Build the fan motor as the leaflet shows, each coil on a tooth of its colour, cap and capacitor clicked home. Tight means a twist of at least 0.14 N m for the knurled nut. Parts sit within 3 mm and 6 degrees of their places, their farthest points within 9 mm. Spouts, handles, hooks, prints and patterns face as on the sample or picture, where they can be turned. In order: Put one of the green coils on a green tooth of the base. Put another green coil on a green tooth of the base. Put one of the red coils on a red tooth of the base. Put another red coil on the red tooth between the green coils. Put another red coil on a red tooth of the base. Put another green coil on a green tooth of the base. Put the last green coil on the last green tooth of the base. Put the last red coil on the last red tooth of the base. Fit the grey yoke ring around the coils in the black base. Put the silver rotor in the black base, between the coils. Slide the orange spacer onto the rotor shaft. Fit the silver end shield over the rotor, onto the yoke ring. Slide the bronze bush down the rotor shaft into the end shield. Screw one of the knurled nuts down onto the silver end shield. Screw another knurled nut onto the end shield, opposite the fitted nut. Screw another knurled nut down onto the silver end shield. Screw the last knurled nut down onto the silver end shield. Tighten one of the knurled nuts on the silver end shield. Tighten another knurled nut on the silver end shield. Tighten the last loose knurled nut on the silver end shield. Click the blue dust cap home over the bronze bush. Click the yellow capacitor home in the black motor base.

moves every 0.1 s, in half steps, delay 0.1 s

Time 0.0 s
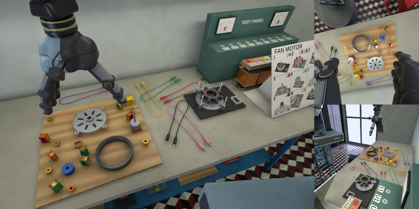C543 R454579338500600500400500493152t500408676i530590678m500590678r470590678e541443300

hold
R500504500
R500518500e500518500
R500538500e500536500
R500550500e500548500
R500550500e500546502
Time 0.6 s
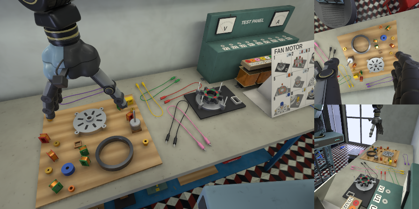C543 R454584338500600500400500493152t500408676i530590678m500590678r470590678e541446301

R500544500e500544500
R500530500e505538495
hold
R502502498
hold
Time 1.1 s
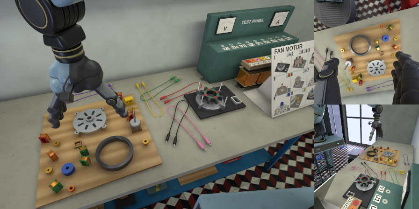C543 R454592338500600500400500493152t500408676i530590678m500590678r470590678e541456300

R500502500
hold
hold
Ri500507497r500507497
Ri500517491r500517491
Ri500523487r500523487
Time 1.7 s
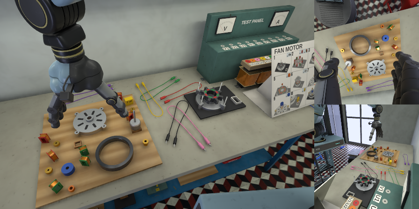C543 R454592338500600500400500493152t500408676i530591678m500590678r470591678e541456300

Ri500522486r500522486
Ri500516489r500516489
Ri500511492r500511492
Ri500507495r500507495
Ri500505496r500505496
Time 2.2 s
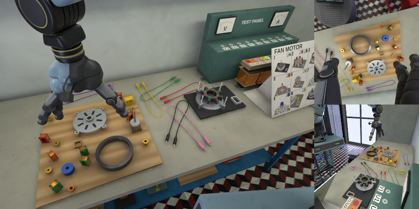C543 R454592338500600500400500493152t500407676i530619661m500590678r470619661e541456300

Rt500502500m500498500
Rt500506500m500495500
R500502498t500509500m500492500
R498504498500502500500t500510500m500490500
R497504495t500510499m500490499
R495506495500504500500t500509499m500489499
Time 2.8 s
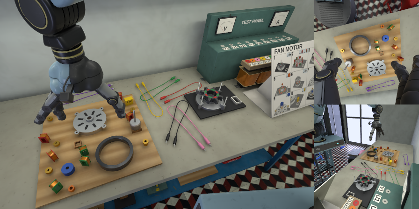C543 R454593338500600500400500494142t500416676i530624657m500581679r470624657e541456300

R495508493500504500500t500507500m500490500
R493508493500504500500t500506500m500490500
R492510490500504500500t500506500m500489500
R490512488500506500500t500507500m500488500
R488514486500508500500t500508500m500488500
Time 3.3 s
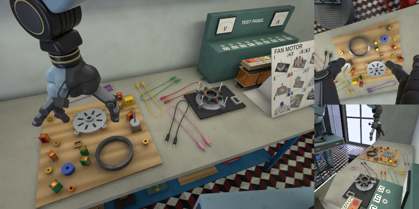C543 R452594336500600500400500497115t500427676i530624657m500565678r470624657e539457301

R488514486500508500500t500508499m500488500
R488516486500508500500t500509500m500489500
R485518483500508500500t500509500m500489495
R483520481500510500500t500509500m500488489
R483520481500510500500t500509500m500489485
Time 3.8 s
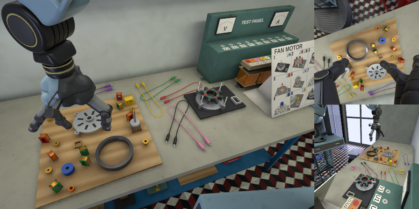C543 R449599332500600500400500504086t500438676i530624657m500547677r470624657e535459300

R483520481500510500500t500509500m500490487
R483520481500510502500t500509498m500490492
R483520481500512502500t500510494m500490497
R483520481500512500500t500511489m500490499
R483520481500510500500t500511485m500490500
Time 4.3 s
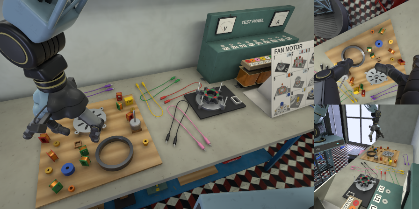C543 R444604327500600500401500515052t500453673i530624657m500528660r470624657e528462300

R483522481500510500500t500511487m500495500
R483520481502510500500t500510492m500495500
R481520480502510500500t500508497
R484522479500510500500t500506500m500498500
R485522481500510500500t500505500
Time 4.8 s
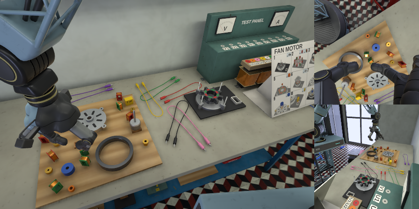C543 R439610321500600501403500525028t500469657i530624657m500520660r470624657e522465299

R483520481500510502500t500506500
R482520478500510502500t500506500
R483520481500510500500t500505500
R483520481500512500500t500500499m500499500
R483520481500512500500t500502499i500498502m500495498r500498502
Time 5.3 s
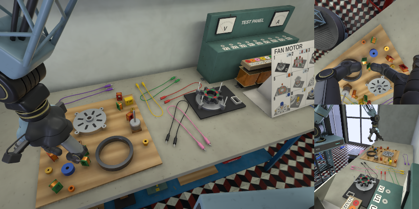C543 R435615317500600500405500532021t500475658i530624657m500519660r470624657e517467297

R483520481500510500500t500501500i500501500m500500499r500501500
R483520481500510500500t500501500m500499499
R485518481500510500500t500502500m500503501
R487518483500508502500t500502500
R486516485500508502500
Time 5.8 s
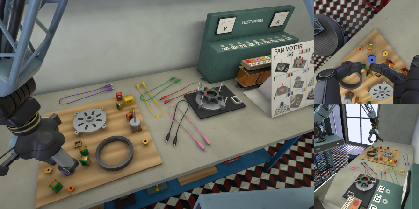C543 R431620312501600500409501542018t500477658i530624657m500518659r470624657e512470295

R486516485500508500500
R486514485500508500500
R488514486500506500500
R490514488502506500500
R492514490502506500500
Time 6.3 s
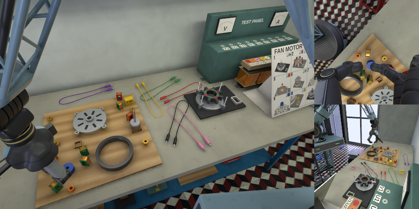C543 R427624308500600500412500548018t500478658i530624658m500519660r470624658e507473294

R494512491500504500500
R495512495500504500500
R497510495
R497510495500502502500
R498508498
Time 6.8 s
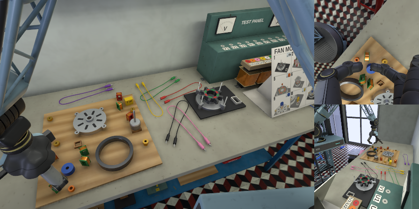C543 R426628306501600500414500551018t500478658i530624658m500519660r470624658e504475292

R500508498
R500508498
R500506498
hold
R500500500
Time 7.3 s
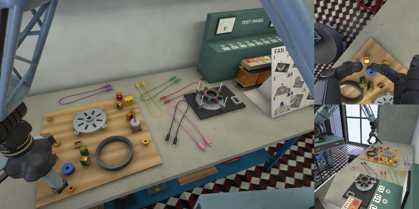C543 R425630305500600500414500552018t500478658i530624658m500519660r470624658e503476293

R500500500
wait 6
R500506500
R498512500500502498500
R498520500
R500522498500500500500
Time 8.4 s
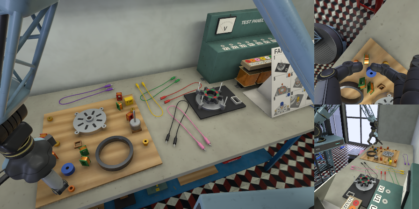C543 R425632305501600500415500553018t500478658i530624658m500519660r470624658e502477293

R502518500
R500512500
hold
R500502500
hold
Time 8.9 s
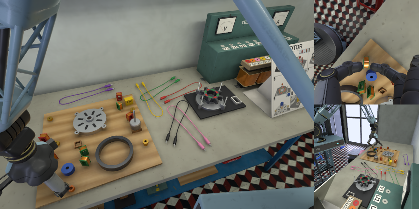C543 R425635305500600500415500552018t500478658i530624658m500519660r470624658e500479293

hold
Rt500502500m500498500
Rt500505500m500495500
hold
Rt500504500m500495500
Rt500499500m500495500
Rt500501499i500499500m500496498r500499500
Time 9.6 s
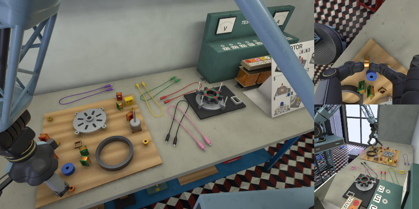C543 R425635305500600500415500552010t500482658i530624658m500516660r470624658e500479293

Rt500502498i500497502m500496497r500497502
Rt500504498i500497503m500495497r500497503
Ri500499501r500499501
Rt500505498i500499500r500499500
Ri500499501m500494498r500499501
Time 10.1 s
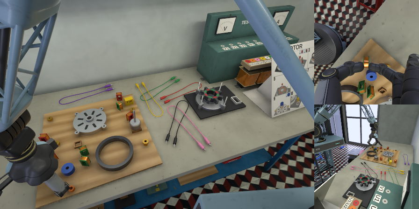C543 R425635305500600500415500552010t500481658i530618663m500514660r470618663e500479293

Ri500498502m500493497r500498502
Rt500506497i500499501m500492496r500499501
R500492500
R500478500t500507496i500497502m500490495r500497502
R500456500
R500436500t500508496i500497502m500489495r500497502
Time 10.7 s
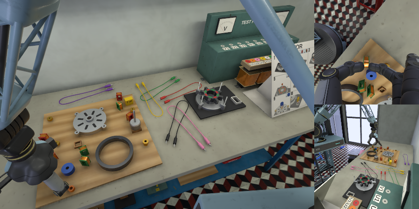C543 R425634305500600500415500552010t500482658i530613666m500514660r470613666e501478293

R500414500i500495503m500488494r500495503
R502398500i500494504r500494504
R506388503500502500500
R514390511500504500500i500495503r500495503
R535408529498510500500
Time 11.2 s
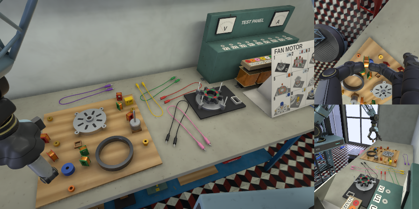C543 R425611306500600500415499553009t500482658i530607671m500514660r470607671e512468289

R558434549498516498500
R577466565498522498500i500498501r500498501
R587490569500524498500
R591502572500526500500i500498501r500498501
R590504572500526500500
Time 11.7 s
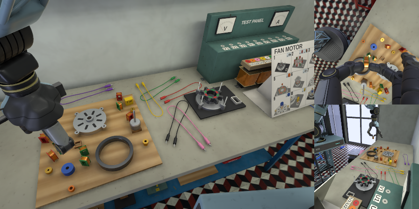C543 R440597318500600500424500565009t500482658i530602673m500514660r470602673e528458289

R590504572500526498500t500508495i500498501r500498501
R589504571500526498500
R589504571500526500500
R590504572500526500500i500498501r500498501
R589502571500524498500
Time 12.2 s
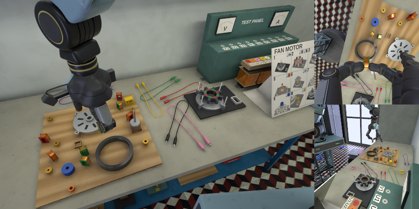C543 R463598337500600500441500581009t500482658i530601674m500514660r470601674e539454292

R589504571500524498500
R589504571500524500500
R590504572500526500500
R588504571500526498500
R589504571502526498500
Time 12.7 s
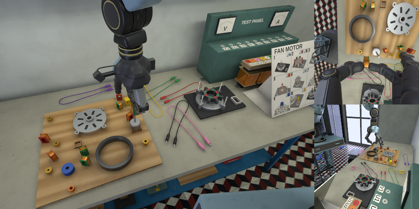C543 R486599355499600499460500592009t500482658i530599675m500514660r470599675e548452296

R590504572502524498500
R590504572500524500500
R588504571500526500500
R589504571500526498500
R589504569502524498500
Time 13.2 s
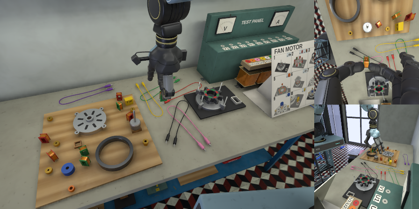C543 R509600374499600499482501598009t500482658i530599675m500514660r470599675e553453302

R589504571502524498500
R588504573500526500500e508512532
R590504572500526500500
R590504572500526498500
R591504570502524498500
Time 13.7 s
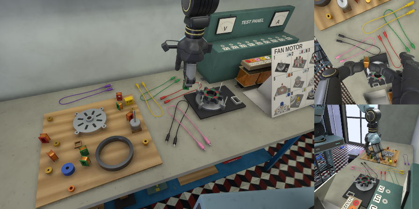C543 R532602393500600499505501600009t500482658i530599675m500514660r470599675e557455310

R588504571502524500500
R589504571502526500500
R589504571500526500500
R587506571500524498500
R581516566500522498500
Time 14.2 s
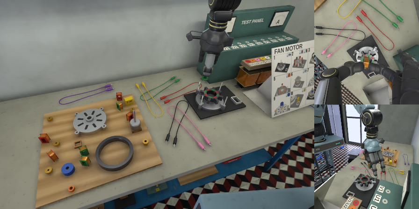C543 R556603411499600499528501596009t500482658i530599675m500514660r470599675e562461322

R571526556502520498500
R550538540502514500500
R530542524502508500500i500499500r500499500
R523540510500508498500i500504497
R521530506r500498500
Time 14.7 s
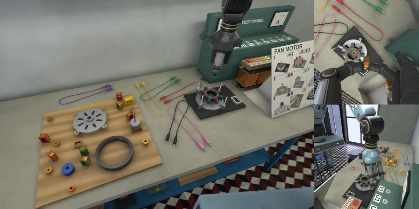C543 R569610423499600500539500592009t500482658i530587680m500514660r470599675e565468334

Rr500497501
R516508501498510500500
hold
R514504499
hold
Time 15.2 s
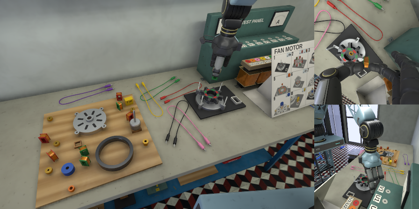C543 R570613424500600501538499592009t500482658i530579682m500514660r470595676e565469336

R512502500
R512502500
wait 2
R515510497
R515520495
R515532495
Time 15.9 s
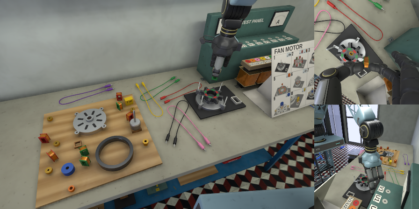C543 R570614424500600501538499592009t500482658i530580681m500514660r470595676e565469336

R515540495
R515544497
R514544499
R512544500
R512540502
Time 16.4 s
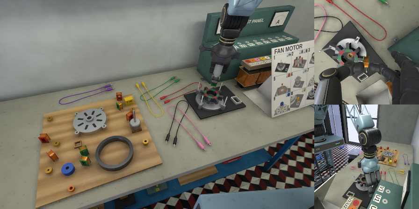C543 R571622423500600501538499592009t500482658i530579681m500514660r470595676e565473340

R512532500
R512522502
R512512500
hold
hold
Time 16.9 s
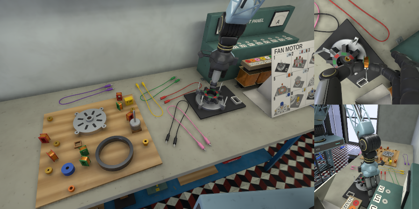C543 R570629423500600501539499592009t500482658i530579681m500514660r470595676e565476343

R514504501496510499500
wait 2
R511504498
R507504493
R506504491
R506504491
R508502491
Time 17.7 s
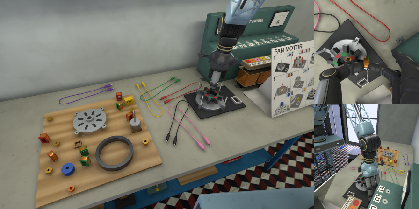C543 R570629422500600501539499592009t500482658i530582681m500515660r470595676e565476343

hold
hold
hold
hold
R509504494496510499500
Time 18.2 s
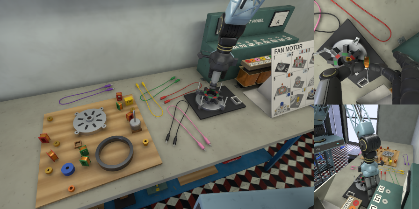C543 R570629422500600500539500592009t500483658i530584680m500515660r470595676e565476343

R507506493494510501500
hold
R500502498496506501500
R500502498496504501500
R498502498493502503500
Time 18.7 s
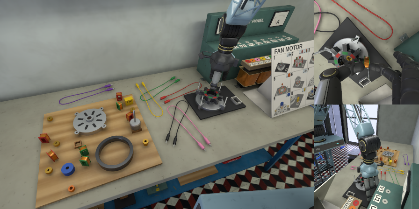C543 R571630421499600497542503591009t500483658i530585680m500515661r470595676e565476344

R499502496
R497504495494502501500t500506496m500487493
R497504493493502503500
R495504493
R496504491493500503500
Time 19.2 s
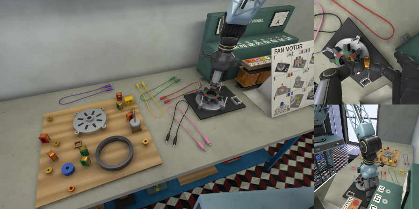C543 R571630420497600494543507590010t500483658i530586679m500516660r470595676e566477345

R492504486
R489504482t500505497
R488504477t500504498
R488504475496500501500
Rt500503499
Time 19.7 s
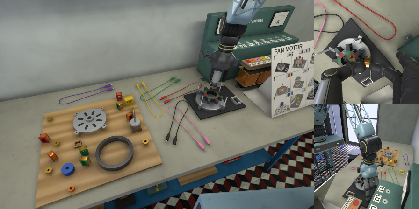C543 R570630418496600491542509590004t500487655i530592677m500514659r470595676e566477345

Rr500499500
Ri500501500m500488495
hold
hold
R492504488
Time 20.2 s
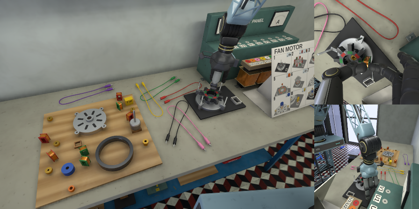C543 R570630418496599491543510590002t500489655i530595676m500514659r470594676e566477345

R490504486
hold
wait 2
Rm500506503
hold
hold
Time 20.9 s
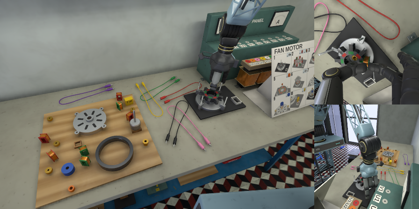C543 R570630417496599490543510590001t500490654i530595676m500514659r470594676e566477345

Rm500506503
Rm500506503
Ri500500499m500506503
Rm500504502
Ri500499500m500502502
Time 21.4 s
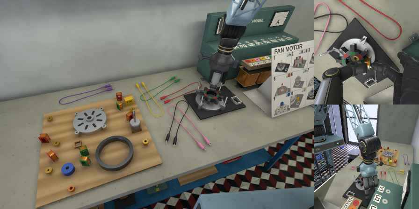C543 R569630416496599490542511590010t500490654i530594676m500523664r470594676e566477345

Ri500497501m500501502
Rm500501502
Rm500502502
Ri500498500
R500498500i500498500m500502502
R500490500i500498500m500502502
R498478498i500497501
R493458495502500500500i500497501m500497501
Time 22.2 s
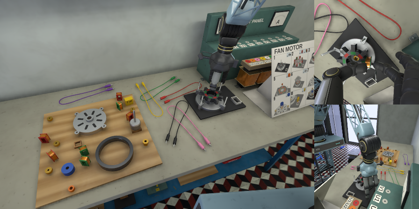C543 R569629416496599490542511590016t500490654i530589677m500529669r470594676e566476344

R486442487504500499500i500497501m500497501
R467446471507500497500m500497501
R451462456509500496500i500498500m500497501
R448480454509500494500i500498500m500497501
R458488462509500496500i500498500m500497501
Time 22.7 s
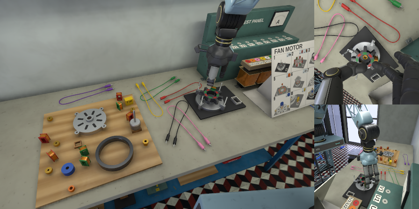C543 R561618409498600496543505590012t500489655i530585678m500525671r470594676e563467333

R470496474505500497500i500498500m500497501
R483498485502500498500i500497500m500497501
R491498494m500497501
Ri500497500
R500500500i500497500m500499501
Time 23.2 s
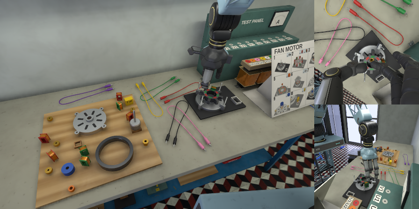C543 R555616405500600500543500590008t500490655i530581678m500521673r470594676e559463325

Rm500500501
R500498498t500489503i500528491m500521501r500530481
R498490500i500546479m500519494
R490480500500502500500m500512489
R462482497500504500500m500499487r500509493
R432490492500508500500m500493492
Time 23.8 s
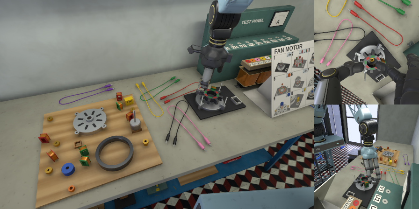C543 R555615405500600500543500590032t500481657i530619662m500536668r470622659e559463324

R404502490500510500500m500491496
R392512490500512500500m500490499
R388518489500512500500m500489500
R388520487500512500500t500499500m500498499r500499501
R388518489500512500500t500498500m500499500r500500499
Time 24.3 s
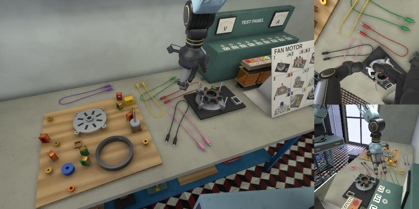C543 R531615402500600500551500586022t500478658i530625657m500524660r470625657e547465322

R386518489500512500500t500500501m500498500r500500499
R386518489500512500500t500500499i500499500m500496499r500499500e434526494
R386518487502512502500t500503498i500496503m500492497r500497503e434528492
R388518489502512502500t500501499i500501499m500498500r500501500
R388520489502512502500t500502500i500501500m500498500r500500501
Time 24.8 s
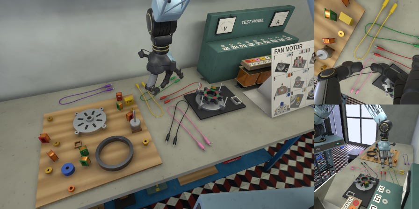C543 R502620399501600499561500580018t500478657i530623659m500519659r470623657e530471321

R388518489500512500500t500499501i500502498m500502502r500502499
R388518488500512500500
R394518489500512500500i500502498
R402516490502510502500r500501499
R420516491502508502500i500505496
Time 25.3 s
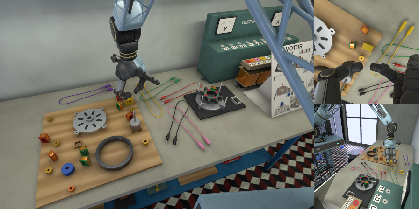C543 R473625396501600499569500572017t500478658i530620661m500519660r470623658e514481319

R438518493500506502500i500504496
R464520497500504502500i500502498r500502498
R484518499
R498510500
hold
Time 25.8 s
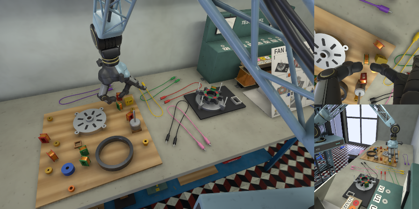C543 R459630395500600499573500569017t500478658i530625657m500519660r470623659e506488319

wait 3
R500500500
hold
hold
R502506498
R505512497
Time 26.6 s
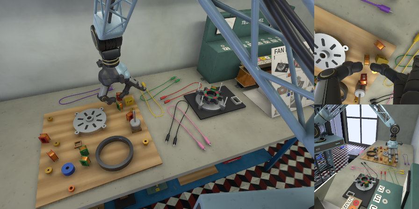C543 R459630395500600500573500569017t500478658i530625657m500519660r470623659e506488319

R505520497
R502522498
R502520498
R500512500
hold
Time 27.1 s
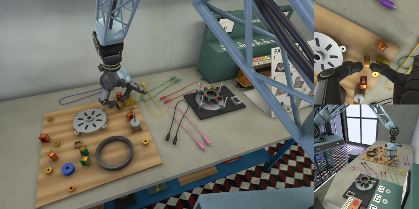C543 R460635394500600500573500569017t500478658i530625657m500519660r470623659e505490320

R500502500
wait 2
Rt500502500m500498500r500502498
Rt500505500m500495500
hold
Rt500504500m500495500
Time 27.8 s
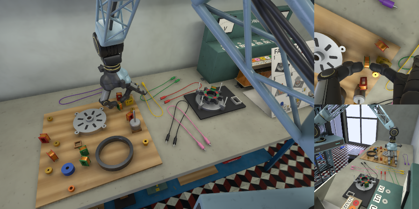C543 R460636394500600500573500569014t500480658i530625657m500517660r470622659e505490321

Rt500499500m500499500
Rt500501498i500497502m500495497r500502498
Ri500494505r500499501
Rt500503498i500493506m500495497r500498502
Ri500494505m500495498r500498502
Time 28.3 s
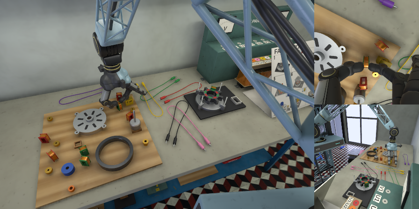C543 R460636394500600500573500569010t500481657i530621660m500514659r470620661e505490321

Rt500504499i500493506r500497502
Rt500505498i500492506m500494497r500496503
Ri500493505m500493497r500497503
R502498500t500506497m500492496r500499501
R502490500i500495503m500491496r500499500
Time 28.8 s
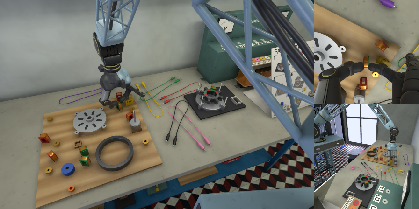C543 R460636394500600500573500569010t500481658i530611668m500514660r470614666e505490321

R504482499t500507497i500494503m500490496r500498501
R519472497502504498500i500494504m500489495r500497502
R542466495500510498500t500508496i500493504m500488494r500492505
R569464492500516500500i500493504r500492505
R589466490500522500500
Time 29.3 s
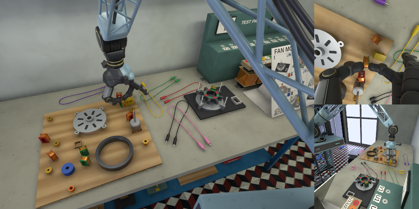C543 R466630394500600500576500565009t500482658i530603673m500514660r470608670e508486318

R602470488500526500500i500496502r500494503
R606474489498526500500
R608476489498526500500i500497501r500495502
R608478489498526500500r500495502
R606478487500526500500i500497501r500495502
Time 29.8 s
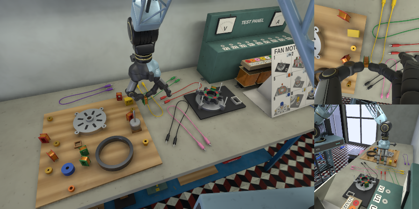C543 R492623391499600500588501547009t500482658i530597676m500514660r470599674e520473314

R606480489500526498500
R606480487498526498500
R608480487498526498500
R608482487500526500500
R608484486500526500500
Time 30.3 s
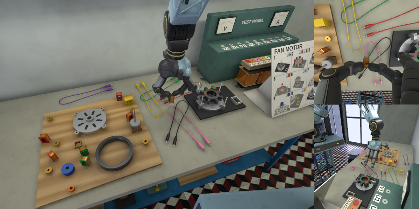C543 R520618388500600500597500525009t500482658i530595676m500514660r470596676e533464311

R606484485498526498500
R608486487498526498500
R606488487500526498500
R609490492500526500500
R607494493498526500500e529492505
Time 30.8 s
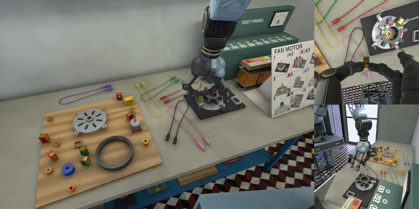C543 R547614384499600500600501501009t500482658i530595676m500514660r470596676e545458309

R608500498498526498500
R608508502500526498500
R606514507500526498500
R600526522500528500500
R583536536500528500500
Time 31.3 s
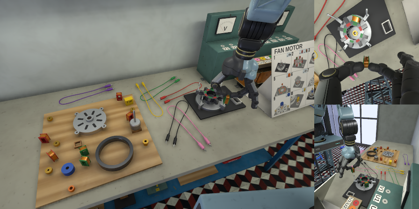C543 R575616385499600500597501477009t500482658i530595676m500514660r470596676e553458313

R546542549500526498500
R510542557500520498500
R484538552500514498500
R480534541500510498500
R487524526
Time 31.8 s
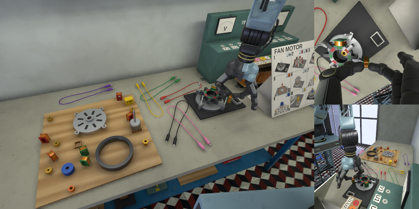C543 R582626398500600499591500460009t500482658i530595676m500514660r470596676e552468329

R492516513502502500500
R497510504
hold
hold
hold
hold
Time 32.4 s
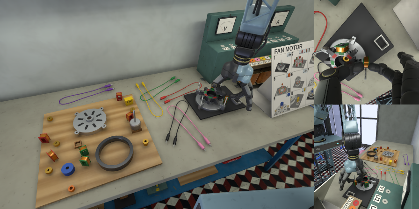C543 R580630400500600500591500458009t500482658i530595676m500514660r470596676e550471333

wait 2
R498500502500502500500
R494500501
R490500500
R492500501502500502500
R493500503
R495500503
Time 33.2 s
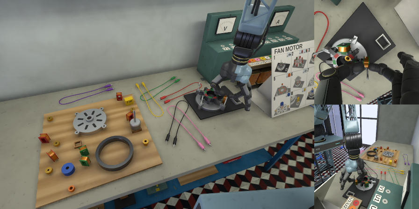C543 R579630400499600500590501457009t500482658i530595676m500514660r470596676e550471333

hold
hold
R500498500
hold
hold
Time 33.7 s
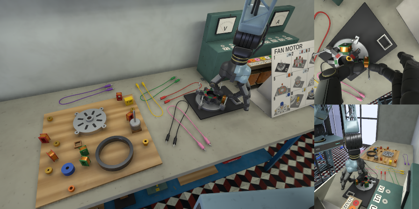C543 R578630401499600501590501457009t500482658i530595676m500514660r470596676e550471333

hold
R500500502
R500502502502500502500
R498502502501500504500
R498502500501500504500
R498502502501500504500
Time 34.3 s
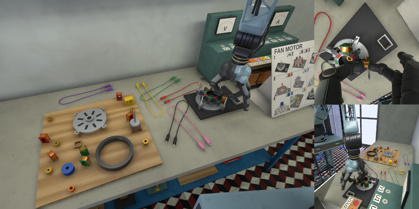C543 R578630401497600501590503457009t500482659i530595676m500514660r470596676e551471333

R496502501503500505500
R496502501503500505500
R496502501501500504500
R496504501501500504500
R493502503501500506500t500509494m500489495r500499501
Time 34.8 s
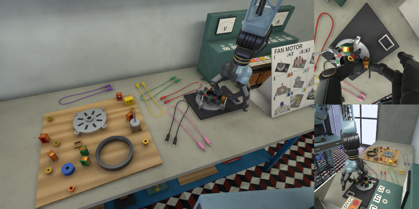C543 R577630401494600503590507457009t500482659i530595676m500514660r470596676e554470333

R493502503503500507500
R491504504
R487502504502500502500
R484502507
R484502507
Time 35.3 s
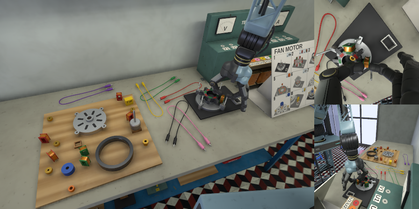C543 R576630402490599504590510458009t500482658i530595676m500515660r470595677e557469333

R487502506500500502500
R489502504
hold
hold
R500502500t500504498m500493498
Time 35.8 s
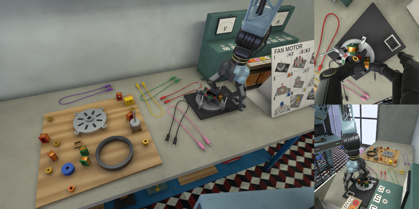C543 R574630403490599504590511457010t500483658i530595676m500516660r470595677e556470334

R505500497t500499500m500499500
Rm500501500
Rt500499500
Rt500499500m500502500
R500498498t500498500m500502500
R500488498t500494499i500502499m500505500r500502499
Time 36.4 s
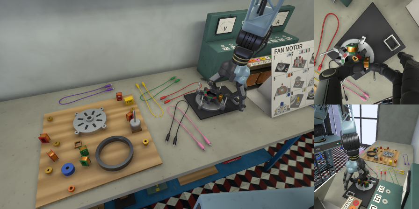C543 R574630402489599504590511458012t500481658i530595676m500516660r470595677e557469334

R498474500i500515492m500505500r500516491
R484452497t500496500i500520489r500519489
R465440493i500520488r500519488
R434450484500498498500i500516489r500515489
R407474477499498496500i500511491r500512491
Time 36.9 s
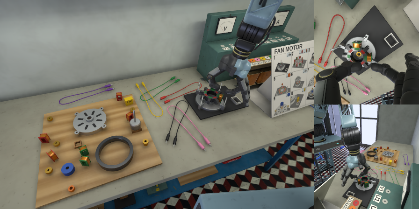C543 R571621402489599504590511458022t500476658i530613666m500521660r470612667e555465327

R391496476
R387508475499498496500t500501500
R387512473498498498500i500502498r500501499
R387512473496498497500
R387512473498498498500
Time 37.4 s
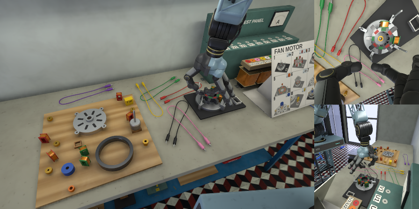C543 R545619395493600504591508459022t500476658i530624658m500522660r470624658e542463317

R387512473498496498500r500502498
R387512473498498498500e434518472
R389514473498498498500
R387514473498498498500
R391512474498498498500
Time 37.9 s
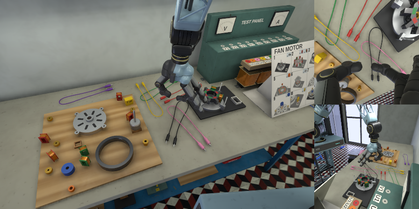C543 R513623387496600501592504460022t500476658i530624657m500522660r470623659e522469308

R389512475498498498500
R389514473498498498500
R393512474500498498500
R403512476500498498500
R420512481500498498500
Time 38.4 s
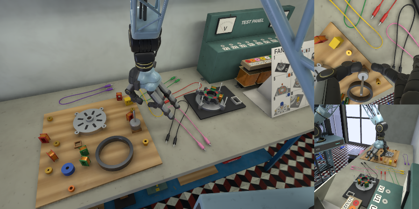C543 R487626381499600500592501462022t500476658i530624657m500522660r470623659e510474303

R439516487
R465518491500498500500
R485516495
R496510499
hold
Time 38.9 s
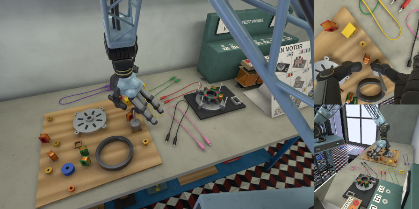C543 R473630378501600500593500463022t500476658i530624657m500522660r470623659e502480300

hold
hold
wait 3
R502506498
R503512496498500500500
R502520498
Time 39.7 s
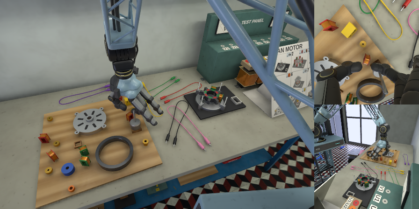C543 R473631378500600500593500463022t500476658i530624657m500522660r470623659e502480301

R502522500
R502520500
R502514500
hold
hold
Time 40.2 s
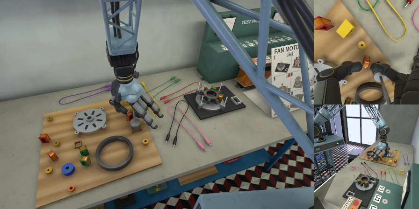C543 R474636377500600499593500463022t500476658i530624657m500522660r470623659e501483303

hold
Rt500502500m500498500r500502498
Rt500505500m500495500
Rm500495500
Rt500504500m500495500
Rt500504500m500495500
Rm500495500
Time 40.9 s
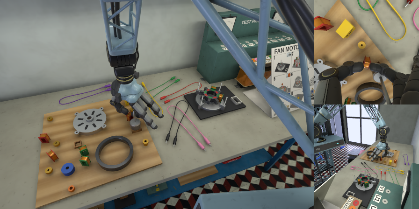C543 R474636377500600499593500463013t500481658i530624657m500517660r470622660e501483303

Rt500500499m500498499
Rt500501498i500496504m500495497r500500499
Ri500494505r500498501
Rt500504498i500493506m500495498r500498502
hold
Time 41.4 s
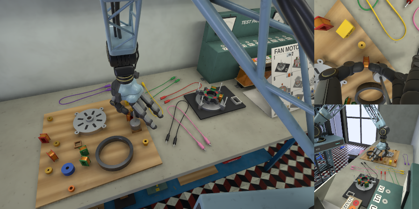C543 R474636377500600499593500463010t500481658i530622659m500514660r470618662e501483303

Ri500494505m500494498r500501499
Rt500505498i500494505m500493497r500499500
Ri500494504r500498502
Rt500506497i500498502m500492496r500499501
hold
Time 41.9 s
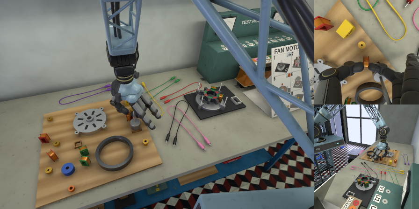C543 R474636377500600499593500463010t500481658i530612668m500514660r470613667e501483303

R500500500t500507496i500496502m500490495r500498501
R500492500
R500480500t500508496i500495503m500489494r500497502
R500462500i500492504m500488494r500493504
R502444498i500492505r500492505
R509424498500502500500
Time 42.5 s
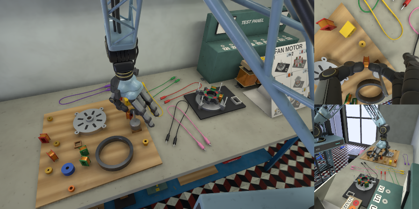C543 R474629377500600500593500463009t500482658i530603673m500514660r470606671e503479300

R520412491500504500500i500494503r500494504
R548424484500510500500i500497501
R576450475500516500500
R595480471500520500500i500497501r500500499
R601502470498522500500
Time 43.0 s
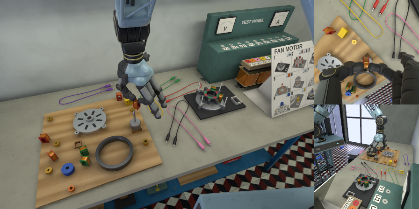C543 R485613373500600500589500455009t500482658i530597675m500514660r470601674e513468293

R604514475498522500500r500501499
R605516481498524498500r500496502
R606514487500524498500
R607514491500524498500
R608516502500526498500
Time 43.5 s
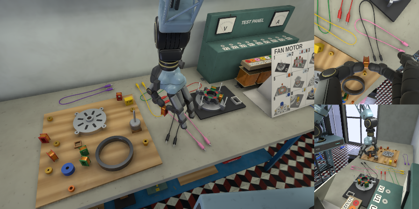C543 R512617368499600500578500438009t500482658i530595676m500514660r470598675e523461292

R606516509498526498500
R605516515498526500500t500508495r500498500
R604516523500526500500
R602516533500526498500
R599518539498526498500
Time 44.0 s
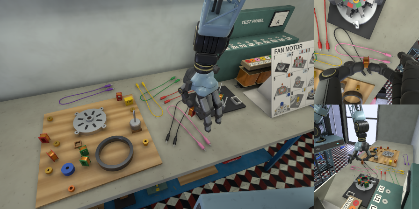C543 R539621372499600500561500421009t500482658i530595676m500514660r470595676e531460300

R595518546500526500500e508524558
R594516552500526500500e509526561
R584514554500524498500
R572514552500522498500
R557514543500518498500
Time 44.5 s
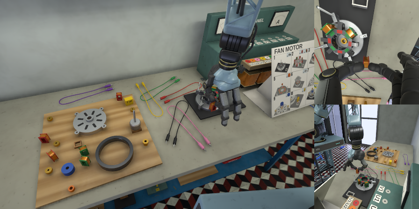C543 R563625385500600499542499409009t500482658i530595676m500514660r470595676e534466316

R543518532500512500500
R523518518500506500500
R511516508
R502508502502502498500
hold
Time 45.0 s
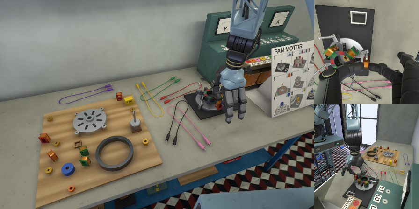C543 R570629391500600498535499406009t500482658i530595676m500514660r470595676e536472326

hold
hold
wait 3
R500500502
R499500506
R496500509
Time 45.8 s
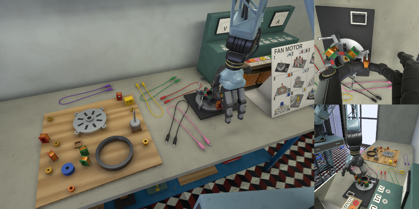C543 R570630391500600499534499406009t500482658i530595676m500514660r470595676e535472326

R496500509
R499500508
R499500506
hold
hold
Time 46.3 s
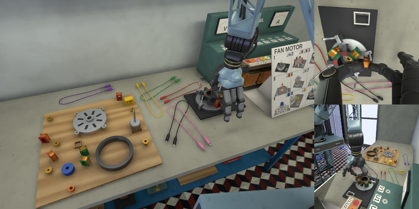C543 R570630393500600499534499406009t500482658i530595676m500514660r470595676e535473327

hold
R500500500502500502500
R500502502504500503500
hold
R500502502504500501500
R500502502506500501500
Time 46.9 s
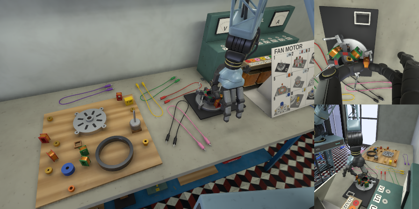C543 R570630393499600501534501406009t500482658i530595676m500514660r470595676e536472327

R499502504
R499502504504500503500
R497502506504500503500
R499502504506500501500
R497502506506500501500
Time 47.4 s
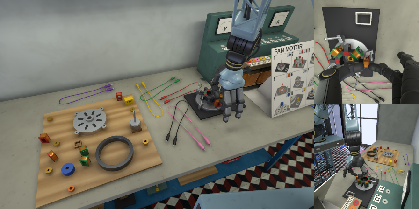C543 R569630394497600504534505406009t500482658i530595676m500515660r470595676e539471326

R497502508
R499502508504500503500
R496502511
R495504515
R493504517502500500500
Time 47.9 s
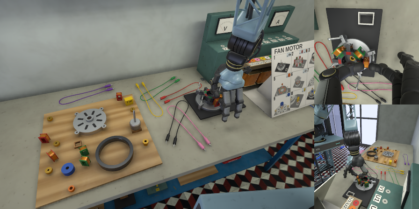C543 R569630395496600508534509406009t500482658i530595676m500515660r470595676e541470326

R494502513
R497502508
hold
hold
R500502500t500504498m500493498
R501500496t500499500m500499500
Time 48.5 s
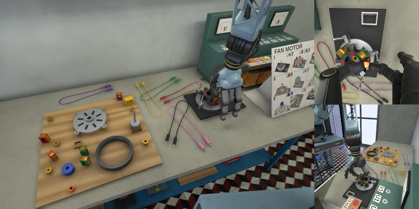C543 R568630397496600509534510406010t500482658i530595676m500515660r470595676e540470327

Rm500501500
hold
R500500498t500499499m500502500
R502498498t500498500m500502500
R502488498t500496500m500504500
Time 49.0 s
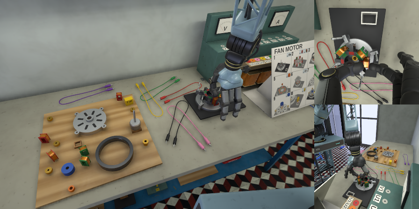C543 R568630397496600509534510406012t500481658i530595676m500516660r470595676e541470326

R498476500500498500500m500503500
R488456498500494500500t500498500i500511494r500511495
R473440493500488500500i500519489r500516491
R444446484500474500500i500520488r500517490
R417464476498460500500t500501500i500518488r500516489
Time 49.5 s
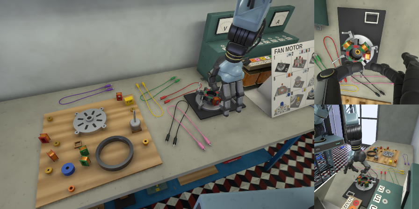C543 R565620395495599509540510409018t500478658i530607669m500519660r470606670e540466319

R397488473498452498500i500513491r500512492
R393500472498448498500i500508493r500509493
R393506472498448500500i500504496r500507495
R393508472498448500500i500502498
R393508472498450500500
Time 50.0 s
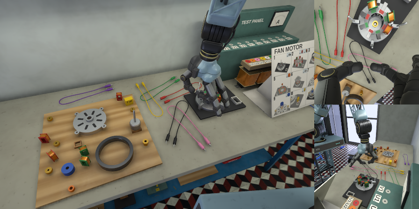C543 R539618388494600505575508434017t500479658i530623658m500519660r470623658e536462309

R392506470498450500500
R394506470498450500500
R395508472500448500500
R393508472500448500500
R394508470498450500500
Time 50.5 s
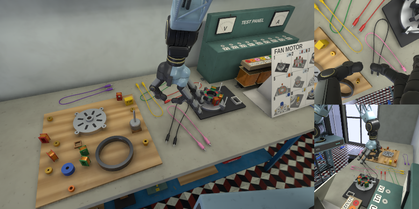C543 R511620381494600501597506475017t500479658i530624657m500519660r470625657e530463305

R392506470498450500500
R394506470500450500500
R393508472500450500500
R395508472500450500500
R393508472500448498500
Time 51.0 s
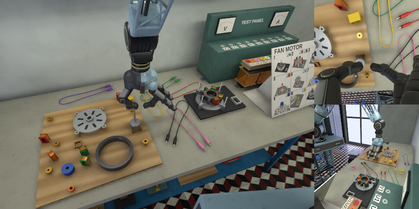C543 R483622373496600498598505520017t500479658i530624657m500519660r470625657e521467303

R394506470502448498500
R392506470502450500500e457526490
R394506470500450500500
R394508470500450500500
R396508471500450500500
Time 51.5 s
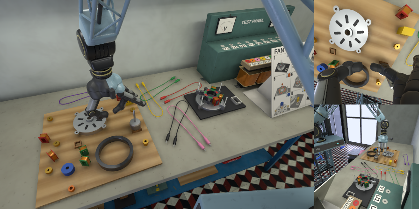C543 R455623365499600497578503562017t500479658i530624657m500519660r470625657e510474301

R394506470502450500500
R394506470502448500500
R394508470502450500500
R394508470500450502500
R394508470500450502500
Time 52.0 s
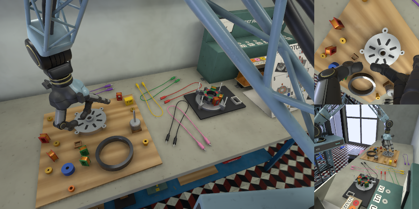C543 R425626357500600498538501592017t500479658i530624657m500519660r470625657e497486301

R396506471502450500500
R402506472502452500500
R409506475502456502500
R428510481502466502500
R446514484502474502500
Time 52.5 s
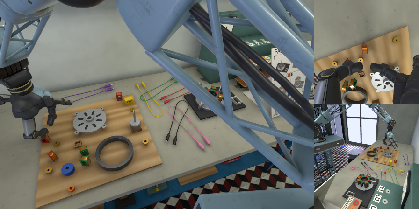C543 R402627351501600500501500600017t500479658i530624657m500519660r470625657e488497302

R467516490500484502500
R486516497
R498510500
hold
hold
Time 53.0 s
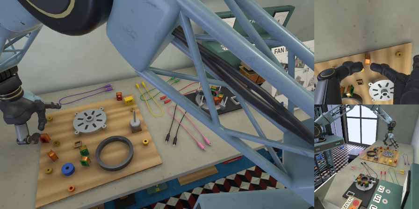C543 R396631349501600500492500600017t500479658i530624657m500519660r470625657e484503303

hold
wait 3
R502504502
R501510504502500500500
R501518504
R500522502
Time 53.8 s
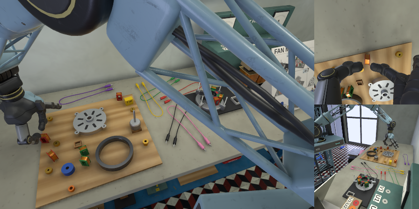C543 R396631349500600500492500600017t500479658i530624657m500519660r470625657e484503303

R500520502
R500512502
R502504500
hold
hold
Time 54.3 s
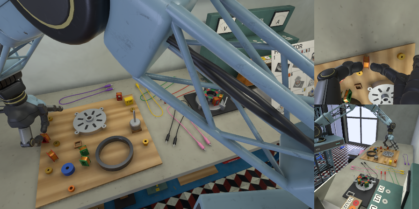C543 R396635350500600500492500600017t500479658i530624657m500519660r470625657e483505303

hold
Rt500503500m500496500
Rt500505500m500495500
Rm500495500
Rt500504500m500495500
Rt500500499m500498499
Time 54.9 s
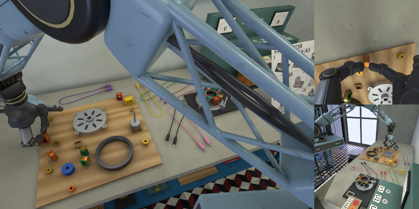C543 R396635350500600501492500600010t500482658i530624657m500516661r470625657e483505303

Rt500501498i500496503m500495497r500497503
Ri500494505r500495504
Rt500503498i500494505m500494497r500495504
Rt500504499i500495504r500495504
Rt500505498i500494505m500494497r500492506
Ri500493505m500493497r500492506
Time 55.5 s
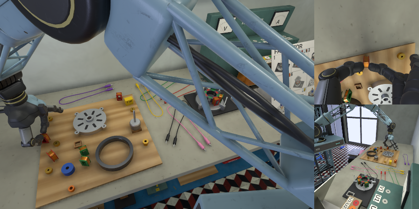C543 R396635350500600500492500600010t500481658i530618662m500514660r470619662e483505303

R500500500t500505497i500492505m500492496r500492506
R500496500t500506497i500492505m500491496r500493505
R500486500i500492505m500490496r500494504
R508472501
R523460506500504500500t500508496i500493504m500489494r500496502
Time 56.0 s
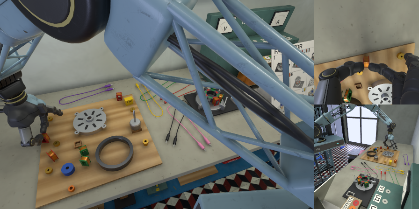C543 R396634350500600500492500600009t500482658i530607669m500514660r470608670e483505303

R550460517500510500500i500492504m500488494r500495502
R578466529500516500500i500492504r500495503
R599476535500520500500i500494503m500488493r500494503
R607480536500522500500r500494503
R605482536498522500500
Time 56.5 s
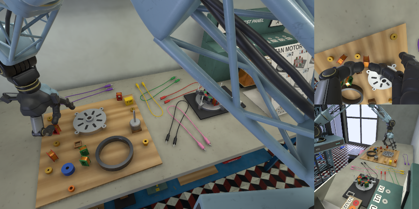C543 R411626355500600501502499600009t500482658i530597675m500514661r470601674e492492303

R605482536498522500500r500496501
R607484536500520498500
R607482536500520498500
R605482536500522498500
R607482538498522498500
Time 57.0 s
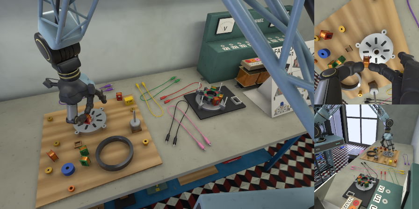C543 R438622364500600501521499598009t500482658i530596676m500514661r470595676e506479305

R605484536498522498500
R605484536500522500500
R605482536500520500500e543470500
R605480536500520498500e543472500
R605482536500522498500e544476504
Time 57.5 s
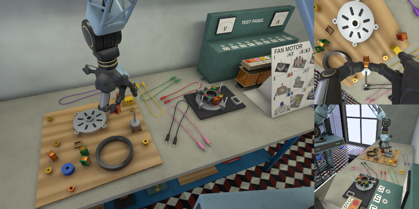C543 R466618373499600500540500592009t500482658i530596676m500514661r470595676e519470307

R607484536500522498500e546476506
R607484536500522500500e543478508
R605482536500520500500
R605482536498520498500
R605482536498522498500
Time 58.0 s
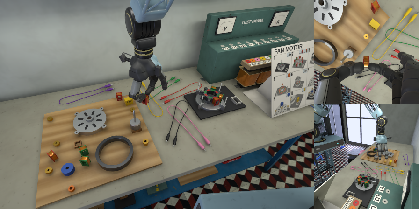C543 R493613383500600501556500583009t500482658i530596676m500514661r470595676e531464309

R605484536500522498500
R605484536500522500500
R607482536500522500500
R607484536500520498500
R605484536500520498500
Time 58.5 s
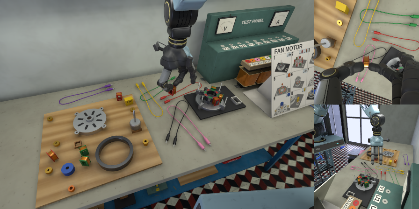C543 R520609392500600500572500570009t500482658i530596676m500514661r470595676e542460311

R605482536500522498500
R605482538500522498500
R605484536500522500500
R605484536500520500500
R607484536500520498500
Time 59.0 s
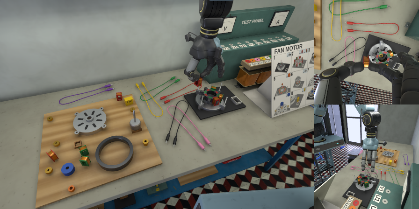C543 R550604402500600500585500553009t500482658i530596676m500514661r470595676e553459316

R603486535500520498500
R600494533500522498500
R588510530500518500500
R569530525500514500500
R546548515500510498500
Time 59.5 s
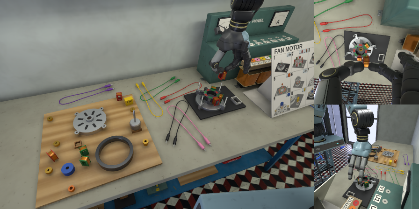C543 R574603411500600500592500539009t500482658i530596676m500514661r470595676e559461322

R525552509
R510552502
R504548501
R500548500
R500546500e493522525
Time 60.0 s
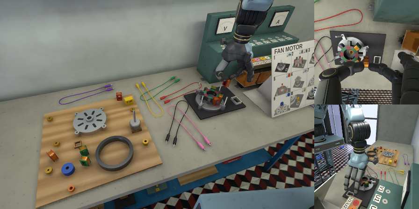C543 R580616413501600499594499535009t500482658i530596676m500514661r470595676e560467332

R500546498e493522525
R500544500e497522526
R500538500e500518522
R500530500e501514516
R500518498e500508510
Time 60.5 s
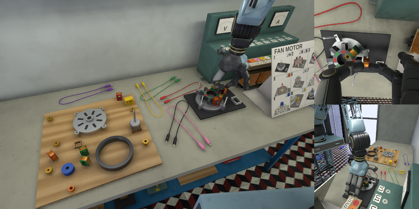C543 R580628413501600500594499535009t500482658i530596676m500514661r470595676e559474339

Re499504504
hold
hold
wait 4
R496498499500502500500
R492496497
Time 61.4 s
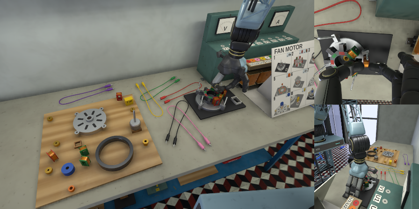C543 R580630413501600500594499535009t500482658i530596676m500514661r470595676e558474340

R491496496502500498500
R491498496
R494500497500500500500
hold
hold
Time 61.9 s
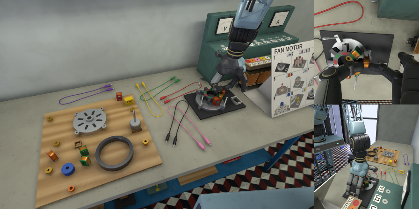C543 R578629412502600501594498534009t500482658i530596676m500514660r470595676e557473338

R498502500
R498502500500500502500
R498504500497500504500
R498502500497500506500
R498502500499500506500
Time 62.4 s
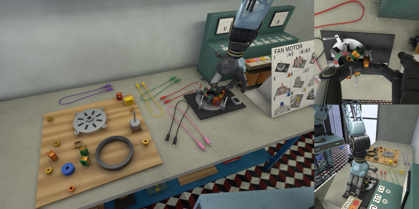C543 R578630412500600500594500534009t500482658i530596676m500514660r470595676e558474339

R496502497499500504500
R496502497499500504500
R494504499497500506500
hold
R494502499499500504500
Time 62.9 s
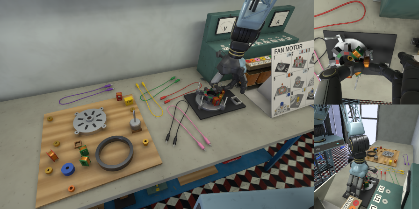C543 R578630412496600498594504534009t500482658i530596676m500515660r470595676e561473340

R492502497499500504500
R491502496499500506500
R489504496
R485504495
R483502495498500502500
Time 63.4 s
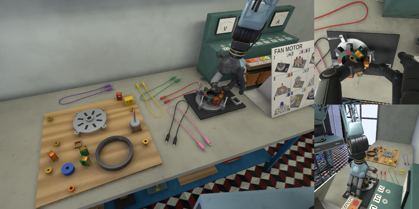C543 R577630411493600498594508534009t500482658i530596676m500515660r470595676e563473340

R485502495
R491504496
hold
hold
hold
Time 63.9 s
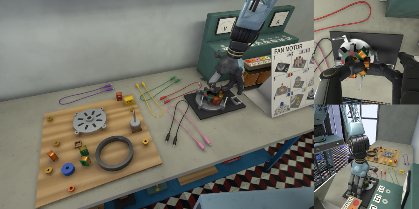C543 R574630411492600497594508534010t500483658i530596676m500516660r470595676e562473340

R500500500t500503498m500493498
R504498501t500499500m500499500
Rm500501500
Rt500499500
R502500500t500499500m500502500
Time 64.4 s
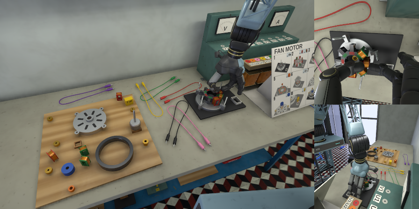C543 R575630411492600496594509534010t500482658i530596676m500516660r470595676e562473340

R502498500t500498500i500502499m500502500r500502499
R502490500t500496500i500512494m500503500r500512494
R498478500
R484460499500494500500i500515491r500517491
R464450499500488500500i500515490r500516490
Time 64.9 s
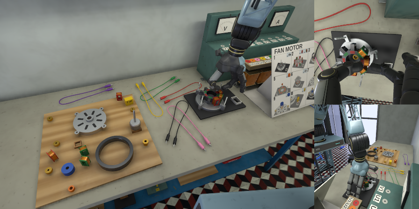C543 R575627411492600496594509534017t500479658i530606671m500519660r470605671e563472339

R433460502502478498500i500514490r500513490
R406482501500470498500i500511492r500510492
R392498500500466498500i500506495
R392502500500464498500i500504497r500505496
R390502500502464498500i500502498
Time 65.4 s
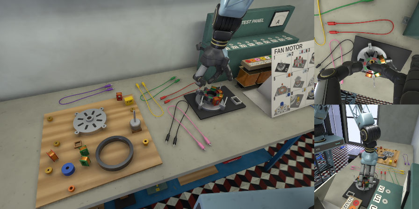C543 R554620411494600496583507555018t500478658i530623659m500519660r470623658e556469333

R390504500502464498500
R390506500500464500500i500501499
R392504502500466500500i500503497
R392504500502466500500
R390504500504464499500
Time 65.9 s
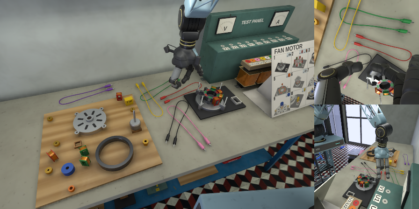C543 R526621411497600495562506579018t500478658i530622659m500519660r470625657e545472332

R392504500502464498500
R392506500502466500500i500504496
R392504500502466500500e453524500
R392504498502464500500e451526499
R390504500502464500500
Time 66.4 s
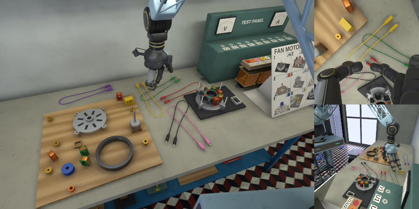C543 R498622411500600497534503594018t500478658i530622659m500519660r470625657e533478332

R392506500502466500500
R392504500504466501500
R394504499504466501500
R401506498502468502500
R413510500502472502500
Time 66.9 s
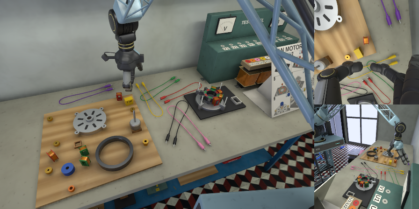C543 R467623411500600499500501600018t500478658i530622659m500519660r470625657e519488333

R433522500502478500500
R455530500502484500500
R480530500
R494520501
R498508500
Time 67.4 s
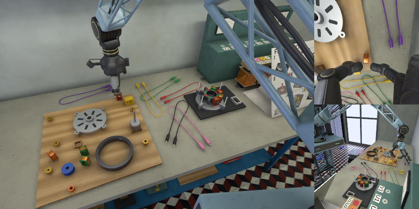C543 R457629411501600499488501599018t500478658i530622659m500519660r470625657e514495335

R500502500
hold
hold
hold
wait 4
R502506498
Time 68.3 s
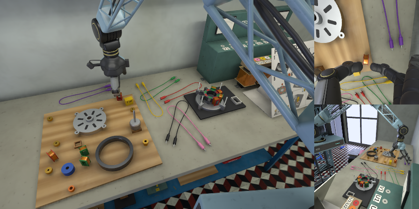C543 R457630411500600500488500599018t500478658i530622659m500519660r470625657e514495335

R503512496
R503520496
R502522498502500502500
R502520500
R502512500
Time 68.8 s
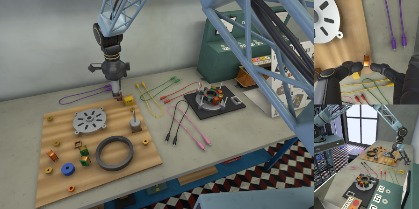C543 R457634410500600500488500599018t500478658i530622659m500519660r470625657e513496336

R500506500
hold
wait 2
Rt500504500i500503498m500496500
Rt500505500m500495500
Rt500505500m500495500
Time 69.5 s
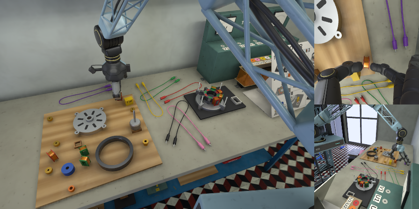C543 R457635411499600500488500599017t500479658i530623659m500519660r470625657e513497337

Rt500504500m500495500
Rt500499499m500499499
Rt500502498i500498502m500495497r500497502
Ri500494505r500494505
Rt500503498i500493506m500495498r500493506
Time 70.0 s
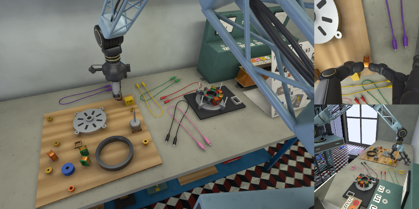C543 R457635411499600500488500599010t500482658i530624658m500515660r470623658e513497337

Rt500504498i500492506m500494497r500493505
Ri500492506m500493497r500492506
Rt500505497i500492506m500492496r500492506
Ri500492505r500493505
R500496500t500506497i500492505m500491496r500492505
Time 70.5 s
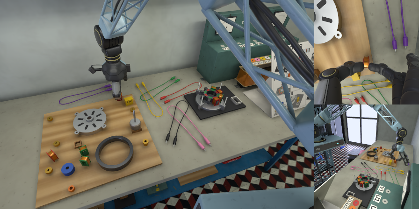C543 R457635411499600500488500599010t500482658i530612667m500515660r470612667e513497337

R500488500i500493504m500490495r500493504
R508472499t500507496i500492505m500489494r500493504
R522458502t500508496i500492504m500488494r500492504
R548452507i500493504r500493504
R575456512500498500500i500495502r500494503
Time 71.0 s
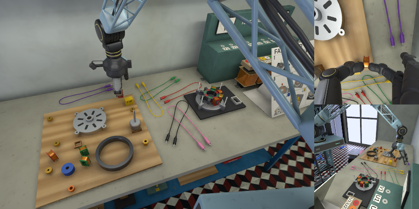C543 R460629411499600500488499599009t500482658i530600674m500514660r470601673e515494335

R597466514i500496502r500496502
R607474516498496500500
R609480516
R609482516498496500500
R609480514
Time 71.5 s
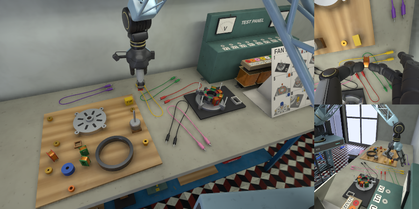C543 R485622415499600500486500599009t500482658i530595676m500514660r470596676e530483335

R609482514500496500500
R609482516
R609482516500496498500
R609482516498494498500
R609482516498494500500
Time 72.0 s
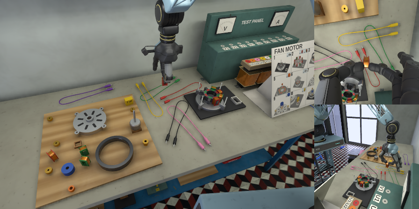C543 R513617419499600500482499598009t500482658i530595676m500514660r470596676e545475336

R609482518500494500500
R608482520500492500500
R606482520498488500500
R607482518498488498500
R602492509500486498500
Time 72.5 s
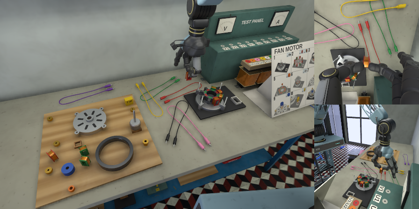C543 R541613424499600499474500597009t500482658i530595676m500514660r470596676e560471337

R588512496500486500500
R565536492500488500500
R536558492e506518523
R513564496
R502560498
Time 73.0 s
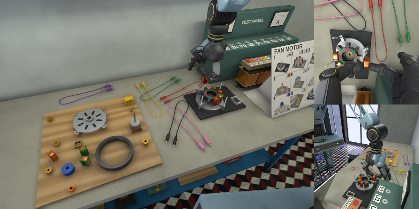C543 R558620423499600499465500594009t500482658i530595676m500514660r470596676e570471339

R504546499
R502530498
R500516498
R500506500
hold
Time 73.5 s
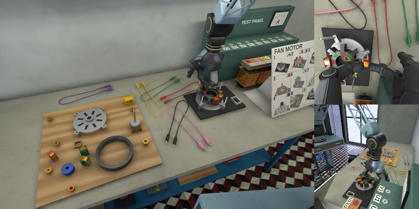C543 R559630423499600499466500594009t500482658i530595676m500514660r470596676e569476345

hold
hold
hold
R500500500500498500500
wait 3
R503498496
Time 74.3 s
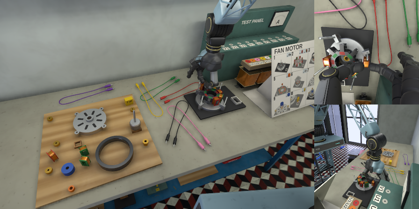C543 R559630423499600499465500594009t500482658i530595676m500514660r470596676e569476345

R503498492500502500500
R504498491
R504498491
hold
hold
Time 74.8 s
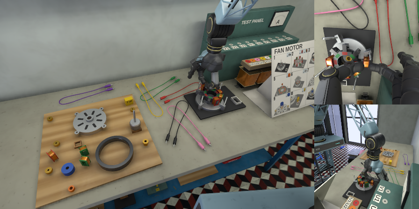C543 R559629421499600500466500594009t500482658i530595676m500514660r470596676e569475344

hold
R500500498498500500500
R500502498496500497500
R500502498494500497500
R500502498
R501504496496500499500
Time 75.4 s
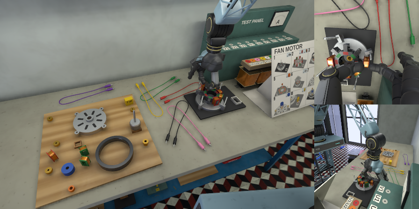C543 R560629421500600497466503594009t500482659i530595676m500514660r470596676e568476344

R501504496494500499500
R501504496
R503504494494500497500
R503502494494500497500
R501502496
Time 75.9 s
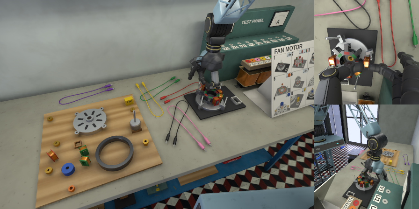C543 R560630420502600494466506594009t500482659i530595676m500514660r470596676e568477345

R501502494496498499500
R502502490494498499500
R504504489
R505502485
R505502483
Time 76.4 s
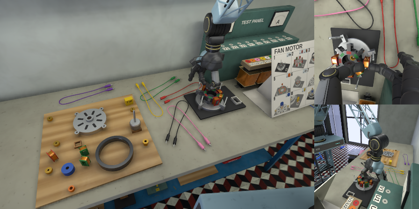C543 R560630419503599490465510593009t500482659i530595676m500514660r470596676e567478346

R505502485
R504502491498500500500
hold
hold
R500502498t500505496m500490496r500499500
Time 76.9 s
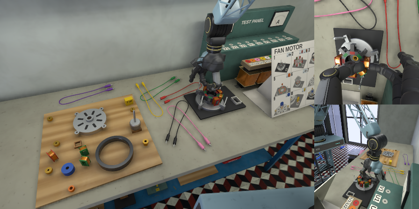C543 R561630417503599489465511593009t500483659i530595676m500515660r470596676e568477345

R500500502t500502499m500497499
R499500504t500499500m500501500r500501500
Rr500501500
Rt500499500m500502500
R498498502t500499500m500502500
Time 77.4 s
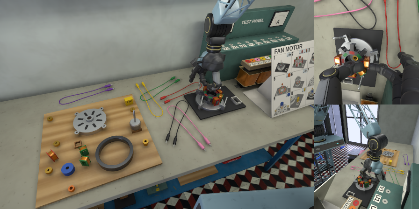C543 R561630418503599489465511593010t500482659i530595676m500515660r470596676e567478346

R498488500t500496500m500504500
R496474497t500492500i500510495m500507500r500509495
R484456489t500493499i500517491r500517490
R466446477502496500500t500496499i500520488r500517490
R438456460502492500500i500516489m500501500r500516489
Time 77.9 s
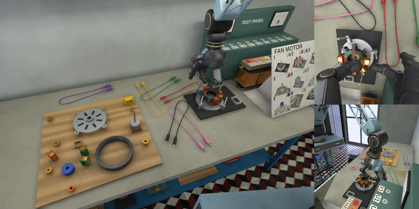C543 R560625417503599489465511593023t500476659i530604672m500522660r470603672e567475343

R419474444502488500500i500512490r500513490
R406490438502486500500i500509492r500510492
R404494437502486500500i500506495
R406494436500488500500i500504497r500503497
R406494438500488502500
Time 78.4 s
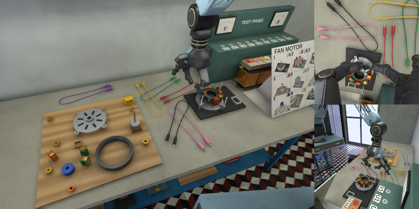C543 R539618403504600492456509589026t500474658i530623658m500523660r470623658e560467331

R406496438502486502500r500501499
R406496438502486502500
R404494437502488502500
R404494437502488502500
R406494438502486502500
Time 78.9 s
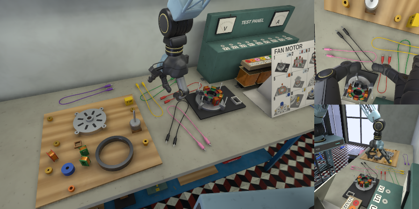C543 R515617387503600494446507584026t500474658i530625657m500523660r470625657e551463322

R406494436502486502500
R406496436502488500500
R406496438502488500500
R406494438502486502500
R406494438501486504500
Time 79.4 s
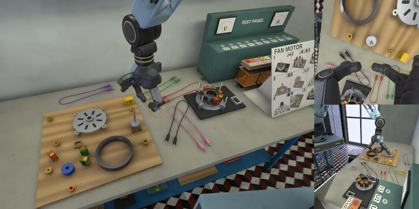C543 R490616371503600497436505577026t500474658i530625657m500523660r470624657e541462315

R406494438502486502500
R406496438502488502500
R404494437502488502500
R408494436502486502500
R406496438502486502500
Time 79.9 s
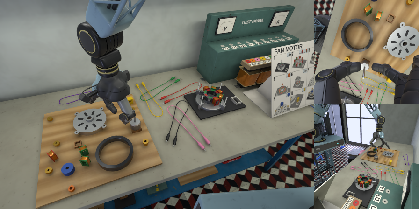C543 R466614355502600498428502569026t500474658i530625657m500523660r470624657e531464308

R408498438502488502500
R413508443501488504500
R426522450501490504500
R446542464500492502500e450530493
R462554477e453532500
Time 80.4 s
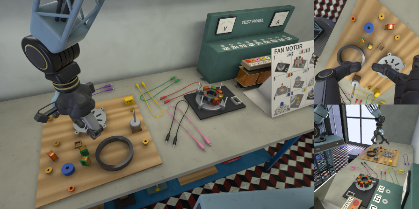C543 R443616339500600500420500561026t500474658i530625657m500523660r470624657e520468304

R480558486500498502500e464530508
R493552495e473526511
R500538498e484518509
R502526500e491512506
Re495504503
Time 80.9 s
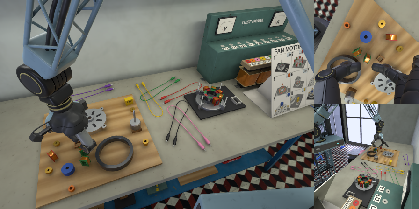C543 R437629336500600500419500559026t500474658i530625657m500523660r470624657e511475305

R502502500
hold
hold
hold
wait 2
R500506500500498500500
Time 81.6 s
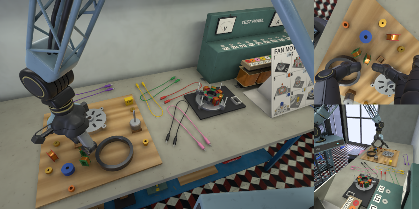C543 R437630336499600500419500559026t500474658i530625657m500523660r470624657e510476306

R498512502
R498520502500498498500
R498522502
R498520500
R500514500
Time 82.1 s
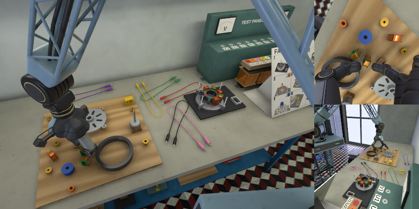C543 R437634336500600500418501558026t500474658i530625657m500523660r470624657e508478307

hold
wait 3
Rt500502500m500498500
Rt500505500m500495500
hold
Rt500504500m500495500
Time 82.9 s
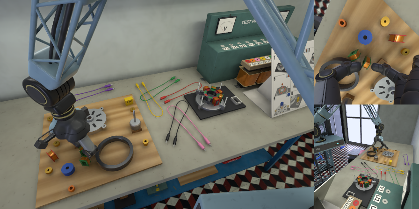C543 R437636336500600500418500558022t500476658i530625657m500521660r470624657e507479307

Rt500503500m500495500
Rt500503500m500495500
Rt500503500m500495500
Rt500504500m500499500
Rt500501499i500499501m500498499r500499501
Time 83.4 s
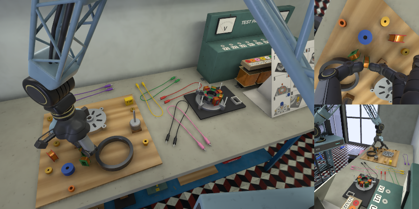C543 R437636336500600500418500558011t500480658i530625657m500515660r470624657e507479307

Rt500502498i500495504m500496497r500496504
Rt500501498i500493506m500495497r500495504
Rt500503499i500493506m500494498r500493506
Ri500493506r500492506
Rt500504498i500494504m500494498r500493505
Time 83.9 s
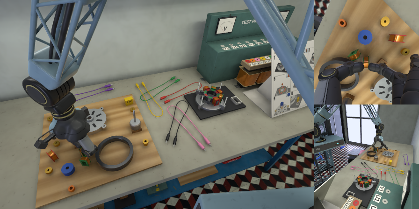C543 R437635336500600500418500558010t500481658i530618663m500514660r470619662e507479307

Rm500493497r500492506
Rt500505497i500497502m500492496r500493505
Rt500506497i500493504m500491496r500492505
Ri500492505r500494504
R500500500i500492505m500490495r500494503
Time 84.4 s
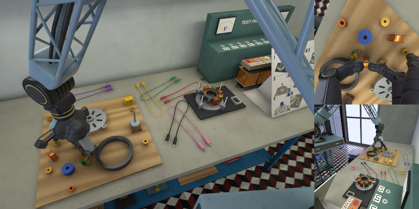C543 R437635336500600500418500558010t500481658i530611667m500514660r470608669e507479307

R500492500t500507496i500492505m500489494r500494503
R500480500t500508496i500492504m500488494r500494503
R500458500r500494503
R500436500i500496502r500495503
R502412500i500497501r500496502
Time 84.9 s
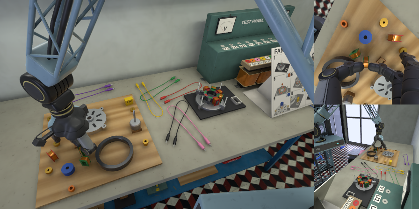C543 R437631336500600500418500558009t500481658i530598675m500514660r470600674e509477306

R506398501
R521396506
R541408510500498500500
R572450519500496500500
R596492530500496500500
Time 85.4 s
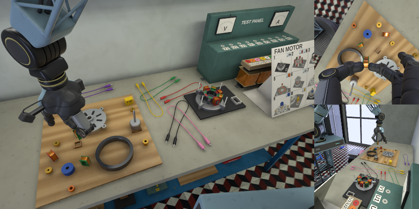C543 R443606337499600501418499557009t500481658i530595676m500514660r470596676e526463300

R606518540498496498500
R603520546498496498500
R601518549500494500500
R598518555500494500500
R597518559
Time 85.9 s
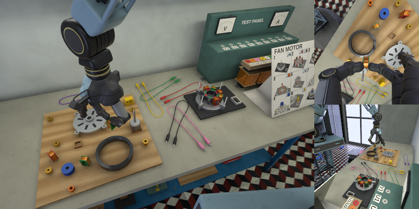C543 R466609347500600500416499554009t500481658i530595676m500514660r470596676e536459303

R594520562500496498500
R592518564500496498500
R591518568500496498500
R589518569500496500500
R589518571500496500500
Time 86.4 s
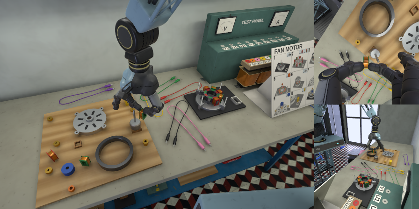C543 R491614364500600500414500550009t500481658i530595676m500514660r470596676e546458310

R587518571500496498500
R586518573500496498500
R584518573500494498500
R586516575
R584518575502496500500
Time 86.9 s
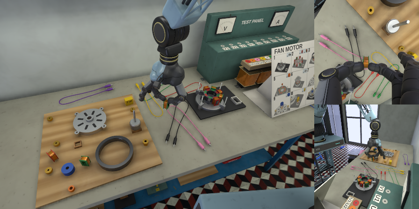C543 R513619382500600500411501546009t500481658i530595676m500514660r470596676e555461321

R584518573502496500500
R584518573500496500500
R584518573500496500500
R580516572500496498500
R574516562502496498500
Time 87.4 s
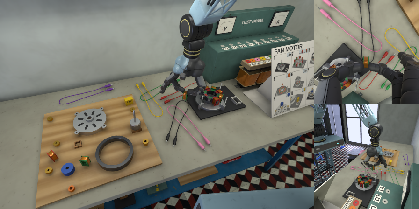C543 R535624401500600499410500543009t500481658i530595676m500514660r470596676e566467333

R560518550502496500500
R546518539
R528518524
R512516512
R502510502
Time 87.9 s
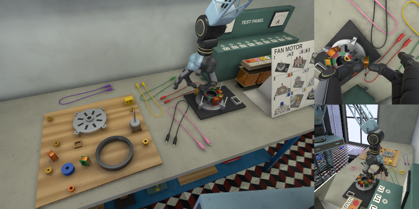C543 R549628414500600500409500541009t500481658i530595676m500514660r470596676e573473341

R500504500
hold
hold
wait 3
R504498499
R507498497500502498500
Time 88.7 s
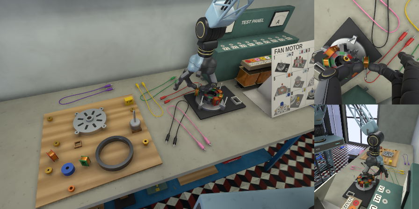C543 R549630414500600500409500541009t500481658i530595676m500514660r470596676e573473342

R509498496
R507500495500502500500
hold
hold
hold
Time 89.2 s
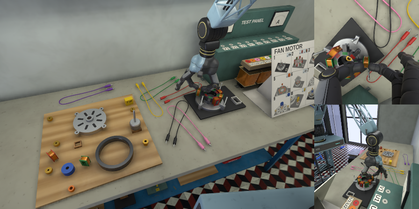C543 R551629413501600500409500542009t500481658i530595676m500514660r470596676e573473341

R500500500498500498500
R502500498
R502502498499500496500
R502502498499500496500
R502502498497500495500
R504502499497500495500
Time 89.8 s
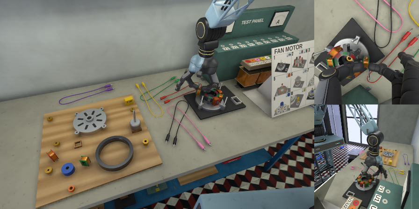C543 R551629413503600499409503542009t500481659i530595676m500514660r470596676e572473342

R505502497497500495500
R505502497499500496500
R505502497499500496500
R507502497497500495500
R507502497497500495500
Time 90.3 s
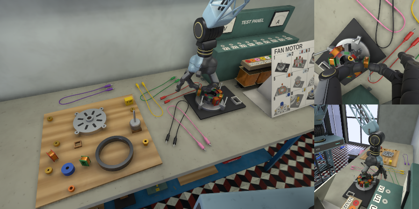C543 R552629413507600498409507542009t500481659i530595676m500514660r470596676e570474342

R509502496499500496500
R513502494499500496500
R516502493
R516502493
R516502493t500509494i500499501m500489495r500499500
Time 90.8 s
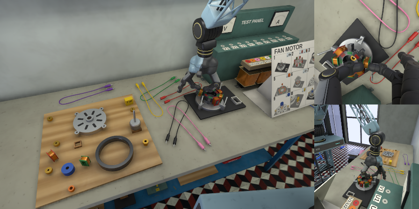C543 R554630412510599496410510542009t500481659i530595676m500514660r470596676e568474342

hold
hold
hold
R500500500t500503498m500493498
R496500501t500500501m500499500
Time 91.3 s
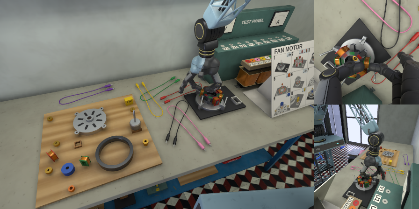C543 R555630412510599496410510542010t500482658i530595676m500515660r470594676e569473342

Rt500499500m500501500
R498500502i500501500
Rt500499499m500502500
R500498502t500498500m500502500
R500488500t500496500m500504500
R496476497
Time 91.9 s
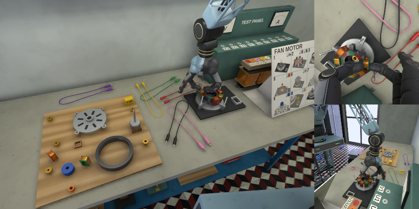C543 R554630412510599496410511542013t500480658i530596676m500516660r470594676e569474342

R489458484500494500500t500498500i500513493r500513493
R478450467500488500500i500516491r500517491
R460460442500478500500i500516490r500521488
R446482421500468500500t500501500i500514490r500518488
R438500409498464500500i500513490r500513490
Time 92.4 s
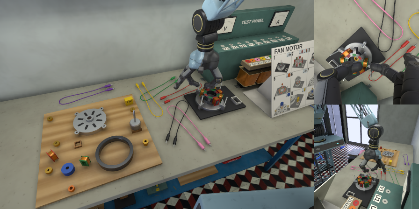C543 R550620405510599497406510534019t500478658i530610669m500520660r470610668e568467333

R436504407498464500500i500511491
R436506407498464500500r500504496
R436504409500464500500
R434504408500464500500i500502499
R433504412498464500500r500501499
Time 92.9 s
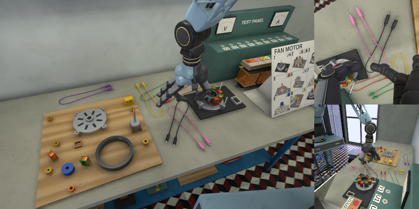C543 R533621382511599501401511502018t500478658i530624658m500520660r470623658e563460322

R428506416498462502500
R425506419498460502500
R421506420500460502500
R418506424500460502500e464498477
R415506429497458504500e464502483
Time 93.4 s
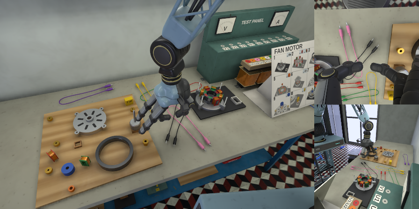C543 R515622360510599504406511468018t500478658i530625657m500520660r470624657e555458314

R412506435497458504500
R410506439497458504500
R405506442497456504500
R402506447495456503500
R401508453495456503500
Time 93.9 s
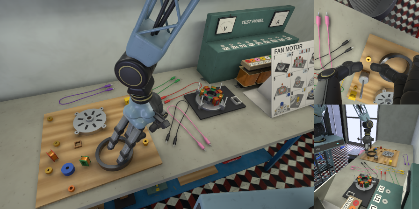C543 R491624343506600506425509434018t500478658i530625657m500520660r470624657e545459311

R398508459495456503500
R397506461495456503500
R394506466495456505500
R396506471495456505500
R401508474495458503500
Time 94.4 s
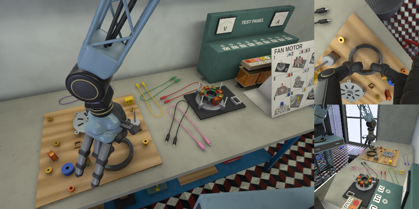C543 R465626332502600504457504410018t500478658i530625657m500520660r470624657e534466317

R409508477496462501500
R426510482496470501500
R444512486497478504500
R467514492499486504500
R484514497500494502500
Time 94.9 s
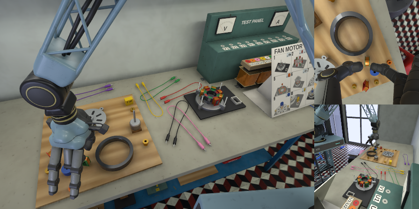C543 R443628326501600500486500401018t500478658i530625657m500520660r470624657e524477324

R498510500
hold
hold
R500500500
hold
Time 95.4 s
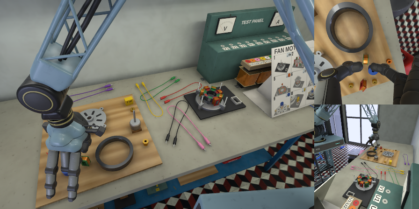C543 R441630326500600500489500401018t500478658i530625657m500520660r470624657e522479325

hold
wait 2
R500504500
R500510502500498500500
R500518502
R500522502
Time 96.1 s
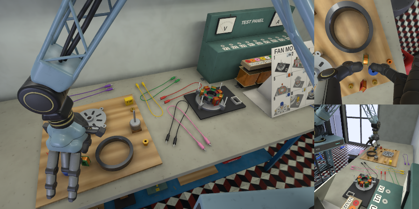C543 R441631326500600500489500401018t500478658i530625657m500520660r470624657e522479325

R500520500
R500514500
hold
hold
hold
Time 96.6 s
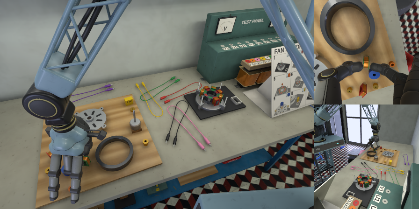C543 R441635326500600500489500401018t500478658i530625657m500520660r470624657e520482326

Rt500504500m500496500
Rt500505500m500495500
Rm500495500
Rt500504500m500495500
Rt500500499m500498499
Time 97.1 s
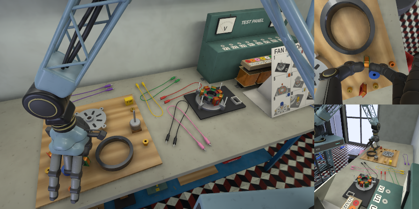C543 R441635326500600500489500401011t500482659i530625657m500516661r470624657e520481326

Rt500502498i500497503m500495497r500498502
Ri500495504r500496504
Rt500503498i500495505m500494498r500495504
Rt500504498i500495504m500494497r500493506
Ri500493505m500493497r500492506
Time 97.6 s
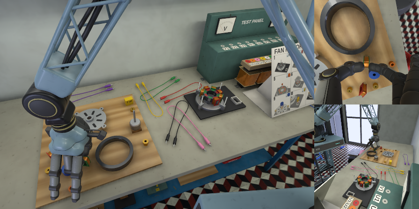C543 R441635326500600500489500401010t500482658i530620661m500515660r470620661e520481326

Rt500505497i500493505r500493505
Ri500492506m500492496r500492505
R500496500t500506497i500492505m500491496r500492505
R500488500i500492505m500490495r500493504
R506472501t500507496i500494504m500489495r500494504
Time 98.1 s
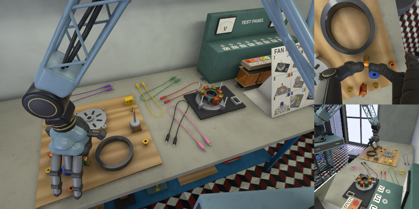C543 R441635326500600500489500401009t500482658i530609669m500515660r470609668e520481326

R514456503500502500500t500508496i500493504m500489494r500494504
R537452509i500493504m500488494r500494504
R566462516500504500500r500492504
R592478521498506500500t500508495i500495502r500493504
R604490523498508500500
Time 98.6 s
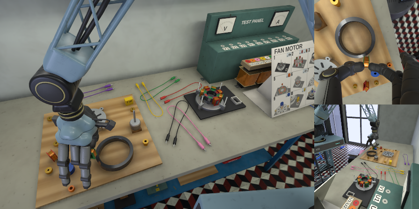C543 R451625329500600500487500401009t500482659i530600674m500514660r470599674e529474324

R605498526500508500500i500497501r500497501
R607500526500508500500i500497501
R607500524500508498500
R607500524498508498500
R605500526498506498500
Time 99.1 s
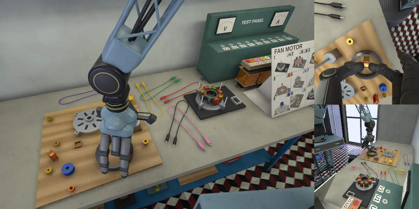C543 R478625335499600500480500402009t500482659i530595676m500514660r470595676e546465322

R605500527500508500500
R605502528500508500500
R604502531500508498500
R603502537500508498500
R600500541500506498500
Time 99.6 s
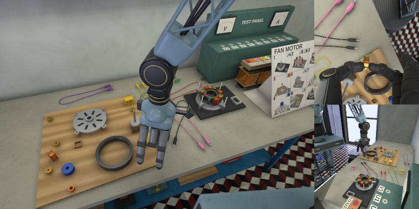C543 R505626343500600500474500404009t500482659i530595676m500514660r470595676e562459320

R598500544500506500500
R596500552500508500500
R593500560500508498500
R588500563500508498500e545502508
R583502568500508498500e543506512
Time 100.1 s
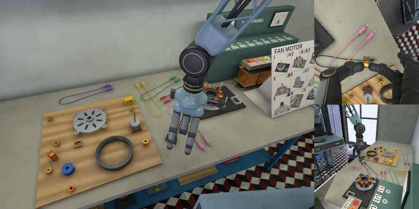C543 R530626356500600500468500405009t500482659i530595676m500514660r470595676e577458320

R580502574500506498500
R575502579500506500500
R568502584502506500500
R560500584502506498500
R550500580502506498500
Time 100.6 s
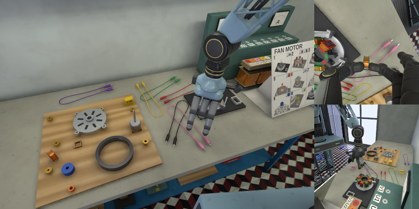C543 R549626376499600500462500407009t500482659i530595676m500514660r470595676e590461326

R541504573
R532508559500504500500
R519512540
R509514520
R503512507502500498500
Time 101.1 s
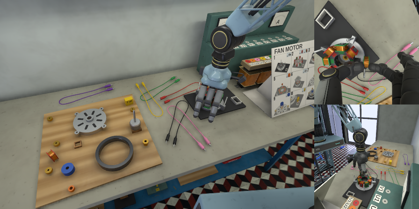C543 R558628391500600499459499409009t500482659i530595676m500514660r470595676e597467333

hold
hold
hold
hold
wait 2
R501500504502502500500
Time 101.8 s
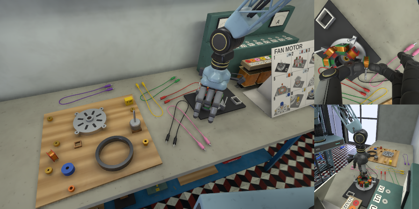C543 R558629392500600500459500409009t500482659i530595676m500514660r470595676e597468334

R502500511502502498500
R502500513
R502500511
hold
hold
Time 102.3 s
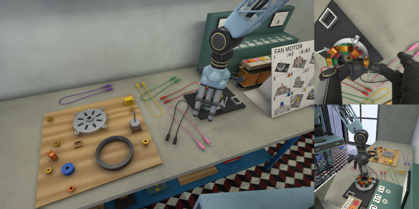C543 R558629394501600501458501409009t500482659i530595676m500514660r470595676e596468335

hold
hold
R500500502502500498500
R502502502504500499500
R502502502504502499500
R502502502504502499500
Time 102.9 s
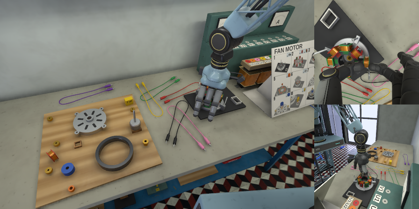C543 R558629394501600503459503409009t500482659i530595676m500514660r470595676e595468335

R501502504505500497500
R501502504505500497500
R501502504505500497500
R503502505504500499500
R503502505506500499500
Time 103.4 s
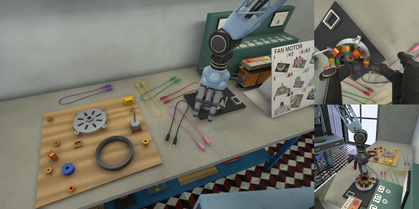C543 R559629395503600506458507409009t500482659i530595676m500514660r470595676e592467334

R503502507505500497500
R504502509505500497500
R506502513
R507502516
R507502516
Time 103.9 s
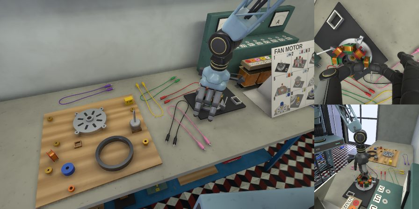C543 R559630396505599510459511410009t500482659i530595676m500515660r470595676e590466333

R506502513502500498500
R504502509
hold
hold
R500500500t500504498m500493498
R499500496t500499500m500499500
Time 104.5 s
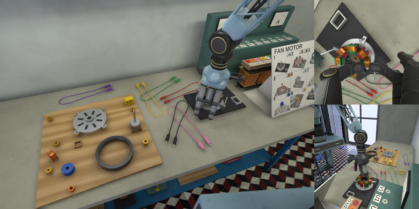C543 R560630398505599511459512410010t500483658i530595676m500516660r470595676e590466333

R499500496m500501500
Rt500499500
Rt500499500m500502500
R500498498t500498500m500502500
R500488500t500496499m500503500
R494476497
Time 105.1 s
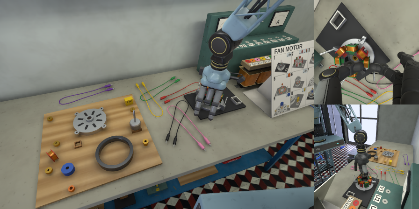C543 R560629397505599511459512410013t500481659i530595676m500517660r470595676e589466333

R474466489500502502500i500510495r500510495
R449462478t500499500i500517491r500516491
R423470467498504500500i500517491r500517490
R404482458t500501500i500516489r500515490
R397490454498504502500i500514490r500511492
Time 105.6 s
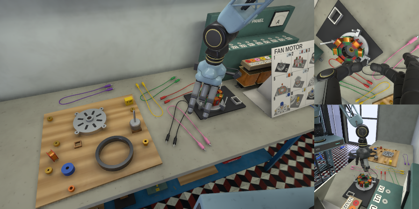C543 R551622393505599510457511410018t500478658i530609669m500519660r470608669e586462327

R397490454498504502500i500511491r500509494
R397490454496504501500i500507494r500506496
R395490454496502501500r500505496
R397490454498504502500i500505496r500503497
R399490455497504504500i500505496
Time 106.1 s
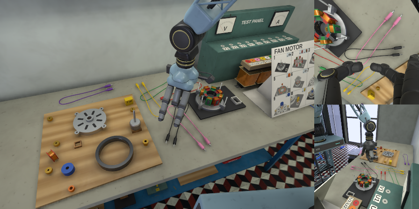C543 R523619381505600508454509412017t500479658i530620661m500519660r470622659e573461325

R397490454497504504500
R397490454i500503497
R397488452498504502500r500501500
R397490452
R399490455498504502500
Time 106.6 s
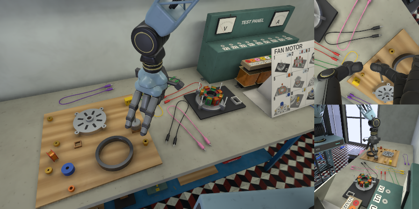C543 R494616368503600506450507414017t500479658i530624657m500519660r470625656e557462323

R397490454498504502500
R397488454498504502500
R397490454497502504500
R397490454497502504500
R399490455498504502500
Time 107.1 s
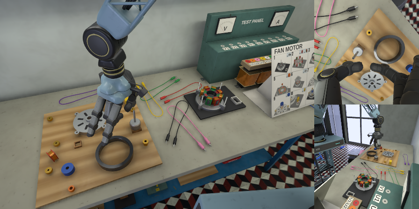C543 R470614357503600504448505415017t500479658i530625657m500519660r470625657e546465323

R397488454498504502500
R397488454498504502500
R397490454
R399490455497504504500
R397490454
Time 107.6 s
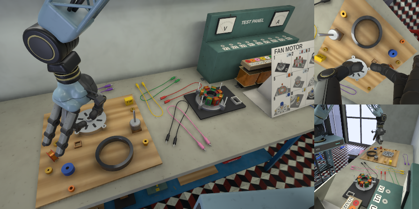C543 R443611345502600502445503417017t500479658i530625657m500519660r470625657e531472322

R400492455497504504500
R404502456
R414514462500502502500
R434534472500502502500
R455550479
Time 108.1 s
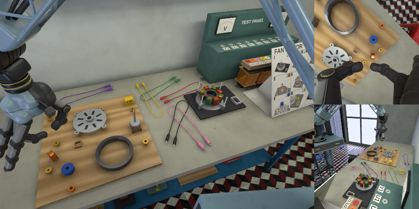C543 R418611334501600500442501418017t500479658i530625657m500519660r470625657e515481321

R476558489
R489556494
R498554498
R502548500
R502536500
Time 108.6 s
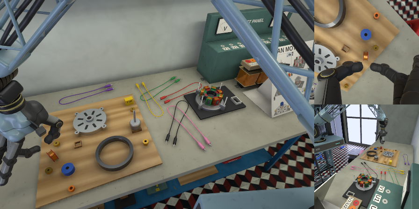C543 R411624331501600500442500419017t500479658i530625657m500519660r470625657e506490322

R500524500
hold
hold
hold
hold
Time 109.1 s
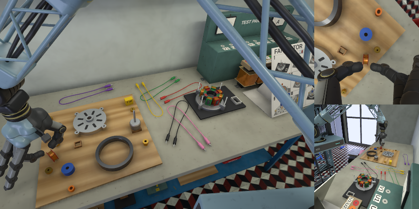C543 R411630331500600500442500419017t500479658i530625657m500519660r470625657e504493323

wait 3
R502506500500502500500
R502512502
R502520502
R502522502
R502520500
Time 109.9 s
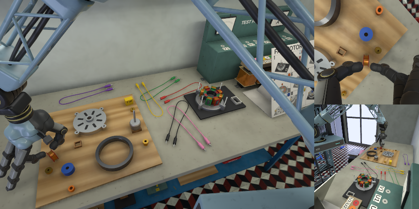C543 R411633331500600500441500419017t500479658i530625657m500519660r470625657e503494323

R500512500
hold
hold
R502500500
hold
hold
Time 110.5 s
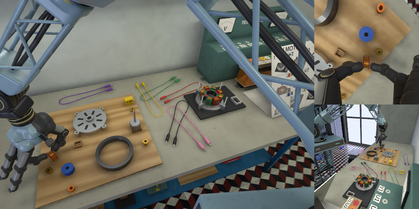C543 R411635331500600500441500419017t500479658i530625657m500519660r470625657e502495323

hold
Rt500503500m500496500
Rt500505500m500495500
Rm500495500
Rt500504500m500495500
Rt500500499i500499501m500497498
Rt500501498i500495504m500495496r500497503
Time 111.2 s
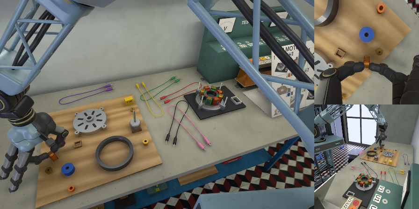C543 R411635331500600500441500419011t500482658i530625657m500516661r470625657e502495324

Ri500493506r500495504
Rt500503498i500493506m500495498r500495505
Rt500504499i500493505r500495504
Ri500492506m500494498r500493505
Rt500505498i500493505m500493497r500492506
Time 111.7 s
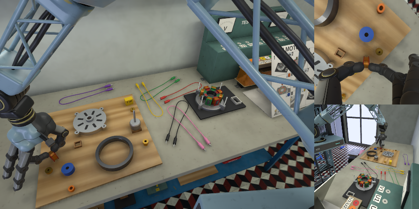C543 R411635331500600500441500419010t500482658i530614665m500515660r470618663e502495323

Ri500492505m500492497r500492506
R500496500t500506497i500493504m500491496r500492505
R500486500i500493504r500493504
R506470501500502500500t500507496i500493504m500490495r500494503
R518452501i500493504m500489494r500493504
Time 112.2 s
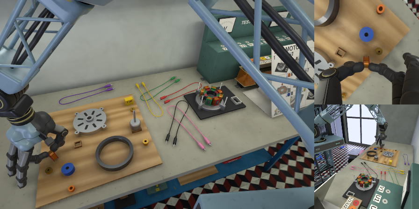C543 R411634331500600500441500419010t500482658i530605671m500514660r470606670e503495323

R544450504500504500500t500508496i500493504m500488494r500492504
R578462508500508500500i500494503r500492504
R601478513500512500500
R613488515498512500500
R616496513498512500500i500498501r500497501
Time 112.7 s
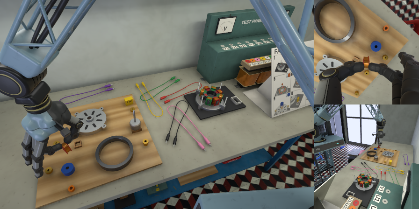C543 R428625333499600501436500423009t500482658i530597675m500514660r470597675e515482322

R615498515498512500500
R613498517500514498500
R612498521500514498500
R611498525500512498500
R612498531498512500500
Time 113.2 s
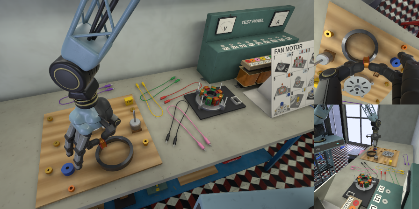C543 R458624338499600501427500431009t500482658i530595676m500514660r470594676e532470320

R609498536498512500500
R607498540500512498500
R604498544500512498500
R603498549500514498500e551482497
R604498556498514498500e551486501
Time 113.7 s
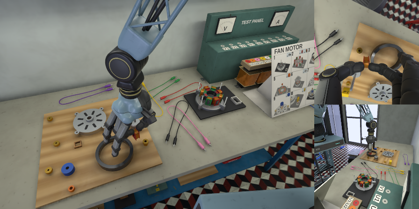C543 R485624348499600500420500439009t500482658i530595676m500514660r470594676e548463320

R599498557500512498500e552490506
R594498562500512500500e553494512
R594500566500512500500
R591498570500512498500
R588498573500512498500
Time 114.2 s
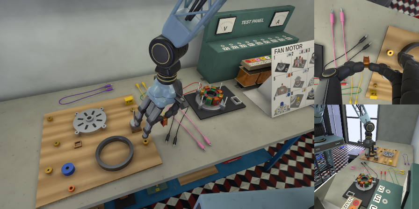C543 R511624364499600500414499449009t500482658i530595676m500514660r470594676e562460322

R585498577500512498500
R583500580500512500500
R580500582502512500500
R580500582502512498500
R577498579500510498500
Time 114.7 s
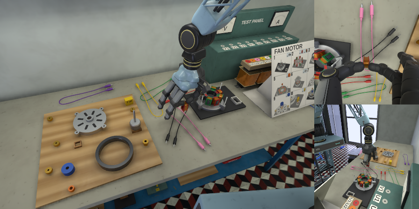C543 R532624384499600500409499458009t500482658i530595676m500514660r470594676e575462328

R572500574500510498500
R562510562500508500500
R547522545502506500500
R527530527502504500500
R512526514
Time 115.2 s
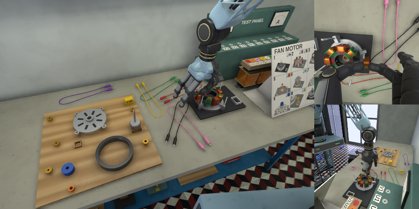C543 R548626400499600500406499465009t500482658i530595676m500514660r470594676e584468335

R504516503
R500506500500500498500
hold
hold
hold
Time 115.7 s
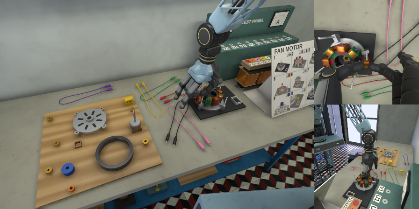C543 R549629401500600500406500465009t500482658i530595676m500514660r470594676e583470338

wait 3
R504500501500500502500
R506500501
R508500501499502504500
R508498501
R509498504
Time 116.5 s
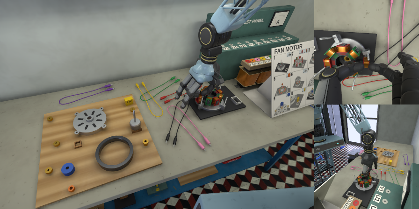C543 R550629402499600500406499466009t500482658i530595676m500514660r470594676e585470338

R508500503
hold
R502500500
hold
hold
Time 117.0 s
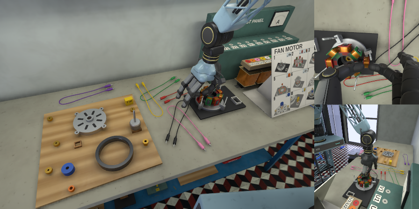C543 R551629402498600500406498466009t500482658i530595676m500515660r470594676e586470339

hold
R502500500500500498500
R502502500501500496500
R502502500503500494500
R504502501503500494500
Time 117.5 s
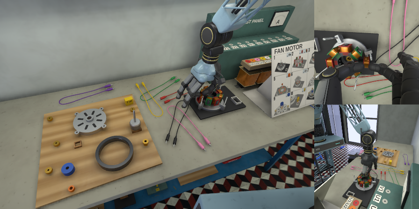C543 R551630402500600500406500466009t500482658i530595676m500515660r470594676e585470339

hold
R506502501501500496500
R506502501501500494500
R506502501501500494500
R506502501503500494500
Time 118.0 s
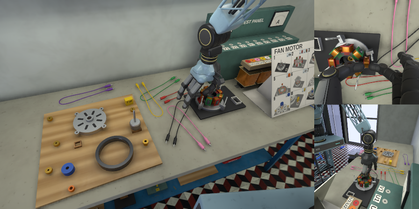C543 R552630402504600502406504466009t500482658i530595676m500515660r470594676e582470338

R508502503
R509502504501500496500
R513502505501500496500
R515502505
R515502505
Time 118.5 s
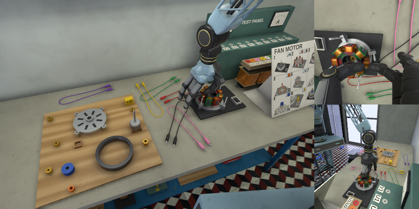C543 R553630403507600503406508466009t500482658i530595676m500515660r470594676e579469337

R515502505500500498500
hold
hold
hold
R502500500t500503498m500493498
R498500500t500499500m500499500
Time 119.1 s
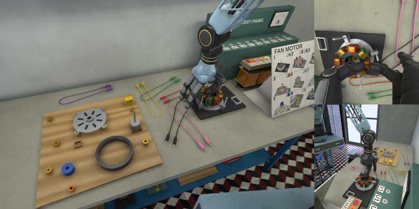C543 R555630404508600503406508466010t500483658i530595676m500516660r470594676e580469337

R498500500m500501500
R498500500t500499500
Rt500499500m500502500
Rt500498500i500502499m500502500r500502499
R500494500t500494500i500505497m500505500r500506498
R500490498t500492500i500516491m500508500r500515492
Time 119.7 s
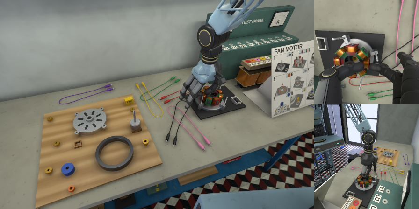C543 R554629403508600503406509466013t500481658i530596676m500517660r470595676e579469337

R499480496t500489500i500517490m500510500r500517491
R496476491t500489500i500516490m500511500r500516490
R488474479500502500500t500488501i500513491m500512501r500514490
R478480465500504500500t500488505i500510492m500512506r500512491
R470488454500504500500t500487511i500509493m500512511r500509493
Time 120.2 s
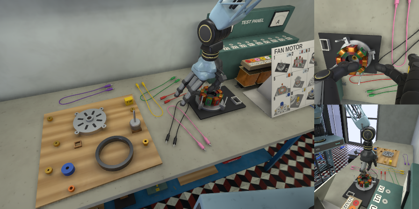C543 R553624400508600503406509467042t500467659i530617663m500532661r470617663e579466333

R465498445500504500500t500487515m500507513
R464500440500504500500t500488513m500510512
R462502440498506500500t500489508m500511507
R462502442498506500500t500489503m500513503
R462504442t500489501m500512501
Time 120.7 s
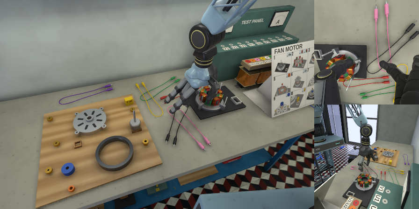C543 R544624386508600503405509471079t500448676i530625657m500550678r470624657e573461326

R462502442500504502500t500489500m500512501
R460502442500506502500t500489499m500512500
R457502445500506502500t500489499m500511500
R455502447498506500500t500488500m500511500
R453502449498506500500t500486500m500511500
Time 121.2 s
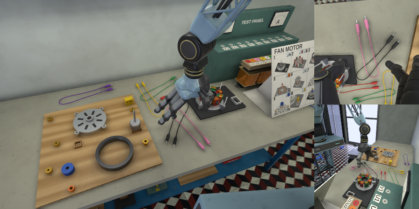C543 R533624371508600503403508475113t500431676i530625657m500567678r470624657e567459320

R450502450500506502500t500489500m500512500
R450504452500506502500t500489500m500511499
R450504452500506502500t500491500
R447504456498506502500t500494500m500504500
R445502457498506502500t500498500
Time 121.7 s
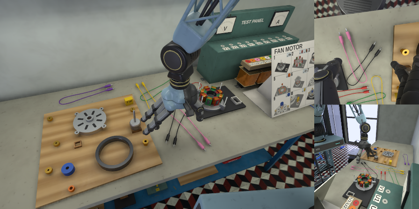C543 R519625357507600502402507482146t500414676i530625657m500583678r470624657e558458315

R442502461500506502500
R442504463500506502500
R439504464500506502500
R439504466499506504500
R437502468499506504500
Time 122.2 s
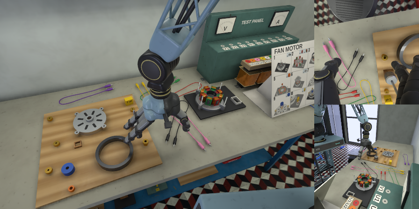C543 R505626349506600501401506487147t500414676i530625657m500584678r470624657e551458313

R438502470499506504500
R436504474500506502500
R435504478499506504500
R433504479499506504500
R434502482499506504500
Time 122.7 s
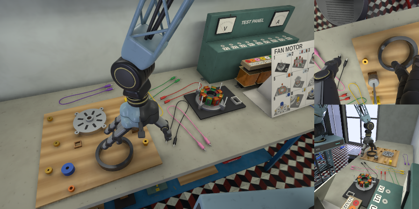C543 R488627342504600501400504492147t500414676i530625657m500584678r470624657e542461312

R434502482499506504500
R435502486499506504500
R441502487499506504500
R447504490
R456506494502504502500
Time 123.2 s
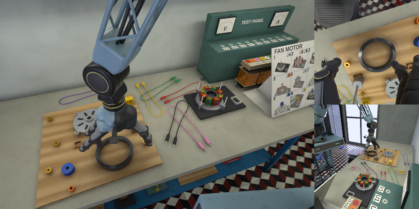C543 R472628337501600500400501498147t500414676i530625657m500584678r470624657e534464312

R464506495
R474510497500502502500
R482514499
R492512499
R496508497
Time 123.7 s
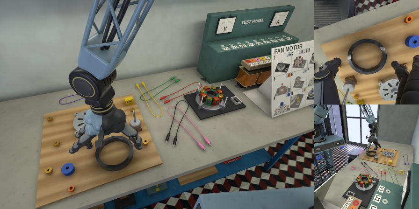C543 R464630337501600500400501500147t500414676i530625657m500584678r470624657e528468313

R500504500
hold
hold
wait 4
R500508498500502502500
R501518496
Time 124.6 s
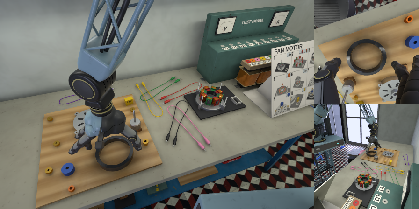C543 R464631337500600500400500500147t500414676i530625657m500584678r470624657e527468313

R502528498
R502530498
R502526500
R500518500
R500510500
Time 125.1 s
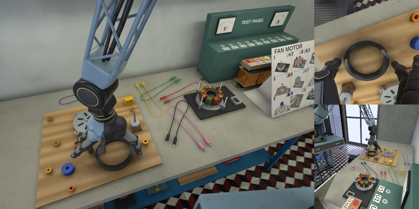C543 R464637336500600500400500501147t500414676i530625657m500584678r470624657e524471315

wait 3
Rt500504500m500497500
Rt500506500m500496500
Rm500496500
Rm500496500
Rt500502500m500496500
Rm500496500
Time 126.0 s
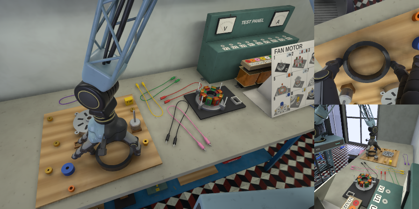C543 R464639336499600500400499501134t500420676i530625657m500578679r470624657e523472316

Rt500502500m500496500
Rt500503500m500496500
Rm500501500
Rt500503500
Rt500509502i500497502m500483502r500499501
Rt500521503i500493506m500463501r500495504
Rt500532502i500493506m500448497r500491507
Ri500492506r500492507
Rt500533501i500492506m500450497r500492506
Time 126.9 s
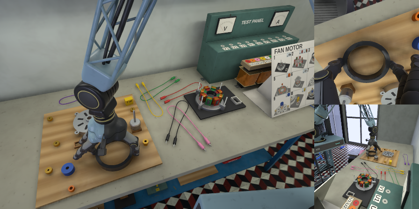C543 R464639336500600500400500501125t500424677i530619661m500572679r470619661e523472316

Ri500492506r500492506
Ri500492505r500492505
Ri500492505r500492505
Ri500492505m500449497r500492505
Ri500492505r500492504
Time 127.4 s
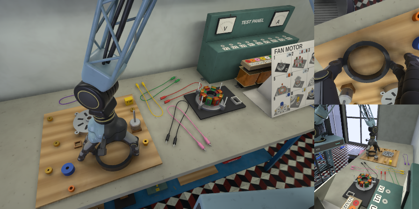C543 R464639336500600500400500501124t500425677i530607670m500572679r470608670e523472316

Ri500492504r500494503
hold
Rr500495502
Ri500497501
R500494500
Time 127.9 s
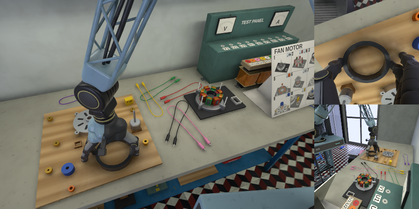C543 R464639336500600500400500501124t500425677i530597675m500572679r470598675e523472316

R500486500
R500468500
R500446500
R500424500
R502402500
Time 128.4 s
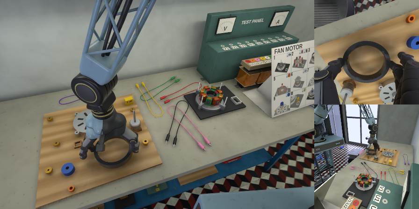C543 R464632336499600500400499501124t500425677i530595676m500572679r470596676e526469314

R511392506
R527394517
R548418535
R570448552
R584478560
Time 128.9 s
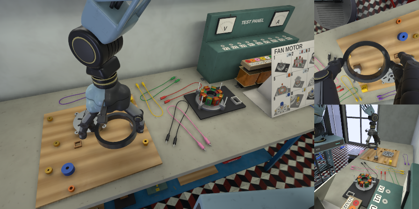C543 R471609341499600500400499500124t500425677i530595676m500572679r470596676e542458305

R590494563
R590500563
R592504562
R592502564
R590502563
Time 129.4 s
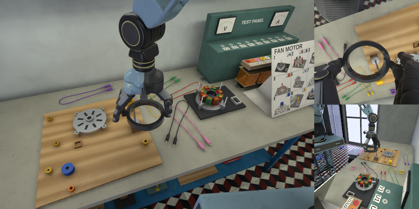C543 R494609357499600500400499500124t500425677i530595676m500572679r470596676e555455308

R590502563
R590502561
R590502561
R590500561e529504518
R590502563e529506520
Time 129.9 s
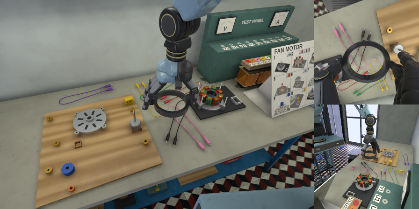C543 R517611374499600500400499500124t500425677i530595676m500572679r470596676e565455313

R590502563
R590502561
R590500563
R590500561
R590502563
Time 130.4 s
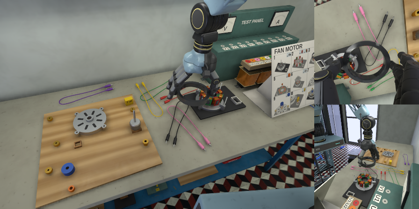C543 R540612390499600500400499500124t500425677i530595676m500572679r470596676e574457319

R586502561
R581502556
R569504547
R554506538
R536510525
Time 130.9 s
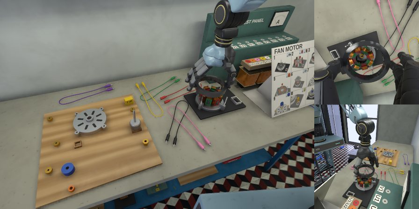C543 R561614405499600500400499501124t500425677i530595676m500572679r470596676e584462327

R518510512
R508506503
hold
hold
hold
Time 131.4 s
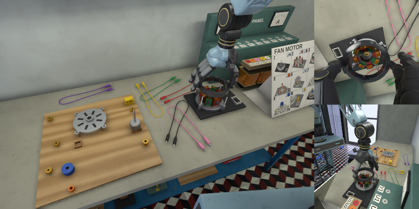C543 R565617407500600500400500501124t500425677i530595676m500572679r470596676e586464331

R500496498
hold
hold
R500494500
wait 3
R500504500
R500516500
R500526498
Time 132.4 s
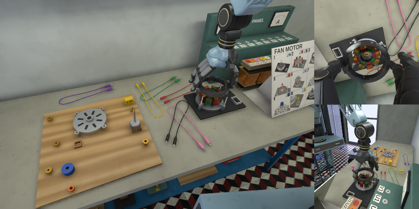C543 R565618407500600500400500501124t500425677i530595676m500572679r470596676e586464331

R500528498
R500526498
R500524500
R500522500
R498522500
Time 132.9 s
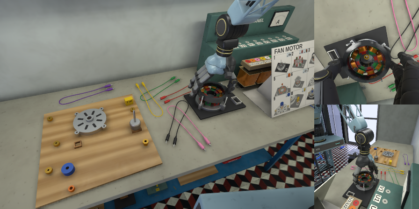C543 R565626407500600500400500501124t500425677i530595676m500572679r470596676e586468336

R500522498
R500524498
R500522500
R500518500
hold
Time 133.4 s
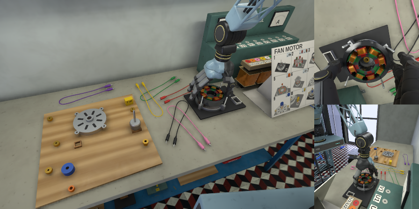C543 R564631407500600500400500501124t500425676i530595676m500572679r470596676e585471339

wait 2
Rt500516502m500474502
R500500500t500499500m500500501
Rm500501500
R500500500
Rt500500501m500499500
R500498498t500499500m500500501
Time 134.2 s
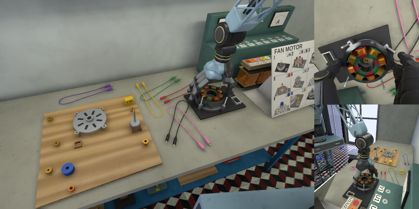C543 R564631407499600500400499501129t500423676i530595676m500575678r470596676e585471339

R500492498t500496501i500502499m500505501r500502499
R500486500t500491500i500515492m500510500r500514492
R500476500t500492500i500517491m500508499r500520488
R500472500t500496499i500516490m500504499r500520488
R500474500i500515489r500516489
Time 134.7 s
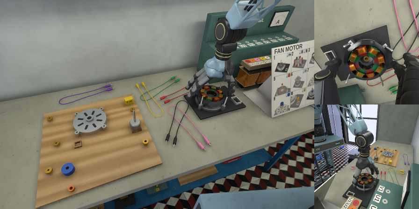C543 R565628407500600500400500501146t500414676i530609669m500584679r470610668e585469338

R500484500i500513490r500510492
Rr500506495
R500498500i500505496
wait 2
R500496500t500503500i500501499m500497500
R500494500t500507500m500493500
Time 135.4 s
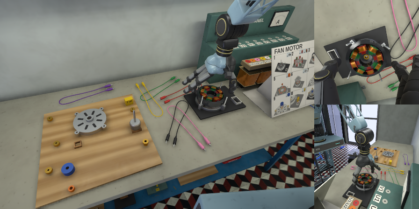C543 R564625407500600500400500501146t500414676i530624658m500584678r470624657e586467335

R500486500t500510500m500491500
R498482498t500510500m500490500
R493474495t500508500m500490500
R485472491t500506500m500489500
R476472489t500505500m500489500
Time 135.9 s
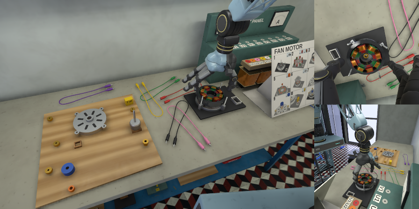C543 R564621407500600500400500501122t500426676i530625657m500571678r470624657e586466333

R466476486500500502500t500506500m500489500
R457482480t500507500m500489500
R452488475t500508500m500489500
R448492474t500509500m500488500
R447496476500500502500t500509500m500488495
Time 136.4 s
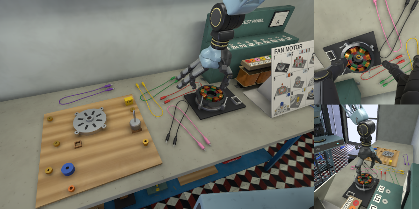C543 R555615402499600500400499501097t500434676i530625657m500555678r470624657e582462328

R449498476t500509499m500488489
R449498476t500509500m500489485
R450496474t500509500m500490487
R450496474500500502500t500509498m500491492
R450496474t500510492m500490496
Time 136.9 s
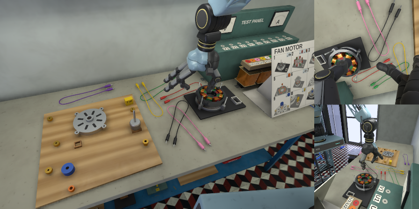C543 R541615396498600500400498501066t500446676i530625657m500535664r470624657e576461325

R447496476t500511487m500491499
R447496476t500511484m500494500
R449496476500500502500t500510488m500495500
R450498474t500509493m500496500
R450498474t500507498
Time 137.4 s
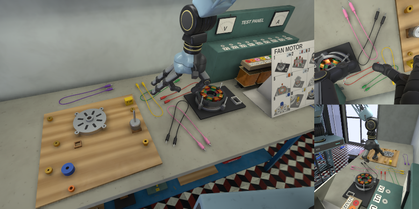C543 R528614389497600500400497501037t500464660i530625657m500524660r470624657e571460323

R447496476t500506500
R449496476502500502500t500505501
R450496474t500506501
R450496474500500502500
R448496474t500501500
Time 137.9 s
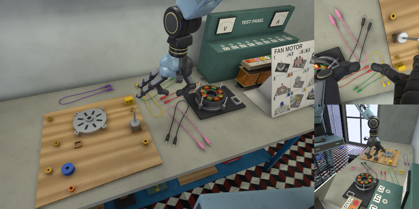C543 R515613383496600501400496501026t500472658i530625657m500521660r470624657e565459320

R449498476t500501499i500498502m500495498r500499501
R449498476500498502500t500501500i500501500m500499500r500500499
R449496476i500500501m500498499
R450496474500500502500t500502500i500500499m500502501r500501499
R448496474
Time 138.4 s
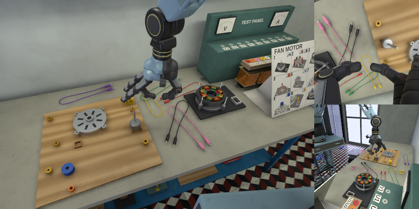C543 R502612377495600500400495500021t500475658i530625657m500519659r470623658e560459319

R450498474500500502500i500501499
R451498477
R455496478
R459496480
R464498483500500502500
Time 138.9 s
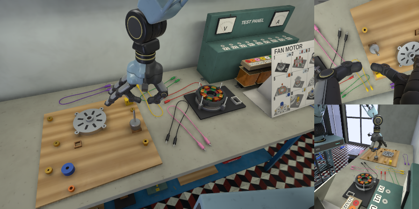C543 R489611370495600500400495501021t500476658i530625656m500520660r470625657e554460317

R468500486
R474502487e481502494
R478506488
R485510491
R492512497
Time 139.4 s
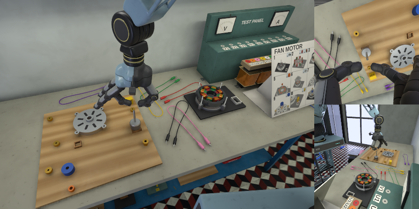C543 R481612366494600500400494501021t500476658i530625657m500520660r470625657e549461316

R498508500
R500506500
hold
hold
hold
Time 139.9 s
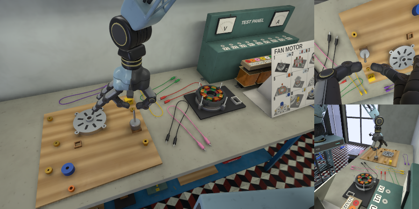C543 R480614366494600500400494501021t500476658i530625657m500520660r470625657e548462318

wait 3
R500510498
R500522498
R502534498
R502538500
R502538498
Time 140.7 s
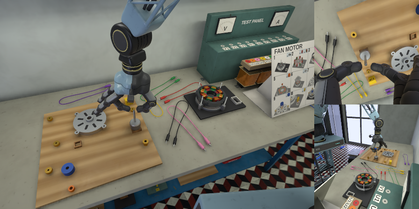C543 R480619366494600500400494501021t500476658i530625657m500520660r470625657e546463319

R500534500502500502500
R500530500
R500530500
R500526500
R500518500
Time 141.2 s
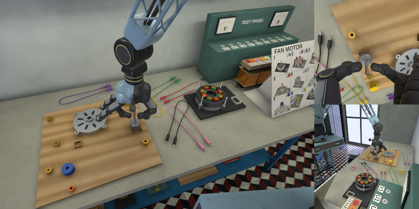C543 R480628366493600500400493501021t500476658i530625657m500520660r470625657e543467324

R502508500
R502504500
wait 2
Rt500502500m500498500
Rt500505500m500495500
hold
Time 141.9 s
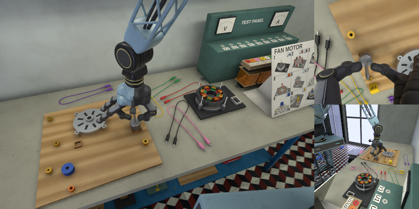C543 R480629366493600500400493501021t500477658i530625657m500520660r470625657e542468325

Rt500504500m500495500
Rt500504500m500495500
Rm500495500
Rt500504500m500495500
Rt500504500m500499500
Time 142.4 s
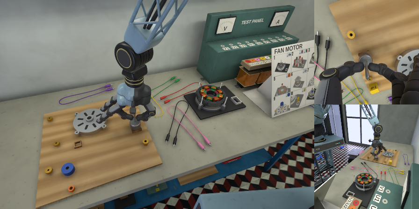C543 R480629366493600500400493501007t500482658i530625657m500513660r470625657e542468325

Rt500499500
Rt500501498i500498502m500495497r500498502
Rt500504497i500493506m500490495r500493506
Rt500506496i500493506m500488493r500493506
Ri500492506r500492506
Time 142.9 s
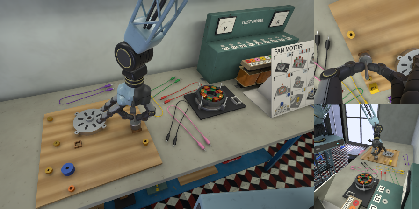C543 R480629366493600500400493501004t500484658i530623659m500511660r470623659e542468325

Rt500507496i500492506m500489494r500492506
Rt500507497i500492506r500492506
Ri500492505r500492505
Ri500492505r500492505
Ri500492505r500492505
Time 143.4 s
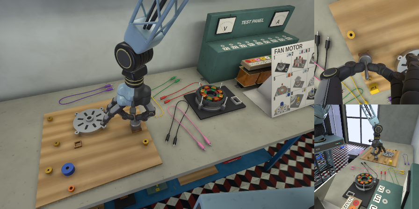C543 R480630366493600500400493501002t500485657i530611668m500510660r470611668e542468325

Ri500492505r500492505
Ri500492505r500492504
R500496500
R500488500
R500478500r500496502
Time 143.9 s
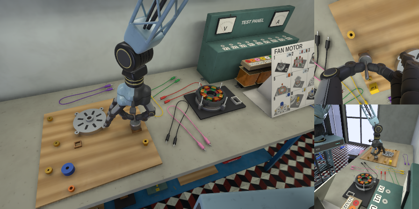C543 R480629366493600500400493501002t500485657i530599675m500510660r470598675e542468325

R502468500
R506456503
R526446513
R549442523
R577456537
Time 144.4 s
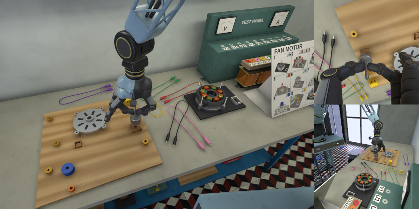C543 R482621367493600501400493501002t500485658i530598676m500510660r470595677e547464321

R596474544
R605486550
R602486551
R603486549
R603488549
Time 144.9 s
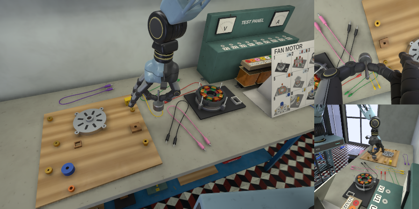C543 R505614378492600501400492501002t500485658i530598676m500510660r470595677e562459320

R605488550
R605488550
R605486550
R603486550
R602486551
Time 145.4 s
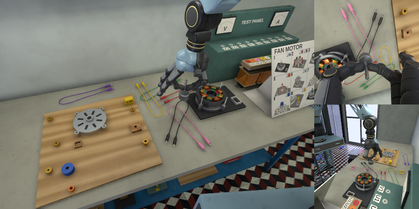C543 R532611391492600500400492501002t500485658i530598676m500510660r470594677e576458321

R602488551
R599490547
R590494543
R569508533
R551522524
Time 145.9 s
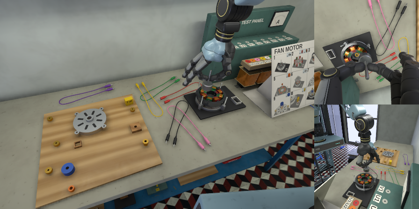C543 R557609404492600500400492501002t500485658i530598676m500510660r470594677e588460324

R526526513
R509520504
R500508500
hold
R500498500
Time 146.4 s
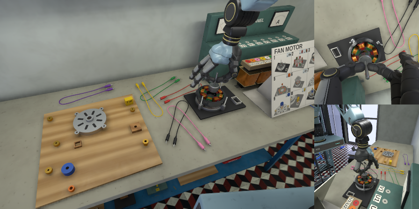C543 R564614407493600500400493501002t500485658i530598676m500510660r470594677e591463328

hold
hold
hold
hold
hold
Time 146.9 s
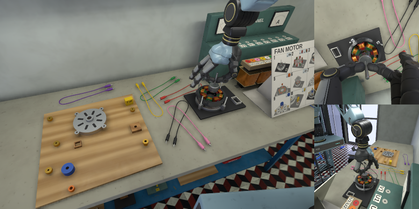C543 R564614407493600500400493501002t500485658i530598676m500510660r470594677e591463328

R500506500
R500514500500500502500
R500522498
R500524498502500502500
R500522498
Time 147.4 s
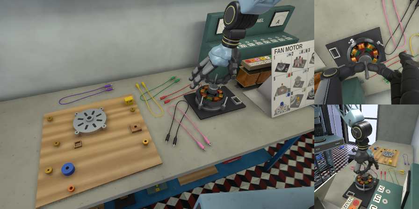C543 R564617407492600500400492501002t500485658i530598676m500510660r470594677e592464330

R500516500
R500512500
R500508500
hold
hold
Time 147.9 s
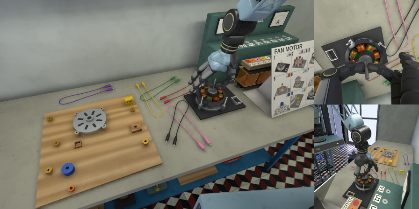C543 R564621407491600501400491501002t500485658i530598676m500510660r470594677e592466333

hold
R500504500
R500510500
R500514500
R500514500e494508509
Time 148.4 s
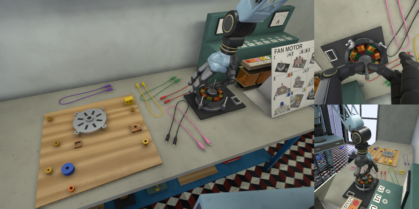C543 R564623407491600501400491501002t500485658i530598676m500510660r470594677e592467334

R500512500e494508509
R500510500e497506508
R500506500e499504504
Re500502502
hold
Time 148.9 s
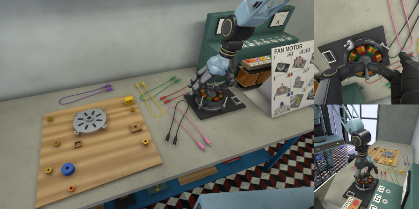C543 R564626407491600501400491501002t500485657i530598676m500510660r470594677e591468336

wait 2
Rt500505498m500492496
Rt500502499m500497499
Rt500499500m500500501
Rm500501500
Rt500499500
Rt500499500m500501499
Rt500497500m500503499
Rt500492500i500509495m500509499r500510495
Rt500491500i500515491m500509500r500517491
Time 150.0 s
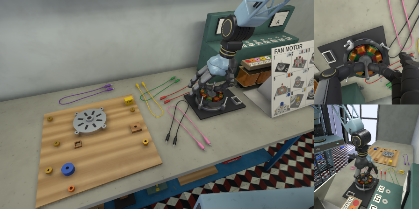C543 R564626407491600501400491501009t500482658i530598675m500513660r470595677e592468336

Rt500495500i500519487m500506500r500521487
Rt500499500i500517487r500519487
Ri500512490r500513490
Ri500508494r500509493
Ri500504497
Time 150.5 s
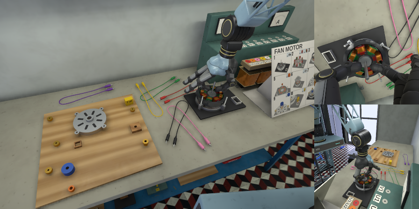C543 R564626407491600501400491501021t500476657i530621660m500521660r470621660e592468336

Rr500504496
hold
R500496500i500502498r500503497
R500488500r500504496
R500476500i500504496
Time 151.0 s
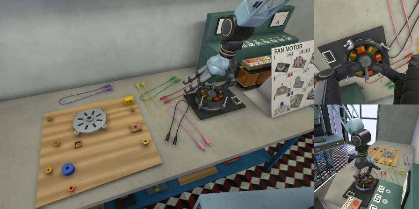C543 R564626407491600501400491501021t500476658i530622660m500521660r470621660e592468336

R500458500
R500442500
R498434498i500504496
R491438492i500503497
R465460471
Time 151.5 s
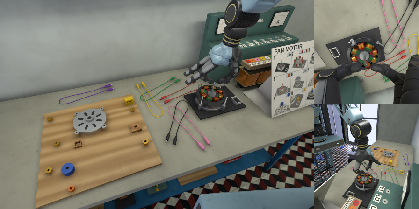C543 R564613407491600502400491501021t500476658i530622660m500521660r470621660e592463328

R436482450498498500500
R418502436498496498500
R415514433498496498500i500503497
R415518431500496498500
R413518431500496500500
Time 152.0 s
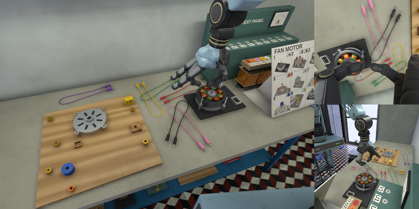C543 R546611393493600501400493499021t500476658i530620661m500521660r470621660e584458321

R413518429500496500500i500503497
R415518431498496498500
R413516431
R413516431498496500500i500503497
R415518431500496500500
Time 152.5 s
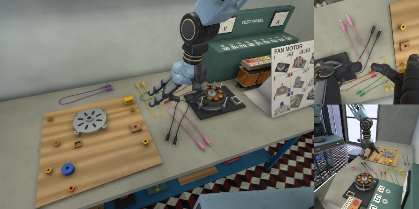C543 R524616375494600500400495496021t500476658i530619662m500521660r470621660e572456317

R415518433500496500500i500503497
R413518431500496498500i500503497
R413518431
R413518431500496500500
R415518431498496500500i500506495
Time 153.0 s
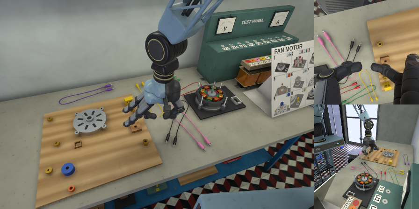C543 R502620357496600501400496493021t500476658i530616665m500521660r470621660e558457314

R415518431498496498500i500506495
R413516431
R413516431500496500500i500505496
R415518431500496500500i500505496
R415518433500496500500i500505496
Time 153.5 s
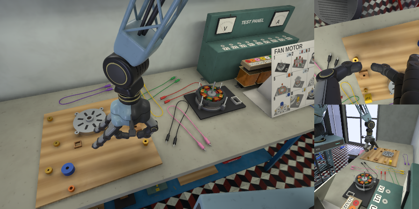C543 R479625339498600500401498489021t500476658i530619662m500521660r470621660e542460311

R413518431500496500500i500504496e431520475
R415518431500496500500
R413518431500496498500i500503497
R415518433i500505496
R415516431500496500500
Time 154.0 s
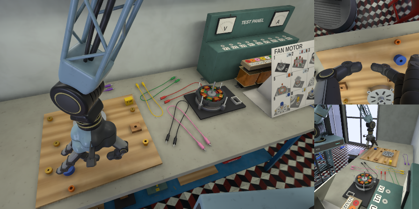C543 R457630321499600500401499486021t500476658i530621660m500521660r470621660e524466305

R421516434500496500500i500503497
R428516440500496500500
R440518452
R456518465500498500500
R475518481
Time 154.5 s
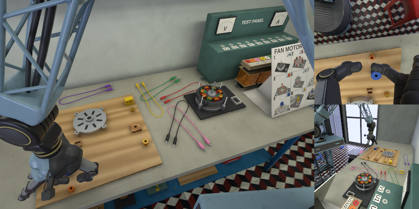C543 R439634306500600500401500484021t500476658i530625657m500521660r470621660e510473299

R487516492
R496510497
hold
hold
hold
hold
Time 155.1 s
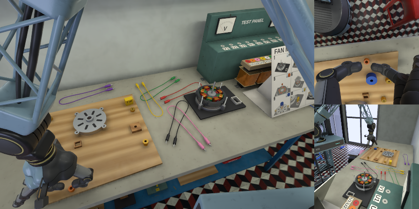C543 R436637305500600500401500483021t500476658i530625657m500521660r470621660e505476298

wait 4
R500504500
R500510502
R500518502
R500520500
R500518500
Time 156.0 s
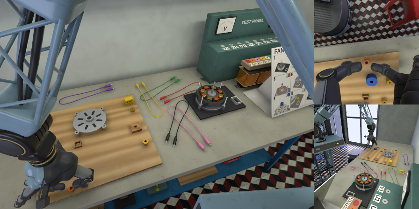C543 R436639305500600500401500483021t500476658i530625657m500521660r470621660e504477298

R498512500
hold
hold
hold
hold
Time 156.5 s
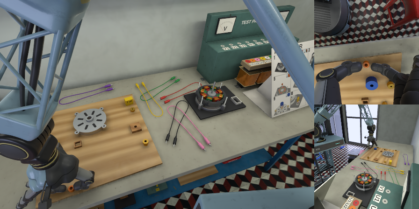C543 R436642305500600500401500483021t500476658i530625657m500521660r470621660e503479299

R502500500t500502500m500499500r500503497
Rt500505500m500495500
hold
R500500500t500504500m500495500
Rt500503500m500495500
Rt500503500m500495500
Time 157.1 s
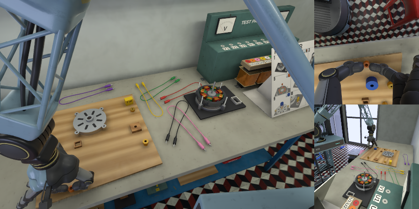C543 R436642305500600500401500483012t500481658i530625657m500516660r470620661e503479299

Rt500499500m500499500
Rt500501498i500497502m500497498r500503497
Rt500503497i500493506m500494496r500499501
Rt500504497i500493506m500494496r500495504
Ri500492506r500493505
Rt500505498i500492506m500493497r500492506
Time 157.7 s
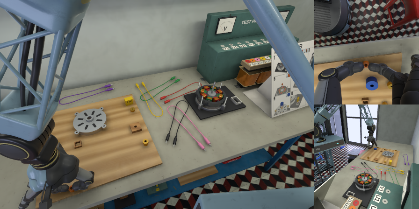C543 R436642305500600500401500483011t500481658i530620661m500514660r470618663e503479299

Ri500492506r500492505
Ri500492505r500492505
Ri500492505
R502500500498500500500t500505497i500492505r500492505
R502500500i500492505r500492505
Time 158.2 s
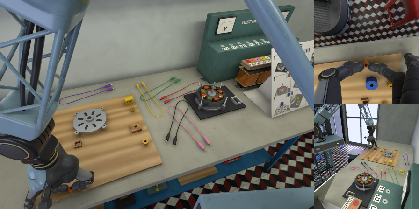C543 R435642305500600500401500483010t500481658i530608669m500514660r470609669e503479299

R502492500i500492504r500492505
R502480500
R507464505i500494503
R518450513i500495502
R541446532500502500500
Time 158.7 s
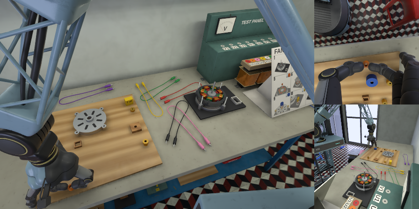C543 R436638305500600500401500483010t500481658i530598675m500514660r470602674e506477299

R564454550500504500500
R578468563
R585478567500504500500
R587482567
R587482567500504498500
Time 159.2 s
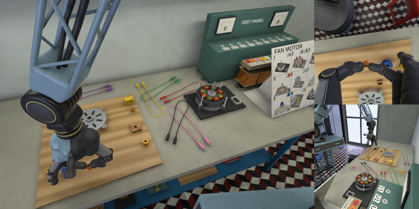C543 R454627320499600500401499486010t500481658i530594676m500514660r470601674e524465304

R587482567
R585482569500504498500
R587482569
R585482569500504500500
R585482567500504500500
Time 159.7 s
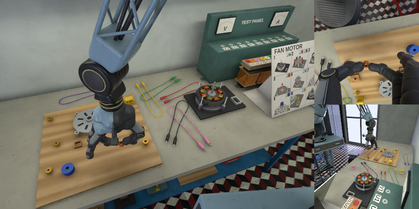C543 R474623336500600500401500488010t500481658i530594676m500514660r470601674e537461308

R587482567
R587482567500504498500
R587482569
R585482567500504498500
R585484567500504500500
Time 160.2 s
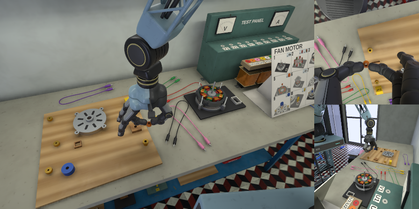C543 R497619353499600500400499491010t500481658i530594676m500514660r470601674e552457311

R585482569500504500500
R587482569500504498500
R587482567500504498500
R585482567e535498507
R587482569500504500500
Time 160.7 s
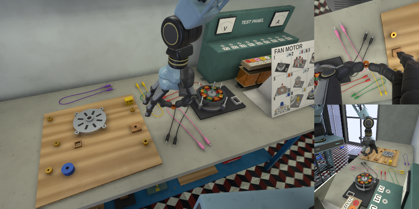C543 R519614371500600500400500495010t500481658i530594676m500514660r470601674e565456314

R585482569
R587484569500504498500
R587484567500504498500
R585482567
R583482566500504500500
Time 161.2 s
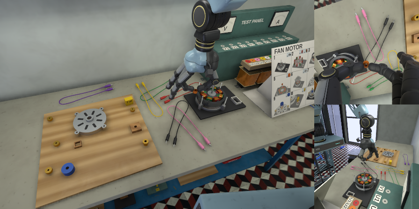C543 R541610388500600499400500498010t500481658i530594676m500514660r470601674e575456317

R580484564
R573486558
R560492548502502498500
R548500537
R529508522
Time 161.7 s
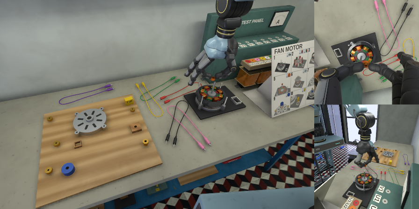C543 R561606404499600499400499500010t500481658i530594676m500514660r470601674e583459322

R512512510500502500500
R504510503
hold
hold
hold
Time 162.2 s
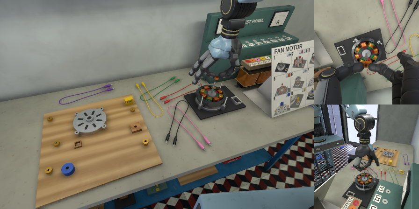C543 R565608407500600500400500501010t500481658i530594676m500514660r470601674e585460325

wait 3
R498506500500500498500
R496516499503500496500
R496522499
R500520500
R502516500
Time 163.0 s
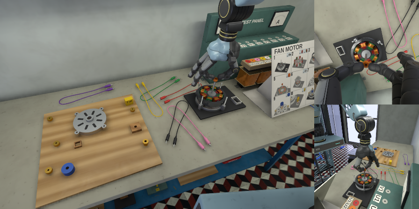C543 R564610407501600501400501501010t500481658i530594676m500514660r470601674e584461326

R502512500
R500506500
hold
hold
R500508500
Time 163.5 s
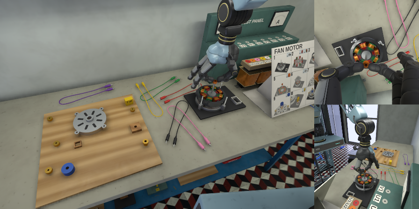C543 R564613407501600501400501501010t500481658i530594676m500514660r470601674e584462328

R500518500
R500528500
R500532500
R498536498
R498536500
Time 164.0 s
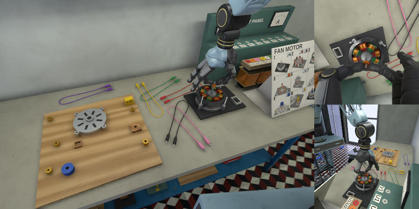C543 R564618407501600501400501501010t500481658i530594676m500514660r470601674e583464331

R500534500
R500532500
R500528500
R500518500
R500510498
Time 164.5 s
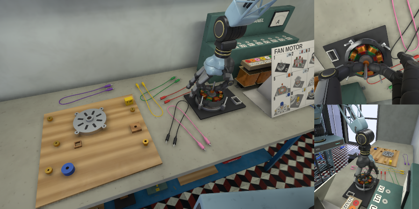C543 R564627407501600501400501501010t500481658i530594676m500514660r470601674e583468336

hold
hold
hold
R502500500t500503499m500496498
Rt500500501m500499500
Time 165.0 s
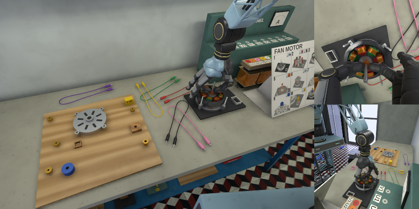C543 R564628407501600501400501501010t500481658i530594676m500514660r470601674e583469337

R500498500t500499500m500501500
hold
Rt500498499m500502500
R500498500t500496500i500513494m500505500r500510494
R500490500t500493500i500520489m500508500r500514491
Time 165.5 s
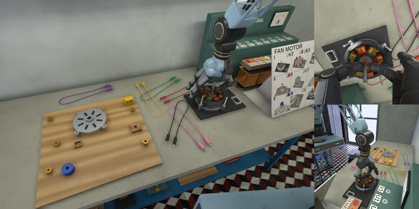C543 R564628407501600501400501501013t500480658i530594676m500516660r470601674e583468337

R500476500t500492500i500520489m500510500r500517488
R500458500t500494500i500516489r500514489
R500444500t500497500i500512491r500510492
R500436500i500506495r500506495
R496438499i500505496r500503497
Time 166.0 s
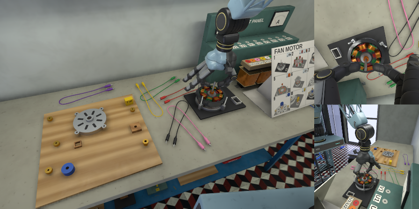C543 R564618407501600501400501501031t500472658i530620662m500526660r470622659e583465332

R473446493i500504496
R446460486r500501498
R417486478i500503497r500505496
R401506476i500505496r500505496
R393518474i500503497
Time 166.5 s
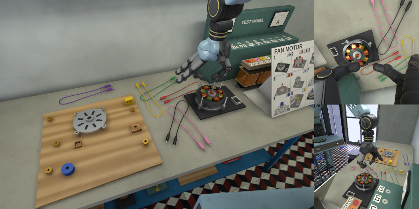C543 R549609403501600501400501501032t500471658i530622659m500526660r470622659e577460324

R391518472i500503497
R393516472i500501499
R395516472
R395518473e444514506
R393518472e442516506
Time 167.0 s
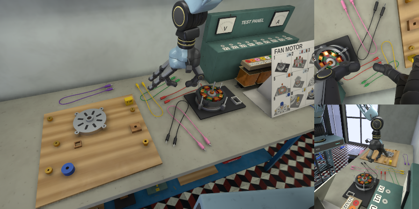C543 R524613397502600501400502501032t500472658i530625657m500526660r470625657e567462326

R393516472500500502500e444516506
R393516472
R395516472
R393516472
R393518472
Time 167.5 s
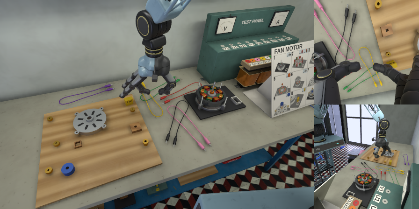C543 R496618389501600500400501501032t500472658i530625657m500526660r470625657e552467328

R393518472
R395518472
R395516473
R395516472500498502500
R393516472
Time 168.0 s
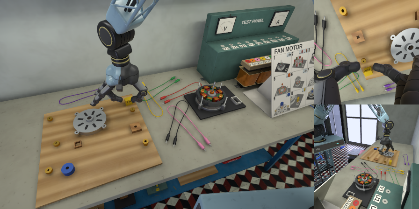C543 R466623382501600500400501501032t500472658i530625657m500526660r470625657e533476329

R393516472
R395516472
R401516474
R411516477
R426516482
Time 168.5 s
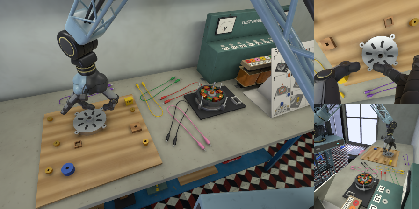C543 R442626375501600500400501501032t500472658i530625657m500526660r470625657e520484329

R446518486
R469518492
R487516495
R498510500
hold
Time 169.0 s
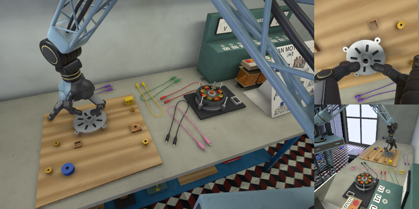C543 R432631373501600500400501501032t500472658i530625657m500526660r470625657e511491328

hold
hold
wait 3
R502506500
R502512500500502500500
R504520501
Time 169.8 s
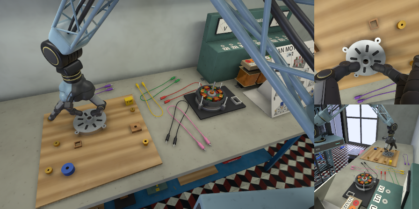C543 R432632373500600500400500501032t500472658i530625657m500526660r470625657e511491329

R502522500
R502520500
R500512502
R500506500
hold
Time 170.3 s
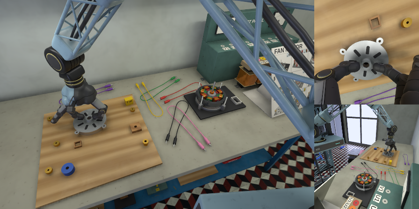C543 R432636373500600500400500502032t500472658i530625657m500526660r470625657e510493330

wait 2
Rt500504500m500496500
Rt500505500m500495500
Rm500495500
Rt500504500m500495500
Rt500498500m500495500
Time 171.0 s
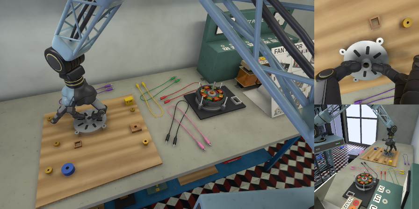C543 R432636373500600500400500502024t500475658i530625657m500522660r470625657e510493330

Rt500499500m500499500
Rt500503497i500496503m500493496r500497502
Rt500502498i500494505m500496497r500496504
Rt500504498i500493506m500495498r500494505
Ri500494505m500494498r500493506
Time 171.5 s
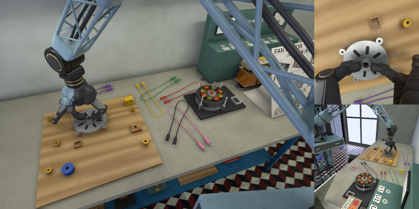C543 R432636373500600500400500502022t500475658i530622659m500519660r470623659e510493330

Rt500505498i500494505
Rt500506498i500495504m500493497r500495504
Ri500496503m500492497
Rt500507497m500491496r500497502
Ri500498501m500490496
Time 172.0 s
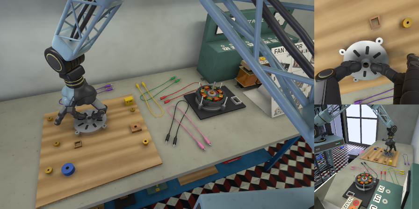C543 R432636373500600500400500502021t500475658i530613666m500520660r470614666e510493330

Rt500508497i500497502m500489495r500497502
R500494500t500508496i500496502m500488494r500496502
R500486500t500509496i500495503m500487494r500495503
R508472501i500495503m500486493r500495503
R521456506t500510495i500496503m500485493r500495503
R545450512500504500500i500496502r500495503
R574456520500506500500t500511494i500496502m500484492r500495503
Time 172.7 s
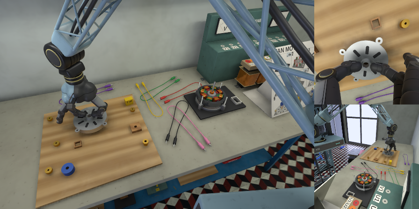C543 R434632373500600500400500501021t500475659i530606671m500519660r470607670e512490329

R593462523500508500500
R603466527498508500500t500512494i500497502m500482491r500496502
R603466525498508500500i500496502m500482490r500496502
R603468527498508500500t500513493i500496502m500481489r500496502
R603468525500508500500i500496502m500480489r500496502
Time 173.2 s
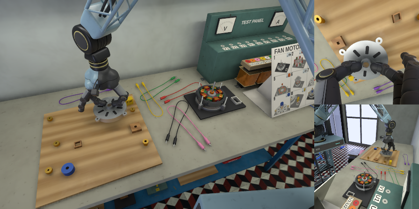C543 R456622379500600500400500508021t500475659i530601674m500519661r470601673e528478328

R605468526500508498500e555462486
R603468525500510498500i500497501m500480488r500497501e554464484
R603466527498510500500e555466486
R605468527498508500500e557470488
R603468527500508500500e557472488
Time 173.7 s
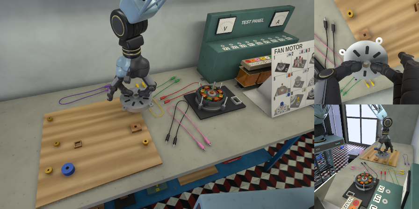C543 R483614386500600500401499516021t500475659i530596676m500519661r470596676e544468325

R601468525500508498500i500499501r500499501
R603466527500508498500
R605468528498508498500
R603468527500508500500
R603470525500508500500
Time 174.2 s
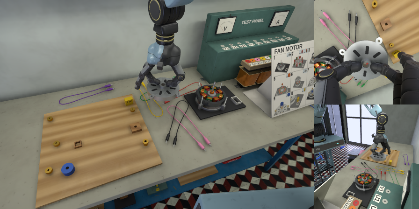C543 R510606393500600500403500522021t500475659i530595676m500519661r470595676e558461321

R603468525500508498500
R603468527498510498500
R603468527500510500500
R603468525500508500500
R603468525500508498500
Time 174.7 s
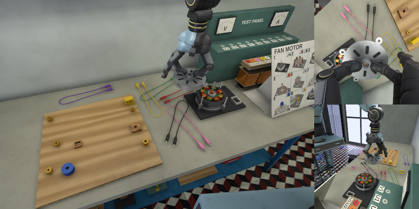C543 R536599400499600500405499530021t500475659i530595677m500519661r470595677e571456317

R597478526500508498500
R591496523498508500500
R576516518
R550536513500504498500
R527548509
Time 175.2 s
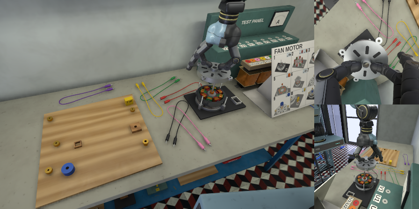C543 R561596406499600499407500536021t500475659i530595677m500519661r470595677e579456317

R509550504
R504542499
R502528498
R500514498
hold
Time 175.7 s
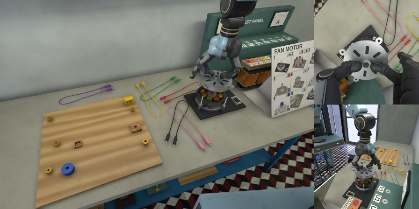C543 R564607407500600500407500537021t500475659i530595677m500519661r470595677e580460324

hold
hold
hold
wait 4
R500506500
R500516500500502500500
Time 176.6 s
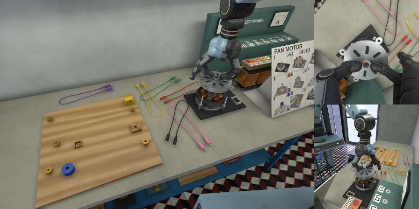C543 R564608407500600500407500537021t500475659i530595677m500519661r470595677e580460324

R500526500
R498530500502502502500
R498532500502502502500
R500530500
R500524500
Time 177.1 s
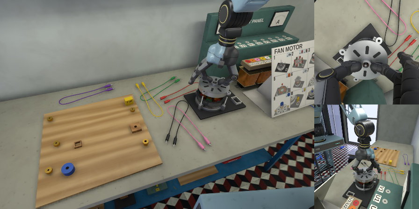C543 R564616407499600500408499539021t500475659i530595677m500519661r470595677e580462328

R500518500
R500512498
R500508500
hold
R500500500
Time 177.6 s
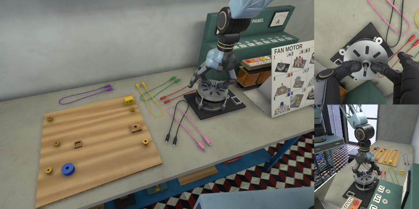C543 R564620407499600500408499539021t500475659i530595677m500519661r470595677e579465331

hold
hold
R500504500
R500512500
R500516500
R500512498
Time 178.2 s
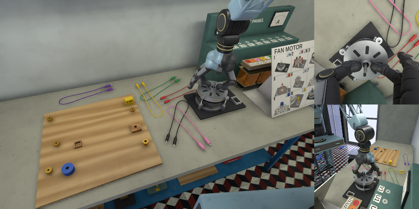C543 R564622407499600500408499539021t500475659i530595677m500519661r470595677e579465332

R500506498
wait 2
Rt500507497m500489495
Rt500501500m500499500
R500500500t500499500m500501500
hold
Rt500498500m500502500
R500498500t500498500m500502500
R500488500t500495500i500512493m500506500r500512493
R500476500t500496499i500519490m500506499r500517491
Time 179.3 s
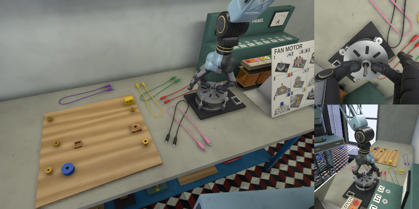C543 R564623407499600500408499539024t500474659i530595676m500521661r470595676e579466333

R500460500t500498499i500523485m500504499r500520488
R498446498i500517488r500516489
R491440492i500507495r500513490
R477448480i500506495r500509492
R452476461r500506495
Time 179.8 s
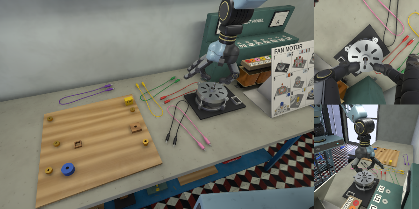C543 R563611406499600501408499539032t500471658i530618663m500526660r470620661e580461326

R431504445i500506495
R419522434
R417526432i500503497
R419528432e454496483
R419528434
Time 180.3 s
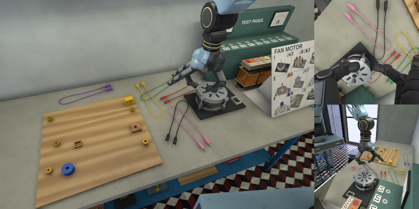C543 R544613391500600501408499539032t500471658i530624658m500526660r470625657e572457319

R417528434
R419526432
R419526432
R419526432
R419526432498502500500
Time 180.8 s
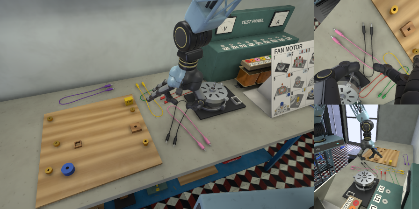C543 R523620374500600501408499539032t500471658i530624657m500526660r470625657e560457316

R419526434
R419528434
R419526432
R424524437
R431522443
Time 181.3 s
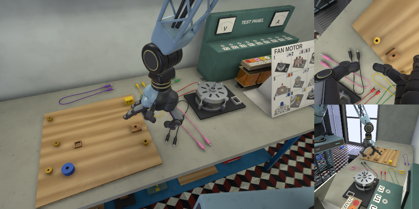C543 R502627356500600500408500540032t500471658i530624657m500526660r470624657e546460313

R445524455
R459524468
R477522482
R491516492
R498508498
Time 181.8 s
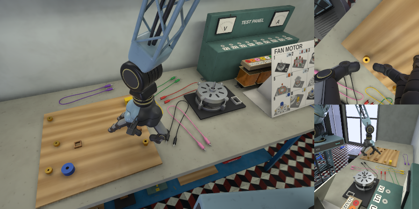C543 R491633347500600500408500539032t500471658i530624657m500526660r470625657e536463312

hold
hold
hold
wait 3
R500506498t500504500m500497500
R501512496500498500500t500502499m500497499
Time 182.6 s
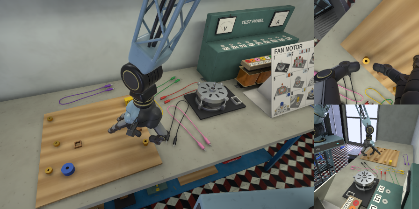C543 R491634347500600500408500539032t500471658i530624657m500526660r470625657e535464312

R501520496t500505498i500495504m500492497r500495504
R500522498t500502500i500501500m500498500r500501500
R500518500t500501500i500500501m500497500r500500501
R500512500t500505498i500496504m500492497r500496503
Rt500501501i500501500m500501501r500501499
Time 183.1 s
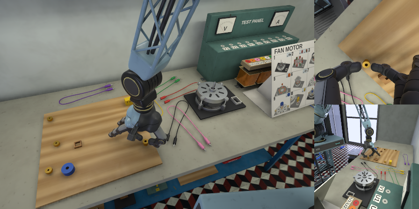C543 R491639346500600500408500539023t500475657i530625657m500521659r470624657e533466314

hold
Rr500503497
Rr500503497
Rt500502500m500498500r500505496
Rt500505500m500495500
Rt500506500
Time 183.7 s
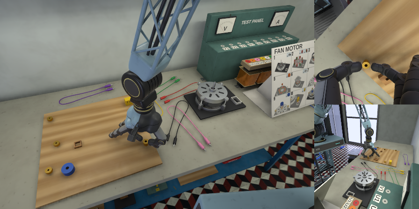C543 R491639346500600500408500539022t500476658i530624658m500521660r470619662e532467315

Rm500495500
Rt500504500m500495500
Rt500499499m500498499
Rt500502498i500499501m500494497r500499500
Rt500505496i500494505m500490494r500495504
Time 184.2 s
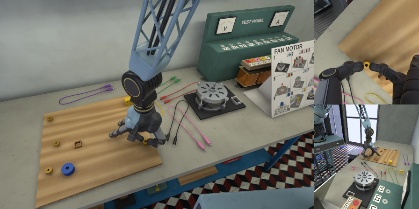C543 R491639346500600500408500539013t500480659i530624658m500517661r470623659e532467315

Rt500506496i500491508m500490494r500492506
Rt500508496i500491507m500488494r500493505
Ri500492506r500495503
Ri500493505r500499501
Rr500501499
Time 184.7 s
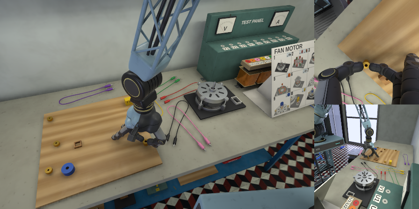C543 R491639346500600500408500539013t500480658i530611668m500516660r470607671e532467315

hold
hold
R500492500
R502480502
R511466508
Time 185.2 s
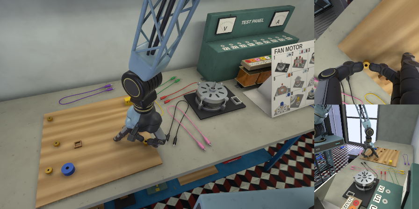C543 R491639346500600500408500539013t500480658i530606671m500516660r470603673e532466314

R525456519500498500500
R548454539
R567458555500496500500
R579464566500494500500
R581466566500494500500
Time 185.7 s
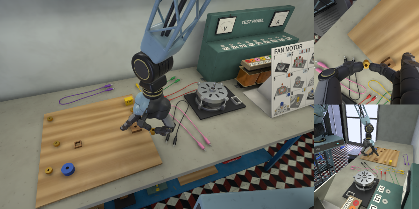C543 R500629354500600500407500537013t500480658i530606671m500516660r470603674e544461313

R581466566500494500500
R581466566
R581466568500496498500
R581468568500494498500
R581468568500494498500
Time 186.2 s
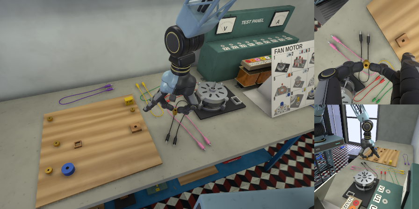C543 R521620371499600500405499532013t500480658i530606671m500516660r470603674e560457315

R583466568500494500500
R581466566500494500500
R581466566500494500500
R581466566500496498500e529500507
R581468566500496498500e527502509
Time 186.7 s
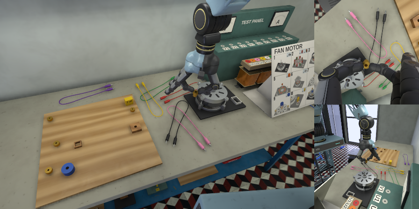C543 R542611388499600500404499527013t500480658i530606672m500516660r470603674e572456317

R576470563500496500500
R571472558500496500500
R558480547502496498500
R544490537502496498500
R526504523
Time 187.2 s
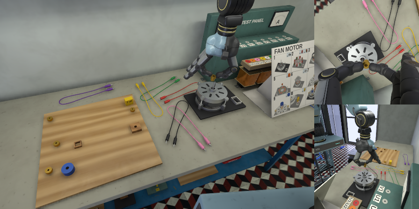C543 R561604404499600500403499523013t500480658i530606672m500516660r470603674e580457320

R514510513
R504508503
hold
R500500498
hold
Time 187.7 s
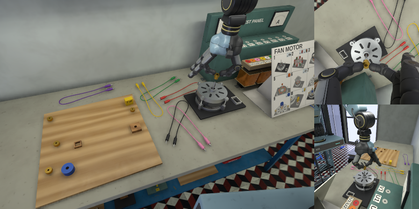C543 R564605407500600500402500522013t500480658i530606672m500516660r470603674e581459322

hold
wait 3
R500502500498500500500
R500504500496500499500
R500510502494500497500
R500516502494500497500
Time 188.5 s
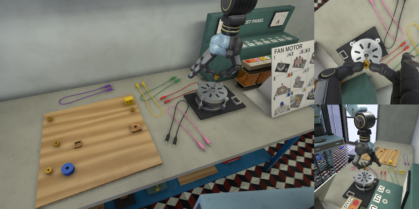C543 R564605407500600499402500522013t500480658i530606672m500516660r470603674e581459323

R498518500t500508495i500502499m500489495r500505497
R500516500498500500500
R500512500
R500510502
R500506500
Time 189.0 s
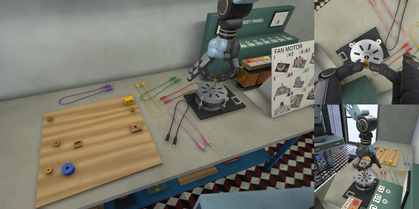C543 R564609407502600496403502522013t500480658i530607671m500516660r470607671e580462327

hold
hold
hold
R500508500t500512493i500502499m500482490r500502498
R500518500t500517489m500474483
R500530500t500518489i500500499r500501499
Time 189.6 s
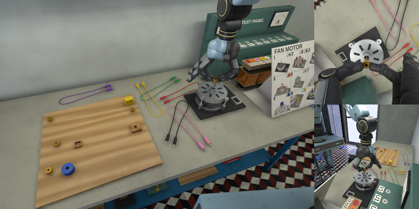C543 R564610407502600496402502522013t500480658i530608670m500516660r470607671e580462328

R500534500m500473482
R500536498t500519488
R500534500i500503498
R500528500
R500524498
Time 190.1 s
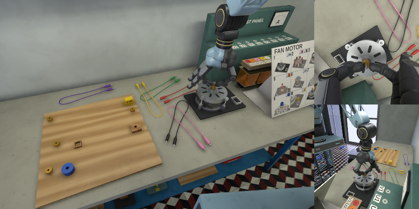C543 R564619407502600496402502522012t500480659i530603673m500516660r470604673e580465333

R500526498
R500528498
R500528500
R500526498
R500526498
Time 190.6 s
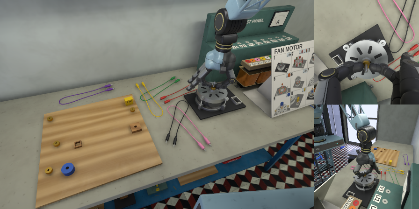C543 R564621407502600497402502522013t500480658i530604673m500516659r470604673e580467334

hold
Rt500518491
hold
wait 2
Rt500517491i500504497m500473485r500506496
R500512498t500508496i500502499m500486494r500502499
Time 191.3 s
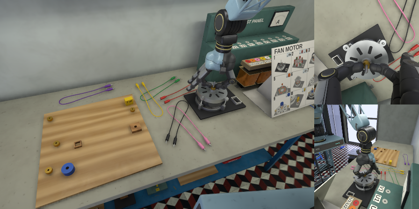C543 R564622407502600497402502522013t500480657i530604673m500517659r470604673e580467335

R500502498t500499500i500501500m500499500r500501500
R500500498m500501500
Rt500499500
Rt500499500i500500501m500502500r500499501
R500498500t500498500i500501499m500503500r500501500
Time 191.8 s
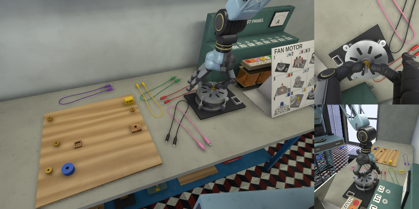C543 R564622407502600496402502522015t500480657i530605672m500517659r470604673e580467334

R500488500t500496500i500502499m500504500
R500476500t500497500i500508495r500508495
R500456500i500511493m500502501
R496444499t500499501i500515489r500515489
R472448497500494500500i500509493r500510492
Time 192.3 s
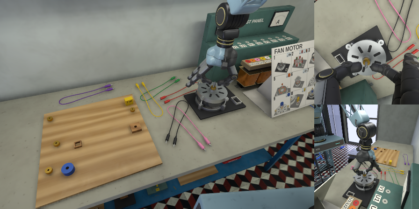C543 R564615407502600496403502522022t500476657i530611668m500521659r470609670e580465331

R445466490500488500500i500507495
R417494487500482500500i500507494r500505496
R400518481500478500500i500506494r500506495
R391532482500476500500r500513489
R390532482502476500500i500503497
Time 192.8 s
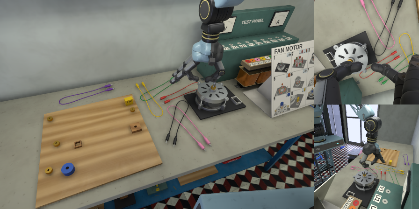C543 R546612404502600497400502508023t500476658i530622660m500522660r470615666e575462328

R392530480502476502500i500505496
R392532480502474502500i500505496r500505496
R392532480502476502500i500504496r500503497
R390532480502476502500i500501499r500501499e444524516
R392530480502476502500i500501499
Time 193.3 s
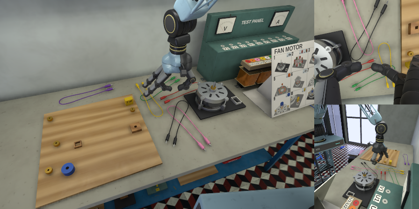C543 R515621398502600498401502484023t500476658i530623659m500522660r470625657e560469334

R392532480502476502500i500503497
R394532480502476502500i500503497
R394532480502476502500
R398530481502476502500
R406528483502478502500
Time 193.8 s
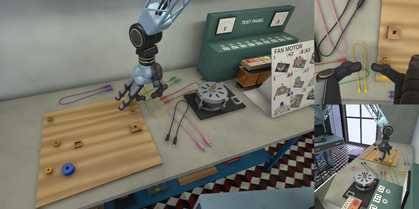C543 R490628394501600499406501465023t500476658i530622659m500522660r470625657e548475337

R423526486500484502500
R443526489500488502500
R466522496502492502500
R486518497
R496510499
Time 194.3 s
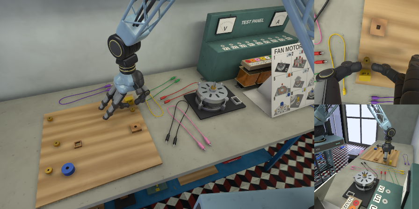C543 R474635391500600500411500454023t500476658i530622659m500522660r470625657e538483341

hold
hold
hold
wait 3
R502504498
R502510498
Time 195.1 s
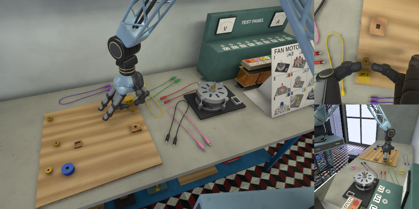C543 R474636391500600500411500454023t500476658i530622659m500522660r470625657e537484341

R504518499
R502522498
R502518498
R500512500
hold
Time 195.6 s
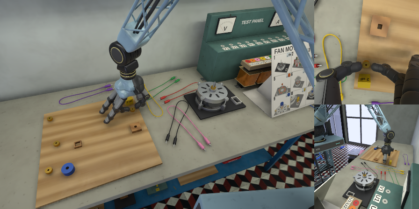C543 R474641390500600500411500454023t500476658i530622659m500522660r470625657e536486343

hold
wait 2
R502500500t500504500i500502498m500497500
Rt500505500m500495500
Rt500505500
Rt500504500i500503497m500495500
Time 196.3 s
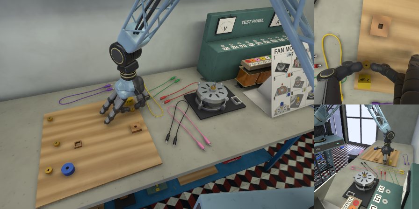C543 R475641391500600500411500454018t500478658i530621660m500520660r470625657e536486343

Rt500503500m500495500
Rt500500499m500498499
Rt500503497i500501499m500493496r500496503
Rt500506495i500497502m500488493r500493506
Rt500508495i500494505m500487492r500493506
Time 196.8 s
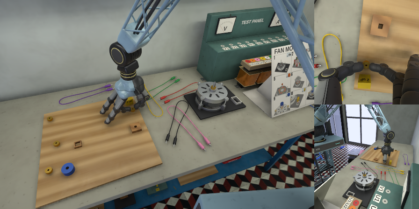C543 R475641391500600500411500454013t500480658i530620661m500516660r470622659e536486343

Rt500509495i500493505m500486492r500492506
Ri500495504r500492506
Ri500496503r500492506
Ri500494504m500486493r500492505
Ri500497502r500492505
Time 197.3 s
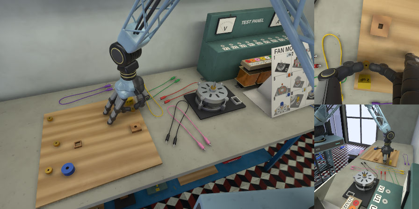C543 R475641391500600500411500454013t500480658i530610669m500516660r470611668e536486343

R500494500r500493504
R500486500i500499501r500492504
R508472499500496500500
R524458500500488500500i500499500r500494503
R551454501500476500500i500500499r500495502
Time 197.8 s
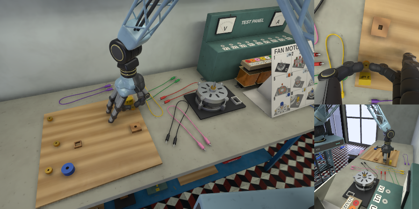C543 R476637391500600500412500453013t500480658i530607671m500516660r470600674e537484342

R579458504500464500500
R601466504498456500500
R609468506498450500500
R611468506498450500500
R609468506500450500500e586466483
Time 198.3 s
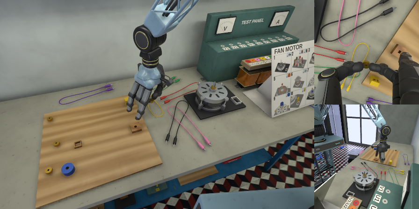C543 R498627392500600500435500424013t500480658i530602674m500516660r470595676e556475340

R609468504500450500500e585468481
R609468504498448500500e585472479
R611470506498450500500e586476477
R611470506498450500500e584478473
R605470505500452500500e580480472
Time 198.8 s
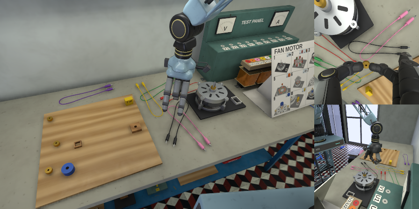C543 R527619393500600500475500403013t500480658i530602674m500516660r470595676e578467335

R599470504500454500500
R587478502500460500500
R573486503500466498500
R550496503498476498500
R526508501498488500500
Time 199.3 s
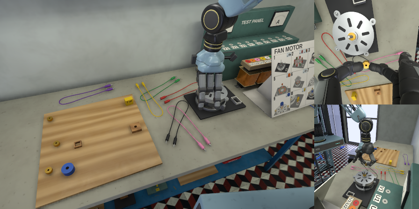C543 R549613394500600501512501401013t500480658i530602674m500516660r470595676e596463328

R510512502500496500500
hold
hold
hold
Ri500504498r500506497
Rr500509495
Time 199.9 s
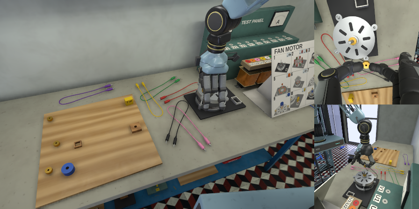C543 R552615395500600500515500401013t500480658i530602674m500516660r470595676e599464328

Rr500509495
Ri500503498r500509495
Ri500503498r500509495
Ri500504497r500509495
Ri500505497r500509494
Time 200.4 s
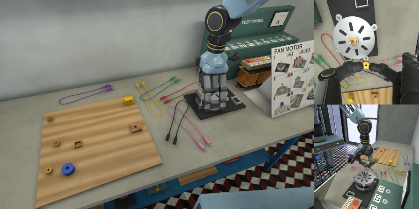C543 R552615395500600500515500401013t500480658i530606671m500516660r470608669e599464328

Ri500506496r500508494
hold
hold
R500508500
R498516500502500498500
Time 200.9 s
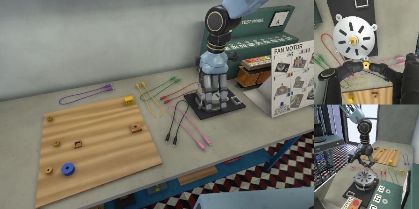C543 R552615395500600500515500401013t500480658i530613667m500516660r470618662e599464328

R498524500
R498526498504500499500
R500522500
R500516500502500498500
R500510500
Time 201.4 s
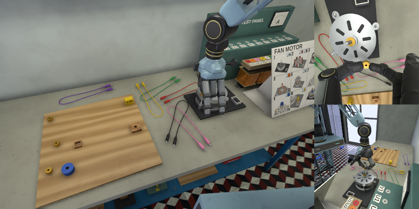C543 R551621395501600503515502401013t500480658i530613667m500516660r470618662e596465331

R500508500
hold
R500502500
hold
hold
R500502498500528500500
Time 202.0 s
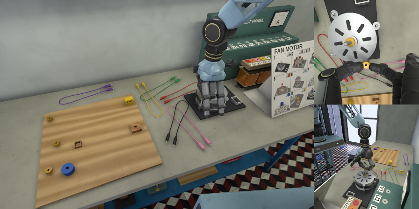C543 R551622395502600503515503401013t500480658i530613667m500516660r470618662e596466332

R500502498500560500500
R498502498500586500500
R498502498502598500500
R498502498502604500500
R498502498502604502500
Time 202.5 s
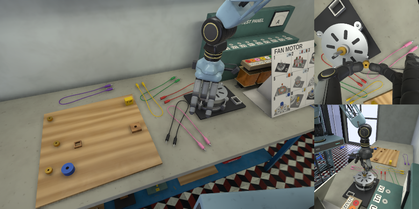C543 R551622395502600503462503408013t500480658i530613667m500516660r470618662e589464330

R500502498502606502500
R500502498504606503500
R500502498504604501500
R500502498502604502500
R498502498502606502500
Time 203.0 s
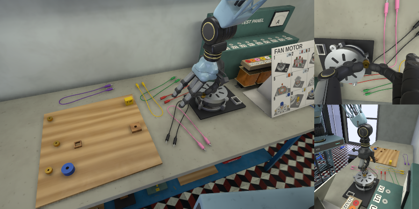C543 R551622395502600503403503476013t500480658i530613667m500516660r470618662e577462327

R500502498504606503500
R498502498504604501500
R498502498502604502500
R498502498502606502500
R500500498504606503500
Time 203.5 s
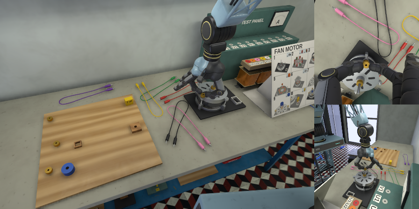C543 R551622395503600502423500564013t500480658i530613667m500516660r470618662e567461325

R498500498504604501500
R498500500504604501500e447504488
R498500500504604503500
R498500500504606503500
R500500500504606503500
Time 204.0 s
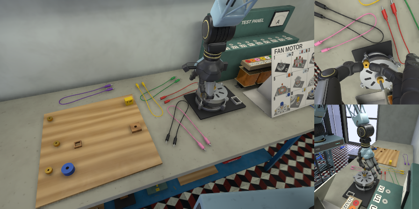C543 R551622395503600503506497600013t500480658i530613667m500516660r470618662e556462322

R500500500502604500500
R500500500502604502500
R500500500504604503500
R500500500504604501500
R500500500504604501500
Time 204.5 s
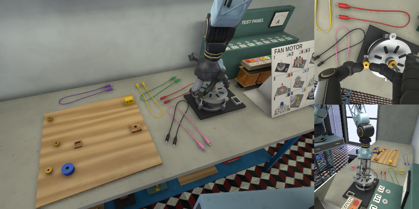C543 R551622395502600502584497554013t500480658i530613667m500516660r470618662e545464320

R500500500504604503500
R500500500504604503500e443520487
R500500500502604502500
R500500500504602503500
R500500500504602503500
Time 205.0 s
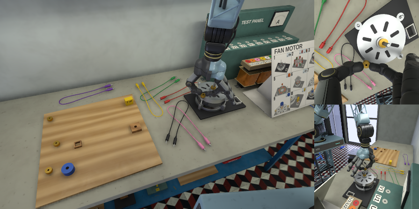C543 R551622395502600502593499463013t500480658i530613667m500516660r470618662e531468317

R500500500504602501500
R500500500502592500500
R500500500502574502500
R500500502502544502500
hold
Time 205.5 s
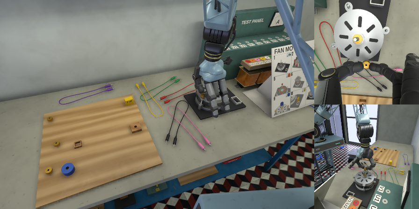C543 R551622394502600502535501406013t500480658i530613667m500516660r470618662e519474314

hold
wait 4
R500496500t500504498i500502499m500493497r500502498
R500494500500494500500t500499500i500499500m500499500r500499500
R500492500498468498500i500499500m500501500r500500501
R500490498498438498500i500501500r500500501
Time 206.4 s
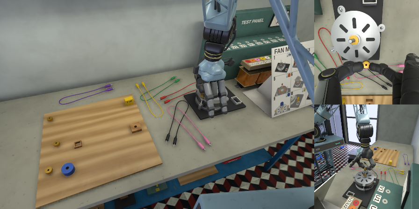C543 R551622394502600502529502404013t500480658i530613667m500516661r470619661e518474314

R500494498498414498500t500498500i500505497m500502499
R502496500496400497500t500496500i500507495m500505500r500502498
R500498500496394497500t500497500i500508493m500504500r500504497
R500498502496394497500i500506495r500505496
R502500500496396499500
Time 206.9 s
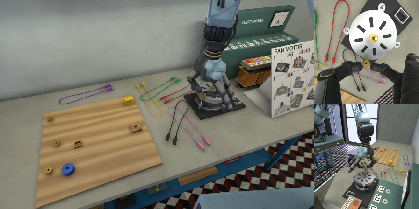C543 R551621394503600502587498450020t500477658i530615666m500520660r470621660e530468315

R500500500496396499500i500506495e547484511
R500500500498396498500i500505496
R500500500498396498500i500505496
R500500500496396497500i500505496
R500500500496396497500i500505496r500500499
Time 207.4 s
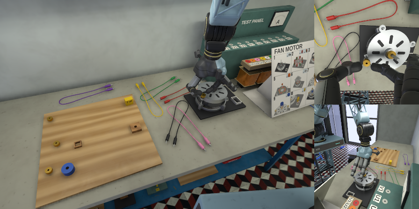C543 R551621394503600503591496541021t500476658i530618663m500521660r470624657e542464318

R498498500496394499500i500505496
R500500500496394499500r500501499
R502500502496396497500
R500500500496396497500r500503497
R498500500496396499500r500504496
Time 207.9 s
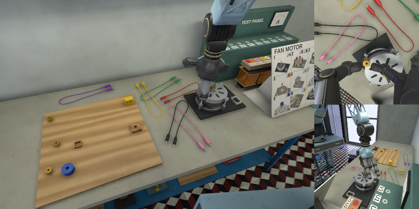C543 R551621395503600502519497598021t500476658i530624658m500521660r470622660e554462321

R500500500496396499500
R500500500498396498500r500503497
R500500498498396498500
R500500498496396497500
R500500500496396499500r500503497e537500509
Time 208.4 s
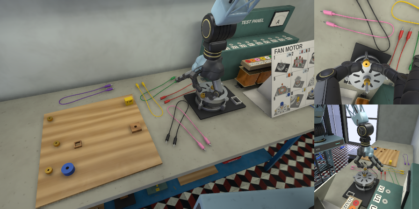C543 R551621395503600503431500573021t500476658i530625657m500521660r470620661e565461323

R500500500496396499500
R500500498496396497500r500503497
R500500500496394497500r500503497
R500500500496394497500r500503497
R500500500496396499500r500507494
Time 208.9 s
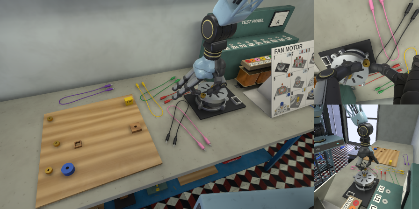C543 R551621395503600502401503487021t500476658i530625657m500521660r470618663e575461326

R500500498498396500500
R502500500498396500500
R500502500496396497500r500503497
R500504500496396497500
R500508500498402500500
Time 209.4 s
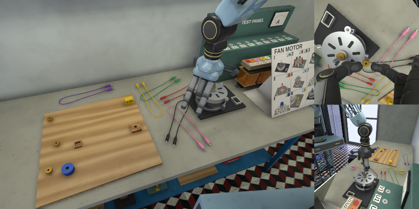C543 R551621395503600502462503408021t500476658i530625657m500521660r470624657e589464330

R502510498498414500500
R502508500498440500500
R500504500498472500500
R500500500500494500500
hold
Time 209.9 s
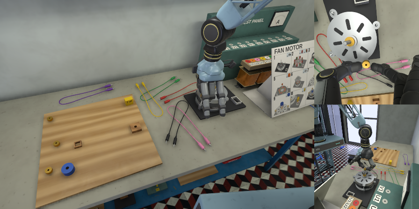C543 R551622395502600502515501401021t500476658i530625657m500521660r470625657e595466333

Rt500501500m500499500
Rt500504500m500496500
Rt500505500m500495500
Rt500505500m500495500
Rt500499500m500495500
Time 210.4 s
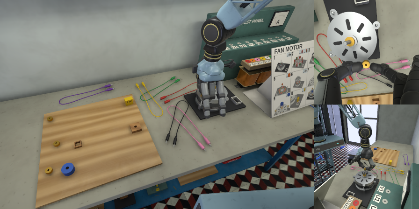C543 R551622395502600502515502401016t500479658i530625657m500518660r470625657e595466332

Rt500500499m500498499
Rt500503497i500497503m500493496r500496503
Rt500508495i500493506m500489493r500493506
Rt500509495i500493506m500486492r500493506
Ri500492506r500492506
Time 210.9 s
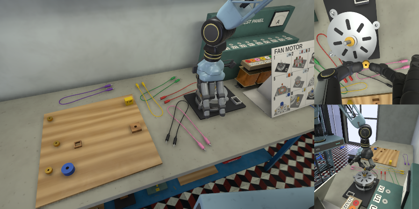C543 R551622394502600502515502401014t500479658i530620661m500516660r470620661e595466332

Rt500510495i500492506r500492506
Ri500492506r500492506
Ri500492505m500485492r500492505
Ri500497502r500498501
Ri500508494r500508494
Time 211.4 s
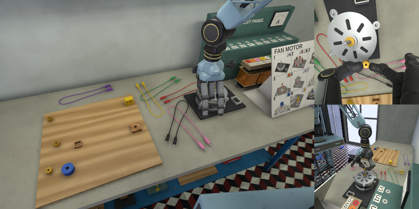C543 R551622395502600502515502401013t500479658i530609669m500516660r470608669e595466332

Ri500508494r500509494
Ri500508494r500508494
Ri500508494r500508494
Ri500508493r500508493
Ri500507494r500507494
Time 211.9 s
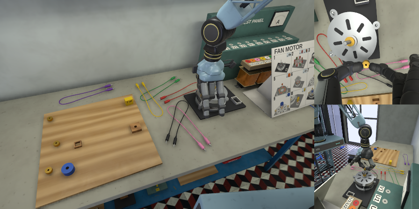C543 R551622395502600502515502401013t500479658i530620661m500516660r470621660e595466332

Ri500505496r500504496
hold
hold
R500500500500530500500
R498502500502560500500
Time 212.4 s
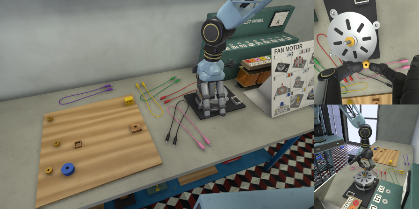C543 R551622395502600502508502400013t500479658i530624657m500516660r470626656e594466332

R498502500502584500500
R498502500504596503500e452488487
R500502500504604503500
R500502500504606503500
R500502500502604502500
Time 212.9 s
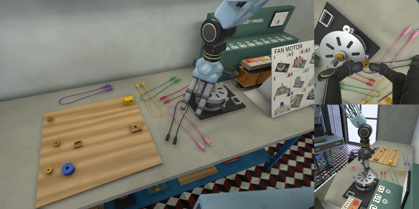C543 R551622395502600503437504422013t500479658i530624657m500516660r470626655e585463330

R500500500502604502500
R502500500502604502500
R502500498504604503500
R502500498504602503500
R502502498502602502500
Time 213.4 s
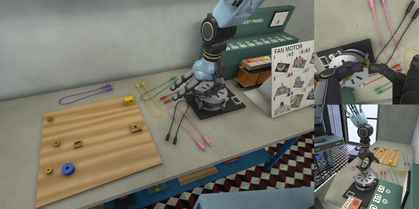C543 R551622395502600503400502505013t500479658i530624657m500516661r470626655e574462327

R502502498502604502500
R500500498502604500500
R500500498504604501500
R502500498504604501500e451500489
R502500498504602503500
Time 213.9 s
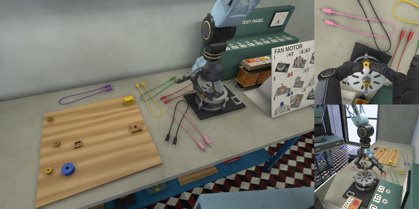C543 R551622395503600503445499583013t500480658i530624657m500516661r470626655e564462324

R502502498504602503500
R502500498504604503500
R500500498502604500500
R500500498502602500500
R500500498504602503500
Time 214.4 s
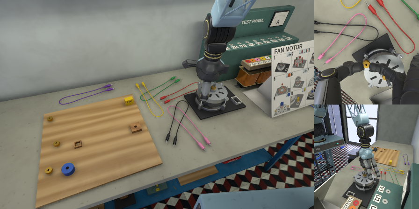C543 R551622395503600502534497594013t500480658i530624657m500516661r470626655e553463322

R500500498504604503500e450510487
R500500498504604501500
R500500498502604500500
R500500498504602503500
R500500498504602503500
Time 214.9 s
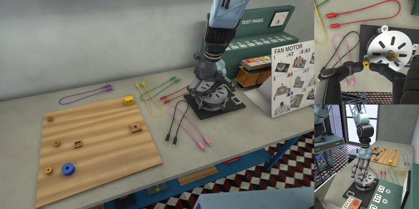C543 R551623395502600502596497528013t500480658i530624657m500516661r470626655e540465319

R500500498502602500500
R500500498502604500500
R500500498502604502500
R500500498504604503500
R500500498504600503500
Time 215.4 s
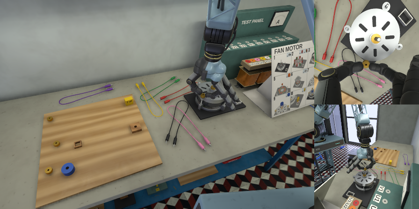C543 R551623394502600502579500439013t500480659i530624657m500516661r470626655e527470316

R500500500502590500500
R500500500502574500500e451528491
R500500500502544500500
hold
hold
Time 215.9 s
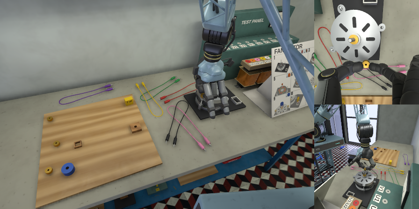C543 R551623394502600503528502404013t500479659i530624657m500516661r470626655e516476314

hold
hold
R502498500500500500500
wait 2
R502496500t500505497m500492496
R502494500500494500500t500499500i500501500m500499500
R502490500498470500500i500501500m500501500
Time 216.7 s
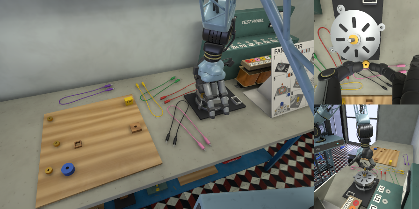C543 R551623394503600503529502404013t500479659i530624657m500515661r470626655e516476314

R502490500498440498500
R500492500496414497500t500498500m500503500
R498496500496400497500t500496500m500505500r500499501
R500498502496396497500t500498499
R500500500496396499500m500503499
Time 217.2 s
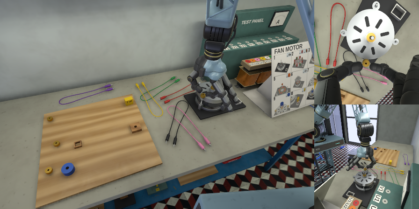C543 R551621394503600502581499442019t500477659i530624658m500519661r470626656e525470315

R500498500496396499500
R500498500498396498500
R500500500498394498500e545486508
R500500500496394497500
R502500502496396497500
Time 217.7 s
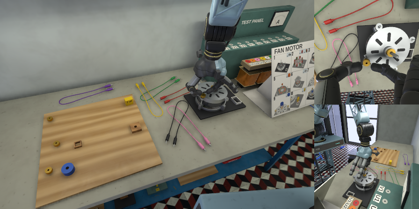C543 R551621394503600502594496533021t500477658i530624658m500521660r470625656e538465317

R500500502496396499500
R500500500496396499500
R500500500496396497500
R500500500496396497500
R498498500496396499500
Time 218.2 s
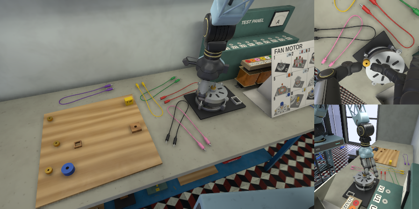C543 R551621395503600502528497596021t500477658i530624658m500521660r470625656e550462320

R500500500496396499500
R500500498498396500500
R500500498498396498500
R500500500496396497500
R500500500496396497500e535500510
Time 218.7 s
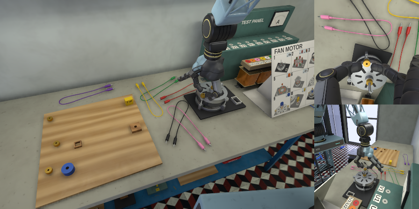C543 R551621395503600503439499579021t500477658i530624658m500521660r470625656e562461322

R500500500496396499500
R500500498496394499500
R500500500496394497500
R500500500498396498500
R500500500498396500500
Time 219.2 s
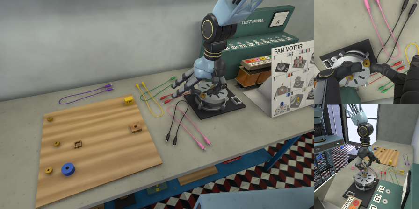C543 R551621395503600502400503496021t500477658i530624658m500521660r470625656e572461325

R502500498496396499500
R502500498496396497500
R498500500496396497500e537506509
R500502500498396498500
R500506500496396499500
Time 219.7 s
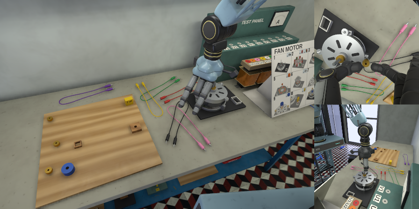C543 R551621394503600502445503417021t500477658i530624658m500521660r470625656e583462328

R502508500496402499500
R502510500498412500500
R500506500500440500500
R500502498500474500500
hold
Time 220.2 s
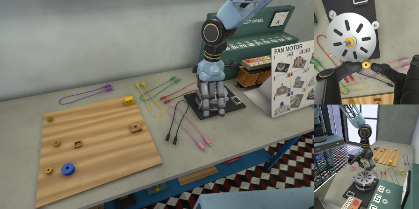C543 R551622395502600503514502401021t500477658i530624658m500521660r470625656e593465332

hold
R500500500t500501500
R500500500500500500500t500505500m500496500
Rt500506500m500495500
hold
Rt500499500m500495500
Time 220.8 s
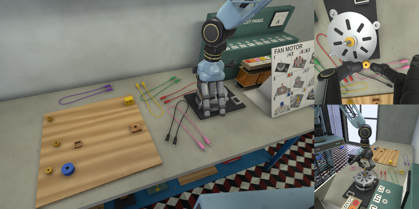C543 R551622395502600502515502401016t500479658i530624658m500518660r470625656e594466332

R500502498t500500499m500499499
Rt500503498i500499501m500494497r500496504
Rt500508496i500495504m500490494r500493506
Rt500509495i500491507m500487493r500493506
Ri500491507r500492506
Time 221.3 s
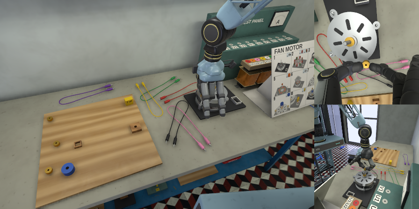C543 R551622395502600502515502401014t500479658i530622659m500516660r470622659e594466332

Rt500510495i500492506m500486493r500492506
Ri500492505r500492506
Ri500492505r500492505
Ri500497502r500498501
Ri500508494r500508494
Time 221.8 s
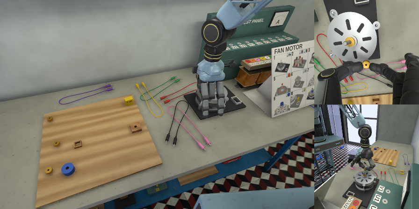C543 R551622395502600502515502401014t500479658i530608669m500516660r470610668e594466332

Ri500509494r500508494
Ri500508494r500508494
Ri500508494r500508494
Ri500508493r500506495
Ri500508493r500505495
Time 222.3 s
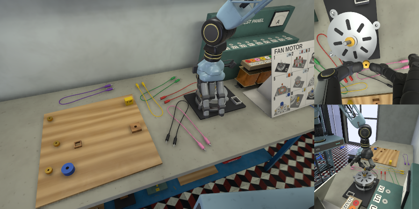C543 R551622395502600502515502401014t500479658i530617663m500516660r470619661e594466332

Ri500506495r500505496
hold
hold
R500502498500530500500
R498502498502560500500
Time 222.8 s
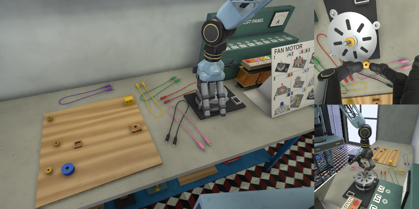C543 R551622395502600502515502401014t500479658i530627655m500516660r470627655e594466332

R498502498502584500500
R498502500502598502500
R500502500502604502500
R500502498504606503500
R500502498504606503500e448492486
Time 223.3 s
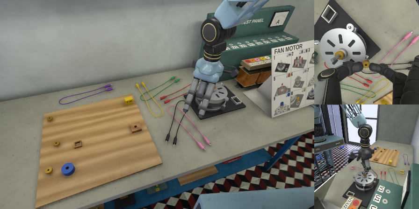C543 R551622395502600502445503416014t500479658i530626655m500516660r470626656e585463330

R500502498502606502500
R500502498502604502500
R500502498502604500500
R500502498504604501500
R500502498504606503500
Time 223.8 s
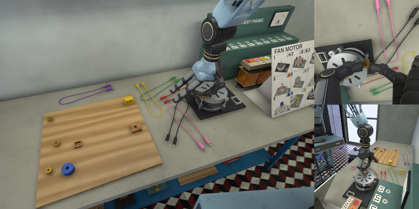C543 R551622395502600502400503494014t500479658i530626655m500516660r470626656e573462327

R500502498504606503500
R500502498502606502500
R500502498504604503500
R500502498504604501500
R500500498504604501500
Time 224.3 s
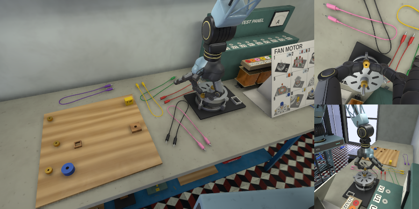C543 R551623395502600502437500577014t500480658i530626655m500517660r470626656e563462324

R500500498502606502500
R500500498504606503500
R500500498504604501500e447506488
R500500498504604501500
R500500498504604503500
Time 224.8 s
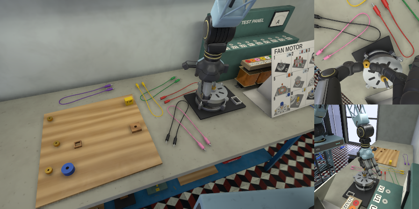C543 R551623395503600502525497597014t500480658i530626656m500517661r470626656e551463322

R500500498504606503500
R500500498502604502500
R500500498502604500500
R500500498504604501500
R500500498504604501500e442520485
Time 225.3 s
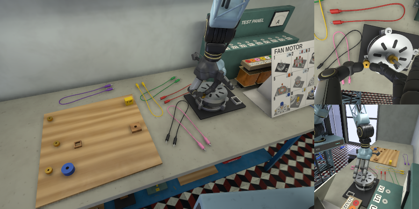C543 R551623395502600502593497537014t500480658i530626655m500517661r470626656e539466319

R502500498504604503500
R500500498504604503500
R500500498504604503500
R500500498502602502500
R500500498502600502500
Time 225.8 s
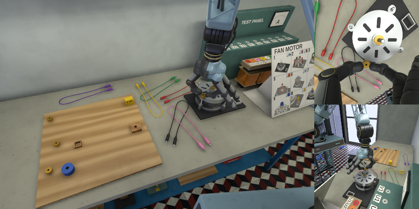C543 R551623394502600503585500447014t500480658i530626656m500517661r470626656e526471316

R500500498502592500500
R500500498502576500500e451528489
R500500500502544500500
hold
hold
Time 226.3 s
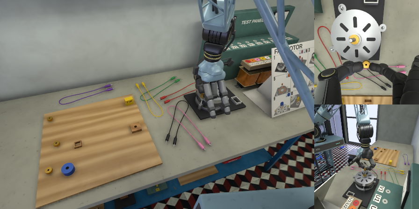C543 R551623394503600502529501404014t500480659i530626656m500516661r470626656e514477313

hold
R500496500t500505497i500501499m500493496r500501499
R500494500500494500500t500499500i500499500m500499500r500501500
R502492500498470500500i500499500m500501500
R502490500498440500500
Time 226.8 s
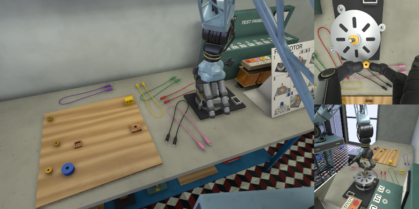C543 R551623394503600502530501405014t500479659i530626656m500516661r470626656e514477313

R502492500498414498500t500498500i500503497m500502500
R500494500498400498500t500497500i500504496m500505500r500499501
R500498500496396497500i500505496m500504500
R502500500496396497500t500499499
R502500500496396497500
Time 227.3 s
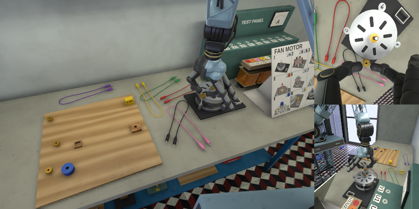C543 R551621394503600502586499450020t500477659i530622660m500520661r470626656e526470315

R500498500496394497500i500501499m500500499e547482511
R500498502496394497500
R500500500496396499500
R500500500496396499500
R502500500498396498500
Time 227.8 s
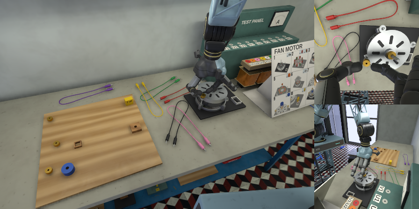C543 R551621395503600502591496541020t500477657i530625656m500521660r470625657e539465318

R498500502498396498500
R498500500496396499500
R500500500496396499500
R500500500496396497500
R500500498496396497500
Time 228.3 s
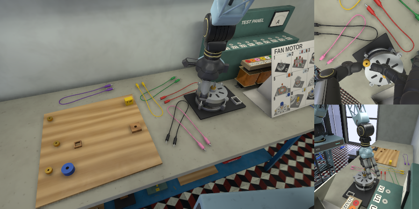C543 R551621395503600502519497598021t500477657i530625656m500521660r470625657e552462321

R500500500496396497500e537496509
R502500500496396499500
R500500498496396499500
R500500500496396499500
R500500500498394498500
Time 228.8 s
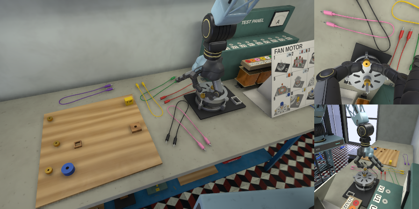C543 R551621395503600502432500573021t500477657i530625656m500521660r470625657e563461323

R500500500498394498500
R500500498496396497500
R500500500496396499500
R500500500496396499500e537502509
R500500498496396499500
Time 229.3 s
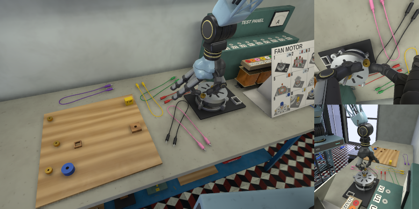C543 R551621395503600502401503486021t500477657i530625656m500521660r470625657e574461326

R498500498498396498500
R500502500498396498500
R502502500496396497500
R502504500496396499500
R502506500496402499500
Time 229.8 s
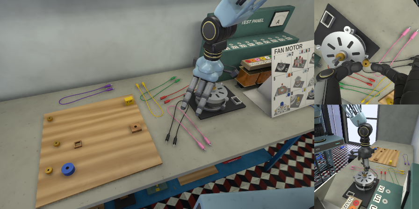C543 R551621394503600502453503412021t500477657i530625656m500521660r470625657e584463329

R500510500498412500500
R498508500500440500500
R500504500500474500500
hold
R500500500
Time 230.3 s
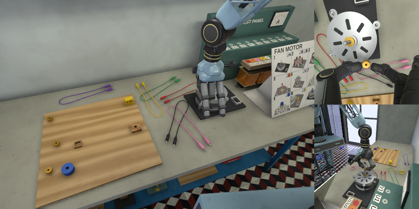C543 R551623395502600502515502401021t500477657i530625656m500521660r470625657e592465332

hold
R500500498500500500500t500504500m500497500
R500500500t500505500m500495500
hold
Rt500499500m500495500
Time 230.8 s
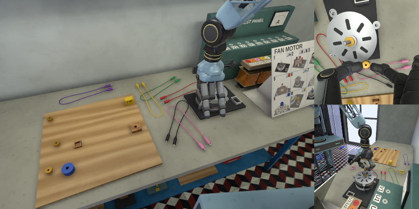C543 R551623395502600502515502401017t500479658i530625656m500519660r470625657e592465332

Rt500500499m500499500
Rt500503498i500497503m500494497r500497502
Rt500505498i500493506r500494505
Rt500504498i500493506r500494505
Rt500506498i500494505m500493497r500492506
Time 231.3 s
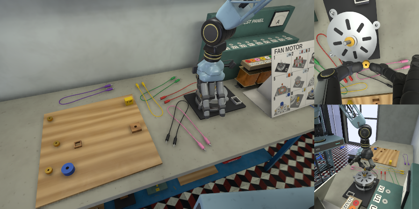C543 R551623395502600502515502401014t500479658i530621660m500516660r470621660e592465332

Ri500494505m500492496r500492506
Rt500507497i500494504m500491496r500492506
Ri500496503m500490495r500492505
Ri500502498r500499500
Ri500508494r500508494
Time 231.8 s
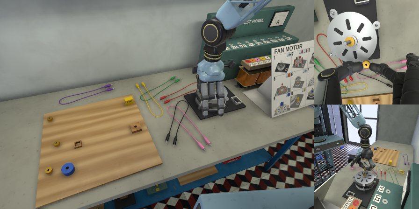C543 R551623395502600502515502401014t500479658i530613666m500517660r470609668e592465332

Rr500508494
Ri500507495r500508494
Rr500507494
Ri500503497
Ri500503497
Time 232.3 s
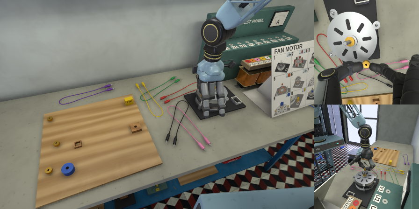C543 R551623395502600502515502401014t500479658i530622660m500517660r470620660e592465332

hold
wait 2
R500502500500530500500
R500502498502560500500
R500502500502584500500
R500502500502598502500
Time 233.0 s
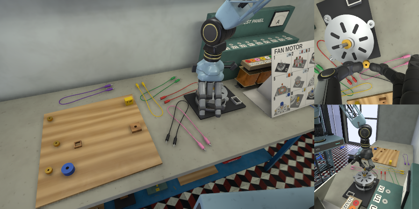C543 R551623395503600502495503400014t500479658i530621660m500517660r470623658e590465331

R500502500502604502500
R500500498504606503500
R500502498504606501500e448492486
R500502498504606503500
R500500498502604502500
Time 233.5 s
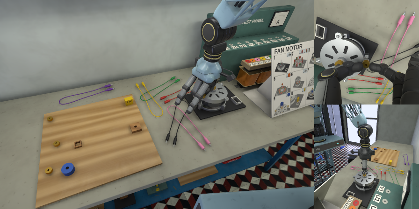C543 R551623395502600503418503442014t500479658i530621660m500516660r470623658e579462328

R500500498502604502500
R500500498502606500500
R500500498504606501500
R502500498504604503500
R500500498504604503500e454500487
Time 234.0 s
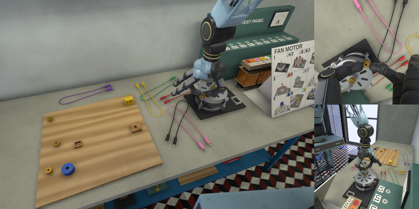C543 R551623395503600502405502532014t500479658i530621660m500517660r470623658e568462326

R500500498504606503500
R500500498504606501500
R500500498502604502500
R500500498502604502500
R500500498504604503500
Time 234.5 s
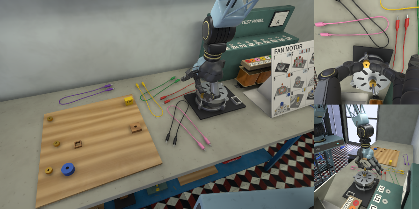C543 R551623395503600502469499595014t500480658i530621660m500517661r470623658e557462323

R500500498504604501500
R500500498504604501500
R500500498504604501500e445510488
R500500498504604503500
R500500498504604503500
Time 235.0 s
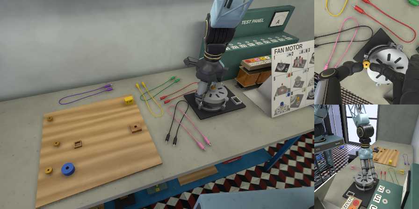C543 R551623395503600502559497581014t500480658i530621660m500517661r470623658e545464320

R500500498502604502500
R500500498502604500500
R500500498502604500500
R500500498504604501500e442524485
R500500498504602503500
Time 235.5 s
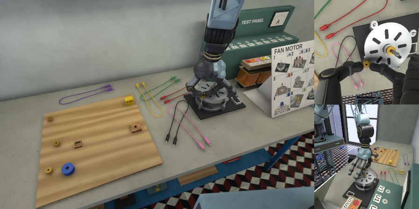C543 R551623394503600502600498491014t500480658i530621660m500517661r470623658e529469317

R500500498504602503500
R500500498504602503500
R500500500502602502500
R500500500502592502500e443532489
R500498500502574500500
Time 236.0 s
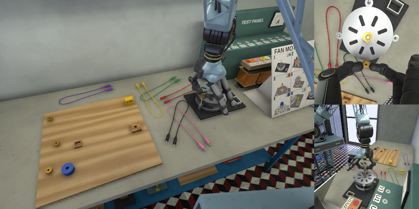C543 R551623394502600502560501420014t500479659i530621660m500517661r470623658e519474315

R500498500502544500500
hold
hold
hold
hold
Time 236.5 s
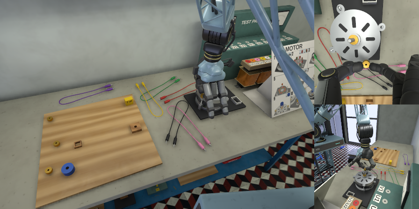C543 R551623394502600502528502404014t500479659i530621660m500517661r470623658e512478313

hold
hold
R502498500
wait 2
R502496500t500503498i500502499m500495497
R502494500t500499500i500501500m500499500
R502486500m500501500
R498478498
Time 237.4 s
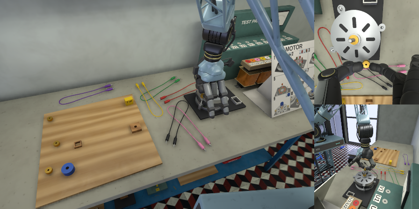C543 R551622394502600502528502404014t500479659i530623659m500517661r470623658e513478313

R485468493500494500500t500498500m500503500
R466466488500488500500t500496500i500503497m500505500r500501499
R441478479500478500500t500497499r500502499
R420498471498468500500i500504496
R408510469498464500500i500505496
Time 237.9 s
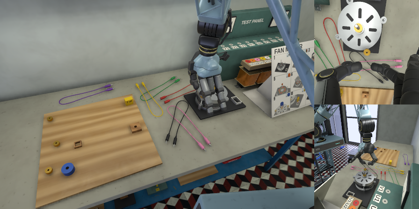C543 R543616391502600503539502408022t500476658i530620661m500521661r470625657e513474306

R406512468498464500500
R405512466500464500500m500500499
R405512466500464502500i500504496
R407510466500464502500i500503497e483502468
R406510468498464502500
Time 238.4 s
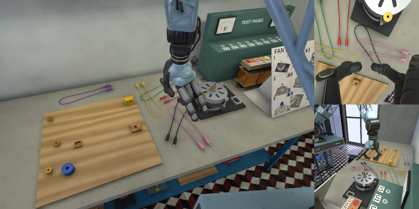C543 R518619382501600502567501426023t500476657i530622659m500521660r470625657e509472296

R404512468500464502500i500504496
R407512466500464502500
R408512469500464500500
R406512468498462500500
R405512466498462502500
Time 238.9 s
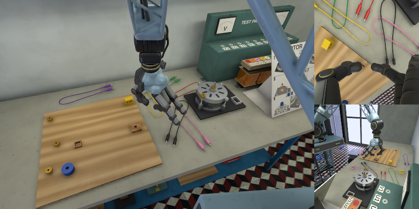C543 R494622374501600502587500451023t500476657i530622659m500522660r470625657e504474289

R407510466500464502500
R409510467500464502500
R406512468500464500500
R406512468500464500500e473522483
R407512466500464502500e472522485
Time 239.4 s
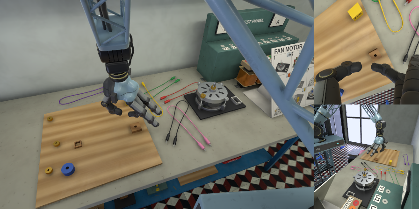C543 R469625366500600502598500483023t500476657i530622659m500522660r470625657e499477285

R405512466498464502500
R406512468498464502500
R406512468500464500500
R408510467500464500500
R407512466500464502500
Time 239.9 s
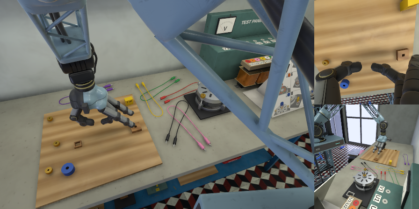C543 R442628356501600501598499518023t500476657i530622659m500522660r470625657e490486281

R406512468500464502500
R408512469500464502500
R409510467498464502500
R416510470500468500500
R425510474500472500500e473536493
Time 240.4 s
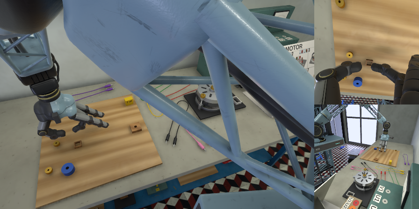C543 R421631349500600500589500546023t500476657i530622659m500522660r470625657e484492280

R441514477500478502500e476532496
R460516486500484502500
R477516494500490502500
R490514498
R498508500
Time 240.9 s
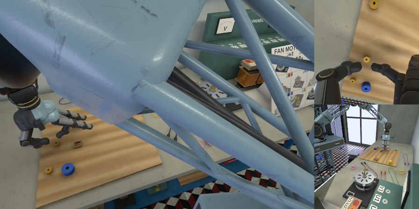C543 R409635344501600500580500560023t500476657i530622659m500522660r470625657e479500279

R502502500
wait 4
R500500500
hold
hold
hold
R500504502
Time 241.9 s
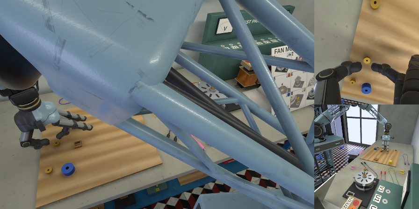C543 R409636344500600500580500559023t500476657i530622659m500522660r470625657e478501280

R499512504
R499520504
R500522502
R500518500
R502512500
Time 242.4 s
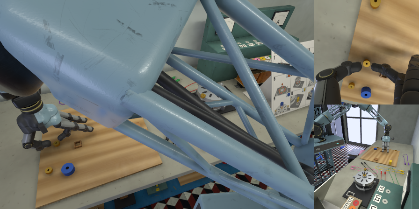C543 R408640345500600500580500559023t500476657i530622659m500522660r470625657e477503281

R502506500
hold
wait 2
Rt500503500i500503498m500497500
Rt500505500m500495500
hold
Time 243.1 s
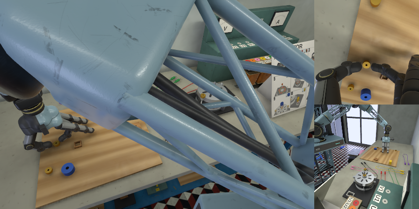C543 R409641345500600500580500559022t500476657i530623659m500521660r470625657e477504281

Rt500504500m500495500
Rt500503500m500495500
Rt500500499m500497498r500499501
Rt500503497i500494505m500492495r500495504
Rt500507495i500493506m500487492r500493506
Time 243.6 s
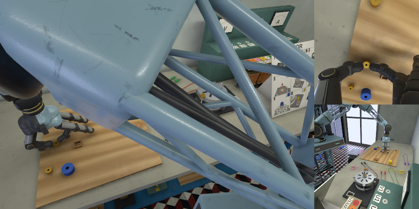C543 R409641345500600500580500559014t500480658i530625657m500517661r470625657e477504281

Ri500493506r500493506
Rt500509495i500492506m500486493r500492506
Ri500492506r500492506
Ri500492506r500492506
Ri500492505r500492505
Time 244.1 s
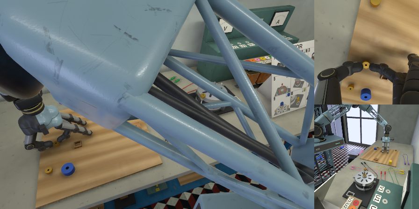C543 R409641345500600500580500559014t500479658i530614665m500516660r470614666e477504281

Rt500510495i500492505r500492505
R500496500i500492505r500493504
R500486500i500492505r500493504
R508472501500494500500
R521460508500486500500
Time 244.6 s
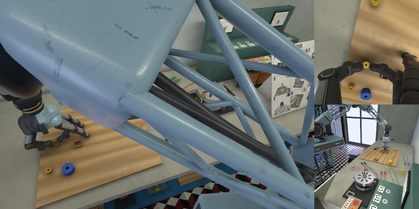C543 R409640345500600500581500559014t500479658i530602673m500516660r470603673e477503281

R545460519500472500500t500509495i500499500r500497501
R571468532500452500500
R592476541500438500500r500497501
R600480545498434500500i500498501r500496501
R602482543498432498500
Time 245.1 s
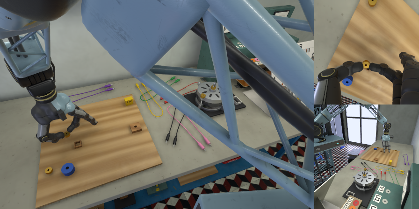C543 R422632351500600500557500582014t500479658i530599675m500516660r470598675e487491287

R602482543498432498500
R602482543500432498500
R601482545500432500500e565458545
R600482543498432500500
R600482543498432498500
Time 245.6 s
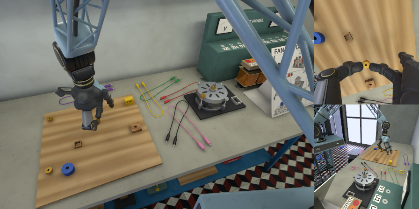C543 R448627362500600500499500600014t500479658i530597676m500516660r470594676e504478300

R601482545500432498500
R602482543500432500500
R602482543498434500500
R600482543498434500500
R600482543498432498500
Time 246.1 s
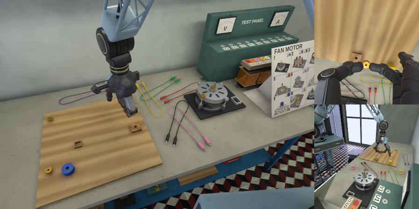C543 R474623374500600500442500581014t500479658i530597676m500516660r470594676e524470312

R600482543500432500500
R602482543500432500500
R601482545500432500500
R600482543500432498500
R600482543500432500500e570490519
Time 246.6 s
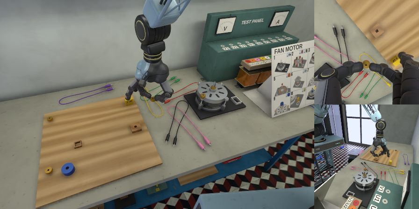C543 R500618385500600500406500533014t500479658i530597676m500516660r470594676e544464320

R600482543498432500500
R601484545498432500500
R600484545500432500500
R600482543500432500500
R600482543500432500500
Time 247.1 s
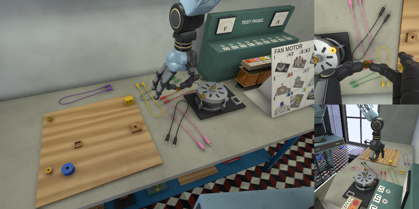C543 R526614397500600500404500472014t500479658i530597676m500516660r470594676e563462325

R601482545500432500500
R601484545500432500500
R600484543500432500500
R598484543500432500500
R600482543502432500500
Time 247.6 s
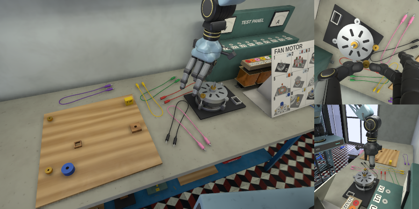C543 R552609408500600499438499422014t500479658i530597676m500516660r470594676e583463329

R596488540502436500500
R590500539500440500500e556516514
R569518531500452500500
R543534520500470500500
R521540508500484498500
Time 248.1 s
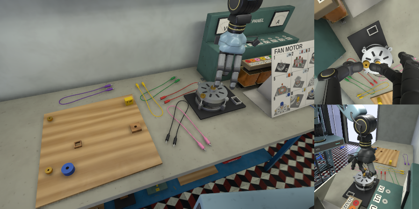C543 R575608418499600499488499401014t500479658i530597676m500516660r470594676e599466332

R508530503
R502518500
hold
R500500500502500500500
hold
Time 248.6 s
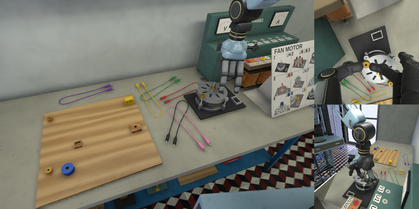C543 R578615419500600499495499400014t500479658i530597676m500516660r470594676e601470336

hold
Ri500509495m500486493r500509495
hold
Ri500509495r500509495
Ri500509495r500509495
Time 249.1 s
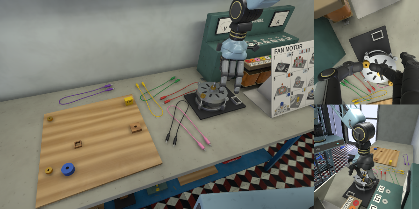C543 R578615420500600500495500400014t500479658i530602673m500516660r470600673e601469336

Ri500509494r500509495
Ri500509494r500509495
Ri500508494r500509494
Ri500508494r500508494
hold
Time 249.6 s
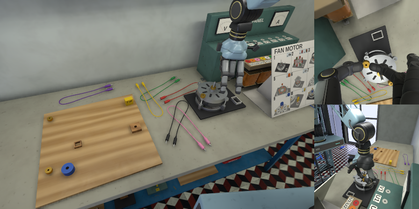C543 R578615419500600500495500400014t500479658i530615665m500516660r470613666e601469336

hold
hold
hold
R498502500
hold
hold
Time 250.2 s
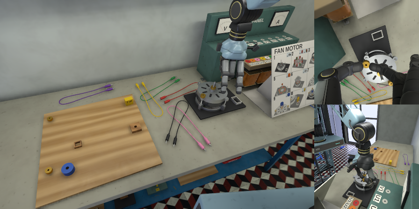C543 R578615419500600500495500400014t500479658i530620661m500516660r470618661e601469336

hold
R500506498
R500514498
R500524498502500498500
R500526498
R500522498
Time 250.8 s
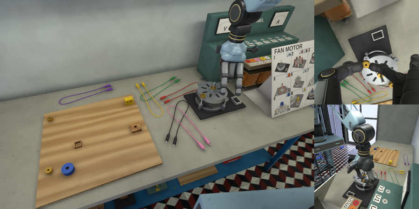C543 R578618419500600501495501400014t500479658i530620661m500516660r470618661e601470337

R502514500
R502510500
R500508500
hold
hold
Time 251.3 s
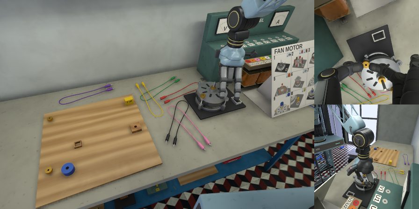C543 R578622419501600501495501400013t500480658i530620661m500516660r470618661e601472339

R500502500495528503500
R500500500493558507500
R500500500493582505500
R500500498496592501500
R498500498496598497500
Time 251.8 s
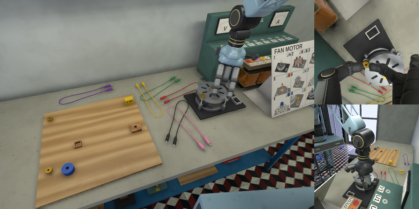C543 R578622419497600498461497408013t500480658i530620661m500516660r470618661e599472340

R498500498496600497500
R498500498496600497500e447494500
R498500498496600497500
R498500498496600497500
R498500498498600498500
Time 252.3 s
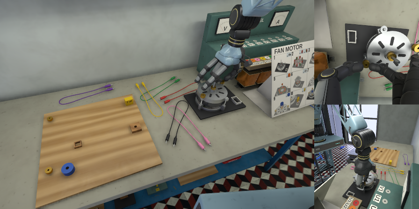C543 R578622419497600498404496472013t500480658i530620661m500516660r470618661e587471340

R498500498498600498500
R498500498496598497500
R498500498496588497500
R498500498496572497500
R498500498498542498500
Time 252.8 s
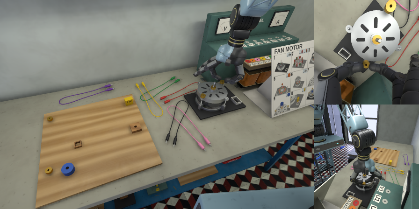C543 R578622420497600498417499555013t500480658i530620661m500516660r470618661e577471339

R498500498500516500500
R498500498500502500500
hold
Rt500507497i500503497m500490495r500501499
R500498498t500502499i500501499m500496499r500501500
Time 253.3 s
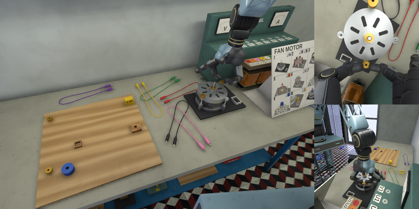C543 R578622420497600498429499571013t500480658i530621661m500516660r470618661e574471339

R500498498500494500500t500499500i500499500m500501500r500500501
R500496498500472500500i500499501r500499501e505498497
R500492498502444502500t500498500i500499501m500501500
R500492500502420502500t500498500m500502500
R502494500502406502500t500496500i500501499m500505500r500503498
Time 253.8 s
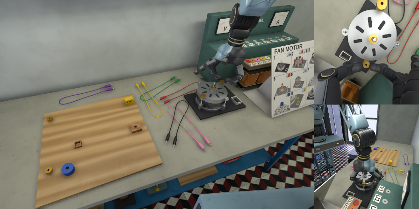C543 R578621419497600498417499555014t500479658i530621660m500517661r470618662e576471339

R500498500502402502500t500498500i500503498r500505497
R500500498504402503500i500503497r500505496
R500500498504400503500i500503498m500501500
R500500500502400502500r500501499e540504501
R500500500502400502500r500503497
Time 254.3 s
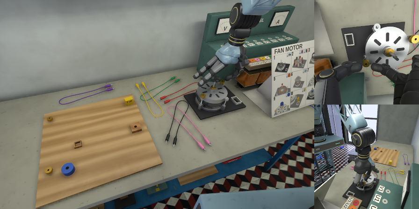C543 R578620419497600498404497472021t500477658i530623658m500521661r470621660e588470339

R500500500501402504500r500503497
R502502500503402505500r500505496
R502506500504404503500e542510506
R500510500502412502500r500505496
R498508500502428502500r500504496
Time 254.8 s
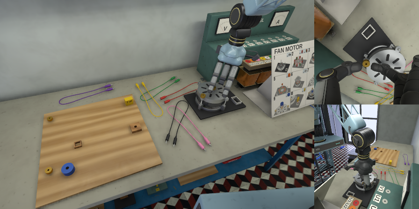C543 R578621419497600498462497408022t500476658i530624657m500521661r470622660e599472339

R500506500502458502500r500502498
hold
R498500500500498500500
R500500500
Rt500502500m500498499
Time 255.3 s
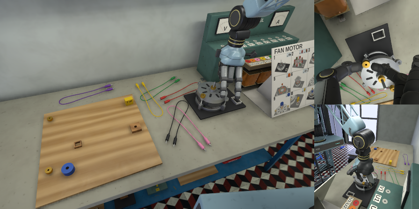C543 R578622419497600497496497400022t500476658i530624657m500521661r470625657e604474340

Rt500505500m500494499
R500502500
Rt500504500m500495500
Rt500499500m500495500
Rt500500499m500497499r500499501
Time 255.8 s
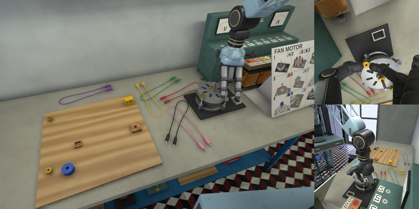C543 R578622419497600497496497400014t500480658i530624657m500517660r470625657e604474340

Rt500502498i500497503m500496497r500495504
Ri500495504r500494505
Rt500504499m500495498r500493505
Ri500496503m500494498r500493505
Ri500494505m500493497r500494505
Rt500504498i500507494r500504497
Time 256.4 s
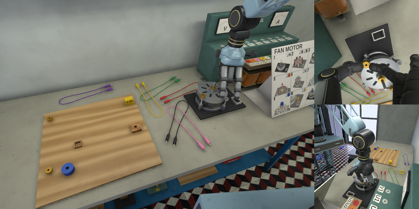C543 R578622419497600497496497400013t500480658i530619662m500516660r470617663e604474340

Rr500508494
Ri500506495
Ri500504496r500507494
hold
Ri500503497
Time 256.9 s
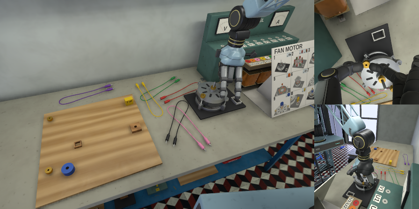C543 R578622419497600497496497400013t500480658i530625656m500516660r470623658e604474340

Ri500503497
hold
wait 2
R500500500500528500500
R500500500498558498500
R500500500498582498500
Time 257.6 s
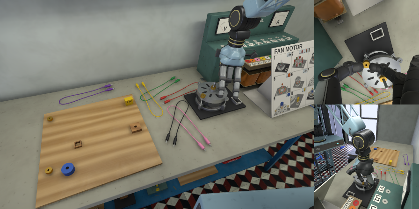C543 R578622419497600498483497401013t500480658i530624658m500516660r470626656e603474340

R500500500496594497500e451492499
R500500500496598497500
R500500500496600497500
R502500500498600498500
R502500498498600498500
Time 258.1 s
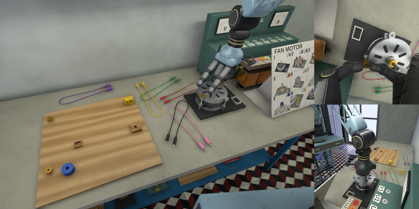C543 R578622420497600498410496456013t500480658i530624658m500516660r470626656e590472340

R502500498497598495500
R502500498496598497500
R502500498496600497500e449500501
R502500498498598498500
R500500498499588496500
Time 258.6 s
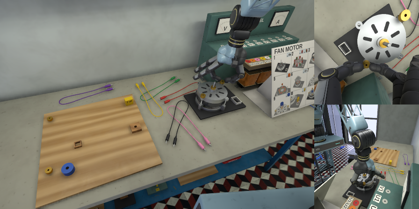C543 R578622420497600498406498535013t500480658i530624658m500517660r470626656e580471340

R500500498498572498500
R500500498498542498500
hold
hold
hold
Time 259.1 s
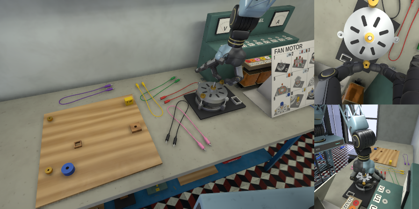C543 R578622420498600498429500571013t500480658i530624658m500517660r470626656e573471340

R500498498t500502499i500502499m500496498
R500494498500494500500t500499500i500501500m500499500
R500492498500470502500m500501500
R500490498500444502500i500499501
R502494500502420502500t500498500m500503500
R500496500502406502500t500497500m500504500r500499501
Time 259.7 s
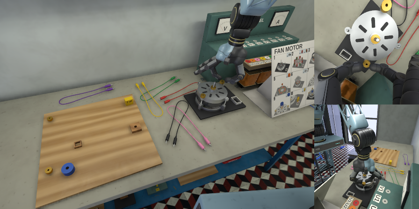C543 R578621419497600498413499549014t500480658i530622659m500517660r470626656e576471339

R500498498504400503500i500502498
R500498500504402503500e539500499
R500500500502402502500
R498500500502400502500i500502498
R500500498501400504500i500503497
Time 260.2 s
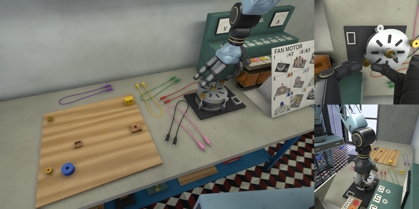C543 R578620419498600498407497463021t500477658i530622659m500521660r470625657e586470339

R502500498503402505500
R502504500504402503500
R500508500504402503500e538510505
R500508500502412502500i500504496
R500508500502428502500
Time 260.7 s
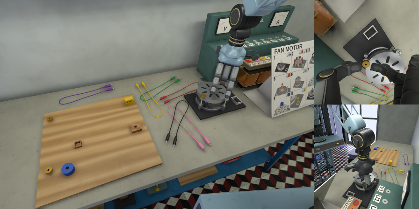C543 R578621419497600498470497405021t500477658i530622659m500521660r470625657e598472339

R500506500502458502500
hold
R498500500500500500500
hold
Rt500502500i500503498m500498500
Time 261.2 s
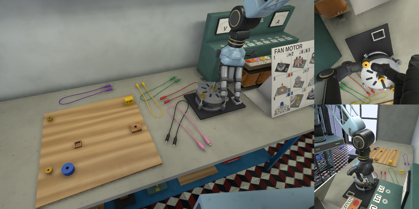C543 R578622419497600498496497400021t500477658i530622659m500521660r470625657e603474340

Rt500505500m500495500
Rm500495500
Rt500504500m500495500
Rt500499500m500495500
Rt500501499m500497498r500499501
Rt500504497i500495505m500492495r500495504
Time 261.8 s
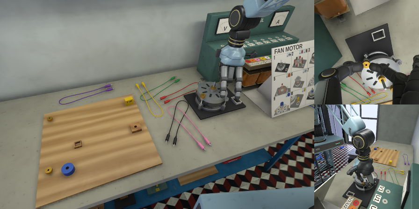C543 R578622419497600498495497400014t500479658i530625657m500516661r470625657e603474340

Rt500508495i500493506m500488492r500493506
Rt500509495i500493506m500486492r500493506
Rt500510495i500490508m500485492r500492506
Ri500493505r500492506
Ri500495503r500492506
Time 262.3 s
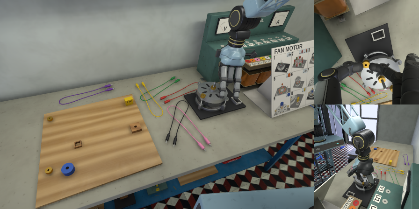C543 R578622419497600498495497400013t500479658i530613667m500516660r470615665e603474340

Ri500497502r500492505
Ri500504498r500506495
Ri500504498r500508494
Ri500503498
Ri500506496r500508494
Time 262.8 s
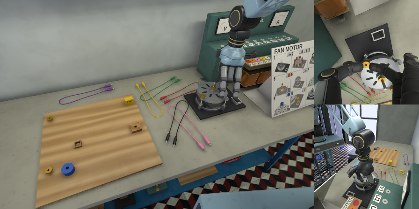C543 R578622419497600498495498400013t500480658i530609670m500516660r470616664e603474340

Rr500508493
Rr500507494
Ri500503498r500505495
hold
hold
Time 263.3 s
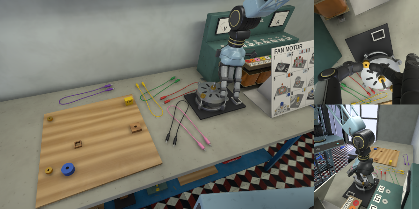C543 R578622419497600498495497400013t500480658i530614666m500516660r470625656e603474340

hold
R500500500498528500500
R500500500498558498500
R500500500498580498500
R500500500498592498500
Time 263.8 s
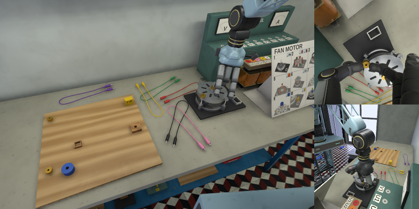C543 R578622419497600498469497405013t500480658i530614666m500516660r470626655e600473340

R500500500496600497500
R500500500496600497500
R502500498496600497500
R502500498498600498500e449496499
R502500498496600497500
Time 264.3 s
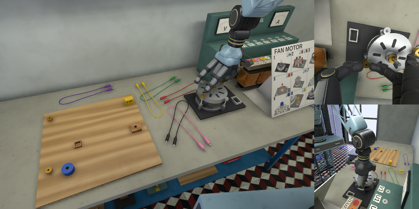C543 R578622420497600498407496464013t500480658i530614666m500516660r470626655e590471340

R502500498496598497500
R502500498496598497500
R502500498499598496500
R500500498499588496500
R502500498498572498500
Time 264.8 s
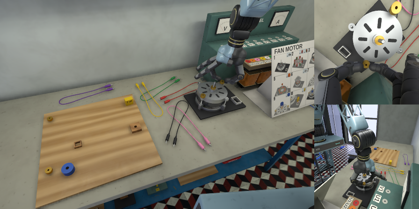C543 R578622420497600498413498550013t500480658i530614666m500516660r470626655e578471340

R502500498498542500500
hold
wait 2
R501498496t500505497m500492496r500499501
R501496496500494500500t500501500i500501500m500499500r500499500
R501492496500472500500t500499500m500501500r500500499
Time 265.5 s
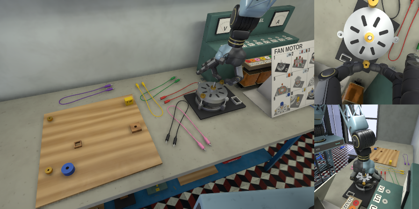C543 R578622420497600498429499571013t500480659i530614666m500516661r470626655e574471340

R500490498500444500500r500501499e517496495
R500492498502418502500t500497500m500501499e529496497
R500496500502406502500t500496500i500504497m500504500r500502499
R500498500502400502500i500507495m500504500r500500501
R500500500502400502500t500498500i500508494r500499502
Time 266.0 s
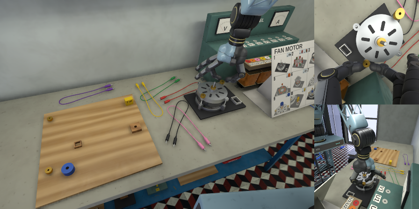C543 R578620419497600498403498525017t500478658i530615665m500518660r470626655e579470339

R500500500504400503500i500506495
R500500498503402505500
R500500498501402504500i500502498
R500502500502400502500t500501500
R500504502504400503500i500501499e540506503
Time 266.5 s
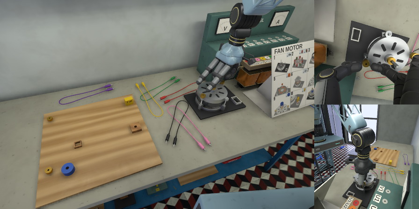C543 R578620419497600497420496440021t500476658i530624658m500521661r470625657e592471339

R500504500504404503500i500503497
R500508500502414502500
R500508500502428502500
R500506500502458502500
hold
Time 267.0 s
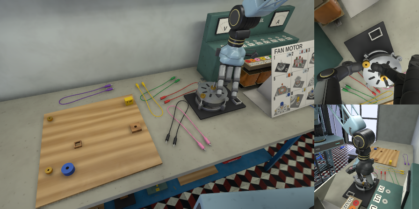C543 R578622419498600497489497401021t500477658i530622659m500521661r470624657e602473340

R500500500500498500500
hold
hold
R500500498t500502500i500503497m500498500
Rt500505500m500494500
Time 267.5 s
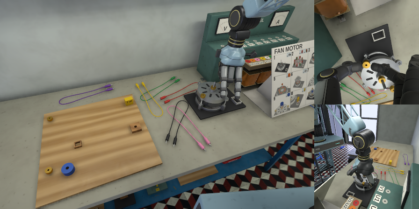C543 R578622419498600497496497400020t500477658i530622659m500521661r470624657e603474340

hold
Rt500501500i500503497m500494500e510504500
Rt500499499m500498499
Rt500503498i500502498m500494497r500499501
Ri500500499m500495497r500497503
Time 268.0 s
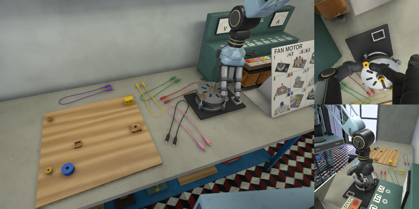C543 R578622419498600497496497400014t500479658i530621660m500516661r470624657e604474340

Rt500504498i500499500m500495497r500496503
Rt500505498i500499501m500494497r500495504
Ri500501500m500493496r500496504
Rt500506497i500501499m500492496r500492506
Ri500503497m500491496r500505495
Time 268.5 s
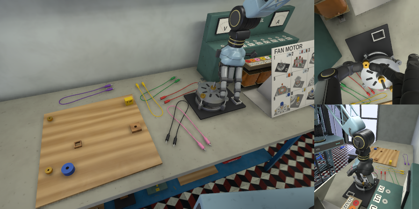C543 R578622419498600498496497400013t500479658i530617664m500516661r470619662e604474340

Ri500506495r500503497
Ri500507494r500504497
Ri500507494r500503497
hold
Rr500503497
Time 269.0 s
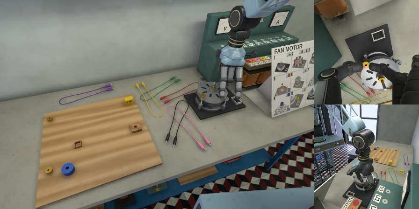C543 R578622419498600497496497400013t500479658i530624657m500516661r470615665e604474340

Rr500504497
hold
hold
hold
R500500500500528500500
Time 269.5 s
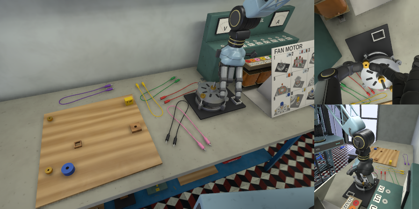C543 R578622419498600497496497400013t500479658i530626656m500516661r470618663e604474340

R500500500498558500500
R500500500498582498500
R500502500496594497500
R500500500496600497500
R500500500496600497500
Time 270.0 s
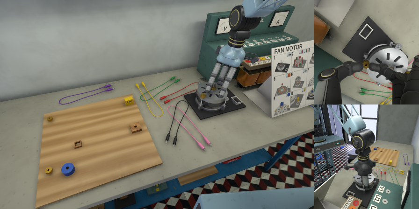C543 R578622419497600497439496421013t500479658i530626656m500516661r470618663e598472340

R500500500499598496500e445492498
R500500498499598496500
R500500498496600497500
R502500500496600497500
R502500498496600497500
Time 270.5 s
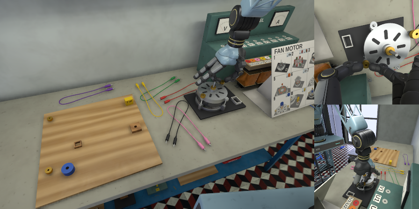C543 R578622419497600498400497499013t500479658i530626656m500516661r470618663e585471340

R500500498498598498500
R502500498498586498500
R502500498498570498500e459502501
R500500498498542498500
hold
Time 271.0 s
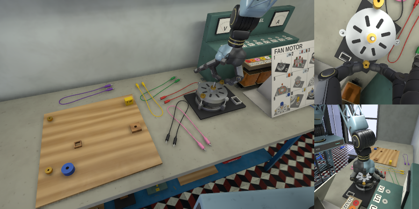C543 R578622420497600498427499568013t500480659i530626656m500516661r470618663e575471340

hold
hold
R502498498t500503498m500495498r500502499
R502496498500494500500t500501500m500499500r500501500
R502494498500472500500t500499500m500501500r500499500
R500492498500444502500r500499500
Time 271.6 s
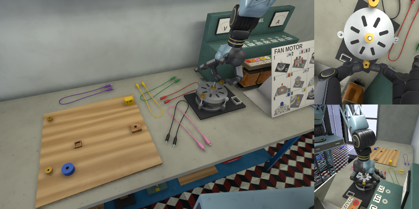C543 R578622420497600498428499570013t500480658i530626656m500516661r470619662e573471339

R500492498502420502500t500498500m500501499r500499501
R500496500502406502500t500496500m500504499r500503498
R500498500504400503500t500497500i500499501r500505497
R500500500504400503500r500505495
R500500498502402502500r500504496
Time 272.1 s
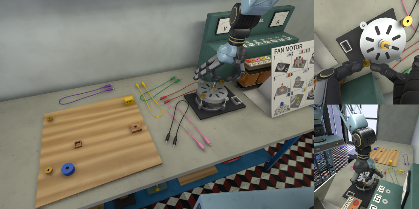C543 R578621419497600498400498507019t500477658i530626656m500519660r470620661e583470339

R500500498502402502500t500500499r500503497
R500500500501400504500e540506501
R502500500501400504500
R500502500504402503500
R500506500504404503500r500505496
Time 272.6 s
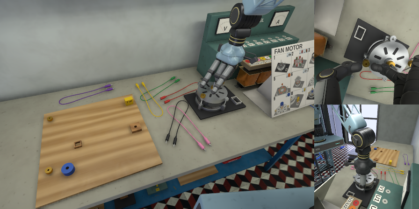C543 R578620419497600497433496426021t500477658i530625657m500521660r470621660e594471339

R500508498504412503500
R500508500502428502500
R500506500500458502500r500501499
hold
hold
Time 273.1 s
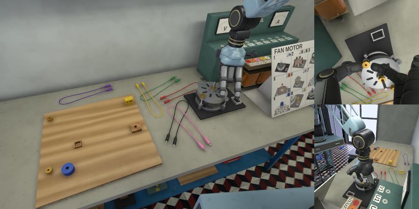C543 R578622419498600497495497400021t500477657i530625657m500521660r470625657e604474340

R498500500
hold
R500500500
Rt500503501m500496500
Rt500505501m500495500
Rt500505500m500495500
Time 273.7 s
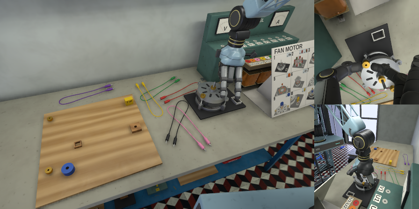C543 R578622419497600497495497400020t500477658i530625657m500520660r470625657e604474341

Rt500505500m500495500
Rt500500499m500499499
Rt500503497i500498502m500494496r500497503
Rt500506495i500494505m500488493r500493506
Rt500509495i500491507m500485492r500493506
Ri500492507m500486492r500492506
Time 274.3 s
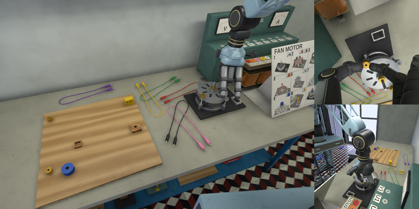C543 R578622419497600497495497400014t500479658i530623659m500516660r470623659e604474341

R500500500i500492506m500485492r500492506
Ri500492506r500492506
Ri500492505r500492505
Ri500492505r500492505
Ri500508494r500508494
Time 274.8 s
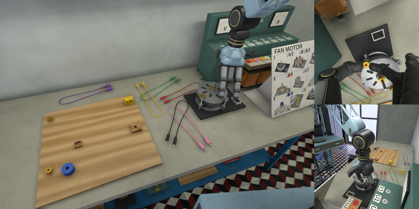C543 R578622419497600497495497400014t500479658i530610669m500516660r470611668e604474340

Ri500509494r500509494
hold
Ri500508494r500508494
Rr500507494
hold
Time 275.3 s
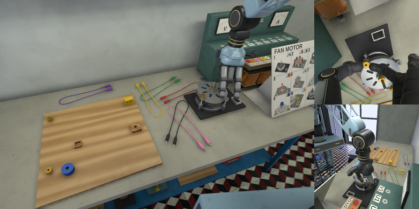C543 R578622419497600497495497400014t500479658i530617663m500516660r470617663e604474340

Ri500503497r500503497
hold
hold
hold
R500500500500528500500
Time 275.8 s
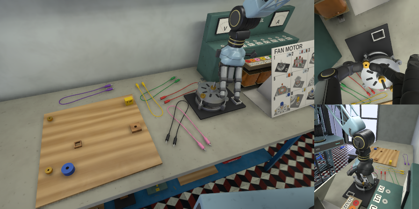C543 R578622419497600497495497400014t500479658i530620662m500516660r470620661e604474340

R500500500498558498500
R500500500498580498500
R500500500498592498500
R500500500498598498500
R500500500496600497500e447494500
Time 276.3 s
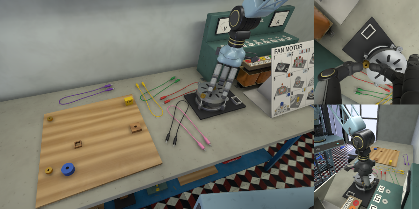C543 R578622419497600498446496416014t500479658i530619662m500516660r470621661e597472340

R500500500496600497500
R500500500496600497500
R502500500496600497500
R502500498496600497500
R502500498499598496500
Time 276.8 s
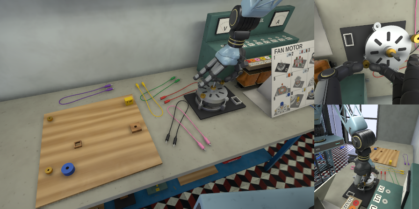C543 R578622419497600498401496490014t500479658i530619662m500516660r470621661e585471340

R502500498499596496500
R502500498496588497500
R500500498496572497500
R500500498498542498500
hold
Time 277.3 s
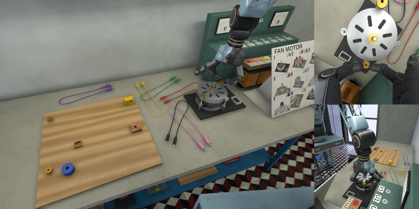C543 R578622420497600498424499565013t500480659i530619662m500516660r470621661e575471340

R500500498500502500500
hold
Rt500507496i500503498m500489494r500503498
R502498498t500502499i500501499m500496498r500501499
R502496498500492500500t500499500i500499500m500501500r500499500e496498497
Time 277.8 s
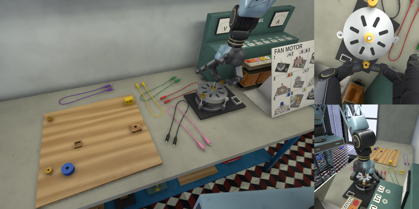C543 R578622420497600498430500571013t500480659i530619662m500516660r470621660e574471340

R500492498500470500500i500499501r500499501
R500490498502444502500t500498500i500498502m500501500r500497502
R500492498502420502500t500497500i500500501m500503500r500499501
R502496498502406502500i500503497m500504500r500502498
R498498500502400502500i500505496r500505496
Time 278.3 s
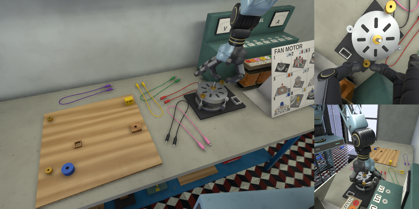C543 R578621419497600498409498542016t500478658i530619662m500518660r470619662e578470339

R500500500502400502500
R500500500504400503500r500503498
R500500500503402505500i500505496e540502501
R500500498501402504500
R500502500502400502500r500501499
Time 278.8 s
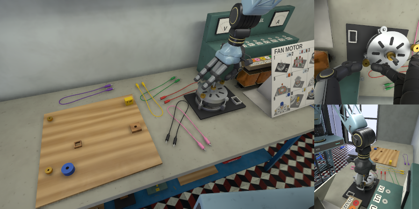C543 R578620419497600498411497455021t500477658i530622659m500521660r470624658e590470339

R502504500504400503500i500501499
R500506500504404503500
R500508500502414502500r500502498
R500508500502428502500
R500506500502458502500
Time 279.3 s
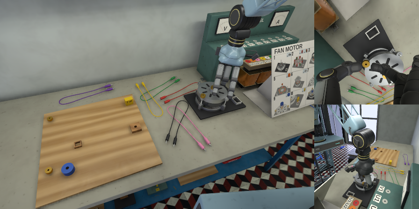C543 R578622419498600497477497403021t500476658i530625657m500521660r470623658e601473340

hold
R498500500500498500500
Rr500503497
hold
Rt500502500m500498500r500502498
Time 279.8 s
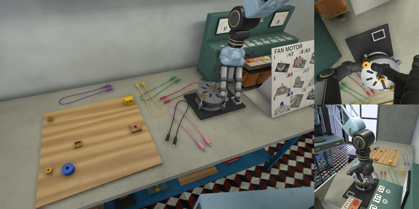C543 R578622419498600497496497400021t500476658i530625657m500521660r470623659e604474341

Rt500505500m500495500
Rm500495500
Rt500505500m500495500
Rt500499500m500498500
Rt500502498i500498502m500494497r500502498
Ri500496504r500499500
Rt500504498i500495504m500494497r500499501
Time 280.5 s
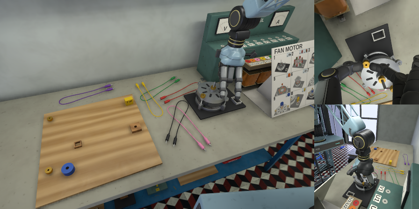C543 R578622419497600497496497400014t500479659i530625657m500517661r470622660e604474340

Rr500499501
Ri500497502
Ri500495504
Ri500507494r500503497
hold
hold
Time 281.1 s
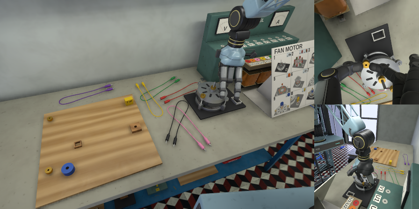C543 R578622419497600497496497400014t500479658i530623659m500516660r470619662e604474340

hold
Rr500503497
hold
Rr500503497
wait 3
R500500500500528500500
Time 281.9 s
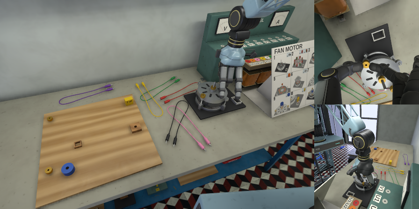C543 R578622419497600497496497400014t500479658i530626656m500516660r470615665e604474340

R500500500498558500500
R500500500496582497500
R500500500496594497500e449492499
R500500500498598498500
R500500500498600498500
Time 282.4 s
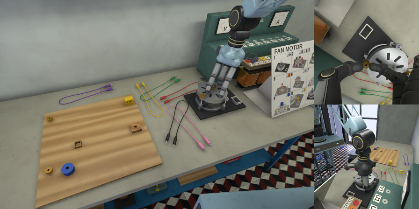C543 R578622419497600497439496421014t500479658i530626656m500516660r470615665e597472340

R500500500496600497500
R500500500497600495500
R502500500497598495500
R502500498496598497500
R502500498498600498500
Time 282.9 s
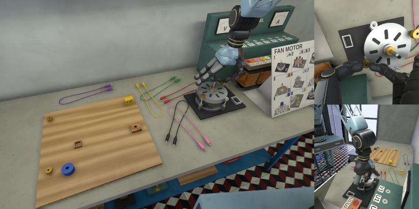C543 R578622420497600498400497499014t500479658i530626656m500517660r470615665e585471340

R502500498498598498500e449500499
R500500498498588498500
R500502500498572498500r500504497
R500500500498542498500
hold
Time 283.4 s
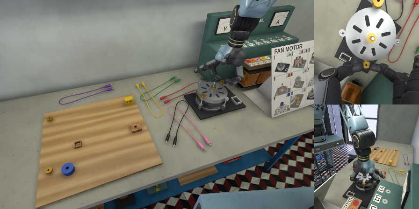C543 R578622420497600498427499569014t500480658i530626656m500517661r470616665e574471340

Rr500503497
Rr500503497
Rt500503499m500495498r500502498
R500498498t500501499m500498499r500502498
R500496498500496500500t500499500m500501500r500502498
R500492498500472502500
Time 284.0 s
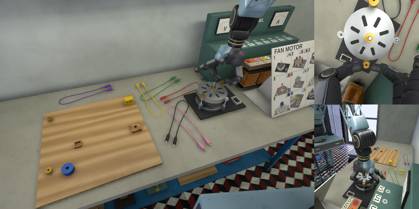C543 R578622420498600498429500570014t500480659i530626656m500517661r470616664e573471340

R500492498502444502500t500498500m500501500r500504497
R502494500502420502500t500497500m500504500r500507495
R500496500502408502500i500499501r500509493
R500498500502402502500r500506495
R500498498504400503500r500505495
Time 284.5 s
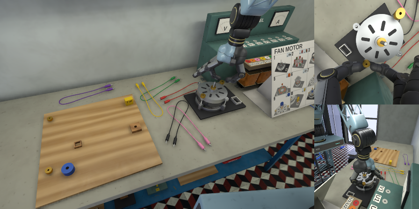C543 R578621419497600497401498516020t500477658i530626656m500520661r470620661e582470339

R500500500504400503500r500503497e541500499
R500500500504402503500r500503497
R500500500502402502500r500503497
R502500498501400504500
R502504500501400504500
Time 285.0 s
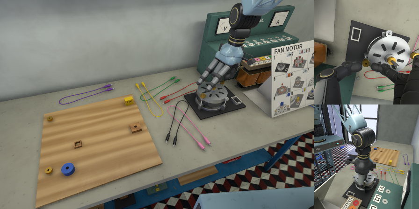C543 R578621419498600498420497440021t500477658i530625657m500521661r470620661e591471339

R500506500504404503500r500503497
R500508500504414503500r500503497e534510504
R500508500502428502500r500503497
R500506500500458502500r500507494
R500504500500484500500
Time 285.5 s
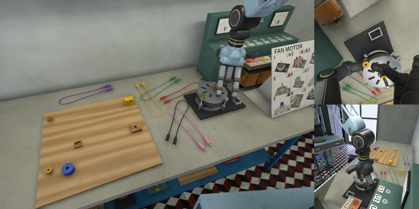C543 R578622419498600497493497400021t500477658i530625657m500521661r470617663e603474341

hold
Rr500503497
Rt500502499m500497499
R500498500t500505499m500494499
hold
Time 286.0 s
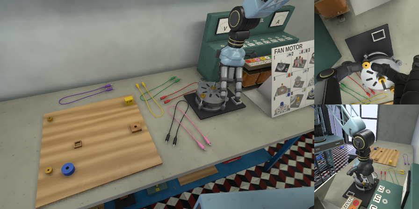C543 R578623419498600497496497400021t500477658i530625657m500521661r470624657e603474341

Rt500504500m500495500
Rt500499500m500499500
Rt500502498i500497502m500495497r500498502
Rt500506496i500493506m500490494r500493506
Rt500508495i500493506m500486492
Ri500492506r500492506
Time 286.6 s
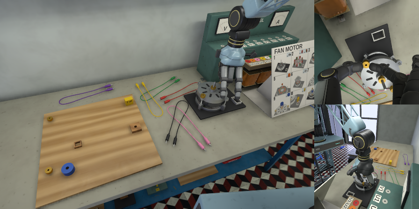C543 R578622419498600497496497400014t500479658i530622659m500516660r470623659e603474340

Rt500509495i500492506m500485492r500492506
Ri500492506r500492506
Ri500492505r500492505
Ri500492505r500492505
Ri500507495r500508494
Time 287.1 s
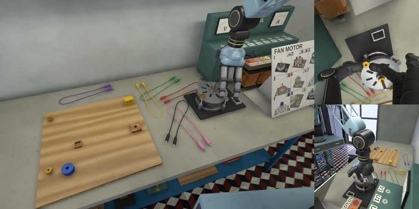C543 R578622419498600497496497400014t500479658i530610668m500516660r470611668e603474340

Ri500509494r500509494
hold
Ri500508494r500508494
Ri500508493r500508493
Ri500508493r500507494
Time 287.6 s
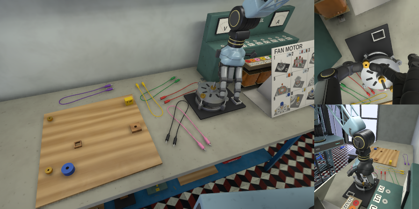C543 R578622419498600497496497400014t500479658i530617663m500516660r470618663e603474340

Ri500506494r500505495
hold
hold
hold
R500500500500528500500
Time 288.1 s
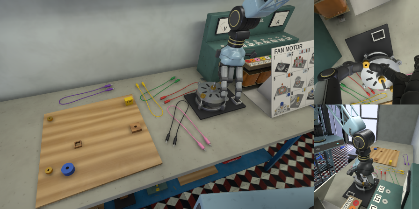C543 R578622419498600497496497400014t500479658i530626655m500516660r470625656e603474340

R500500500498558500500
R500500500498582498500
R500500500498594498500
R500500500496600497500
R500500500496600497500
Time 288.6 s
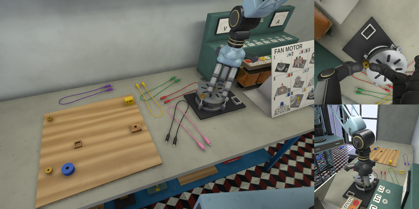C543 R578622419497600498439497421014t500479658i530626655m500516660r470626655e594472340

R500500500496600497500e447494498
R500500498498598498500
R502500498498598498500
R502500498496600497500
R502500498496600497500
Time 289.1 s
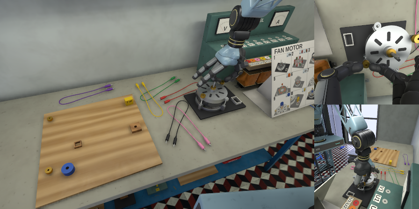C543 R578622420497600498401496490014t500479658i530626655m500516660r470626655e584471340

R502500498497598495500
R502500498499586496500
R502500498498572498500
R502500498498542500500
hold
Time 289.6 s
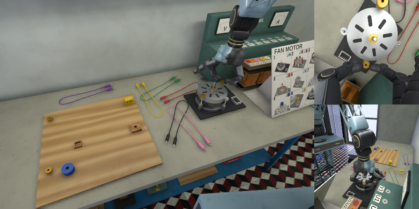C543 R578623420497600498424499565014t500479658i530626655m500516660r470626655e574471340

hold
R502498498t500507496i500499502m500488494r500500501
R503496496500494500500t500502499i500500501m500496498
R503492496500472500500t500499500i500499500m500501500
R501490496502444500500i500501499e517494495
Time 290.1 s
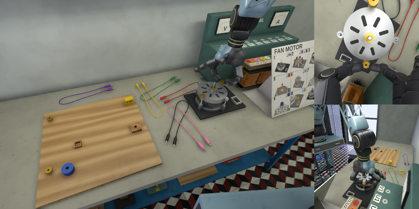C543 R578622420497600498428499570014t500479658i530626655m500516660r470626655e574471340

R500492498502418502500t500498500i500500499e529494495
R500496500502404502500t500496500i500500499m500504500
R500498500502400502500t500498500i500501498
R500498500504400503500i500502498
R500500498504400503500i500502498r500499501
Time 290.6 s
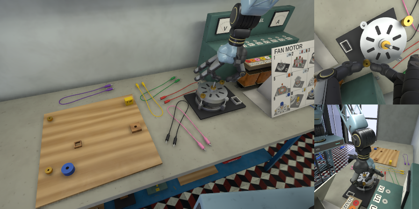C543 R578621419497600498400498507020t500477658i530620661m500520660r470626656e582470339

R500500498502402502500
R500500500502402502500i500503497
R500500500501400504500i500503497
R500504500501400504500i500503497e542508504
R500506500504404503500i500503497
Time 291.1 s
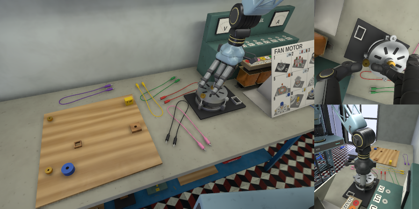C543 R578621419498600497433496426021t500477658i530618663m500521660r470625657e594471339

R498508500504414503500i500504497
R502508500502428502500
R502506500502458502500
R500504500i500505496
R498500498500498500500i500505496
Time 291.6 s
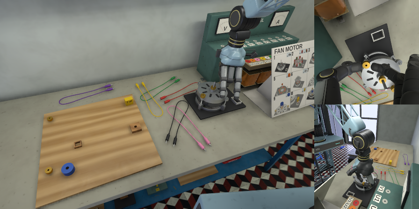C543 R578623419497600497495497400021t500477658i530620662m500521660r470625657e603474340

Ri500504496
hold
Rt500502500m500498500
Rt500505500m500495500
Rm500495500
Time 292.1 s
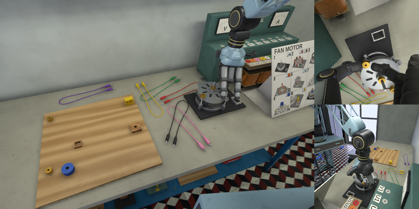C543 R578623419497600497496497400021t500477658i530621661m500521660r470625657e603474340

Rt500501500m500495500
Rt500499500m500495500
Rt500502498i500503497m500495497r500499501
Rt500503498i500501499r500497503
Rt500505498i500500499m500495497r500496504
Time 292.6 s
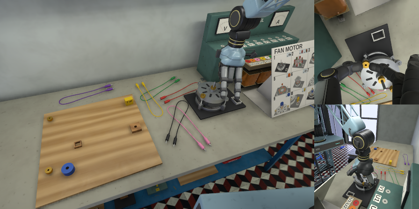C543 R578622419497600497496497400014t500478658i530620661m500516661r470625657e603474340

Ri500500499r500496504
Ri500501499
Rt500505498i500502498m500494497r500497502
R500500500m500493497r500503497
Rr500505496
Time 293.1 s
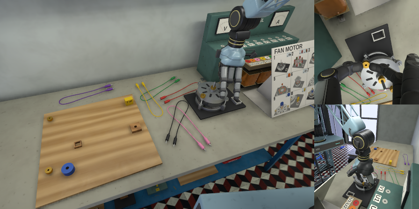C543 R578622419497600497496497400014t500479658i530614666m500516660r470618662e603474340

Ri500504497r500507494
Ri500504497
Rr500503497
Ri500503497
Ri500503497
hold
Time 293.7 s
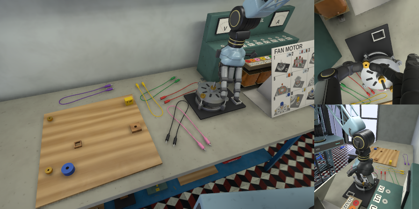C543 R578622419497600497496497400014t500479658i530615665m500516660r470626656e603474340

hold
hold
R500500500500528500500
R500500500498558498500
R500500500498582498500
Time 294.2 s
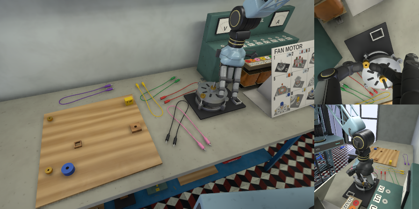C543 R578622419497600498483497401014t500479658i530613667m500516660r470627655e602473340

R500502500498594498500
R500500498496600497500
R500500498496600497500e447494500
R500500498496600497500
R500500498498600498500
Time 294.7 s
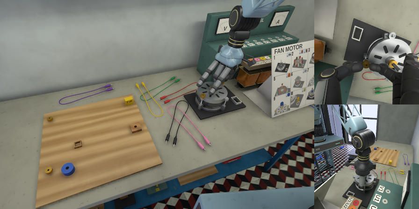C543 R578622419497600498415496448014t500479658i530613667m500516661r470627655e591472340

R500502500496598497500
R500502500496598497500
R502502500497600495500
R502500498499598496500
R502500498498588498500i500504497
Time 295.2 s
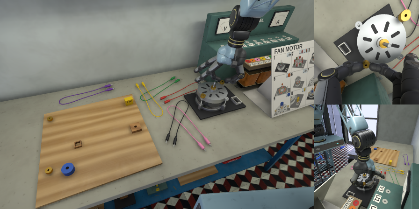C543 R578622419497600498406498534014t500479658i530613667m500517661r470627655e580471340

R502500498498572498500e462504499
R502502498498542498500
hold
Ri500503497
hold
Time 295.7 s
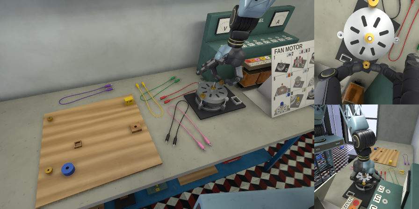C543 R578622420497600498429499571014t500480658i530614666m500517661r470627655e572472340

R500500498t500503498i500503498m500494497
R502498498t500501499i500502498m500498499
R502496498500494500500t500499500i500502499m500501500
R502494498500472502500
R500492500500444502500m500501500
R500494500502420502500t500498500m500501500
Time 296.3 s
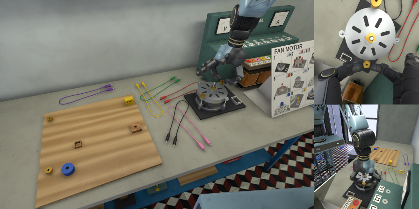C543 R578622419497600498424499565015t500480658i530613667m500518661r470627655e573471339

R498496500504406503500t500497500i500505496m500503500r500499501
R500498498504400503500i500508494
R500498500502400502500i500508493m500502499e540500501
R500500500502402502500i500506495r500499501
R500500500502402502500i500504496
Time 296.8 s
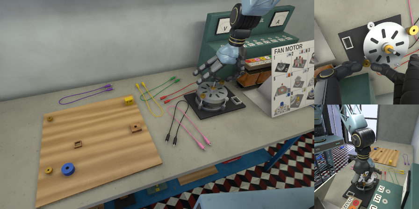C543 R578621419498600498401497489021t500477658i530620661m500521661r470626656e584470339

R500500498501400504500i500505496
R500500500501400504500
R500504500504402503500e540506501
R500506500504404503500
R500508500504412503500
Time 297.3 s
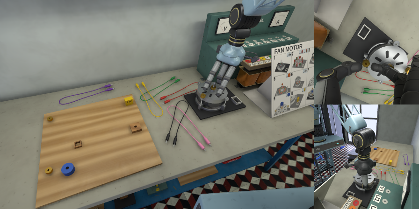C543 R578621419498600497447496415021t500476658i530624658m500521660r470625656e596472339

R502508500502428502500t500501500
R500506500500458502500
hold
hold
R502500498
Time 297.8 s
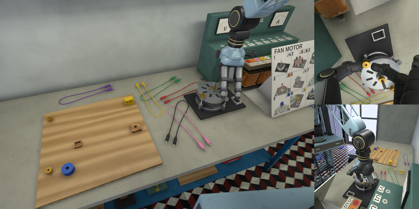C543 R578623419497600497496497400021t500477658i530625657m500521660r470625656e603474341

hold
hold
Rt500503500m500497500
Rt500505500m500495500
hold
Rt500499500m500495500
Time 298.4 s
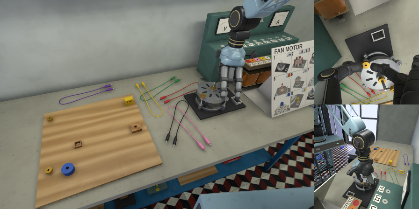C543 R578623419497600497495497400017t500479658i530625657m500519660r470625656e603474341

Rt500500499m500499500
Rt500503497i500498502m500495497r500497502
Rt500504498i500496504r500494505
Rt500504498i500495504r500493506
Ri500496504m500494497
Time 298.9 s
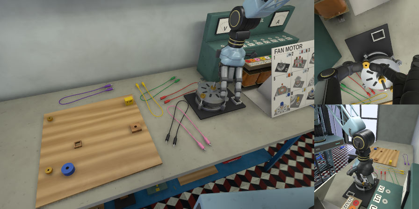C543 R578623419497600497495497400015t500479658i530623658m500517660r470622659e603474341

Rt500505498i500496503r500493505
Ri500494505m500493497r500493505
Ri500506495r500508493
Ri500506495r500508494
Ri500504497r500508494
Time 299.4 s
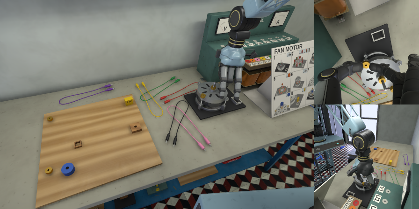C543 R578623419497600497495497400014t500479658i530618663m500517660r470615665e603474341

Ri500503497r500505496
Ri500503497r500504497
Ri500503497
hold
hold
hold
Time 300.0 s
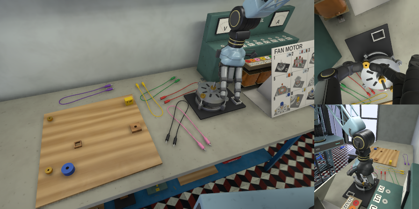C543 R578623419497600497495497400014t500479658i530622660m500516660r470624657e603474341

hold
R500500500500528500500
R500500498500558498500
R500502498498580498500e456490498
R500502498496592497500
R500502498496600497500
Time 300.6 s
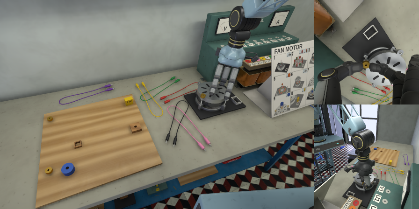C543 R578623419497600498454497411014t500479658i530622660m500516660r470624657e598473340

R500500498496600497500
R500500498496600497500
R500500498496600497500
R500500498499600496500
R500502500499600496500
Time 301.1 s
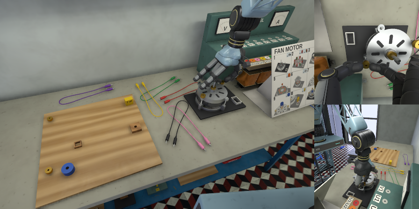C543 R578623419497600498402496481014t500479658i530622660m500517660r470624657e586471340

R500500500496600497500e447502500
R500500500496598497500
R500500500498588498500r500503497
R500500500498572498500
R502500500498542498500
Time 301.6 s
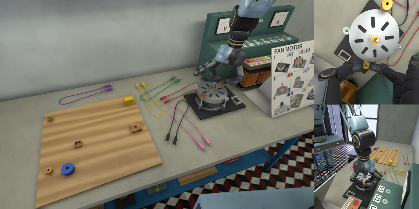C543 R578623419497600498421499561014t500480658i530622660m500517660r470625657e574471340

R502500500500516500500
R502500500500502500500
hold
hold
R502498500t500503498i500502498m500494497
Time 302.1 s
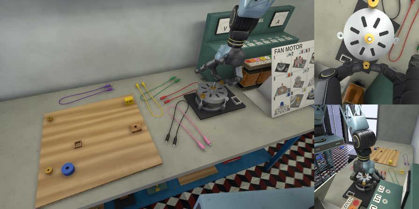C543 R578623419497600498429500571014t500480658i530622660m500517660r470625657e572472340

R502496500500494500500t500501499i500501499m500498499r500501499
R502492500502472500500t500499500i500501500m500501500r500501500
R502490500502444502500i500501499
R502492498502420502500t500498500m500501500
R500496500502406502500t500497500i500502498m500504500r500501500
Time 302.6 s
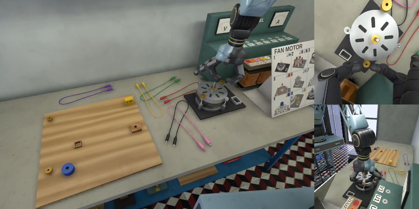C543 R578621419497600498413499549015t500479658i530621660m500518660r470624657e575471339

R498498500502402502500i500502498
R500500500504400503500i500502498e538500501
R500502500504400503500i500502498
R500500498502400502500
R500500498502402502500
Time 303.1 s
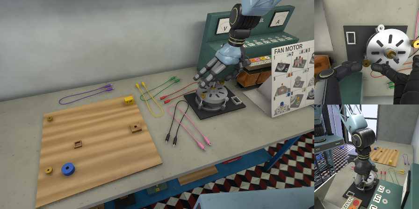C543 R578621419498600498407497463021t500477658i530624657m500521660r470624658e585470339

R500500500501402504500
R500502500501402504500
R502506500504402503500
R500508500504412503500e536510505
R500508500502428502500e528510505
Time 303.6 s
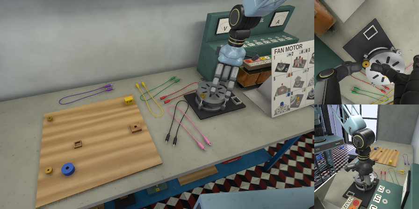C543 R578622419498600498470497405021t500477658i530624657m500521660r470624658e598472340

R500506500502458502500
hold
hold
hold
Rt500502500m500498500
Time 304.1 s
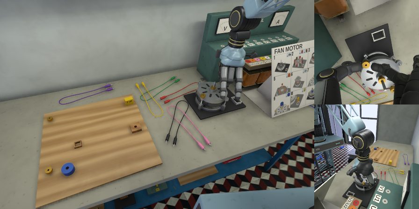C543 R578623419497600498496498400021t500477658i530624657m500521660r470624658e602474340

Rt500506500m500495500
Rm500495500e510504502
Rm500495500
Rt500499499m500494499
R500502498t500501498i500499501m500496498
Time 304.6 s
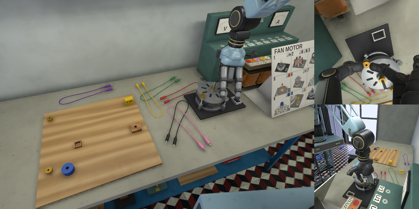C543 R578622419497600498495498400014t500480659i530624657m500517661r470624658e603474340

Rt500505496i500495504m500492495r500497502
Rt500509495i500493506m500488492r500493506
Ri500492506m500486492r500491508
Rt500510495i500492506r500492506
Ri500492506r500494504
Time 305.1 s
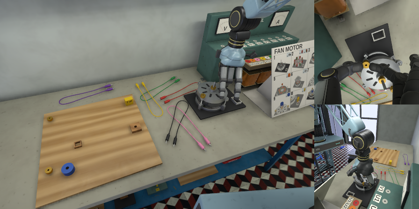C543 R578623419497600498495498400014t500479658i530616664m500516660r470614666e603474340

Ri500492505r500494504
Ri500492505r500494504
Ri500507495r500505496
Ri500508494r500508494
Ri500508494
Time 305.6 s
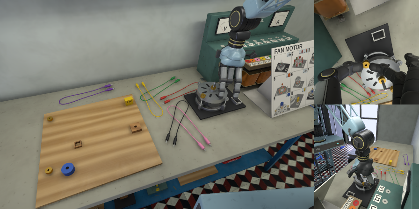C543 R578623419497600498495498400014t500479658i530612666m500516660r470610668e603474340

Ri500508494r500508494
Ri500505496r500508494
Ri500504497r500508493
Ri500504497
hold
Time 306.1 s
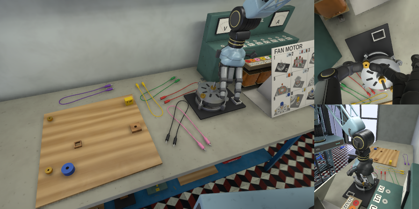C543 R578623419497600498495498400014t500479658i530621659m500516660r470622659e603474340

hold
hold
R500500500498528500500
R500500500498558498500
R500500500496580497500
R500500498496592497500
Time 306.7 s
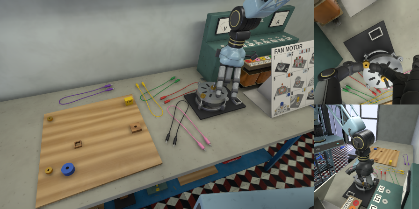C543 R578623419497600498476497403014t500479658i530624657m500516660r470620661e601473340

R500500500496600497500
R500500498496600497500
R500500498496600497500
R500500498498600498500
R500500498499600496500
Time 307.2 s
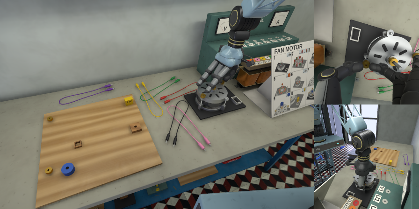C543 R578623419497600497410496456014t500480658i530624657m500517660r470620661e590472340

R500500498496598497500e447498500
R500500498496598497500
R500500498496598497500
R500500498498588498500
R502500498498572498500
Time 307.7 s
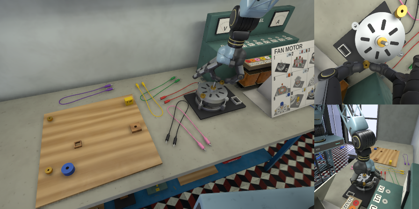C543 R578623420497600498409498542014t500480658i530624657m500517660r470620661e577471340

R500500498498542498500
hold
hold
hold
R500498498t500505497i500501499m500492496r500502499
R502494498500494500500t500501500i500499500m500499500r500501500
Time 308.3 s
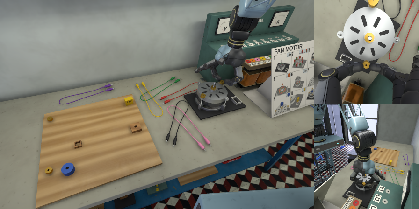C543 R578623420497600498429500571014t500480658i530624657m500517660r470620661e573472340

R500492498500472500500t500499500i500499500m500501500
R500490498502444502500i500500501
R500492498502420502500t500498500m500501499
R502496500502406502500t500496500i500501500m500503500r500501499
R500498500502400502500t500497500r500503497e541500499
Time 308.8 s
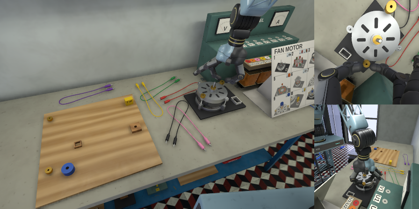C543 R578621419497600498409499542015t500479658i530624657m500518660r470620661e578470339

R500500500504400503500m500503500r500504496
R500500498503400505500
R500500500501400504500
R500500500502402502500
R498502500504402503500e538504501
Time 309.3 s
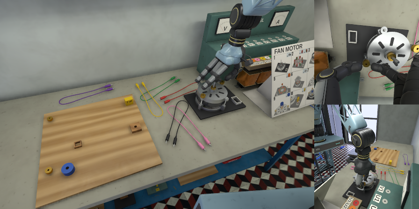C543 R578621419497600497411496455021t500477658i530625657m500521660r470619662e590471339

R500502498504402503500
R502506500502402502500
R500508500502412502500
R500508500502428502500
R498506500502458502500
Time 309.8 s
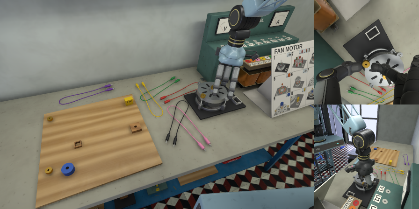C543 R578622419498600497477497403021t500477658i530625657m500521660r470619662e600473340

hold
R500500500
hold
hold
hold
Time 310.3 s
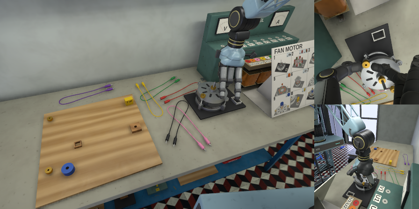C543 R578623419497600498496497400021t500477658i530625657m500521660r470619662e603474341

Rt500505500m500496500r500506495
Rt500506500m500495500
Rm500495500
Rt500500499m500494500
R500502498t500499499m500498499
Rt500503498i500499501m500495497r500499500
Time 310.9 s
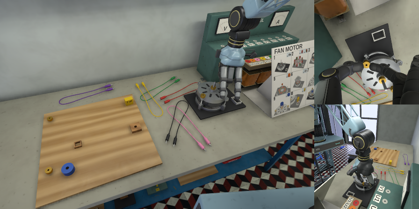C543 R578623419497600498495497400014t500480659i530625657m500517661r470624658e603474340

Rt500507496i500495504m500491494r500496504
Rt500510495i500491507m500486492r500492507
Rt500509495i500492507r500492507
Rt500510495i500492506r500491507
Ri500492506r500493505
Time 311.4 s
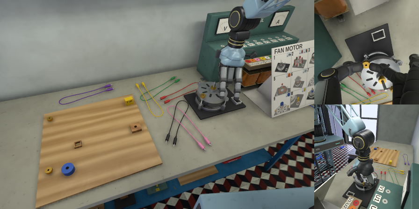C543 R578623419497600498495497400014t500479658i530617663m500516660r470617664e603474341

Ri500492505r500494504
Ri500492505
Ri500508494r500506496
Ri500508494
Ri500508494
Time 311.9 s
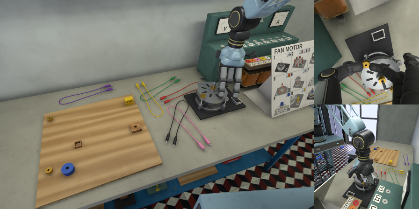C543 R578623419497600498495498400014t500480658i530611667m500516660r470612667e603474340

Ri500508494r500503497
Ri500508494r500503497
Ri500508493
Ri500505495r500504497
hold
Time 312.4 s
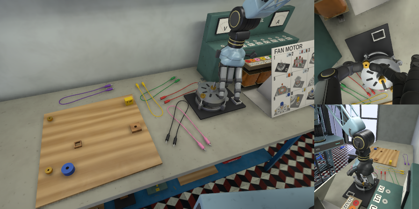C543 R578623419497600498495498400014t500480658i530622659m500516660r470612667e603474340

hold
hold
R500500500498528500500
R500502500498558500500
R500502500498580498500
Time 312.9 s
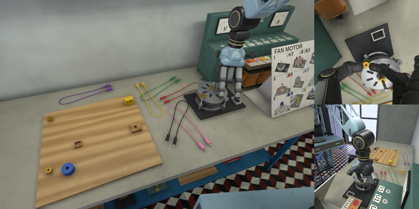C543 R578623419497600497489497401013t500480658i530626656m500516660r470615665e603474341

R500500498498592498500e449490499
R500500500496600497500
R500502500496600497500
R500500500496600497500
R500500498496600497500
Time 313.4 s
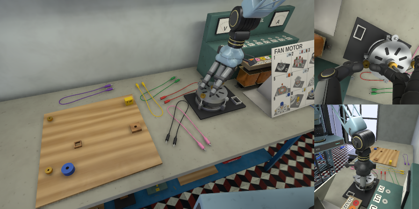C543 R578623419497600498420496440013t500480658i530626655m500517660r470615665e591472340

R502500498496600497500
R502500498496600497500
R500500498499600496500
R500500500499598496500e447502498
R500500500498586498500
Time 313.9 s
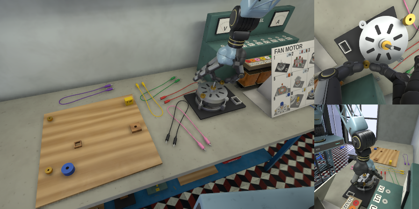C543 R578623419497600498403498526013t500480658i530626655m500517660r470615665e580471340

R502500500498572500500
R502500498498542500500
hold
hold
hold
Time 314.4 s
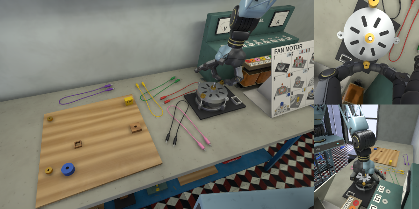C543 R578623419497600498429499570013t500481658i530626655m500517660r470615665e573472340

R502500498500500500500t500505497m500492496
R502496498t500500499m500499500r500501500
R502488498t500499500m500501500
R500474500
R498452500t500498500m500501499r500499501
R490434498t500496500i500500501m500504500r500504498
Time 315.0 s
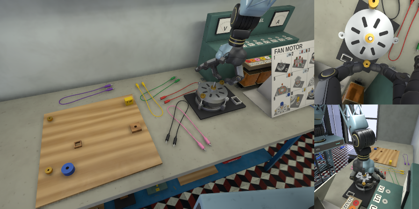C543 R578620419497600498429499571014t500480658i530626655m500517661r470615665e573471339

R465426491500498500500t500496500m500504500r500506495
R435434486i500499501r500507494
R410464479500496498500e458480466
R398492477i500499501e451492479
R393512476498496500500r500505496e451500489
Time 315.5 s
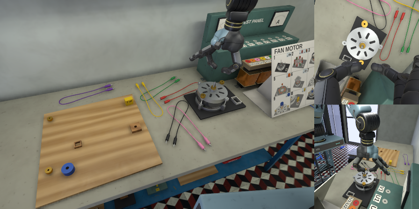C543 R567605417497600499428499570022t500476658i530625657m500521660r470620661e569463328

R393516476r500505496
R393518476500498500500
R393518474502496500500
R393518474
R395516476500498500500
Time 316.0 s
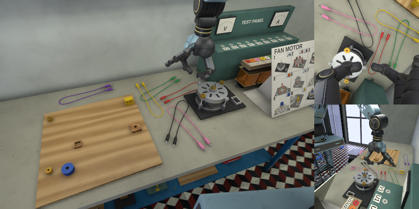C543 R539609410498600498426500568022t500476658i530625657m500521660r470623658e556464326

R394516478500498500500
R395516476500496500500
R395518474
R393518476502496500500
R393516476e443520491
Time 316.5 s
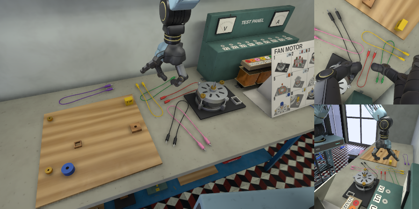C543 R511613404499600498425500566022t500476658i530625657m500521660r470623658e544467325

R395516474e443522491
R395516474500498500500e444524494
R395518476500496500500e446526496
R393518476e446528496
R393516476502496502500e446528494
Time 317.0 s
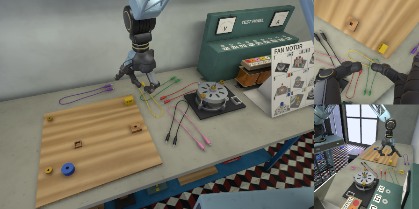C543 R484618398499600499423500564022t500476658i530625657m500521660r470623658e529473323

R395516474
R395516474500496500500
R395518476
R395518476502496500500
R395516474
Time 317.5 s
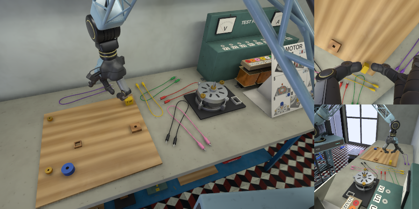C543 R456622391500600499421501562022t500476658i530625657m500521660r470623658e515482322

R393516474
R393518476500498502500
R395518476500496500500
R395516476502496500500
R395516474502496500500e442560483
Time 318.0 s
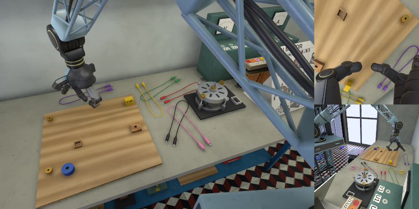C543 R428627385500600499420501560022t500476658i530625657m500521660r470623658e500495320

R395518474e444564486
R395518474502496502500e445570488
R400516478
R410516479
R428516483500498502500
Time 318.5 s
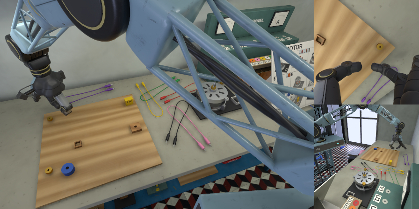C543 R401631379500600500418500558022t500476658i530625657m500521660r470623658e486513317

R447518488
R469518494
R484516497
R496510499
hold
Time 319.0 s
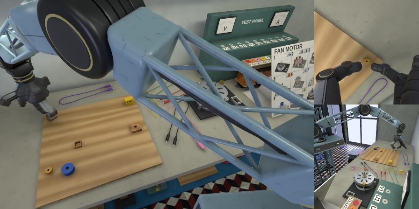C543 R389636376500600500418500557022t500476658i530625657m500521660r470623658e479525317

hold
hold
hold
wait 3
R500510500500500498500
R502518500
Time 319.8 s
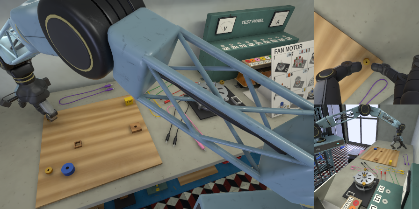C543 R389636376500600500418500557022t500476658i530625657m500521660r470623658e480525317

R502524500
R502518502
R500510500
R500504500
hold
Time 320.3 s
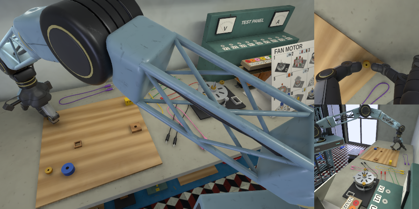C543 R389641376500600500418500557022t500476658i530625657m500521660r470623658e479529317

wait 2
Rt500502500m500498500
Rt500505500m500495500
Rt500505500m500495500
Rt500504500m500495499
Rt500503500m500494499
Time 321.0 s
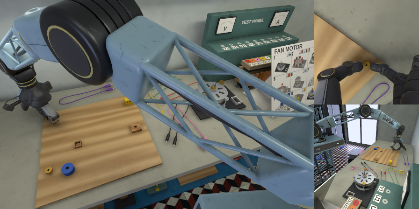C543 R389641376500600500418500557015t500479658i530625657m500518660r470623658e479528317

Rt500500499m500497498r500501499
Rt500503497i500496504m500492495r500498501
Rt500507495i500493506m500487492r500494505
Rt500508495i500493506m500486492r500492506
Rt500509495i500492506m500486493r500493505
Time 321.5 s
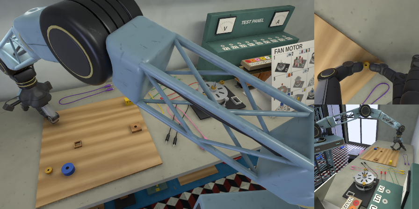C543 R389641376500600500418500557014t500479658i530622660m500516660r470618663e479529317

Ri500492506r500495503
Ri500492506r500499501
Ri500492505r500501499
Ri500492505
Ri500493504
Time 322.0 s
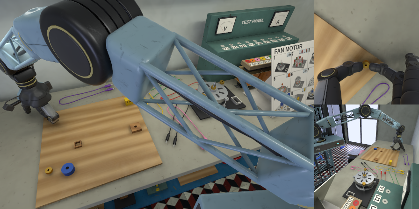C543 R389641376500600500418500557014t500479658i530610669m500516660r470606671e479528317

R500490500i500492504
R504480501500498500500
R516464503500494500500i500494503r500505497
R535458509500486500500t500510495i500494503
R564462518500474500500
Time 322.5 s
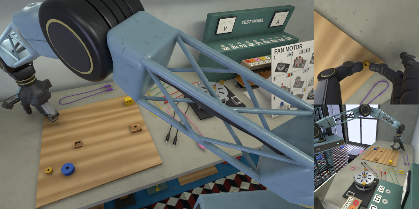C543 R390637376501600500417500555014t500479658i530599674m500516660r470603673e480525317

R591474525500464500500
R604482529500460500500
R609484528500458500500
R609484528498458500500
R608484530498458500500e565438524
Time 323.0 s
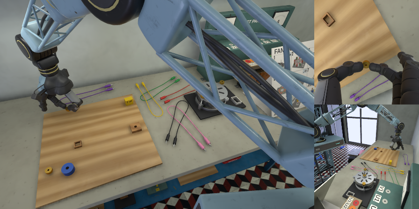C543 R412631382500600501404499528014t500479658i530595676m500516660r470608671e493505322

R608484530498458498500
R607484528500458498500
R609486528500458498500
R609484528500458500500
R607484528498458500500
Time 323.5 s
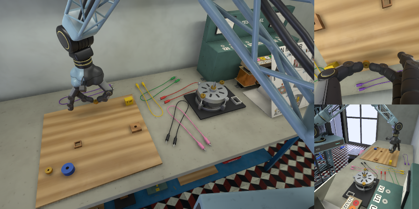C543 R440627390500600501401500489014t500479658i530595676m500516660r470608671e511490328

R606484530498458500500
R608486530498458498500
R607486528500458498500
R607484528500458500500
R609484528500458500500
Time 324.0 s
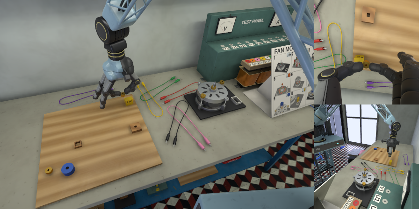C543 R467623397499600501412500453014t500479658i530595676m500516660r470608671e531481334

R608484530498458500500e571476511
R606486530498456498500e569480511
R607486528500458498500e573482510
R609486528500458500500e575482510
R609484528500458500500
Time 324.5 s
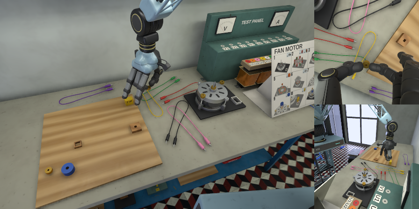C543 R495620405500600500437500423013t500479658i530595676m500516660r470608671e551474337

R607486528498458500500
R606486530498458500500
R606484530500458500500
R607484528500456500500
R607486528500458500500
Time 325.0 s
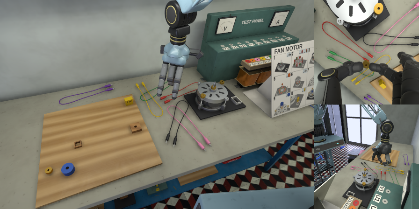C543 R526615413499600500474500403013t500480658i530595676m500516660r470608671e575471339

R601488527500460500500
R591488525500464500500
R576494520500470500500
R560502517500478498500
R535510509500486498500
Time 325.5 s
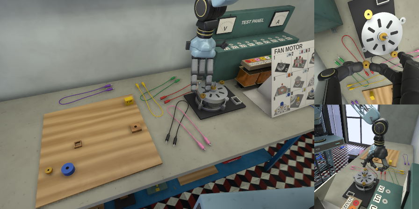C543 R548613419499600500505500400013t500480658i530595676m500516660r470608671e588471339

R515512505e501504504
R504510501500498500500e495502503
hold
hold
hold
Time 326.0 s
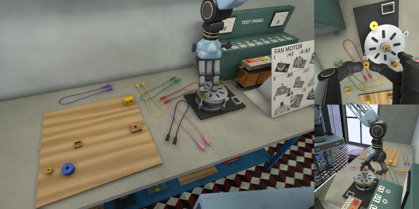C543 R552615420500600500511500401013t500480658i530595676m500516660r470608671e590472340

Rt500510494i500509495m500486493r500503498
hold
Ri500509495r500503498
Ri500509495r500503498
Ri500509495r500503498
Ri500509494r500503498
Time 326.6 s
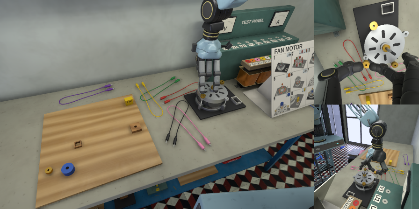C543 R552615420500600500511500401013t500480658i530605671m500516661r470611668e590472340

Ri500508494r500503498
Ri500508494r500503498
hold
hold
R500506500
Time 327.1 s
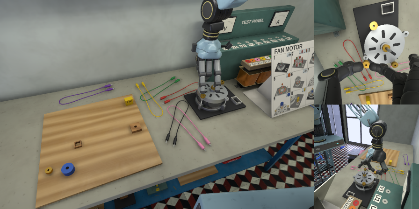C543 R552615420500600500511500401013t500480658i530618662m500517661r470615666e590472340

R500514502502500500500
R500524502
R500526502502500498500
R500522500
R500514500
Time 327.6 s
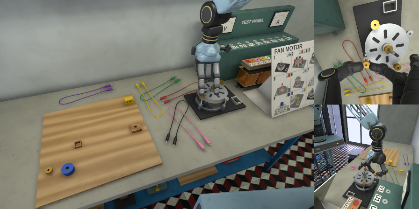C543 R552619421500600501511501401013t500480658i530619662m500517661r470614666e590473342

R500510500
R500508500
hold
R498502500
hold
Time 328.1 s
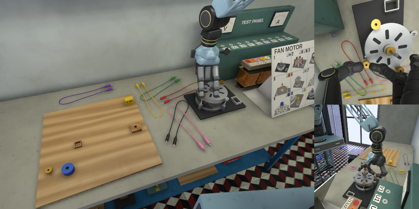C543 R552622421500600501511501401013t500480658i530619662m500516661r470614666e589474343

hold
R498502500496528497500
R498502500495558495500
R498500500495582495500
R498500500499594496500
R498500500503602496500
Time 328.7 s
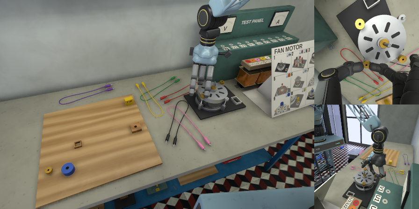C543 R552622421502600497468498405013t500481657i530619662m500516661r470614666e584474344

R498500498503602496500
R498500498503602496500e449494489
R498500500503600496500
R498500500503600496500
R498500500502600498500
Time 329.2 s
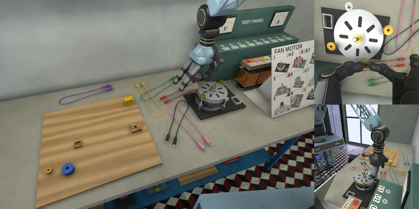C543 R552622420502600498405502467013t500480658i530619662m500516661r470614666e572473341

R498500500503602496500
R498500500503600496500e447502490
R498500500503600496500
R498500500503600496500
R498500500503600496500
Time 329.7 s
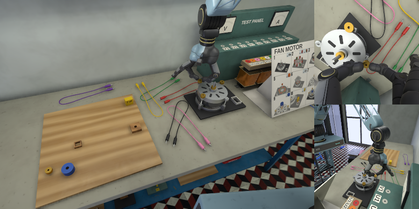C543 R552622421502600498416503555013t500480658i530619662m500516661r470614666e560473339

R498500500503600496500
R498500500503602496500
R498500500503600496500
R498500500502588498500e453510491
R498500500502572498500
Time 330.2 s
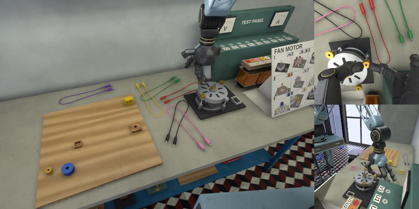C543 R552622421502600498491503600013t500480658i530619662m500516661r470614666e549475337

R498500500500542498500
R498500500500516498500
hold
hold
R498498500t500507496i500505496m500489495r500502498
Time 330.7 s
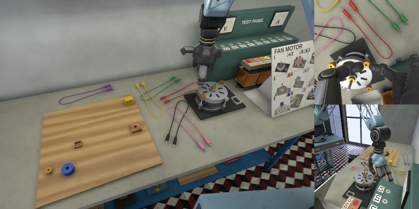C543 R552622421502600498518502598013t500480658i530619662m500516661r470614666e544476336

R500496500498492500500t500502499i500502499m500496499r500501499
R500494500498466502500t500499500i500499501m500501500r500501500
R500492500498436502500r500502499
R500492498498414502500t500498500i500498501
R500496498498402502500t500497500i500501499m500504500r500503497
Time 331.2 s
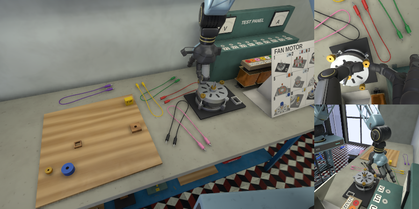C543 R552621421502600497488503599013t500480658i530619662m500516661r470614666e547475337

R500498500497398504500t500496500i500504497m500505499r500507495
R500498500497398504500t500498500i500504496m500504499r500508493
R500500500497398504500i500503497r500508494
R500500500497398504500i500501499r500505496e541496508
R500500500497398504500
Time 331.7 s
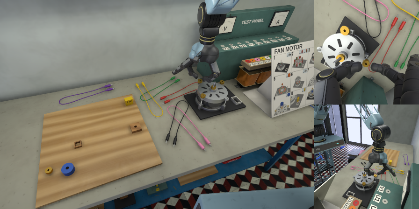C543 R552620421503600498414503550021t500477658i530620661m500521660r470623659e559473338

R500500498497398504500i500503497r500501499
R500500498497398504500i500505496
R502500500497398504500
R500500500498398502500r500502498
R500500500498398502500r500503497
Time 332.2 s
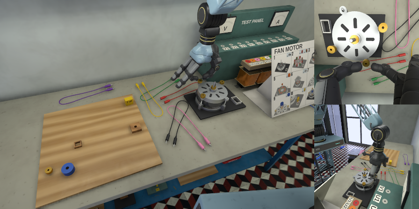C543 R552620421502600498408501461021t500477658i530623659m500521660r470622659e571472340

R500500498497398504500e539504507
R502502500497398504500
R500504500497398504500r500504496
R500508500497404504500
R502510498497414504500
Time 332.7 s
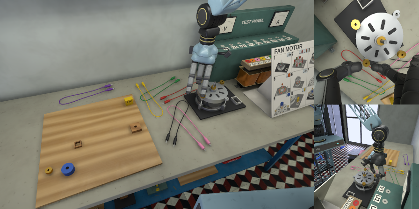C543 R552621421502600498483498401021t500477658i530624658m500521660r470622659e584474344

R500508498498440502500
R500502500500472502500
R498500500500494500500
hold
Ri500501499r500503498
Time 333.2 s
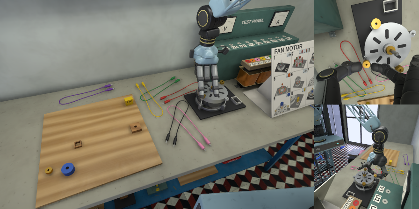C543 R552622421503600497511497401021t500477658i530624658m500521660r470622659e588476345

Rt500504500m500496500
Rt500505500m500495500
R500502500m500495500
Rt500504500m500495500
Rt500499500m500499500
Rt500502498i500500499m500493497r500497503
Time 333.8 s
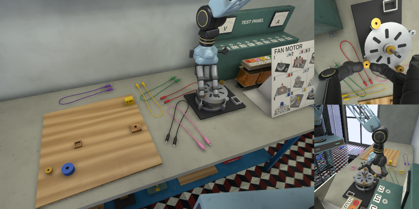C543 R552622421503600498511497401014t500480658i530623659m500517661r470624657e588476345

Rt500506496i500496503m500488493r500493506
Rt500508496i500493506m500486492r500493506
Rt500508496i500493505r500492506
Rt500509496i500495504m500485492r500492506
Ri500495503r500492506
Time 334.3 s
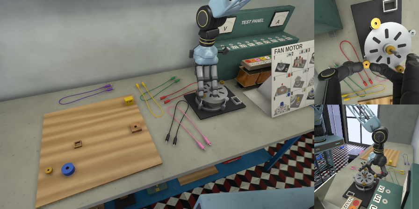C543 R552622421503600498511497401014t500480658i530613667m500517660r470616664e588476345

Ri500494504r500492505
Ri500499500r500497502
Ri500508494r500508494
Rt500509495i500508494
Ri500508494r500508494
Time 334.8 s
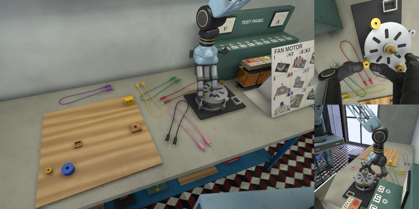C543 R552622421503600498511497401014t500480658i530612667m500517660r470614666e588476345

Ri500508494r500508493
Ri500508493r500508493
Ri500507494
Ri500505495
hold
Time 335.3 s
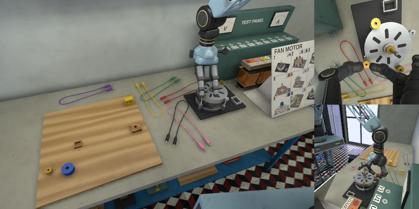C543 R552622421503600498511497401014t500480658i530623658m500517660r470625657e588476345

hold
R500500500500528500500
R500502500502558498500
R500502502502582498500
R500500502502594498500
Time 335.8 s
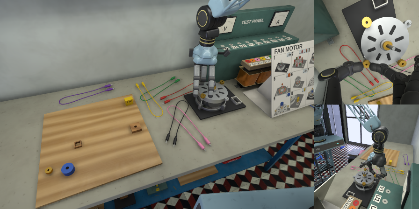C543 R552622421502600498484498401014t500480658i530626655m500517660r470625656e586475344

R500500502503600496500e449492491
R500500500503602496500
R500500500503602496500
R502500500503600496500
R502500500503600496500
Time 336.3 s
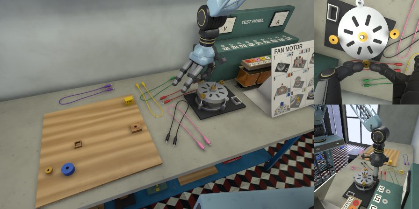C543 R552622421502600498413501451014t500480658i530626655m500517660r470625656e574473342

R502500500503600496500e451500491
R502500498503600496500
R502500498503600496500
R502500498503600496500
R502500498503600496500
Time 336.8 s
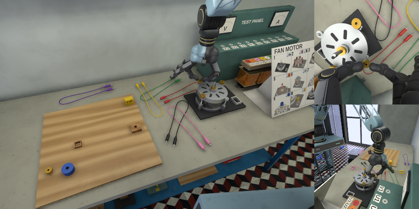C543 R552622421502600497408503539014t500480658i530626655m500517660r470625656e563473340

R500500498503600496500e449504491
R500500498503600496500
R501500496503600496500
R501500496503598496500
R500500498503588496500
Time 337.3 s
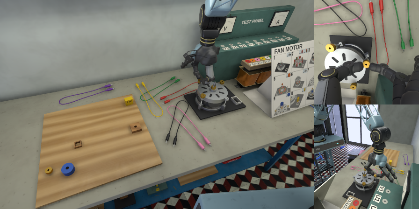C543 R553622421502600497474503597014t500480658i530626655m500517660r470625656e551475338

R500500498502572498500
R498500498500542498500
R498500498500516500500
hold
hold
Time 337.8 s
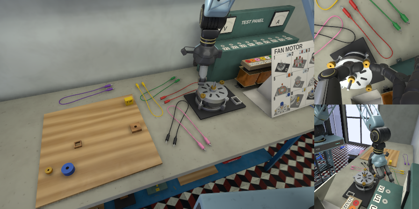C543 R553622421502600497518502598014t500480658i530626655m500517660r470625656e544476337

R498496500t500507496m500489494
R498494500500492500500t500502499m500496499
R496490499500466500500t500499500m500501500e507496497
R496488499498436502500
R498492500498414502500t500498500
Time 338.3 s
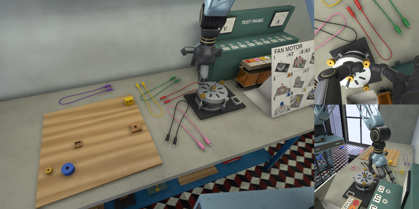C543 R552621421502600498503502600014t500480658i530626655m500517661r470625656e545476336

R502496500498402502500t500496500i500500501m500504500
R500498500497398504500t500497500i500499501r500500501
R500498500497398504500
R500500500497398504500i500499501e541496508
R500500500497398504500
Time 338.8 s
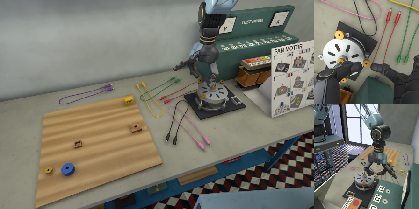C543 R552620421503600498424504565021t500476658i530625656m500521660r470625656e556473338

R498500498497398504500
R502500500497398504500t500501500
R502500500497398504500
R500500500498398502500
R500500498497398504500
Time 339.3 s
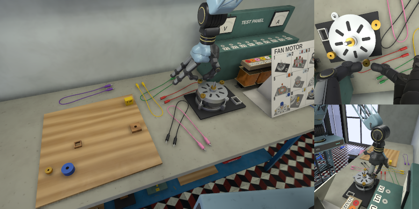C543 R552620421502600497402502478021t500477658i530625656m500521660r470624658e568472340

R500500498497398504500e541502508
R500500500497400504500
R498502500497398504500
R500504500497398504500
R502508498497404504500
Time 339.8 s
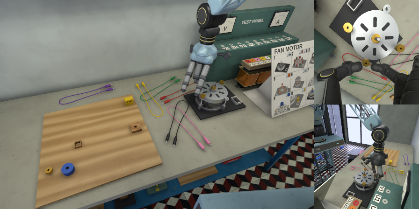C543 R552620421502600497459499409020t500477658i530625656m500521660r470624658e579473342

R500510498497414504500
R500508500500440502500
R502504500500472500500
R500500500500494500500
R500500500
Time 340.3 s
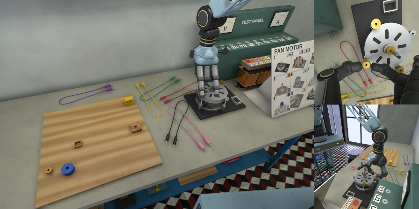C543 R552622421503600498512497401020t500477658i530625656m500521660r470624658e588476345

Rm500499500r500501499
Rt500504500m500496500
Rt500505500m500495500
Rm500495500
Rt500501500m500498500
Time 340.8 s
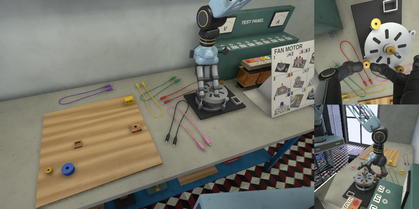C543 R552622421502600498511497401015t500480659i530625656m500518661r470623658e588476345

Rt500502498i500497502m500494497r500500499
Rt500504497i500493506m500491495r500497503
Rt500502498i500493506m500495497r500496503
Rt500504498i500494505m500494497
Ri500493506m500493497r500498501
Ri500493505r500495504
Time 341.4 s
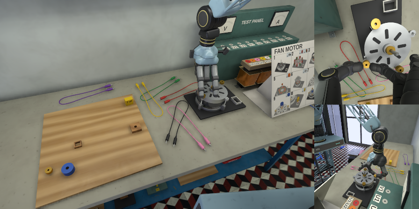C543 R552622421502600498511497401014t500480658i530618662m500517660r470618662e588476345

Rt500505497i500500499m500492496r500499501
Ri500506495r500508493
Rr500507494
Ri500508494r500507494
Ri500507494r500505496
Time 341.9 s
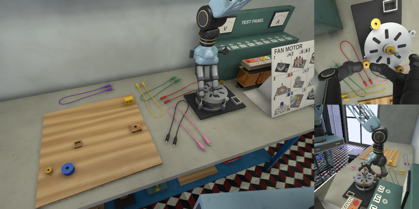C543 R552622421502600498511497401014t500480658i530619662m500517660r470622659e588476345

Ri500506495
hold
hold
hold
hold
R500500500500528500500
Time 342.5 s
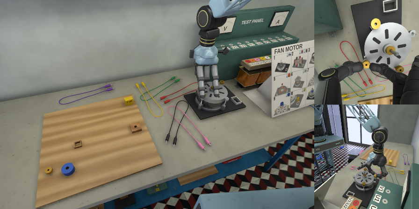C543 R552622421502600498511497401014t500480658i530626655m500517660r470627655e588476345

R500500500500558498500e467494494
R500500500503582496500
R500500500503594496500
R500500500503600496500
R500500500503602496500
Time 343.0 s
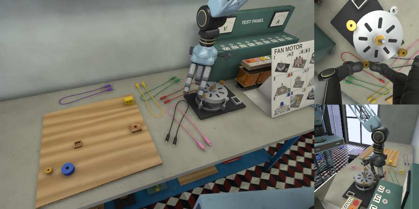C543 R552622421502600497451499413014t500480658i530626655m500517660r470627655e580474343

R500500500503602496500
R500500500502600498500
R502500500503600496500e451496491
R502500500503600496500
R500500500503600496500
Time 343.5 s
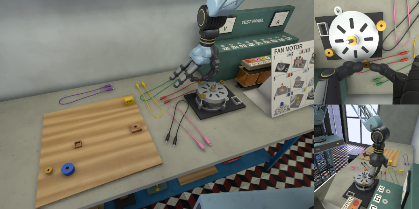C543 R552622421502600497401502486014t500479658i530626655m500517660r470627655e569473341

R500500498503600496500
R500500498503600496500
R500500498503600496500
R500500498503600496500e447506490
R500500498503600496500
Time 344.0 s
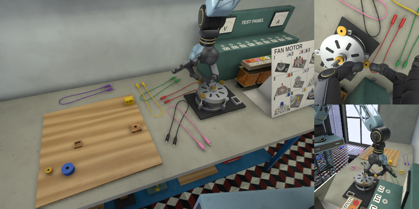C543 R552622421502600497428503569014t500480658i530626655m500517660r470627655e558474339

R500500498503600496500
R500500498503598496500
R500500498503588496500
R498500498502572498500
R498500498500542498500
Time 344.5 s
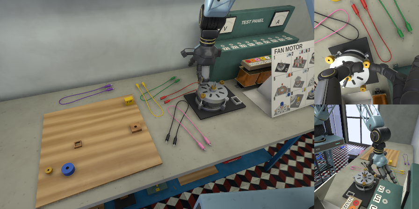C543 R552622421502600498505502600014t500480658i530626655m500517660r470627655e546476337

R498500498500516500500
hold
R498500500500498500500
R498498500t500504498i500501499m500494497r500501499
R498496500t500501499m500498499
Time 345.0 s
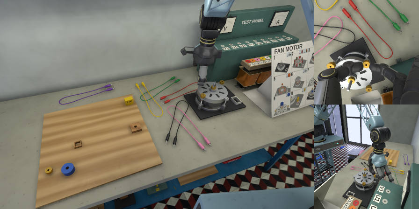C543 R552622421502600498518502598014t500480658i530626655m500517660r470627655e543476337

R498494500500492500500t500499500i500499500m500501500r500499500
R498492500498466502500r500499501
R500490500498438502500t500498500m500501500e524490500
R502494500498414502500t500497500m500503500e534490502
R498496500498402502500i500504496m500503500r500499501
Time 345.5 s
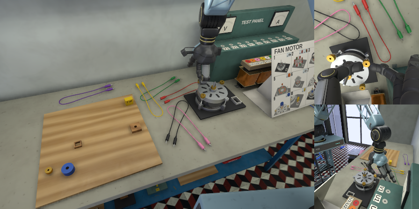C543 R552621421503600497488503599016t500479658i530621660m500518660r470627655e546475336

R500498500497398504500t500499500
R502498500497398504500r500499501
R500500498497398504500r500499501
R498500500497398504500e541496508
R500500500497398504500
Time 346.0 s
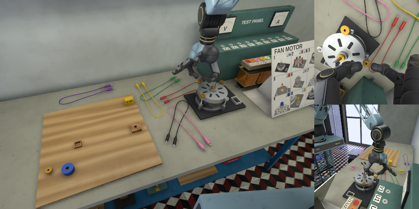C543 R552621421503600498414503550020t500477658i530621661m500521660r470625656e558473338

R500500498497398504500
R500500498497398504500
R500500500497398504500
R500500500497398504500
R500500500497398504500e539502507
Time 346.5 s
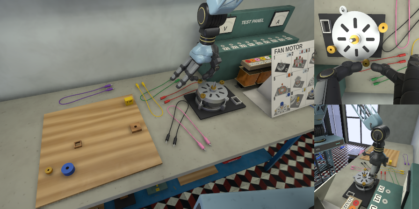C543 R552621421502600498408501461020t500477658i530621661m500521660r470625657e570472340

R502500498497398504500
R500502498498398502500
R502504500498398502500
R500508500497404504500
R500510500497414504500
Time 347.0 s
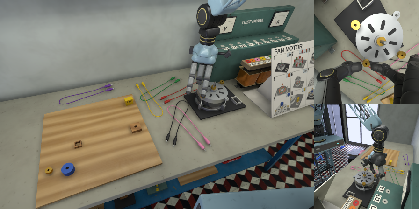C543 R552621421503600498476498403020t500477658i530621661m500521660r470625657e581474343

R500508500498440502500
R500502500500472502500
hold
R500500498
hold
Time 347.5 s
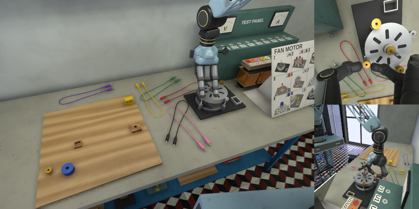C543 R552622421502600498511497401020t500477658i530621661m500521660r470625657e587476345

hold
Rt500502500i500504496m500498500
Rt500505500m500495500
Rt500505500m500495500
Rt500505500m500495500
Rt500499500m500495500
Rt500501498i500504496m500496498r500499501
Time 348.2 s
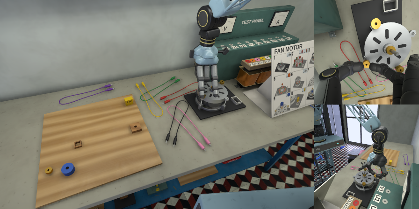C543 R552622421502600498511497401013t500480659i530620661m500517661r470625657e587476345

R500502500t500504497i500501499m500491495r500496503
Rt500508495i500497502m500487492r500492507
Rt500509495i500494504m500486492r500492506
Rt500510495i500494504m500485492r500492506
Ri500497502r500492506
Ri500499500r500492505
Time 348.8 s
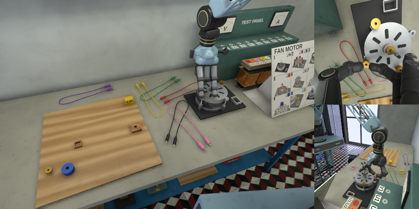C543 R552622420502600498511497401013t500480658i530609669m500516660r470616664e587476345

Rr500492505
Ri500504498r500507495
Ri500504498
Rr500508494
Ri500503498r500506495
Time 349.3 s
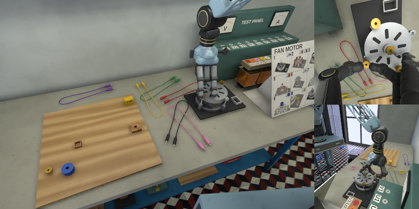C543 R552622420502600498511497401013t500480658i530607671m500516661r470616664e587476345

Ri500503498r500505496
Rr500506494
Ri500503498r500505496
hold
hold
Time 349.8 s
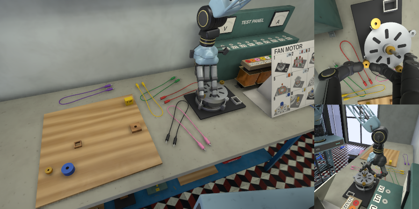C543 R552622420502600498511497401013t500480658i530610669m500516661r470622659e587476345

hold
R500500500500528498500
R498500502500558498500
R498500502502582498500
R500500502503594496500e451492491
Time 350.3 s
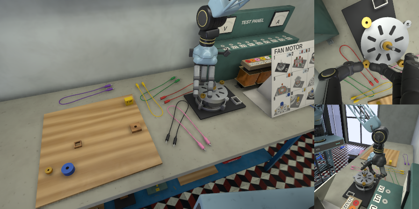C543 R552622421502600497484498401013t500480658i530611669m500516661r470624658e585475344

R500500502503602496500i500503498r500503497
R500500502503604496500i500503498
R500500502505602497500
R502500502503600496500i500503497
R502500500503600496500i500503497
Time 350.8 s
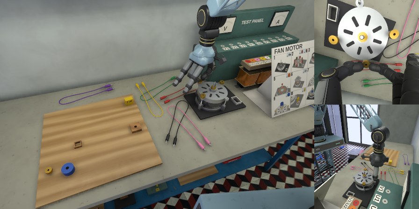C543 R552622421502600498413501451012t500480659i530615665m500516660r470624658e573474342

R502500500503600496500i500504497e447500490
R502500500503600496500
R502500500503600496500
R502500498503602496500
R502500498503602496500
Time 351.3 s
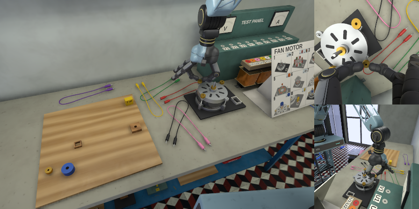C543 R552622421502600497408503539012t500480659i530619662m500516660r470624658e561474340

R502500498503600496500
R500500498503600496500
R500500498503600496500e447510490
R500500498503598496500
R500500498503588496500
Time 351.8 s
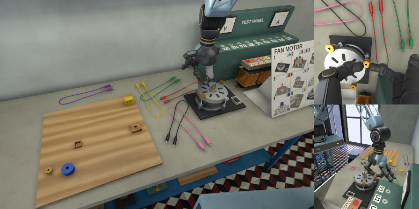C543 R552622421502600498474503597012t500480659i530619662m500516660r470624658e550475338

R500500498500572498500
R500500498500542498500
hold
hold
R498500498500500500500
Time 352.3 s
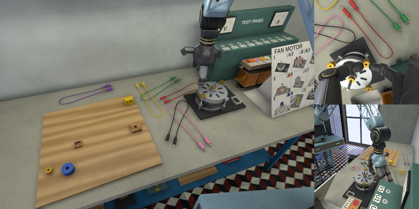C543 R553622421503600497517502598012t500480659i530619662m500516661r470624658e543477336

hold
hold
R498498500t500507496i500502498m500488494r500502498
R498494500500494500500t500502498i500501499m500496498r500501499
R498492500500466502500t500499500i500499500m500501500r500501500
R496490499498436502500i500501499
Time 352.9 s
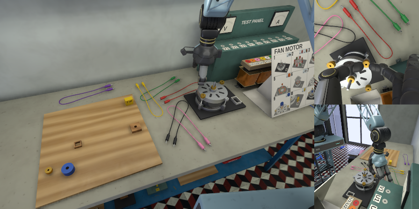C543 R552622421503600497514502599012t500480659i530618663m500516661r470623658e543477336

R500492500498414502500t500498500m500501500r500501499
R500496500497404504500t500497500i500506495m500503500e540488505
R502498500497398504500t500497500i500505496m500505500
R500498500497398504500t500498499i500505496m500504499
R500500500497398504500i500505496
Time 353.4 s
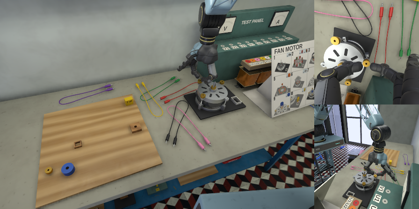C543 R552621421503600498438504578019t500477659i530618663m500520661r470625657e552474337

R500500500497398504500i500505495
R500500498498398502500i500504496
R500500498498398502500i500504496
R500500498497398504500e541498508
R500500500497398504500
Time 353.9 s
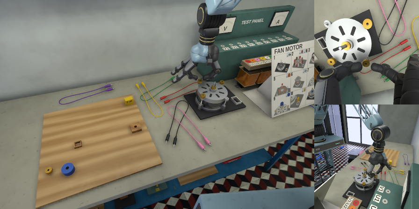C543 R552621421503600498400503497021t500477658i530620661m500521660r470625657e564472339

R500500500497398504500
R500500498497398504500
R502500498497398504500
R500502500497398504500
R500504500497398504500e541510512
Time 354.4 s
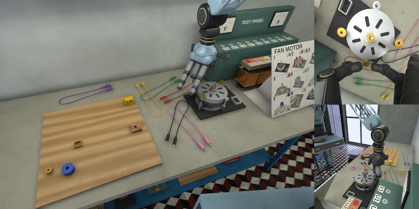C543 R552621420502600498442500418021t500477658i530621661m500521660r470625657e576473342

R500508500497404504500
R500510500498414502500
R500508500498440502500
R500504500500472502500
hold
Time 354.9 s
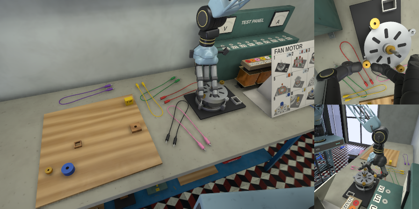C543 R552622421502600497510497401021t500477658i530621661m500521660r470625657e586475345

hold
Ri500504496
Rt500504500m500496500
Rt500505500m500495500
hold
Rt500504500m500495500
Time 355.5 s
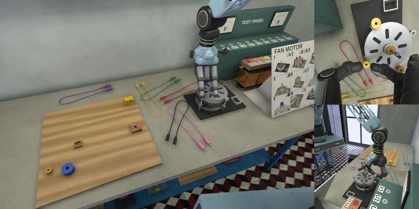C543 R552622421502600498511497401016t500479658i530620661m500518660r470625657e587475345

Rt500499500m500499500
Rt500502498i500503498m500493497r500497502
Rt500506496i500499501m500488493r500493506
Rt500508495i500494504m500486492r500493506
Ri500491507r500492506
Rt500509495i500492506m500485492r500492506
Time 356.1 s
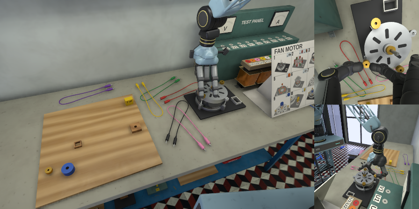C543 R552622421502600498511497401014t500480658i530619662m500517660r470619662e587475345

Ri500492505r500492506
Ri500492505r500492505
Ri500497502r500499501
Ri500508494r500508494
Ri500509494
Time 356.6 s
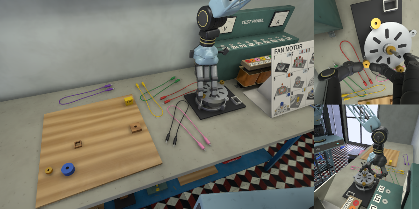C543 R552622421502600498511497401014t500480658i530607670m500517660r470611668e587475345

Ri500508494r500508494
Ri500508494r500508493
Ri500508493r500507494
Ri500508493r500503497
Ri500507494r500503497
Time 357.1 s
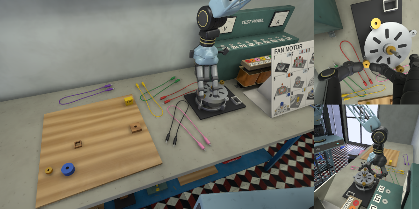C543 R552622421502600498511497401014t500480658i530620661m500517660r470623659e587475345

hold
hold
R500500500500528498500
R500500502500558498500
R500502502502582498500
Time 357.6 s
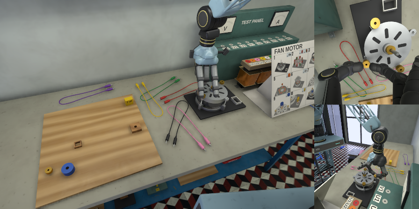C543 R552622421502600498504498400014t500480658i530627655m500517660r470625656e586475344

R500500502503594496500
R500500502503600496500
R500500502503600496500e449494491
R500500502503600496500
R500500500503600496500
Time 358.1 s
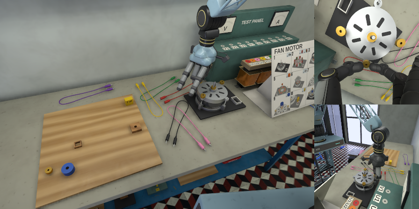C543 R552622421502600498429500429014t500480658i530627655m500517660r470625656e575474343

R502500500503602496500
R502500500503602496500
R502500500503600496500
R502500500503600496500e451502491
R502500500503600496500
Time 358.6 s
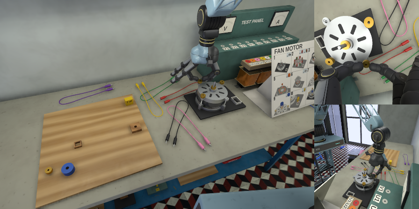C543 R552622421502600497401503513014t500480658i530627655m500517660r470625656e564474341

R502500498503600496500
R502500498503600496500
R500500498503600496500
R500500498503600496500e447510488
R500500498503598496500
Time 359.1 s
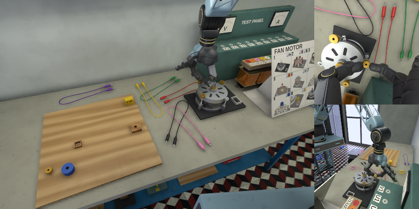C543 R552623421502600497449504586014t500480658i530627655m500516660r470625656e552475339

R500500498503588496500
R500500498503572496500
R500500498502542498500
hold
hold
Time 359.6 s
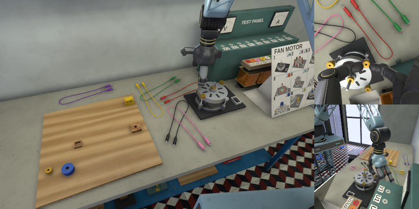C543 R553623421502600498517502599014t500480658i530627655m500517660r470625656e542477336

R498496500t500507496i500501499m500489494
R496494499498494500500t500502499i500500499m500496499
R496490499498468500500t500499500i500499500m500501500
R496488499498438502500i500500501
R498490500497414504500t500498500i500499502m500501499
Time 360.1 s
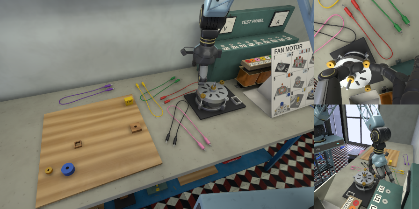C543 R552622421503600497509503600014t500480658i530626655m500517661r470625656e543477336

R502496500497402504500t500496500i500498502m500504500e542488506
R502500502497398504500t500497500i500499501
R500500500497398504500r500499501
R500500500497398504500
R500500500497398504500t500501500
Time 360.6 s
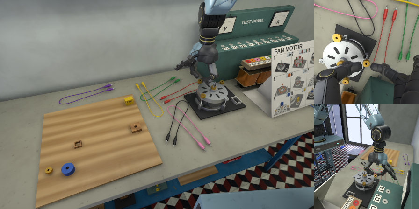C543 R552621421503600497431504572021t500476658i530625657m500520660r470625656e554474338

R500500500497398504500
R500500500497398504500
R500500498497398504500i500500501e540498505
R500500498497398504500
R500500498497398504500
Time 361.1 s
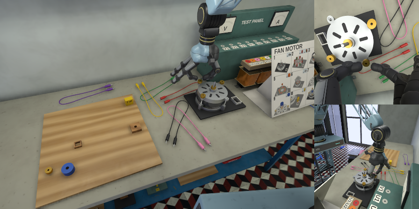C543 R552621421503600497401502488020t500477658i530625656m500521660r470625657e566473340

R502500500497398504500
R500500500497398504500
R500502500497398504500
R500504500497398504500e541506510
R502508498497406504500
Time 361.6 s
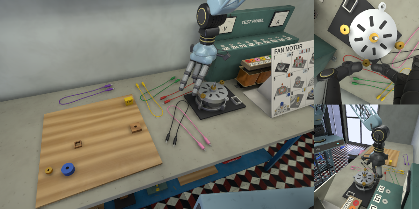C543 R552621421503600497459499409020t500477658i530625657m500521660r470625657e580474343

R500510498497414504500
R502508500500440502500
R500502500500472502500
hold
R500500500
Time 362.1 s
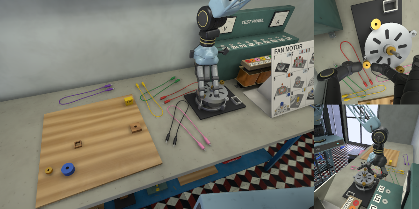C543 R552622421502600498511497401020t500477658i530625657m500521660r470625657e586475345

hold
hold
Rt500502500m500497500
Rt500505500m500495500
Rm500495500
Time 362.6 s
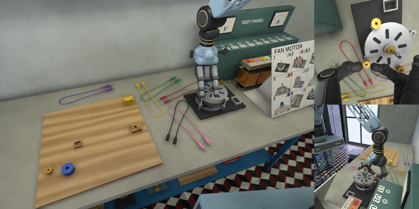C543 R552622421502600497511497401017t500479658i530625657m500519660r470625657e586476345

Rt500504500m500495500
Rt500501499m500496498
Rt500504497i500496504m500491495r500495504
Rt500507495i500493506m500486492r500493506
R500502500t500508495i500493506m500485492r500493506
Rt500509495i500492506m500484492r500492506
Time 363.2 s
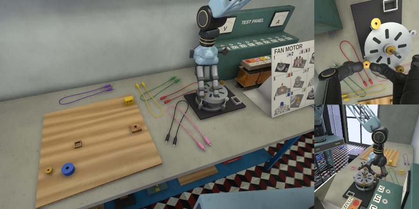C543 R552622421502600497511497401014t500480658i530622660m500517661r470621660e586476345

Ri500492506r500492506
Ri500492506r500492506
Ri500492505r500492505
Ri500492505r500492505
Ri500506496r500508494
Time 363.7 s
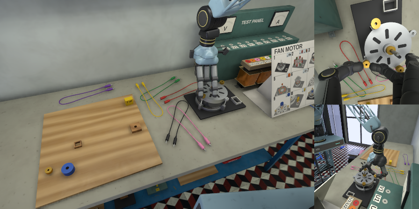C543 R552622421502600497511497401014t500480658i530610669m500517661r470612667e586476345

Rr500508494
Rr500508494
Ri500503497r500508493
Ri500503497r500506495
Rr500504497
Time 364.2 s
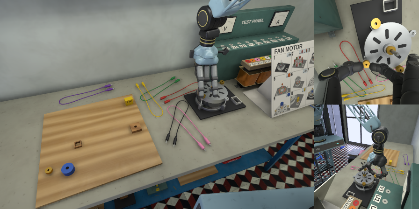C543 R552622421502600497511497401014t500480658i530616665m500517661r470620661e586476345

Ri500504497
hold
hold
hold
R500502500500528498500
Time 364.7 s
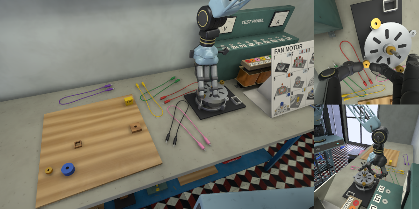C543 R552622421502600497511497401014t500480658i530617664m500517661r470624658e586476345

R500500500502558498500
R500500502503582496500
R500500502503594496500
R500500502503600496500e449494491
R500500500502602498500
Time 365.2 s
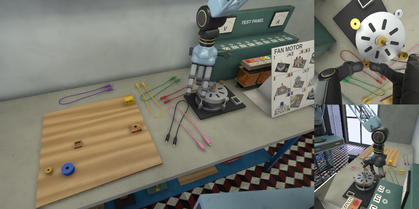C543 R552622421503600497459499409014t500480659i530617664m500517661r470624658e579474343

R500500500503602496500
R502500500503600496500
R502500500503600496500
R502500500503600496500
R502500500503600496500e447502490
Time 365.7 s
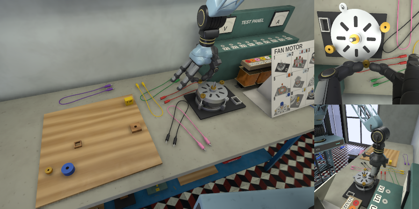C543 R552622421502600497403501476014t500480659i530617664m500516661r470624658e568473341

R502500500503600496500
R502500498503600496500
R502500498503600496500
R502500498503600496500
R500500498503600496500
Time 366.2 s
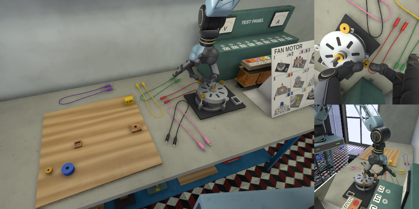C543 R552622421502600497422503562014t500480659i530617664m500516660r470624658e556474339

R500500498503600496500
R500500498503598496500e447510490
R500500498503588496500
R500500498500572498500
R500498498500544498500
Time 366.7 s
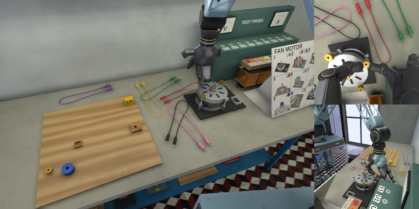C543 R552623421502600498498502600014t500480659i530617664m500516661r470624658e544476337

hold
hold
hold
R498498500t500505497i500502499m500492496r500501499
R498496500500494500500t500501500i500501500m500499500r500501500
R498492500500468502500t500499500m500501500
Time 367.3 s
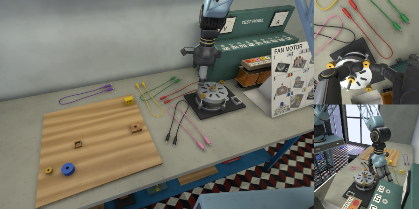C543 R553623421503600497518502598014t500480659i530617663m500516661r470624658e541477336

R498490500498436502500i500499501
R500492500498412502500t500498500m500502500r500502499
R500496500497402504500t500496500i500504497m500504500r500503498e542488506
R500498500497398504500t500497499i500506495
R500498500497398504500t500499499i500506495r500502498
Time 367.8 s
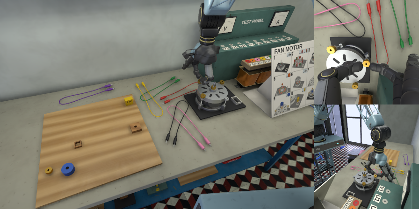C543 R552621421503600498461503592017t500478659i530617664m500518661r470623659e549474337

R500500500497398504500i500505495m500501499
R500500500497398504500i500504497
R500500498498398502500i500503497r500503497
R500500498498398502500
R500500498497398504500e539500507
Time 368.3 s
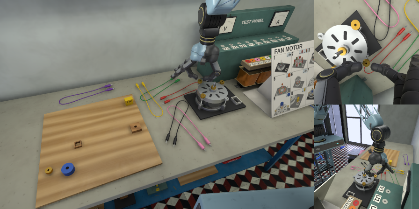C543 R552621421503600498403503524021t500477658i530623659m500521660r470622659e561473339

R500500500497398504500
R500500500497398504500
R500500500497398504500
R502500500497398504500
R500502498497398504500
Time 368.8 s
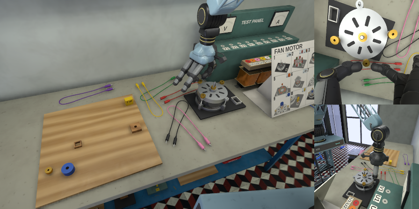C543 R552621421502600498422500437021t500477658i530625657m500521660r470622659e573473341

R500504498497400504500
R500508500498406502500
R500510500498414502500e532512512
R500508500498438502500e521508508
R502504500500472502500
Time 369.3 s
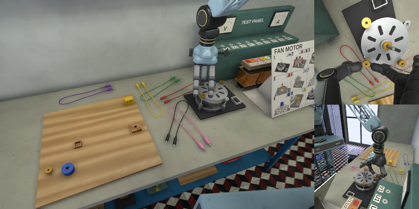C543 R552622421503600498498498400021t500477658i530625657m500521660r470622659e584475344

R500500500
hold
Rr500503498
Rt500504500m500496500
Rt500505500m500495500
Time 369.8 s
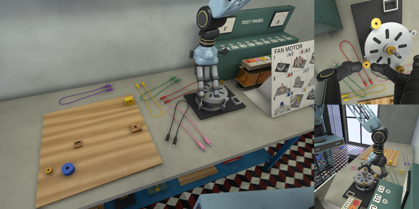C543 R552623421502600498511497401021t500477658i530625657m500521660r470623659e585475344

Rt500505500
Rt500504500m500495500
Rt500499500m500499500
Rt500502498i500497503m500494497r500497503
Rt500506495i500493506m500489493r500493506
Rt500508495i500493506m500486492r500493506
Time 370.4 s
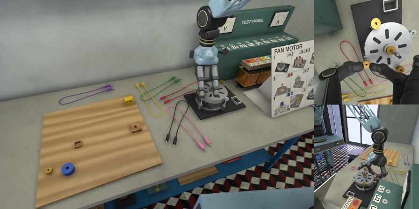C543 R552622421502600498510497401013t500480658i530624657m500517660r470624657e585475344

Ri500492506r500492506
Rt500509495i500492506m500485492r500492506
Ri500492506r500492506
Ri500492505r500492505
Ri500497502r500499501
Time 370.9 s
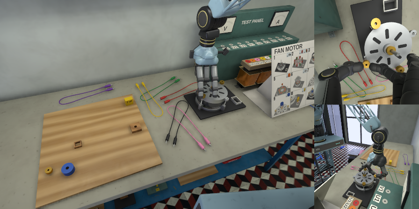C543 R552623421502600498511497401013t500480658i530613667m500517660r470613666e585475344

Ri500508494r500508494
Ri500508494
Ri500508494r500508494
Ri500508494r500508493
Ri500508494
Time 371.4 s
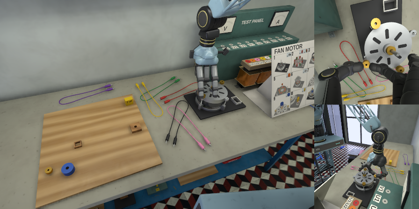C543 R552623421502600498510497401013t500480658i530617663m500516660r470621660e585475344

Ri500507494
Ri500503497r500503497
hold
hold
R500500500500528500500
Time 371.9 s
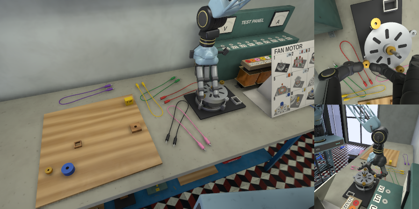C543 R552623421502600498510497401013t500480658i530623659m500516660r470623659e585475344

R500500502500558498500
R500500502503582496500
R500500502503594496500
R500500502503600496500
R500500502503600496500
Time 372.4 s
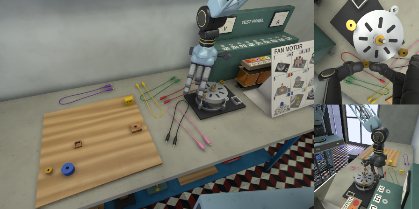C543 R552623421502600497451499413013t500480658i530622659m500516660r470623659e579474343

R500500500503600496500e449496491
R502500500502602498500
R502500500503602496500
R502500500503600496500
R502500500503600496500
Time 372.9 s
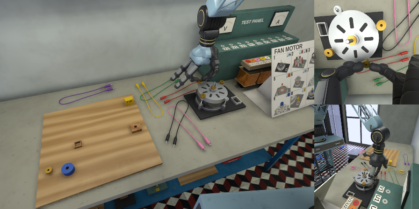C543 R552623421502600497401502486013t500480658i530622659m500516660r470623659e567473341

R502500500503600496500
R502500498503600496500e447504490
R500500498503600496500
R500500498503600496500
R500500498503600496500
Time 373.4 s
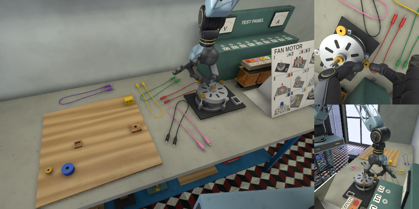C543 R552623421502600498428503569013t500480659i530622659m500516660r470623659e555474339

R500500498503600496500
R500498498503598496500
R500498498502588498500e455512492
R500500498502572498500
R498498498500542498500
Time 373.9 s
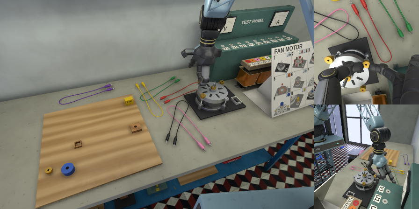C543 R552623421502600498505502600013t500480658i530622659m500516660r470623659e544477337

R498498500500516498500
hold
R498498500500498500500
Rt500507496i500502498m500489494r500502498
R498496500t500502499i500501499m500496498r500501499
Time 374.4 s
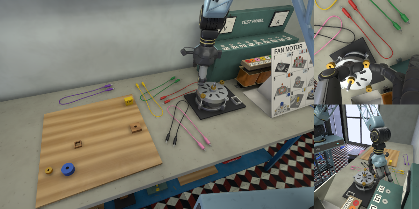C543 R553623421502600497518502598013t500480658i530622659m500516660r470623659e540478336

R498494500500492500500t500499500i500501500m500501500r500501500
R498492500500466502500i500501499r500501499
R498490500498436502500t500498500r500501499
R500494500498414502500t500498500m500502500
R500496500498402502500t500497500i500502499m500504500r500501499
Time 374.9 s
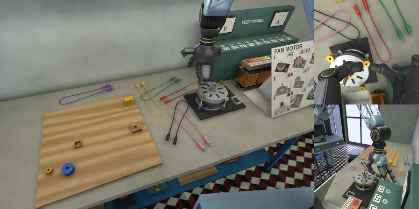C543 R552621421503600497487503599015t500479658i530622659m500517660r470623659e544476336

R500498500497398504500i500502498r500501499
R500498500497398504500e543492508
R500500500497398504500i500501499r500501499
R498500498497398504500i500504496
R502500498497398504500
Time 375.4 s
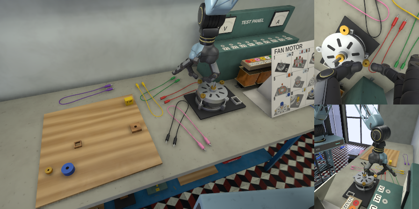C543 R552621421503600498413503550021t500477658i530621660m500521660r470624657e555473338

R502500498497398504500i500504496
R500500500497398504500i500504496
R500500500498398502500e539500507
R500500500498398502500
R498500498497398504500
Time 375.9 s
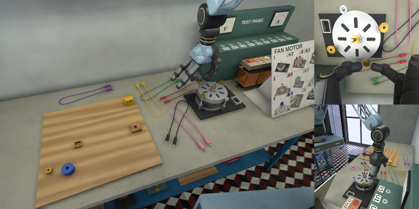C543 R552621421503600498408502461021t500477658i530622660m500521660r470624657e568473340

R502500500497400504500
R502502500497400504500e543504510
R498504500497398504500
R500508498497404504500
R502510498497414504500
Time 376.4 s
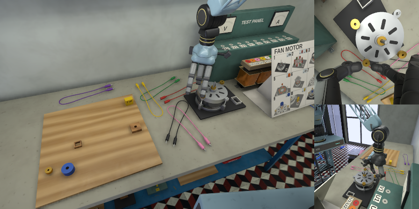C543 R552621421502600498475498403021t500477658i530622660m500521660r470624657e579473343

R502508500498440502500
R500502502500472500500
R498500500
hold
Rt500501500i500503497m500499500
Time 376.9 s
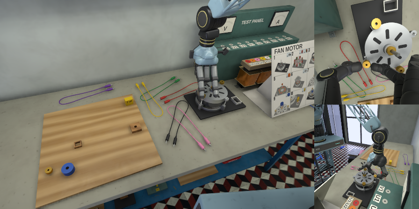C543 R552623421503600498511497401021t500477658i530622660m500521660r470624657e585475345

Rt500504500m500496500
Rt500505500m500495500
Rt500505500m500495500
Rt500504500m500495500
Rt500501498m500496498
Rt500504497i500501499m500491495r500495505
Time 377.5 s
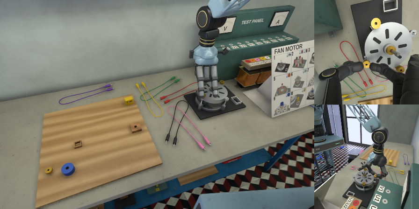C543 R552622421503600498510498401014t500480659i530621660m500517661r470624657e585475345

Rt500507495i500497503m500486492r500493506
R502502500t500508495i500493505m500485492r500493506
Rt500510495i500492506r500492506
Ri500492506m500484492r500492506
Ri500492505r500492506
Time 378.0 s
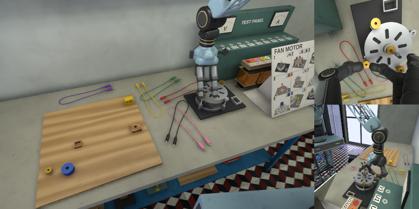C543 R552623421503600498510498401014t500480658i530613666m500517661r470615665e585475345

Rm500484491r500492505
Ri500501499r500499501
Ri500509494r500508494
hold
Ri500508494r500508494
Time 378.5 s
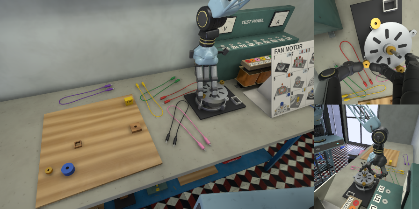C543 R552623421503600498510497401014t500480658i530612667m500517661r470616665e585475345

Ri500506495r500506495
Ri500506495r500505496
Ri500507494
Ri500507494r500503497
hold
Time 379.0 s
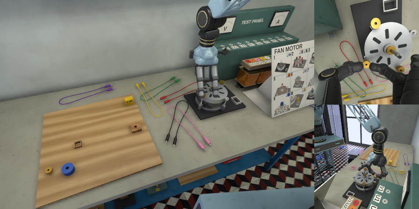C543 R552623421503600498510498401014t500480658i530622659m500517661r470622659e585475345

hold
R500502500500524500500
R500502502500550500500
R500502502500570498500e463494493
R500500502503582496500
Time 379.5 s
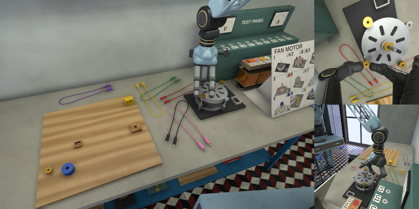C543 R552623421502600497488498401014t500480658i530626656m500517661r470621660e583475344

R500500500503588496500
R500502500503590496500
R500502500502588498500
R500500500502586498500
R502500500502586498500
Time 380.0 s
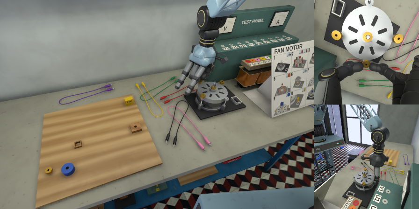C543 R552623421502600498421500438014t500480659i530626656m500517661r470621660e573474342

R502500500501586496500
R502500500501578496500e456502494
R500500500502564498500
R500500500502536498500
hold
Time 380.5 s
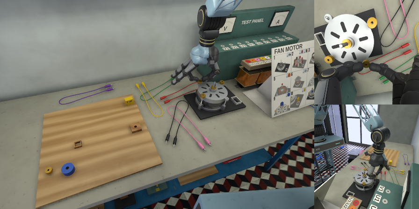C543 R552623421502600498400502501013t500480659i530626656m500516660r470621660e564474340

hold
R500500500500500500500t500508496m500488494r500502498
R500496500t500503499m500496498r500501499
R500486500t500499500m500501500r500501500
R496476497r500501499
R481466484500496500500t500498500
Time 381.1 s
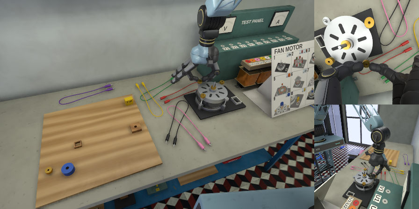C543 R552622421502600497400503503014t500480659i530626656m500516661r470620661e563473340

R459466470500492500500t500496499m500504500r500503498
R435480453500488500500i500499500m500505500r500503497
R419500440500486500500i500499501
R410512435500484500500r500502498
R408512434500484500500r500505496
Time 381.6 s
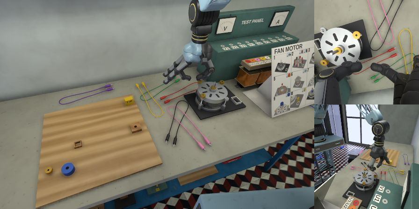C543 R540616412502600498400502495022t500476658i530625657m500521660r470621660e559468332

R410510435500484502500r500503497
R411510433500484502500r500503497e460492472
R410512435500484502500
R409512432500484500500
R410512435500484500500
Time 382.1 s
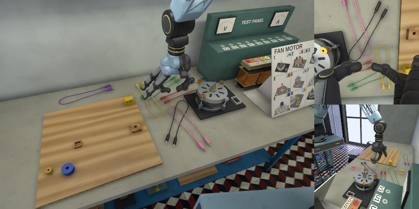C543 R516619395502600499402502481023t500476658i530625657m500522661r470624658e549466325

R412510435500484500500
R410510435500484502500
R410512435500484502500
R410512435500484502500
R410512435500484502500
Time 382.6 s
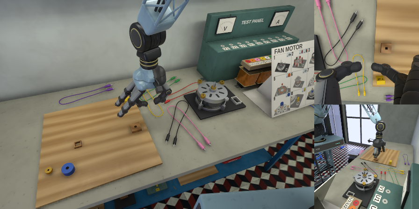C543 R493622378502600499406502467023t500475658i530625657m500522661r470624657e539466319

R410510435500484502500e454510475
R410510435500484502500
R408510434500482500500
R410512435500482500500
R413512433500484502500
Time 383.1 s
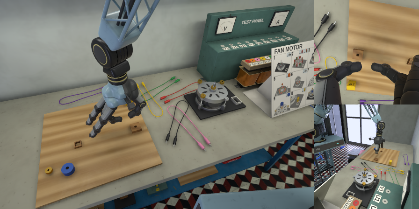C543 R470625361502600500412501453023t500475658i530625657m500522661r470624657e527469313

R411510433500484502500
R410510435500484502500
R410512435500484502500
R410512435500484502500
R411512433500484502500
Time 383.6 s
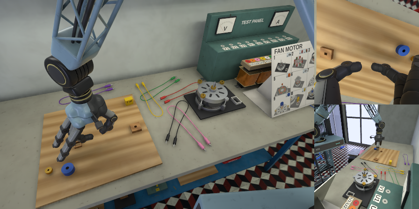C543 R446629344501600500419501441023t500475658i530625657m500522661r470624657e515474308

R410512435500484502500e449526470
R412512435500484502500e447528470
R416508438502484502500e452528473
R423510445502486502500
R437512454500488502500
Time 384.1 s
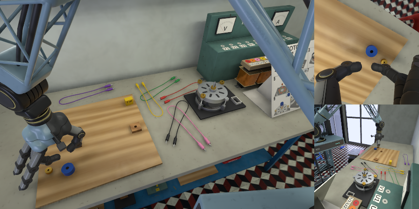C543 R424631327501600500429501430023t500475658i530625657m500522661r470624657e502481302

R454516465500492502500
R473518479500496502500
R487516492500498502500
hold
R502502500
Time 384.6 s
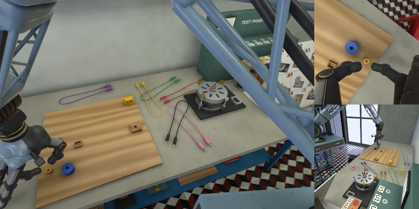C543 R413635319500600500433500425023t500475658i530625657m500522661r470624657e495487299

hold
hold
hold
R500500500
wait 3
R500504500
R500512500
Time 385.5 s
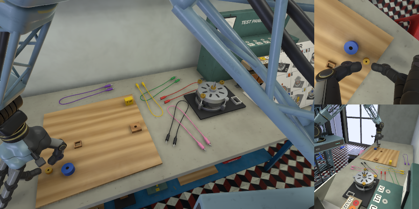C543 R413636319500600500434500425023t500475658i530625657m500522661r470624657e495487300

R500518500
R500520500
R500516500
R500512500
hold
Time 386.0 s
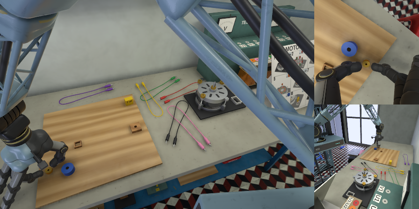C543 R413640319500600500433500425023t500475658i530625657m500522661r470624657e493490300

hold
hold
Rt500504500m500496500
Rt500505500m500494500
Rt500505500
Rt500504500m500494500
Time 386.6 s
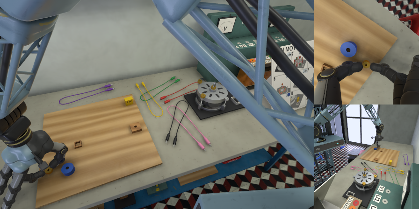C543 R413641319500600500433500425016t500479658i530625657m500518661r470624657e493490300

Rt500503500m500494500
Rt500500499m500496498
Rt500504496i500496503m500491494r500494505
Rt500507495i500493506m500486491r500493506
Rt500509495i500493506r500492506
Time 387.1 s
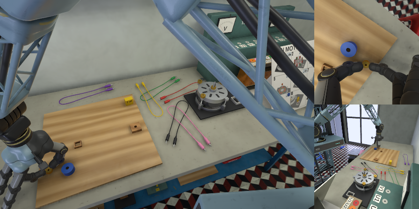C543 R412641319500600500433500425014t500479658i530622659m500516660r470622659e493490300

Rt500510495i500492506m500485492r500492506
Ri500492506r500492506
Ri500492506r500492505
Ri500492505r500492505
Ri500492505r500492505
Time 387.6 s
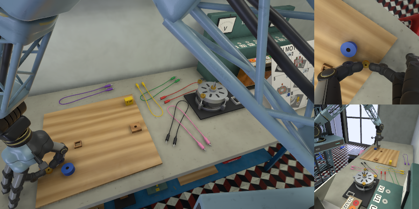C543 R413641319500600500433500425014t500479658i530611668m500516660r470609668e493490300

R502496500i500493504r500492505
R502488500i500493504r500492505
R508474503500498500500i500494503r500492504
R521460510
R547460521500494500500i500496502
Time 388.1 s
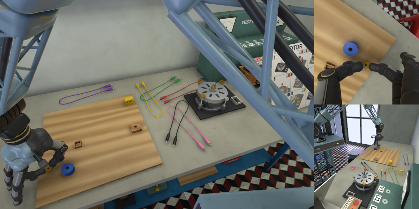C543 R414637319500600500434500425013t500479658i530600674m500515660r470598675e494488300

R575470534500490500500i500496502r500498501
R594480542500488498500
R600484545498490498500e559458521
R601486545498490500500
R601486547500488500500
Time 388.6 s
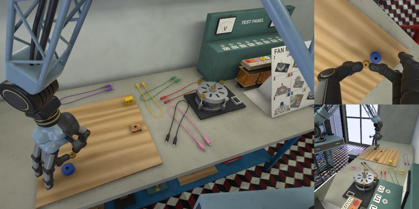C543 R434631328500600500441500419013t500479658i530596676m500515660r470595676e507477304

R601486547500488500500
R601486545500488498500
R601486545500488498500
R601486545500488498500
R601484545498488500500
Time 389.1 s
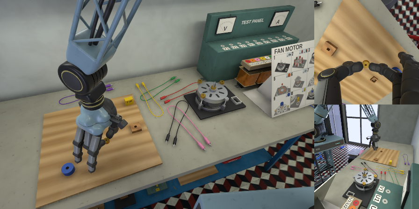C543 R461627340500600501450500413013t500479658i530596676m500515660r470595676e524468310

R601486545498488498500e563476512
R603486546500488498500e562478507
R601486545500488498500e562478507
R601486547500490500500
R601486547500490500500
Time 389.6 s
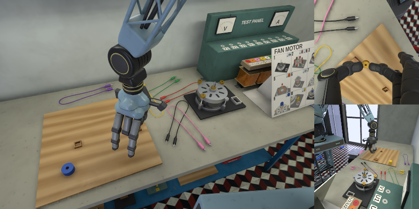C543 R489623354500600500461500408013t500479658i530596676m500515660r470595676e545461314

R600486545500488498500
R601486545500488498500
R601486545500488500500
R601486545500488500500
R601486545500488498500
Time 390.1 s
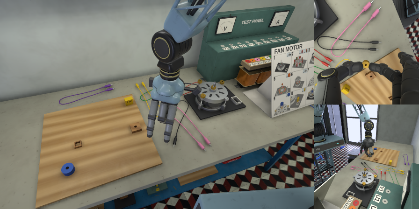C543 R513620364499600500470500405013t500479658i530596676m500515660r470595676e559458316

R601488545500488498500e551492501
R600486545500490500500e549494499
R599486545500490500500
R601486547500488498500
R601486547500488498500
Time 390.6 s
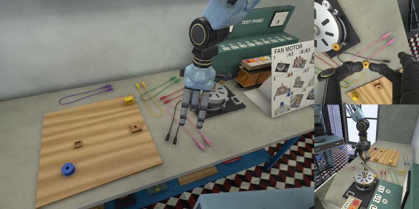C543 R539617376500600500480500402013t500479658i530596676m500515660r470595676e574456316

R601486545500488500500
R601486545500488500500
R598488544500488498500
R590488541500490498500
R579492535500492500500
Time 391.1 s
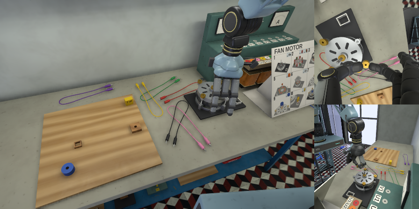C543 R565613388500600500492500400013t500479658i530596676m500515660r470595676e588456317

R566498528500494500500
R543506520500494498500t500511494i500499500m500486493
R522512512
R507512505
R502506500
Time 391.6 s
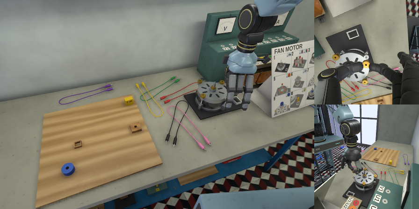C543 R577614394500600500497500400013t500479658i530595676m500516661r470595676e595458320

hold
hold
hold
Ri500509495r500509495
hold
Ri500509495r500509495
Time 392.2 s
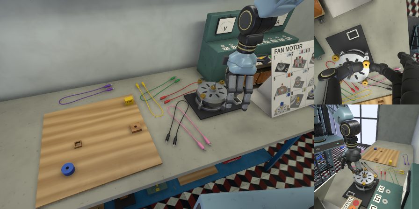C543 R577615394500600500496500400013t500480658i530596675m500516661r470596676e595458320

Ri500509495r500509495
Ri500509495r500509495
Ri500509494r500509494
Ri500508494r500508494
Ri500508494r500508494
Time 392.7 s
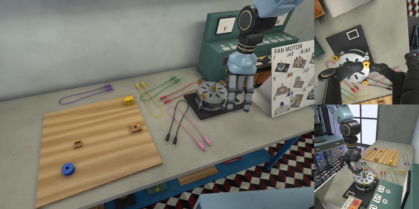C543 R577615394500600500496500400013t500480658i530611667m500516661r470611667e595458320

hold
hold
R500508500
R498516500
R498524498
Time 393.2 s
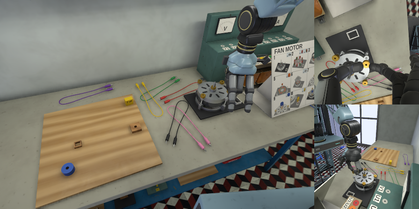C543 R577615394500600500496500400013t500480658i530619662m500516661r470619662e595458321

R498524498498500498500
R500520498
R500516502
R500512500
R500508500
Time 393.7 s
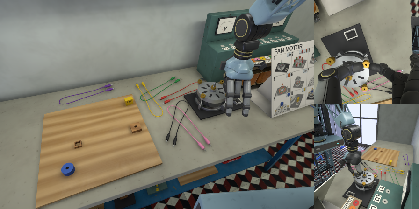C543 R577621393501600499496499400013t500480658i530619662m500516661r470619662e595461325

R500504500
hold
hold
R500502498505528505500
R502502498509560508500
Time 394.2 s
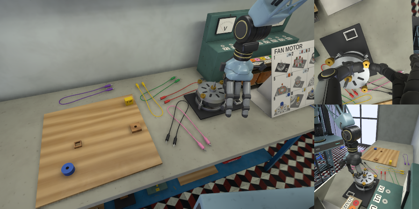C543 R577622393501600499495499400013t500480658i530619662m500516661r470619662e595461326

R502500498505586507500
R500500500499598504500
R500502500497604504500
R500500500500606502500
R500500500498604502500
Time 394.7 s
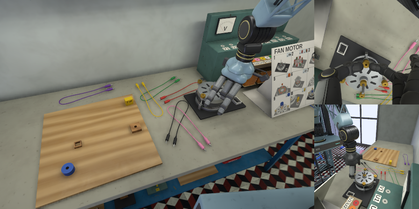C543 R577622393497600503424500435013t500480658i530619662m500516661r470619662e589460324

R500500498498604502500
R502500498498604502500e453500500
R502500498498604502500
R500500500498604502500
R502500500498604502500
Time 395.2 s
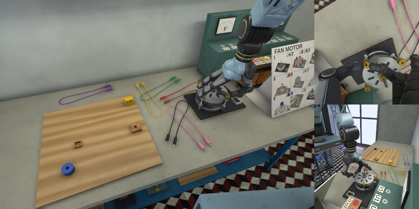C543 R577622393498600502405497532012t500481658i530619662m500516661r470619662e576459323

R502500500498602502500e455504500
R502500500500602502500
R502500500500604502500
R502500500497604504500
R502500500497604504500
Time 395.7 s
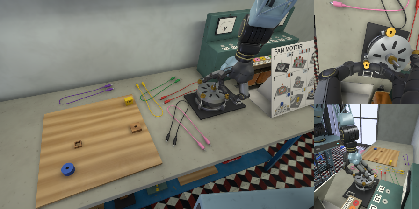C543 R577622394498600503461497592012t500481658i530619662m500516662r470619662e567460323

R502500500498604502500e449510501
R502500500498602502500
R504500499498602502500
R504500499498604502500
R502500498498604502500e449516501
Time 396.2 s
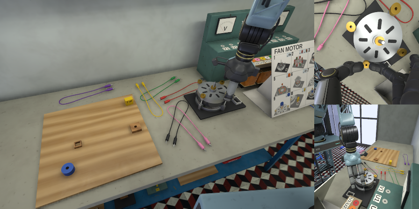C543 R577622394498600502551499586012t500481658i530619662m500516662r470619662e556463323

R502500498497602504500
R502500498497602504500
R502500498498604502500e445522500
R502500498498604502500
R500500498498604502500
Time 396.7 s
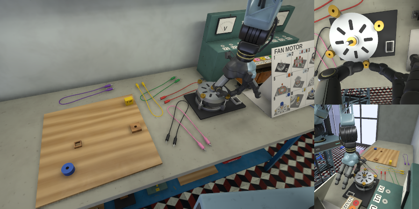C543 R577622394497600503600502510012t500480658i530619662m500516661r470619662e543467324

R502500498497602504500e443526502
R500500498497600504500
R500500498498600502500
R500498498498598502500
R500498498498596502500
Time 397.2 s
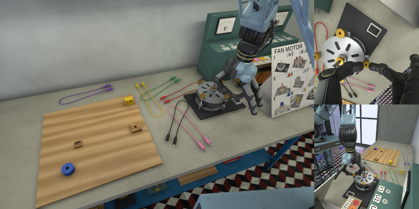C543 R577622393497600503568504427012t500480659i530619662m500515661r470619662e529474324

R500498500497590504500e451534501
R500498500499578504500
R500498500500550502500
R500498500500520500500
hold
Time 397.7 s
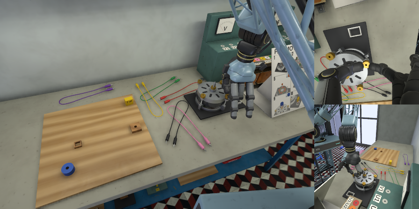C543 R577622393497600503510503401012t500480659i530619662m500516661r470619662e518481324

hold
R500498500500500500500t500506496i500503498m500491495r500504497
R500496500500496500500t500501499i500501500m500498499r500501499
R500492500500470500500t500499500i500499501m500501500r500499501
R500490500500438498500
R502492500502414498500t500498500m500501500e542466495
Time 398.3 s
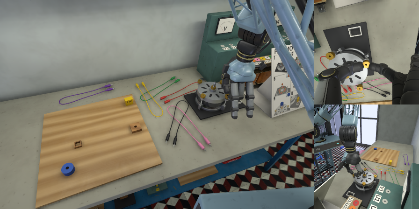C543 R577622393497600503518503402013t500480658i530620661m500516662r470620661e519480324

R500496500502404498500t500497500i500502498m500504499r500501499e547466497
R500498500502402498500t500496500i500504496m500505499r500503497
R500500500503400496500t500498500i500505496r500504496
R500500500503400496500i500504497r500504497
R500500500500400498500i500503498r500503498
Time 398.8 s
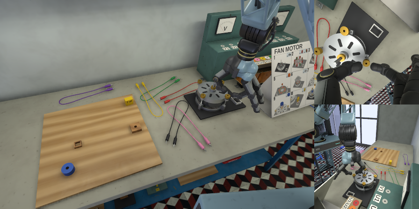C543 R577621393497600503585504448020t500477658i530622659m500520661r470621660e532472323

R502498500500400498500
R502500500502398498500e549480499
R500500500502396498500
R500500500503396496500
R500498500503396496500
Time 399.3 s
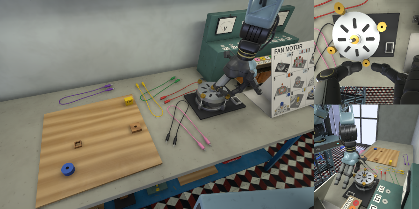C543 R577621393497600502593502536021t500477658i530625657m500521661r470624657e545466323

R500500498502394498500
R500500500502394498500
R500500502502396498500e542490502
R498500500502396498500r500500499
R498500500502396498500
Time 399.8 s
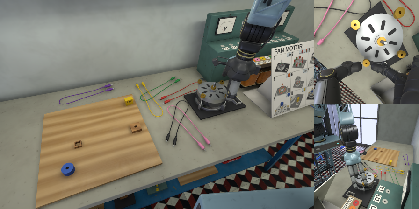C543 R577620394498600502524498597021t500477658i530625657m500521661r470624657e558462322

R502500500503396496500r500501499
R500500500503396496500r500503497
R498500498502396498500r500503497
R500500498500396498500r500505496
R502500500500396498500e535496500
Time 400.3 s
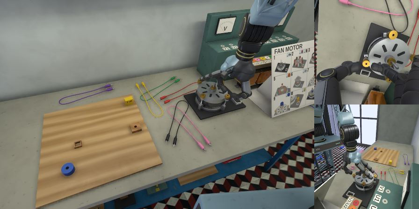C543 R577621394498600503436497576022t500477658i530625657m500521661r470621660e569460322

R498500500502396498500r500505496
R498500498502394498500
R502500498502394498500r500501499
R502500500502396498500
R500500500502396498500
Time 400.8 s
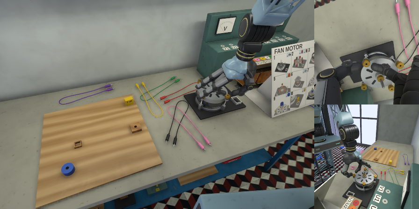C543 R577621393498600503400498492022t500477658i530625657m500521661r470625657e580459322

R500498500502396498500
R500500500502396498500e536500503
R500504500502396498500
R500508498502400498500
R500510498502410498500
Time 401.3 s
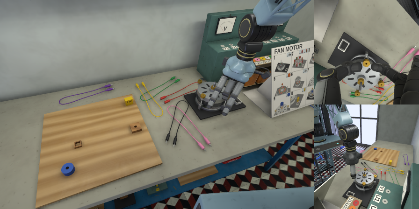C543 R577621393498600503448501414022t500477658i530625657m500521661r470625657e590459323

R500508500502430498500
R498504502502462500500
hold
R502500500
hold
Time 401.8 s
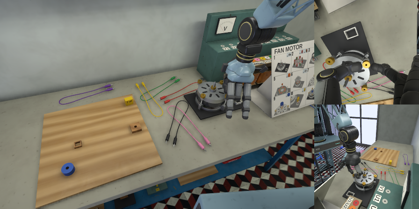C543 R577622394497600503497503400021t500477658i530625657m500521661r470625657e597461324

Rt500503499m500497499
Rt500505499m500494499
hold
Rt500504500m500495500
Rt500499500m500500501
Rt500501499i500499501m500495498r500498502
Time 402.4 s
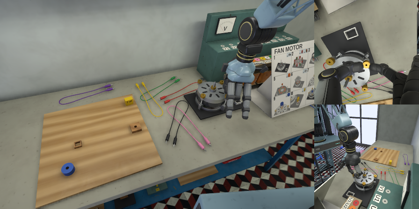C543 R577622394497600503496503400014t500480658i530625657m500517660r470625657e597461324

Rt500505496i500495504m500490494r500494505
Rt500508495i500492507m500486492r500493506
R500500500r500492506
Rt500509495i500492506m500485492r500492506
Ri500492506r500492506
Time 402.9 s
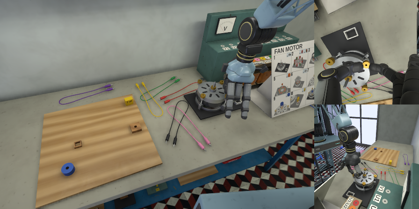C543 R577622393497600503496503400014t500480658i530618663m500516660r470617664e597461324

Ri500492506r500492505
Ri500492505r500492505
Ri500504497r500508494
Ri500504497r500508494
Ri500508495r500508494
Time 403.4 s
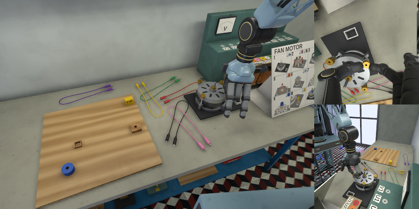C543 R577622393497600503496503400014t500480658i530611668m500516660r470612667e597461324

Ri500506495r500508494
Rr500508494
Ri500503497r500507494
Ri500503497r500505495
hold
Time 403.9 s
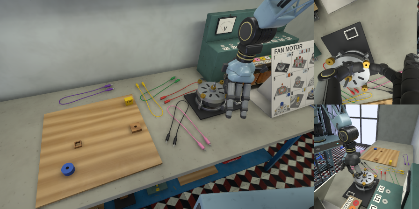C543 R577622393497600503496503400014t500480658i530613666m500516660r470623658e597461324

hold
hold
R500500500500530500500e498500500
R500502500498560500500
R500502500498584502500
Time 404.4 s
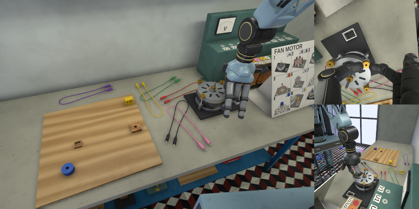C543 R577622393497600503483503402014t500480658i530612668m500516660r470626655e597461324

R500502500497596504500
R500502500497604504500
R500502500498606502500
R500502500498604502500
R500502500498604502500
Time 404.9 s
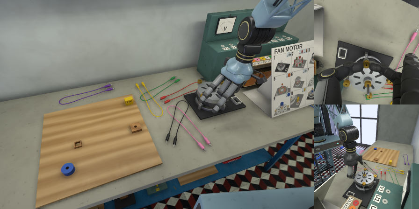C543 R577622394498600503413500451014t500480658i530612668m500517660r470626655e588460324

R502502500497604504500
R500502498497604504500
R502500498497604504500
R500500500498604502500e451504501
R502502500498604502500r500499501
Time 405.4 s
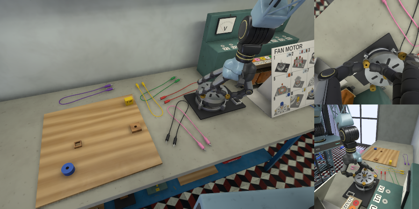C543 R577622394497600503409496540014t500480657i530614666m500517661r470626655e578460324

R500502500498604502500i500504497
R502500500498604502500i500504497
R502500498498604502500i500504497
R502500498498604502500e451508501
R502500498497604504500
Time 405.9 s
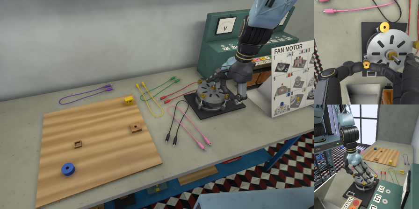C543 R577622394498600503479497598013t500480658i530613667m500517661r470625656e567461324

R502500498497604504500
R502500498498604502500
R502500498498604502500i500503497e447514498
R502500498498602502500
R502500498497602504500
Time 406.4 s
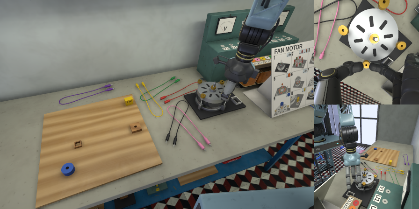C543 R577622394498600502566500575013t500480658i530613666m500516660r470625656e554463324

R502500498497604504500i500504497
R502500498498604502500i500504497
R500500498498604502500e441524501
R500500498498602502500
R500500498498602502500
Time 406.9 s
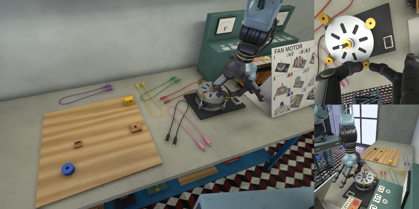C543 R577623393497600503600503491013t500479658i530613666m500516660r470625656e542468324

R500500500498602502500
R500500500497600504500
R500500500497598504500e447532500
R500500500498598502500
R500500500498590502500
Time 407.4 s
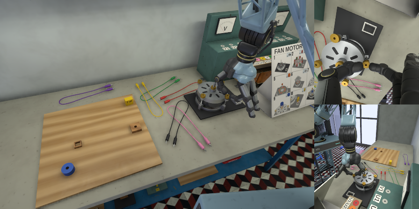C543 R577623393497600502554504416013t500479658i530613666m500516660r470625656e528475324

R502498500500578502500
R502498500500550502500
hold
hold
hold
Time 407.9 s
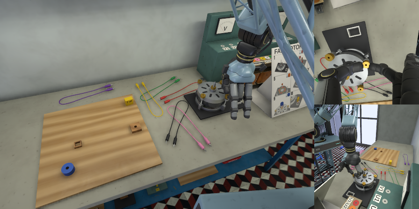C543 R577623393497600503509503401013t500479658i530613666m500516660r470625656e520480324

R502496500t500506497i500502498m500491495
R502494500500494500500t500501499i500501500m500498499
R502490500500468498500t500499500m500501500e509488496
R502488500500438498500i500501499e525476495
R500492500502416498500t500498500i500501499m500502500e542468495
R502496500502404498500t500496500i500506495m500505500
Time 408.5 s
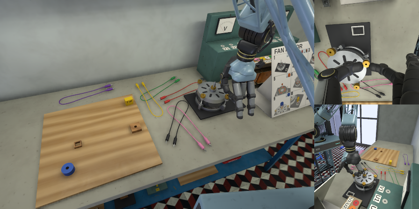C543 R577621393497600503531503405014t500479658i530613666m500516660r470625656e522478323

R500498500503400496500t500498500i500509493
R500498500503400496500i500509493r500499501
R500500500501400496500i500506495
R502500500500400498500i500503497
R500500500502400498500
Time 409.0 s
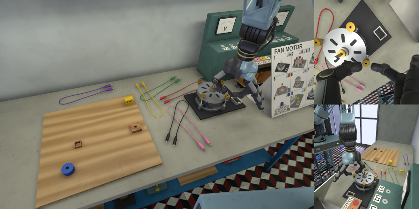C543 R577621393498600502593503464021t500477658i530623658m500521660r470625656e536469323

R500500500502398498500i500503497e549480499
R500500500502396498500i500505496
R498500500502396498500
R500498500502396498500i500503497
R500498500503396496500
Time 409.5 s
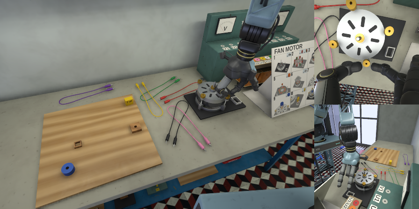C543 R577621394497600502585501553021t500477658i530624657m500521660r470625657e550464323

R500500502503394496500
R500502500502396498500e540492501
R500500500502396498500
R498500500502396498500
R500500498501396496500
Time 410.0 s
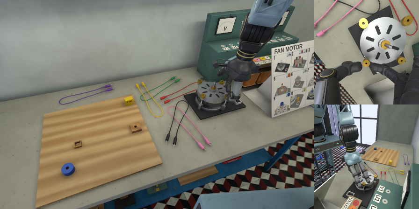C543 R577621394498600503506498600021t500477658i530625657m500521660r470624657e561461322

R502500498503396496500
R500500500502394498500
R500498500502396498500
R500500500500396498500
R498500498502396498500e536498501
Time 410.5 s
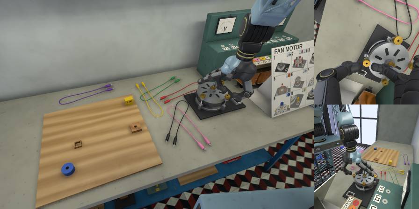C543 R577621394498600503422497563021t500477658i530625657m500521660r470624657e573459322

R500500500502396498500
R500500498502396498500
R500500500502396498500
R500500500502394498500
R500500500502394498500
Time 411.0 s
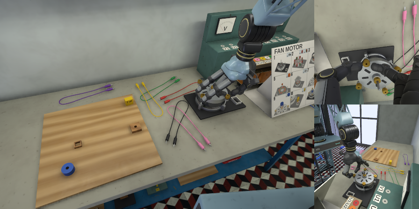C543 R577621393498600503404499474021t500477658i530625657m500521660r470624657e583459323

R500502500503396496500
R500504500502396498500e536504505
R500506500502400498500
R502508500502410498500
R502508498502430498500
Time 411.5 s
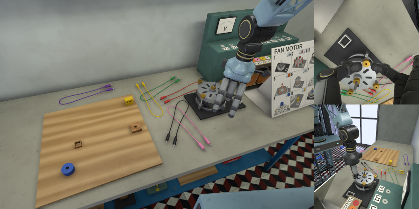C543 R577621394498600503465502406021t500477658i530625657m500521660r470624657e594460324

R500504498502464500500
R500502500500490500500
hold
hold
Rt500503500m500497500
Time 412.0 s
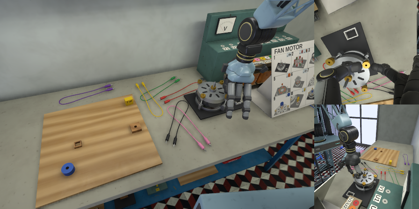C543 R577622394498600503496503400021t500477658i530625657m500521660r470624657e598461325

Rt500505500m500495500
Rm500495500e510502500
Rt500504500m500495500
R500500498t500500499m500498499
Rt500503497i500496504m500493496r500496504
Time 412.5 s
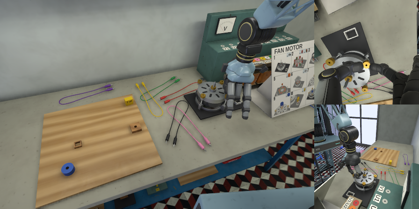C543 R577622394498600503496503400014t500480659i530625657m500517661r470624657e599461325

Rt500507495i500493506m500488493r500493506
Rt500509495i500493506m500486493r500493506
Rt500510495i500492506m500486493r500492506
Ri500492506r500492506
Ri500492506r500492506
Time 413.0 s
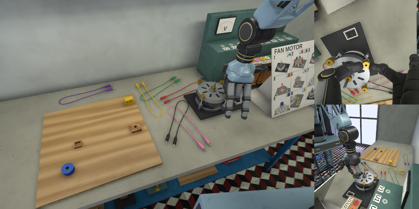C543 R577622393498600503496503400014t500479658i530618663m500516660r470617663e599461325

Ri500492505r500492505
Ri500492505r500492505
Ri500508494r500508494
Ri500509494r500509494
hold
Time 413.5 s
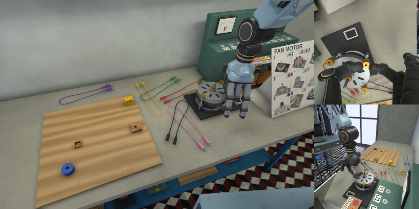C543 R577622393497600503496503400014t500479658i530608669m500516660r470608670e599461324

Ri500508494r500508494
Ri500508494r500508493
Rr500508493
Ri500503497r500506494
hold
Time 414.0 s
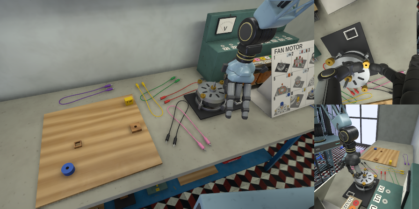C543 R577622393497600503496503400014t500479658i530622659m500516660r470622659e599461324

hold
hold
R500502500500528502500
R500502500500560502500
R500502500498586502500
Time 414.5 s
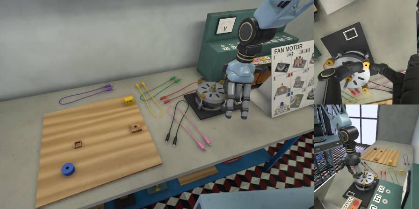C543 R577622393497600503489503401014t500479658i530621661m500517660r470626655e599461324

R500502500498598502500
R500502500498604502500
R500502500498604502500
R500502500497606504500
R500502500497606504500e453498499
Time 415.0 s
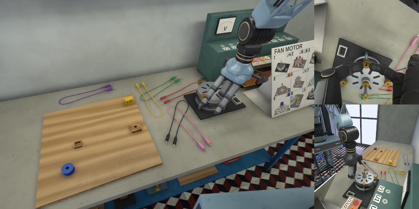C543 R577622393498600503413500450014t500480658i530621661m500517660r470626655e586460324

R500502500498604502500
R500502500498604502500
R502502500497606504500
R502502500497606504500
R502502500498604502500
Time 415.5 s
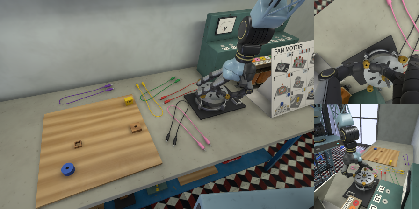C543 R577623394498600503405497532014t500480658i530621661m500517661r470626655e577460324

R500502500498604502500
R500502500498606502500e451506501
R502500500498606502500
R502500500498604502500
R502502500497604504500
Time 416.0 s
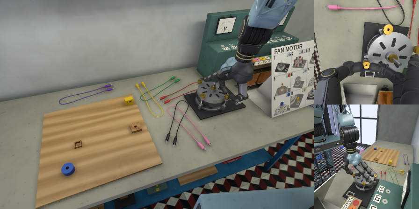C543 R577623394498600502470497595014t500480658i530621661m500517661r470626655e566461324

R502500498498604502500e451510501
R502500498498604502500
R502500498498604502500
R502500498498604502500
R502500498498604502500e447516500
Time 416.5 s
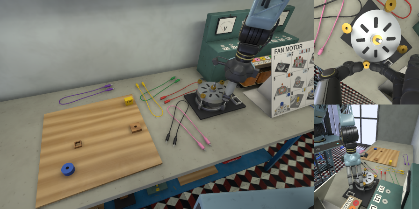C543 R577623394497600502559500581014t500480658i530621661m500517661r470626655e555463324

R502500498498604502500
R502500498498602502500
R502500498498602502500
R502500498500604502500e445524500
R502500498500604502500
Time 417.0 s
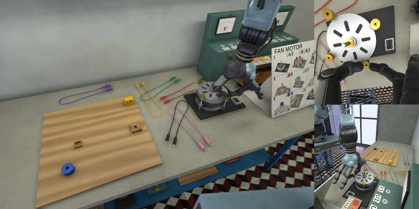C543 R577623394497600502600503501014t500480659i530621661m500517661r470626655e542468324

R500500498498600502500
R500500500497598504500
R500500500497598504500e445534500
R500500500498598502500
R500500500498590502500
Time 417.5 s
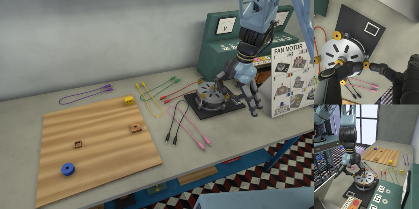C543 R577623393497600503561504421014t500480659i530621661m500516661r470626655e528475324

R502500500500578502500
R502500500500550502500
hold
hold
hold
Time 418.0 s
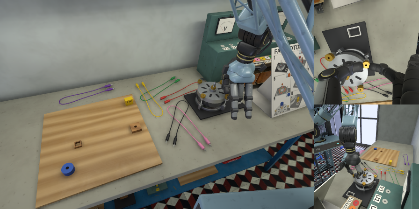C543 R577623393497600503510503401014t500480659i530621661m500516661r470626655e520480324

R502496500t500506497i500502498m500491496r500499501
R500494500500494500500t500501499i500501500m500498499r500500501
R502490500500470498500t500499500m500501500r500500499
R502488500500440498500i500501499e525476495
R500492500502416498500t500498500i500500501m500502500e540468495
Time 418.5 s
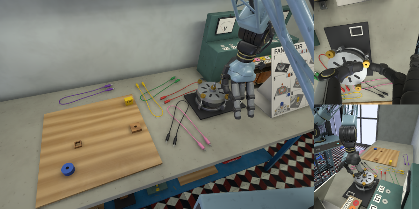C543 R577622393498600503524503403014t500479659i530620661m500516661r470626655e521479324

R500498500502404498500t500496500i500502498m500505500r500500499
R500498500503400496500t500497499i500502498m500504499r500501499
R502498500503400496500t500499499i500504496
R500500500501400496500i500505496
R500500500500400498500
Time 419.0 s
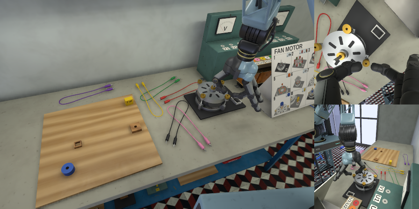C543 R577621393497600503589504455021t500477658i530619662m500521660r470620661e533471323

R500500500502398498500i500505496e549478499
R500500500502396498500i500504496
R500500500502396498500r500505496
R500498500502396498500
R500498500502396498500r500505496
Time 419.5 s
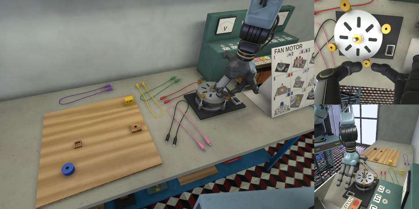C543 R577621394497600502589501545021t500477658i530624657m500521660r470622660e547465323

R498500500503396496500r500502498
R500500500503396496500
R500500498500396498500r500501499e540490501
R500500500502396498500
R498500502502396498500
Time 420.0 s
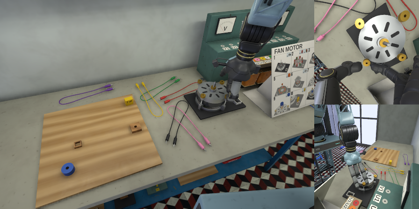C543 R577621394498600502515498599021t500477658i530625657m500521660r470623659e559461323

R500500500502396498500
R500500500502394498500
R500500498503394496500
R500500498503396496500e535496498
R500500498502396498500
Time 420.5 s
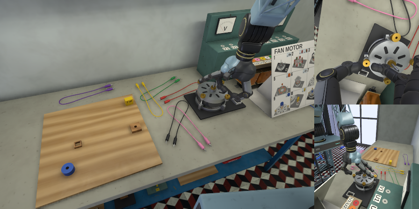C543 R577621394498600503428497570021t500477658i530625657m500521660r470623658e571460323

R500500500502396498500
R502500500502396498500
R500500500502396498500
R500500500502396498500
R500500500503396496500e535500500
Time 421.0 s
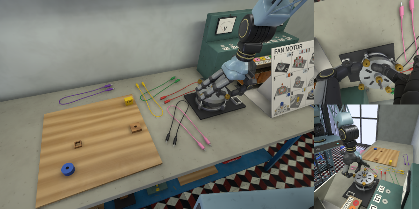C543 R577621394498600503402498483021t500477658i530625657m500521660r470623658e582459323

R500500498503396496500
R498502500502394498500
R502504500502396498500
R502506500502400498500e537508507
R500508500502410498500
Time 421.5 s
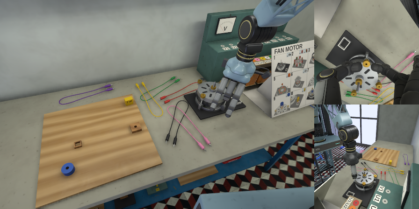C543 R577621393498600503456502410021t500477658i530625657m500521660r470623658e592460323

R500508500502430498500
R502504500500464500500
R500502500500490500500
R498500500500500500500
hold
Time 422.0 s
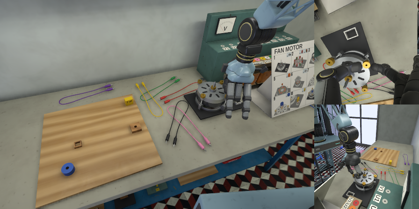C543 R577623394497600503496503400021t500477658i530625657m500521660r470623658e598461325

Rt500503500m500497500r500501499
Rt500505500m500495500
Re508502499
Rt500501500m500495500r500502498
Rm500499500
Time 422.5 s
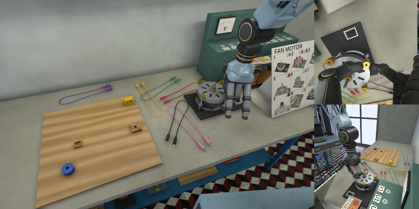C543 R577623394497600503496503400015t500480658i530625657m500518660r470623659e599461325

Rt500503498i500496503m500494497r500500499
Rt500507496i500493506m500489494r500497503
Rt500509495i500493506m500486492r500493506
Ri500492506r500493506
Rt500510495i500492506m500485492r500492506
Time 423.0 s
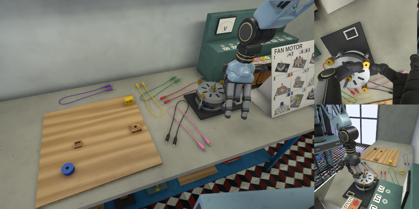C543 R577623393497600503496503400014t500479658i530618662m500517660r470617664e599461325

Ri500492506r500493505
Ri500492505
Ri500492505r500499501
Ri500508494r500503498
Ri500509494
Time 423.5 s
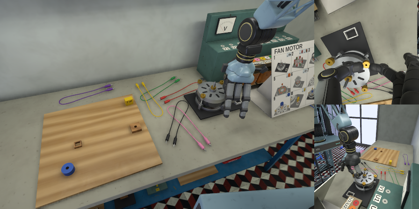C543 R577623393497600503496503400014t500480658i530607670m500517660r470607671e599461324

Rr500503498
Ri500508494r500503498
Ri500508494r500503498
Ri500508494r500503498
Ri500506495r500503498
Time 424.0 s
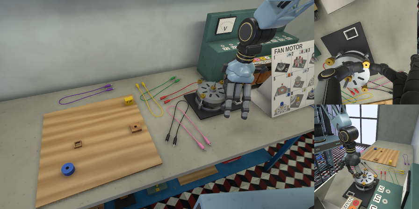C543 R577623393497600503496503400014t500480658i530622659m500517660r470612668e599461324

hold
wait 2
R500500500500530500500
R500502500498560502500
R500502500498584502500
R500502500498596502500
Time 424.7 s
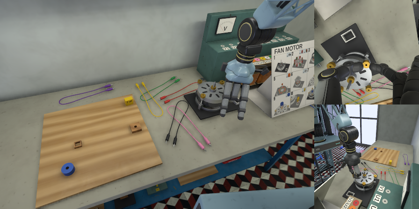C543 R577623393497600503476502403014t500480658i530626656m500517660r470613667e597461324

R500502500498604502500
R502502500497606504500
R502502498497606504500
R500500498498604502500
R500502498498604502500e451500501
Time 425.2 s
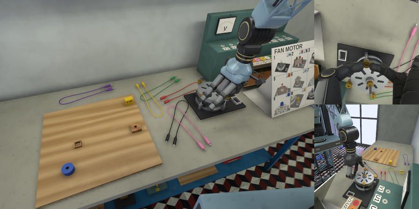C543 R577623394498600503409499459014t500480658i530626656m500517661r470613667e586460324

R502502498497604504500i500502498r500503497
R500502498497604504500r500503497
R500502498497606504500r500503497
R500500498498606502500r500504497
R500500498496604501500r500504497e449506501
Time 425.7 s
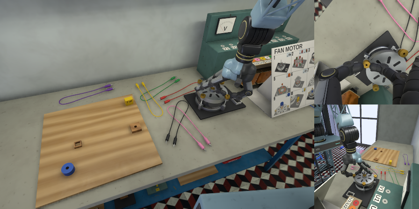C543 R577623394498600503413496549014t500480658i530627654m500518661r470613667e576460324

R500500500498604502500
R500500500498604502500
R502500498497604504500
R502500498497604504500
R502500498498604502500r500503497
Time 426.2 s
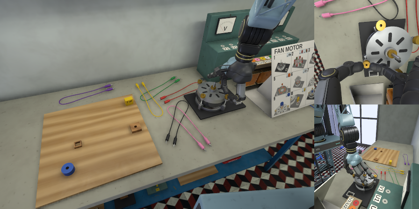C543 R577623394498600502488498599014t500480658i530628654m500518661r470616665e564461324

R502500498498604502500r500503497e447512500
R502500498498604502500
R502500498498604502500r500504497
R502500498498602502500r500504497
R502500498498602502500
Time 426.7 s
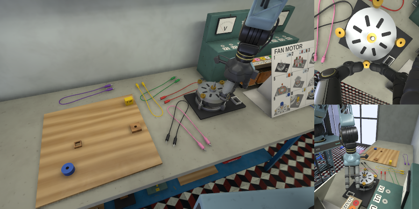C543 R577623394497600502573501568014t500480658i530628654m500517661r470613667e552464324

R502500498498604502500
R502500498498604502500e443522500
R502500498498604502500
R500500498498602502500
R500500500498600502500
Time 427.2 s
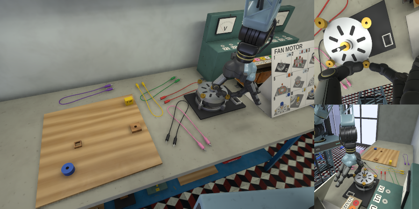C543 R577623393497600502598503482014t500480659i530628654m500517661r470615665e539469324

R500500500498600502500e445530502
R502500500500600502500
R502500500500598502500e445534500
R502500500497590504500
R502500500498578502500
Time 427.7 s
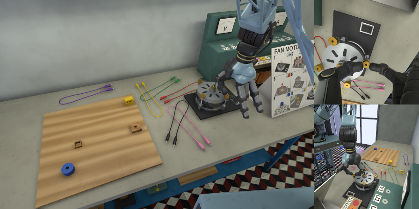C543 R577623393497600503546504411014t500480659i530628654m500517661r470615665e525476324

R502498500500550502500
R502498500500520500500
hold
hold
R502496500t500508495m500487493r500503498
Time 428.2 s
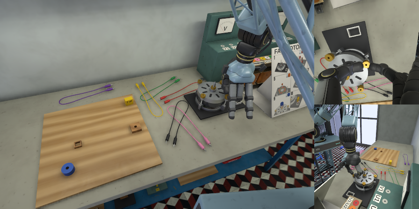C543 R577623393497600503509503400014t500480659i530628654m500517661r470615665e520481324

R502494500500494500500t500504498m500494497r500501499
R502490500500468498500t500499500m500501500r500499500
R502488500500438498500r500499501e528474493
R502490500502416498500r500499501e542468495
R500498500502406498500t500496500i500499501m500504500r500504497
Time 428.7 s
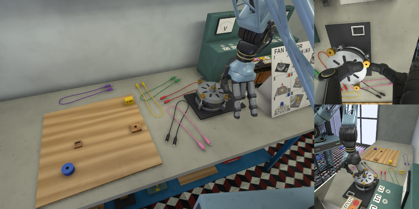C543 R577621393498600503531503405014t500479659i530628654m500517661r470615665e523478323

R500498500502402498500t500497499i500498502r500506495
R500498500501400496500t500498499
R500500500501400496500i500498502
R500500500502400498500r500505496e549476499
R502500500502398498500r500505496
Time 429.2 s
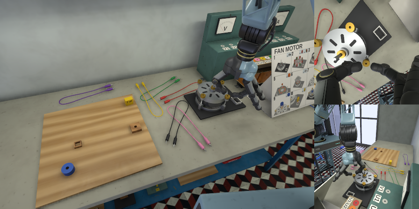C543 R577621393498600502593503463021t500477658i530626656m500520661r470619662e536470323

R500500500502396498500r500504496
R498500500502396498500
R500500500502396498500r500503497
R500498500503394496500
R500500500503394496500
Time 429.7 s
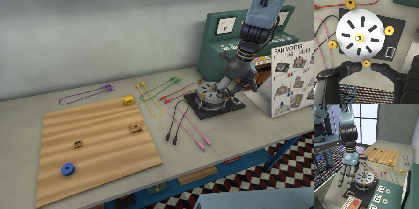C543 R577621394497600502585501553021t500477658i530625657m500521661r470621660e550464323

R500500500502394498500e543488500
R500500500500396498500
R498500500500396498500
R500500500502394498500
R502500498502394498500
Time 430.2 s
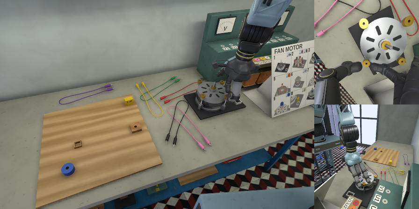C543 R577621394498600502506498600021t500477658i530625657m500521661r470622659e561461323

R500500500502394498500
R498498500502396498500
R500500500502396498500
R500500498502394498500
R500500498503394496500e535498500
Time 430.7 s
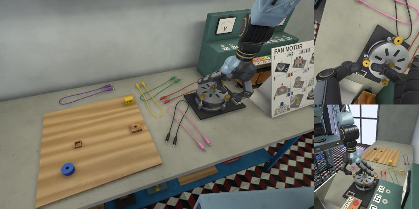C543 R577621394498600502422497562021t500477658i530625657m500521661r470622659e573459323

R500500500503394496500
R498500500502396498500
R500500500502396498500
R502500498502394498500
R500504500502394498500e540504503
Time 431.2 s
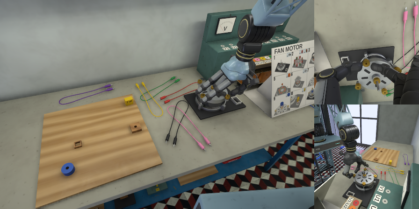C543 R577621393498600503404499472021t500477658i530625657m500521661r470622659e584459323

R500508500502400498500
R500510500502410498500
R500508500502430498500
R500504500500462500500
hold
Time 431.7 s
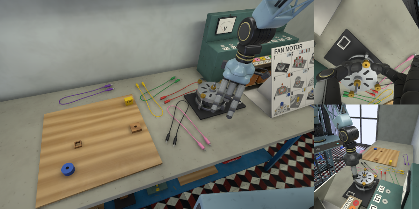C543 R577623393498600503457502410021t500477658i530625657m500521661r470622659e593461324

hold
Rt500501500m500498499r500502498
Rt500505500m500495499
R500498500
Rm500495500
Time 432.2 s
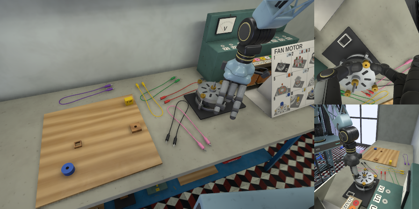C543 R577623393497600503462501408016t500479658i530625657m500518660r470622660e594461325

Rt500499500m500495500
Rt500501498m500497498
Rt500510494i500497503m500485491r500500499
Rt500517489i500493506m500475482r500497503
Rt500520487i500491508m500470478r500494505
Ri500492506r500493505
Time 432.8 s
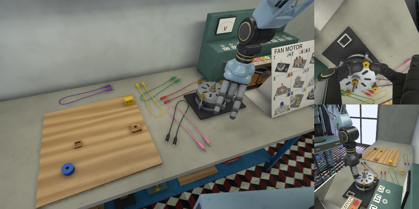C543 R577623393497600503462501408013t500479658i530621661m500516660r470618663e594461325

Rt500521487i500492506m500468477r500493505
Ri500492506r500494504
Ri500492505r500493504
Ri500492505r500493504
Ri500496503r500493504
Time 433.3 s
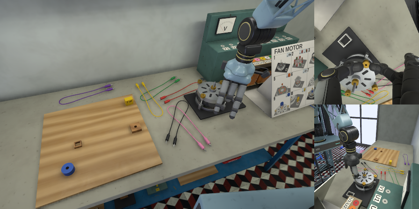C543 R577623393497600503462502408013t500480658i530608670m500516660r470608670e594461324

Ri500494503r500493504
Ri500496502r500494503
Ri500501499r500495502
hold
Rr500496502
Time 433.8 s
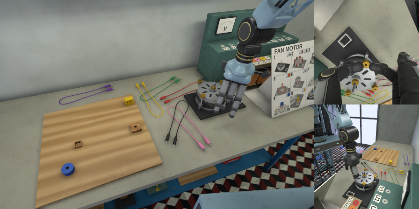C543 R577623393497600503462502408013t500480658i530601675m500516660r470598675e594461324

hold
Ri500508495r500506497
Rr500519489
Ri500508495r500519489
Ri500508495r500518487
Ri500508494r500515488
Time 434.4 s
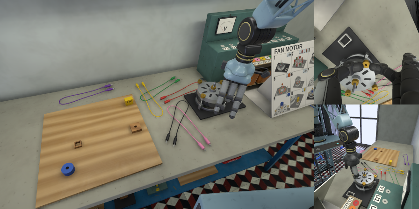C543 R577623393497600503462502408013t500480658i530609670m500516660r470611668e594461324

Ri500508494
Ri500507494
Ri500507494
hold
hold
R500500500500528500500
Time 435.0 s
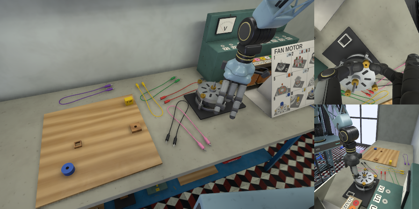C543 R577623393497600503462502408013t500480658i530616664m500516660r470626656e594461324

R500502500500560502500
R500502500498584502500
R502502500498596502500
R502502500498600502500e453498499
R502502500497602504500
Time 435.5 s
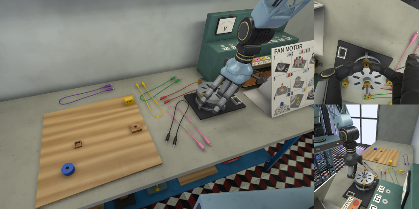C543 R577623394498600503415500448013t500480658i530616664m500516661r470626656e588460324

R502502500497604504500
R502502500497604504500
R502502500498602502500
R502502500498602502500
R502500500498602502500e451504501
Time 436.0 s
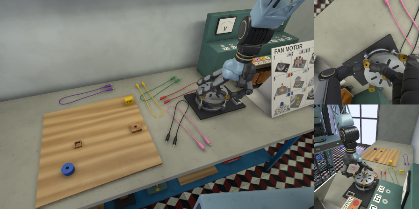C543 R577623394498600503407497536013t500481658i530617664m500517661r470626656e577460324

R502500500497602504500
R502500498498602502500
R502500498498602502500
R502500498498602502500
R502500498498602502500
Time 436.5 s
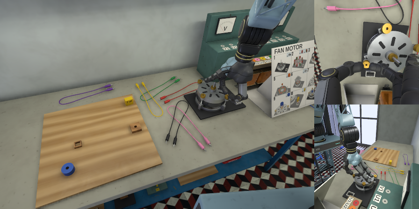C543 R577623394498600502473497596013t500481658i530617664m500517661r470626656e566461324

R502500498498602502500e451510499
R502500498498602502500
R502500498498602502500
R502500498498602502500
R502500498500602502500e449514499
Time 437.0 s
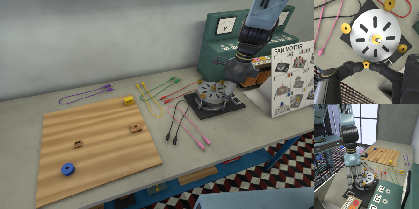C543 R577623394498600502560500580013t500480659i530617664m500516661r470626656e554464324

R502500498500602502500
R502500498498602502500
R500500498497602504500
R500500498498592502500
R500500498500576502500e457520500
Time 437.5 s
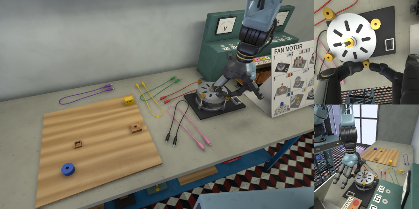C543 R577623394497600502600503502013t500480659i530617664m500516661r470626656e542468324

R500500500500544500500
R500500500500518500500
hold
hold
hold
hold
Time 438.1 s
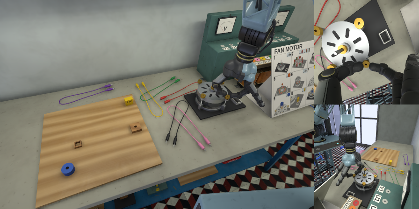C543 R577623393497600502597503476013t500480659i530617664m500516661r470626656e536470324

hold
R500500500500508500500
R500500500500516500500
R500502500500522500500
R500502500500526502500
R500502498498524502500
R500500500498520500500
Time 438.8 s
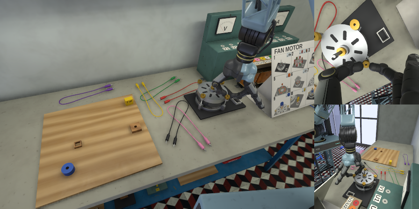C543 R577623393497600503593504465013t500480659i530617664m500516661r470626656e535471324

R500502500500514500500
hold
R500502500500502500500
hold
hold
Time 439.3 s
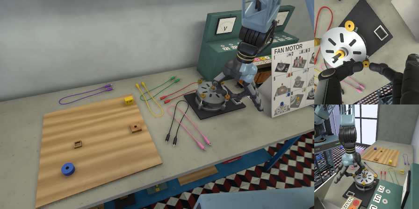C543 R577623393497600503590504456013t500480659i530617664m500516661r470626656e534472324

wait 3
R500500500t500511494i500504497m500482490
R500496500t500501500i500501500m500499500
R500486500t500499500m500501500
R500474502500500500500i500499501
R497454504500484500500t500498500m500502500
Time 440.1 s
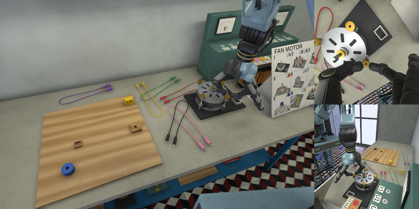C543 R577621393497600502590504456014t500479660i530617664m500516661r470626656e534471323

R495446505500466500500t500496499i500504497m500505500r500499500
R492456509500446500500t500497498i500505495m500504499r500499501
R490478512498432498500t500499498i500506495
R489494516498424498500t500500499e524492502
R487498514500422500500i500505496e523494506
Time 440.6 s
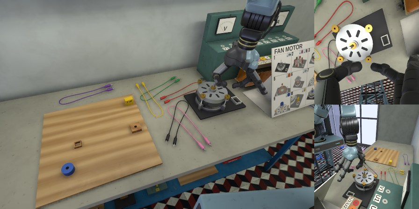C543 R575612396497600501600503497021t500476658i530620661m500520660r470625656e539465318

R488500512500422500500e527494507
R487500514500424500500i500502498e527494507
R487502514500424500500
R487500514500424500500
R487500514502424500500
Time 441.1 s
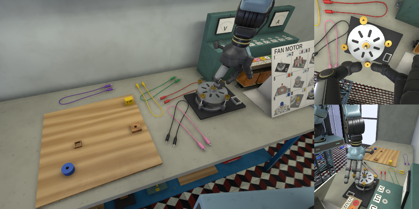C543 R572612399498600499578502562021t500476658i530624657m500521660r470625657e545464320

R487502514502424500500
R488502512500424500500
R487500514500424500500
R487500514502424500500
R488500512502424500500e519498510
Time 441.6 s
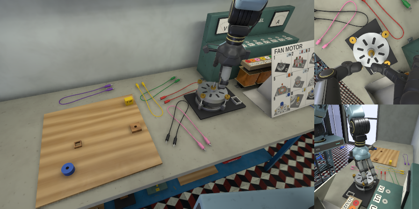C543 R568612403499600499520502598021t500476658i530625657m500521660r470625657e552463322

R487502514500424500500e517500509
R485502516500424500500e520502512
R489502514500424502500e524502511
R490500512502424502500
R487500514502422502500
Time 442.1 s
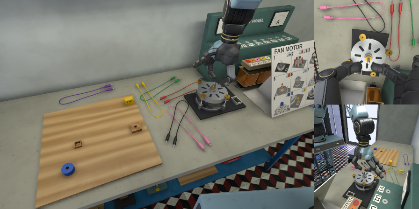C543 R565612406499600498453501588021t500476658i530625657m500521660r470625657e558463324

R487500514502422500500
R487500514500424500500
R488502512500424502500
R487502514500424502500
R489500514500424502500e518504512
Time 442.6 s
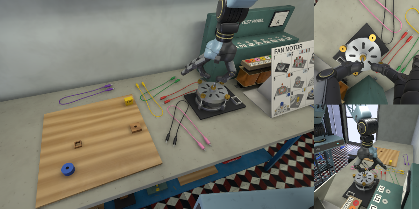C543 R562612410499600498407500537021t500476658i530625657m500521660r470625657e564463327

R487500514500424502500
R485502514500424502500
R489502514500424500500
R488500512500424500500
R486500512500424502500
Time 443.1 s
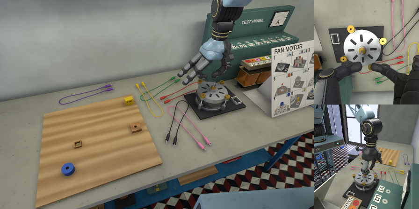C543 R559613413500600498405500469021t500476658i530625657m500521660r470625657e570465331

R487500514500424502500
R489502514500422502500
R487502514500422502500e518510513
R487502514500424502500e516510513
R487500514500426500500
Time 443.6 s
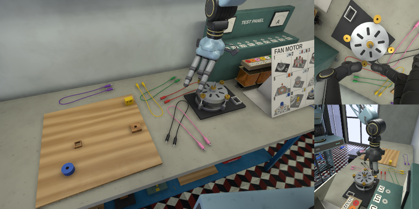C543 R555613417501600497448498415021t500476658i530625657m500521660r470625657e576467334

R488502512500428500500
R490506512500432500500
R490518510500444502500
R493528507500458500500e522520526
R495530503500476500500e520518524
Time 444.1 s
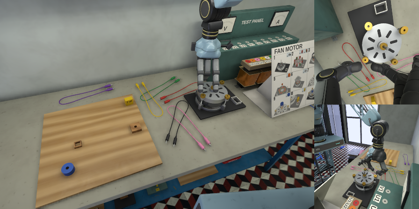C543 R552615420502600498503498400021t500476658i530625657m500521660r470625657e581470339

R500524502e517514517
R500512500
hold
hold
hold
hold
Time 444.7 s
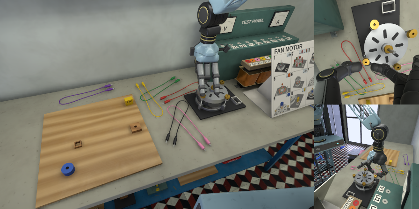C543 R552619420502600498510498401021t500476658i530625657m500521660r470625657e584473342

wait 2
R500508500
R502514500
R502518500
R502514500
R500508500
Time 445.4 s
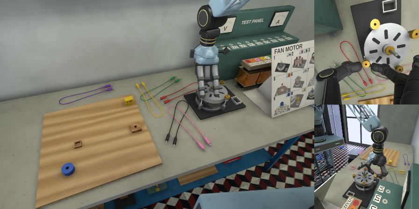C543 R552622420502600498510498401021t500476658i530625657m500521660r470625657e584474344

hold
hold
Rt500502500m500498500
R500498500498500500500t500505500m500495500
hold
Rt500504500m500495500
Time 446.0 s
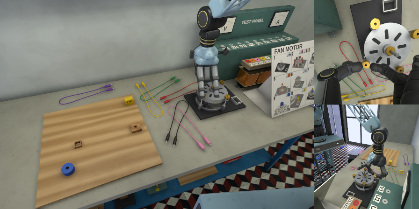C543 R552623420502600497510497401016t500479658i530625657m500518660r470625657e584475344

Rt500499500m500495500
Rt500506496i500497503m500488494r500498502
Rt500514491i500493506m500478485r500495505
Rt500521487i500493506m500470477r500491507
Ri500492506r500491507
Rt500522486i500492506m500468476r500492506
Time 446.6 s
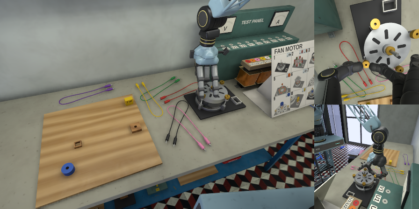C543 R552622420502600497510497401014t500479658i530619662m500516661r470620661e584475344

Ri500492506r500492505
Ri500492505r500492505
Ri500492505r500492505
Ri500508494r500507495
Ri500518487r500517486
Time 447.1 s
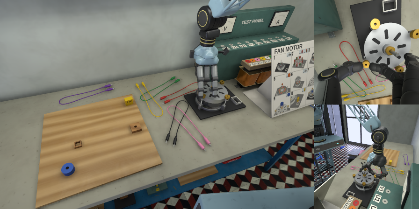C543 R552622420502600497510497401014t500479658i530607670m500516661r470611667e584475344

Rr500517486
Ri500511491r500515487
Rr500504496
Rr500499501
Rr500497503
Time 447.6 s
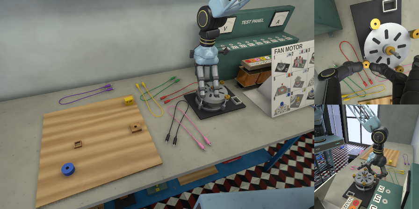C543 R552622420502600497510497401014t500479658i530626656m500516661r470630652e584475344

hold
hold
hold
R500502500500528500500
R500502500502558498500
R500502500503582496500
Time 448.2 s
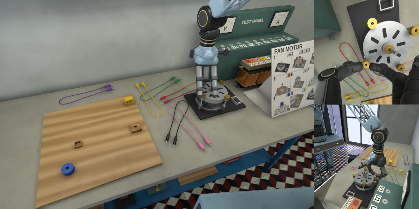C543 R552622420502600497498497400014t500479658i530627655m500516661r470625657e583475344

R500502500503594496500
R500502500502602498500
R500502500502602498500e451496491
R500502500501602496500
R500502500501602496500
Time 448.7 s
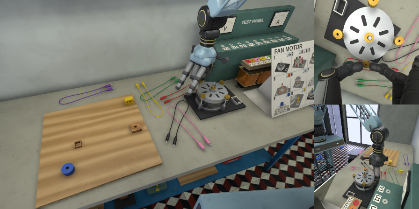C543 R552622420502600498424500435014t500479659i530627655m500516661r470625657e573473342

R500502500503602496500
R502502500503602496500
R502502500503602496500
R502502498503604496500e449504491
R502500498503604496500
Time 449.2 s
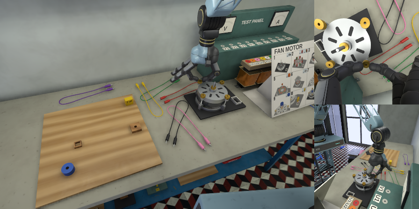C543 R552623421502600497402503521014t500480659i530627655m500516660r470625657e562473340

R502500500503602496500
R504500503503602496500
R504500503503602496500
R504500501503602496500e447512490
R504500501503600496500
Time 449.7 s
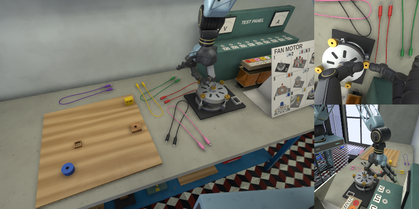C543 R552623421502600497456504590012t500480659i530627655m500516660r470625657e550475338

R504500501503592496500
R504500499503576496500
R504500499502546498500
hold
hold
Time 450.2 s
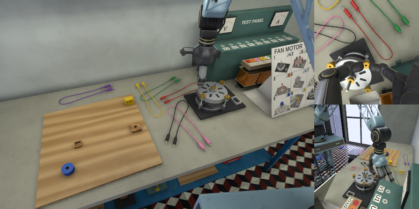C543 R552623421502600497516502599012t500480659i530627655m500516661r470625657e540478336

R504498499t500516489m500475483r500501499
R505496497500498500500t500506497m500490495
R505494497500474500500t500499500m500500501r500501500
R505490497500444500500m500501500
R504490499498416502500t500498500e535486500
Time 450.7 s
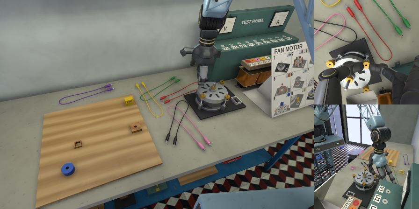C543 R552622421503600498503502600013t500480659i530627655m500516662r470625657e541477336

R502494500497402504500t500498500m500501499r500499501
R498502500497398504500t500496500i500499501m500504500
R500504500497400504500m500504500r500500501
R500506500498410502500t500498499m500503499
R500508500498424502500i500499501
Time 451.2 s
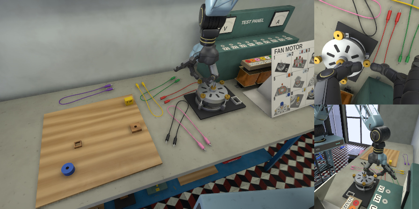C543 R552622421502600498426503567020t500477659i530626656m500520661r470625657e552474337

R498506498498452502500
R500502500
Rr500502498
hold
Rt500502500m500499500r500502498
Rt500505500m500495500
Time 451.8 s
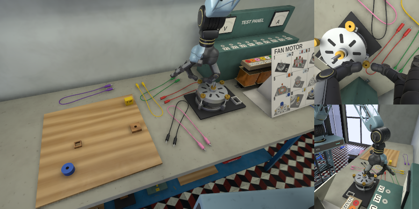C543 R552623421502600497410503543021t500477657i530625657m500521660r470623659e557474339

hold
Rt500504500m500495500
Rt500499500m500499500
Rt500505496i500498502m500489494r500501499
Rt500513492i500495505m500478486r500498502
Rt500520488i500491508m500469478r500494505
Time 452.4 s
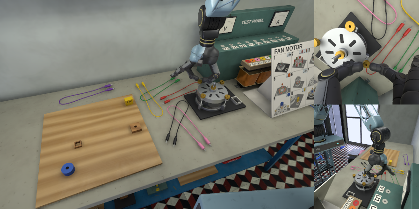C543 R552623421502600497410503544014t500479658i530625657m500517660r470622659e557474339

Ri500491507r500492507
Rt500521487i500492506m500468477r500491506
Ri500492506r500493505
Ri500492505r500493505
Ri500492505r500492505
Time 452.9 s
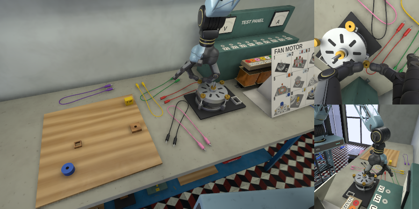C543 R552623421502600497410503544014t500480658i530613667m500517660r470611668e557474339

Rt500517490i500496503m500473482r500495503
Rt500507497i500502499m500489495r500501499
Rt500499500i500505497m500499500r500506496
Rm500501500
Rt500499500i500505497
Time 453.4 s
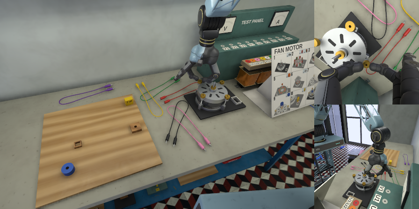C543 R552623421502600497410503544014t500480658i530608671m500517661r470607671e557474339

Rt500498500m500502500
Rt500497500i500502499m500503500
Ri500503498m500503500r500503498
Rt500499500i500507494r500509494
Ri500505496r500511491
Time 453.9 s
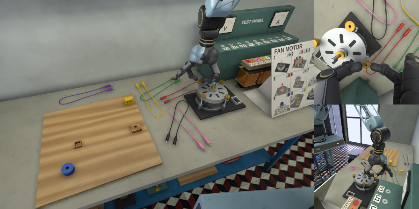C543 R552623421502600497410503544020t500477658i530613667m500520661r470611668e557474339

Ri500505496r500510492
Ri500505496r500507494
hold
Ri500505496r500503498
Ri500505496
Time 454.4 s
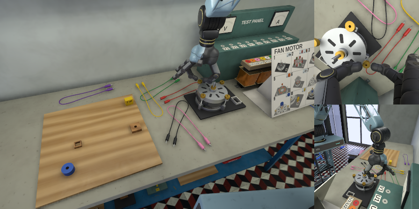C543 R552623421502600497410503544021t500477658i530616665m500521661r470623658e557474339

Rt500502500i500508493m500498500
Rt500505500m500494500
hold
Rt500504500m500494500
R500498500t500502498m500495497
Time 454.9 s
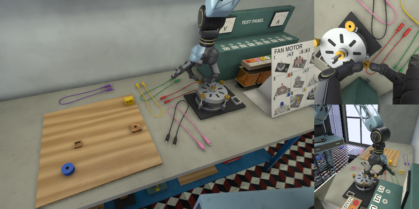C543 R552623421502600497410503544015t500480659i530621660m500517661r470623659e557474339

Rt500510494i500500499m500482489r500499501
Rt500517488i500496503m500472480r500495504
Rt500520487i500493506m500469477r500491507
Rt500521486i500494505m500467476r500491507
Ri500495503r500492506
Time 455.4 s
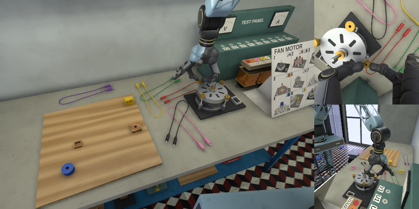C543 R552623421502600497410503544014t500480659i530614666m500517661r470617664e557474339

Rt500521486i500495503r500492505
Rr500492505
Ri500501499r500492505
Rr500492505
hold
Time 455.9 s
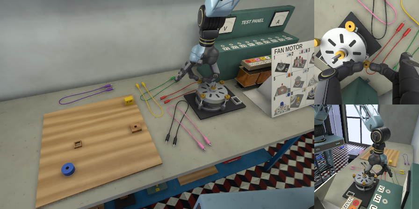C543 R552623421502600497410503544014t500480659i530603673m500517661r470605672e557474339

hold
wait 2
Ri500508495r500513491
Rr500518488
Rr500518488
Ri500508494r500517487
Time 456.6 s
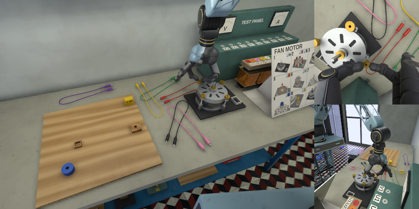C543 R552623421502600497410503544014t500480659i530607671m500517661r470610668e557474339

Ri500508494
hold
Ri500507494
Ri500507494
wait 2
R500500500502506500500
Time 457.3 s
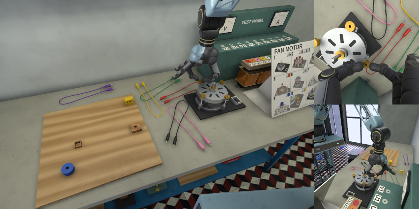C543 R552623421502600497410503544014t500480659i530616664m500517661r470626656e557474339

R500500500502514500500
R500500500500520500500
R500500500500522500500
R500502500500522500500
R500502500500520500500e482502497
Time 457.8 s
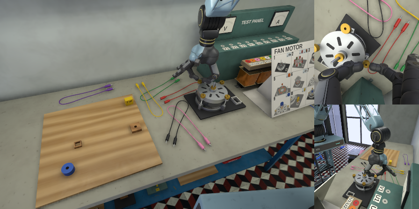C543 R552623421502600498417503555014t500480659i530616664m500516661r470626656e556474339

hold
R500500500500506500500
hold
hold
hold
hold
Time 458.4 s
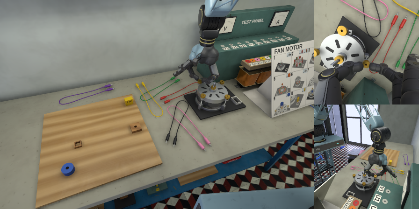C543 R552623421502600497421503561013t500480659i530616664m500516661r470626656e553475339

hold
Rt500511494i500504497m500482490
R500496498t500501500i500501500m500499500
R500488498t500499500m500501500
R502476498500498500500i500499501
R508462499502482500500t500498500m500501500
R516460499502462500500t500496499i500503497m500504499r500499500
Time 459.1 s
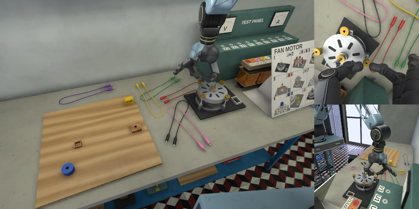C543 R552619421502600497420503560014t500479659i530617664m500517661r470626656e554473337

R525472498502442500500t500497499i500505496m500504499
R529488497502430500500i500506495
R533498500500426502500i500505495r500504496
R533498498500426502500t500501500r500505496
R533498498502424502500i500502498
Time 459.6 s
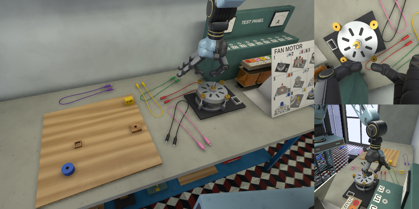C543 R559614420502600500400502507021t500476658i530622660m500521660r470621660e564469334

R531498498502424502500i500505496
R531496498500426502500i500505496r500501499
R531496500499426504500e547496501
R533498498499424504500
R533498498499424504500i500501499
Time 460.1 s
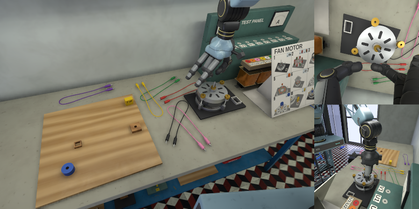C543 R567614420499600501418500443020t500477658i530624658m500521660r470625657e578467334

R533498498500426502500
R531498500500426502500
R529500499498430502500
R529504499498436502500
R523516498500446502500
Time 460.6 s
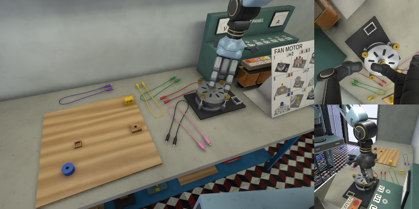C543 R575613420498600499470498405020t500477658i530623658m500521660r470625657e591468335

R514528499500460502500e546520517
R508530499500478500500e539520517
R506522501500492500500e528516513
hold
hold
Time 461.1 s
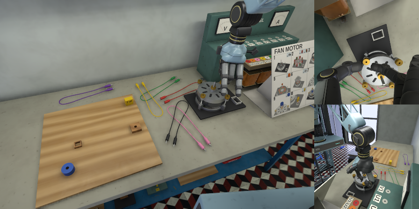C543 R578619419497600498495498400020t500477658i530623658m500521660r470625657e601472338

R500500500500500500500
hold
hold
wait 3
R500506500
R500514498e513510508
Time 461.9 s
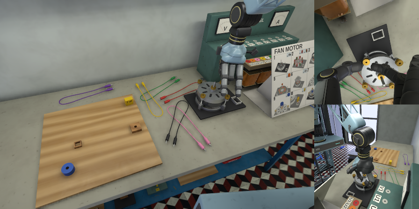C543 R578619419497600498495498400020t500477658i530623658m500521660r470625657e601472339

R500518498e519512510
R502516498e519512510
R500508500
hold
hold
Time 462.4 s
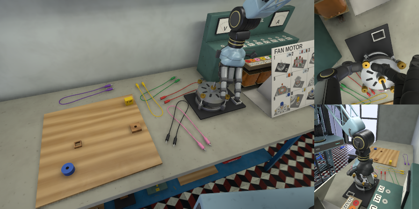C543 R578623419497600498495498400020t500477658i530623658m500521660r470625657e604474341

hold
Rt500502500m500498500
Rt500505500m500495500
hold
Rt500504500m500495500
Rt500499500m500495500
Rt500503498i500501499m500494497r500499501
Rt500511493i500498502m500483489r500496504
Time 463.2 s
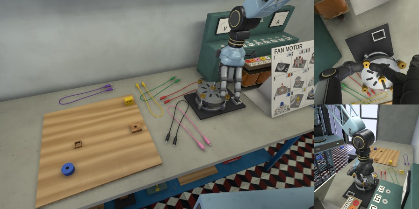C543 R578622419497600498495498400013t500480659i530623658m500516661r470625657e604474340

Rt500518488i500494505m500473481r500493506
Rt500520486i500491507m500469477r500491507
Rt500522486i500491507m500468477r500490507
Ri500494505r500493505
Ri500497502
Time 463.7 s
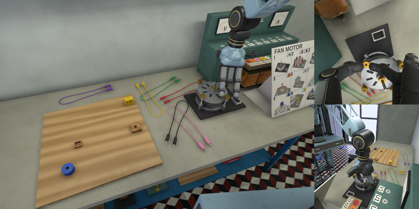C543 R578622419497600498495498400012t500480659i530611669m500516661r470609669e604474340

Rr500501499
Ri500507494m500467476r500507495
Ri500512491
Ri500513490
Ri500512490r500507495
Rr500507495
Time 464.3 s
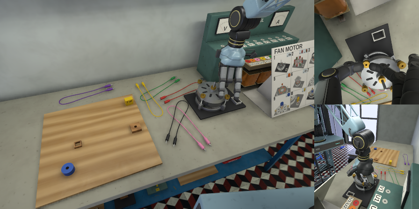C543 R578622419497600498495498400012t500481659i530619662m500516661r470609670e604474340

Rr500507495
Rr500507494
hold
hold
hold
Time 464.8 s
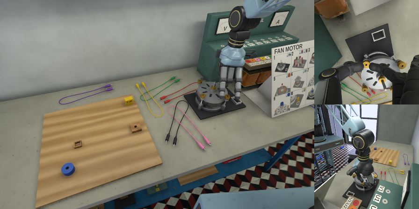C543 R578622419497600498495498400012t500481659i530625657m500516661r470614666e604474340

R500502500498528500500
R500502500498558500500
R500502500496582497500
R500502500496594497500
R500502500496600497500
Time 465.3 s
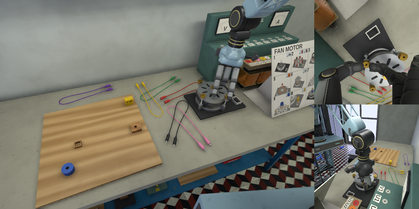C543 R578622419497600498462497408012t500481659i530625657m500516661r470612667e600473340

R500502500496600497500
R500502500496600497500
R500500500496600497500
R500500500497600495500
R500502500497600495500r500507494e445498500
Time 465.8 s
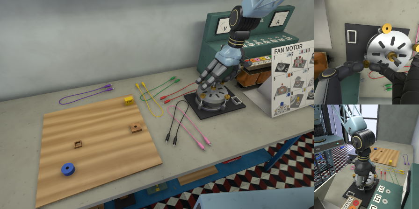C543 R578622419497600498404496473012t500481659i530625657m500516661r470613666e589471340

R500502500496600497500r500507494
R500500500496598497500r500507494
R502500498496588497500r500507494
R500500498498572498500r500507494
R500500498498542498500
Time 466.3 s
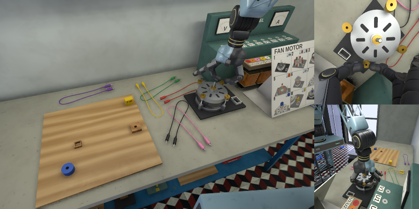C543 R578623420497600498417499556012t500481659i530625657m500516661r470615665e577471340

hold
R500500498500502500500
hold
hold
Rt500517489i500501499m500474483r500505496
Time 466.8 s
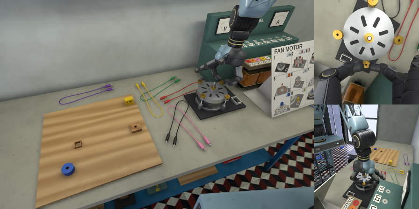C543 R578623420498600498430499571012t500481659i530625657m500516661r470617663e574471340

R500498498498494500500t500506497m500490495r500502498
R500494498500470502500t500499500i500501500m500500501r500499500
R500492498500442502500m500501500r500498502
R500492498502418502500t500499500e531496496
R500494500502406502500t500498500m500501499e535498496
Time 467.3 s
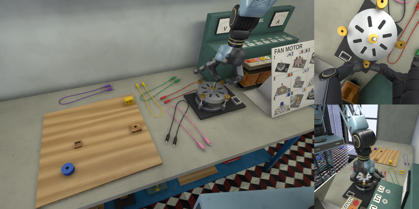C543 R578622419497600498417499556013t500481659i530625657m500517662r470618663e577471339

R500498500502400502500t500497499m500503499r500502498
R502498500503400505500t500496499m500504499r500505496
R500500498503400505500t500497499i500499500r500506495
R500500498502402502500t500499499
R500500500502402502500r500502498
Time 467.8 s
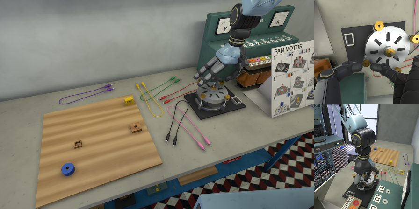C543 R578621419497600498404497472020t500477658i530625657m500520660r470622659e588471339

R500500500504400503500r500501499
R502504500503400505500i500501500e542506504
R500506500502404502500r500503497
R498508502502414502500
R500508500502428502500
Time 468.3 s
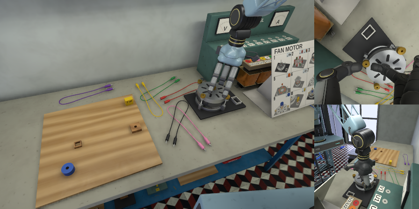C543 R578622419498600497462497408021t500477658i530626656m500521660r470623659e599472340

R502506498502458502500
hold
R498500500500498500500
hold
hold
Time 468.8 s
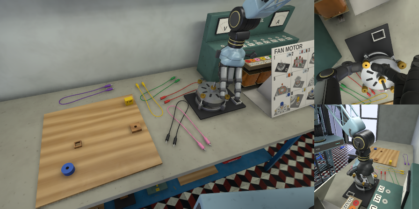C543 R578623419498600497495497400021t500477658i530625657m500521660r470623659e604474341

Rt500502500m500498500r500502498
R500498500t500505500m500495500
Rm500495500
Rm500495500
Rt500499500m500495500
Rt500503498i500499501m500493496
Rt500511493i500496503m500482488r500499500
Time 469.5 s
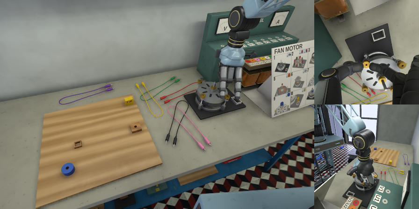C543 R578623419498600497495497400013t500479658i530625657m500516661r470621660e604474341

Rt500518489i500492506m500472480r500496503
Rt500520487i500492506m500469477r500493506
Rt500521487i500492506m500468477r500494504
Ri500492506r500496503
Ri500492505m500467476r500496503
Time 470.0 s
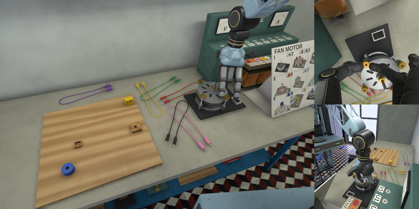C543 R578623419498600497495497400013t500480658i530615665m500516661r470612668e604474341

Ri500492505r500494504
Ri500492505r500497502
Ri500492505
Ri500492505r500499500
Ri500492504
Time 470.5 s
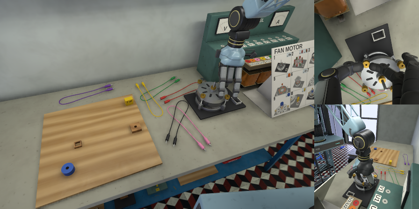C543 R578623419498600497495497400013t500480658i530603672m500516661r470608671e604474341

Rr500498501
Rr500495503
Ri500497501r500494503
hold
Ri500509496r500510494
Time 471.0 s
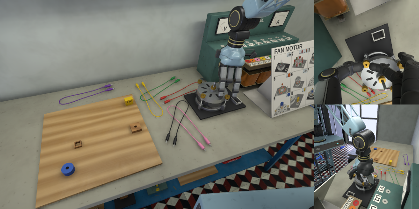C543 R578623419498600497495497400013t500480658i530595676m500516661r470601674e604474341

Ri500519489r500518488
Ri500519489r500518488
Ri500518487r500514489
Ri500515488r500511491
Ri500512490
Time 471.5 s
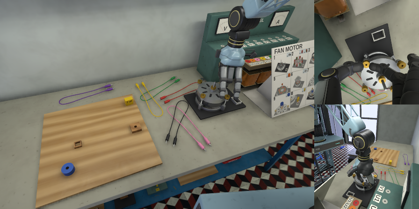C543 R578623419498600497495497400013t500480658i530617663m500516661r470621660e604474341

hold
hold
hold
hold
R500500500500528500500
R500502500498556500500
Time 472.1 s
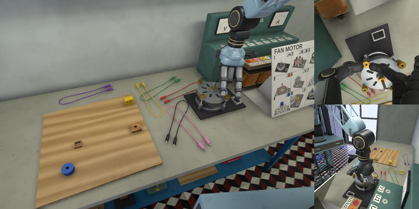C543 R578623419498600497494497400013t500480658i530626655m500516661r470626656e604474341

R500502500498578498500
R500502500496588497500
R500502500496594497500
R500502500496594497500
R500502500498594498500
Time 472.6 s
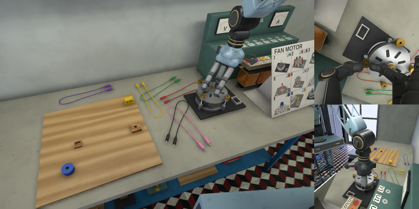C543 R578623419497600497428496430013t500480658i530626655m500516661r470626656e596472340

R500502500498592498500e452496497
R500500500498584498500
R500500500498570498500
R500502500498542500500
R500502498498518500500
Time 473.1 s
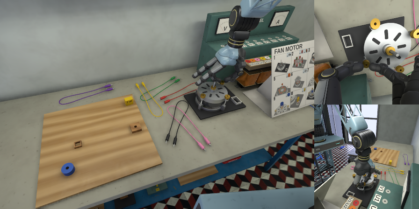C543 R578623420497600498400497494013t500480658i530626655m500516661r470626656e585471340

hold
hold
R500502498
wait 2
R500500500500508500500
R500500500500516500500
R500500500500522500500
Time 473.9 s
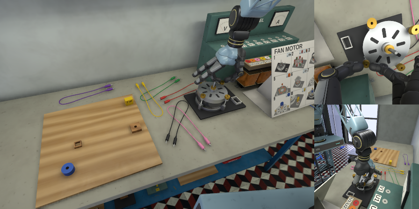C543 R578623420497600497400497498013t500480659i530626655m500516661r470626656e584472340

R500500500500524500500
R500502500500524500500
R500502500500522500500
hold
hold
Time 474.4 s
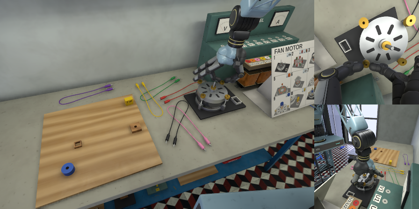C543 R578623420497600498401497516013t500480659i530626655m500516661r470626656e582471340

hold
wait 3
R500500500t500511494m500481490
R500496500t500500499m500499500
R500488500t500499500m500501500
R498474498500500500500
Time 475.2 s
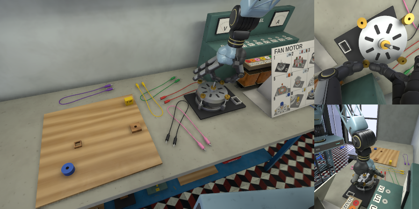C543 R578622420497600498402497518014t500479659i530626655m500516662r470626656e582471340

R491452492500488498500t500498500m500502500
R483440483500470498500t500496499i500499501m500505499r500499500
R469452472500450498500t500497499r500499501
R460474462498434498500t500499499m500503499
R453492457498426498500i500499501
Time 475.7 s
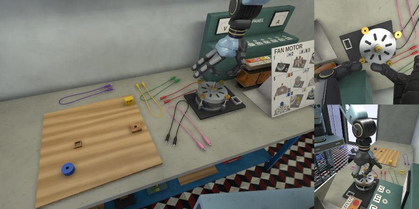C543 R573611415499600498400499492021t500476658i530626656m500521660r470625656e582465332

R453494457500424498500
R453496455500424498500
R455496457500424498500e496484477
R455498457500424500500e496484477
R455498457502426500500e500486478
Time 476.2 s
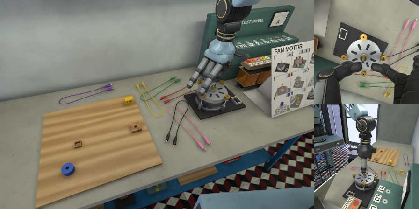C543 R562610404503600499428501430021t500477658i530625657m500521660r470625657e582461326

R457506457502430500500
R460516464502436500500
R470532474500452500500
R483544483500468500500
R492540490500484500500
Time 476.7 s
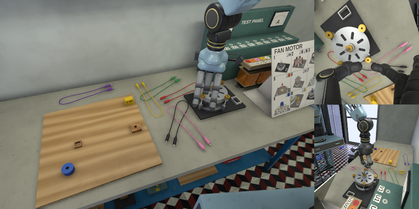C543 R552614395503600502475502403021t500477658i530625657m500521660r470625657e582459323

R497526495
R498510498
R500504500
hold
hold
hold
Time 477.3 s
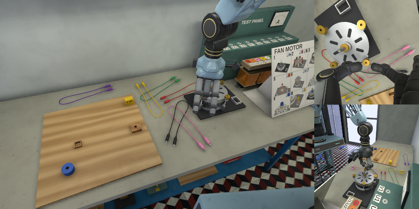C543 R551619394503600502479503402021t500477658i530625657m500521660r470625657e581461326

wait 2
R500508500
R500514500
R500518500
R500514502
hold
R500502500
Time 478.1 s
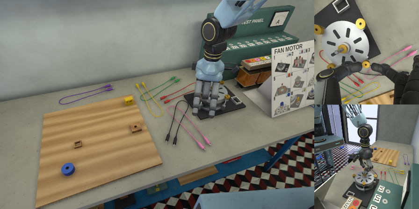C543 R551622394503600502479502402021t500477658i530625657m500521660r470625657e581463329

hold
hold
Rt500502500m500498499
Rt500505500m500495499
Rm500495500
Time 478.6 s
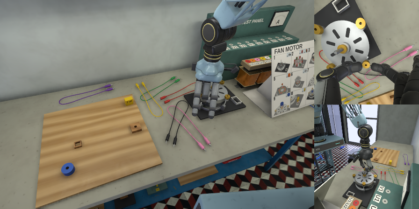C543 R551623394503600502479503402020t500477658i530625657m500520660r470625657e581463329

Rt500504500m500495500
Rt500499500m500496500
Rt500503498i500499501m500494497r500499501
R500500500t500511493i500494505m500483489r500496503
Rt500519489i500493506m500473481r500492506
Rt500520487i500492506m500470478r500492506
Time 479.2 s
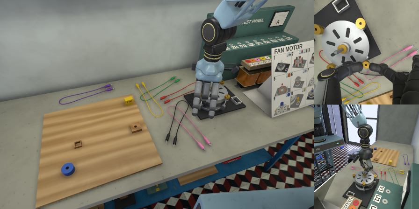C543 R551623395503600502479503402014t500479658i530622659m500516660r470622659e581463329

Rt500522487i500492506m500468478r500492506
R500500500i500492506m500468477r500492506
Ri500492505r500492505
Ri500492505r500492505
Ri500509494r500509494
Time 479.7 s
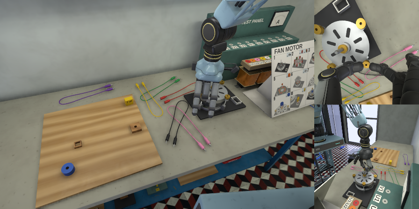C543 R551622395503600502479503402014t500480659i530610668m500517661r470610668e581463329

Ri500515489r500515489
Ri500516488r500516488
Ri500509492
Rr500506494
Rr500504496
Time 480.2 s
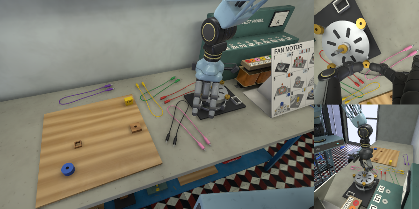C543 R551622395503600502479503402014t500480659i530625656m500517661r470623658e581463329

hold
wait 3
R500502500502528500500
R500502500502558502500
R500502500502584502500
R500502500502596502500
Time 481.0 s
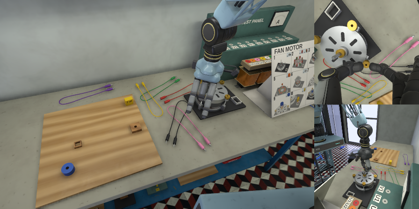C543 R551622395502600503455503411014t500480659i530626655m500517661r470623658e579462328

R500502500502602502500
R500502500502602502500e451498489
R500500500504602503500
R500500500504604501500
R500500500502604500500
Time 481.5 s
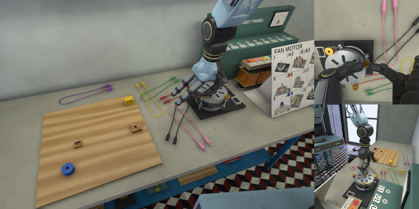C543 R551622395502600503402503481014t500480659i530626655m500517661r470623658e568462325

R500500500502602502500
R500500500504600503500
R502500500504602503500
R502500500504602503500
R500500500504602501500
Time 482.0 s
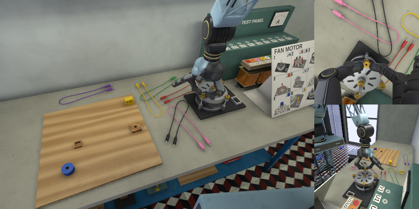C543 R551623395502600502426500568014t500480659i530626655m500517661r470623658e558462323

R500500500504602501500e449506489
R500500500504602503500
R502500500504600503500
R502500500504602501500
R502500500504602501500
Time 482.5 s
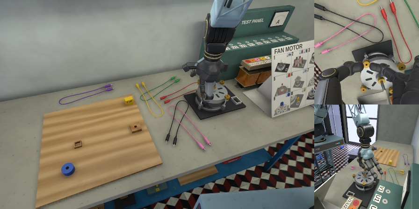C543 R551623395502600502508498600013t500481659i530626655m500517661r470623658e547464321

R500500500504602503500e445516488
R500500498504602503500
R500500498504602501500
R500500498502604500500
R500500500502602502500
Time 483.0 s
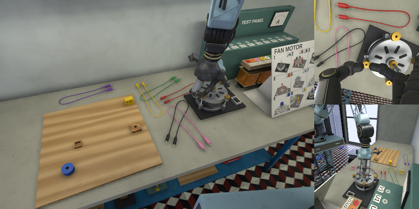C543 R551623395503600502584497554012t500481659i530626655m500516661r470623658e534467318

R500500500504592503500
R500500498504576501500
R500500498502546500500
hold
R500502500500504500500
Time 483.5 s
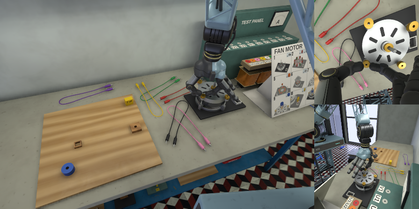C543 R551623395502600502600498495013t500481659i530626655m500517662r470623658e524472316

hold
hold
hold
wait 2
R500500500500508500500
R500500500500516500500
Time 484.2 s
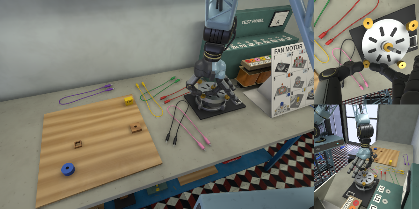C543 R551623395502600502600498494013t500481659i530626655m500517662r470623658e524472316

R500500500500522500500
R500500500500522500500
R500500500500522500500
R500500500500518500500
R500500500500512500500
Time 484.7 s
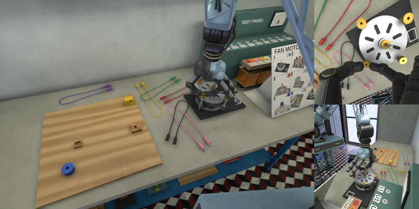C543 R551623395503600502598498478013t500481659i530626655m500516662r470623658e521473315

hold
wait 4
Rt500511493m500482489r500502498
R500496500t500499500m500499500r500501500
R500488500m500501500
R500478500t500499500
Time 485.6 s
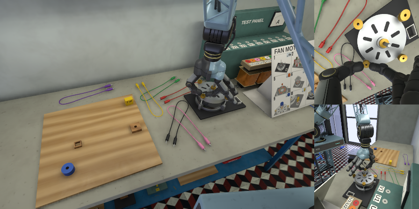C543 R551623395503600502596498473012t500481659i530626655m500516662r470623659e520474315

R500466500t500498500m500502500r500501500e500488478
R500460500t500496499i500499501m500504499r500501499e501486474
R500466500t500498499
R500478500m500502499
R502492500500500500500i500499501r500504497
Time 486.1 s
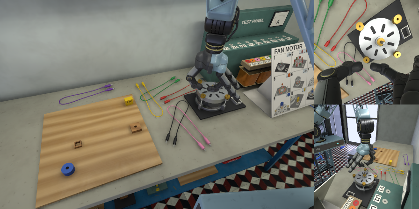C543 R551615395503600502596498473018t500478658i530626656m500519661r470622659e521470310

hold
Rr500504496
R500500500
hold
Rt500492508m500508507
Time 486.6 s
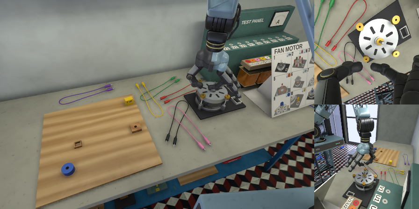C543 R551614395503600502596498473019t500478658i530625657m500520661r470625657e521470309

Rt500473518m500530518
Rt500448520m500548519
Rt500442512m500555511
Rt500456502m500538501
Rt500476497m500525497
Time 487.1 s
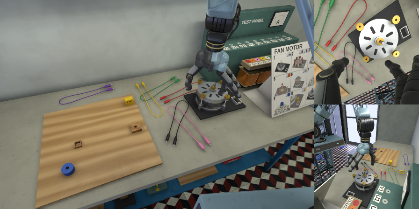C543 R551614395503600502596498473124t500426680i530625657m500573681r470625657e521470309

Rt500487496
hold
R500498500t500498499m500499500
R500492500t500503500m500494500
R496486497t500507500m500491500
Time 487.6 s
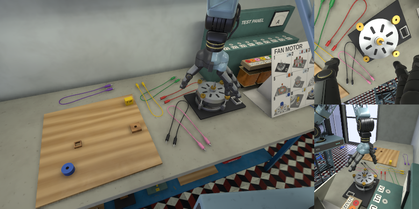C543 R551613395503600502596498473152t500409676i530625657m500589679r470625657e521470309

R484480489500496500500t500510499m500490499
R467480480500494500500t500510499m500490499
R447490468500490500500t500509499m500490499
R434504461498486500500t500507500m500490500
R427512456498484500500t500506500m500489500
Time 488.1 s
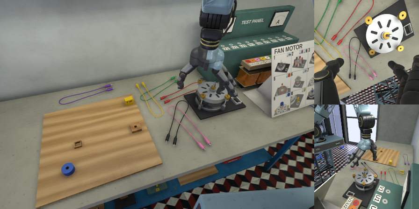C543 R543610390502600502598498478126t500423676i530625657m500572678r470625657e521467303

R425514456500484500500t500507500m500489500
R423512453500484500500t500507500m500488500
R423512453498484500500t500508499m500489500e475500459
R423512453498486500500t500508499m500489500
R423512453500486500500t500508500m500489500
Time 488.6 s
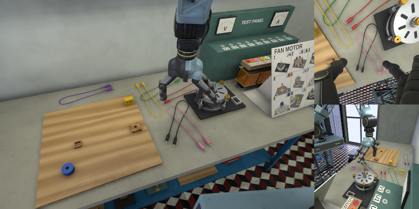C543 R524613378503600502600497493100t500433676i530625657m500556678r470625657e517466293

R425512454500484500500t500509500m500488500
R425512456498484500500t500509500m500488500
R423514455498484500500t500510500m500488500
R423514453500484500500t500510500m500495500
R425512454500484500500t500509500m500495500
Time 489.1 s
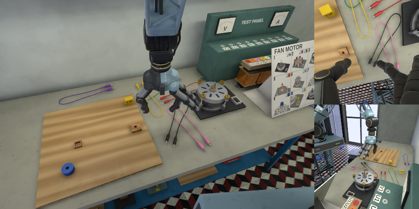C543 R504617366504600502600496507071t500445676i530625657m500539678r470625657e511467283

R423510453500484502500t500510500m500497500
R423512455498484502500t500511500m500497500e478512467
R423512455498486500500t500512500e474514467
R423512453500484500500t500507499i500498502m500487497r500498502e475514469
R423512453500484500500t500501500i500499500m500499500r500500501
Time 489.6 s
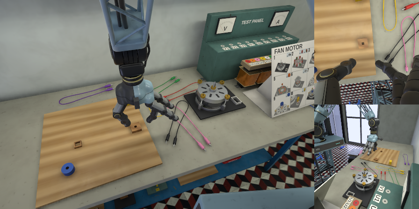C543 R484620354504600502598496520053t500459676i530625657m500535678r470625657e505470274

R425512454500484500500t500501500i500500499
R423514453498484500500t500503500i500501499
R423512453498484500500t500503500
R425510456500486502500r500501499
R423512453500486502500
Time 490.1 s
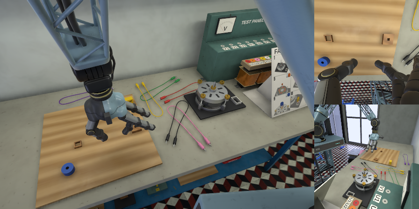C543 R464623342505600502594495534049t500462676i530625656m500534678r470623658e499474267

R425514456500484500500
R423512453500484500500
R423512453500484500500e475526471
R427512456500484500500e475528473
R428512458500486500500e476526477
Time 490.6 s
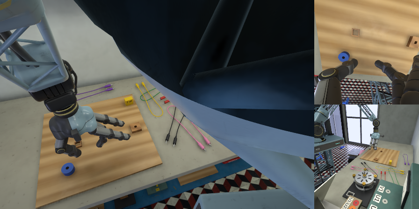C543 R444626330505600503588494547048t500463676i530625657m500534678r470623658e493479259

R436510462498488502500e479522482
R445510465498488502500e482520487
R460514476500490500500
R471516482500494500500
R486516489
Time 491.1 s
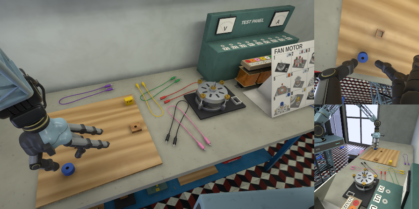C543 R430629321505600503583494556048t500463676i530625657m500534678r470623658e487486254

R495514495
hold
hold
hold
hold
hold
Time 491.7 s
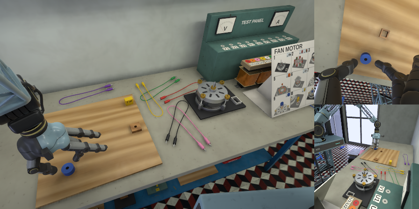C543 R428632320505600503583495556048t500463676i530625657m500534678r470623658e485488254

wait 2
R500508500
R498516500
R498524500
R500526500502498502500
R502524500
R502518500500500500500
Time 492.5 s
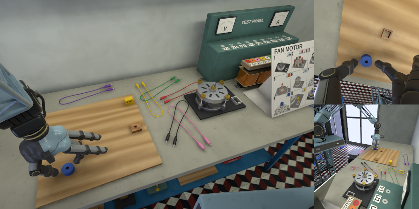C543 R428636320504600503582495557048t500463676i530625657m500534678r470623658e484490255

R500510500
hold
hold
Rt500501500m500498500
Rt500504500m500495500
hold
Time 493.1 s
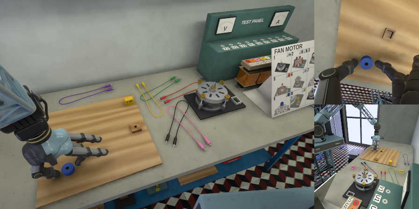C543 R428639320504600503582495557047t500463676i530625657m500533678r470623658e483491256

Rt500504500m500495500
Rt500504500m500495500
Rt500504500m500495500
Rt500504500m500495500
Rt500501500m500499500
Rt500512496i500496503m500481493r500499500
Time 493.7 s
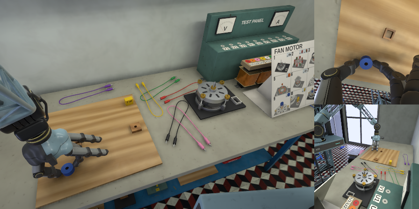C543 R428639320504600503582495557035t500468676i530625657m500526678r470623658e483491256

Rt500524491i500493506m500464483r500496503
Rt500533486i500493506m500453474r500493506
Ri500492506r500493505
Rt500533486i500492506m500454475r500494504
Ri500492506r500495503
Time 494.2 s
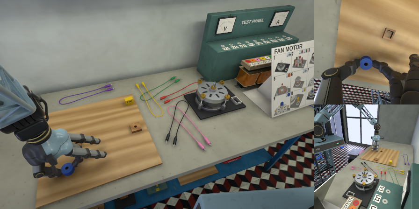C543 R428639320504600503582495557030t500471675i530616664m500524677r470613667e483491256

Ri500492505r500492505
Ri500492505r500492505
Rt500532486i500492505r500492505
Ri500492505
Ri500493504r500496502
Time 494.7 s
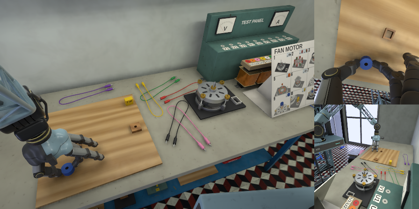C543 R428639320504600503582495557030t500471675i530605671m500524677r470604673e483491256

hold
hold
R500490500i500498501r500498501
R504478501
R517464509
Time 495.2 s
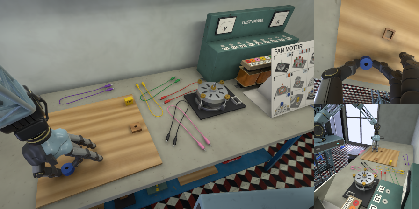C543 R428638320504600503582495557030t500471675i530598675m500524677r470599675e483491256

R533456520
R558462537500498500500
R582472552500496500500
R595478560
R597480561498496500500e535464539
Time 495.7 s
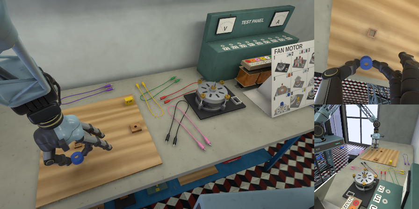C543 R439629327504600503581495558030t500471675i530597676m500524677r470598675e490482259

R597480561
R597480561500496498500
R597480561
R597480561500496498500
R597480561
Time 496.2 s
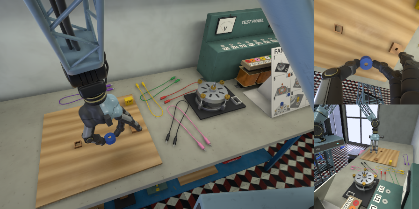C543 R464624343504600503580495560030t500471675i530597676m500524677r470598675e501473270

R597480561500498500500
R595480560500496498500
R595480560500496498500
R597480561e536484537
R597480561500498500500e536486537
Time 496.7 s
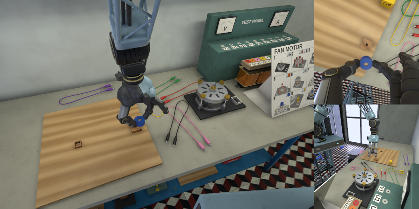C543 R488619359504600503578495563030t500471675i530597676m500524677r470598675e512466282

R597480561500496500500
R595480560500496498500
R597480561500496498500
R595480560
R596482563500496500500
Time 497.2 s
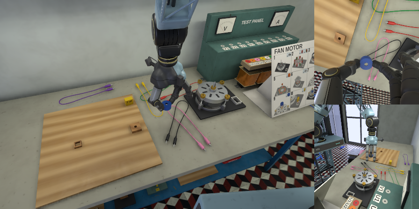C543 R513614375504600503576495565030t500471675i530597676m500524677r470598675e522462293

R595480560
R595480560500498498500
R595480558502496498500e530500538
R597480561e529502540
R595480560500496500500e531504542
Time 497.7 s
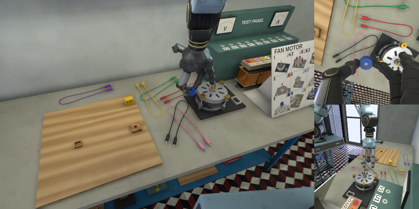C543 R538609390504600503574495568030t500471675i530597676m500524677r470598675e532461304

R591482558
R584484552500498498500
R569490543502498498500
R553498534
R532508522500498500500
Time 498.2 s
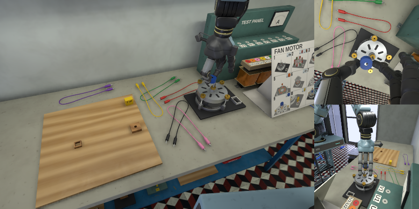C543 R560605404504600503572495569030t500471675i530597676m500524677r470598675e540463314

R517512509
hold
R500502500
hold
R500502500
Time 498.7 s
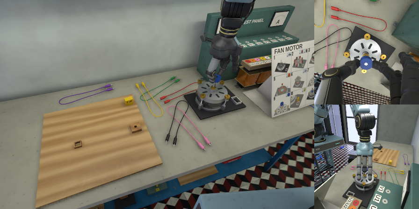C543 R565607407503600503571495570030t500471675i530597676m500524677r470598675e541464318

hold
hold
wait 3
R502506500
R502514500
R502522498
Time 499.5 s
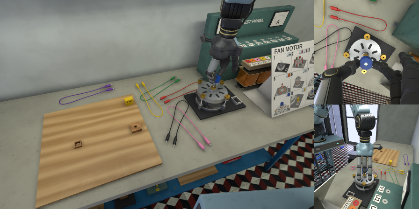C543 R565608407504600503571495570030t500471675i530597676m500524677r470598675e541465319

R500524498502500502500
R500522498
R500516500
R500512500
R500508500
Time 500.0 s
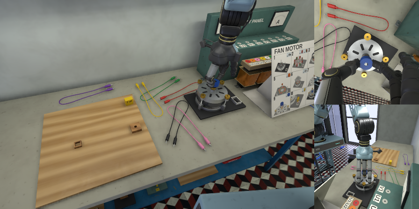C543 R565613407503600504571495570030t500471675i530597676m500524677r470598675e541467322

hold
hold
hold
R500508500
R500518500
R500524500
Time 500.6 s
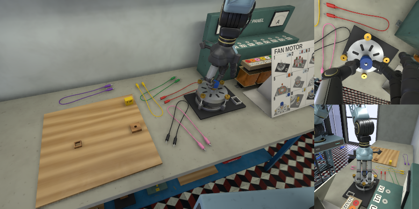C543 R565615407503600504571495570030t500471675i530597676m500524677r470598675e541467322

R500524500
R500522500
R500518500
R500516500
R500520500
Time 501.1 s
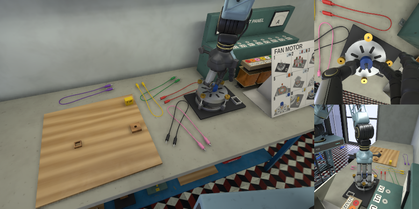C543 R565619407503600504571495570030t500471675i530597676m500524677r470598675e541469326

R500524500
R502526500
R502526500e487516514
Re488516512
hold
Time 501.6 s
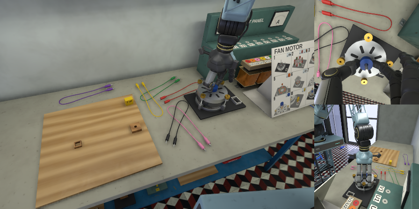C543 R565620407502600504571495570029t500472674i530597676m500524676r470598675e540470326

hold
hold
R500518500
R500512500
R500506500
R500500500
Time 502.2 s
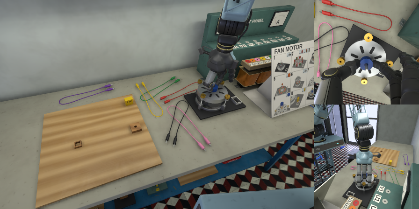C543 R565620407502600504571495570029t500472674i530597676m500524676r470598675e540470326

R502496500
R502494500
R500494500
hold
hold
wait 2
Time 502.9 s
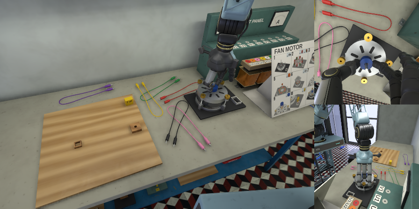C543 R565619407503600504571495570030t500471674i530597676m500524677r470598675e540470325

hold
Rt500516495m500474490
Rt500499500m500499500
Rm500501500
R500496500
Rt500500499
Rm500500499
Rt500496500i500502499m500504500r500502499
Rt500493501i500514492m500509500r500514492
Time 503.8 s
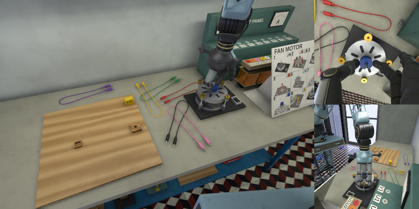C543 R565619407503600504571495570035t500468674i530597676m500527678r470598675e540469325

Rt500492501i500517490r500516490
Rt500496501i500516490m500505500r500514490
Rt500499501i500512491r500511492
Rt500501500i500508493r500511491
Rt500501500r500509493
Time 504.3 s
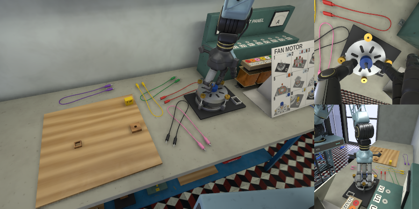C543 R565619407503600504571495570050t500462675i530617664m500535678r470615665e540469325

Rt500501500i500505496
R500494500r500505496
R500484500r500503497
R500466500i500505496
R496448499i500504497
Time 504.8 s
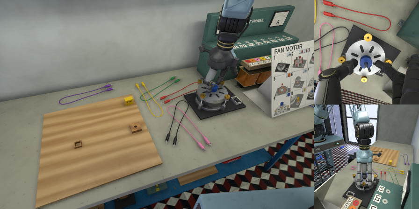C543 R565617407503600504571495570049t500463676i530621660m500535678r470623658e540469324

R474448499498502500500r500503497
R438470497498506500500
R405498497500510500500
R391514496500510498500
R389520496500510498500
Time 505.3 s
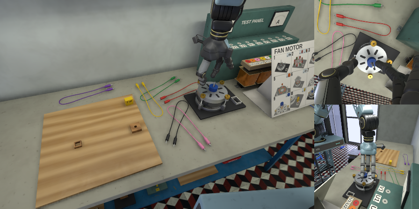C543 R553609407503600504574496567049t500463676i530624657m500535678r470622659e536466317

R389522496500510500500
R389522496500510502500e437530488
R389522498500510502500e435532488
R389524496500510500500
R389524496500510500500
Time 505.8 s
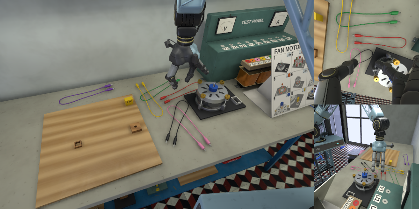C543 R525614406504600503580495560049t500463676i530625657m500535678r470622659e520473313

R391522496500510500500
R389522496502510500500
R389522496502510500500
R389522496500510502500
R393522496500510502500e447546488
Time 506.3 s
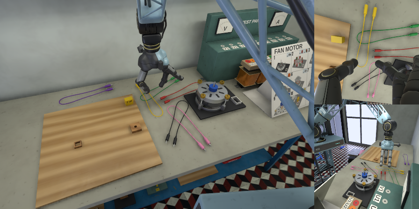C543 R496620405505600503585494552049t500463676i530625657m500535678r470622659e505483310

R399520496500510502500
R413520496502508500500
R433522500502506500500
R456522498500504502500
R476518498
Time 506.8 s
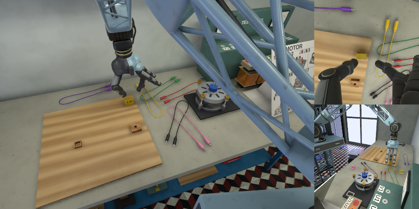C543 R472626404505600503589494545049t500463676i530625657m500535678r470622659e493494308

R494514501
hold
hold
hold
hold
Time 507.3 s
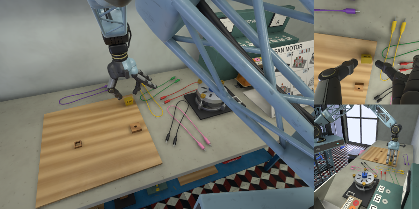C543 R469629404505600502590495544049t500463676i530625657m500535678r470622659e492497309

hold
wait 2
R503508496
R505518493
R503528494
R500528498
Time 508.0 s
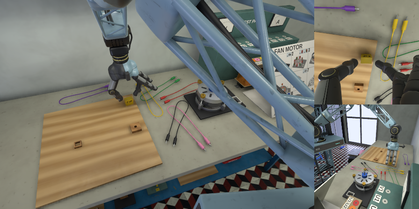C543 R469631403504600502590495544049t500463676i530625657m500535678r470622659e491497309

R500526500
R502520498500500498500
R502512500
hold
hold
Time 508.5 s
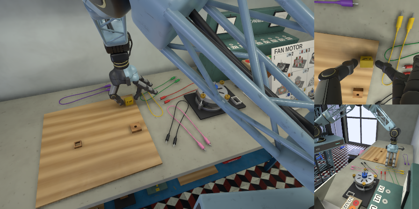C543 R469636403505600502590494544049t500463676i530625657m500535678r470622659e490500310

hold
Rt500503500m500497500r500503498
Rt500504500m500496500
Rt500504500
Rt500504500m500496500
Rt500504500m500496500
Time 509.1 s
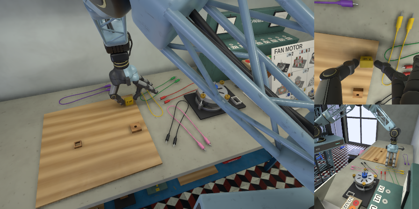C543 R469636403505600502590494544042t500466676i530625657m500531678r470624657e490500311

Rt500504500m500496500
Rt500504500m500496500
Rt500504500m500496500
Rt500499500m500500501
Rt500511496i500497503m500482494r500497503
Rt500524491i500493506m500464484r500493506
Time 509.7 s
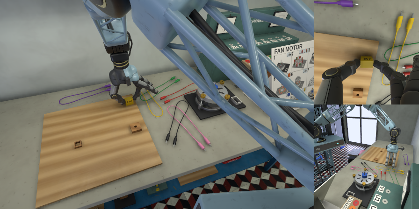C543 R469636403505600502590494544034t500470676i530625657m500528678r470624657e490500310

Rt500533486i500493506m500453474r500493506
Rt500532486i500492506m500455475r500492506
Rt500532486i500492506m500453475r500492506
Ri500492506r500492506
Ri500492505r500492505
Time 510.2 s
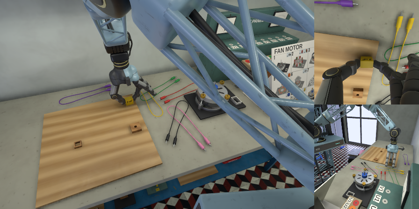C543 R469636403505600502590494544029t500473675i530614666m500525677r470614666e490500311

Ri500492505r500492505
Ri500492505r500492505
Ri500492505r500492505
Ri500493504r500492504
hold
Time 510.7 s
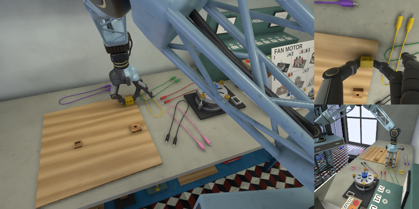C543 R469636403505600502590494544029t500473675i530602673m500525677r470602673e490500311

hold
R500494498i500498501r500496501
R500484498
R500468500
R502450500
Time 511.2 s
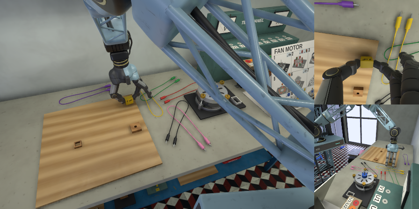C543 R469634403505600502590494544029t500473675i530598675m500525677r470594676e490499310

R514432501500496500500e520462481
R536416501500488500500e534446480
R564422504500480500500e549438489
R589444504500472500500e559438499
R605466505498466500500e564442508
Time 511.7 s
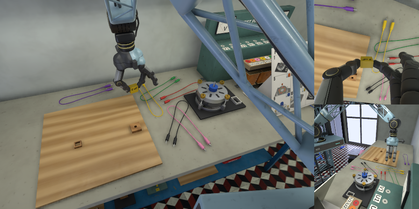C543 R481616403504600504583494556029t500473675i530598675m500525677r470594676e501484306

R611476502498464500500e565448514
R613480503498464500500
R613482505500464500500
R613484505500464498500
R613484505500464498500
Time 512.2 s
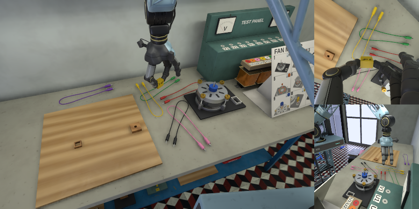C543 R507611404503600505563495578029t500473675i530598675m500525677r470594676e515474309

R611482504500464500500
R613482505498462500500
R613482503498462498500e565472510
R611482502500464498500e564476508
R611482504500464500500e566476508
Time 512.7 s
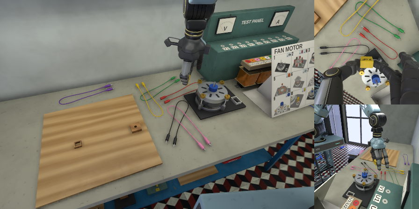C543 R536607405502600505533494594029t500473675i530598675m500525677r470594676e534464313

R613482505500464500500
R613482505498464500500
R611482504498464498500
R613482505500464498500
R611484504500464500500
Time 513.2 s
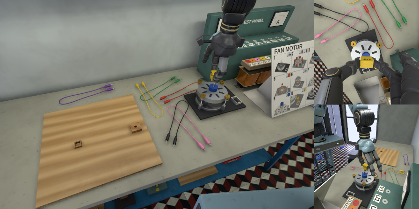C543 R565602407500600505501495600029t500473675i530598675m500525677r470594676e552459315

R611486504500464500500
R607490506500466500500
R593508503500470498500e541504520
R573530501500476498500e529514532
R549548501498484500500e519520538
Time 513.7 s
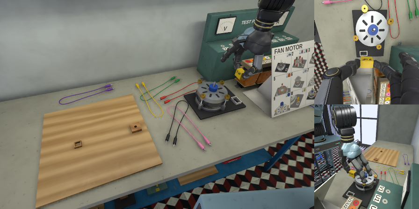C543 R591601408498600505471494596029t500473675i530598675m500525677r470594676e568457318

R528552501500492500500e513522537
R512552500500496500500e506520534
R502550500e500518531
R500548500
R500546500
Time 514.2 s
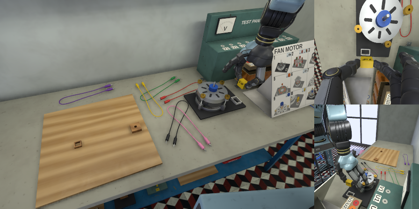C543 R596615408498600505465495594029t500473675i530598675m500525677r470594676e571463328

R500546498
R500546500
R500540500
R500528500
R500516498
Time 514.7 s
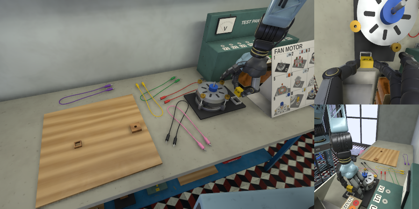C543 R597626408498600505466495594029t500473675i530598675m500525677r470594676e572468335

hold
hold
hold
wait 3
R502508500
R502516500502498500500
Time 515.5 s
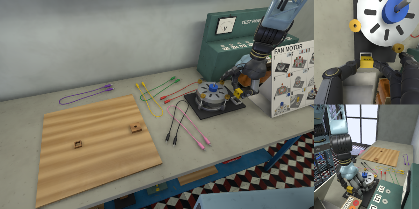C543 R597627408498600505466495594029t500473675i530598675m500525677r470594676e572469336

R502522500
R502520500
R500516500
R500512500
R500506500
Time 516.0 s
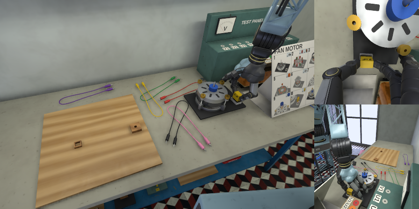C543 R597632408498600506465494593029t500473675i530598675m500525677r470594676e574471339

hold
hold
hold
R500508500
R500516500
R500518500
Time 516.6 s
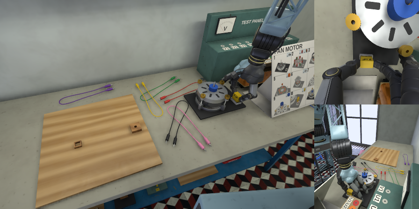C543 R597633408498600506465494593029t500473675i530598675m500525677r470594676e574471340

R500520500
R500524500
R500528500
R498530500
R500532502
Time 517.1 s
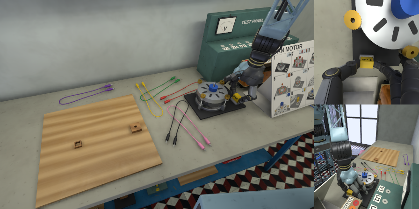C543 R597635408498600506465493593029t500473675i530598675m500525677r470594676e574473341

hold
hold
hold
R500522500
R500516500
R500510500
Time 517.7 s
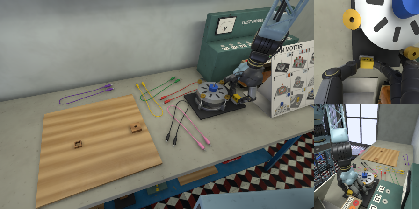C543 R597636408498600506465494593028t500473674i530598675m500525677r470594676e574473342

R500502500
R500498500
R500496500e492500501
R500494500
hold
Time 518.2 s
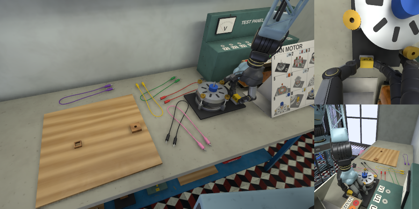C543 R597636408498600506465494593029t500473675i530598675m500525677r470594676e574473341

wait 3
R500496500
hold
hold
Rt500517494m500474490
Rt500501500m500499500
Rt500499500m500501500
hold
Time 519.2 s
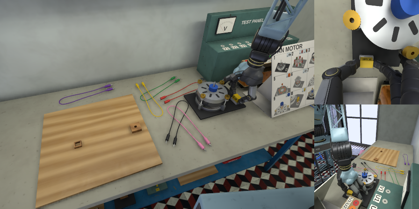C543 R597635408498600506465494593032t500471675i530598675m500526678r470594676e573473341

Rt500500499
Rt500500499i500502499m500500499r500502499
Rt500496500i500505497m500505500r500506498
Rt500492500i500515491m500508500r500517491
Rt500492501i500519487r500520489
Rt500496501i500516489r500519488
Ri500513490m500501500r500514490
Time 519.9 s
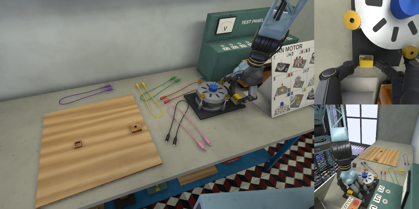C543 R597635408498600506465494593046t500464675i530610668m500534678r470608669e573472341

Ri500508493r500509492
Ri500506495r500506495
hold
hold
hold
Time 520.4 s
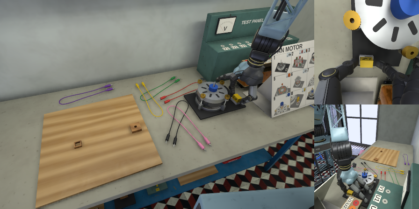C543 R597635408498600506465494593049t500463676i530624657m500535678r470625657e573473341

R500492500
R500482500
R500464500
R500444500
R500428500
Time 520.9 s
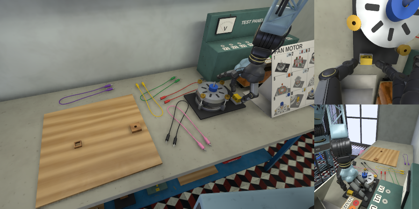C543 R597630408498600506465494593049t500463676i530625657m500535678r470625657e573471339

R500422500
R500424500
R500424500
R500428500
R500432502
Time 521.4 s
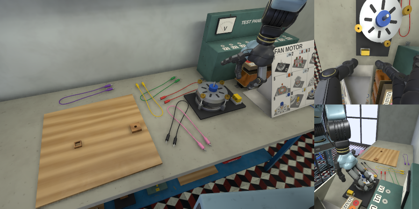C543 R597610408498600506465493593049t500463676i530625657m500535678r470625657e572462326

R502448502
R500464500
R500482498
R500492500
hold
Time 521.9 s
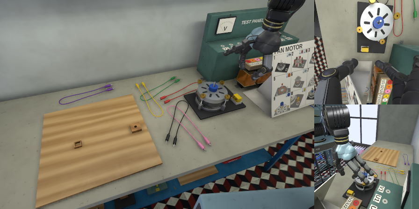C543 R597600408498600506465494593049t500463676i530625657m500535678r470625657e572457319

hold
hold
hold
hold
hold
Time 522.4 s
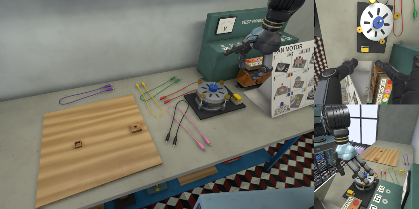C543 R597600408498600506465494593049t500463676i530625657m500535678r470625657e572457319

hold
hold
hold
hold
hold
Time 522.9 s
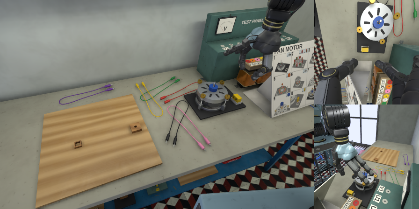C543 R597600408498600506465494593049t500463676i530625657m500535678r470625657e572457319

done
